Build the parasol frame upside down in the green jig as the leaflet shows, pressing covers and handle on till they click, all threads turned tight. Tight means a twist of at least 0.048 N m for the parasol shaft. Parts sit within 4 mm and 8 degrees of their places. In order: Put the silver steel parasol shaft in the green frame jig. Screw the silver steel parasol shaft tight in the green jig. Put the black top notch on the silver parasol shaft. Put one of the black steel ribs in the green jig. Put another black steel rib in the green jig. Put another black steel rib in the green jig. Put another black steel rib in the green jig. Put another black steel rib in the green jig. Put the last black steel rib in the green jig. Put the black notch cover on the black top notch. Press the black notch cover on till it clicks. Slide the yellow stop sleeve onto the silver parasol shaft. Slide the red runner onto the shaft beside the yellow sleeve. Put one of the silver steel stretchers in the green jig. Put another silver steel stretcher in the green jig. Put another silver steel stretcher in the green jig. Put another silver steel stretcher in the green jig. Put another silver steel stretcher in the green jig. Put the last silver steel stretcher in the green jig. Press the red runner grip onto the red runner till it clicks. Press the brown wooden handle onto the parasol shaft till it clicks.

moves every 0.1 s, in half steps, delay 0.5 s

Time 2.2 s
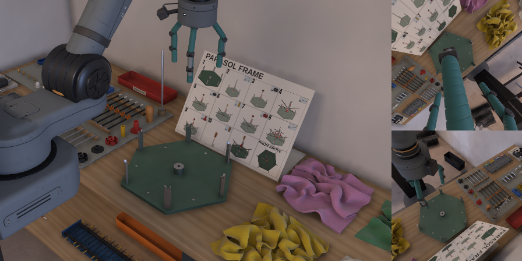C534 R507647538500600501577500437128e475556492

hold
B500504500
B500513500
B500526499
B500538499
B500548499
B500556499
B500562498
B500564498
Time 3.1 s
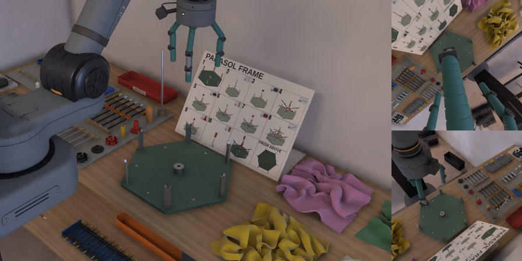C534 R505647540500600501577501437128e473556493

B500563499
B500559499
B500553499
B500545499
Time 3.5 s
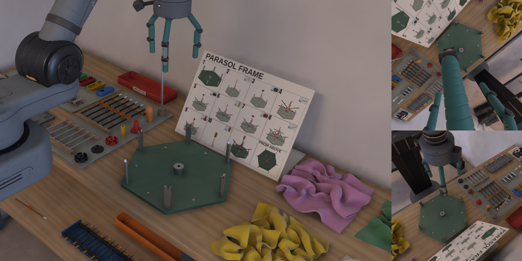C534 R488647554500600501577500437128e458556505

B500534499
B500522499
B500509500
hold
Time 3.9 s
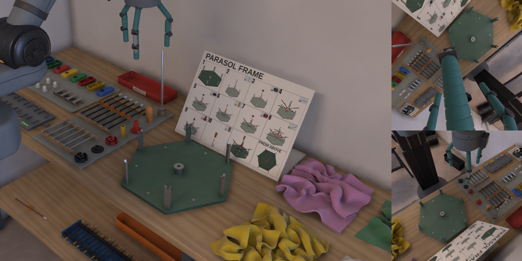C534 R467647571500600500577500436128e438556522

hold
hold
hold
hold
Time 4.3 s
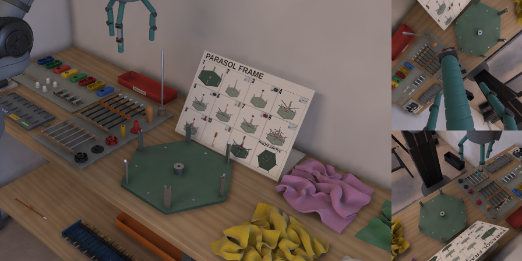C534 R457647579501600500577500436128e426556532

hold
hold
hold
hold
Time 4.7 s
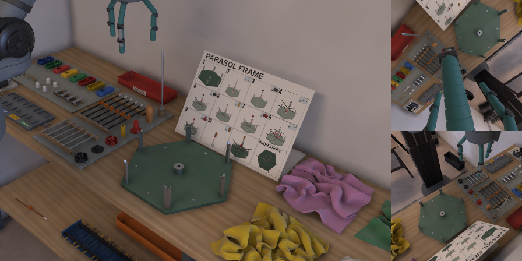C534 R458647579500600501577500436128e426556532

R504514512507508495460
R508532523515518490460
R514552536526530486460
R518568550538540482460
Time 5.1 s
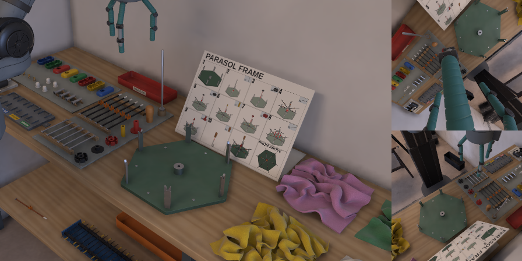C534 R458647579500600501577500436128e426556532

R521576558544544481460
R521576560548544483460
R521576560551544488460
R521574558553542490462
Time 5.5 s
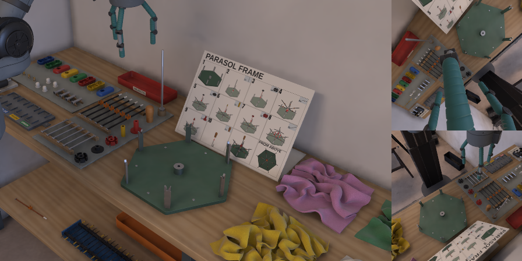C534 R459651582505600508571502429119e425555532

R525576557555540492500
R527578559558538495500
R525576559555534500500
R525570559549526501500
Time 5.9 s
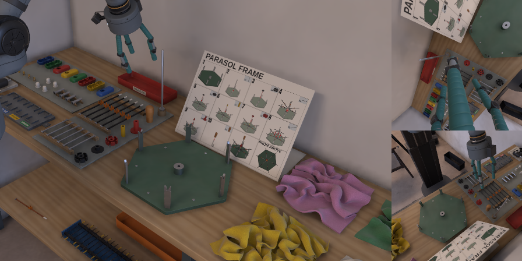C534 R463668594523591534546520414083e423557536

R524558551536518499500
R522542537522510499500
R516526526
R510514515
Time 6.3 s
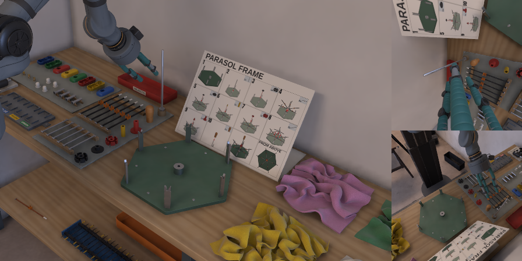C534 R469685607540571557521554418050e430573548

R503506508
hold
R500500502
hold
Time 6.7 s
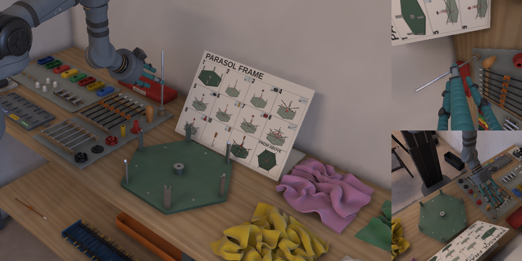C534 R474696617547558567512571430050e433595557

hold
R513512516
R525526531502500502500
R527530534
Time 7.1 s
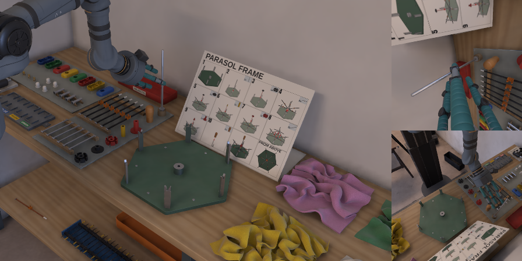C534 R475697618547557567512571430050e433598557

R522524527
R513514516
R505506507500500500460
hold
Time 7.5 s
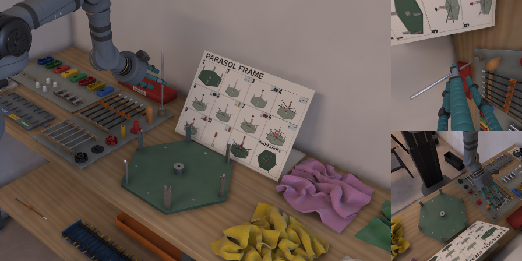C534 R477699621547557567512571431050e433599557

hold
hold
hold
hold
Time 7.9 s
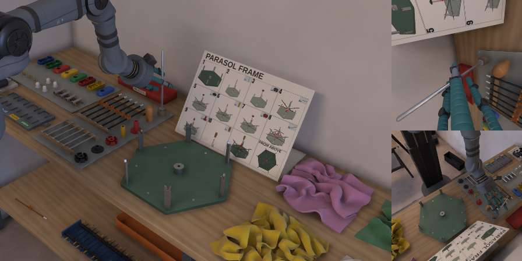C534 R481704626547557567512572431050e435607557

hold
hold
R500498500
R500480500
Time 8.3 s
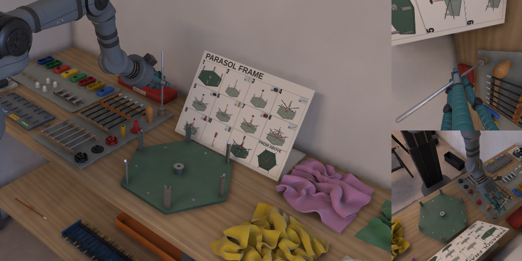C534 R481704626547557567512572431021e435607557

R500460500
R503448491
R505448477
R511458450
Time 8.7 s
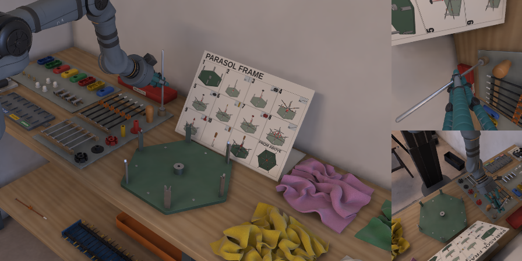C534 R481704626547557567512571431014e435607557

R519470422500502500500
R523480399
R527486385500502500500
R528490378500502500500
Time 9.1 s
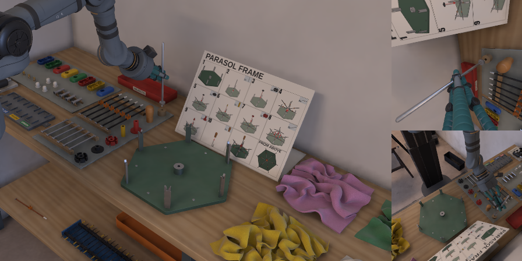C534 R481695625547557567512571431014e435600557

R526492379500502500500
R526494379500504500500
R526494379
R526494379502502500500
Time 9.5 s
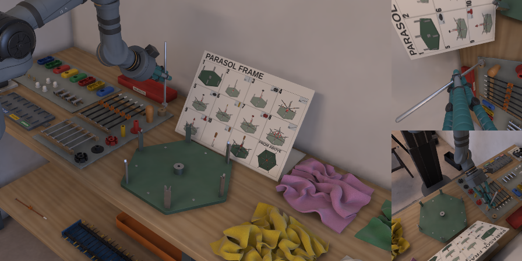C534 R485689607548557567511571431014e441590549

R526494377502502500500
R526496379500502502500
R525500385500502502500
R522512402500502500500
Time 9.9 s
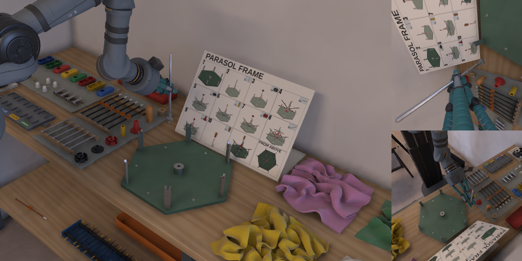C534 R490687581550557565510571430014e453586536

R515522425
R510530456500502500500
R505530481
R501522494
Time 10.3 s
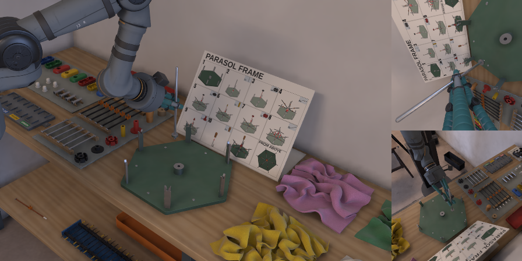C534 R496686555551557564508571430014e468586515

R500512498
hold
hold
hold
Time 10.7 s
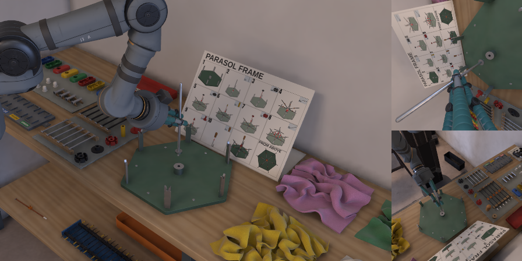C534 R499691541551557564508572431014e477592499

hold
R502502500
R504506497
R503508495
R501510496
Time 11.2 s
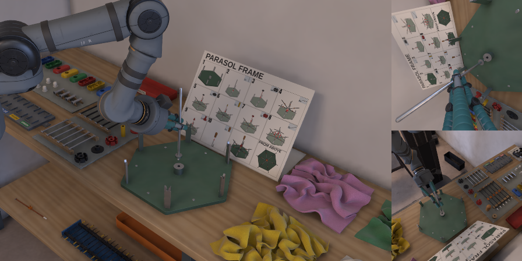C534 R499693540552557564507571430014e478595498

R500510498
R500510500
R500512500
R500512500
R500510500
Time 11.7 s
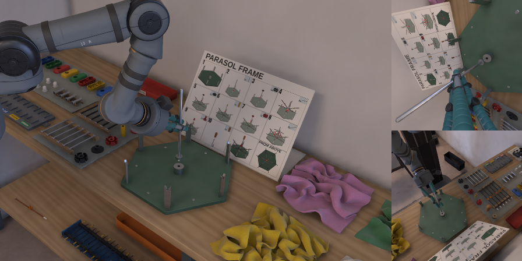C534 R499694540552557564507571430014e478596498

R500510500
R500510500
R500510500
R500510498
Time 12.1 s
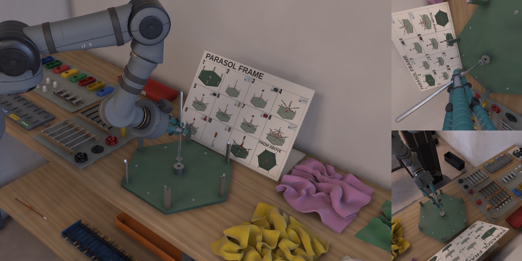C534 R499697540552557564507571430014e479599498

R500510500
R500510500
R500508500
R500500500
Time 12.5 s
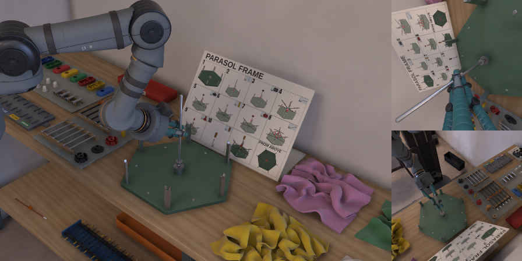C534 R499699540552557564507571430014e479601498

hold
hold
hold
hold
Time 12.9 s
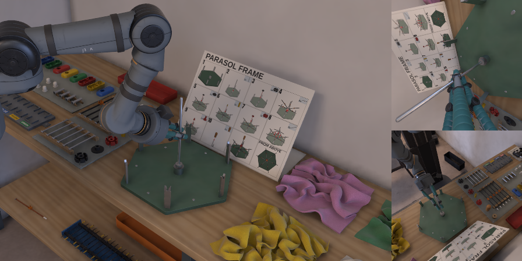C534 R499701540552557564508571430014e479603498

hold
R500500500500500500522
hold
hold
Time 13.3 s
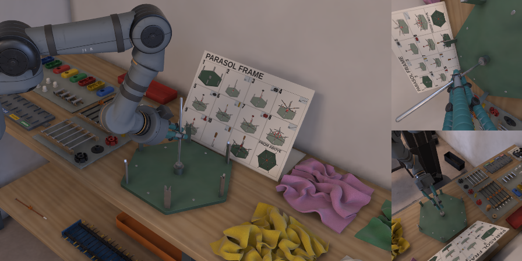C534 R499701540552557564508571430014e480603498

hold
hold
hold
R500498500498502502516
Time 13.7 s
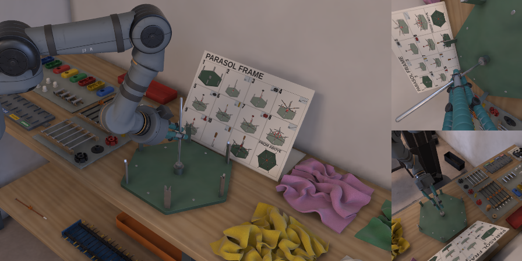C534 R499701540552557564507571430018e480603498

R500490502493510507500
R499482504486520514500
R499474504481528519500
R498470502477530522500
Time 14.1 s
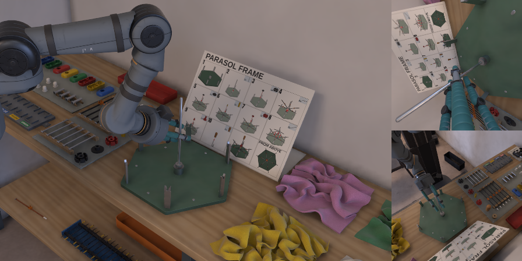C534 R499701540552557564508571430036e479603498

R498468500477526524500
R500468500480520525500
R500466500480514527500
R498464500478508530500
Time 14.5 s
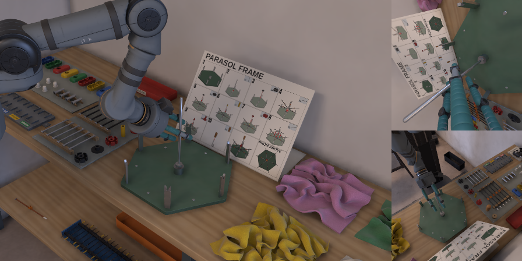C534 R500698540553565554495567425052e476596503

R496462503478502530500
R500462500478500530500
R503466493480500529500
R505468491482500527500
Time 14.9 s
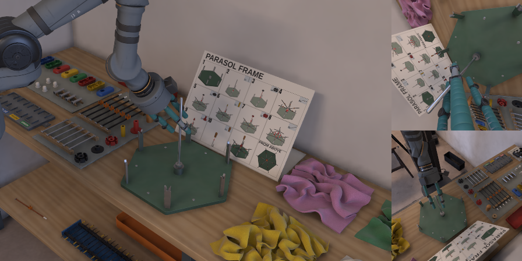C534 R499692540549579536473554420052e463575513

R500468490482500529500
R499466496480500531484
R502468498482500527500
R501476496485500522500
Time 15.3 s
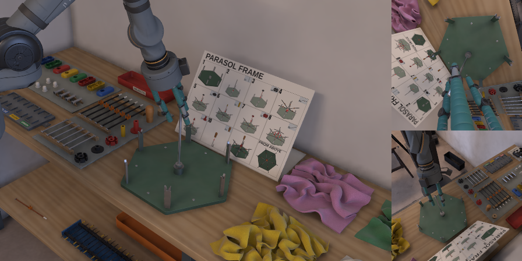C534 R499683541529594519460530413052e454563511

R501486494492500513500
R501496496
hold
hold
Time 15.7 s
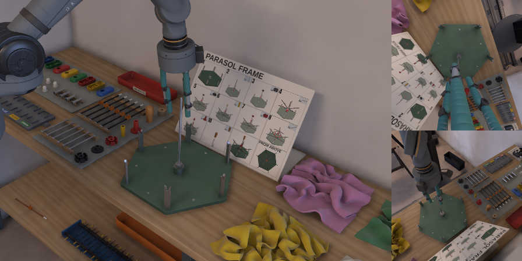C534 R499675539508599506456509411048e456564508

hold
hold
hold
R502502500
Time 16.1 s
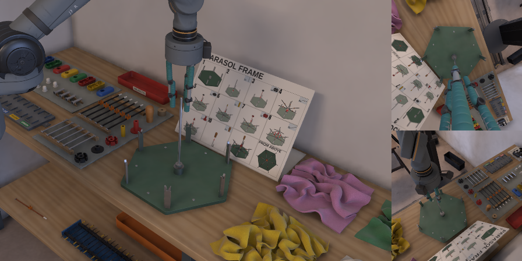C534 R500673538500600501456501410036e458568510

hold
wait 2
R496498501500500500486
R494496501500502500464
hold
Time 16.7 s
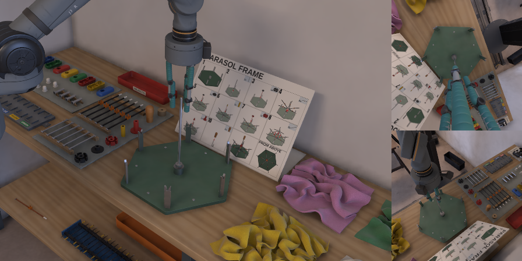C534 R500673538500600501456501410036e458568510

hold
hold
hold
hold
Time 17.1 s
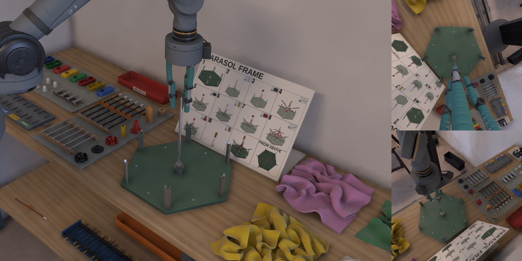C534 R499673538500600501455501410033e458568510

hold
hold
R500500500500506500500
R500500500500538500500
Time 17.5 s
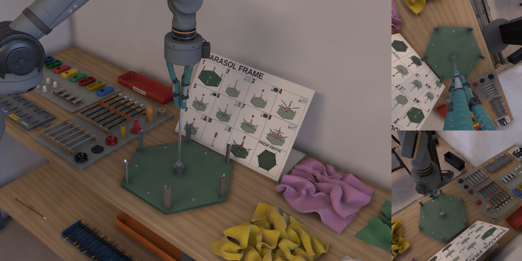C534 R499672538500600501455501411007e458567510

R500500500500574500500
R500500500500590500500
R500500500500592500500
R500500500500592500500
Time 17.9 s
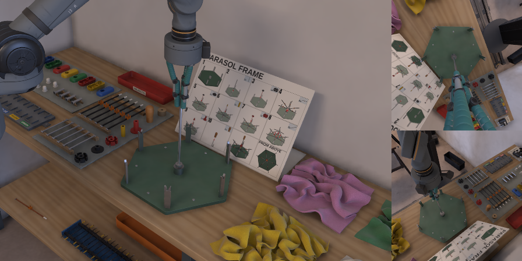C534 R499673538500600500454501411006e458567510

R500500500500594500500
R500500500500594500500
R500498500500594500500
R500498500500592502500
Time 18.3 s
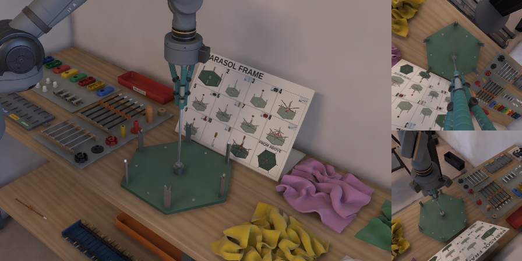C534 R499673538500600500415501447006e458567511

R500498500500592502500
R500498500500594500500
R500498500500588500500
R500498500500554500500
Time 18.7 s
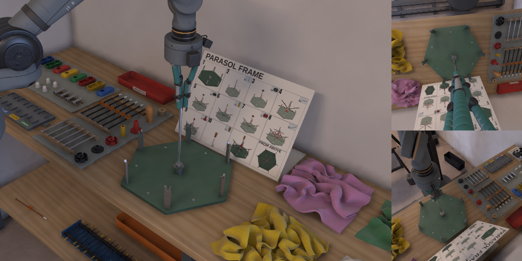C534 R499673538500600501401500515006e457567512

R500498500500518500500
hold
R500498500500500500500
hold
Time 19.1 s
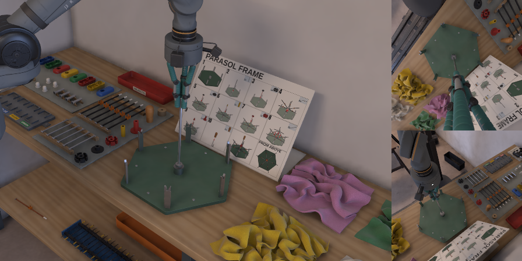C534 R499673538500600501434499575006e456567513

R500498500500500500510
R500498500500500500509
hold
hold
R500502500500492500500
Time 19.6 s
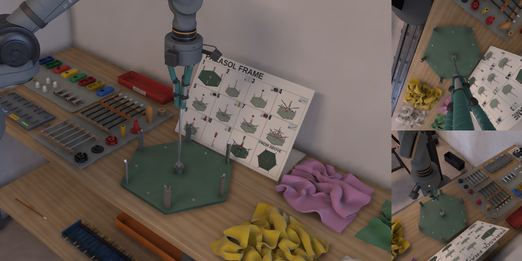C534 R499673538500600501446499584006e456567514

R500502498500454500500
R498500498500414500500
R500500500500396500500
R500500500500392500500
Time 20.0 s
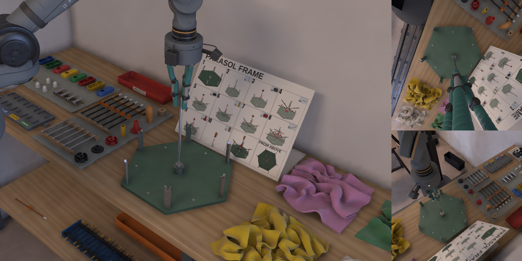C534 R499672538500600501446499584015e456567514

R500500500500392500500
R500500500500392500500
R500500500500392500500
R500500500500392500500
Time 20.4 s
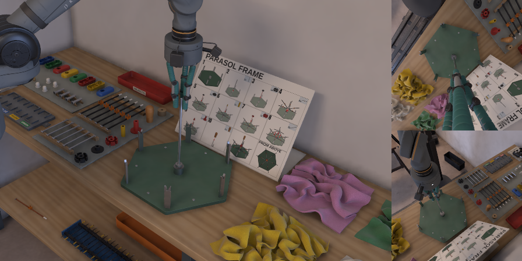C534 R499673538500600501422500562015e456567513

R500500500500392500500e504502485
R502500500500392500500
R502500498502392502500
R500500500502392502500
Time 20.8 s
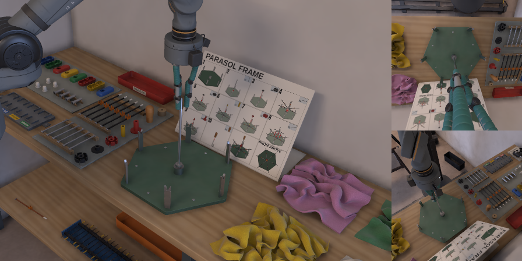C534 R499672538500600500401500486015e457567512

R498500500500392500500
R500500500500392500500
R500500500500392500500
R500500500500390500500
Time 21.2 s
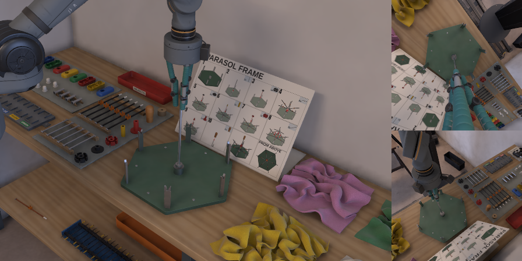C534 R499672538501600499442500418015e458567510

R500500500500392500500
R500500500500392500500
R500500500500392500500
R500500500500392500500
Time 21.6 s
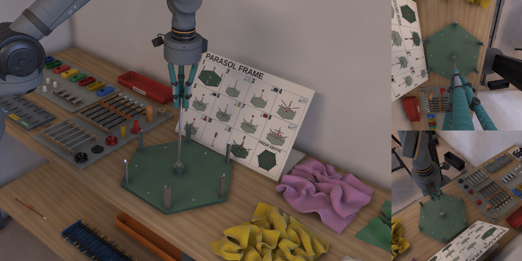C534 R499672538501600500520500402015e458568509

R500500500500392500500
R502500500500392500500
R500500500500390500500
R500500500498392500500
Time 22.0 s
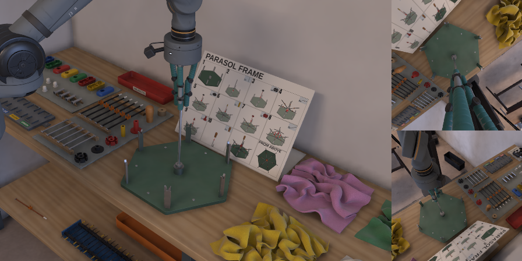C534 R499673538501600501585499447015e458568508

R500500500500392500500
R500500500500392500500
R500500498500392500500
R500500500500400500500
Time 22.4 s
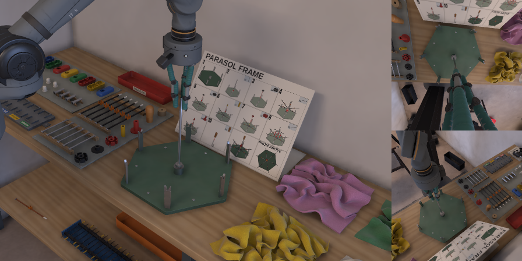C534 R499672538501600501597499526015e459569507

R500500502500436500500
hold
R500500500
R500500500500500500485
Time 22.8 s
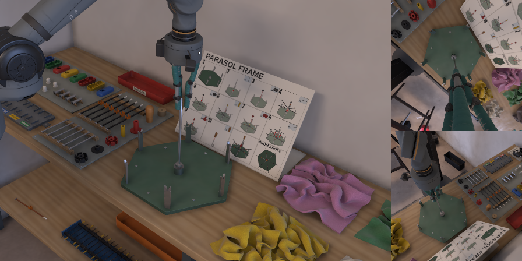C534 R499672538500600501548499588015e459570506

hold
hold
hold
hold
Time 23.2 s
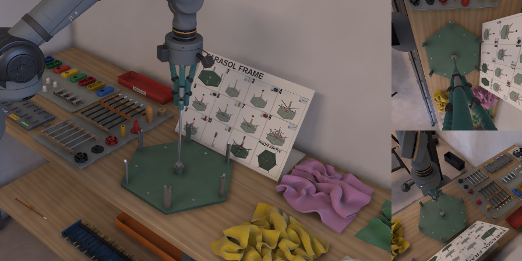C534 R499672538500600501501499600015e459570506

hold
hold
hold
R500500500500508500500
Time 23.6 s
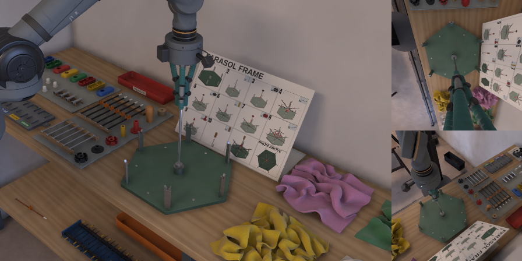C534 R499672538500600501501499600008e459570506

R500500500500546500500
R500500500500588500500
R500500500500606500500e500500498
R500500500500610500500
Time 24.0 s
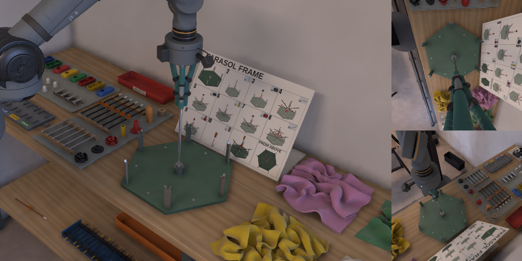C534 R499672538500600501501499600006e459570506

R500500498500610500500
R500500500500610500500
R500500500500610500500
R500500500500610500500
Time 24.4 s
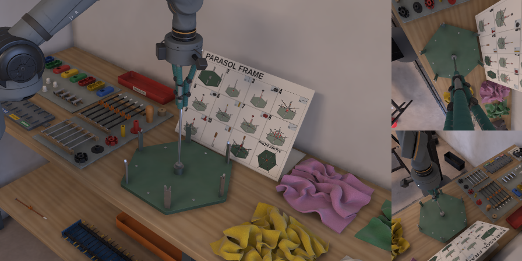C534 R499673538500600501534499594006e459570506

R502498500500610500500
R502498498500610500500
R500498500500610500500
R500498500500610500500
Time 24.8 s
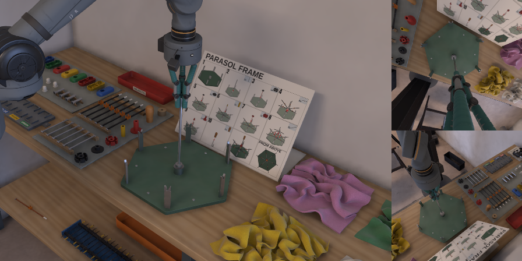C534 R499673538501600501588499548006e459569507

R500498500500610500500
R500498500500610500500
R500498498500610500500
R500498498500610500500
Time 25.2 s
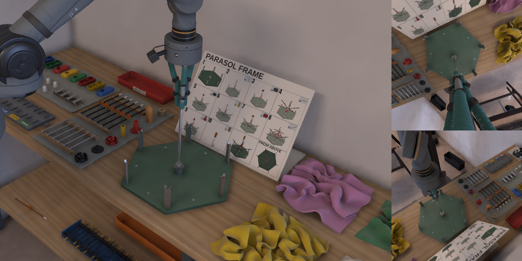C534 R499673538501600500591500458006e459568508

R500498500500610500500e498498500
R500498500500610500500
R500498498500610500500
R500498500500610500500
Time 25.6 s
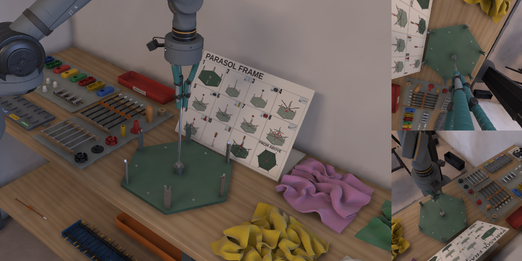C534 R499673538500600500540500408006e458568509

R500498500498610500500
R500498500498610500500
R500498500500610500500
R500498500500610500500
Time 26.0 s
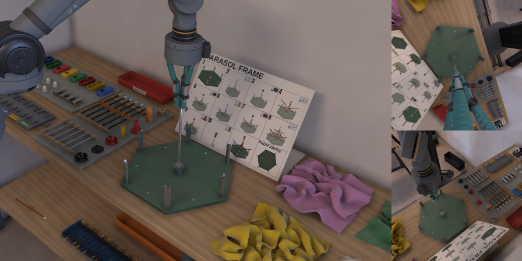C534 R499673538500600500451500413006e458568510

R500498500500610500500
R500498500500610500500
R500498500500610500500
R500498500498604500500e498500502
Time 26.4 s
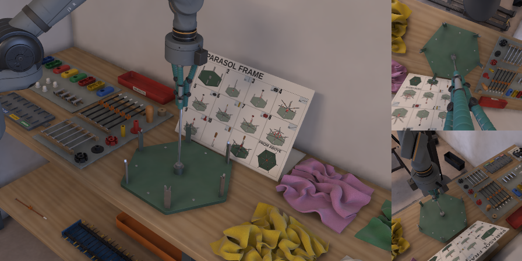C534 R499673538500600500403500478006e458567512

R500498500498564500500
R500498498500522500500
hold
hold
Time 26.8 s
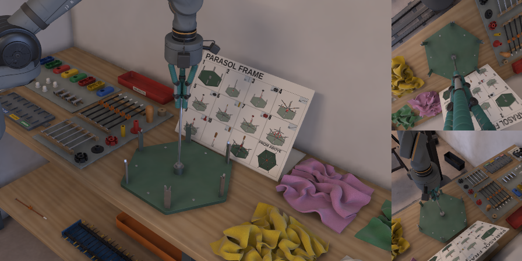C534 R499673538500600501418499557006e456567513

hold
hold
R498496500
R498494500
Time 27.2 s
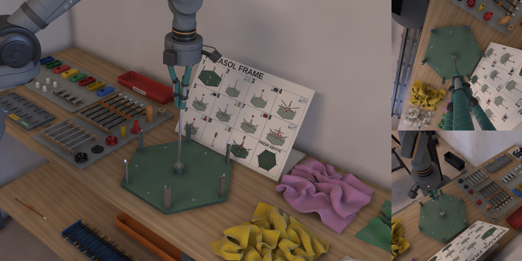C534 R499673538500600501454500589006e456567514

hold
hold
R498498498
hold
hold
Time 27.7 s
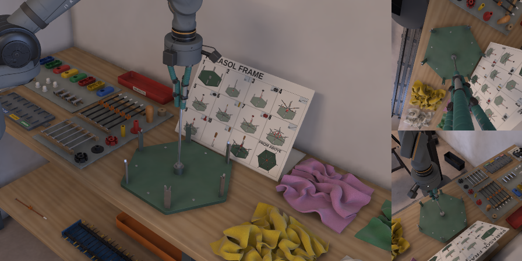C534 R499673538501600501454500589006e456567513

hold
R500498500500500500510
R500498500500500500509
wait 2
R500500500500484500500
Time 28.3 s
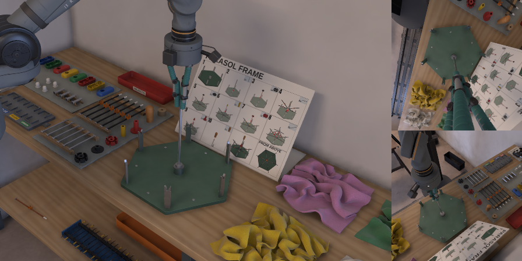C534 R499673538501600501454500589006e456566513

R498498500500444500500
R498496500500412500500
R500498498500400500500
R502500498500398500500
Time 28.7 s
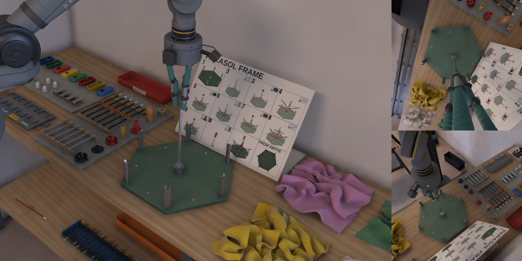C534 R499672538501600501454500589015e456566514

R500500500500396500500
R500500502500396500500
R500500500500396500500
R500500500500396500500
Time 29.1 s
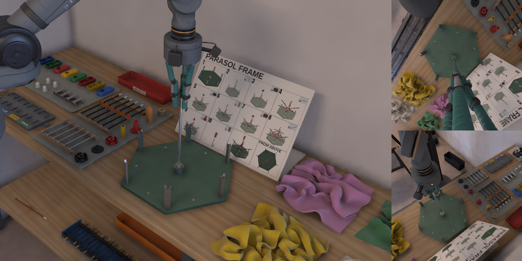C534 R499672538501600501425500566015e456566513

R500500500500398500500
R500500500500398500500
R500500500500396500500
R502500498500408500500
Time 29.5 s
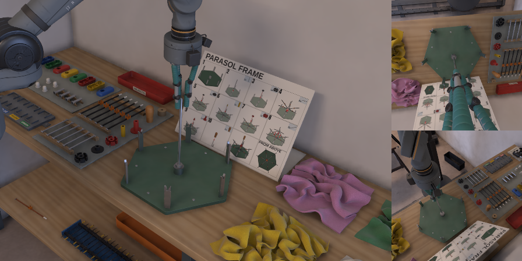C534 R499672538501600500400501495015e457566512

R500500500500434502500
R500500500500456502500
R500500500500466500500
R500500500500468500500
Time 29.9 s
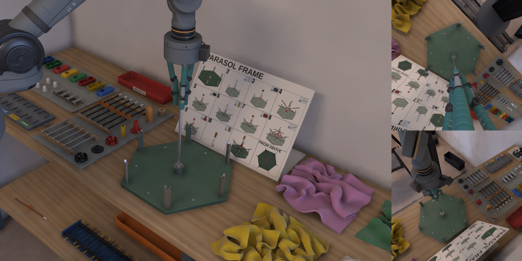C534 R499672538501600500432501427015e457567511

R500500500500466500500
R500500500500456500500
R500500500500430500500
R500500500500406500500
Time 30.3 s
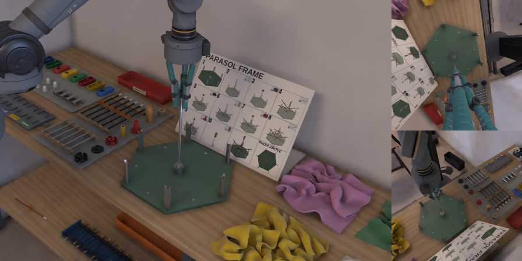C534 R499672538500600500479500402015e458567510

R500500500500398500500
R500500498500398500500
R500500500500396500500
R500500500500396500500e502506490
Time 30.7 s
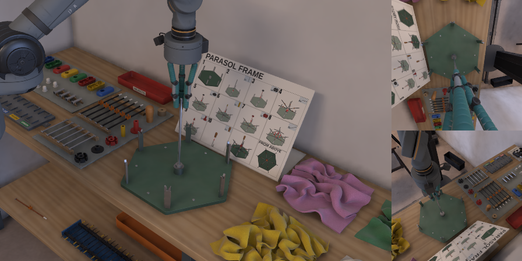C534 R499672538501600500507500400015e458567509

R500500500500396500500
R500500500500398500500
R500500500500398500500
R500500500500396500500
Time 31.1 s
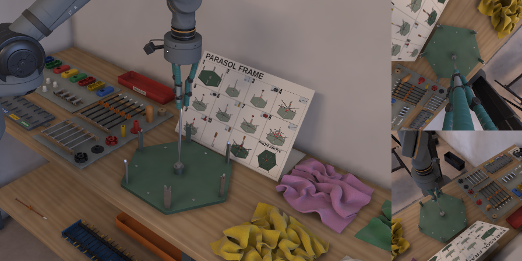C534 R499672538501600500572499431015e458567508

R500500500500396500500
R500500500500398500500
R500500500500398500500
R500500500500396500500
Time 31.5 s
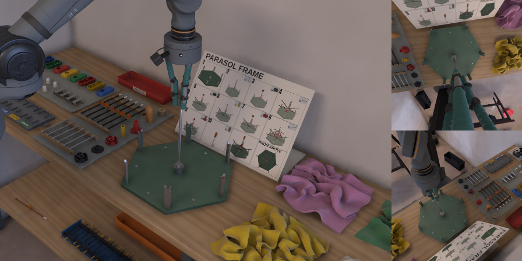C534 R499672538501600501600499501015e458568507

R500500500500396500500
R500500500500414500500
R500500500500454500500
R500500500500486500500
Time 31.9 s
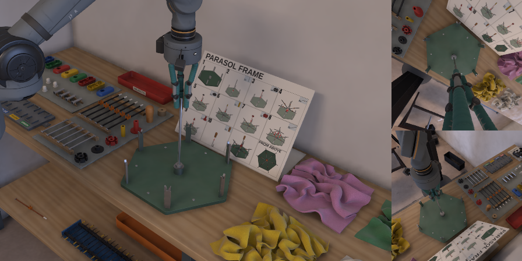C534 R499672538501600501570499571015e458569506

hold
R500500500500500500485
hold
hold
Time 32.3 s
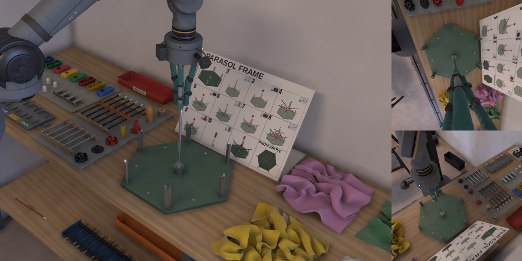C534 R499672538500600501511499599015e459570505

hold
hold
hold
R500500500
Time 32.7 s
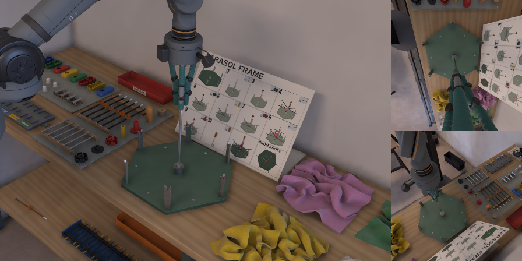C534 R499672538500600501498499600015e459570505

hold
R500500500500518500500
R500500500500560500500
R500500500500596500500
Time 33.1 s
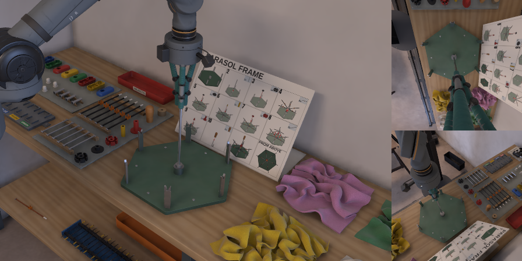C534 R499672538500600501498499600007e459570505

R500500500500608500500e500500500
R500500500500610500500
R500500498500610500500
R500500500500610500500
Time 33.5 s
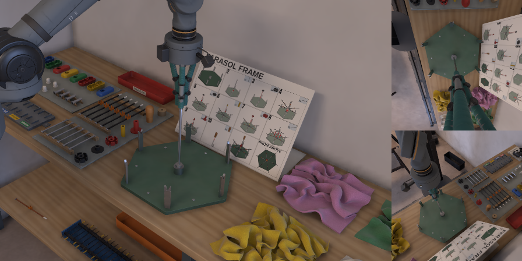C534 R499672538500600501500499600006e459570505

R500500500500610500500
R500500500500610502500
R500500498500610502500
R500500498500610500500
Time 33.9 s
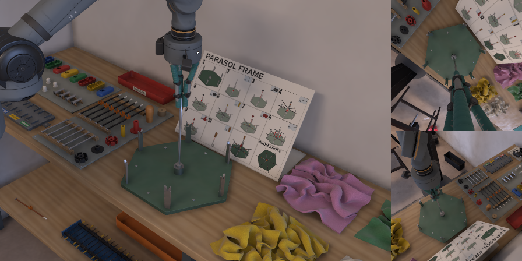C534 R499672538501600501572499570006e459569506

R500498498500610500500
R500498500500610500500
R500498500500610500500
R500498498500610500500
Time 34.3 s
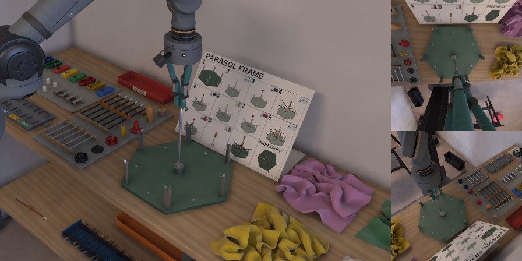C534 R499672538501600500600499495006e458569507

R500498498500610500500
R500498498500610500500e500500500
R498498498500610500500
R500498498500612500500
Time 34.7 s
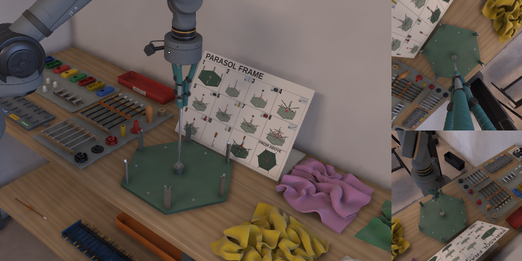C534 R499672538501600500571500430006e458568508

R498498500500612500500
R498498498500610500500
R498498498500608500500
R498498500500610502500
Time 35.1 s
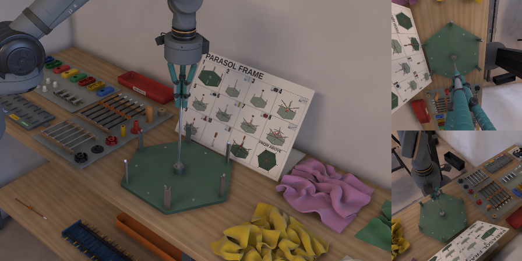C534 R499672538500600500486500401006e458567509

R498498500500610502500
R498498500500610500500
R498498500500610500500
R498498500500594502500
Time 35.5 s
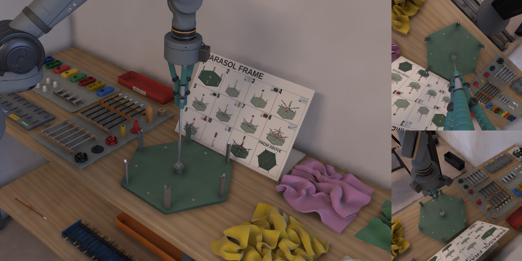C534 R499672538501600501417501444006e457567510

R498498500500550502500
hold
R498498498500502500500
hold
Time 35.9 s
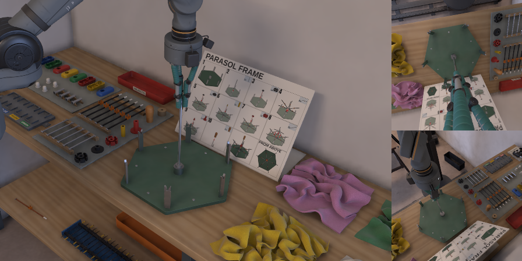C534 R499672538500600501401500512006e457566512

hold
R498498500500546500500
R498498500500584500500
R498498500500562500500
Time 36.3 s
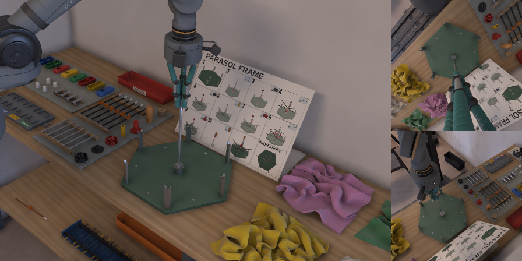C534 R499672538500600501421500561006e456566513

R498498500500522502500
hold
hold
R498498500500500500510
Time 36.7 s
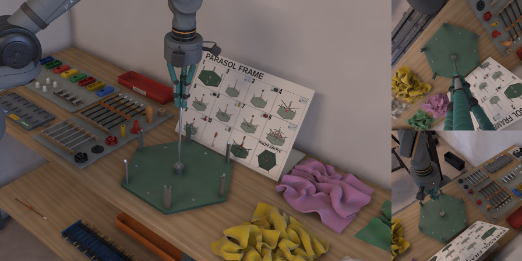C534 R499672538500600501430500571006e456566513

R498498500500500500509
hold
hold
R502500498500492500500
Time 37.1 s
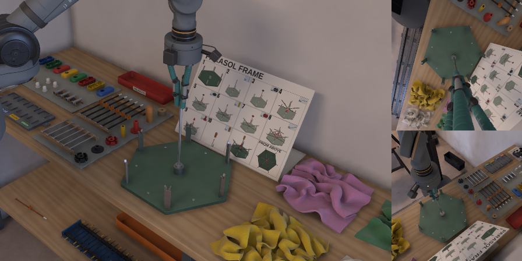C534 R499672538500600501453499588006e456566514

R502500498500454500500
R502500500500412500500e508500487
R500500502500394500500
R502500498500390500500
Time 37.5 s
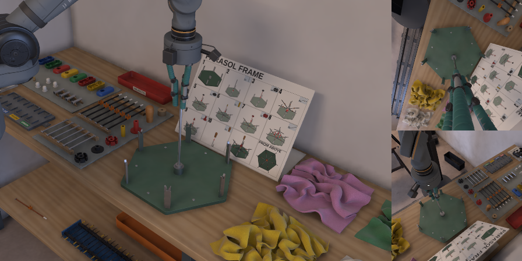C534 R499672538500600501453499588016e455566514

R500500500502390500500
R498500500502396500500
R500500500500420500500
R500500500500448500500
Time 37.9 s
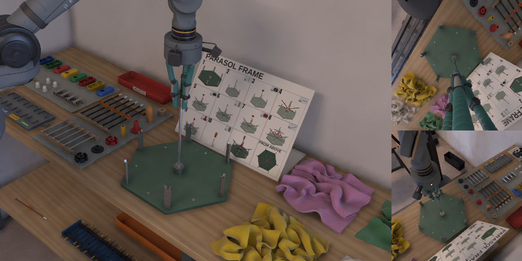C534 R499672538500600500426500567015e456566513

R500500500500462500500
R500500500500464500500
R500500500500464500500
R500500500500460500500
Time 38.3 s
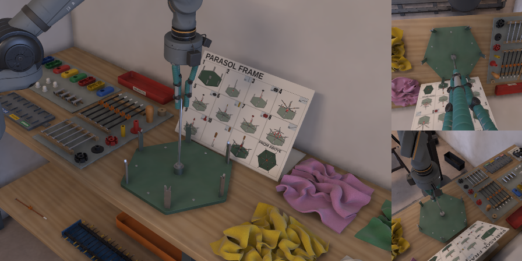C534 R499672538500600501400500493015e457566511

R500500500500434500500
R502500500500406500500
R500500500500392500500
R500500500500390500500
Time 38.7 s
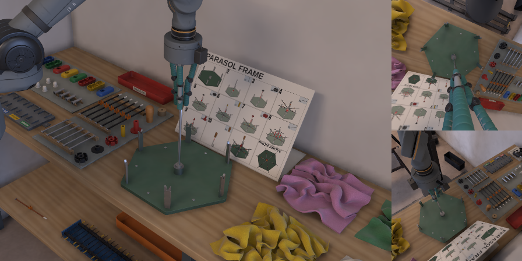C534 R499672538500600500409500460015e457567511

R500500500500390500500
R500500500500390500500
R500500500500392502500
R500500500500390502500
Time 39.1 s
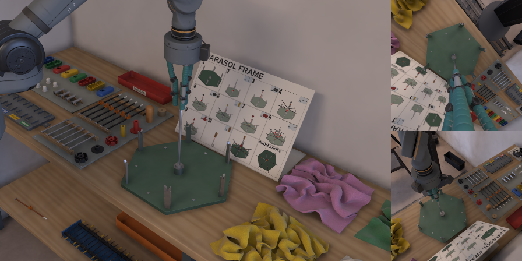C534 R499672538501600500439500421015e458567510

R500500500500390500500
R502500500500390500500
R500500500500390500500
R500500500500396500500
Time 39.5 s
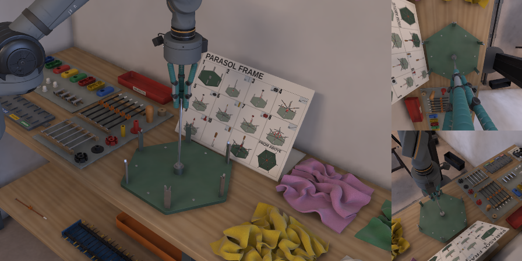C534 R499672538501600500517500401015e458567509

R500500500500422500500
R500500500500448500500
R500500500500462500500
R500500500500464500500
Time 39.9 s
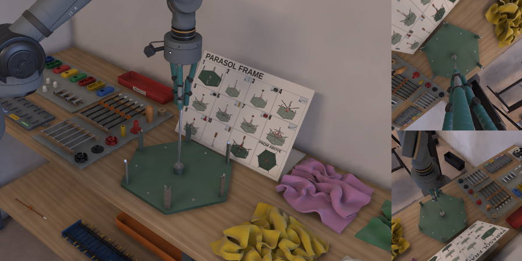C534 R499672538501600500584500446015e458568508

R500500500500464500500
R500500500500460500500
R500500500500434500500
R500500500500406500500e502508490
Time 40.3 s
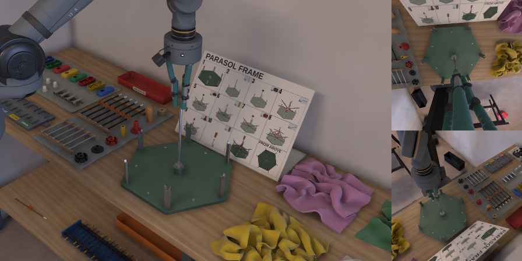C534 R499672538501600501600499503015e458568507

R500500500500392500500
R500500498500390500500
R500500500500390500500
R498500502500398500500
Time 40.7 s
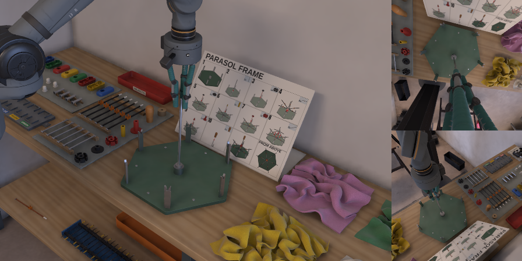C534 R499672538501600501595499531015e458569507

R500500500500436500500
hold
R500500500500498500500
R500500500500500500485
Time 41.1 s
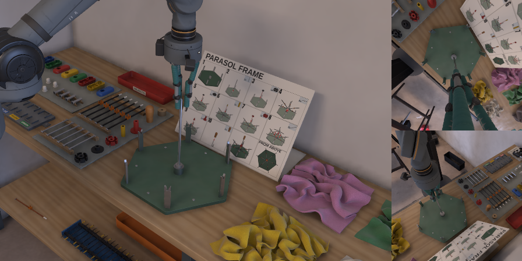C534 R499672538501600501547499588015e459570505

hold
hold
hold
hold
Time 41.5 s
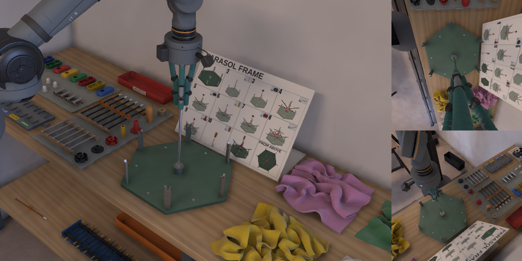C534 R499672538500600501500499600015e459570505

hold
R500500500500508500500
R500500500500546500500
R500500500500588500500
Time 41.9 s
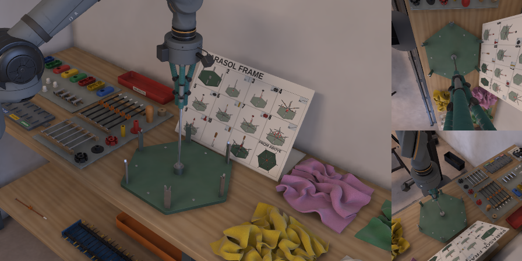C534 R499672538500600501500499600007e459570505

R500500500500606500500
R500500500500610500500
R500500500500610500500
R500500500500610500500
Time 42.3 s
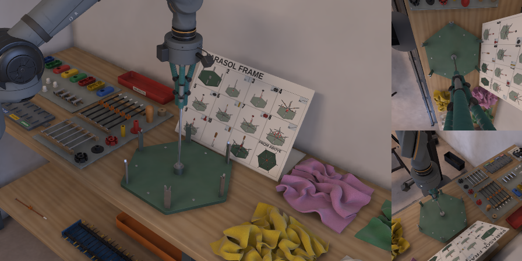C534 R499672538500600501502499600006e459570505

R500500498500610500500
R500500500500604500500
R500500500500580500500
R500500500502552500500
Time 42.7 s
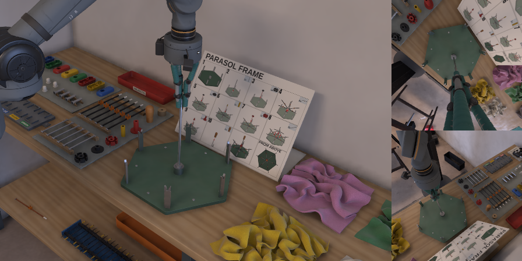C534 R499672538501600501569499573006e459569506

R500500498502538500500
R500498500500536500500e501506494
R500498500500536500500
R500498498500542500500
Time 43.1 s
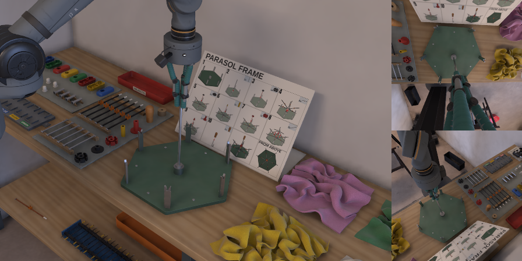C534 R499672538501600500600499501006e458568507

R500498500500568500500
R500498500500594500500
R500498498500608500500
R500498498500610500500
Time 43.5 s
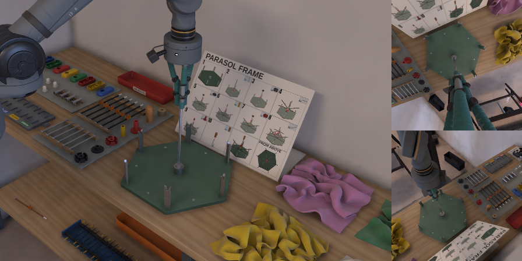C534 R499672538501600500594499467006e458569507

R500498500500610500500
R498498500500610500500
R498498498500610500500
R500498498500604500500
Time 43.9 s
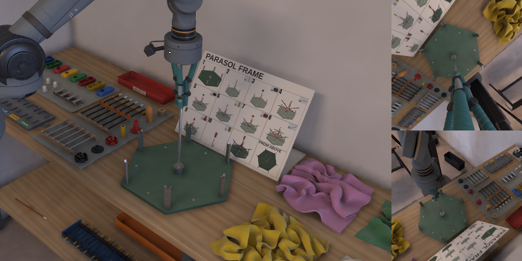C534 R499672538501600500567500425006e458569507

R500498498500578500500
R498498498500552500500
R500498500500540500500
R500498500500538500500
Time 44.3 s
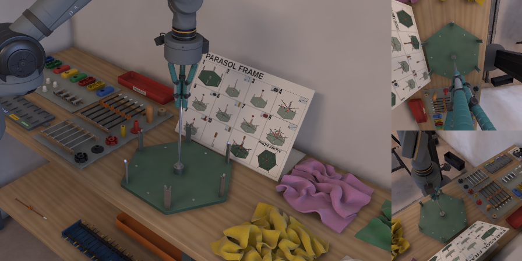C534 R499672538500600500490500400006e458568509

R498498500500536500500
R498498498500540500500
R500498498500566500500
R500498500500594500500
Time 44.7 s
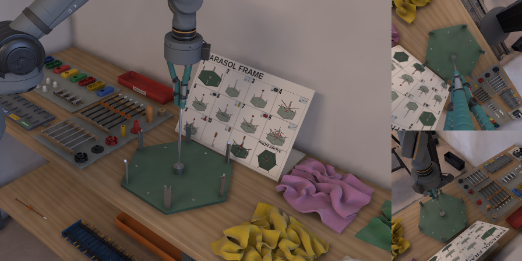C534 R499672538500600500436500424006e458567510

R498498500500608500500
R498498500500604500500
R498498500500580500500
R498498498500552500500
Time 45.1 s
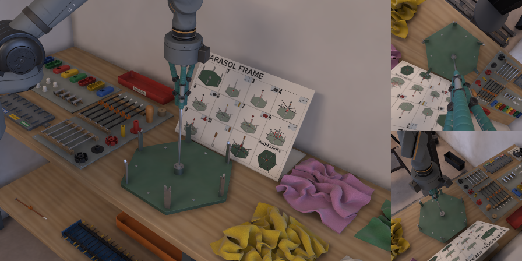C534 R499672538500600501416500446006e458567510

R500498498500538502500
R500500500500484500500
hold
hold
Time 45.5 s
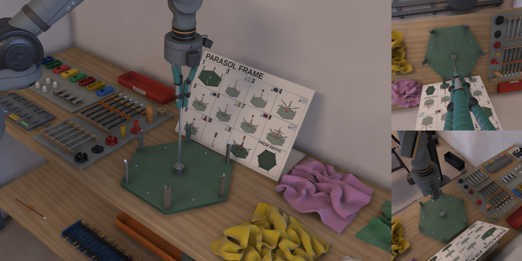C534 R499672538500600501401500517006e457566512

hold
hold
R500500500500538500500
R500500500500578500500
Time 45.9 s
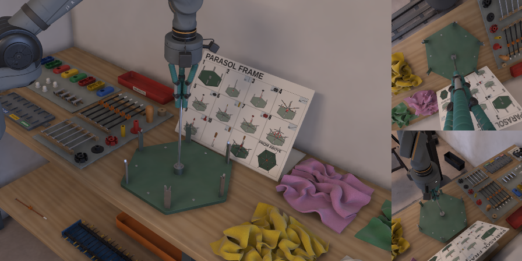C534 R499672538500600501407500536006e457566512

R498500500500592500500
R498500500500586500500
R500500500500556500500
hold
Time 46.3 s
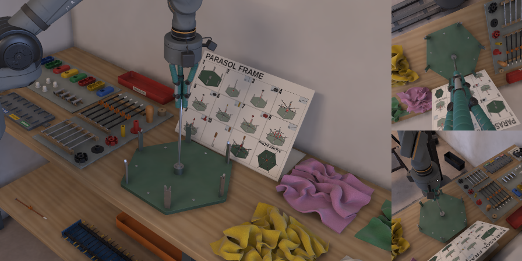C534 R499672538501600501406500533006e457566512

hold
hold
hold
hold
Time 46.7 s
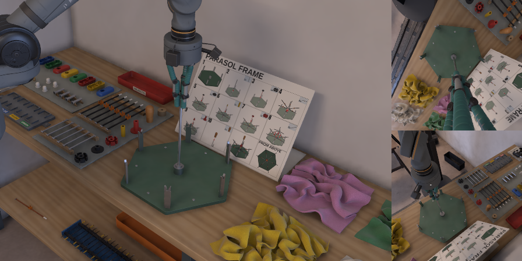C534 R499672538501600501443500582006e456566514

hold
hold
R500502500500500500524
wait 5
R500484502
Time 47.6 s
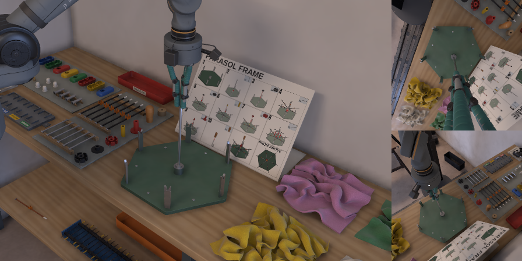C534 R499672538501600501447500585007e456566514

R500456502
R496444501500494500500
R488456498500486500500
R475478496498468502533
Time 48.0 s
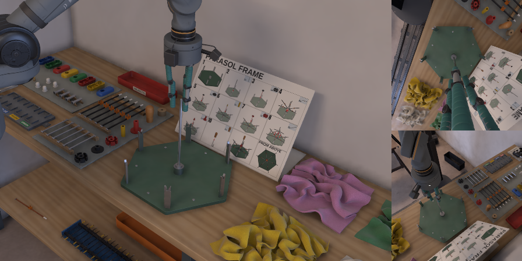C534 R499673538501600501447500585030e456566514

R459496496498446502500
R445510496498428500500
R436520493500418500500
R434528494500414500500
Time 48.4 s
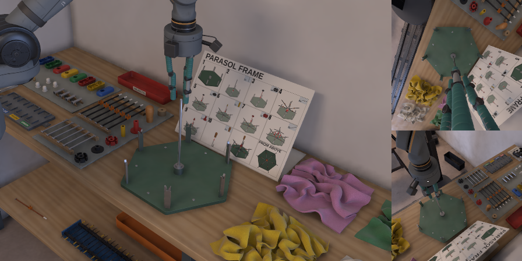C534 R499665538501600501445500584030e453563513

R439532497498414502500
R441534501498414502500
R444534502500414502500
R444534502500414502500e493502507
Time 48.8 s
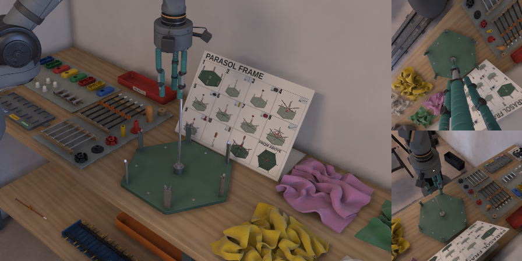C534 R491663538501600500418501558045e448558511

R444536506500416502500e496506511
R449538508500416502500
R449538510500414502500
R449540510500414502500
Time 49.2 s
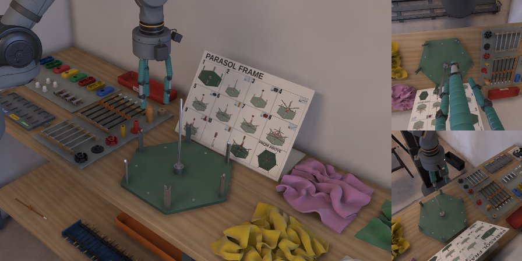C534 R477670537501600500400501496063e443555512

R449538510500414502500
R451538509500414502500
R451538511500414502500
R449540512500414502500
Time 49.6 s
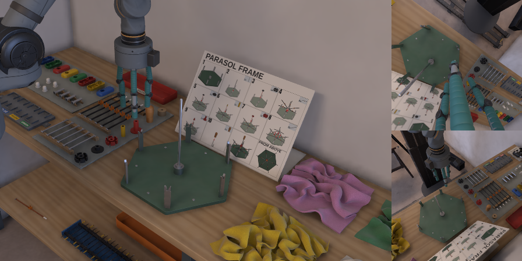C534 R465678538501600500423500436063e441556515

R449540512500414502500
R451540511502414502500
R451538511502416502500
R453538511500416500500
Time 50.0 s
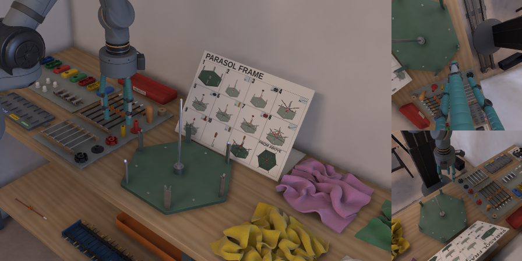C534 R454687540500600499478499403063e440559522

R451540513500414500500
R451542513500414500500e465538521
R451542511500416500500
R451542507502414502500
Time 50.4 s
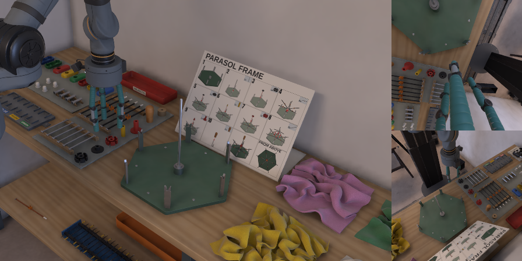C534 R443696543500600499542500409063e436565530

R451544509502414502500
R453550511500420502500
R457556510500428502500
R467554507500444500500
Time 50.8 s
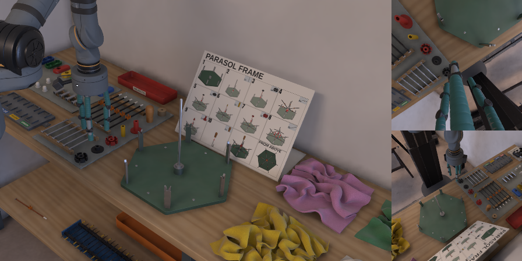C534 R434703546500600499584500446063e430573537

R482544503502468500500
R492528501502486502500
R498516500500494502500
R498510502
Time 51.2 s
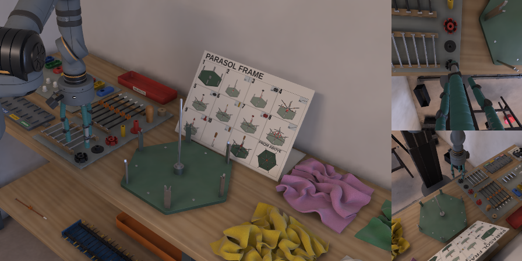C534 R422714548501600500599499515063e421583540

hold
hold
hold
hold
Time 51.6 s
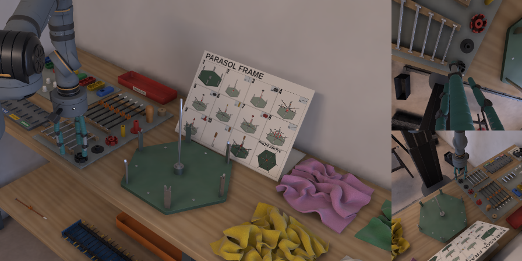C534 R418724549501600500590500543063e417592540

R500516502502500500500
R500532502
R500532500
R500526502500500500484
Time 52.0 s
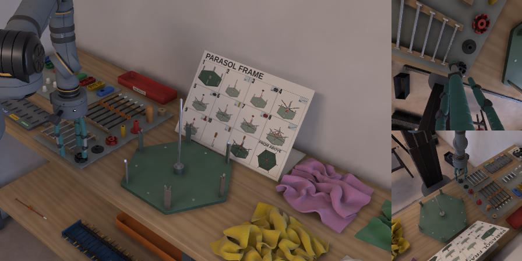C534 R417725550500600500590500544063e417594541

R498518502
R500508500
R500502500
hold
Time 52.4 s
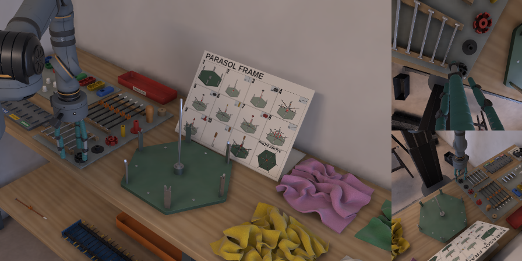C534 R417729550500600500590500544063e417597540

hold
hold
hold
R500498500
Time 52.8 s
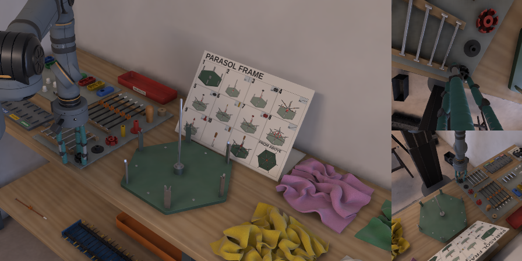C534 R417733550500600500590500544050e417601541

R500488500
R502474500
R512450498497500494500
R527428494492500489500
R553414488488502486500
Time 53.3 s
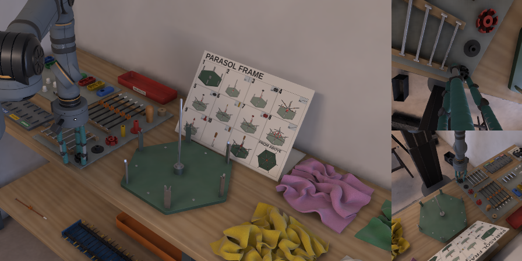C534 R417733550500600500590500544050e417601540

R579408486485504484500
R593408484488504488500
R594410482493502493500e550428458
R596412482497502496500
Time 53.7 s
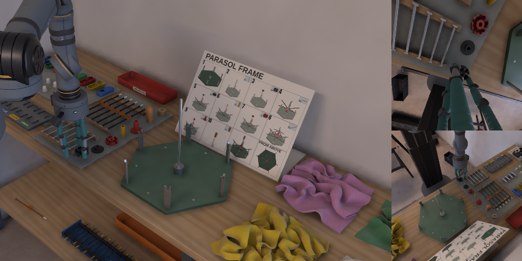C534 R419725550503600499590498544050e416595539

R596412482499504496500
R597412486
R599414485498504498500
R601416483498504498500
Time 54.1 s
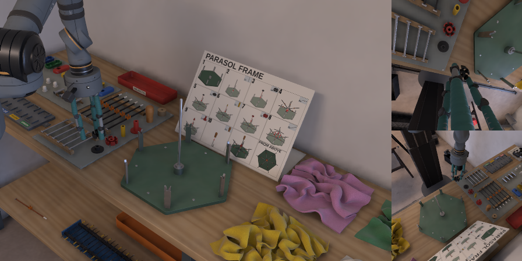C534 R436705547512599491590493542050e422578536

R603418483500504500500
R603422483505504505500
R605426484512504512500
R599442485512504514500
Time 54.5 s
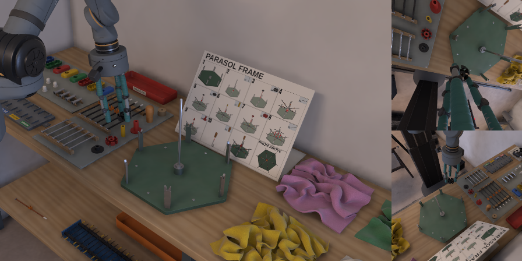C534 R456686543513599492591492540050e433564523

R587460487510504513500
R563484491507502507500
R540504496505502503500
R518512499
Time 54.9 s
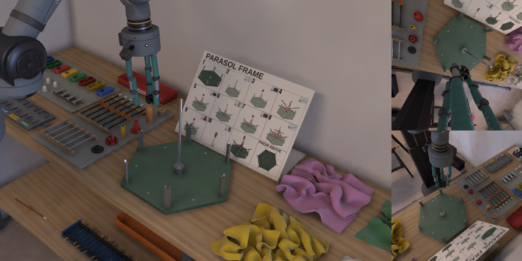C534 R478668539509599494593494537050e441558511

R506512499
R502506500
hold
hold
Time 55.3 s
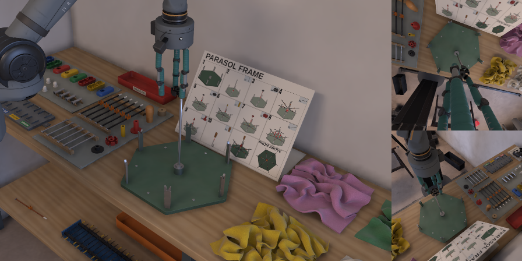C534 R494661537500600501594499535050e452561504

R500502500
R500504500498500498500
R498504500
R498506500
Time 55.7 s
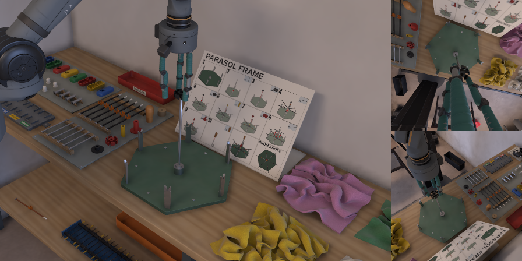C534 R495663537500600501594499535050e454563504

R500508500
R500510498
R500510500
R500510500
R500508500
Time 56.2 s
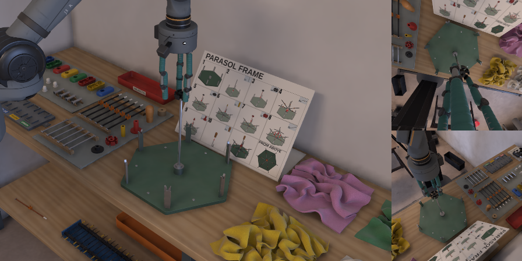C534 R495664537501600500594499535050e454563505

hold
hold
hold
R500524500503500493500
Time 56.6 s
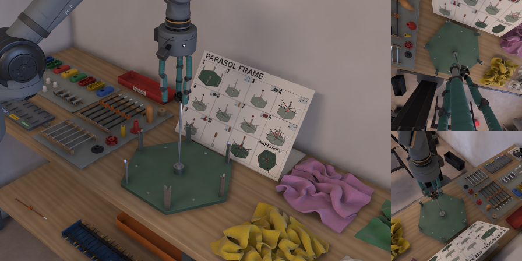C534 R495666537501600500594499535050e454564505

R500550498506500485500
R498564498507502479500
R500566498509502476500
R499562496509500478500
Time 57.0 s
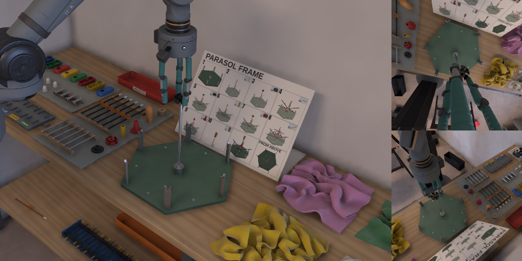C534 R495667537501600500594499535050e454564505

R499554496507500481500
R500550498506500483500e498526502
R498548498504500487500e499538496
R498548498505500491500
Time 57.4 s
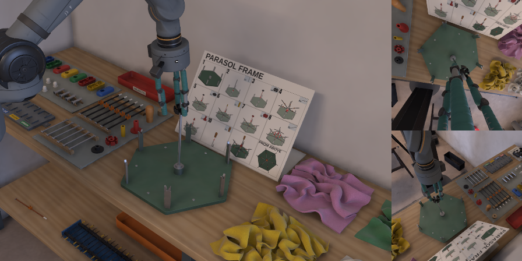C534 R495676537511599503593489534050e453565505

R498558498
R498570498
R500574498
R500574498
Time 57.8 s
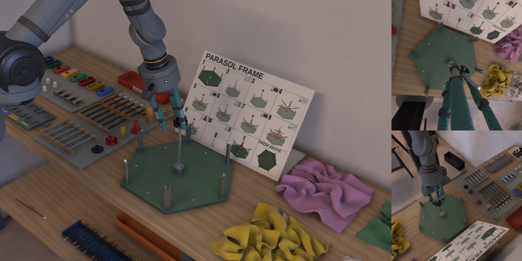C534 R495689537527596509590472533050e453568507

R500574498
R500572498
R500564498500500500507
R500550498
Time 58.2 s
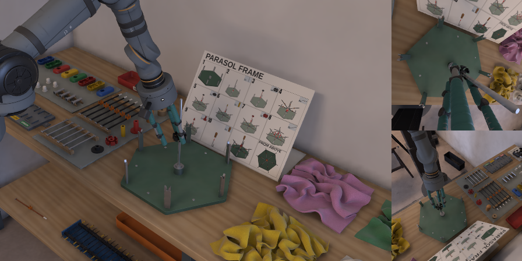C534 R495703537530595511589469533050e454580506

R500534498
R500520498
R500510498
hold
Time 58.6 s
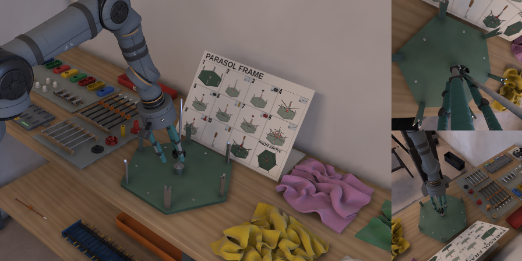C534 R495716537529595511589469533050e455595506

hold
hold
R500500498500500500512
hold
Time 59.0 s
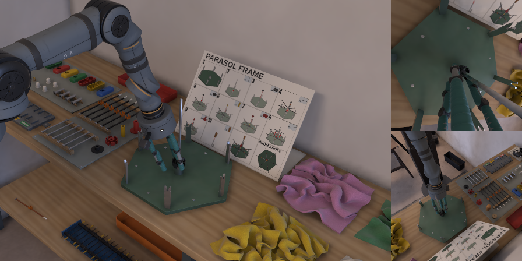C534 R495725537530595511589469533050e455603506

hold
hold
R500498500
R491492497
R479484495500502500500
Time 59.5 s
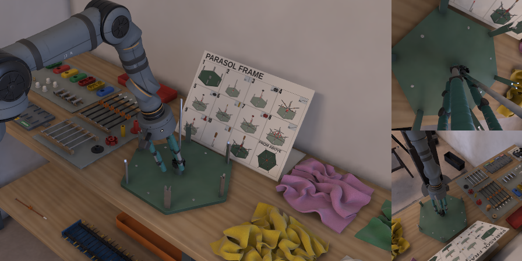C534 R495725537529595511589469533050e455604506

R463472495502508502500
R450464503507518503460
R439460525513536506460
R432460549520552509460
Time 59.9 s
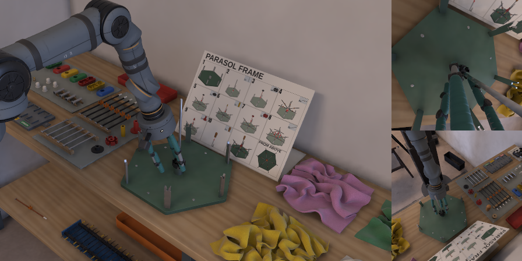C534 R495725536529595511589469533062e455604506

R431464567524566513464
R429470579526576514500
R430476587529580516500
R433482591529578516500
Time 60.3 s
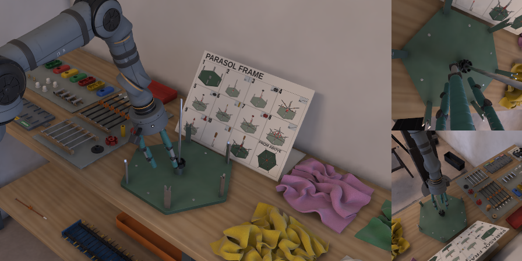C534 R487719536529595511591469526061e449598504

R435492593529578518500
R440502596529578520500
R442512600527578520500
R444518599527576520500
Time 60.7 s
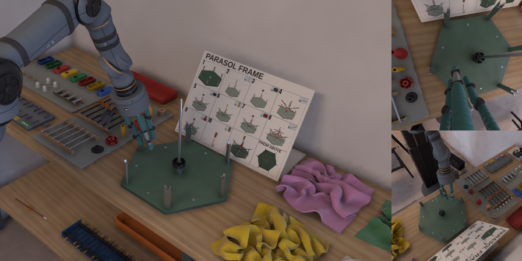C534 R472711549528595514594476476030e438593508

R446522601527576520500
R452526596525574520500
R464534582521560517500
R477540564516544512500
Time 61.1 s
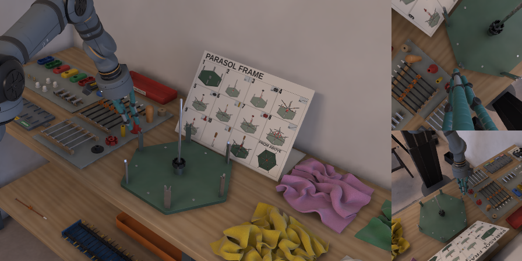C534 R458709569525595519564499424019e429598516

R492538542511526506500
R501530522506512501500
R507520509504502499500
R507510503
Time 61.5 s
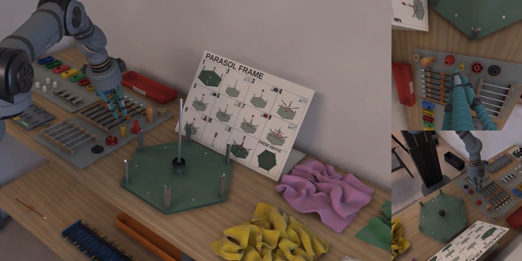C534 R446714591522595523511521403019e423610526

R504504501
hold
hold
hold
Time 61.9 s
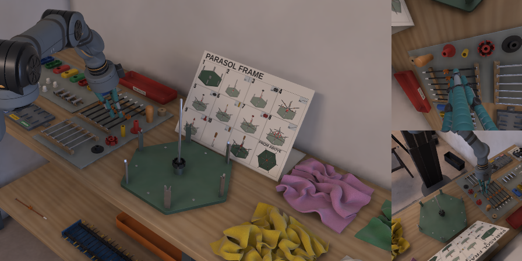C534 R443722601521594525487528405019e421621533

R500506502502500500500
R503514506504500499500
R505520507
R505524507
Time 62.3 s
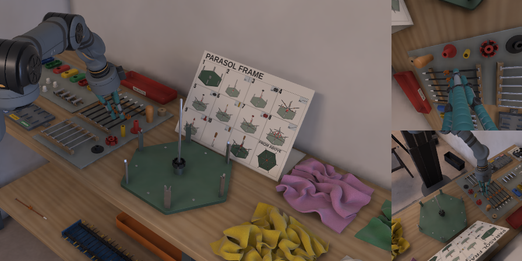C534 R443723602521594526487529405019e422622533

R505528507
R507528509
R505520505
R502508502500500498489
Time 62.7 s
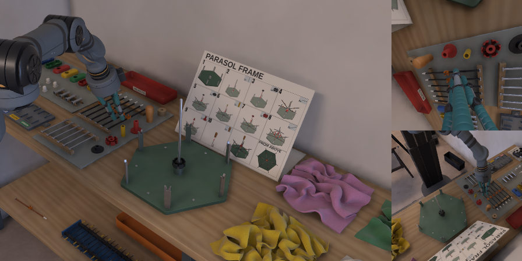C534 R444725602522594528487531406019e422624533

R500502500
hold
hold
R502498500
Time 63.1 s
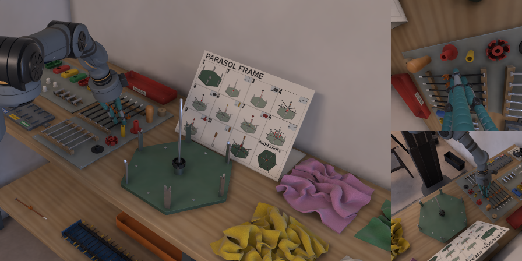C534 R445731604521594527488530406019e422628535

R500488498
R499474496
R504454489502502502500
R520436483503504504500
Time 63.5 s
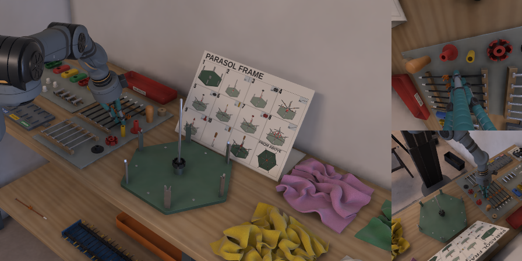C534 R445732604522594527488530406010e422630536

R546426471503506506500
R573424461503508508500
R594436452503512510500
R601450446504514512500e564462454
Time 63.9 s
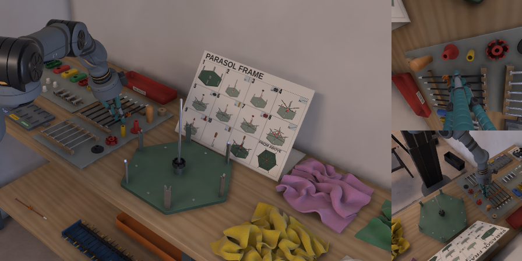C534 R445728604522594528488531406010e422627535

R607466442502518514500e570478455
R610476439500520516500
R610484439500522516500
R610488437500522514500
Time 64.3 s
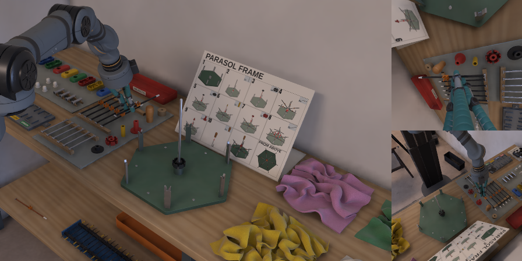C534 R457712597520593530482533407010e428615527

R608490435500522514500
R605490432500522512500
R598492427500522512500
R589492422500522510500e557512461
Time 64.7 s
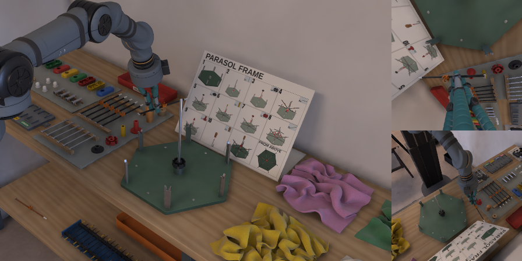C534 R480705584514595529466532412010e443608518

R573494422501522508500e542508453
R554496425501518506500e532504455
R535504434501514504500
R518512447502510502500
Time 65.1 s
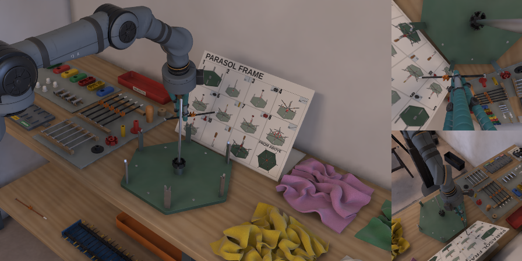C534 R503703569509596527449527419010e459608511

R503524463500508502500
R492528477
R493530491
R497530496
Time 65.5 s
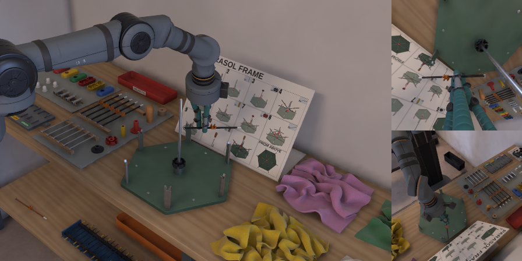C534 R518702553506596526436524427010e469610501

R500532502502498500500
R500534502502496500500
R502534500502492498500
R502534500500490498500
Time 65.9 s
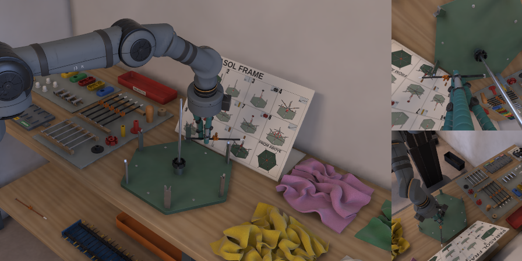C534 R518707546506596526432523430010e470611495

R502526498500492500500
R500516500500496500500
hold
hold
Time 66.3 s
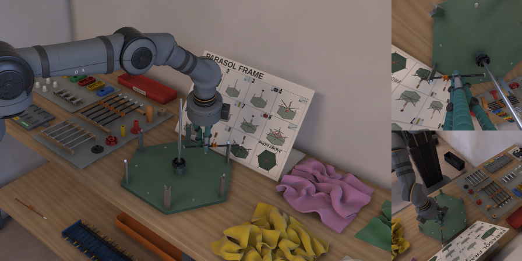C534 R518714546506596527434524429010e470616495

hold
R498504500
R498506500502502500500
R498506500
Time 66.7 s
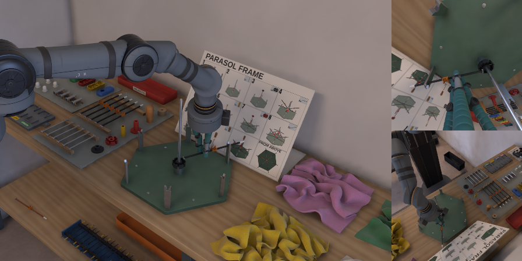C534 R518719546505596528438525426010e471621496

R498506498500500500500
R498508498498498500500
R498508498
R500506500500498500500
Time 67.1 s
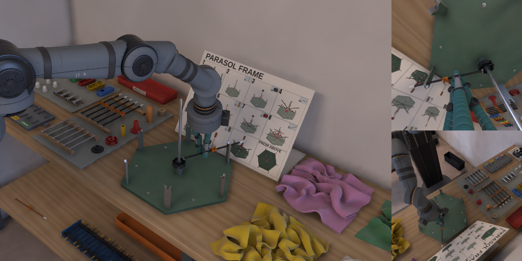C534 R518719546505596528438525426010e471621496

R502504498
hold
hold
hold
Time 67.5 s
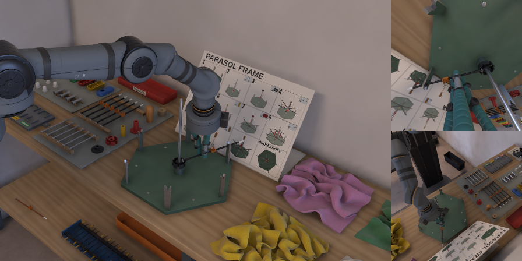C534 R517720546505596528438525425010e471622496

R500502500500498500508
hold
hold
hold
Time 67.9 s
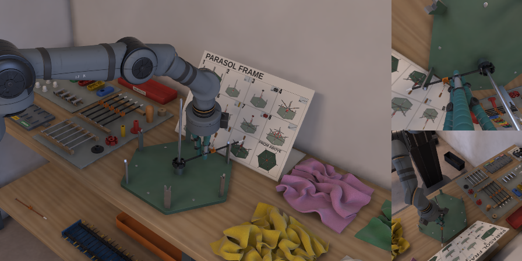C534 R518721546505596528439525425010e471622496

R500496500
R499484496
R499472494500500502500
R498462498499498504500
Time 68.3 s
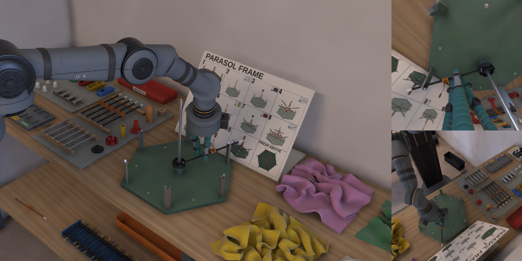C534 R518721546505596528440525424018e471622496

R498460510499494506500
R499472536499488508500
R494484555500484510500
R469496573497482509500
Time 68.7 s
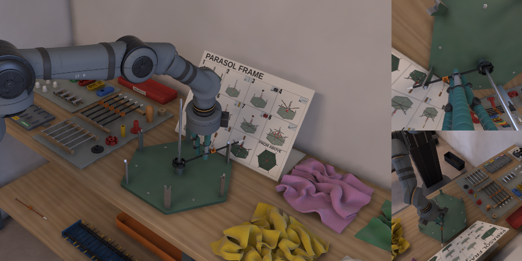C534 R517719545505596528440525424018e471621495

R443500579498484502500
R417502579499484494500
R400502574498484488500
R391502571500486484500
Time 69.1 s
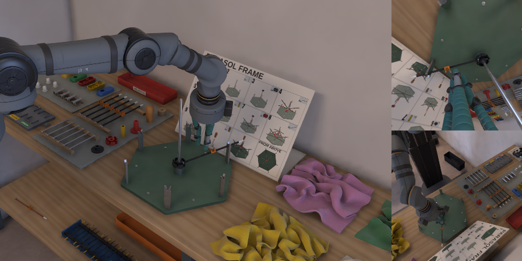C534 R517712550498596528443522421018e473617498

R389504569500486484500
R384506566500486484500
R384508564500486484500
R384508564500488484500
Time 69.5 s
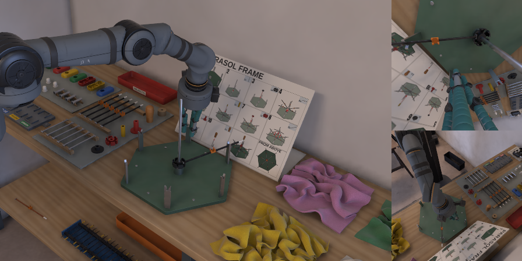C534 R506712565494596527452521415018e468617510

R384508562500488484500
R384508562499486482500
R386512562499486482500
R395520558500490484500
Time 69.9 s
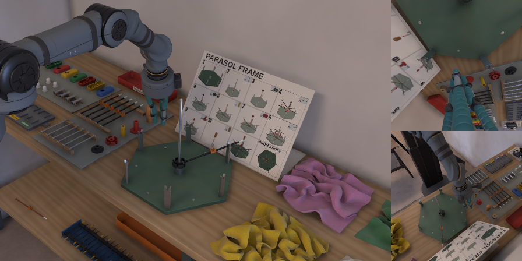C534 R479713581505596526466526410018e452611518

R413528553500492486500
R447532538499494490500
R477530524499496496500
R496524511
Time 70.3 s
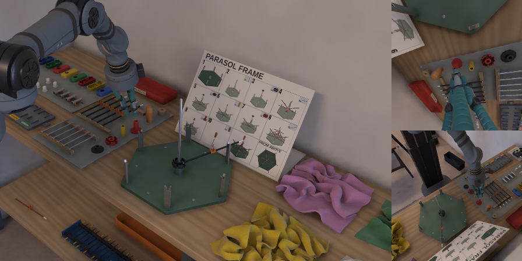C534 R453715595515595527479529407018e433609528

R501514504
hold
hold
R500500500
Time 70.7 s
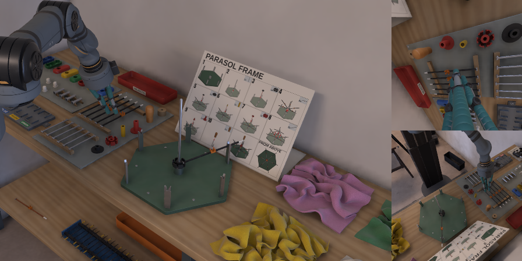C534 R438721605522594526487530405018e419616537

hold
R500504502
R505518507500500498500
R510532513
R510536515
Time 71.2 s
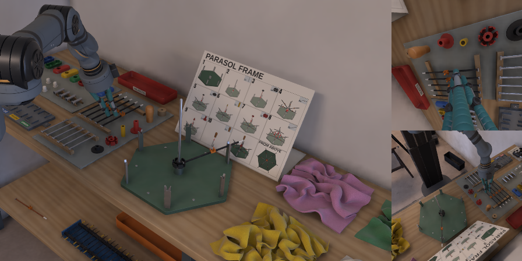C534 R437723606521594527487530406018e418619539

R508530511
R505518505
R502508502502500500491
hold
hold
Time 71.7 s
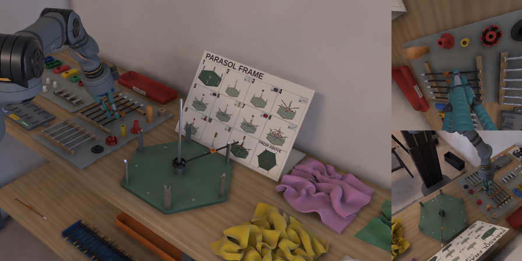C534 R439727607522594527487530405018e418623540

hold
R500498500
R498490498
R499476496
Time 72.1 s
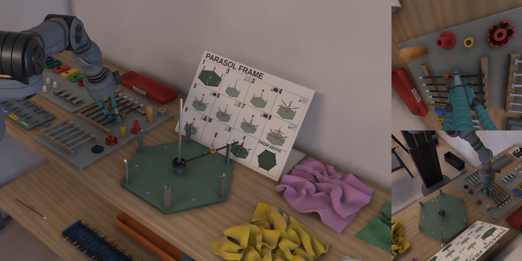C534 R440731609522594527487530406018e419627542

R506456489498498498500
R517440479498494498500
R545440461493488497500
R573446445489482494500
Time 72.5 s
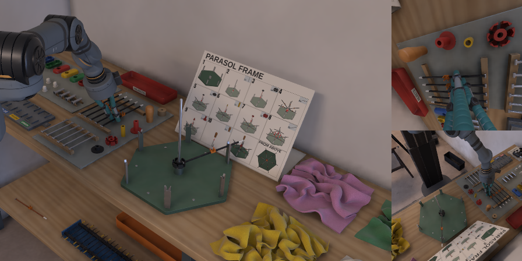C534 R440732609522594527487531406010e419627542

R593454432487478492500
R602460426485474492500e558454457
R608464425485474492500
R608468425485474494500
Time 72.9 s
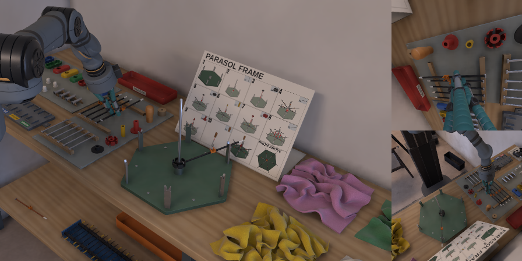C534 R441723607523594527490530405010e420619539

R608472423483474494500
R608472425483474494500
R601476428485476494500
R589480432487480496500
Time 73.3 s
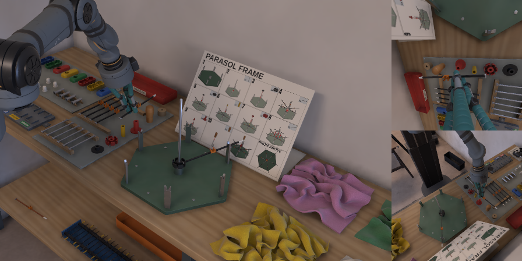C534 R459712593524594523507522403010e430607530

R572490439487484496500
R555500449490486498500
R532514459493490497500
R515524467
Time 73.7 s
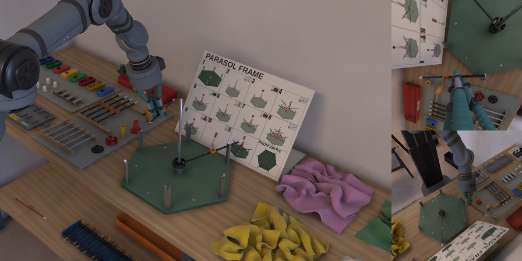C534 R483706576524595517527510404010e444599522

R503528479
R503530491
R500532500
R500534502500504500500
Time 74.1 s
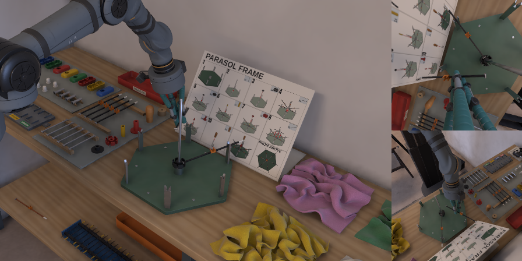C534 R499703563525596512540502408010e454596516

R500536502500508498500
R500536502502510498500
R500528502502508500500
R500516500500506500500
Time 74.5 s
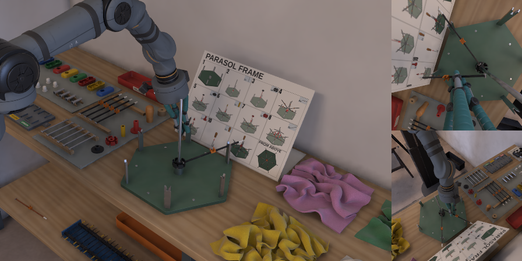C534 R501709558526596512541500409010e456600515

R500506500
hold
hold
R500504500
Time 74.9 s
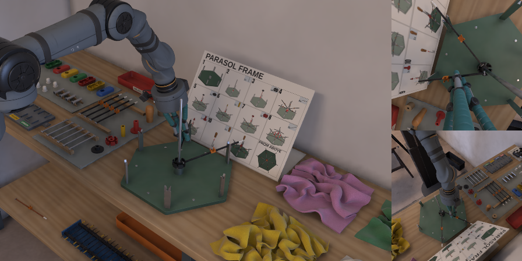C534 R501717559527596511537500407010e456606516

R500506502502502502500
R500508500
R500508500500502502500
R500506498
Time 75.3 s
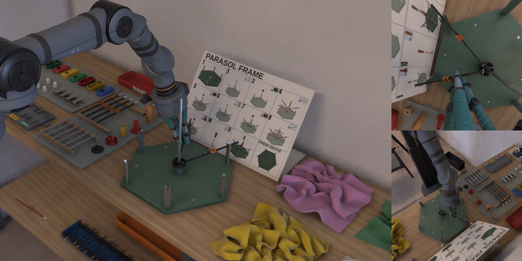C534 R501719559527596510534500406010e456608517

R500506500500502500500
R498506498
R498504498500502500500
hold
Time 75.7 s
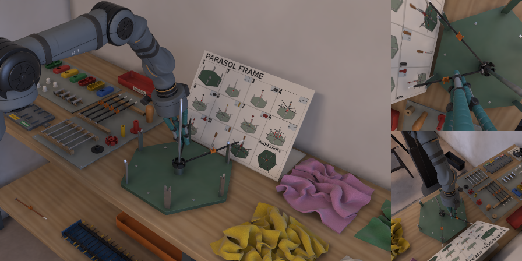C534 R501720559526596511534501406010e456609517

hold
hold
hold
R500502500500502500508
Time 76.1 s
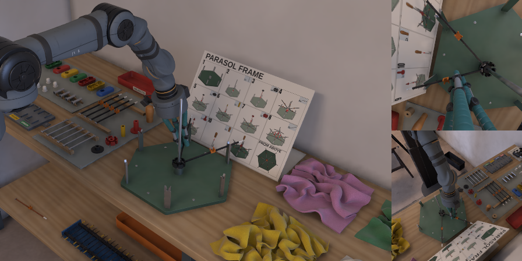C534 R501721559526596511532502405010e456610517

hold
hold
hold
R498490500
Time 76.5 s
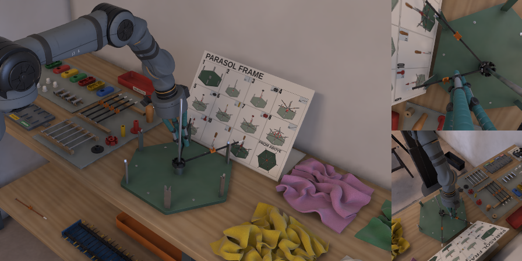C534 R501721559526596510532502405010e456610517

R494476499e493486491
R484466500
R471460508502502502500
R450468528504508501500
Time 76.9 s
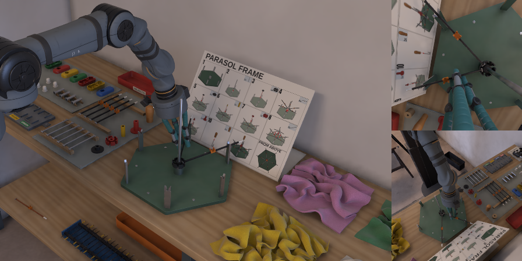C534 R501722559526596510531502405018e456610517

R425484550507514503500
R405496567511516504500
R398500576513518504500
R394504578513518506500
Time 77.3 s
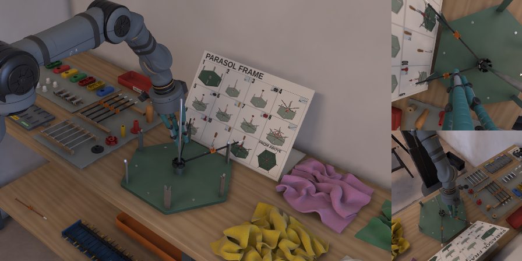C534 R499716559526596511531502405018e454607516

R393506581513518506500
R394508578513520506500
R392506579513520506500
R395506580513518506500
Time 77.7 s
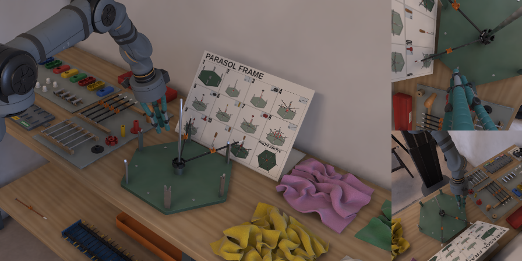C534 R484713568526596514523508403018e445603519

R395508580513518506500
R406516575513518506500
R421522566511514506500
R451528548509510505500
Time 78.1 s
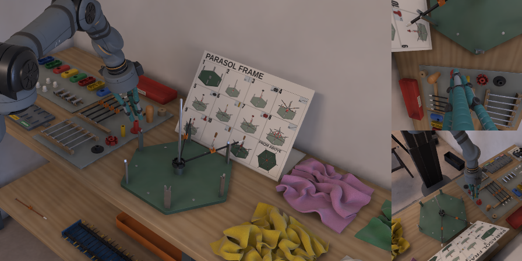C534 R458714587524595520506519402018e431606528

R478532532
R494528517
R501518508502500500500
R503510504
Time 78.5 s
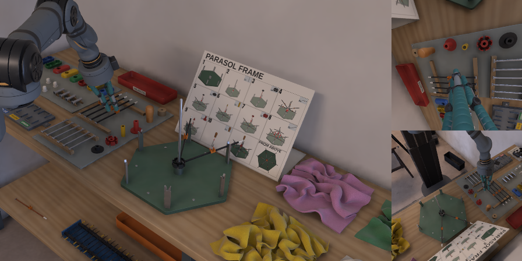C534 R437717604523594525491528404018e418612536

hold
hold
hold
R505516505
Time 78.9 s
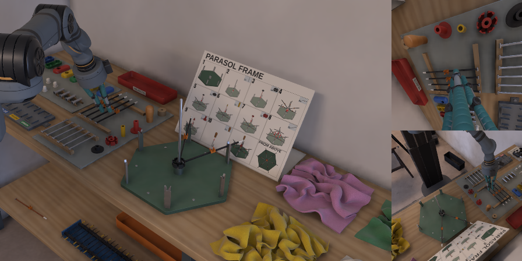C534 R432723610522594527488530405018e414620542

R510532511
R510536513
R508528511
R503518506
R502510502500500500491
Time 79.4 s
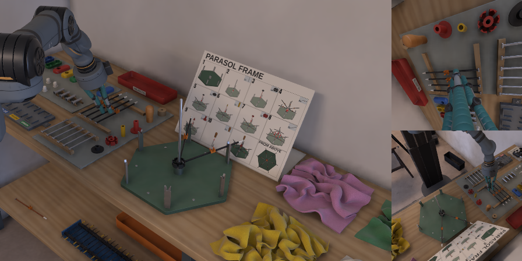C534 R432724611522594527488531406018e414621542

hold
hold
hold
R500498500
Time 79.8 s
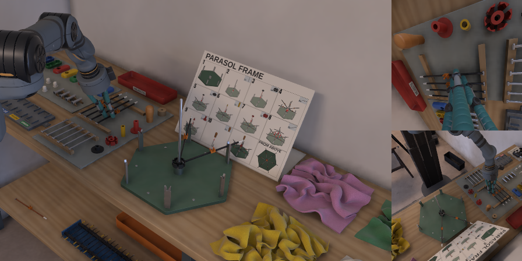C534 R434730613522594527488530405018e415627545

R498488498
R499476496500500500497
R510456486500504502500
R524444472501510504500
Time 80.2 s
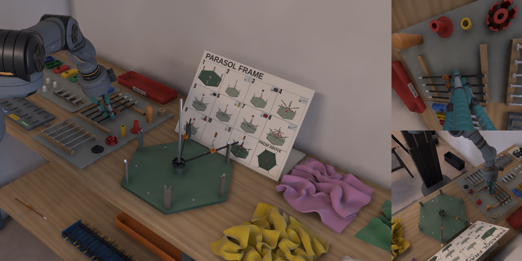C534 R434732613522594527488530405011e415628546

R554438456501520508500e538450458
R580438440500528510500
R597444431500532510500
R602454428500534512500
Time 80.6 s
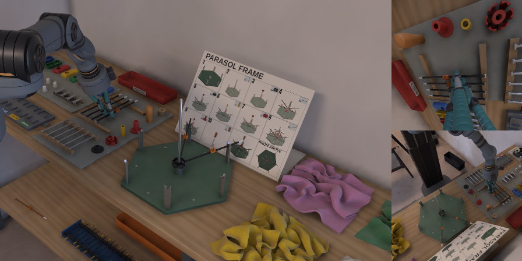C534 R434729613522594527488530406010e415626545

R604458428500534512500
R606460425500536510500
R604462426498536510500
R604464426498538510500
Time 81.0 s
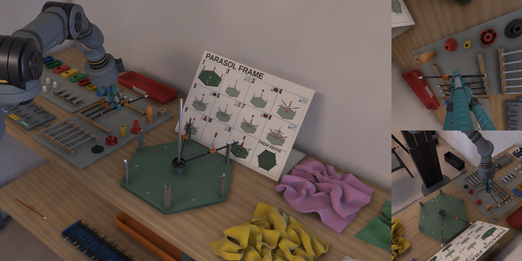C534 R445716604521594525474531408009e422615536

R602468424500538510500
R603470420499538508500e558486453
R603472416499540506500e556496455
R600478414501542506500
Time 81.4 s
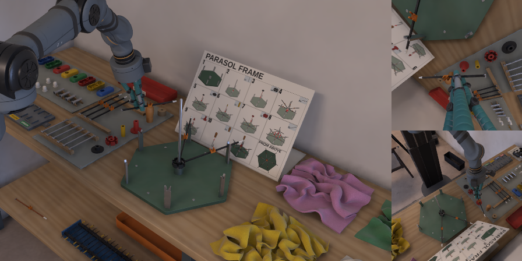C534 R467706588520596521449528419009e436606525

R596484411503544506500
R593488405503546504500
R584494400504550501500
R572500398506552501500
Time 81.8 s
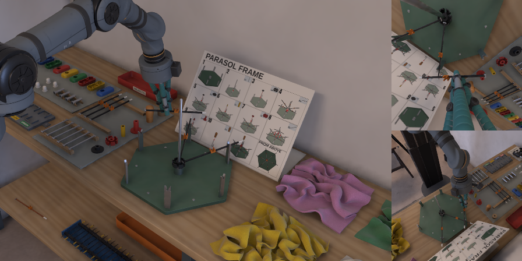C534 R490699572517597515426523436009e449601516

R540510405510552500500
R512518417510552499500
R486528435510546497500e476508445
R473534455510536497500e469512456
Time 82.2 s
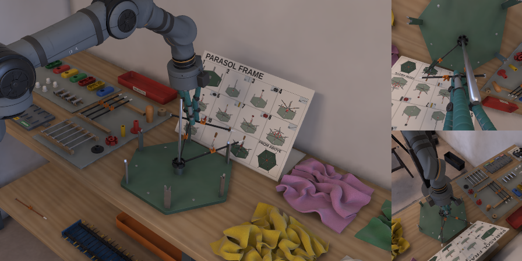C534 R511695552517598511409520464009e461600505

R472538478508524499500
R479536497504512499500
R488534504500504500500
R496532503
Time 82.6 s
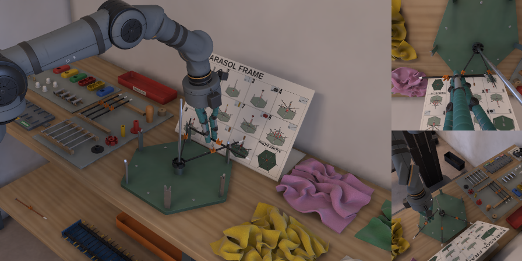C534 R521696533519598510402520499009e464599491

R500534498500498500500
R502536498500494500500
R502538498500490500500
R500538500500490498500
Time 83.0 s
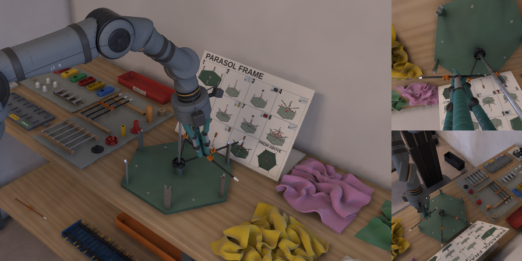C534 R516704525524596511405521524009e459603485

R502528500502492498500
R500516500500494500500
R500506498
R498504500
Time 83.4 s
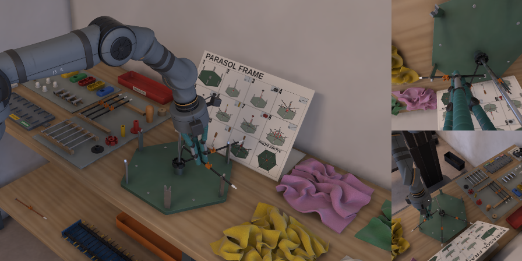C534 R515712526524596511405521522009e460608486

hold
hold
R498504502502500500500
R498508502
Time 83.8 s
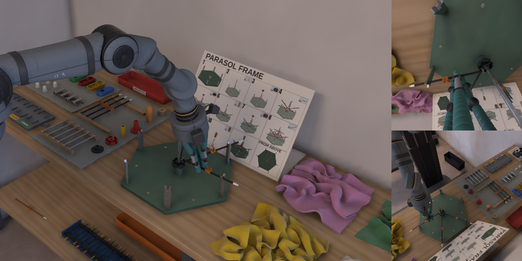C534 R515718526524596513404522516009e461612486

R498510502
R500510500
R498508500500498502500
R498506500
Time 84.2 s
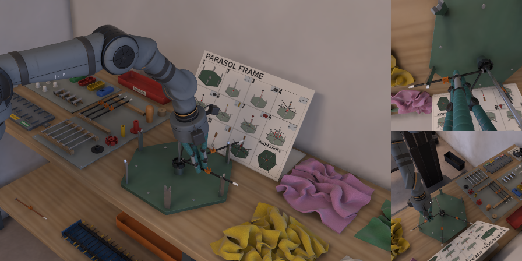C534 R515718526524596513404522516009e461612487

R498506500500498500500
hold
hold
hold
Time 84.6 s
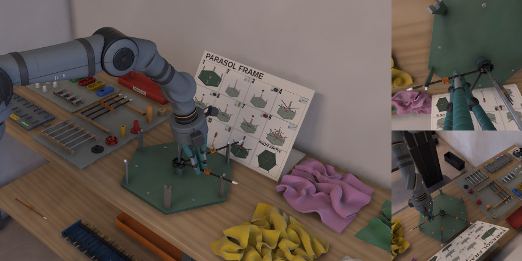C534 R515720526524596513404522516009e461613487

R500502500500500500508
hold
hold
hold
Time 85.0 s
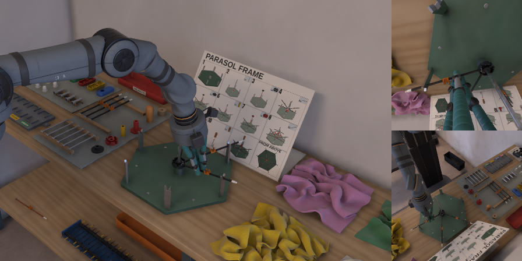C534 R515721526524596513404522514009e461614487

R500498500
R496484499
R491470497
R479452497500492500500
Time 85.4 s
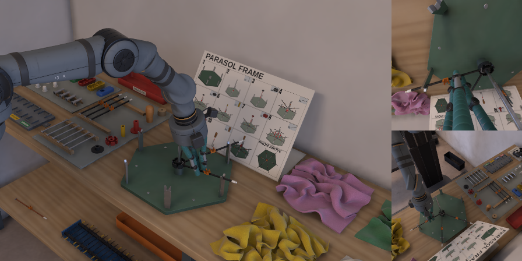C534 R515721526524596513404522514014e461614487

R461442498500482502500
R440432503504466501500
R421432512506452499500
R409442526503444495500
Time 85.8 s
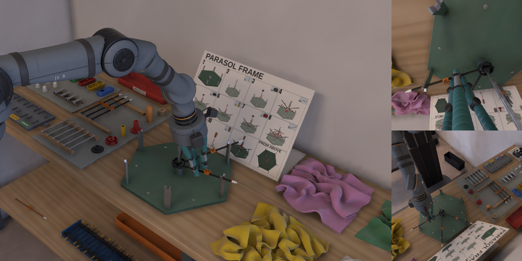C534 R515720526524596513404522514017e461613486

R405458542499438492500
R406478563494432489500e476438544
R409496578492428485500
R412510590489428481500
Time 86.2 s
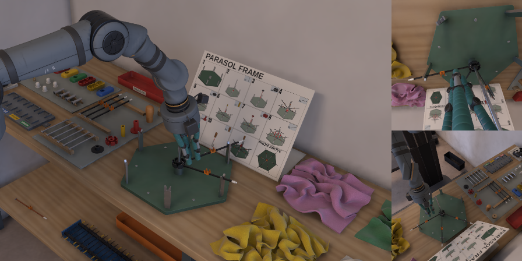C534 R506708526522596518403522501017e455601483

R415516592487430482500
R415516594487432480500
R421520597487432480500
R424524598487434480500
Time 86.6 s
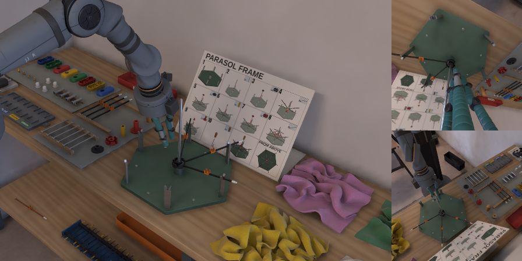C534 R486698534519594527414529459017e445587484

R428526600487434480500
R428524600487434478500
R430524599489434477500
R430526599487434480500
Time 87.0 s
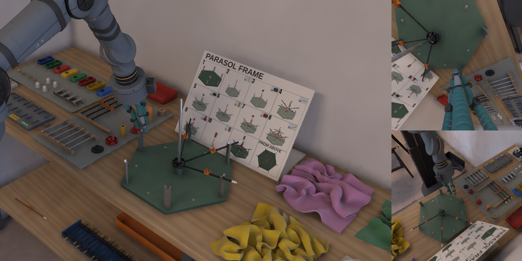C534 R468701554518594528452533419017e437587500

R430528599487436480500
R432528601487436478500
R436530597487438480500
R446536585489448483500
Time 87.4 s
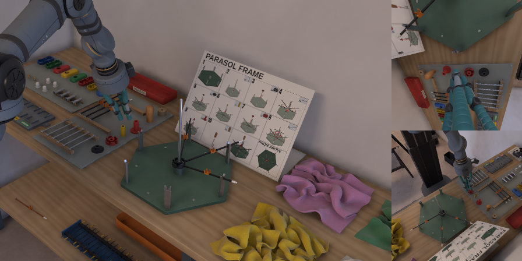C534 R452706575519594527503527404017e428594517

R462540570492460487500
R481536545497476490500
R494528525499488494500
R501518510502496498500
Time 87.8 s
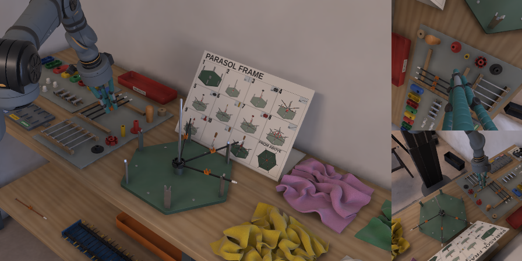C534 R438712594520594527546515413017e418602535

R505510503
hold
R500502502
hold
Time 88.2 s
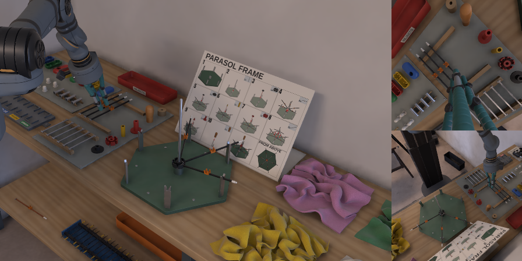C534 R427721613522594526576500435017e411611550

hold
R505506503
R505512509
R506518511
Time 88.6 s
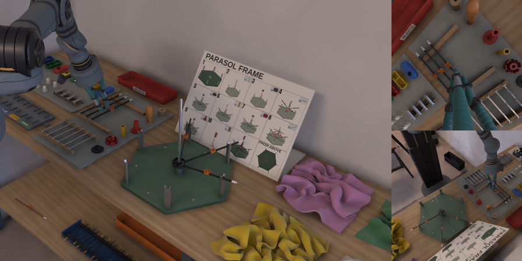C534 R428723614522594527577500437017e411614551

R506522511
R507526507
R507526507500500502500
R505520505
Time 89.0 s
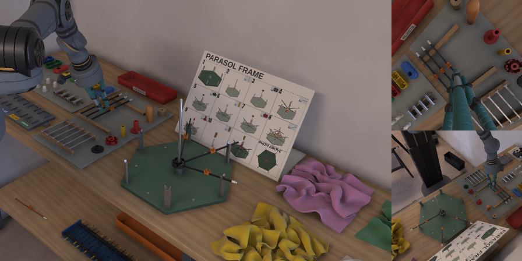C534 R428724614522594527577500436017e411615551

R503510504500500500491
hold
R500500500
hold
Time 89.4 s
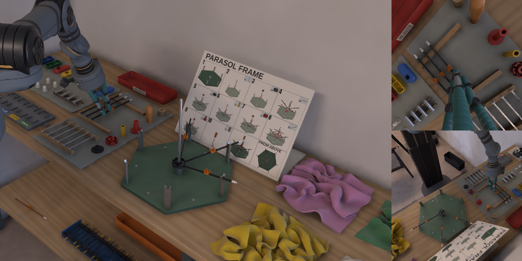C534 R429728616522594526577500436017e411620553

R500498500
R500488498
R499476494
R502458484500506502500
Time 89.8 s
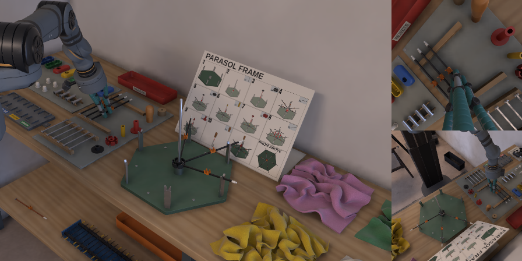C534 R430731617521594526577500436011e412622555

R507444469503516506500
R522438442503532510500
R536438418504548516500
R548444402507560519500
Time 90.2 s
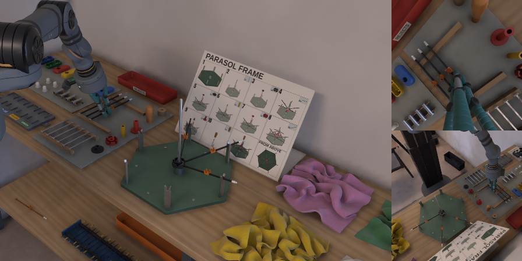C534 R430730617522594526577500436010e412621554

R553452393507566519500
R554460389505570519500
R556466386503572522500
R558472386501572522500e546458426
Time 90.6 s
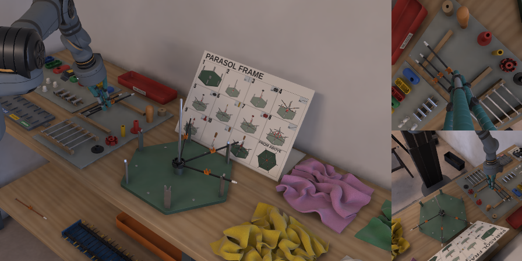C534 R432720610521594526569504427010e414610548

R560474386501574522500e546466426
R560476386499576520500
R562476386499578518500
R562480388498578516500
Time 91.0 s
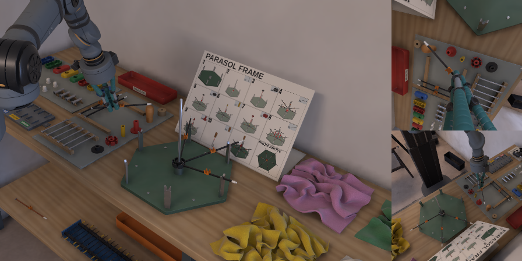C534 R443709588520596522527516405010e422597530

R564480389498578516500
R569484391496580515500
R575488394494582513500
R581494405494582513500
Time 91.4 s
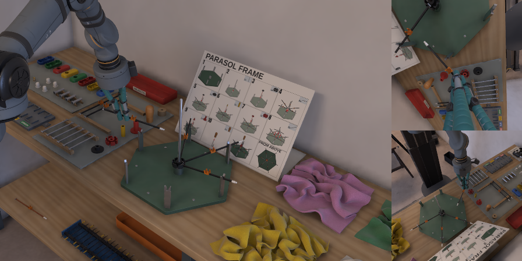C534 R455702564515598515471519406010e431588514

R584500415496580511500
R579508432493572507500e552528466
R568514453493558505500e546534483
R551524476494542503500
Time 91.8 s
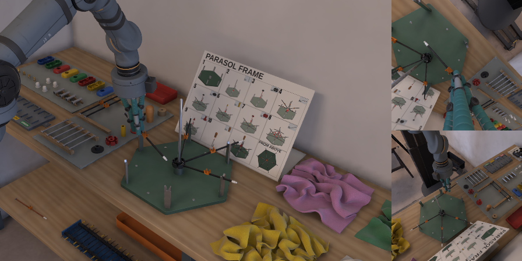C534 R469698540509599507421511439010e441583500

R534530497496526501500
R517532506498512498500
R507530505
R503528504
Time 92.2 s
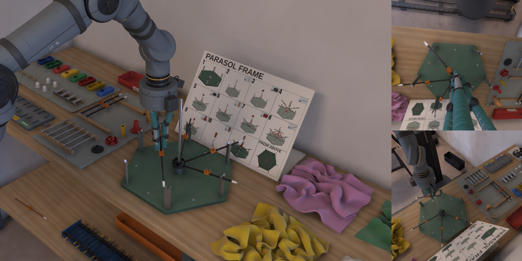C534 R487698521502600500400502493010e454585490

R500530502
R498536498
R499540496
R499538496
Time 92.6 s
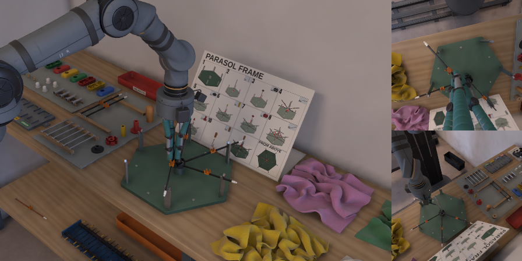C534 R495704518499600497401500516010e461593491

R500534498
R500524500
R500514500
hold
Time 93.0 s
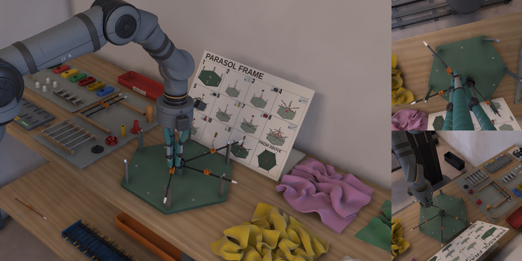C534 R495711519500600497401501516010e462598492

R500502500
hold
hold
R500504500
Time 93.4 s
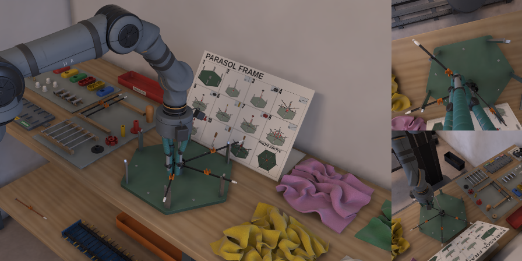C534 R495718518500600497401501516010e463603493

R498508500
R498508500
R500508500
R500508500
R500506502
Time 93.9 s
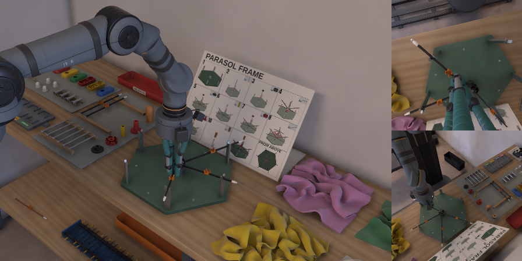C534 R495719518500600497401501516010e463603493

R500504502502502500500
hold
R500502500
R500502500
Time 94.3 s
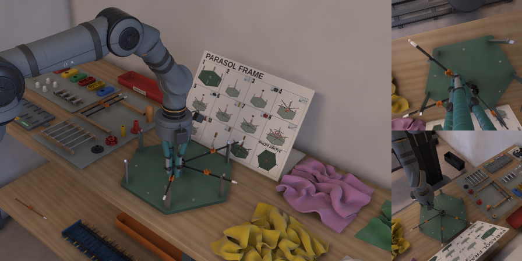C534 R495720518500600497401501516010e463605493

hold
hold
R500500500500500500508
hold
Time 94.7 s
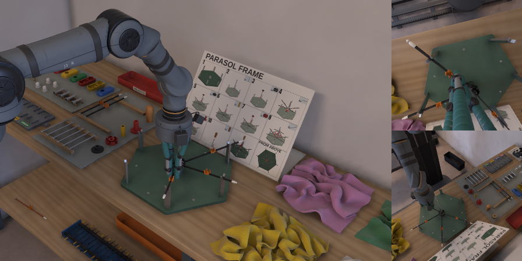C534 R495721518500600497401501517010e463605493

hold
hold
R500492500
R500478500
R499458506502498502500
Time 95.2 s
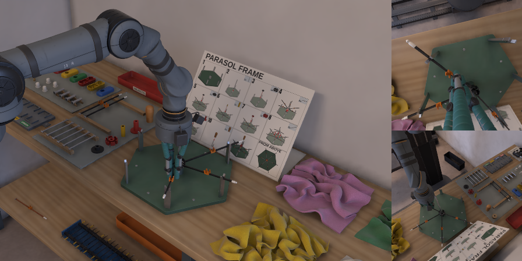C534 R495721518500600497401501517010e463605493

R494438513508496501500
R485428522516490500500e478444473
R478428532524484500500e472446462
R466440545526478498500e468456472
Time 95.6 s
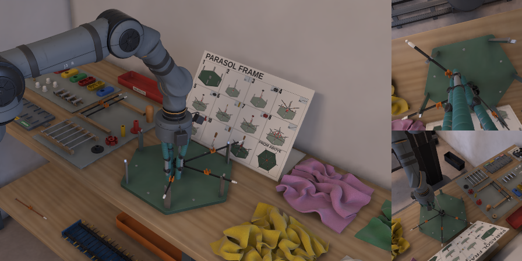C534 R495721518500600497401501517018e463605493

R457458563522472497500e460470488
R441476582517464491500
R431494593512460488500
R422508599506456485500
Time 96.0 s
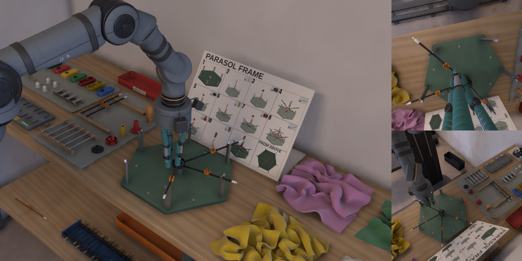C534 R494709521501600504401500513018e460595490

R422516603504456483500
R422520603502456484500
R422520601499456482500e448522570
R422518601499458482500e445526567
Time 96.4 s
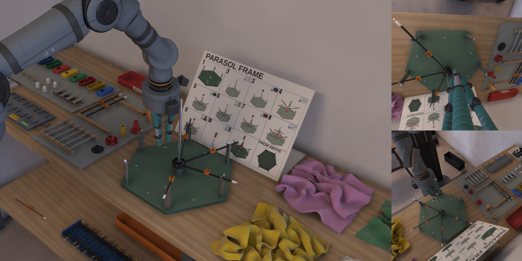C534 R484698534502598520400504492018e451588488

R422522599497458482500
R424522598497458482500
R424524600497458482500
R424524600497458480500
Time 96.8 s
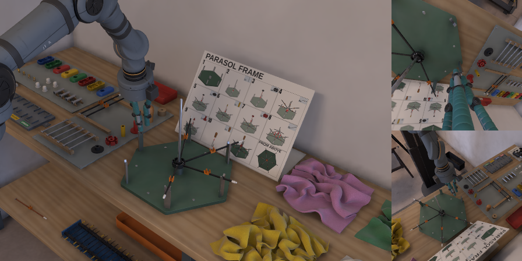C534 R467701556506597524410516460018e441589501

R424524600495458481500
R426526598495458481500
R426528600495458481500
R433532593495462481500
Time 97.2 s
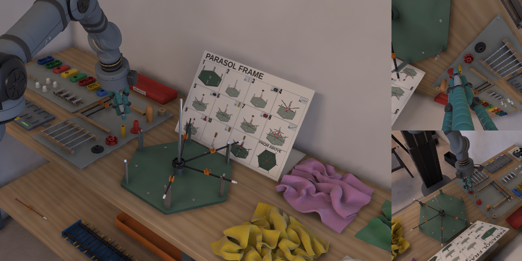C534 R450706578511596525430526434018e430596517

R446538583496466484500
R463540564496476488500
R484534541499486492500
R497526521
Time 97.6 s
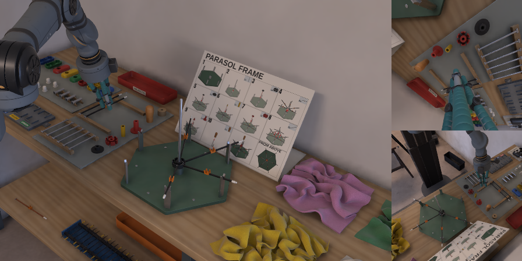C534 R434711599516595525458530414018e418605534

R505516507
R504506501
R502504500
hold
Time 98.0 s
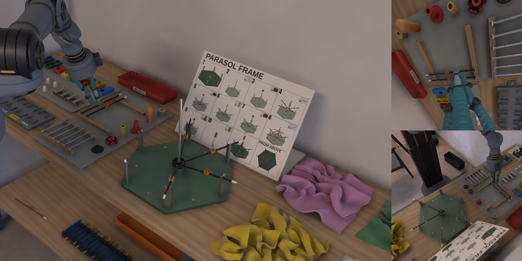C534 R422718616520595526482529406018e408616550

hold
hold
R505516505502498500500
R508532511
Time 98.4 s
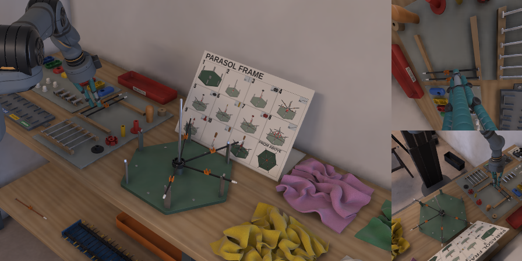C534 R421723620522594526487529405018e407620552

R510538513
R508530511
R505518505
R502508502500500500491
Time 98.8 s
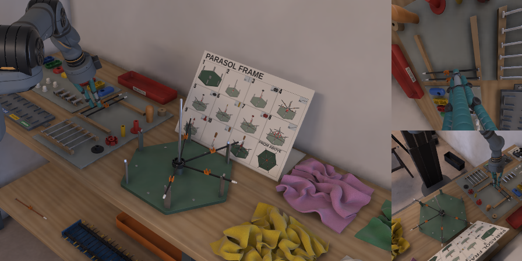C534 R421724620522594527487530406018e407620552

hold
hold
hold
hold
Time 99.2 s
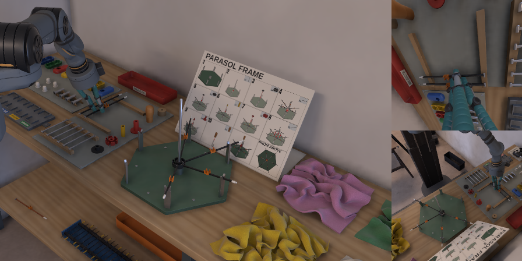C534 R423731622522594527487530405018e407627554

hold
R500498500
R498488498
R497476496500498498500
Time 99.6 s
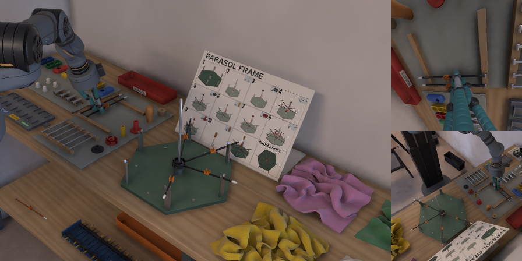C534 R423732623522594527487530405010e407628555

R502462486498492498500
R508452473496484499500
R525450450489466496500
R537458426483446492500
R551466407478430491500
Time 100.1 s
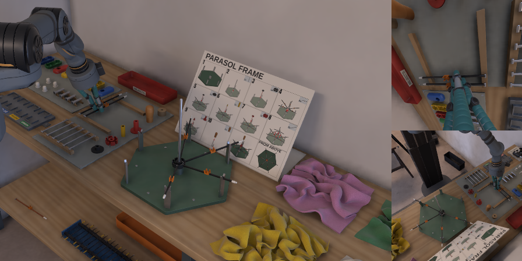C534 R423730622522594527488530405010e407627555

R559470396476420491500
R563474392477416493500
R561476392479414493500
R561476394481416495500e563442458
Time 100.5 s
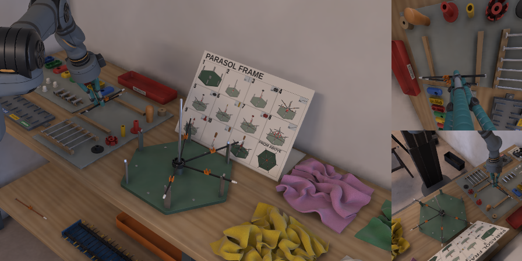C534 R426720614520594526507525404010e410616550

R559476396481418497500e564452454
R559478396483418496500e561462446
R558476402486420498500
R558482398486420500500
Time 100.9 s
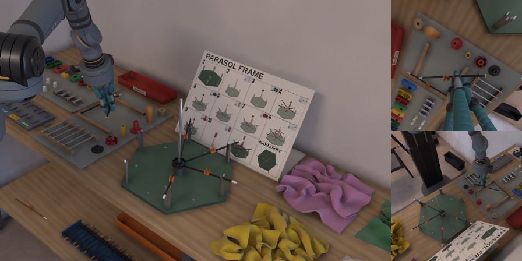C534 R438714592513597522562509422010e422599540

R560478402488418500500
R564478397492416501500
R565476395492414503500
R564478401494418503500
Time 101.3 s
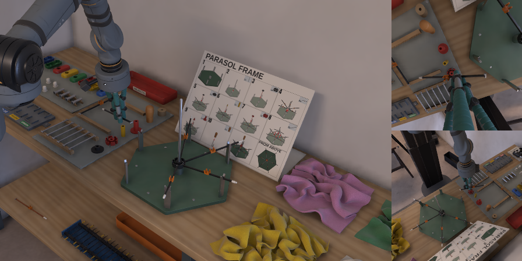C534 R451709570505599516596499472010e434588530

R560486416496426503500
R551498438496442503500
R544510459498458502500
R533520479498476502500
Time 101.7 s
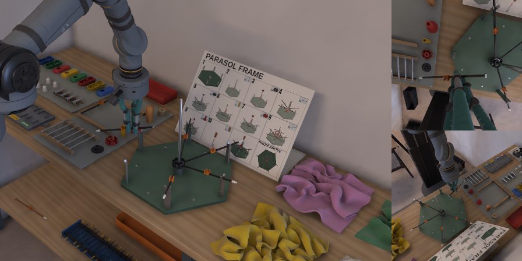C534 R464704549498599510595499533010e446583515

R523526492498490500500
R512530500500496498500
R504530501
R498532500
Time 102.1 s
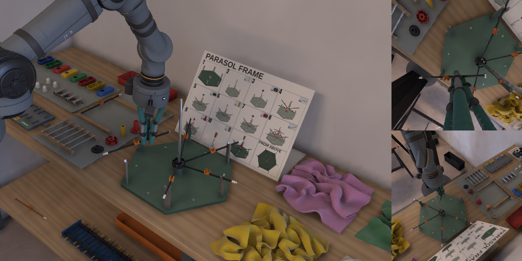C534 R477702532492600505568501574010e456582502

R496536499500502500500
R498538498500504500500
R498538498
R500528500500502500497
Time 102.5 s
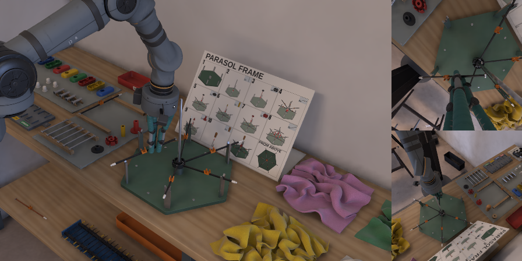C534 R481707530491600504561502579010e461587502

R500516500500502500507
R500508500
R500504500502500498500
hold
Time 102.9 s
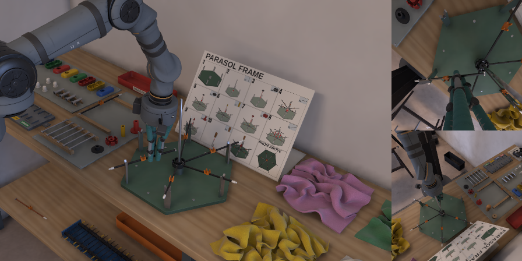C534 R480715530491600504563502578010e462593503

hold
hold
hold
R498504500
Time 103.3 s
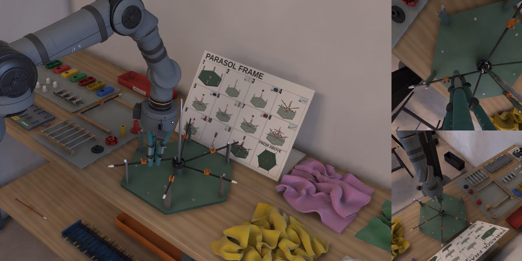C534 R480719530491600504563502577010e463597504

R498508500498502500500
R498510500
R500508502
R500506502
R502506500
R502506500
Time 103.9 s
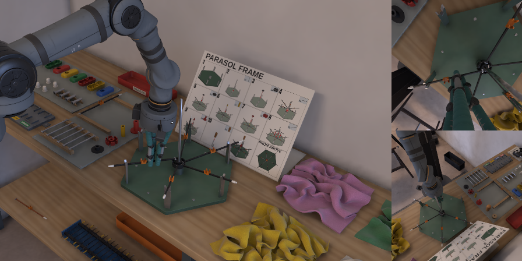C534 R480719530492600505563502577010e463597504

hold
R500502500500502500500
hold
hold
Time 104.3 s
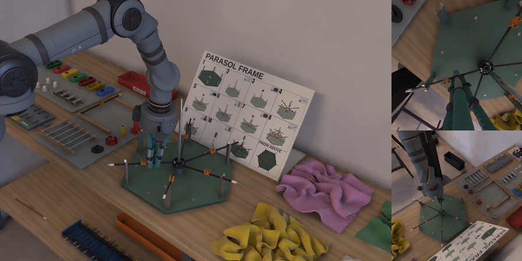C534 R480721530491600504564503577010e463598505

R500500500500500500510
R500500500500500500508
hold
hold
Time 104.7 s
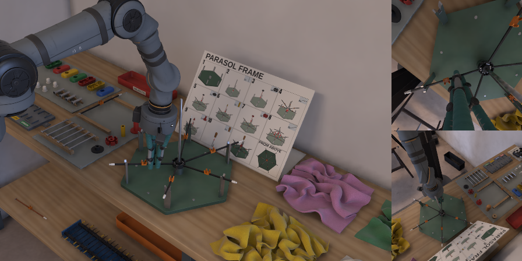C534 R480721530492600504564502577010e463599505

R500492500
R502478500
R501464504500504500500e491472491
R494458515500514500500e483468494
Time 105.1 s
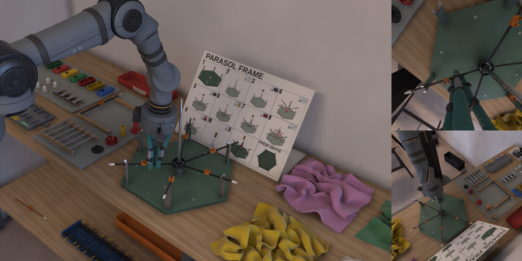C534 R480721530492600504565502576013e463599505

R480458539500530498500
R464464568500552498500
R449474593502570498500
R437484606504582497500
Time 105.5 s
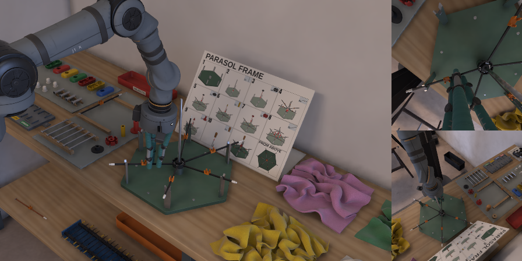C534 R480719530492600504565502576018e463597505

R427492610506588497500
R422500611508590499500
R421504605510586500500
R427508596510578500500
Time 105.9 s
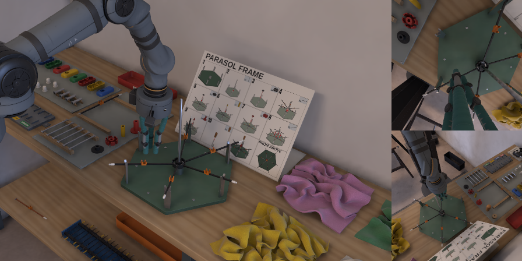C534 R476710538494600506580501559018e457590508

R430510589510576502500
R428510590512576502500e432522547
R427510592515576504500e432536530
R423512596519578505500
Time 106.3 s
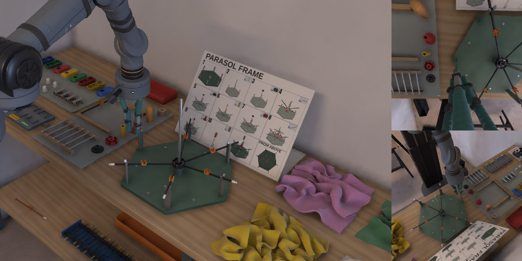C534 R461708562501599512600499500018e444587523

R422514601519582505500
R419518605521586507500
R417518607524586509500
R429522596524576509500
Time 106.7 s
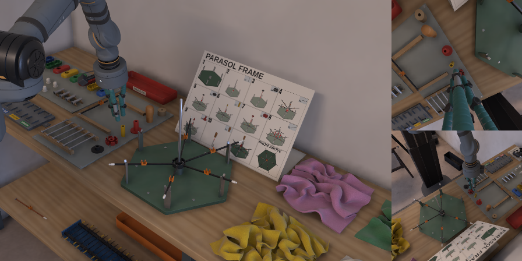C534 R445710582508598516584502445018e430590537

R444530583521562507500
R467534562515542504500
R486534539509524503500
R501526518506512501500
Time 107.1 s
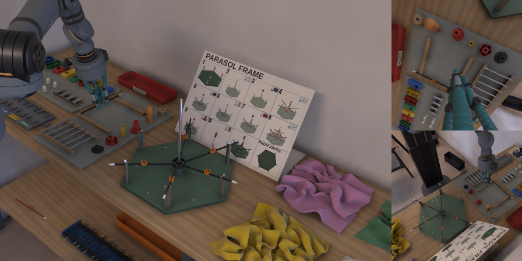C534 R428713604515596522538515409018e415601545

R505516507
hold
R502502502
hold
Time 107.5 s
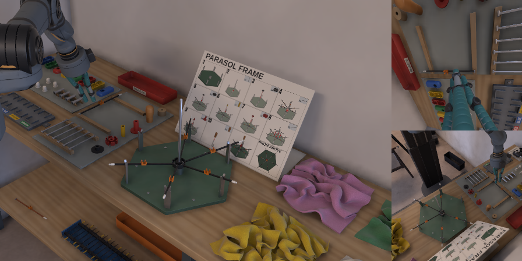C534 R415719622521594526493528404018e403616554

hold
R505518503
R509536509
R510540513498500502500
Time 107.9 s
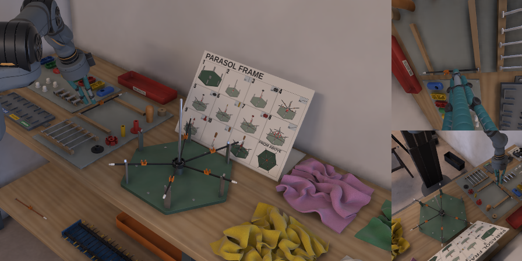C534 R415723624522594527487530406018e402621556

R508530511
R505518505
R502508502502500498491
hold
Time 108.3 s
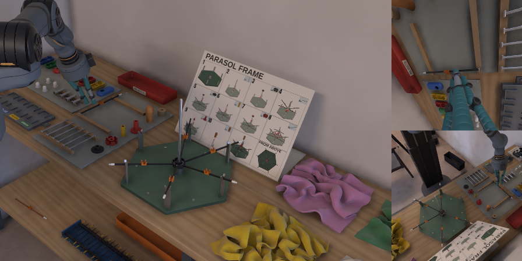C534 R415725625522594528487531406018e402622556

hold
hold
R500498500
R500488500500500500497
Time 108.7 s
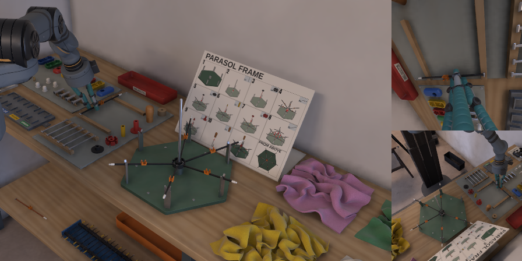C534 R417731627521594526487530405018e403628559

R499476496
R504460485498496500500
R514448474496488499500
R535448452491474497500
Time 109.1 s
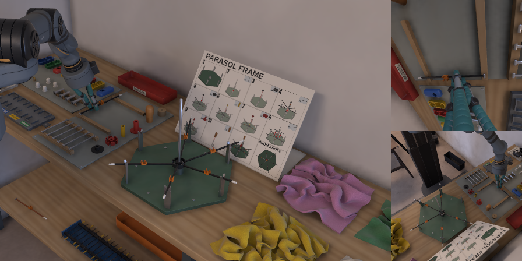C534 R417732627522594527487530406010e402629559

R556454429487460496500
R574460412483450494500
R581466405483442494500
R584470402483440494500
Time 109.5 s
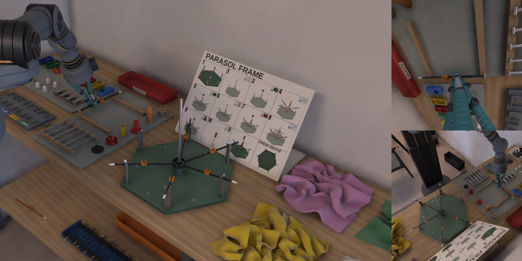C534 R417727626522594527488530405009e403624557

R584472400483440494500
R586472400483440496500
R586472400483440496500
R586472402485440496500e570458441
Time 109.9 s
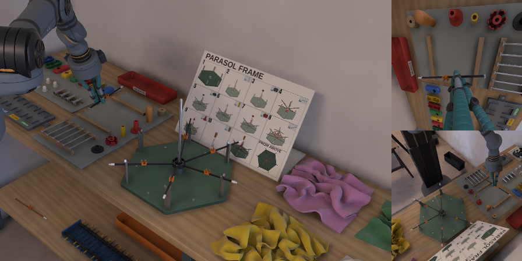C534 R428717612519595525516523404009e413609548

R586472402488438498500e571468431
R586472400488438498500
R583474403490442498500
R576482416492450499500
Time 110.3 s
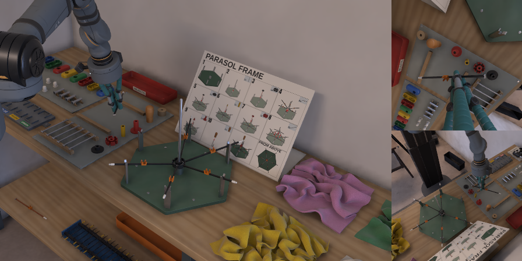C534 R446710591513597522557511419009e428594538

R566490427492458499500
R552504444494468499500
R540514458496478501500
R526522474498490500500
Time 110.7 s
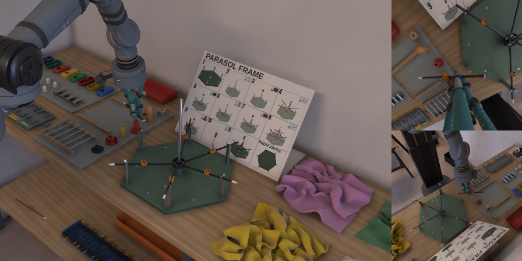C534 R465704570507598518588502452009e443586524

R516526485500496498500
R509530493
R502530498
R498534502500502500500
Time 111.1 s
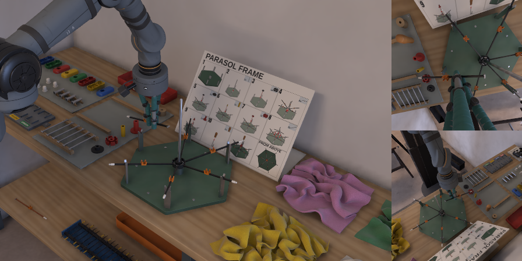C534 R479702554503599514598500482009e453585513

R496538503500504500500
R498538502500506500500
R498536500502506500500
R500526500
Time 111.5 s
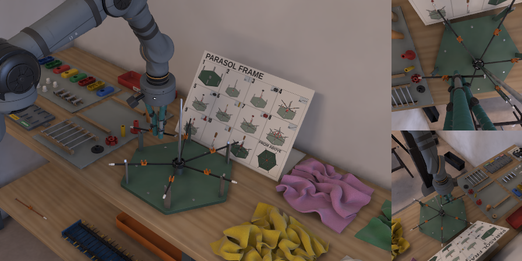C534 R483706550502599514599500488009e457589511

R500514500500502498500
R500506500
hold
hold
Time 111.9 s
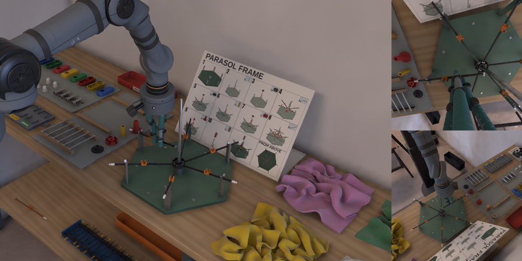C534 R483715550502599513599500485009e458595513

R500504500500502500500
R500508498
R500510498
R500510500498502500500
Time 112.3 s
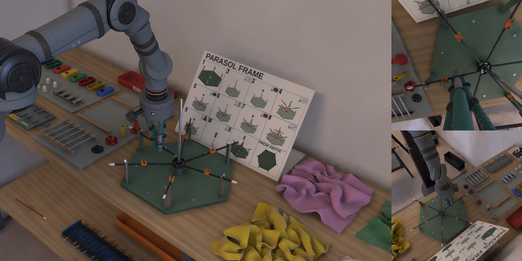C534 R483719550503599514598499483009e458598514

R500508500
R502506500
R502506498
hold
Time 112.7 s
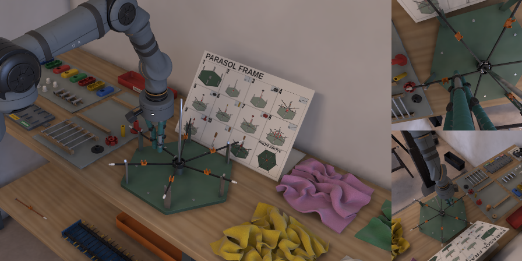C534 R483720550503599514598500482009e458599514

hold
hold
R500502500500500500508
hold
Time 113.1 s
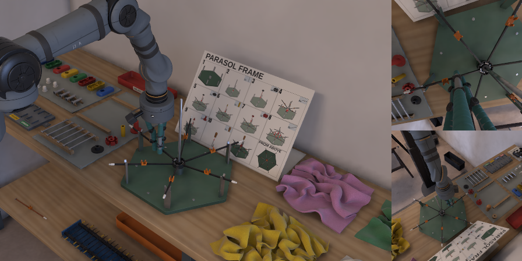C534 R483721550503599513598500481009e459600514

R500500500
hold
R500492500
R500478498
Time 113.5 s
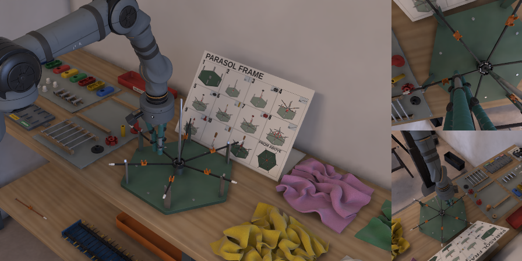C534 R483722550503599514598500481009e459601514

R493462497500498500500
R483456496498494500500
R464458501498484498540
R437466509495470497540e456466507
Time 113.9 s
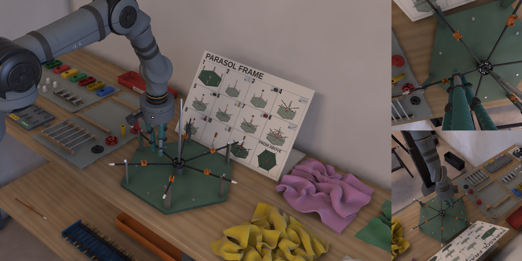C534 R483722550503599514598500481017e459601514

R412478517493458497540e444470518
R392488522491450497539
R385502527490444498500
R383518532488444500500
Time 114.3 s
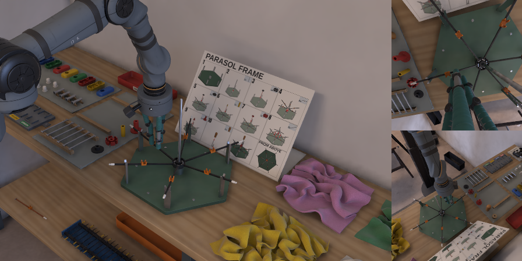C534 R480713550503599513599499484017e457594513

R387528531488446502500
R393532530490448501500
R411538525492456501500
R434544518494468503500
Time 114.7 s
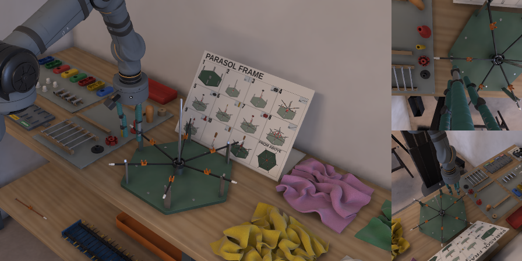C534 R463709553502599510599496512037e446587517

R459544510496480503500
R481538505498490502500
R492526503
R498516500
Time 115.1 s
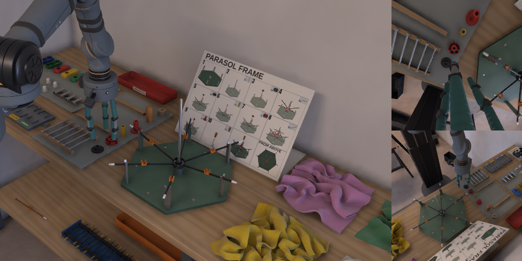C534 R436715560500600502584499555060e431589530

R500508500
hold
hold
hold
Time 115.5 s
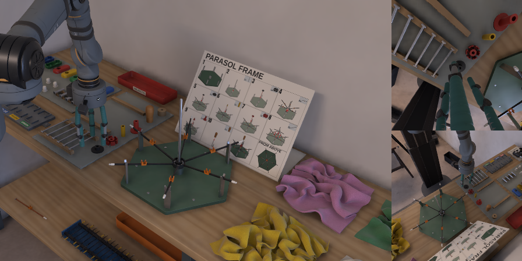C534 R429724562499600499576502565060e425597537

R500516502
R499530504
R498532502
R500526500500500500483
R500516498
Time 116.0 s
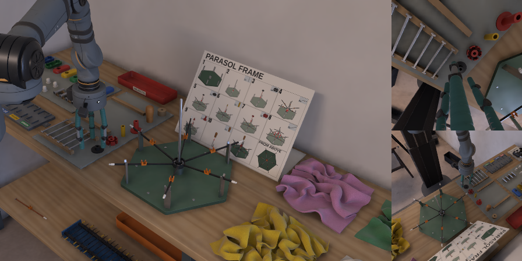C534 R428726562499600499576502565060e425599538

R500508500
hold
hold
hold
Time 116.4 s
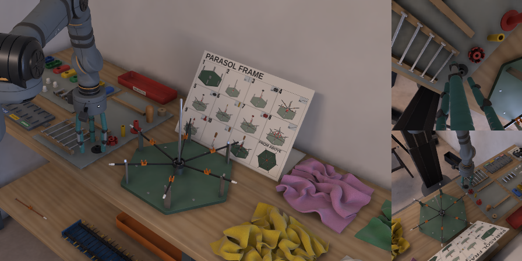C534 R428731563499600499576502565060e425604539

hold
R500502500500500500506
R500500500
R500490500
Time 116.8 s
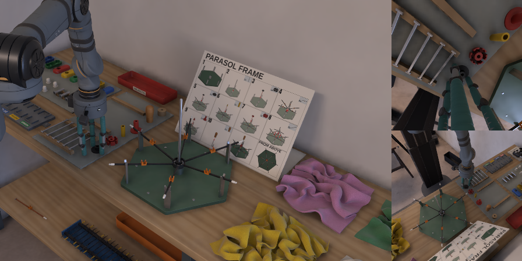C534 R428733563499600499576502565048e425606540

R502474500
R510450497e505460477
R521430489500500500500
R541414480
R563408472
R576406466498502500500
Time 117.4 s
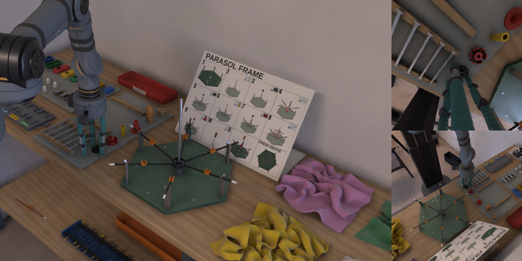C534 R428732563499600499576502565047e425605540

R582408464
R582410464498502500500
R582412464
R583412463498502500500
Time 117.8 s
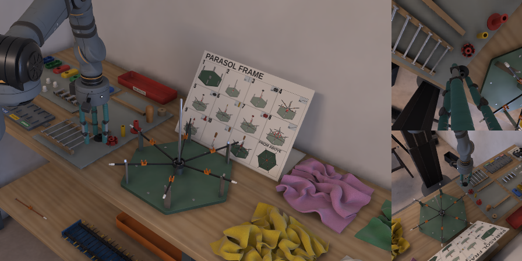C534 R431720561499600500576501565047e428593533

R583412463498502498500
R586414465498502498500
R588416465
R594422466498502500500
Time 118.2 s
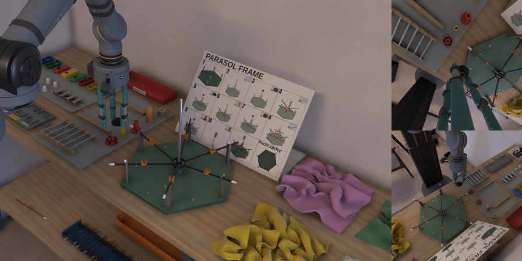C534 R450698553499600500576501564047e437577520

R596430467
R591446472
R578464478
R554488486
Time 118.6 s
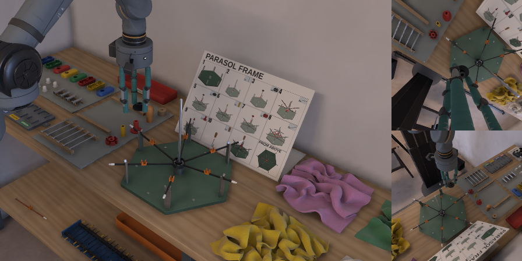C534 R468678545499600500577501564047e444566508

R533508491e518522495
R518514495
R506510497
hold
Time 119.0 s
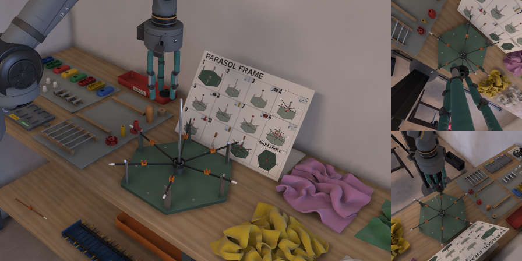C534 R487663538499600500578501563047e451564501

R498502502
hold
hold
hold
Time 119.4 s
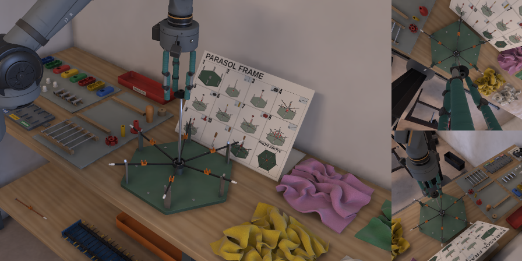C534 R496663536499600499578502563047e455568500

hold
R500502500
R500504498
R500508498
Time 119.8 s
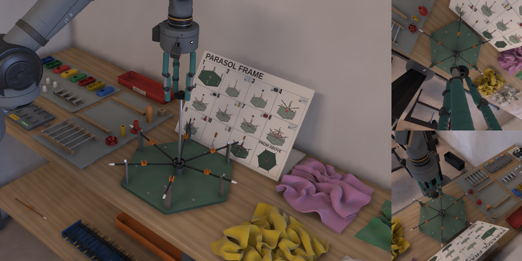C534 R496664536499600499578501563047e455568500

R500508500
R500508500
R500508500
R500510500
R500510500
R500508500
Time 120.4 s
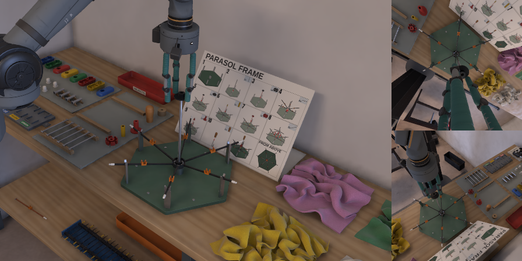C534 R496664535499600499578501563047e456568500

hold
hold
hold
R500524498507502495500
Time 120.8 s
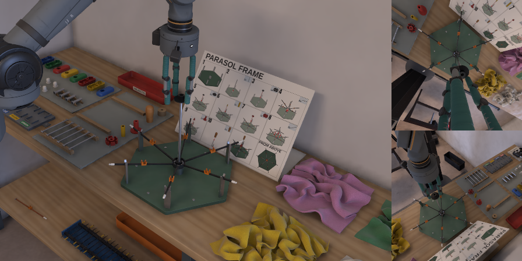C534 R496666536499600499578501563047e456569501

R500552498512502488500
R497570496515500482500
R497574496517500477500
R499576496519500477500
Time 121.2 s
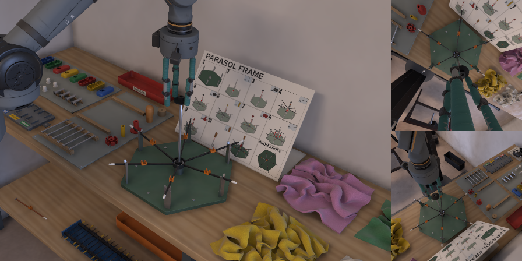C534 R496667536499600499578501563047e456569501

R500572498517500479500
R500564498514500486500
R500558498507500493500
R500564498
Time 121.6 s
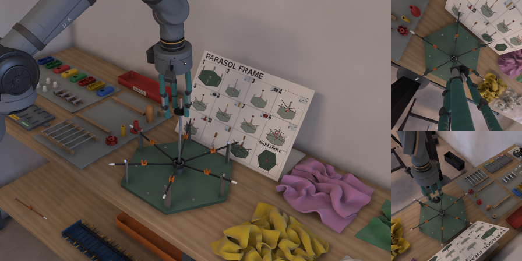C534 R496679535509599508577488562047e455570498

R500574500502500500500
R500580500
R500578498
R500570498
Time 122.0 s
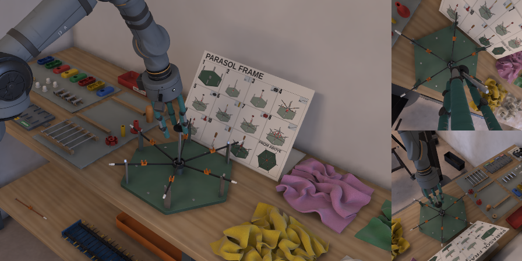C534 R495693535523596518575471560047e454575496

R500560498
R500542500
R500524500
R500510500
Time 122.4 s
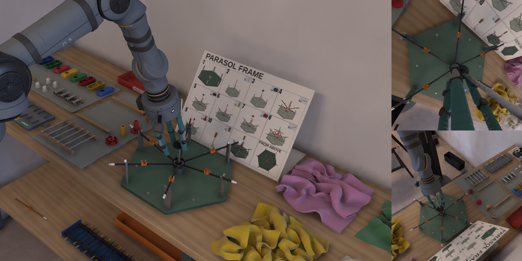C534 R495709535523596519575470560047e457587499

hold
hold
R500500500500500500510
R500500500500500500508
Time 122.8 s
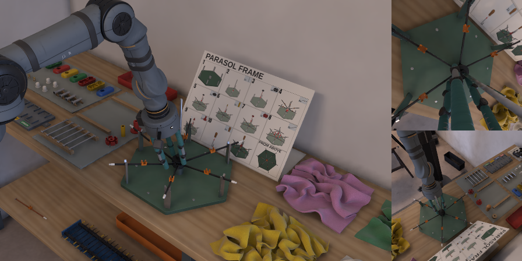C534 R495720535523595519574470560046e458599499

hold
hold
R500498500
R500492500
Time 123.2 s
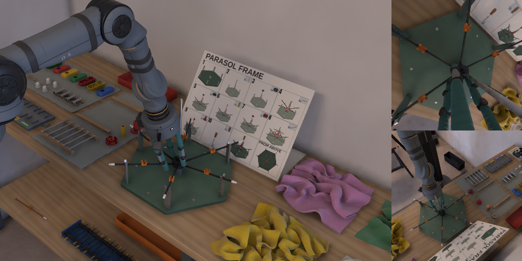C534 R495721535523595519574470560046e458600499

R500484500500498500474
R504486501500488500500
R508492501500478500500
R509496503500474498500
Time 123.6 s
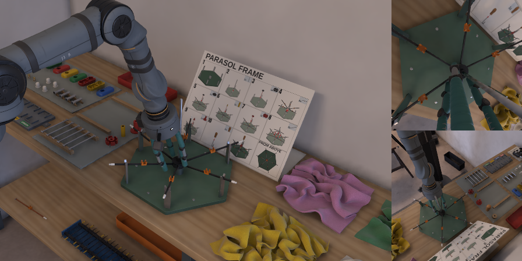C534 R495721535523595519574470560054e458600499

R505498505502476498500
R502504502502484500500
R500510500500494500486
R500512500
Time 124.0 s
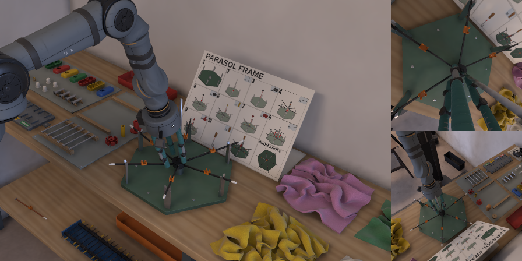C534 R496719535522595521571470564040e459597500

R502506500
hold
R500502500
hold
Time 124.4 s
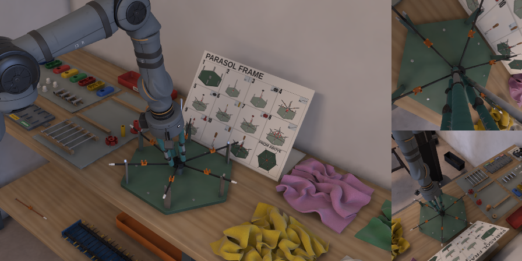C534 R497719535519595525560469573028e466594504

hold
hold
R500502500500500500504
R500504500
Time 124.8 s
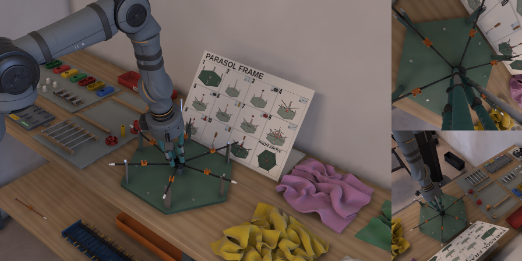C534 R497720536520595524560469573021e466595504

R500508500
R500512500
R500516500
R500520500
R500524500
R500528500
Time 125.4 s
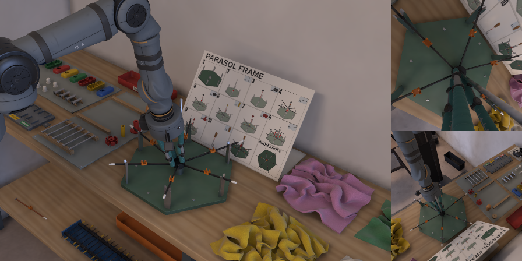C534 R497720536520595525560468573020e466595504

R502502502498500500500
hold
hold
R502502502500500500500
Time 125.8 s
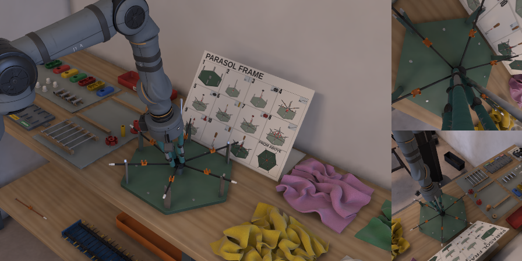C534 R497720536521594525560467573020e466596503

hold
hold
R500498500498500500500
R500492500
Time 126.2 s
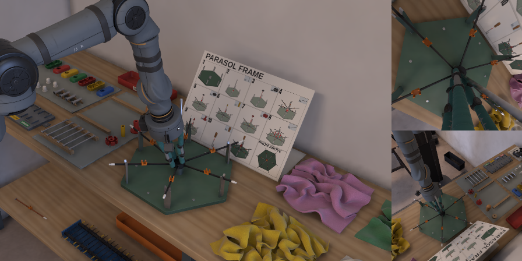C534 R497721536520595525560468573020e466596503

hold
hold
R498498498500500500500
hold
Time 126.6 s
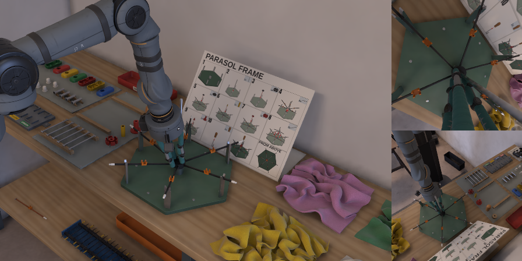C534 R497721536520595525560468573020e466596503

hold
hold
R500500500
hold
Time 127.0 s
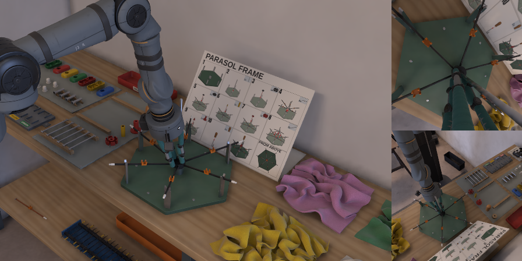C534 R497721536520595524561469573020e466596504

hold
hold
R500500500500500500512
hold
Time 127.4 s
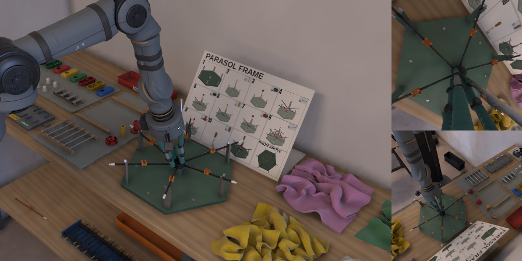C534 R497721536520595524561469573020e466596504

hold
hold
hold
R495492497
R489480492
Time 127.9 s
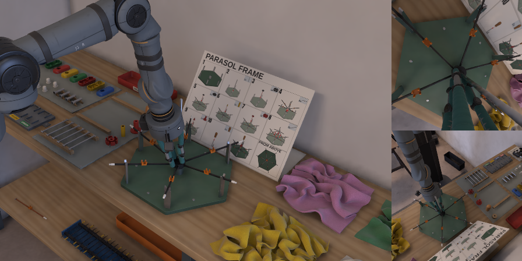C534 R497721536520595524561469573020e466596504

R476468485498502502500
R461462484495504505497
R447466496491510507500
R433474514489518508500
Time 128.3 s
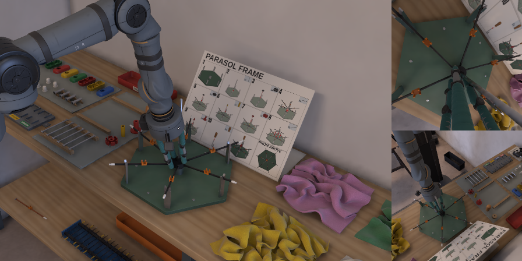C534 R497721536520595524561469573032e466596504

R419480542487524508500
R411484566487524506500
R411490584488520504500
R415496594494518501500
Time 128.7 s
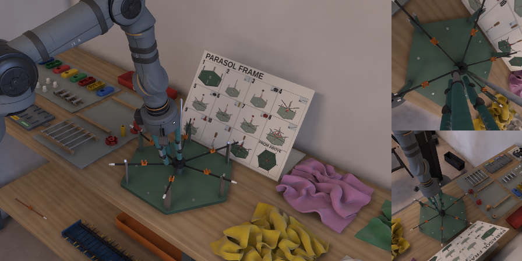C534 R492714533519596522562471573032e462589503

R417498595499518496500
R419498593503518493500
R423504594507516491500
R430514599514514486500
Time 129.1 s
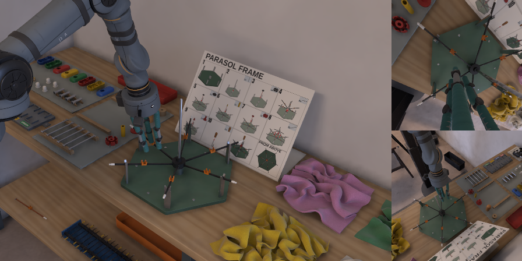C534 R476709541516598511574480564029e448586509

R443524591518512485500
R460534573516510487500
R481538549513506490500
R496536529
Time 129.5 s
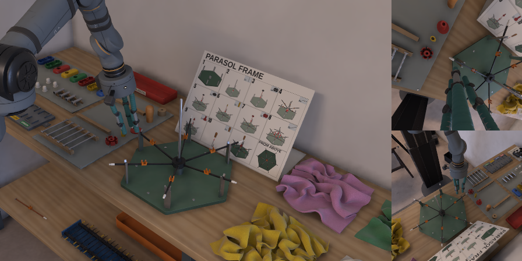C534 R457708561519598507582480553029e433589523

R504526514504500497500
R507514505
R504508499
hold
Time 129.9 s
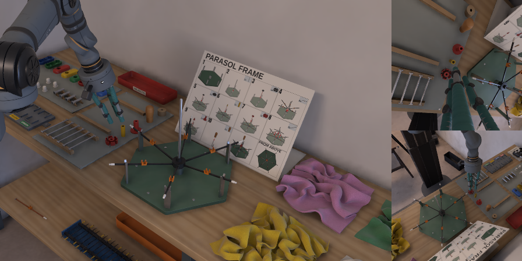C534 R445713580530595513585467542029e419600531

hold
R502502502
R507514505
R511530508500500502500
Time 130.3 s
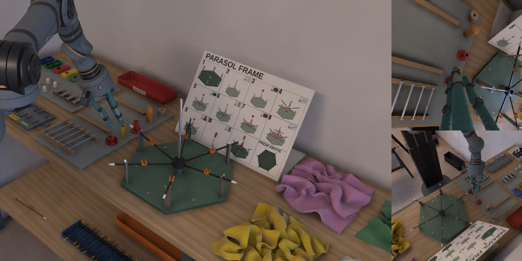C534 R444719584533593516584464540029e418607533

R513534508
R511528506500500500485
R506516501
R502508502
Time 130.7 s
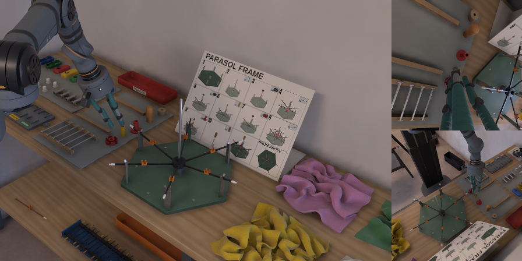C534 R445720584533593516584464540029e418608533

Re502508490
hold
hold
R500502500
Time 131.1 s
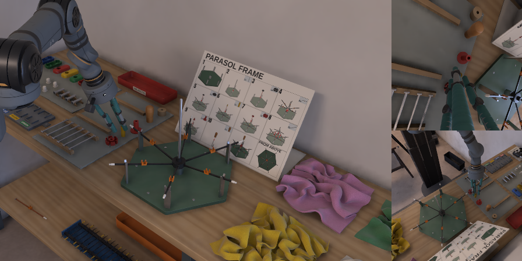C534 R447726586532593516584464540029e420613535

R500502500500500500507
R500500500
R500484500
R502464500
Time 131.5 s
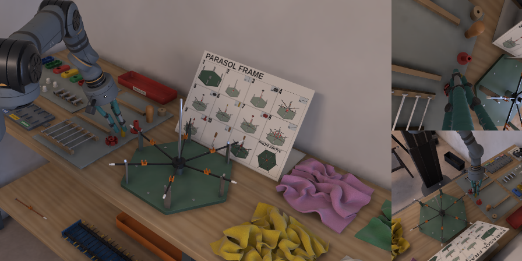C534 R448727586532593516584464540017e420614535

R507442493500498500500
R518428483500496500500
R533418465500492500500
R551412448498490500500
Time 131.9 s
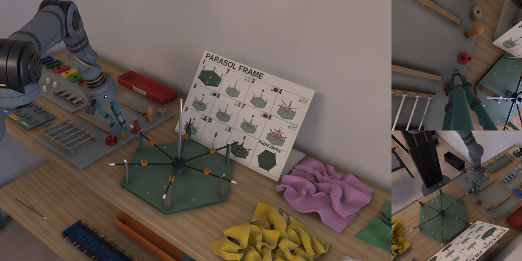C534 R448727586532593516584464540017e420614535

R562412438498490502500
R565414436498488502500
R565416436498488500500e540422431
R565416434498488500500
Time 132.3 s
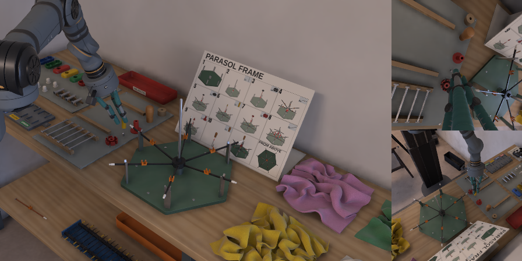C534 R449715585532593517583464541017e421604531

R565416434498486500500
R567418433498488500500
R569418435498488500500
R567418435498488500500e524444434
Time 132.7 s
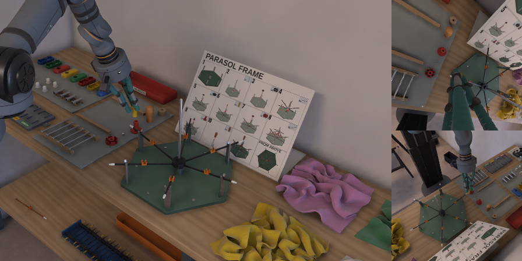C534 R461696572530593520580464548017e429585518

R567418435498486500500e517454427
R565422436500486500500
R556436445500490500500
R544456457500492500500
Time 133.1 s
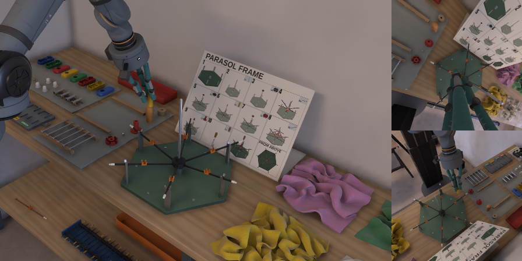C534 R475678558528593523574464556017e436568503

R532482471500494498500
R522500483500496498500
R511510490
R503510495
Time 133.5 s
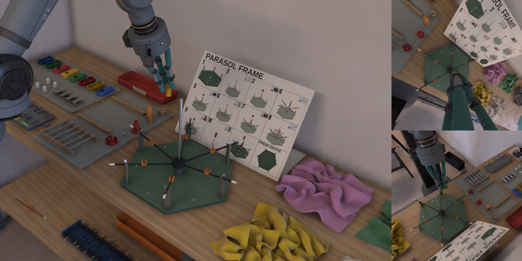C534 R490660544526593525568464563017e440558488

hold
hold
hold
R500504502
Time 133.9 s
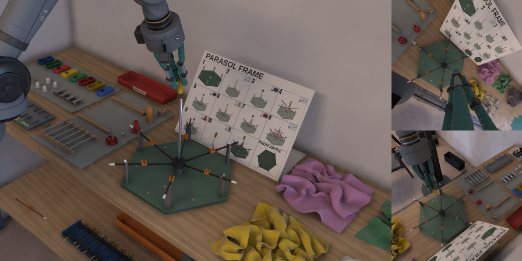C534 R497655537525593527565463567017e442556482

R500508502
R500510502498500500500
R500510500
R500508500
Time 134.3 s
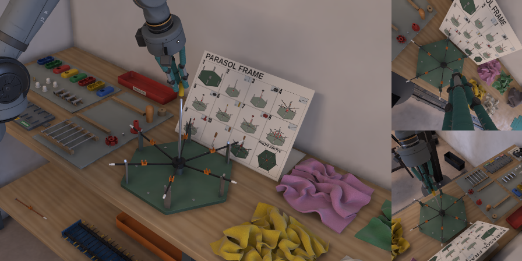C534 R497656536525593527565463567017e443557482

R500508498
R500508498
R500510500
R500512502
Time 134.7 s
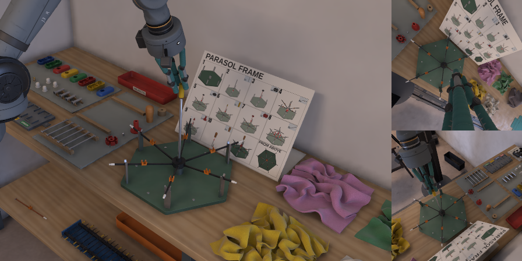C534 R497658537525593526565464567017e443557483

hold
hold
hold
R500530498
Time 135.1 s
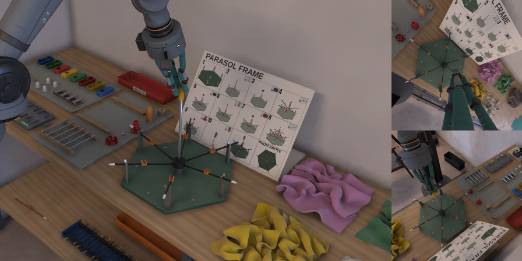C534 R497660536525593526565464567017e444558483

R500560498
R500576500
R498578500
R498578498
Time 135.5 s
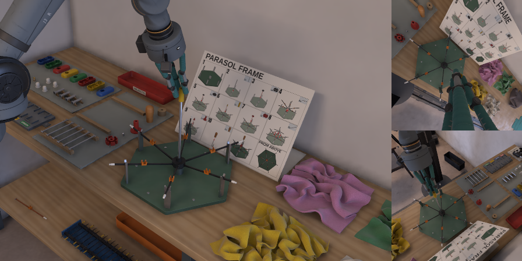C534 R497661537525593526565464567017e444559484

R500576498
R500578498
R500578498
R498578498
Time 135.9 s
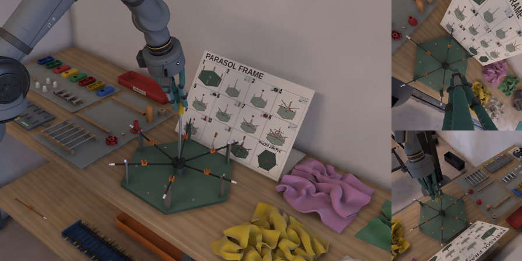C534 R497674537525593525565464567017e448564487

R498578498
R498570498
R498558498
R498542498
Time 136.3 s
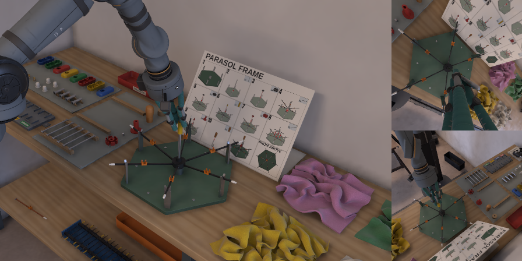C534 R497691537525593526565464567017e453574492

R498526498
hold
hold
hold
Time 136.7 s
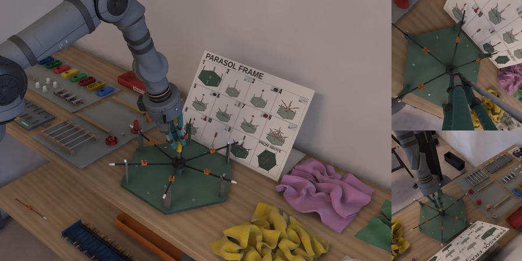C534 R497706537525593526565464567017e457586495

R498500498500500500512
hold
hold
hold
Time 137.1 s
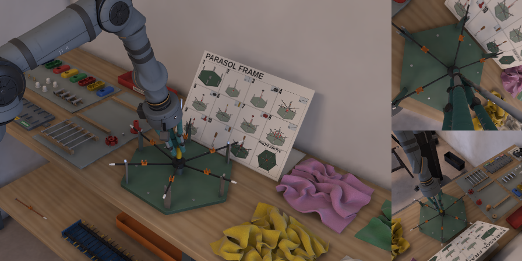C534 R497711537525593526565464567017e457592496

hold
hold
R497496496
R490490489
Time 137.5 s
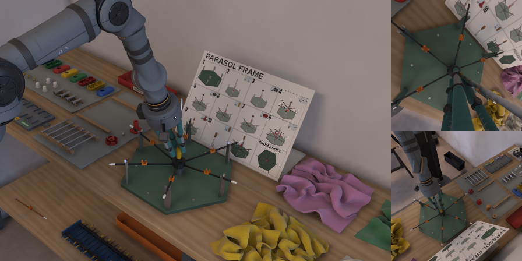C534 R497711536525593526565464567027e457592496

R479482483499500504500
R465476481497502509500
R446480492496504515533
R433494510495508521500
R418508534492512527500
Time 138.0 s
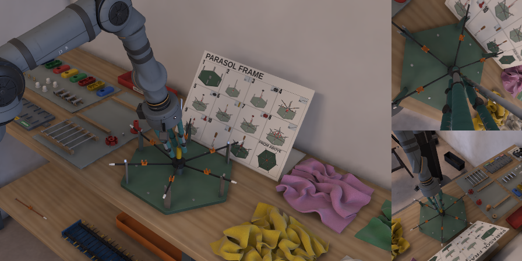C534 R497711536525593526565464567029e457592496

R405518553487516532500
R399522566484518531500
R399522572485518524500e472522581
R402520575487518518500e464528582
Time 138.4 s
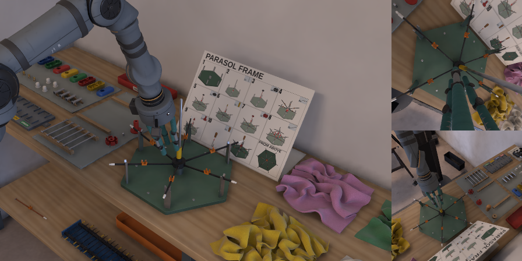C534 R491707533522594525567467567029e453587492

R407520579486520514500e461524589
R414522586489522508500
R420524589490522498500
R435526578491518491500
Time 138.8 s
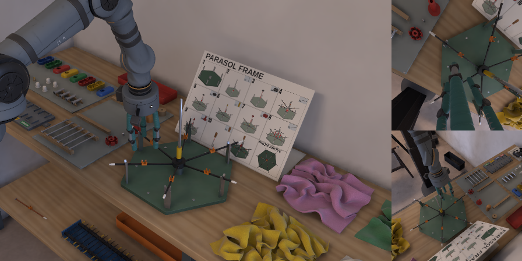C534 R470709543502599515580490560062e450587506

R451534562495514491500
R470538541497510492500
R485536520499506494500
R495526509
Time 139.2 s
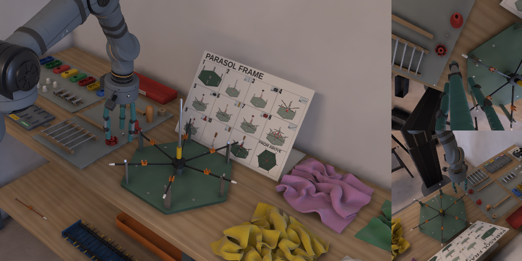C534 R449714560493600505588504547063e441593525

R500516502
R500508502
R500504500
hold
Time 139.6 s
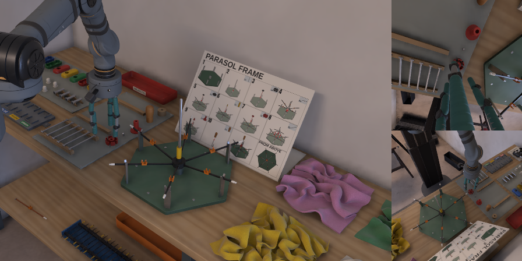C534 R438721574498600500593502536062e430601540

hold
R500516500
R500530500
R500532500
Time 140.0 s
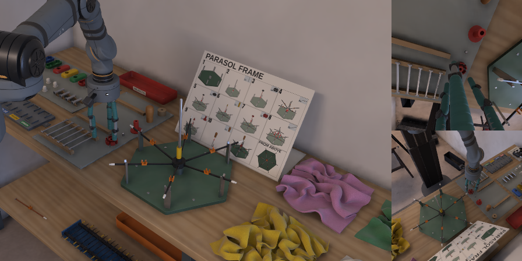C534 R437725575500600500593500535063e429604542

R500526500502502500485
R500518500
hold
R500502502
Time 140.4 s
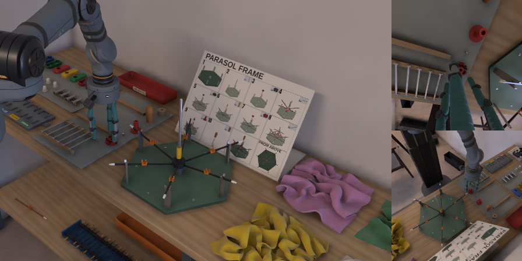C534 R437728575500600500593500536063e429605542

hold
hold
hold
hold
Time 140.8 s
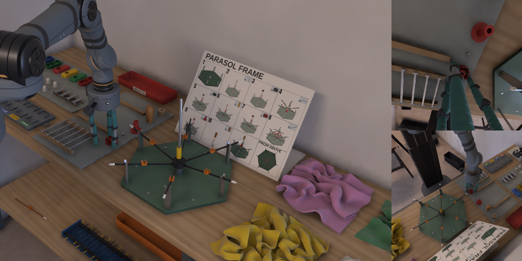C534 R437733575500600501594500535053e430610543

R500500500
R500490500
R502474500
R507450495e504460483
R514428486
R530410473
R545402463
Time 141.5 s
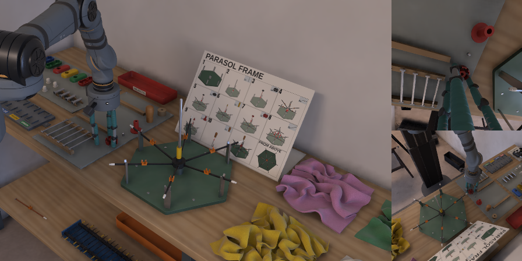C534 R437733575500600501594500535050e430610543

R556402455498498500500
R563404450
R569408449
R573410451
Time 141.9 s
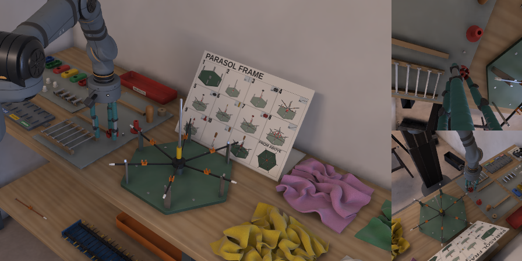C534 R439723574500600501594500535050e430602539

R576414452
R578416452
R579416450e527464439
R581418449
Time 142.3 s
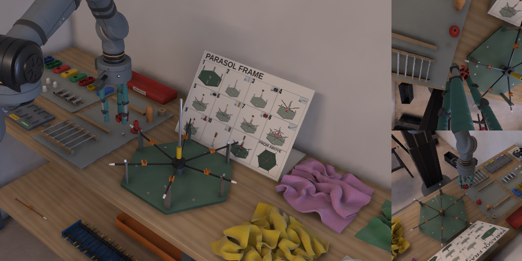C534 R450701565500600501593499536050e436584527

R585422449
R585430449
R578448454
R567466460
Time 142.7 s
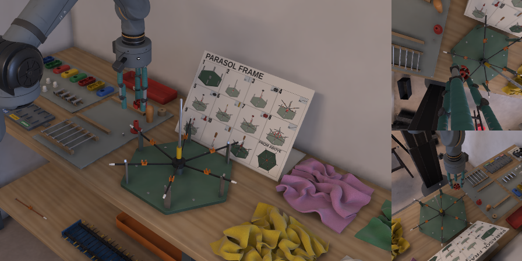C534 R466682554500600501593499536050e443571514

R546490473
R528508484
R513514494
R506510497500502498500
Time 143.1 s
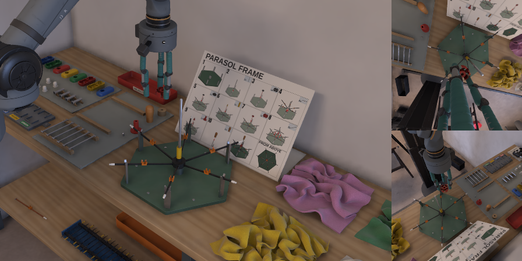C534 R484665543500600501593500536050e449566503

hold
R500502500
hold
hold
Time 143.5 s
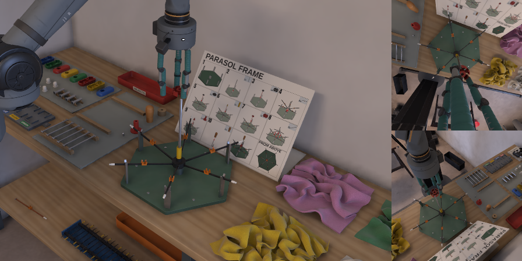C534 R494662537500600501593500536050e454567500

hold
hold
hold
R498504502500502500500
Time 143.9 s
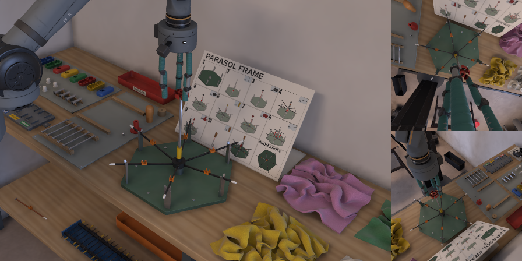C534 R495663536501600501594499535050e455567500

R498508502
R500508500
R500508500
R500508500
R500510500
R500512500
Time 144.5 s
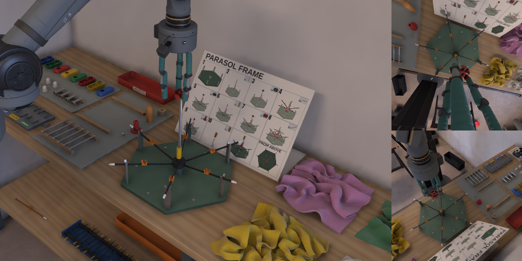C534 R495664537501600501594499534050e455567500

hold
R500504500
hold
hold
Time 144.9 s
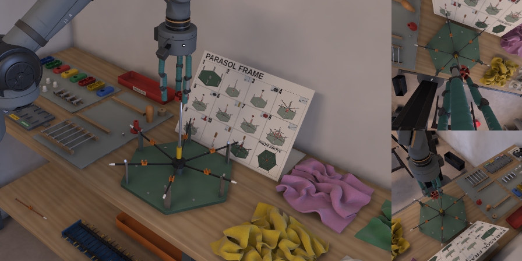C534 R495665537501600500594499534050e455568500

R500502500
R500524498501500494500
R498548498504500487500
R498562498507500481500
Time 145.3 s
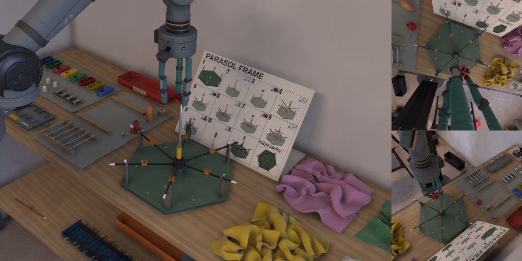C534 R495667537501600500594499534050e455569501

R500566498511500476500
R500570498510500474500e480520489
R500568498508500474500
R498558498507500481500
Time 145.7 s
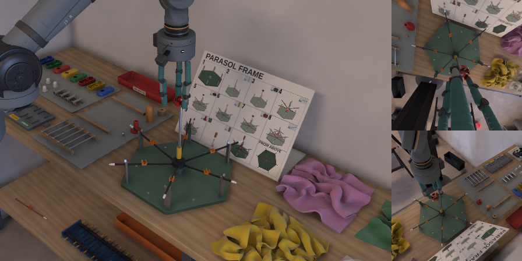C534 R495671537504600501594496534050e455569501

R498552500506500489500
R498558500
R500564498
R500562498
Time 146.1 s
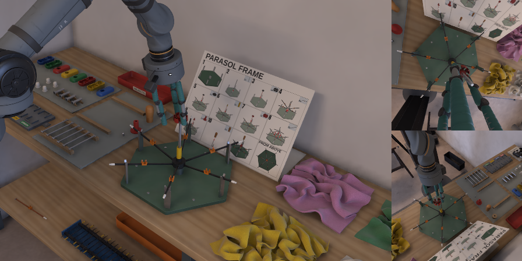C534 R495686537521597507592477533050e452572499

R500550500
R500534500
R500520500
R500510500
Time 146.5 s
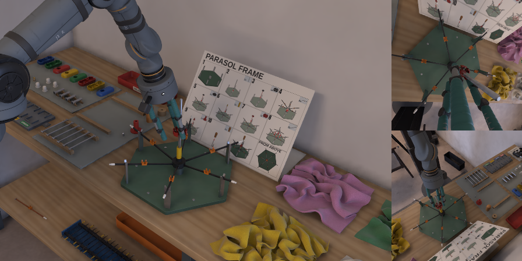C534 R495698537528595511590470532050e450580500

hold
hold
R500500498500500500512
hold
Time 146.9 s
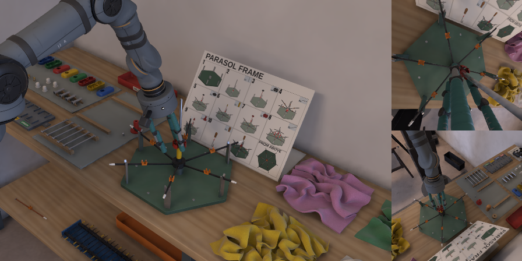C534 R495708537528595511590470532050e452589502

hold
hold
R498498500
R491492497
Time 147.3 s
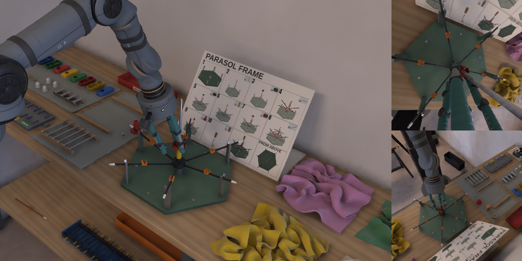C534 R495708537528595511590470532050e452591502

R481486495
R463478493502506500500
R445476494505516503460
R428484505511534506460
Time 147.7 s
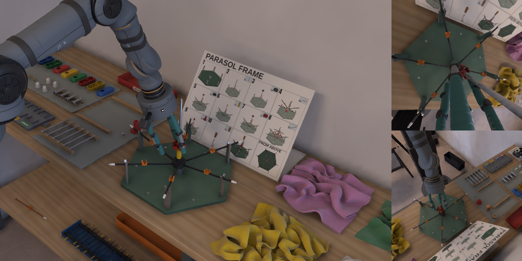C534 R495708537528595511590470532062e452591502

R416496521516554510460
R406508532520568513461
R399514541523576517500
R397518544525580517500
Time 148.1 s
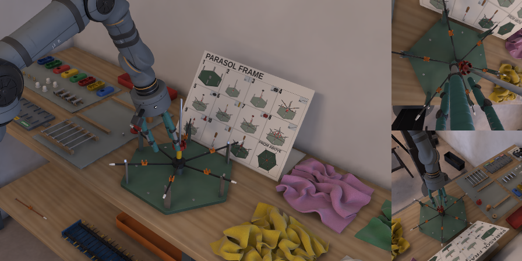C534 R489705536529595511591469529062e448588500

R400518547525580517500e443520523
R400520547523580519500e452510531
R400520549523580519500e453508535
R400520547521580519500e450512534
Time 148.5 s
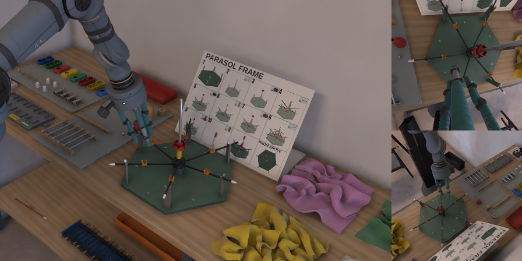C534 R470704540526596512596476485037e436587499

R400520547521580519500e448520528
R402520547521580519500e450522528
R408526544519576519500e451530525
R427530541515562516500e463532526
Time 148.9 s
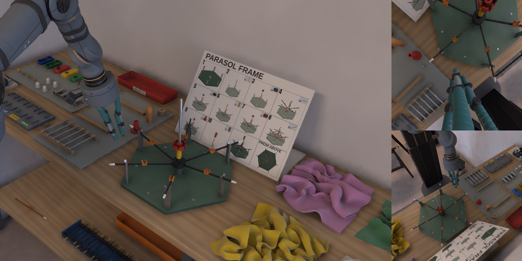C534 R448708551522596515571495430018e423591504

R446536534510548513500e475538524
R471540521507530509500e488538516
R490530514505514505500
R499522506502504502500
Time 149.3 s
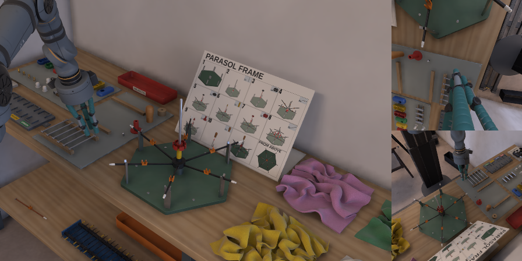C534 R426713561518597518519514403018e412595511

R501512504
R500504502
hold
hold
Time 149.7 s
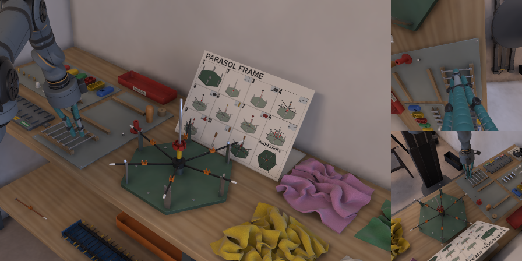C534 R416721567516597518486521403018e405603516

R503518504
R503536510500502500500
R506540511
R505530507502500500500
R505518503
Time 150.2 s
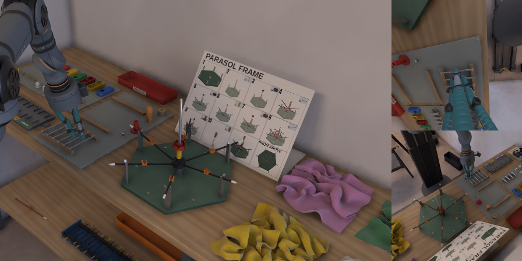C534 R416723568516597519486521403018e406606517

R500510500502500500490
R500504502
hold
hold
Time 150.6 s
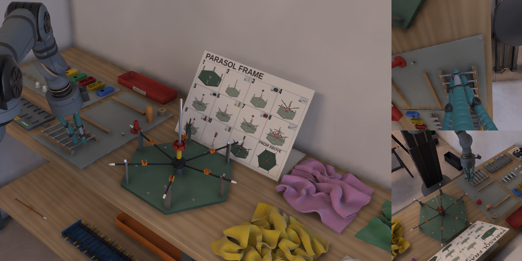C534 R417729570516597518485521403018e406612519

R500498498
R498488498
R499476496498498500500
R505460491496492499500
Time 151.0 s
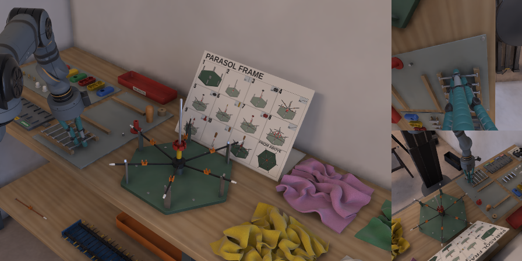C534 R417732570516597520485522404014e407615519

R512452484491482497500
R530452473483462492500
R549460464476442489500
R564470458474426490500
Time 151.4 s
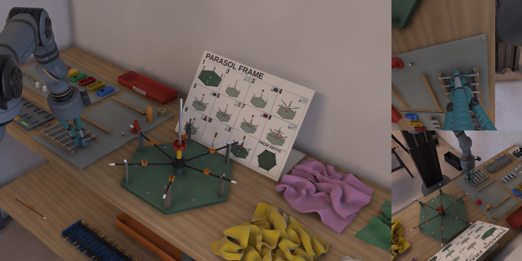C534 R417731570516597520485522404010e406614518

R572476455474418492500
R574478453476416491500
R572480455478414491500
R572480457481414493500
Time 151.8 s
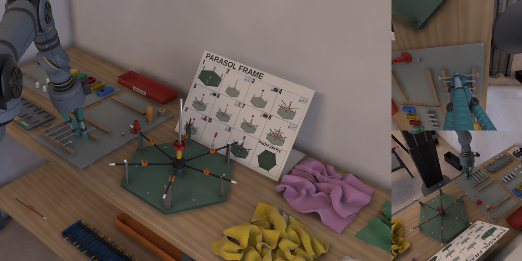C534 R420721566516597516501516401010e409603518

R572482457479414495500
R574482455479414495500
R574482457479414495500
R574480457479416495500
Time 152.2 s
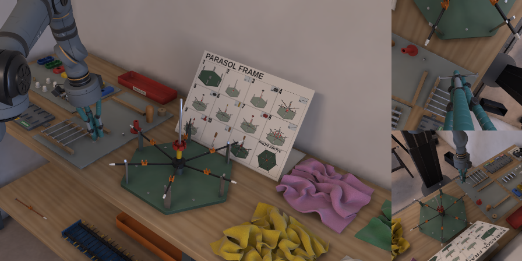C534 R435715557516598508556497417010e419593520

R572480457481416497500
R575480458483414496500
R577482460487416496500
R576490464491424497500
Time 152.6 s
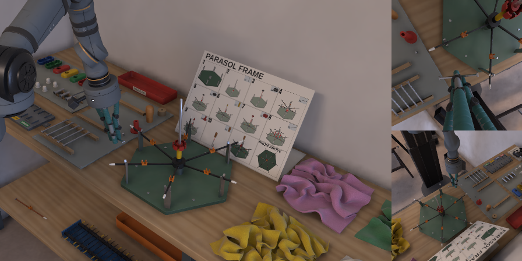C534 R449712548517598505592487462010e432585520

R571500471493434497500
R554510486495456497500
R538518496498478498500
R521516503500492498500
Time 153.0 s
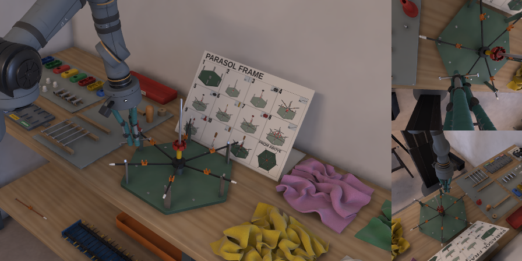C534 R467707538517598503592483535010e445579518

R510508502
R506502501
hold
R500500502
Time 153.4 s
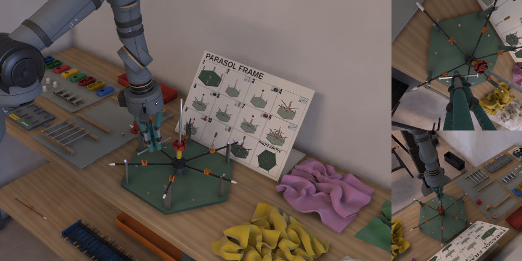C534 R482707532517598506565484574010e456579513

hold
R500500500
R500504500
R502510500500500498500
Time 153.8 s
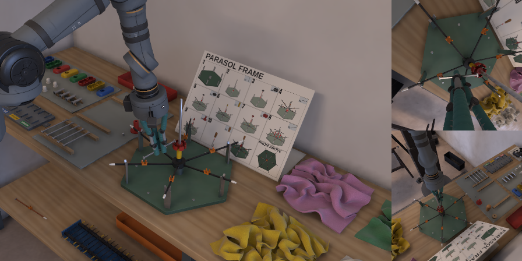C534 R485709532517598507562484577010e458581513

R502510502
R500510500
R500508500
R500508500
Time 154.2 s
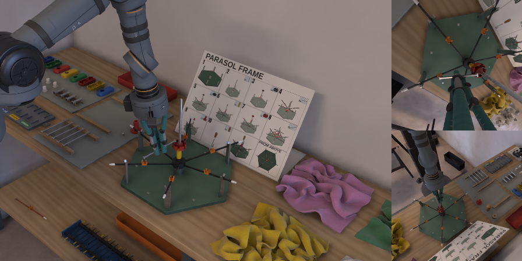C534 R485709532517598506562484577010e458581513

R500508500
R500510500
R500508502500498500500
R500506502
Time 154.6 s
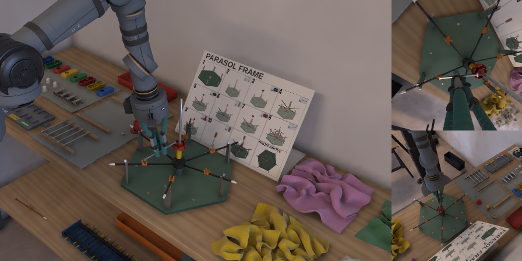C534 R485711532518598506562484577010e458584513

R500508500
R500500500
hold
hold
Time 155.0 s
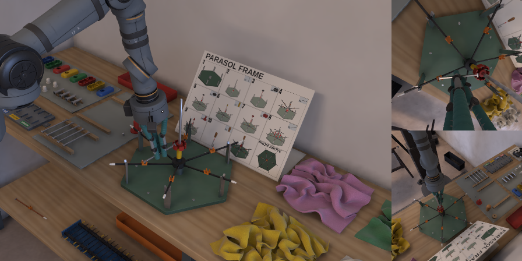C534 R485713532518598506562484577010e458586513

hold
hold
hold
hold
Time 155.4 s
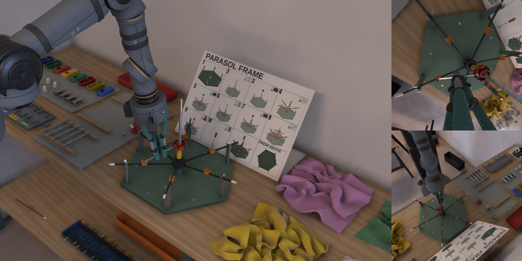C534 R485713532518598506562484577010e458586513

R500500500500500500508
hold
hold
hold
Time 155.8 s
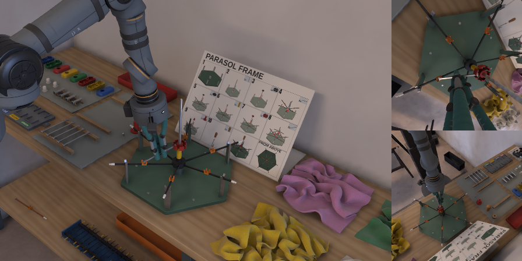C534 R485713532518598506562484577010e458586513

R498492500
R496478499
R486466502
R475462506500496502500
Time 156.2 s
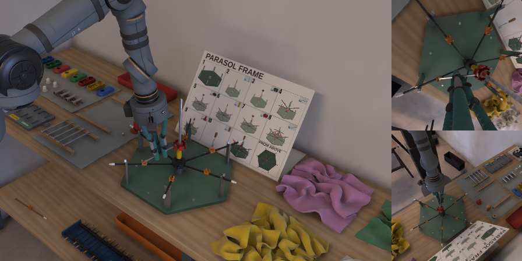C534 R485713532518598506562484577016e458586513

R453472521498492502500
R427488539495486505500
R405504553493480505500
R392512563495478505500
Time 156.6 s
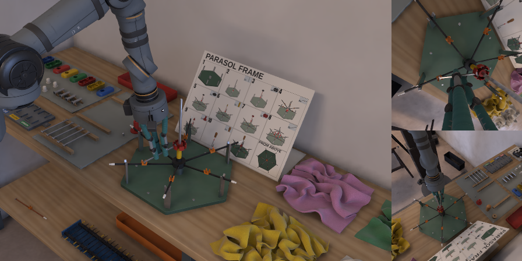C534 R485711532518598507562483577018e458584512

R388516563495476507500
R388516563495476507500
R388520565495476507500
R388520565497476507500
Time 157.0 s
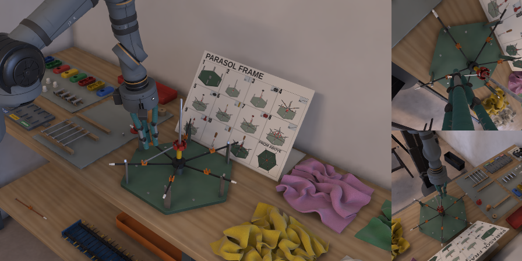C534 R475705537516598507557485581018e451577517

R388518565497476509500
R388518565497476509500
R400526559497478507500
R419534551499482504500
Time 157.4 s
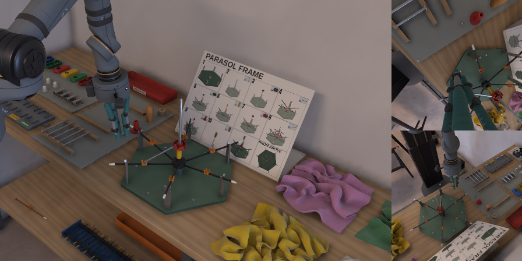C534 R454708549512599505544490589018e437578532

R445536535501488504500
R470534519
R489528508500498502500
R498518502
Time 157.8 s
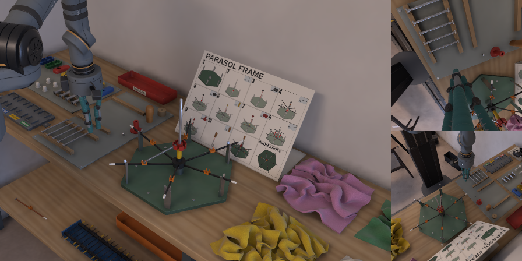C534 R427712565505600504526495596018e420581550

R500510502502498500500
hold
hold
hold
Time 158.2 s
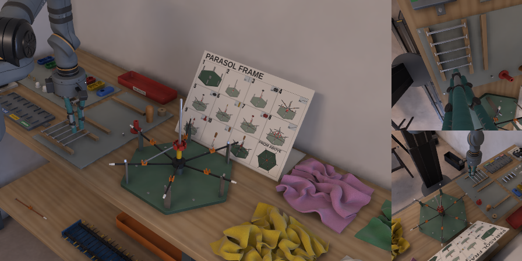C534 R413720573503600503517497599018e410589560

hold
R499506504
R499514506500502500500
R501522506
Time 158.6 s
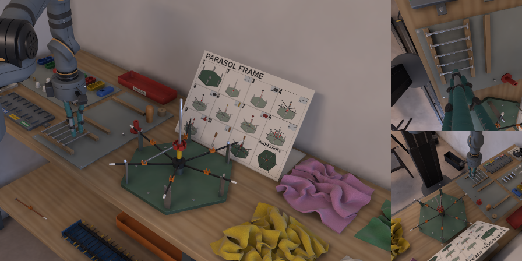C534 R413723573503600503516496599018e410592559

R503526504
R502528502
R500528500
R500520500
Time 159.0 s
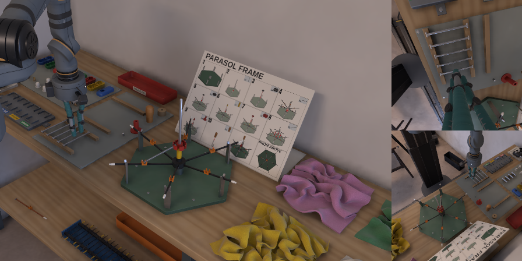C534 R413723573502600503516496599018e410592560

R500510502500500500491
hold
hold
hold
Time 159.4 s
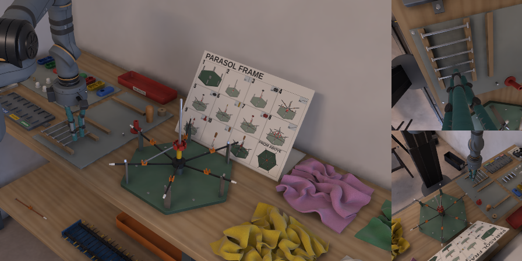C534 R413729574502600503517497599018e410597561

R500498500
R500488498
R499476494
R504462489502508500500
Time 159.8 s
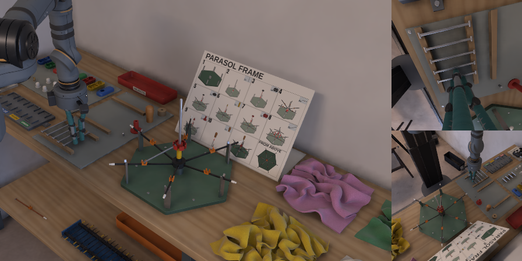C534 R413732574502600503517497599013e410600561

R515452480502518500500
R537452464504538501500
R561460450509556503500
R582468437513574506500
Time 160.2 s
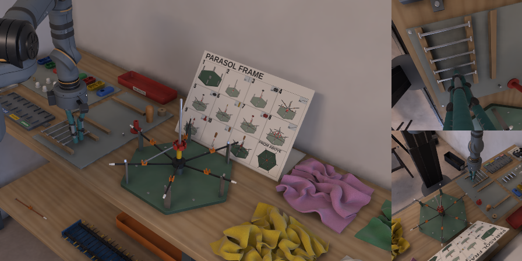C534 R413731574502600503517497599010e410599561

R591474430515584508500
R595478429514586510500
R593480432514586512500
R593480433514586512500
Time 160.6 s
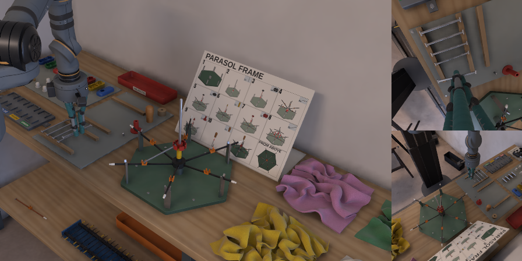C534 R415722571503600504526495596010e413590554

R595480429514586514500
R597482429515586516500
R597482433517586518500e585486433
R596484437517584520500e585486433
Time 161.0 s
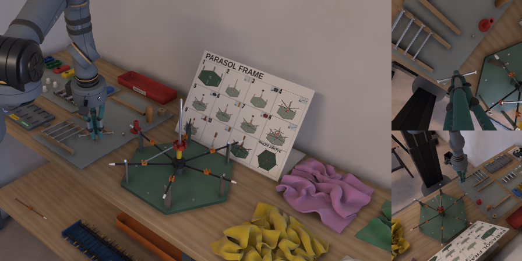C534 R433715558504599513574489566010e429586530

R596482439515584522500
R597482445516584526500
R598484453516582526500
R589492460516574524500
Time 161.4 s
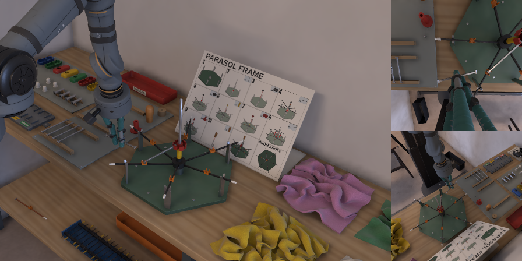C534 R456710541505597522600496498010e445582512

R577500472513562520500
R555510490508542515500
R533518505503524508500
R518518510500512502500
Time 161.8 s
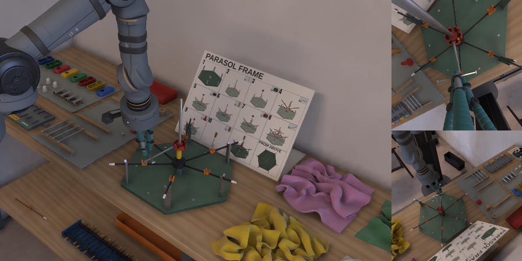C534 R477706528505595531578515440010e464579498

R507510507
R504502501
R502500500
hold
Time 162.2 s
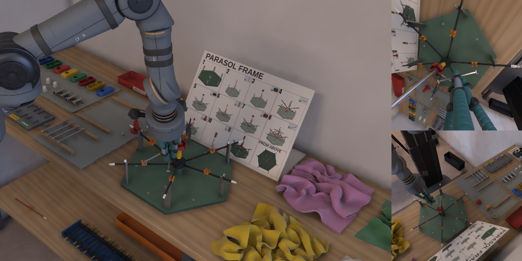C534 R493706522506592538542532415010e474582488

hold
hold
R502504500502502500500
R504508497
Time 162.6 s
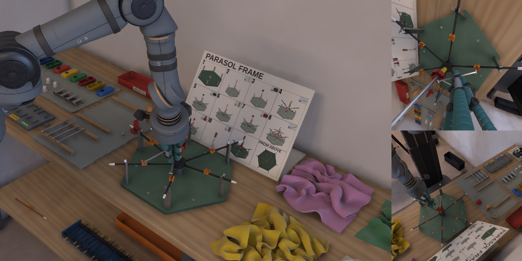C534 R496709523507592538537533413010e475585490

R504510497
R504510499
R502510500
R500508500
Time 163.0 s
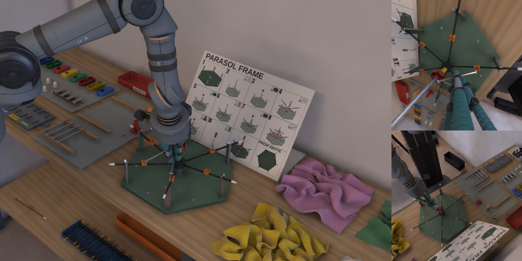C534 R496709523507592538537533413010e475585490

R500508500
R500508500
R500508500
R500506500
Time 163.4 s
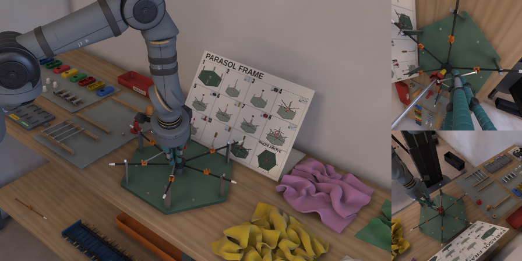C534 R496711523507592539536534413010e476587489

R500508500
R500508500
R500500500
hold
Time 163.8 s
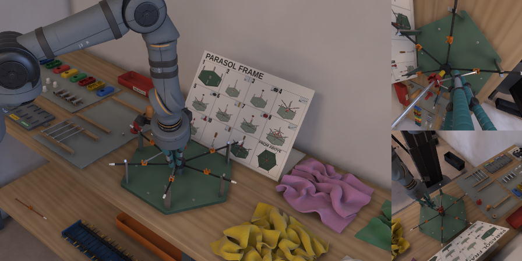C534 R496713523507592539536534413010e477588489

hold
hold
hold
hold
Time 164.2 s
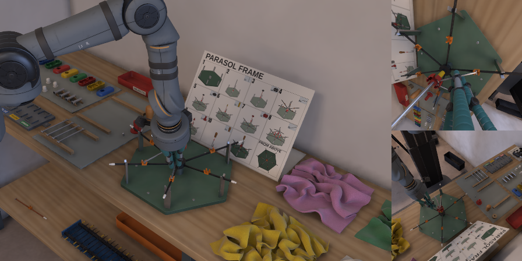C534 R496714523508592539536534413010e477589489

R500500500500500502508
hold
hold
hold
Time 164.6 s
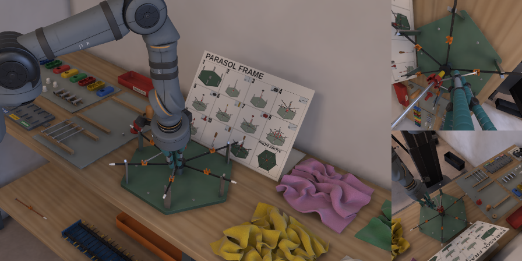C534 R496714523507592539536534413010e477589489

R500496498
R499482492
R494470489
R483466494498500500500
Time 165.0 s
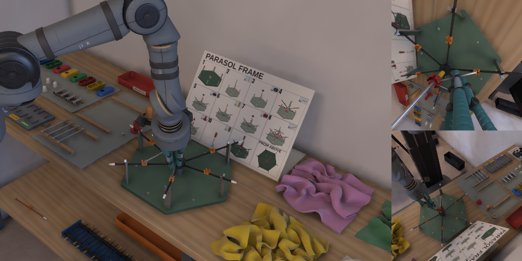C534 R496714523507592539536534413014e477589489

R467472507498504500500
R440484529496508503500
R414494547496512503500
R400504559494516503500
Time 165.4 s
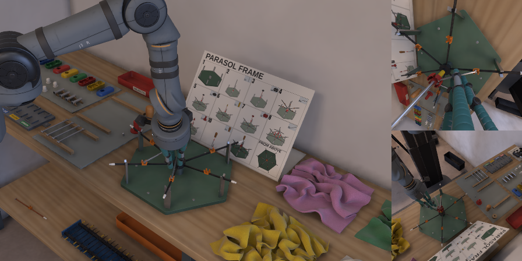C534 R496712522507592539536534413018e477587489

R396510562494518503500
R392512563494518503500
R394512562494518503500
R394512564494518503500
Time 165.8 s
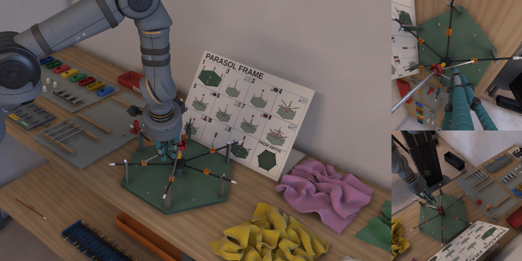C534 R489706524507593537532533411018e472580492

R392514565494518503500e392512613
R394514564494518503500
R393512567496518503500
R393512567496518501500
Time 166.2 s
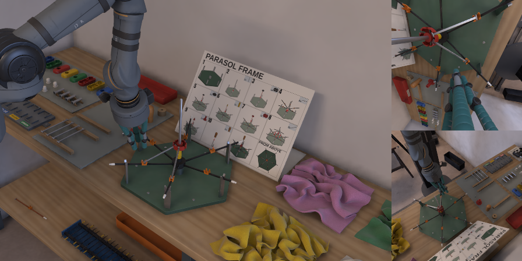C534 R466708537510594533521531407018e460579514

R393514567494518501500
R395516566494516501500
R402518563496516501500
R416526557498514500500
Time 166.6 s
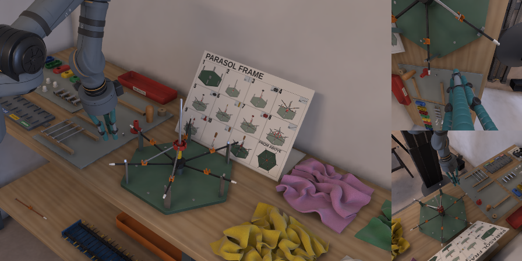C534 R443710551512595528507527404018e438582539

R436534548498512500500
R464534532
R486528516500502500500
R499520506
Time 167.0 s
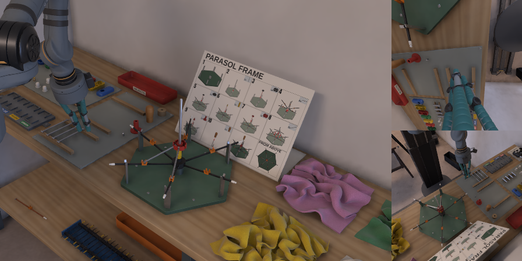C534 R419713566514596523494524403018e410584555

R503510504
R502504502
hold
hold
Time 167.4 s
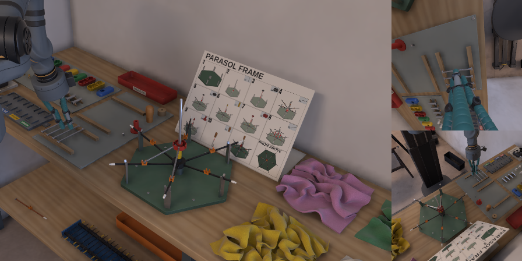C534 R405719576516597519485522403018e393590563

R503518506
R503536510
R505540509500500502500
R505530507
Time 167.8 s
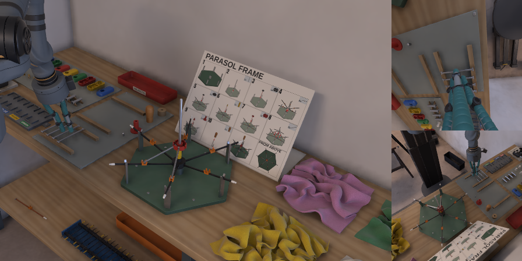C534 R405723577516597519485522404018e393593564

R505518503
R500510502500500500491
hold
hold
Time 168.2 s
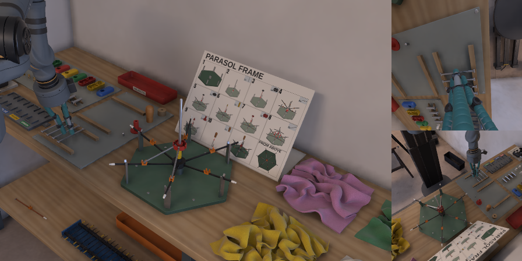C534 R405727578516597519485522404018e394597565

hold
R500498500
R500488498500500500497
R499476496498498500500
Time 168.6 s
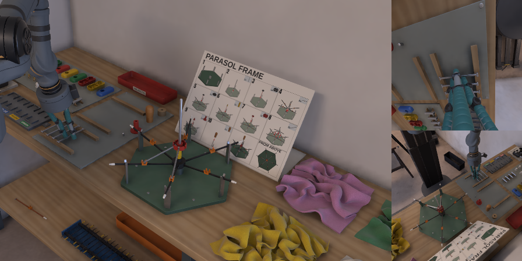C534 R406732579515597519485522404017e395602566

R506458489487494508500
R514448484478490513500
R516462485480488513500
R513482490485490510500
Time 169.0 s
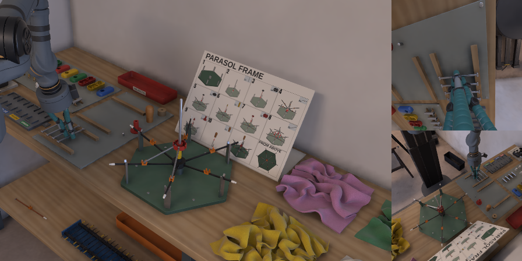C534 R406732579515597519485522404010e395601566

R513492494487490508500
R516492496489490508500
R509494493491492509500
R505494491491492509500
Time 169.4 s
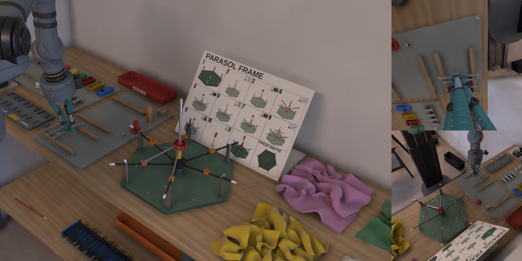C534 R408722577509599510489511401009e400592565

R513492490491492507500
R519492491488490504500
R519492491488490504500
R517492491489492506500
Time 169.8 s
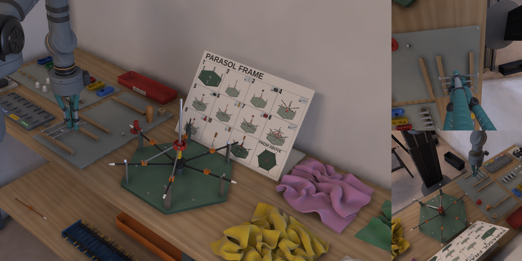C534 R411720576502600502496502400009e407589565

R515492492489492508500
R527488488489484510500
R567476474483460519500
R605466458480438525500
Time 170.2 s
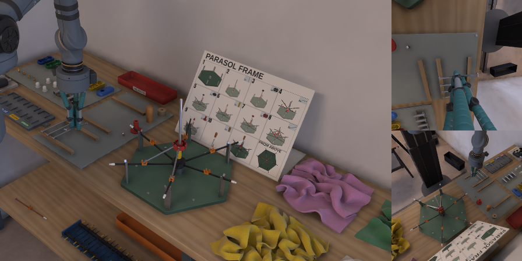C534 R413719574497600496502496400009e411588565

R624464451486430526500
R626464453493430523500
R624466453495430523500
R625470455499428520500
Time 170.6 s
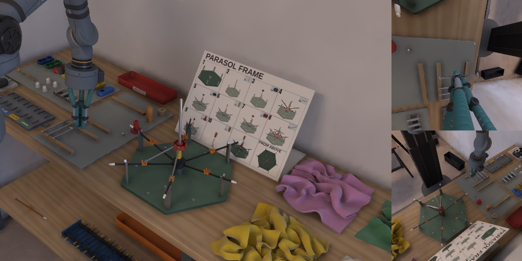C534 R419716571491598485516486402009e416588563

R629480458508428511500
R628490461518430499500
R618502466528438484500
R599512473532450473500
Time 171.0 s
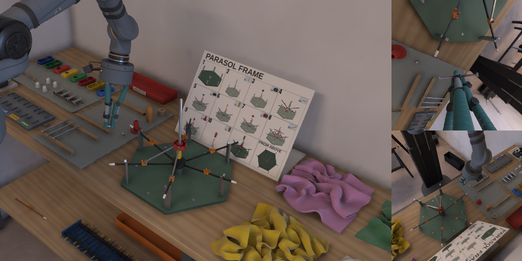C534 R446708561485594470564486425009e434592554

R566520482525468478500
R535522491514484488500
R518516495
R508510497502498498500
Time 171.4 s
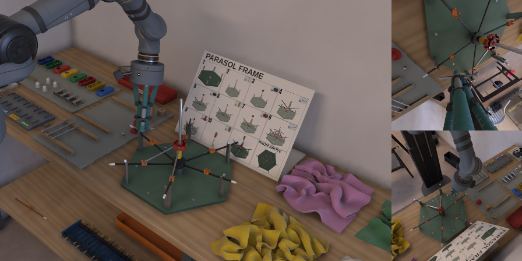C534 R473704552497596472594493466009e447592544

hold
hold
R500500500
hold
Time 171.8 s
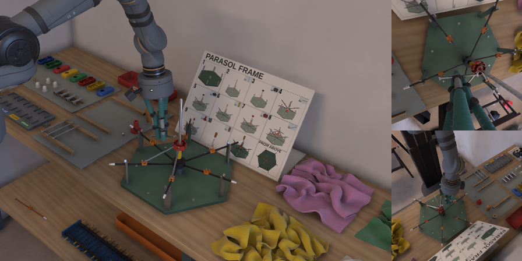C534 R486708548514598488598485484009e453586535

hold
R500506500
R502510500
R502510500
R500510500502500500500
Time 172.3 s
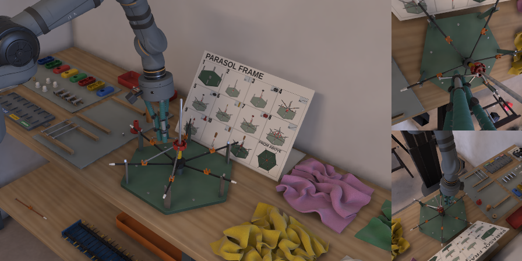C534 R487709548514598489598484485009e453587535

R500510500
R500508498
R500508500
R500508500
R500508500
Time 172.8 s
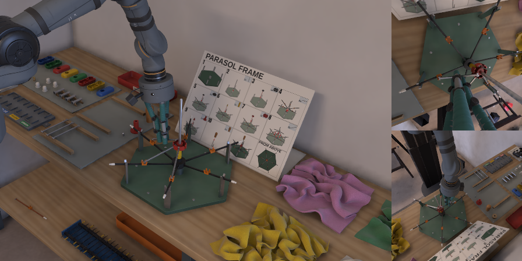C534 R487711548514598489598484485009e454588535

R500506500
R500508500
R500500500
hold
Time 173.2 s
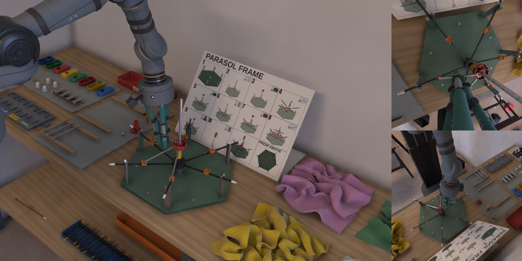C534 R487713547514598489598484485009e454589535

hold
hold
hold
hold
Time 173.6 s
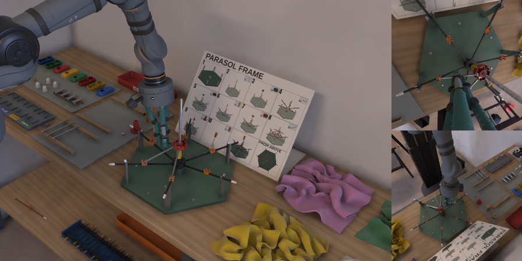C534 R487713547515598490598484485009e455590535

R500500502500500500508
hold
hold
hold
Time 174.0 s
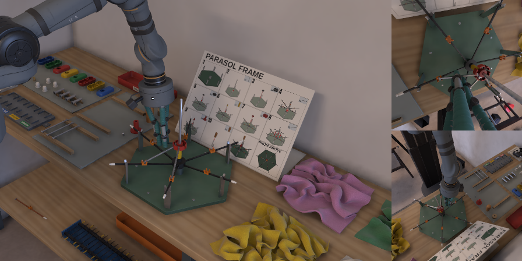C534 R487713547514598489598484485009e455590535

R498496500
R496482501
R493470505500502500500
R481464509500508500500
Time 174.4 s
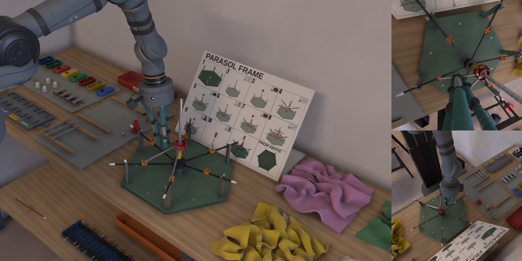C534 R487713548514598489598484485017e454590536

R462468516500516498500
R435482524503530495500
R410496534505544495500
R391506541509554493500
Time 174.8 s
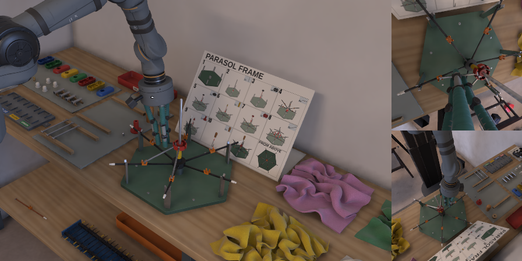C534 R487712548515598490598484485017e454588535

R387512541511558492500
R396514536514554496500
R412512531516548498500
R417512529516544498500
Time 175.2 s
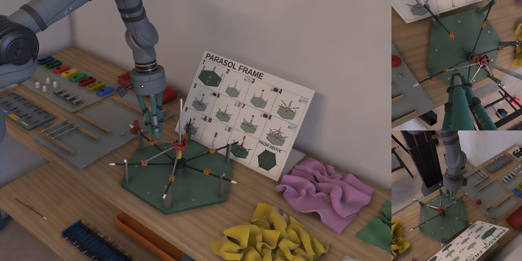C534 R478705551515598489594483472017e447582538

R413512529516544498500
R412512531516548498500e441510509
R406514532516552500500e433514500
R392518536520558501500e419518498
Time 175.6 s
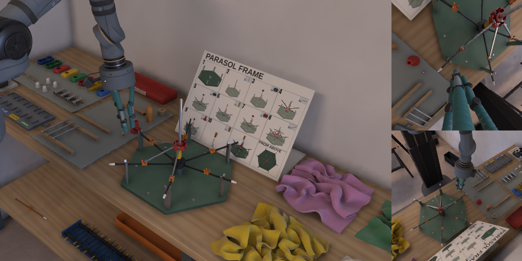C534 R455707560516598491575482436017e433580549

R389518541525558502500
R395516544527556504500
R405520539527552506500
R418528534525544506500
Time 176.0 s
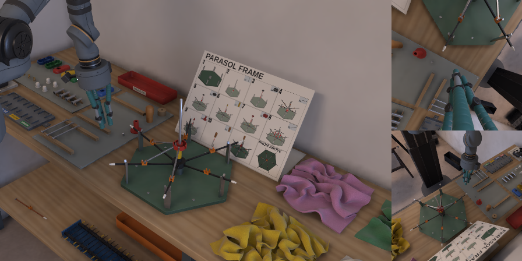C534 R437710567517599498551489414017e420580554

R438534532521534507500
R463536524515520506500
R486532514509510505500
R499520508
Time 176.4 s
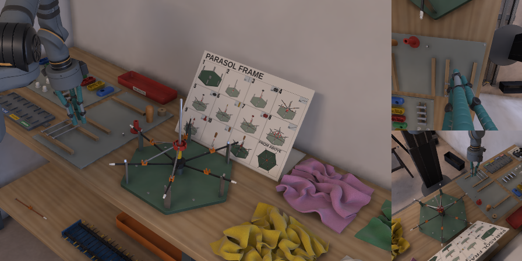C534 R414714575517598507511506401017e403585552

R503510504
R502506502
hold
hold
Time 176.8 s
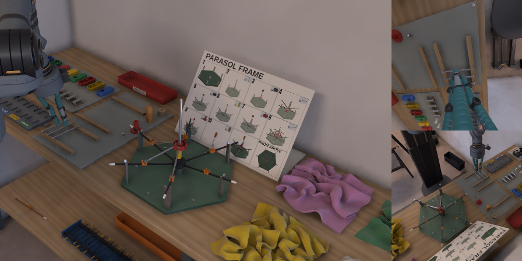C534 R399720582517597518486520403017e393595545

R505516505
R508532511500502500500
R507536509
R505528507
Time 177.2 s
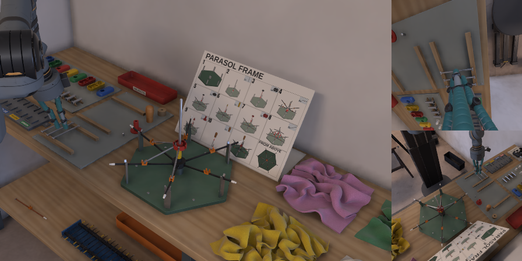C534 R399723582516597519484521404017e394599545

R503518504
R502508502500500500491
R500502502
hold
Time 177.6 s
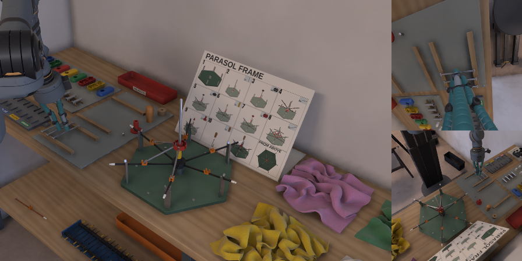C534 R400727583516597519483521404017e394602546

hold
R500498498
R500488498
R499476496500500498500
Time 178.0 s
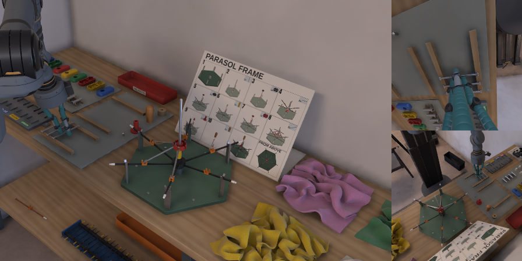C534 R401731585516597519483521404017e395606547

R508462489497504494500
R522452474492510489500
R550448456487520484500
R578452438485530480500
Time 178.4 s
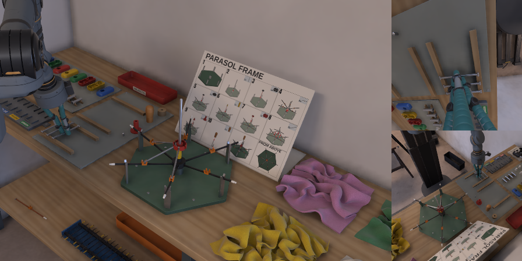C534 R401731585516597519483521404010e395606547

R594462427489534483500
R602468424498534488500
R604472424505534495500
R602472426508534501500e574498384
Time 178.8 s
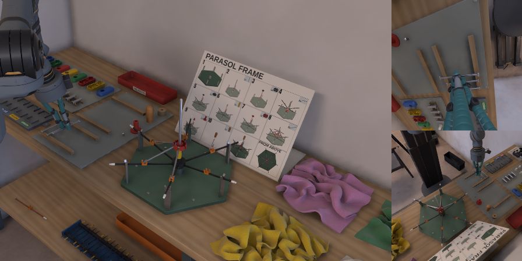C534 R402725583519597517481521404010e394599546

R601474428510534502500e572504370
R603472420513536504500e570492386
R606474423513534504500e568484411
R605480430511534504500e565480423
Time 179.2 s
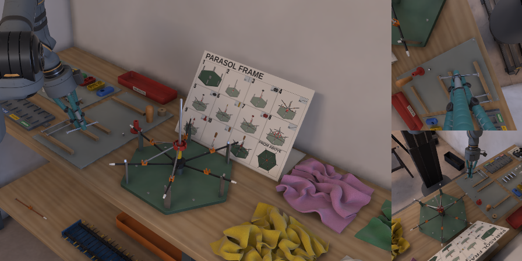C534 R422715567533594504461518410010e401592541

R605480434511534504500e570478439
R605484430511536506500
R607486431511536506500
R610486437511538506500
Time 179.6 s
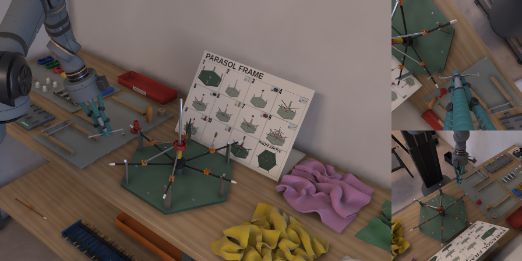C534 R444709551533594503439524424010e417590518

R613490443511542506500
R613492455513544508500
R597498475515542518500e588506477
R584502494520540527500e590518476
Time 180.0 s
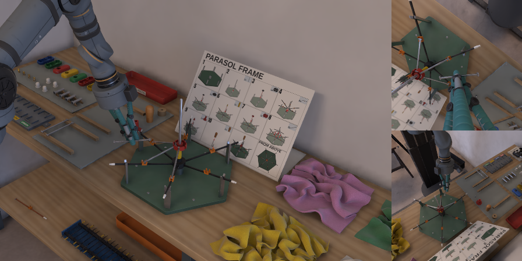C534 R467705536529596503421526445010e432586503

R576506507523540531500
R569514516521540533500
R558518526521538533500
R534524527514528524500
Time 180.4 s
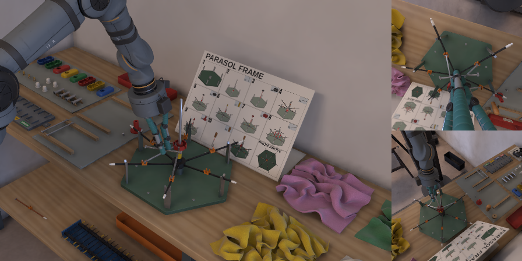C534 R491702524524597504407525474010e450584494

R513526520508514511500
R498518510503506504500
R496508503
hold
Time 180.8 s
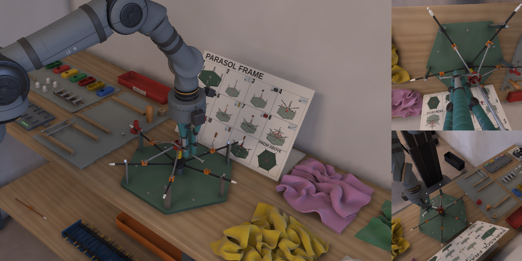C534 R508703524504599514400503506010e468592490

R500504500500500498500
hold
hold
hold
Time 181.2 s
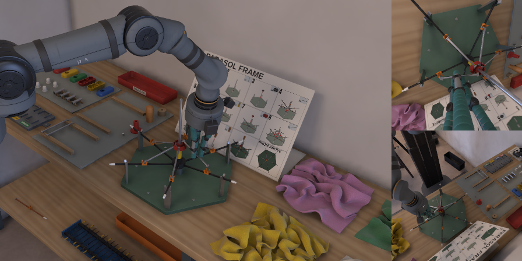C534 R512708529493598521402489519010e475602491

hold
R500502498
R501506496502500500500
R501510496
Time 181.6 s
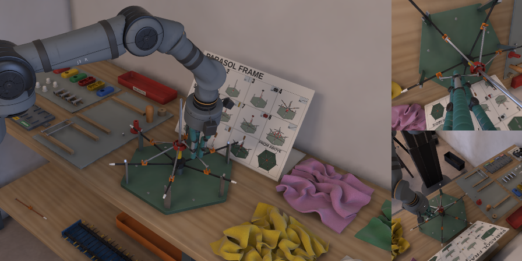C534 R512709529494598521402490519010e474602491

R500510498
R500510502
R500510502
R500508500
R500508500
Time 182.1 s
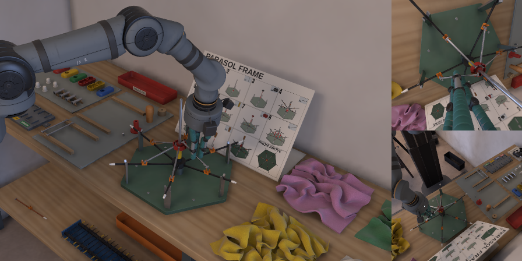C534 R512709529494598521402490519010e475602490

R498510500500498500500
R500500500500500500500
hold
hold
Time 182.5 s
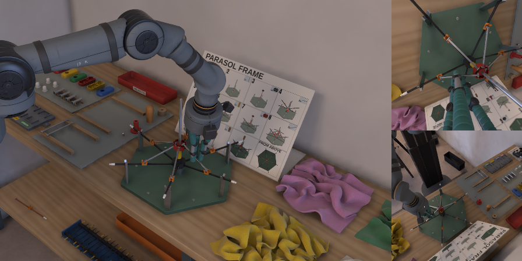C534 R512711529494597522402490519010e475604490

hold
hold
hold
R500488500500498500500
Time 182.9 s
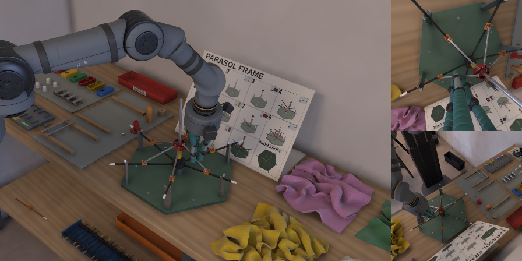C534 R512712528494597522402490519010e475604490

R498478500
hold
hold
R500500500
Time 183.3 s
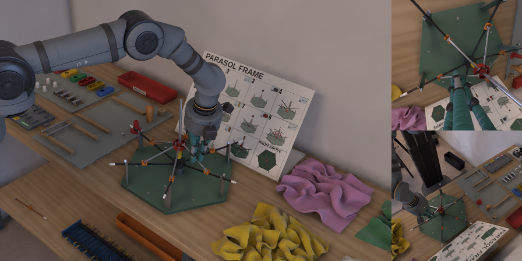C534 R512712528494597522402490519010e475604490

hold
hold
R502502502498502498500
R504506501496504499500
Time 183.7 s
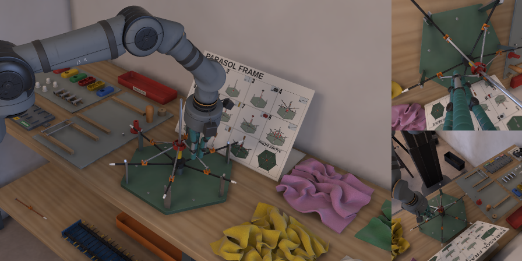C534 R512709529494597522402490518010e475602490

R504510501
R502510500
R500510500
R500508500
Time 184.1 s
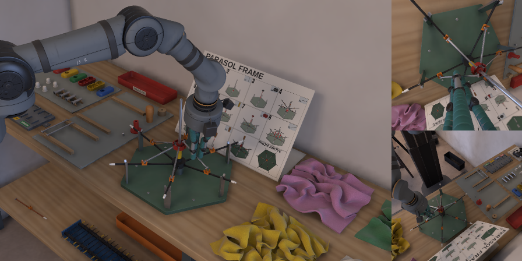C534 R512709528494597522402490519010e475602490

R500508500
R500508500500496500500
R500508500
R500508498
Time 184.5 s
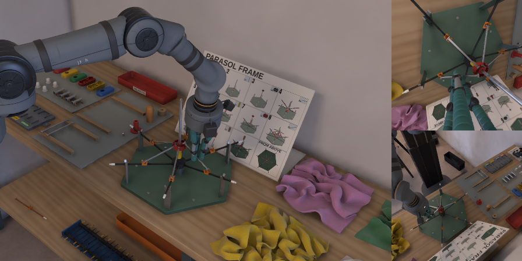C534 R512711529495598520403491520010e475603491

R500510498
R500508498
R500500500
hold
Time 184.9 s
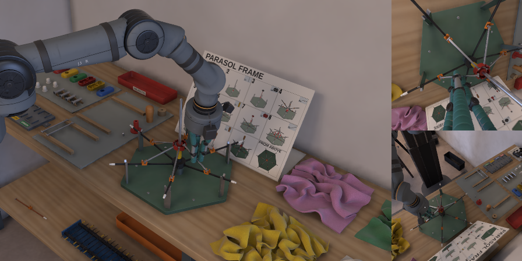C534 R512712529495598520402491519010e475604491

hold
hold
hold
hold
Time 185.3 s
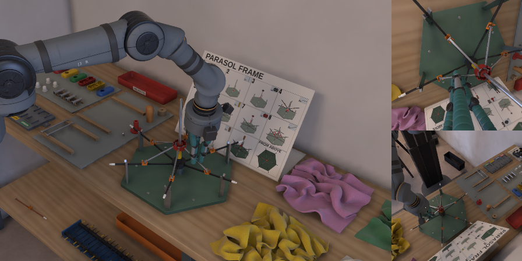C534 R512713529495598520402491519010e475605492

hold
R500500498500500500508
hold
hold
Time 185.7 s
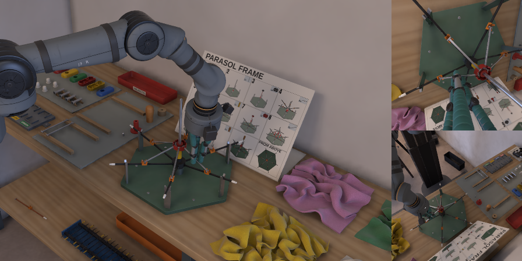C534 R512713529494598520402491519010e475605492

hold
R502496500
R502484498
R499470494
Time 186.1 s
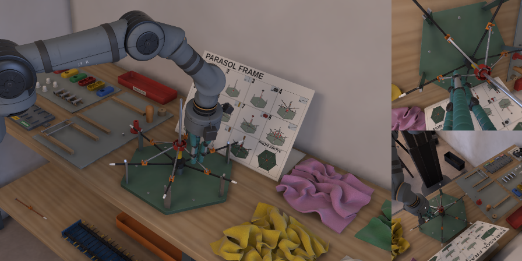C534 R512713529494598520402491519011e475605492

R487460494502494498500
R469458495503486493500
R437460497504472489500
R406466504504460485500
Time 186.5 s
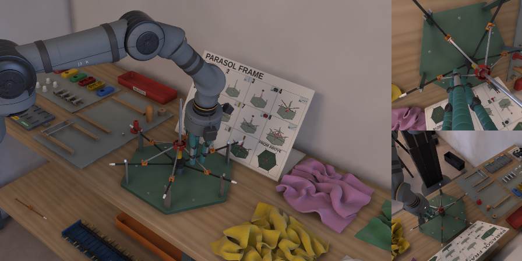C534 R512713528494598520402491519018e475605491

R387478517503454481500
R379490528503452481500e418462506
R381502540502454484500
R384508548502458484500
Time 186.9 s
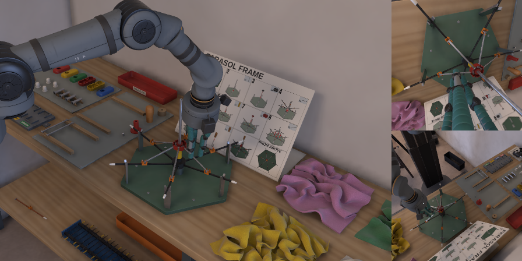C534 R509705527496598521401493514018e472596489

R385516556500460484500
R388518559500460484500
R386518564498462484500
R388518561498462484500
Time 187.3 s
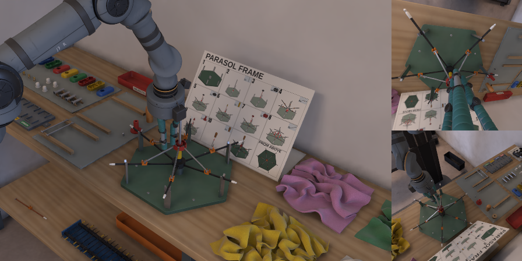C534 R487700531503597523402508482018e456583488

R390520565498462484500
R392520561498464484500
R390520563495464482500
R390520561495464482500
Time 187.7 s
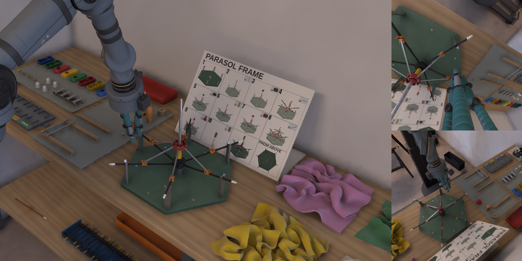C534 R462703542509596526414520453018e440581498

R392522563495464482500
R394522562495464481500
R392522565495464481500
R394526564495466482500
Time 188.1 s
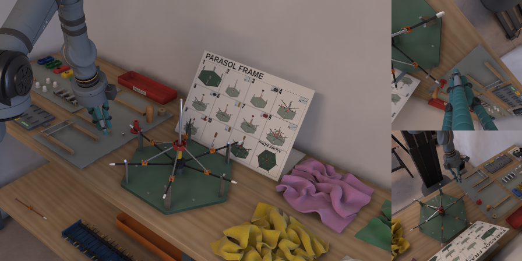C534 R437707555513595527434529431018e424581518

R408532558495470482500
R428538549496474486500
R457536537497484492500
R481530523499492496500
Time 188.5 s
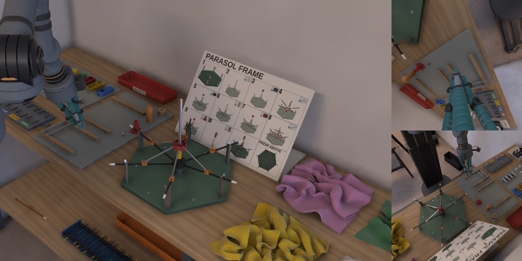C534 R414712569519594528459533415018e402584538

R496518511
R501510504
hold
hold
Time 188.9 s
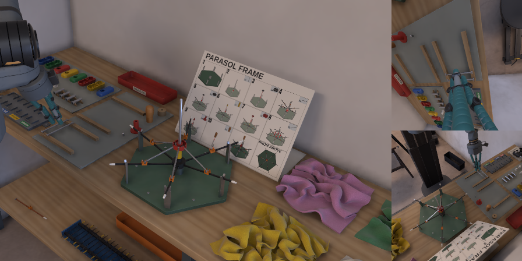C534 R394719581524593529483533407018e380592553

R500502502
R503518508
R506534511498498502500
R506538511
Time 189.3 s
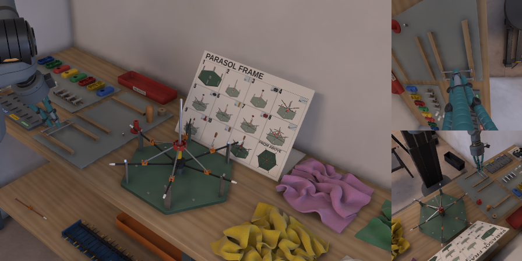C534 R392723584525592529487533406018e377597556

R506530511
R503518506
R502508502502500500491
hold
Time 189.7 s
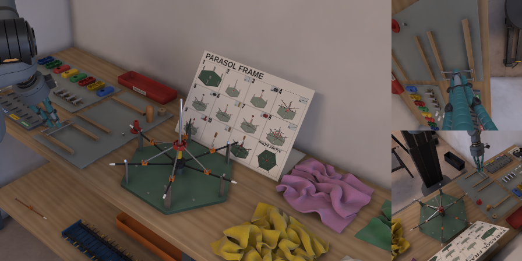C534 R392725585524592530487533407018e377599556

R500502502500500500500
hold
R500498500
R498488498
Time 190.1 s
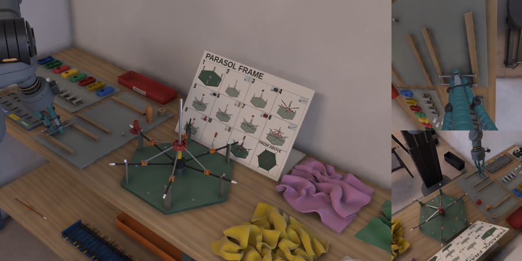C534 R393732587523593529488532406018e379605558

R499476496500500502497
R509460491497498507500
R522450487494494515500
R552450482489488524500
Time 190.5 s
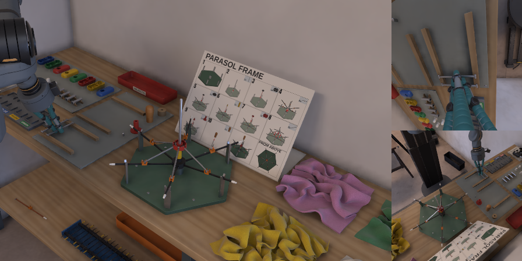C534 R393732588524593529488533406010e379605558

R585456475486482526500
R611462471483478525500
R621468470485478520500
R625470469486478512500
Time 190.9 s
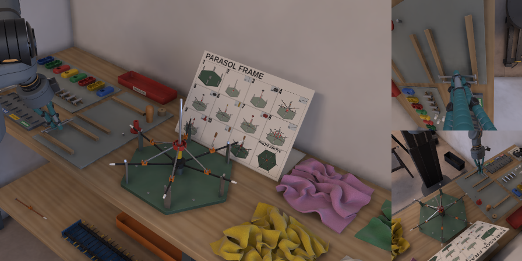C534 R394727587521593529488532406010e381600557

R627472469488478502500
R625474471490478498500e586486477
R625478469488480498500e579496474
R628480467488480498500
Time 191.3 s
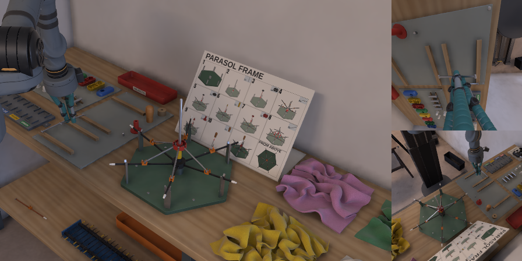C534 R410717582503598522495522403009e408589547

R628482467488480498500
R626486467488478498500
R624488465489478496500
R624488463490480485500
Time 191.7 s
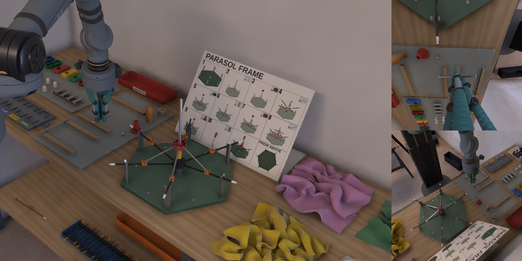C534 R437711575496599512511513401009e432586540

R626490461490480473500
R613498461491482465500
R597506459491484465500
R562514466494490475500
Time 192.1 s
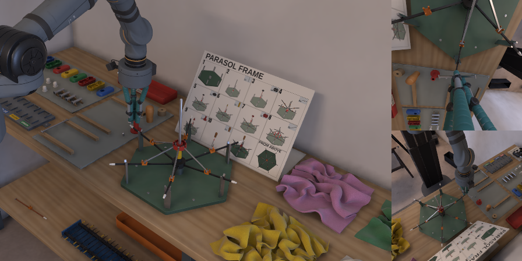C534 R465706568495600503526504404009e448588534

R531520475498494486500
R508518487
R501512494
hold
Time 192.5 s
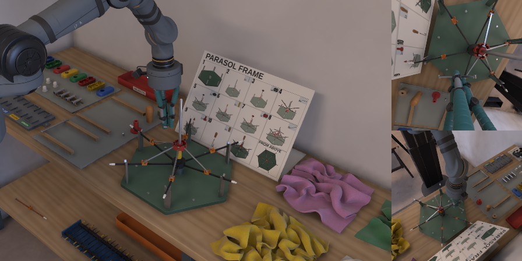C534 R491705559511599496540491409009e455591530

R498502500
hold
hold
hold
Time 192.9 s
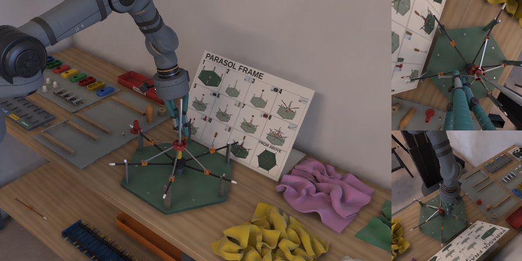C534 R501708553523597494543484411009e457593528

R500506500498500498500
R500510500
R500510500
R500508500
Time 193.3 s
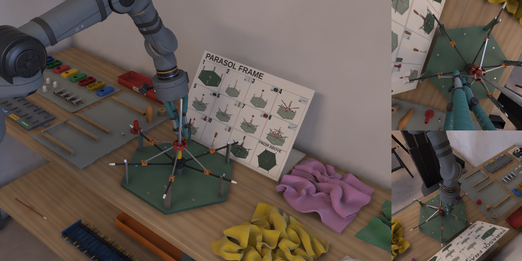C534 R500709552523597494543484411009e457593528

R500508500500502500500
R500510500
R500510500
R500508500500498500500
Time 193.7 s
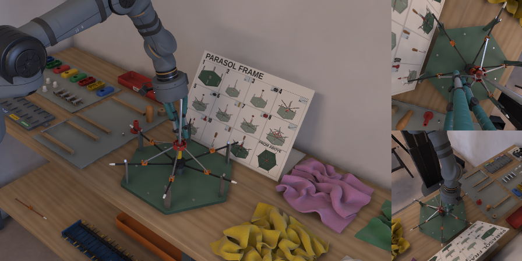C534 R500710552524597493543483411009e457594529

R500508500
R500510500
R500508502
R500500500
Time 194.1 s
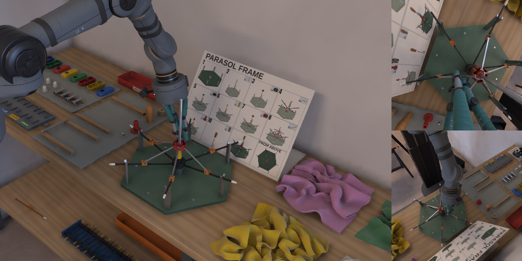C534 R500712552524597492542483411009e457596529

hold
hold
hold
hold
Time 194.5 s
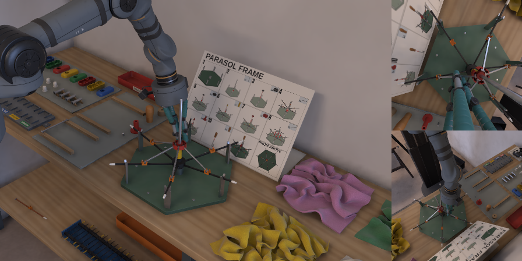C534 R500713552524597493543483411009e458597529

hold
R500502502500500500508
hold
hold
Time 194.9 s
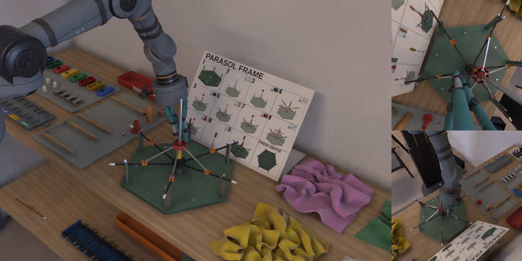C534 R500713552524597493543483411009e458596529

hold
R498490500
R496476501
R484466504500502500500
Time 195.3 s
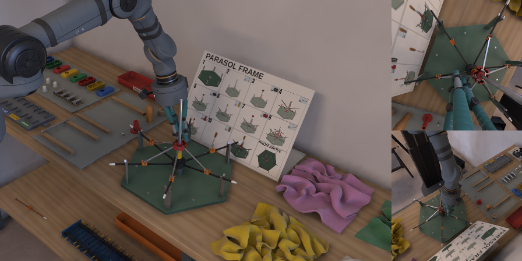C534 R500713552524597493543483411013e458597529

R465464509502504500500
R436474520506508501500
R405488528510512500500
R384502534514516500500
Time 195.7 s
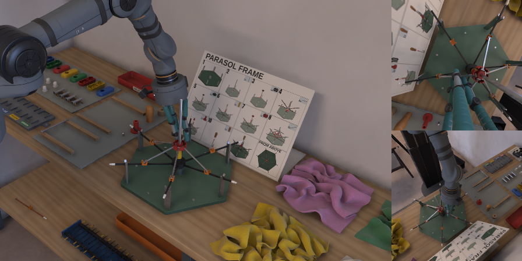C534 R500712553524597493543483411017e457596529

R374510537516518500500
R370514536516520502500
R370516536516520502500
R370516538517520504500
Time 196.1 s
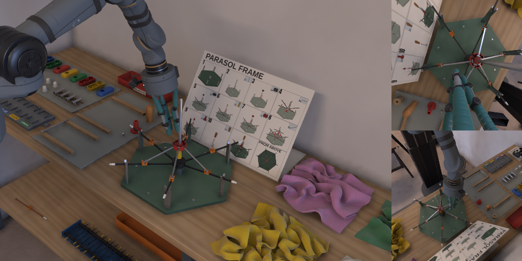C534 R493705555524597495540485410017e452588530

R370516538517518504500
R370516538517518504500
R372516535517518504500
R370516540517518506500
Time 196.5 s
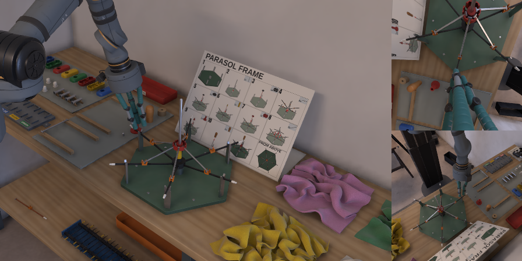C534 R462707564525597504527497404017e437585533

R372516539517518506500
R372518539517518506500
R372518537517518506500
R382522538517516504500
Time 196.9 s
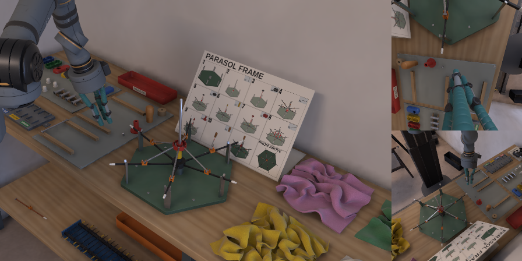C534 R438710571525596511515508401017e418588533

R396528538517514504500
R426534531513510504500
R461534524507506503500
R488530516
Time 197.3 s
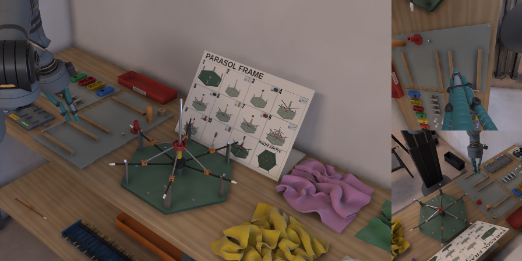C534 R406714580524595521499522402017e399595532

R499520508502500502500
hold
R500500500
hold
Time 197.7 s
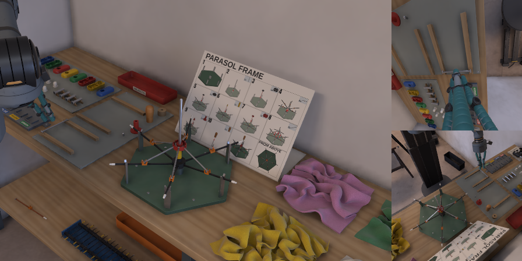C534 R387719587524593528489531405017e384606532

R502502502
hold
R505508503
R509524509502500500500
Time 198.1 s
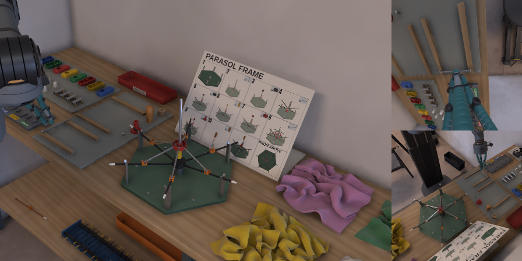C534 R386724589524593529488532406017e383611533

R512534512
R508532513
R505522509
R503512504
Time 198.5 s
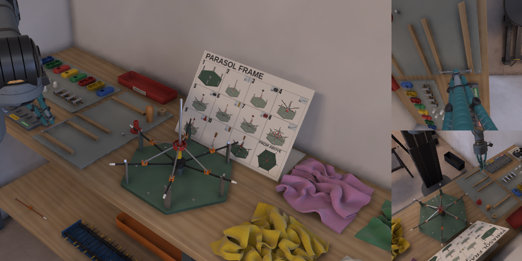C534 R386724589524593529488532406017e384611533

R502504502502500500491
hold
R502502500500500500500
hold
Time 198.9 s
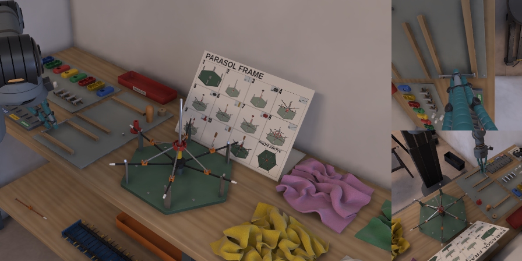C534 R388731592524593529488533406017e385617535

R500494500
R498484498
R505468493498502500500
R519454489496504499500
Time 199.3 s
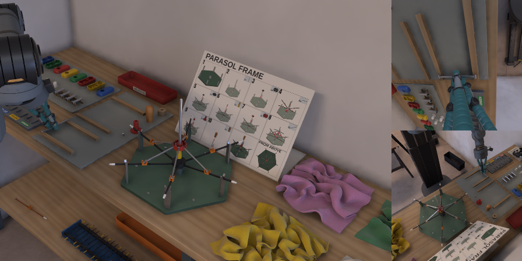C534 R388732592524592530488533407010e385619535

R546448485491506497500
R580450482489510496500e543440514
R610458479488516498500
R624466477490516501500
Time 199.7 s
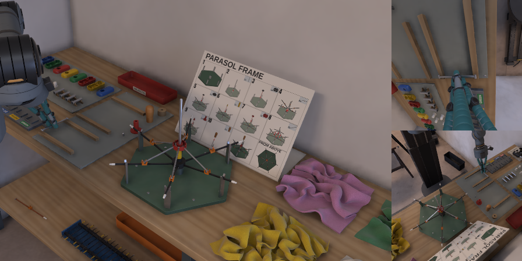C534 R388729592524593530488533406010e385617535

R628472475493516507500
R628474475496514511500
R626476477498514512500
R626478477500516512500
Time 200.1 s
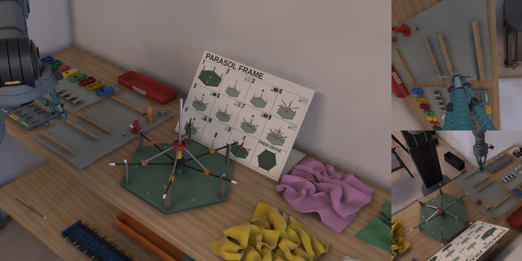C534 R401719588527593523483528406010e390606535

R626480475500516512500
R626480475498514512500
R628482475498514512500
R628486475498514512500
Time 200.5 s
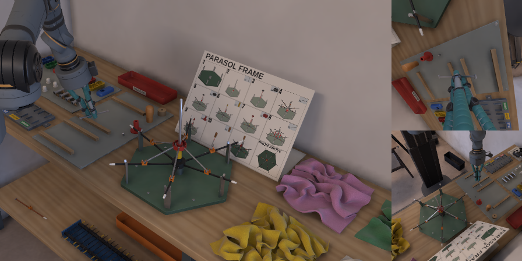C534 R429712583524596516471523407010e409597535

R627488471500514512500
R626490467500514510500
R626492461500516510500
R621494458500516510500
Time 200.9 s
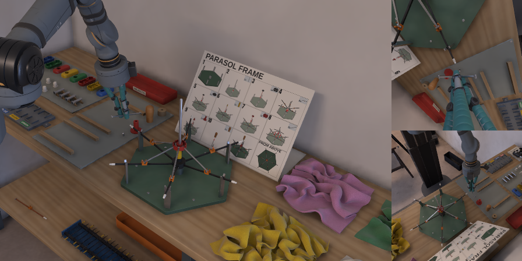C534 R456708578516598513458518411010e431591532

R615494444502518514500
R603494430509518517500
R587496416515518518500
R562502412517516518500
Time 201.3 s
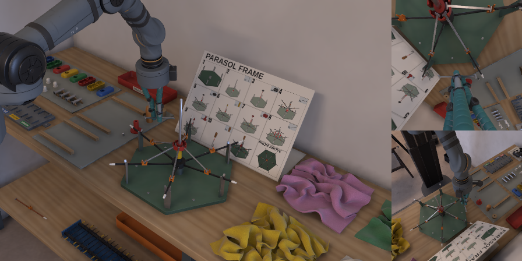C534 R484705571507599510447513416010e450593527

R536510428512514512500
R511520454507508507500
R495522479
R493516491500502500500
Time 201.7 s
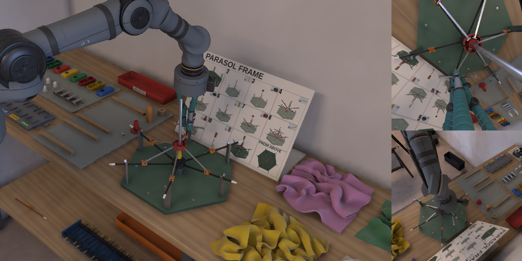C534 R507704558497599514435508424010e467602518

R495506497
R500502498500500500500
hold
hold
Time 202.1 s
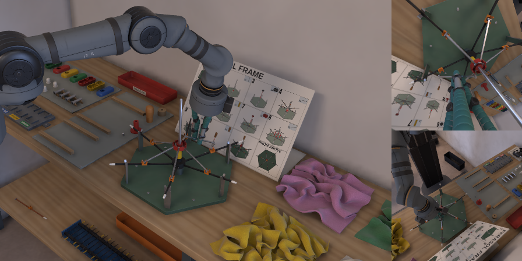C534 R513707545489597522429508430010e476607504

hold
R498502500
R498504500500500502500
R498508500
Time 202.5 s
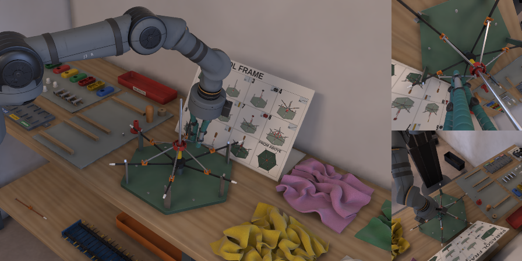C534 R513708544490597522428508431010e476607503

R500510500
R500508500
R500508500
R500508500
R500508500
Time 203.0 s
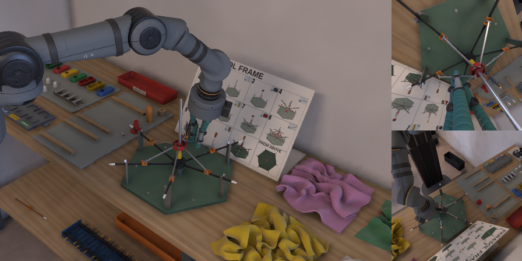C534 R512709544489597522428508431010e476608503

R502508500
R500508500500498500500
R500508498
R500500500500500500500
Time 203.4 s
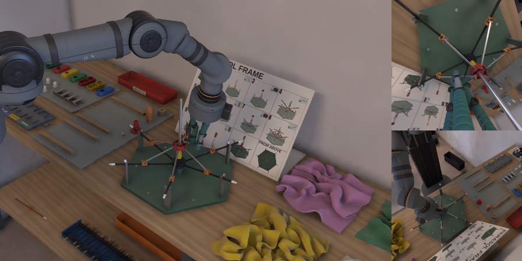C534 R512711544489597522428508431010e476609503

hold
hold
hold
hold
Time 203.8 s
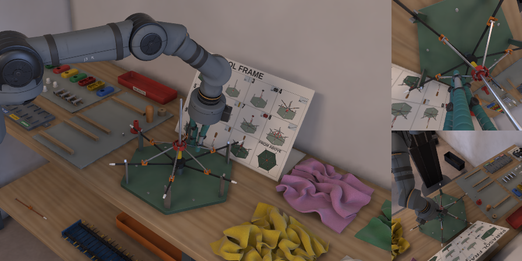C534 R512712544489597522429508430010e476611504

hold
R500500500500500500508
hold
hold
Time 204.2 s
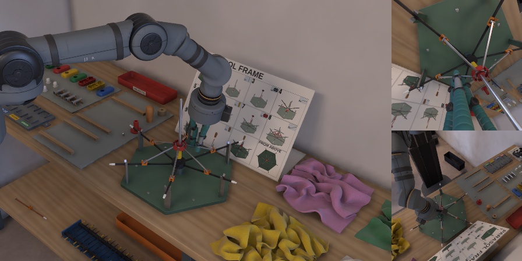C534 R512712544489597522429508430010e476611504

hold
hold
R501488496
R503474493
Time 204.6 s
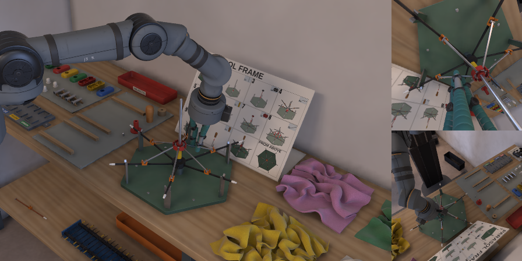C534 R512712544489597522429508430011e476611504

R504464497500492498500
R501460506500480498514
R496464525503458493500
R492470542506436487500
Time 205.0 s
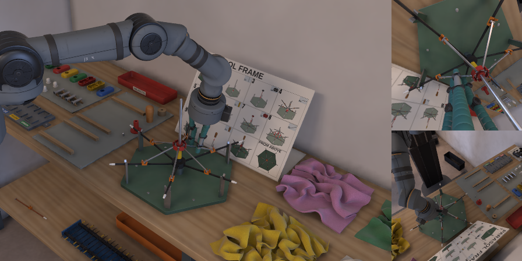C534 R512712544489597522429508430018e476611504

R483480551508422485500
R478486554508418483500
R468494553507416481500
R461498550509416476500
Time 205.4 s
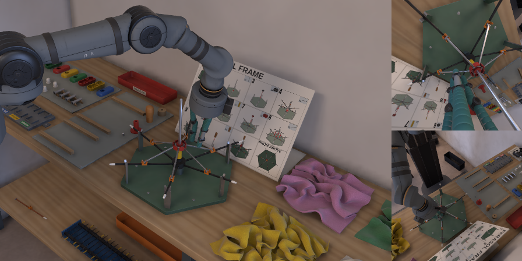C534 R513705543488597522434509425020e476606503

R452504546511416476500e468480515
R448506542510416474500e465484511
R441510541508416473500
R437512540506416473500
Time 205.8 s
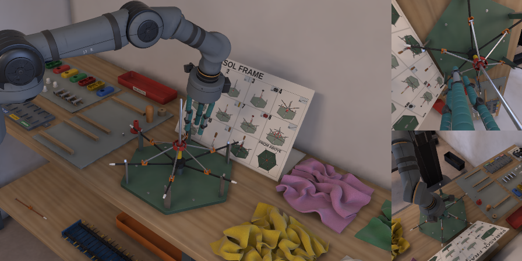C534 R510700554488597520483518403032e473605510

R435516538506418473500
R435516538506418471500
R433516536503416469500
R433516536500418470500
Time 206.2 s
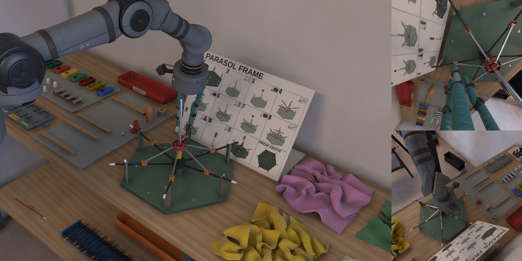C534 R500701564494598520548521415032e466601514

R433518536497418468500e444504516
R432520534497418466500
R432520532495418466500
R432520534495420466500
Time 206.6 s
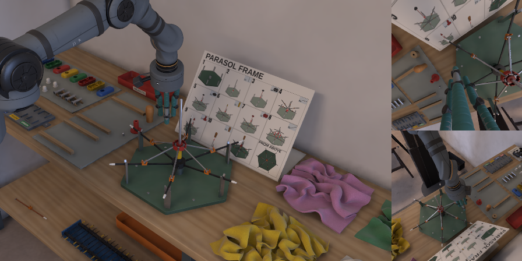C534 R488704572501597523588510454032e455598518

R439530535493426469500
R448536534492436471500
R468536527493456479500
R485534520496476488500
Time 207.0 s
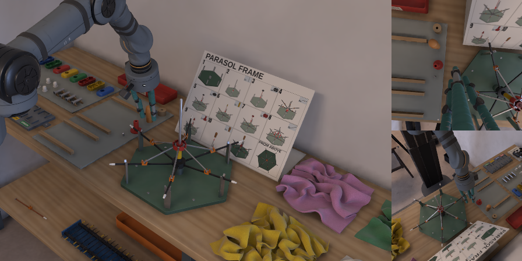C534 R471708580511596526596483522032e443598522

R498526510499490496500
R503516504
R502506502
hold
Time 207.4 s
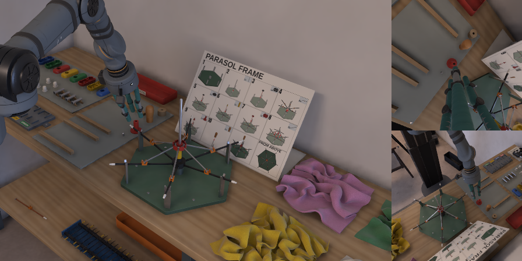C534 R458714588519594529563466570032e433602527

hold
R505516507
R510532513
R510536513
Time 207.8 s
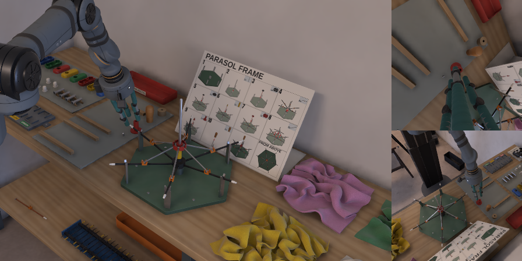C534 R456720591520593530552464577032e431608530

R508528511500500500485
R505516505
R502508502
hold
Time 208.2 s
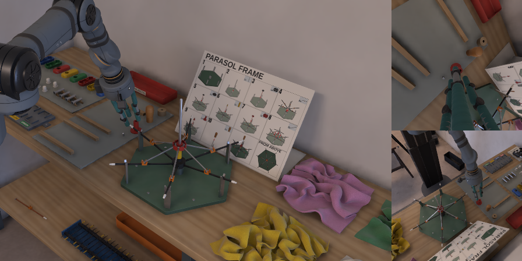C534 R456721591520593530552464577032e431609531

hold
hold
hold
R500502500500500500506
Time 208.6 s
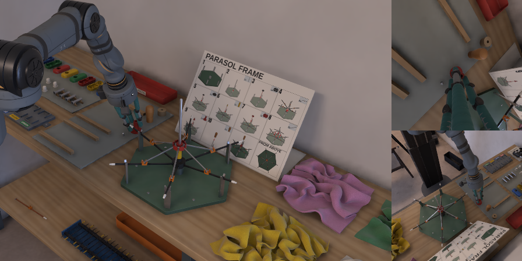C534 R458727594520593530552464577026e433615534

R500500500
R500490500
R502476498
R505450493
R512430484500502500500
R523414464500504500500
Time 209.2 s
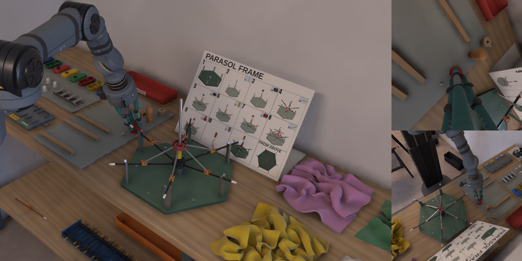C534 R458728594520593530552464577021e433615534

R536406446498506500500
R545404435498506502500e521410436
R546408430498506502500
R548410428498506500500
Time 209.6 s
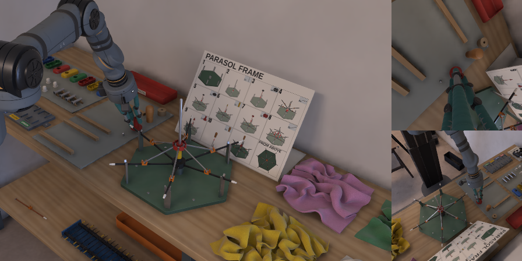C534 R459722593521593530552463577021e433610532

R548408430498506500500
R548410430498506500500
R550412428498508500500
R552414426498508500500
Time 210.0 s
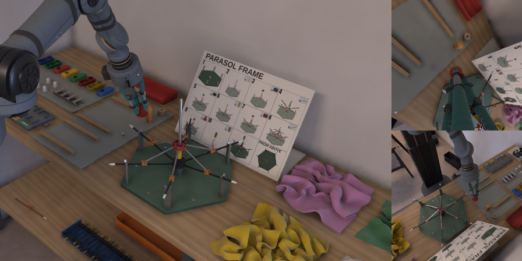C534 R466702583522593530555463575021e436592522

R551414424500506500500
R553420421500506500500
R555428421498508502500
R552444428498508502500
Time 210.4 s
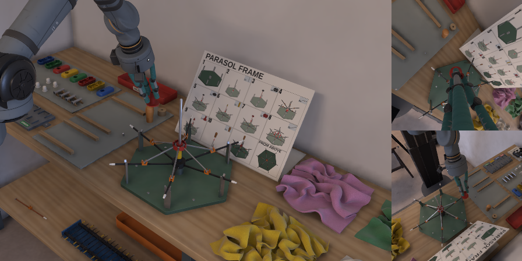C534 R476683568523593529558463572021e439575507

R545464439498506500500
R532490457
R518508473
R508512489
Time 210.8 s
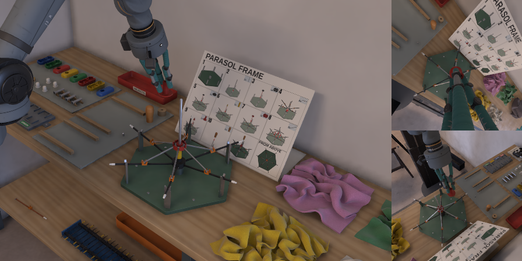C534 R487664551525593528561462569021e440563491

R504510497
R500506500
hold
hold
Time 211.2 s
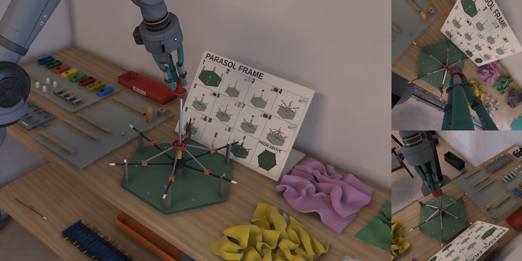C534 R496656538525593526565464567021e442559482

hold
R500500500500502500500
R500502500
R500506500
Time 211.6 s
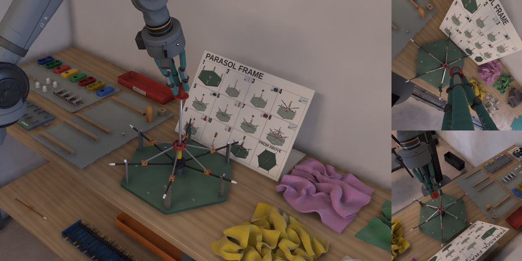C534 R497659536525593526565464567021e443560482

R500508500
R502508500
R500508500
R500508500
R500510500
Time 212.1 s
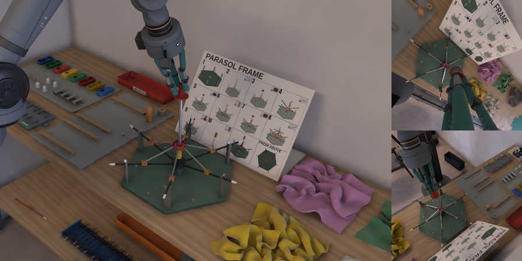C534 R497659536526593526565464567021e443560482

R500510500
hold
hold
hold
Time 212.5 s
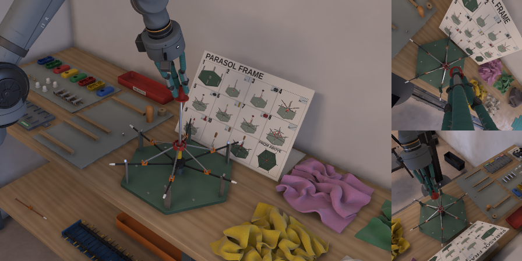C534 R497660536526593526565464567021e443560482

R500526498
R498552500
R500566500
R500568500e518542513
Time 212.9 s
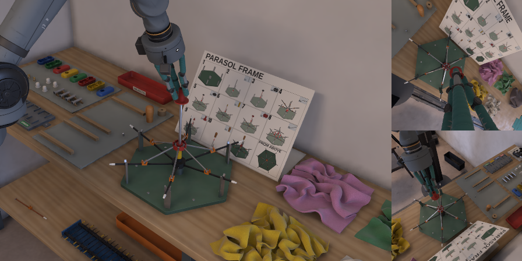C534 R497662536526593526565464566021e444561483

R500568498
R497568496502500500500
R498572498
R498570498
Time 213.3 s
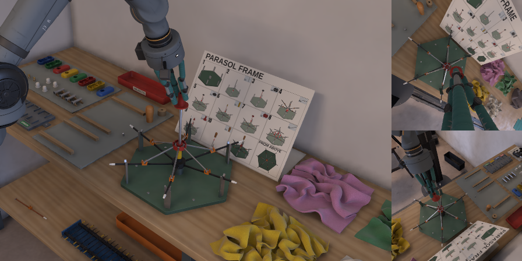C534 R497668536525593526565464567022e445563484

R500558498
R500544498
R500530498
R500520498
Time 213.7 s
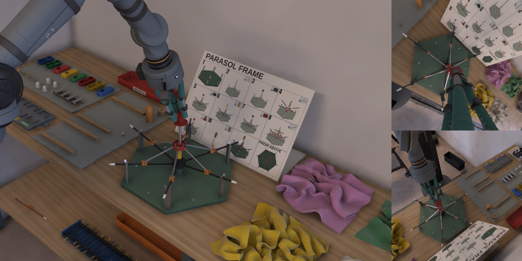C534 R497682536526593526565463566021e449572488

hold
hold
hold
R498500498500500500490
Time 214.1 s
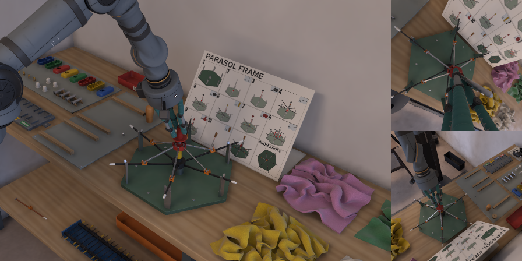C534 R497694537526593526565463566021e453580491

R498502498
R500506498
R498510498
R498510498
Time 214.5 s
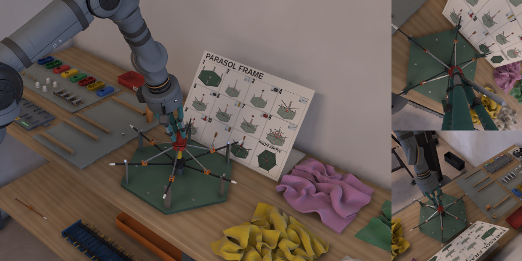C534 R497698537526593526565463566021e453582492

R498512498
R498516498
R498520498
R498524498
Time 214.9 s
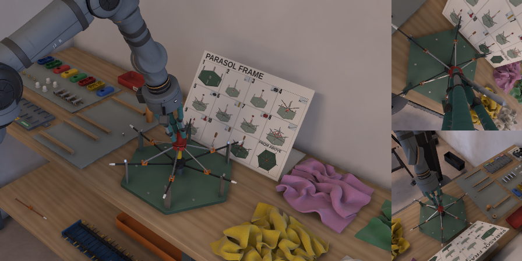C534 R497698537526593527565463566020e453583492

R502500500498500500500
R500500500498500502500
hold
hold
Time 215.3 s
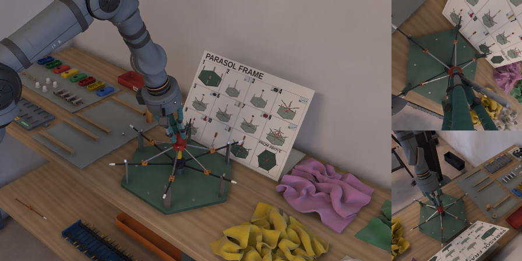C534 R497699537526593527565462566020e454584492

hold
hold
R497496496496500501500
R497490496
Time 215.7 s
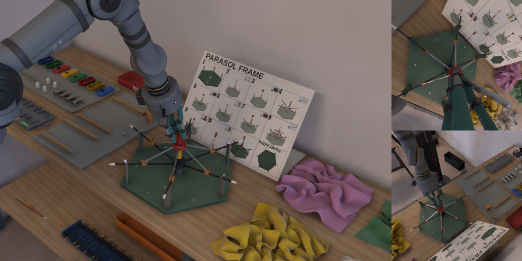C534 R497699537526593527565463566020e453583491

hold
hold
hold
hold
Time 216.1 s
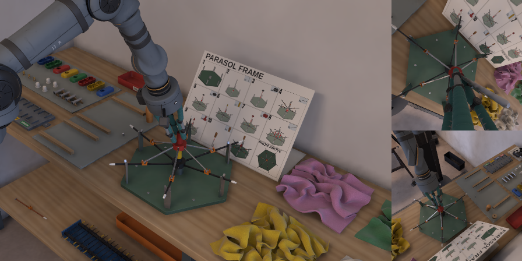C534 R497699537526593527565463566020e453584491

hold
hold
hold
hold
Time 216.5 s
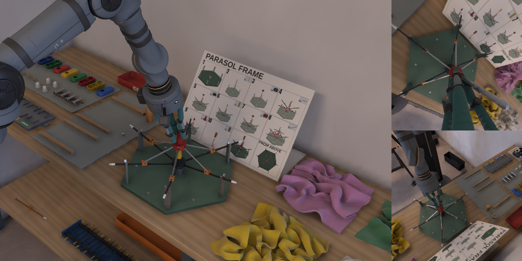C534 R497699537525593526566464566020e454583492

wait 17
R498498498500500500500
hold
hold
hold
R500500500
hold
hold
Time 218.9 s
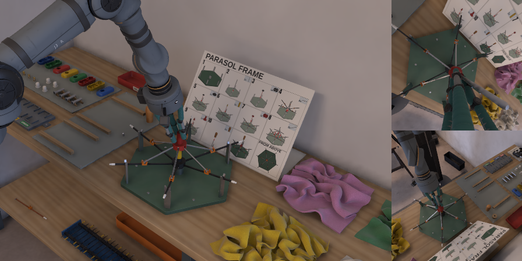C534 R497699537525593526566464566020e454583492

hold
hold
R500500500500500500511
hold
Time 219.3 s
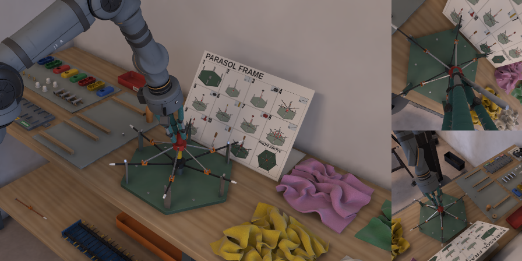C534 R497699537525593526566464566020e454583492

hold
R500498500
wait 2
R497496496
R490484489500500498500
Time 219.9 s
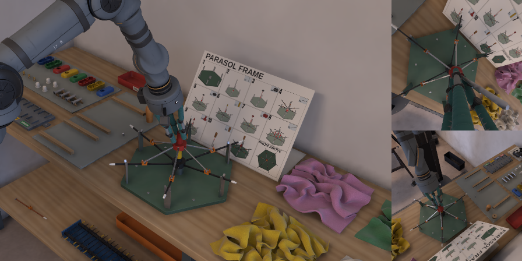C534 R497699537524593526566464566024e454583492

R479476483
R465472481
R454482493502500498500e463480483
R448498518504500497500
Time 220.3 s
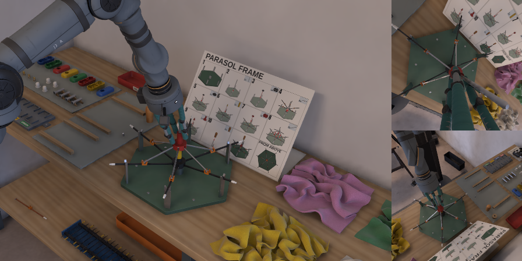C534 R497699537525593526566464566031e454583492

R445514551506500497521
R442526586507498495500
R444530610509496493500
R449530621511496492500
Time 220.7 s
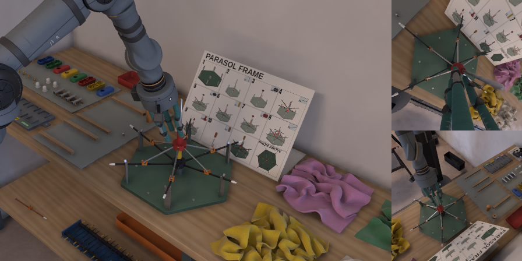C534 R493694533526593526565463566031e451578490

R454526624511494492500
R456526626509494493500
R458526626509494493500
R460528625511494490500
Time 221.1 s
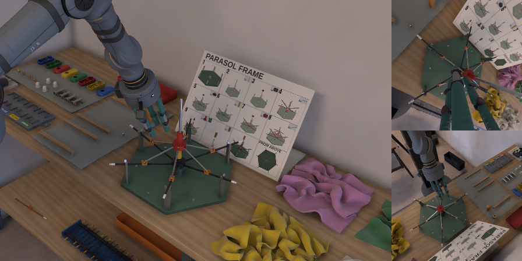C534 R481696543528591530564459565039e438585490

R465530618511494490500
R474534609509494493500
R487538589507496493500
R498536557
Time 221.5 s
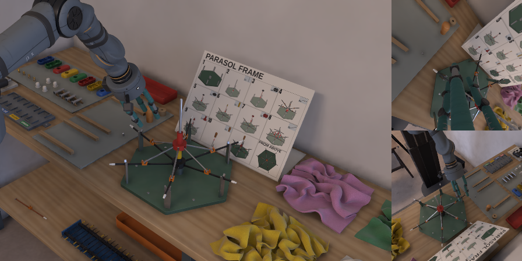C534 R471702570532587537559451564052e429600502

R506526529
R508514513
R505508505
hold
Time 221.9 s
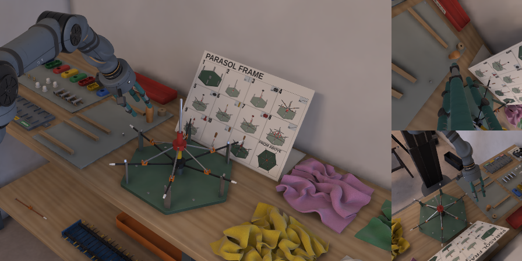C534 R463709595535583543554445564052e425616515

hold
hold
R510514511
R517530522500498500500
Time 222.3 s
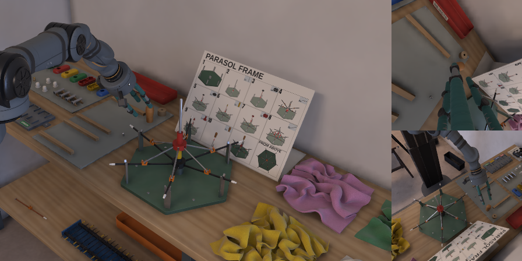C534 R463715603537582544552443563052e426625521

R518538524
R515532518
R510520513
R505512507502500500480
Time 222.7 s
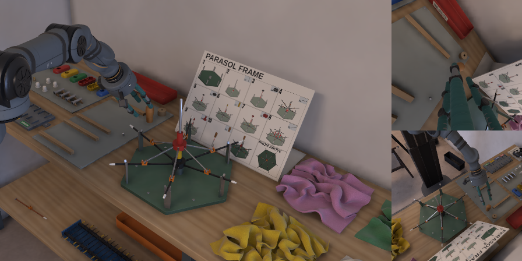C534 R463715604537582545552442563052e426625521

R503508506
R502506502
hold
R500500500
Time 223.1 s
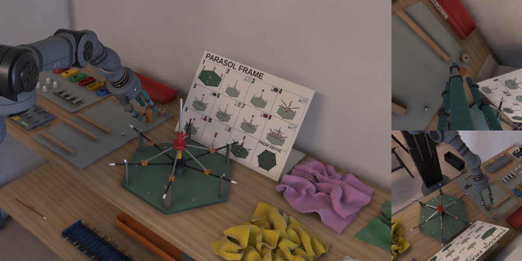C534 R467722608536582545552443564052e429631526

hold
hold
R500500500498500500505
R500498500
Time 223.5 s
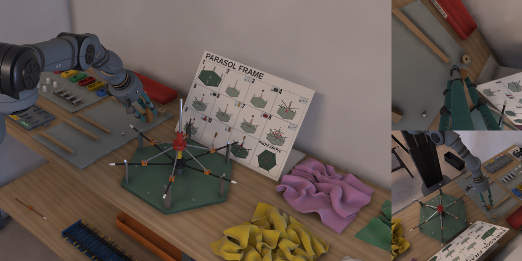C534 R468725609536582545552442563038e429633527

R500490500
R502474498
R506450487
R510428474500502500500
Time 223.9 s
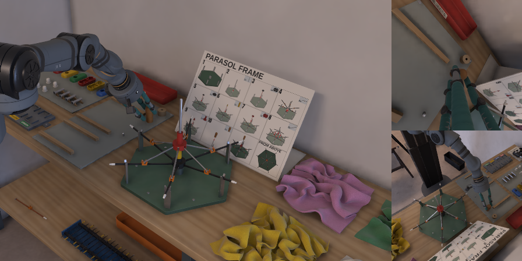C534 R468724609536582545552442563037e429633527

R521414448500504500500
R529408425500506500500
R535410410500506500500
R535414408498506502500
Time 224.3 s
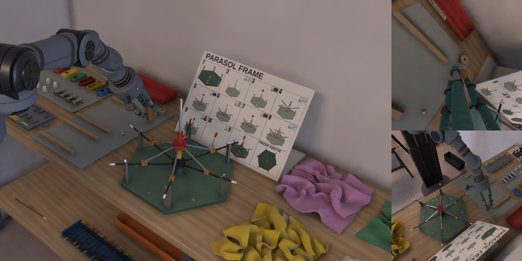C534 R468721609536582545552442563037e429631527

R535416408496506503500
R536416406496508503500
R536418406498508500500
R536418404498506500500
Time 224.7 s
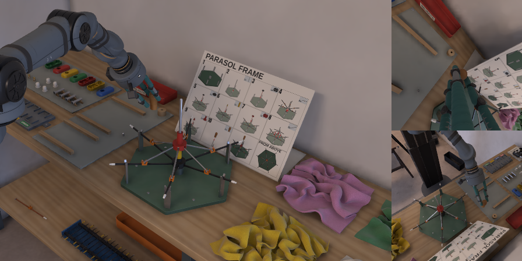C534 R473702596538581545553441561037e430615517

R536416404498506500500
R538416405498508502500
R538418405498508502500
R536422406498506500500
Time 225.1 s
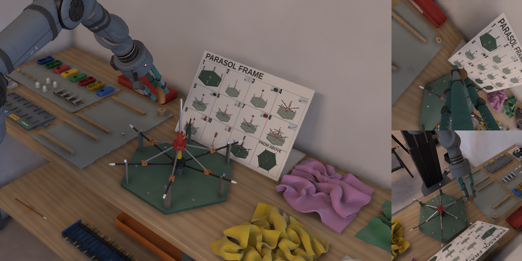C534 R481684576540581542556442559037e430594502

R532432414498506500500
R528448429
R521476450498504500500
R514500470
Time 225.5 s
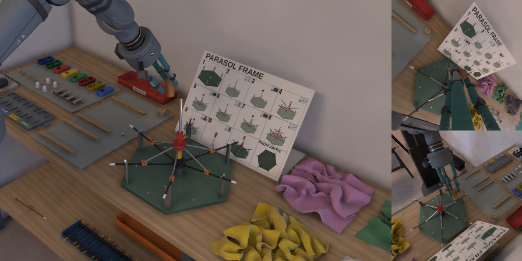C534 R488665556542581541559442556037e431575487

R508508485500502500500e508494497
R503508493
hold
hold
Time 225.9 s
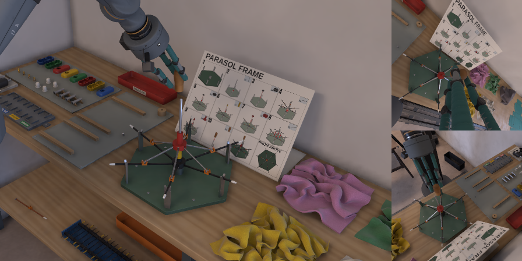C534 R495652539543581539561442554037e431561474

R500500498
hold
hold
hold
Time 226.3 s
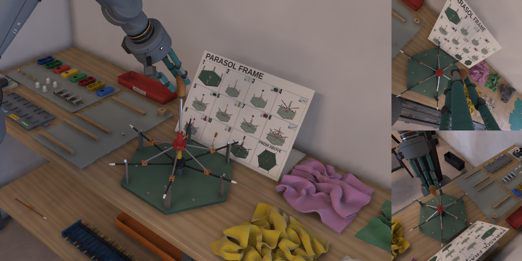C534 R496654536544581538561442553037e432559472

R500504500
R500510500
R500512502
R500510502
R500508502
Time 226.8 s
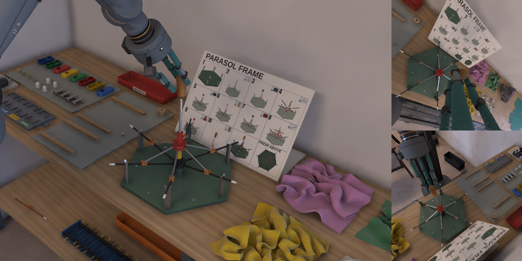C534 R496654536544581538562442553037e432559472

R500508500
R500508498
R500510498
R500510500
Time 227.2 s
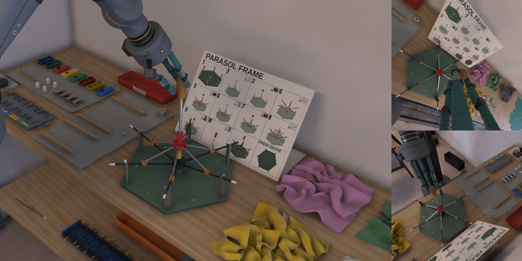C534 R496656536544582538562442553037e433560472

R498512500
R498510500
R500504500
hold
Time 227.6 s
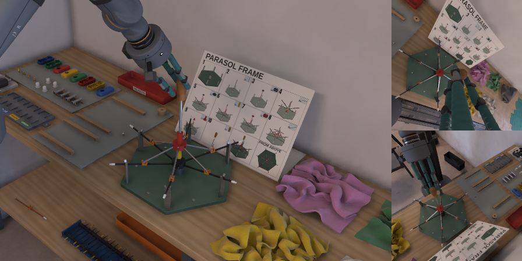C534 R496657536544582538562442553037e433562473

hold
R500500500500502500490
R500502500
R500506500
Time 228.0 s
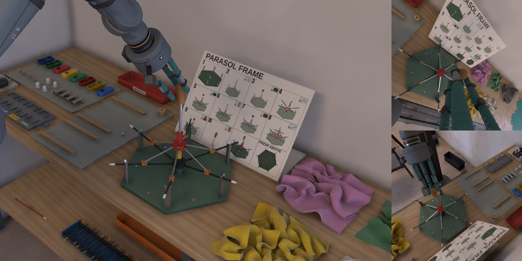C534 R496660536544582538562442553037e433564473

R502508500
R502510500
R500510498
R500510498
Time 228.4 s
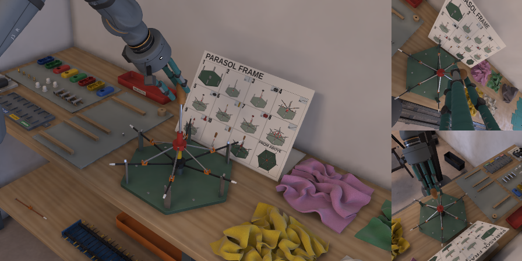C534 R496660536544581538562442553037e433564473

R500514498
R500518498
R500522498
R500526498496500503500
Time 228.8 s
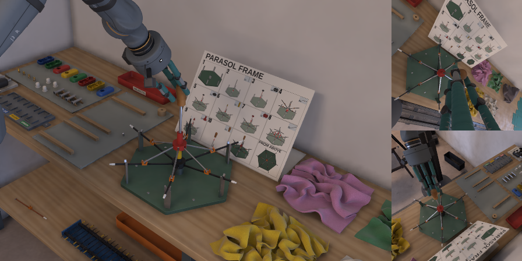C534 R496662536544581538562442553036e433565474

R498530498
R502502502500500500500
hold
hold
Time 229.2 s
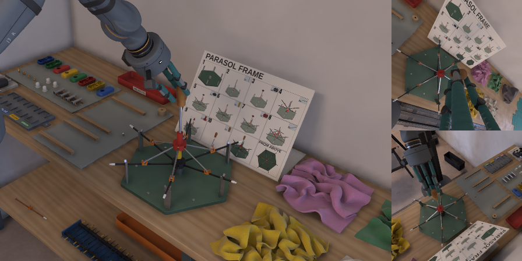C534 R496662536545580539561440552036e433567473

hold
hold
hold
R503496504
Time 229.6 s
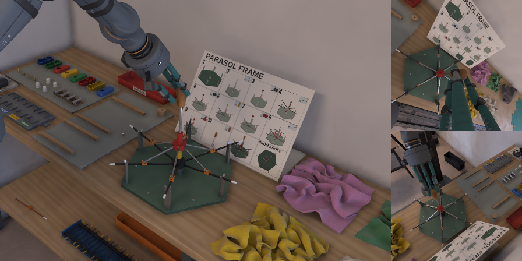C534 R496663536546580539560440552036e432568473

R503490504
hold
R503490504
hold
hold
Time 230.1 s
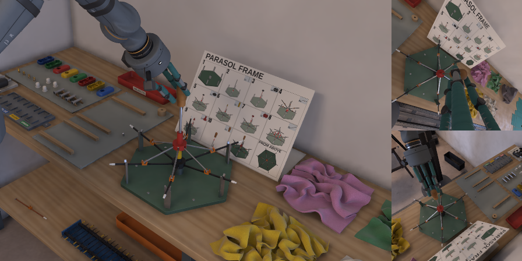C534 R496663536546580539561440552036e432568473

hold
hold
hold
hold
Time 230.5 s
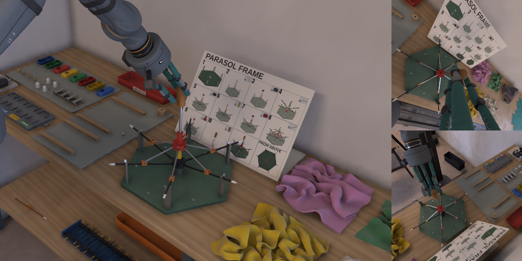C534 R496662536545581538561441553036e432567473

hold
hold
hold
R500500500500500500500
hold
hold
hold
R500500500500500500516
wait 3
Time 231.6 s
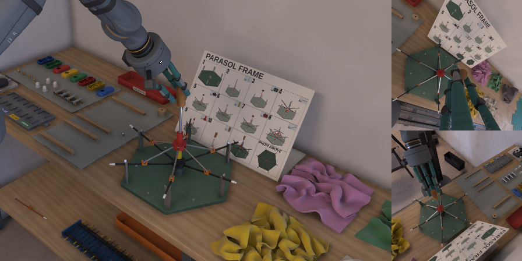C534 R496662536545581538561441553036e433566473

hold
hold
R498494498
R491476493502500498500
R484456486
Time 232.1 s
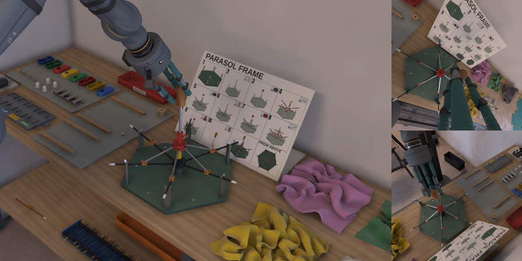C534 R496662536545581538561441553048e433566473

R476446477
R472444476500500502538e480440473
R468442474e475442469
R470446476e471448466
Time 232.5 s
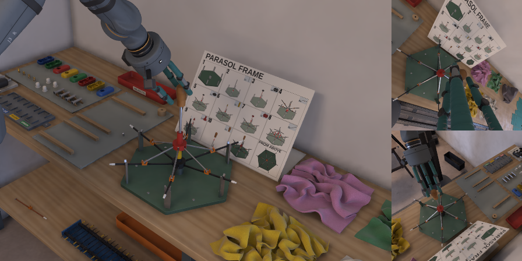C534 R496661536545581538561441553052e432566473

R477460481
R484474488
R493488495498500500500
R496494499
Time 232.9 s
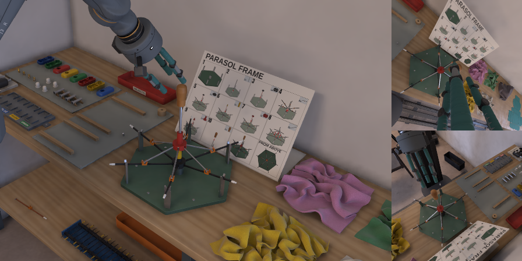C534 R491649531546580540561440552054e427557467

hold
hold
hold
hold
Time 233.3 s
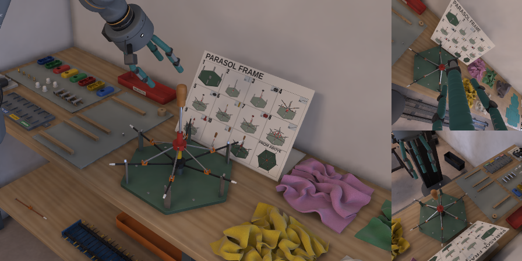C534 R486641527545580539561440552086e422549462

hold
hold
hold
hold
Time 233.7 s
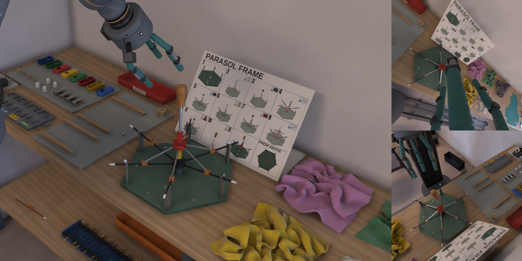C534 R486641527545580539561440552090e421549461

hold
hold
hold
hold
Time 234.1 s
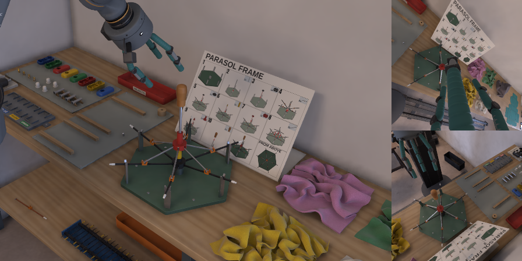C534 R486641527545580539561440552090e421549461

hold
hold
hold
hold
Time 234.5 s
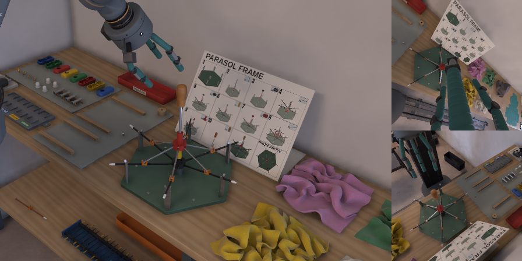C534 R486641527545580539561440552090e421549461

done
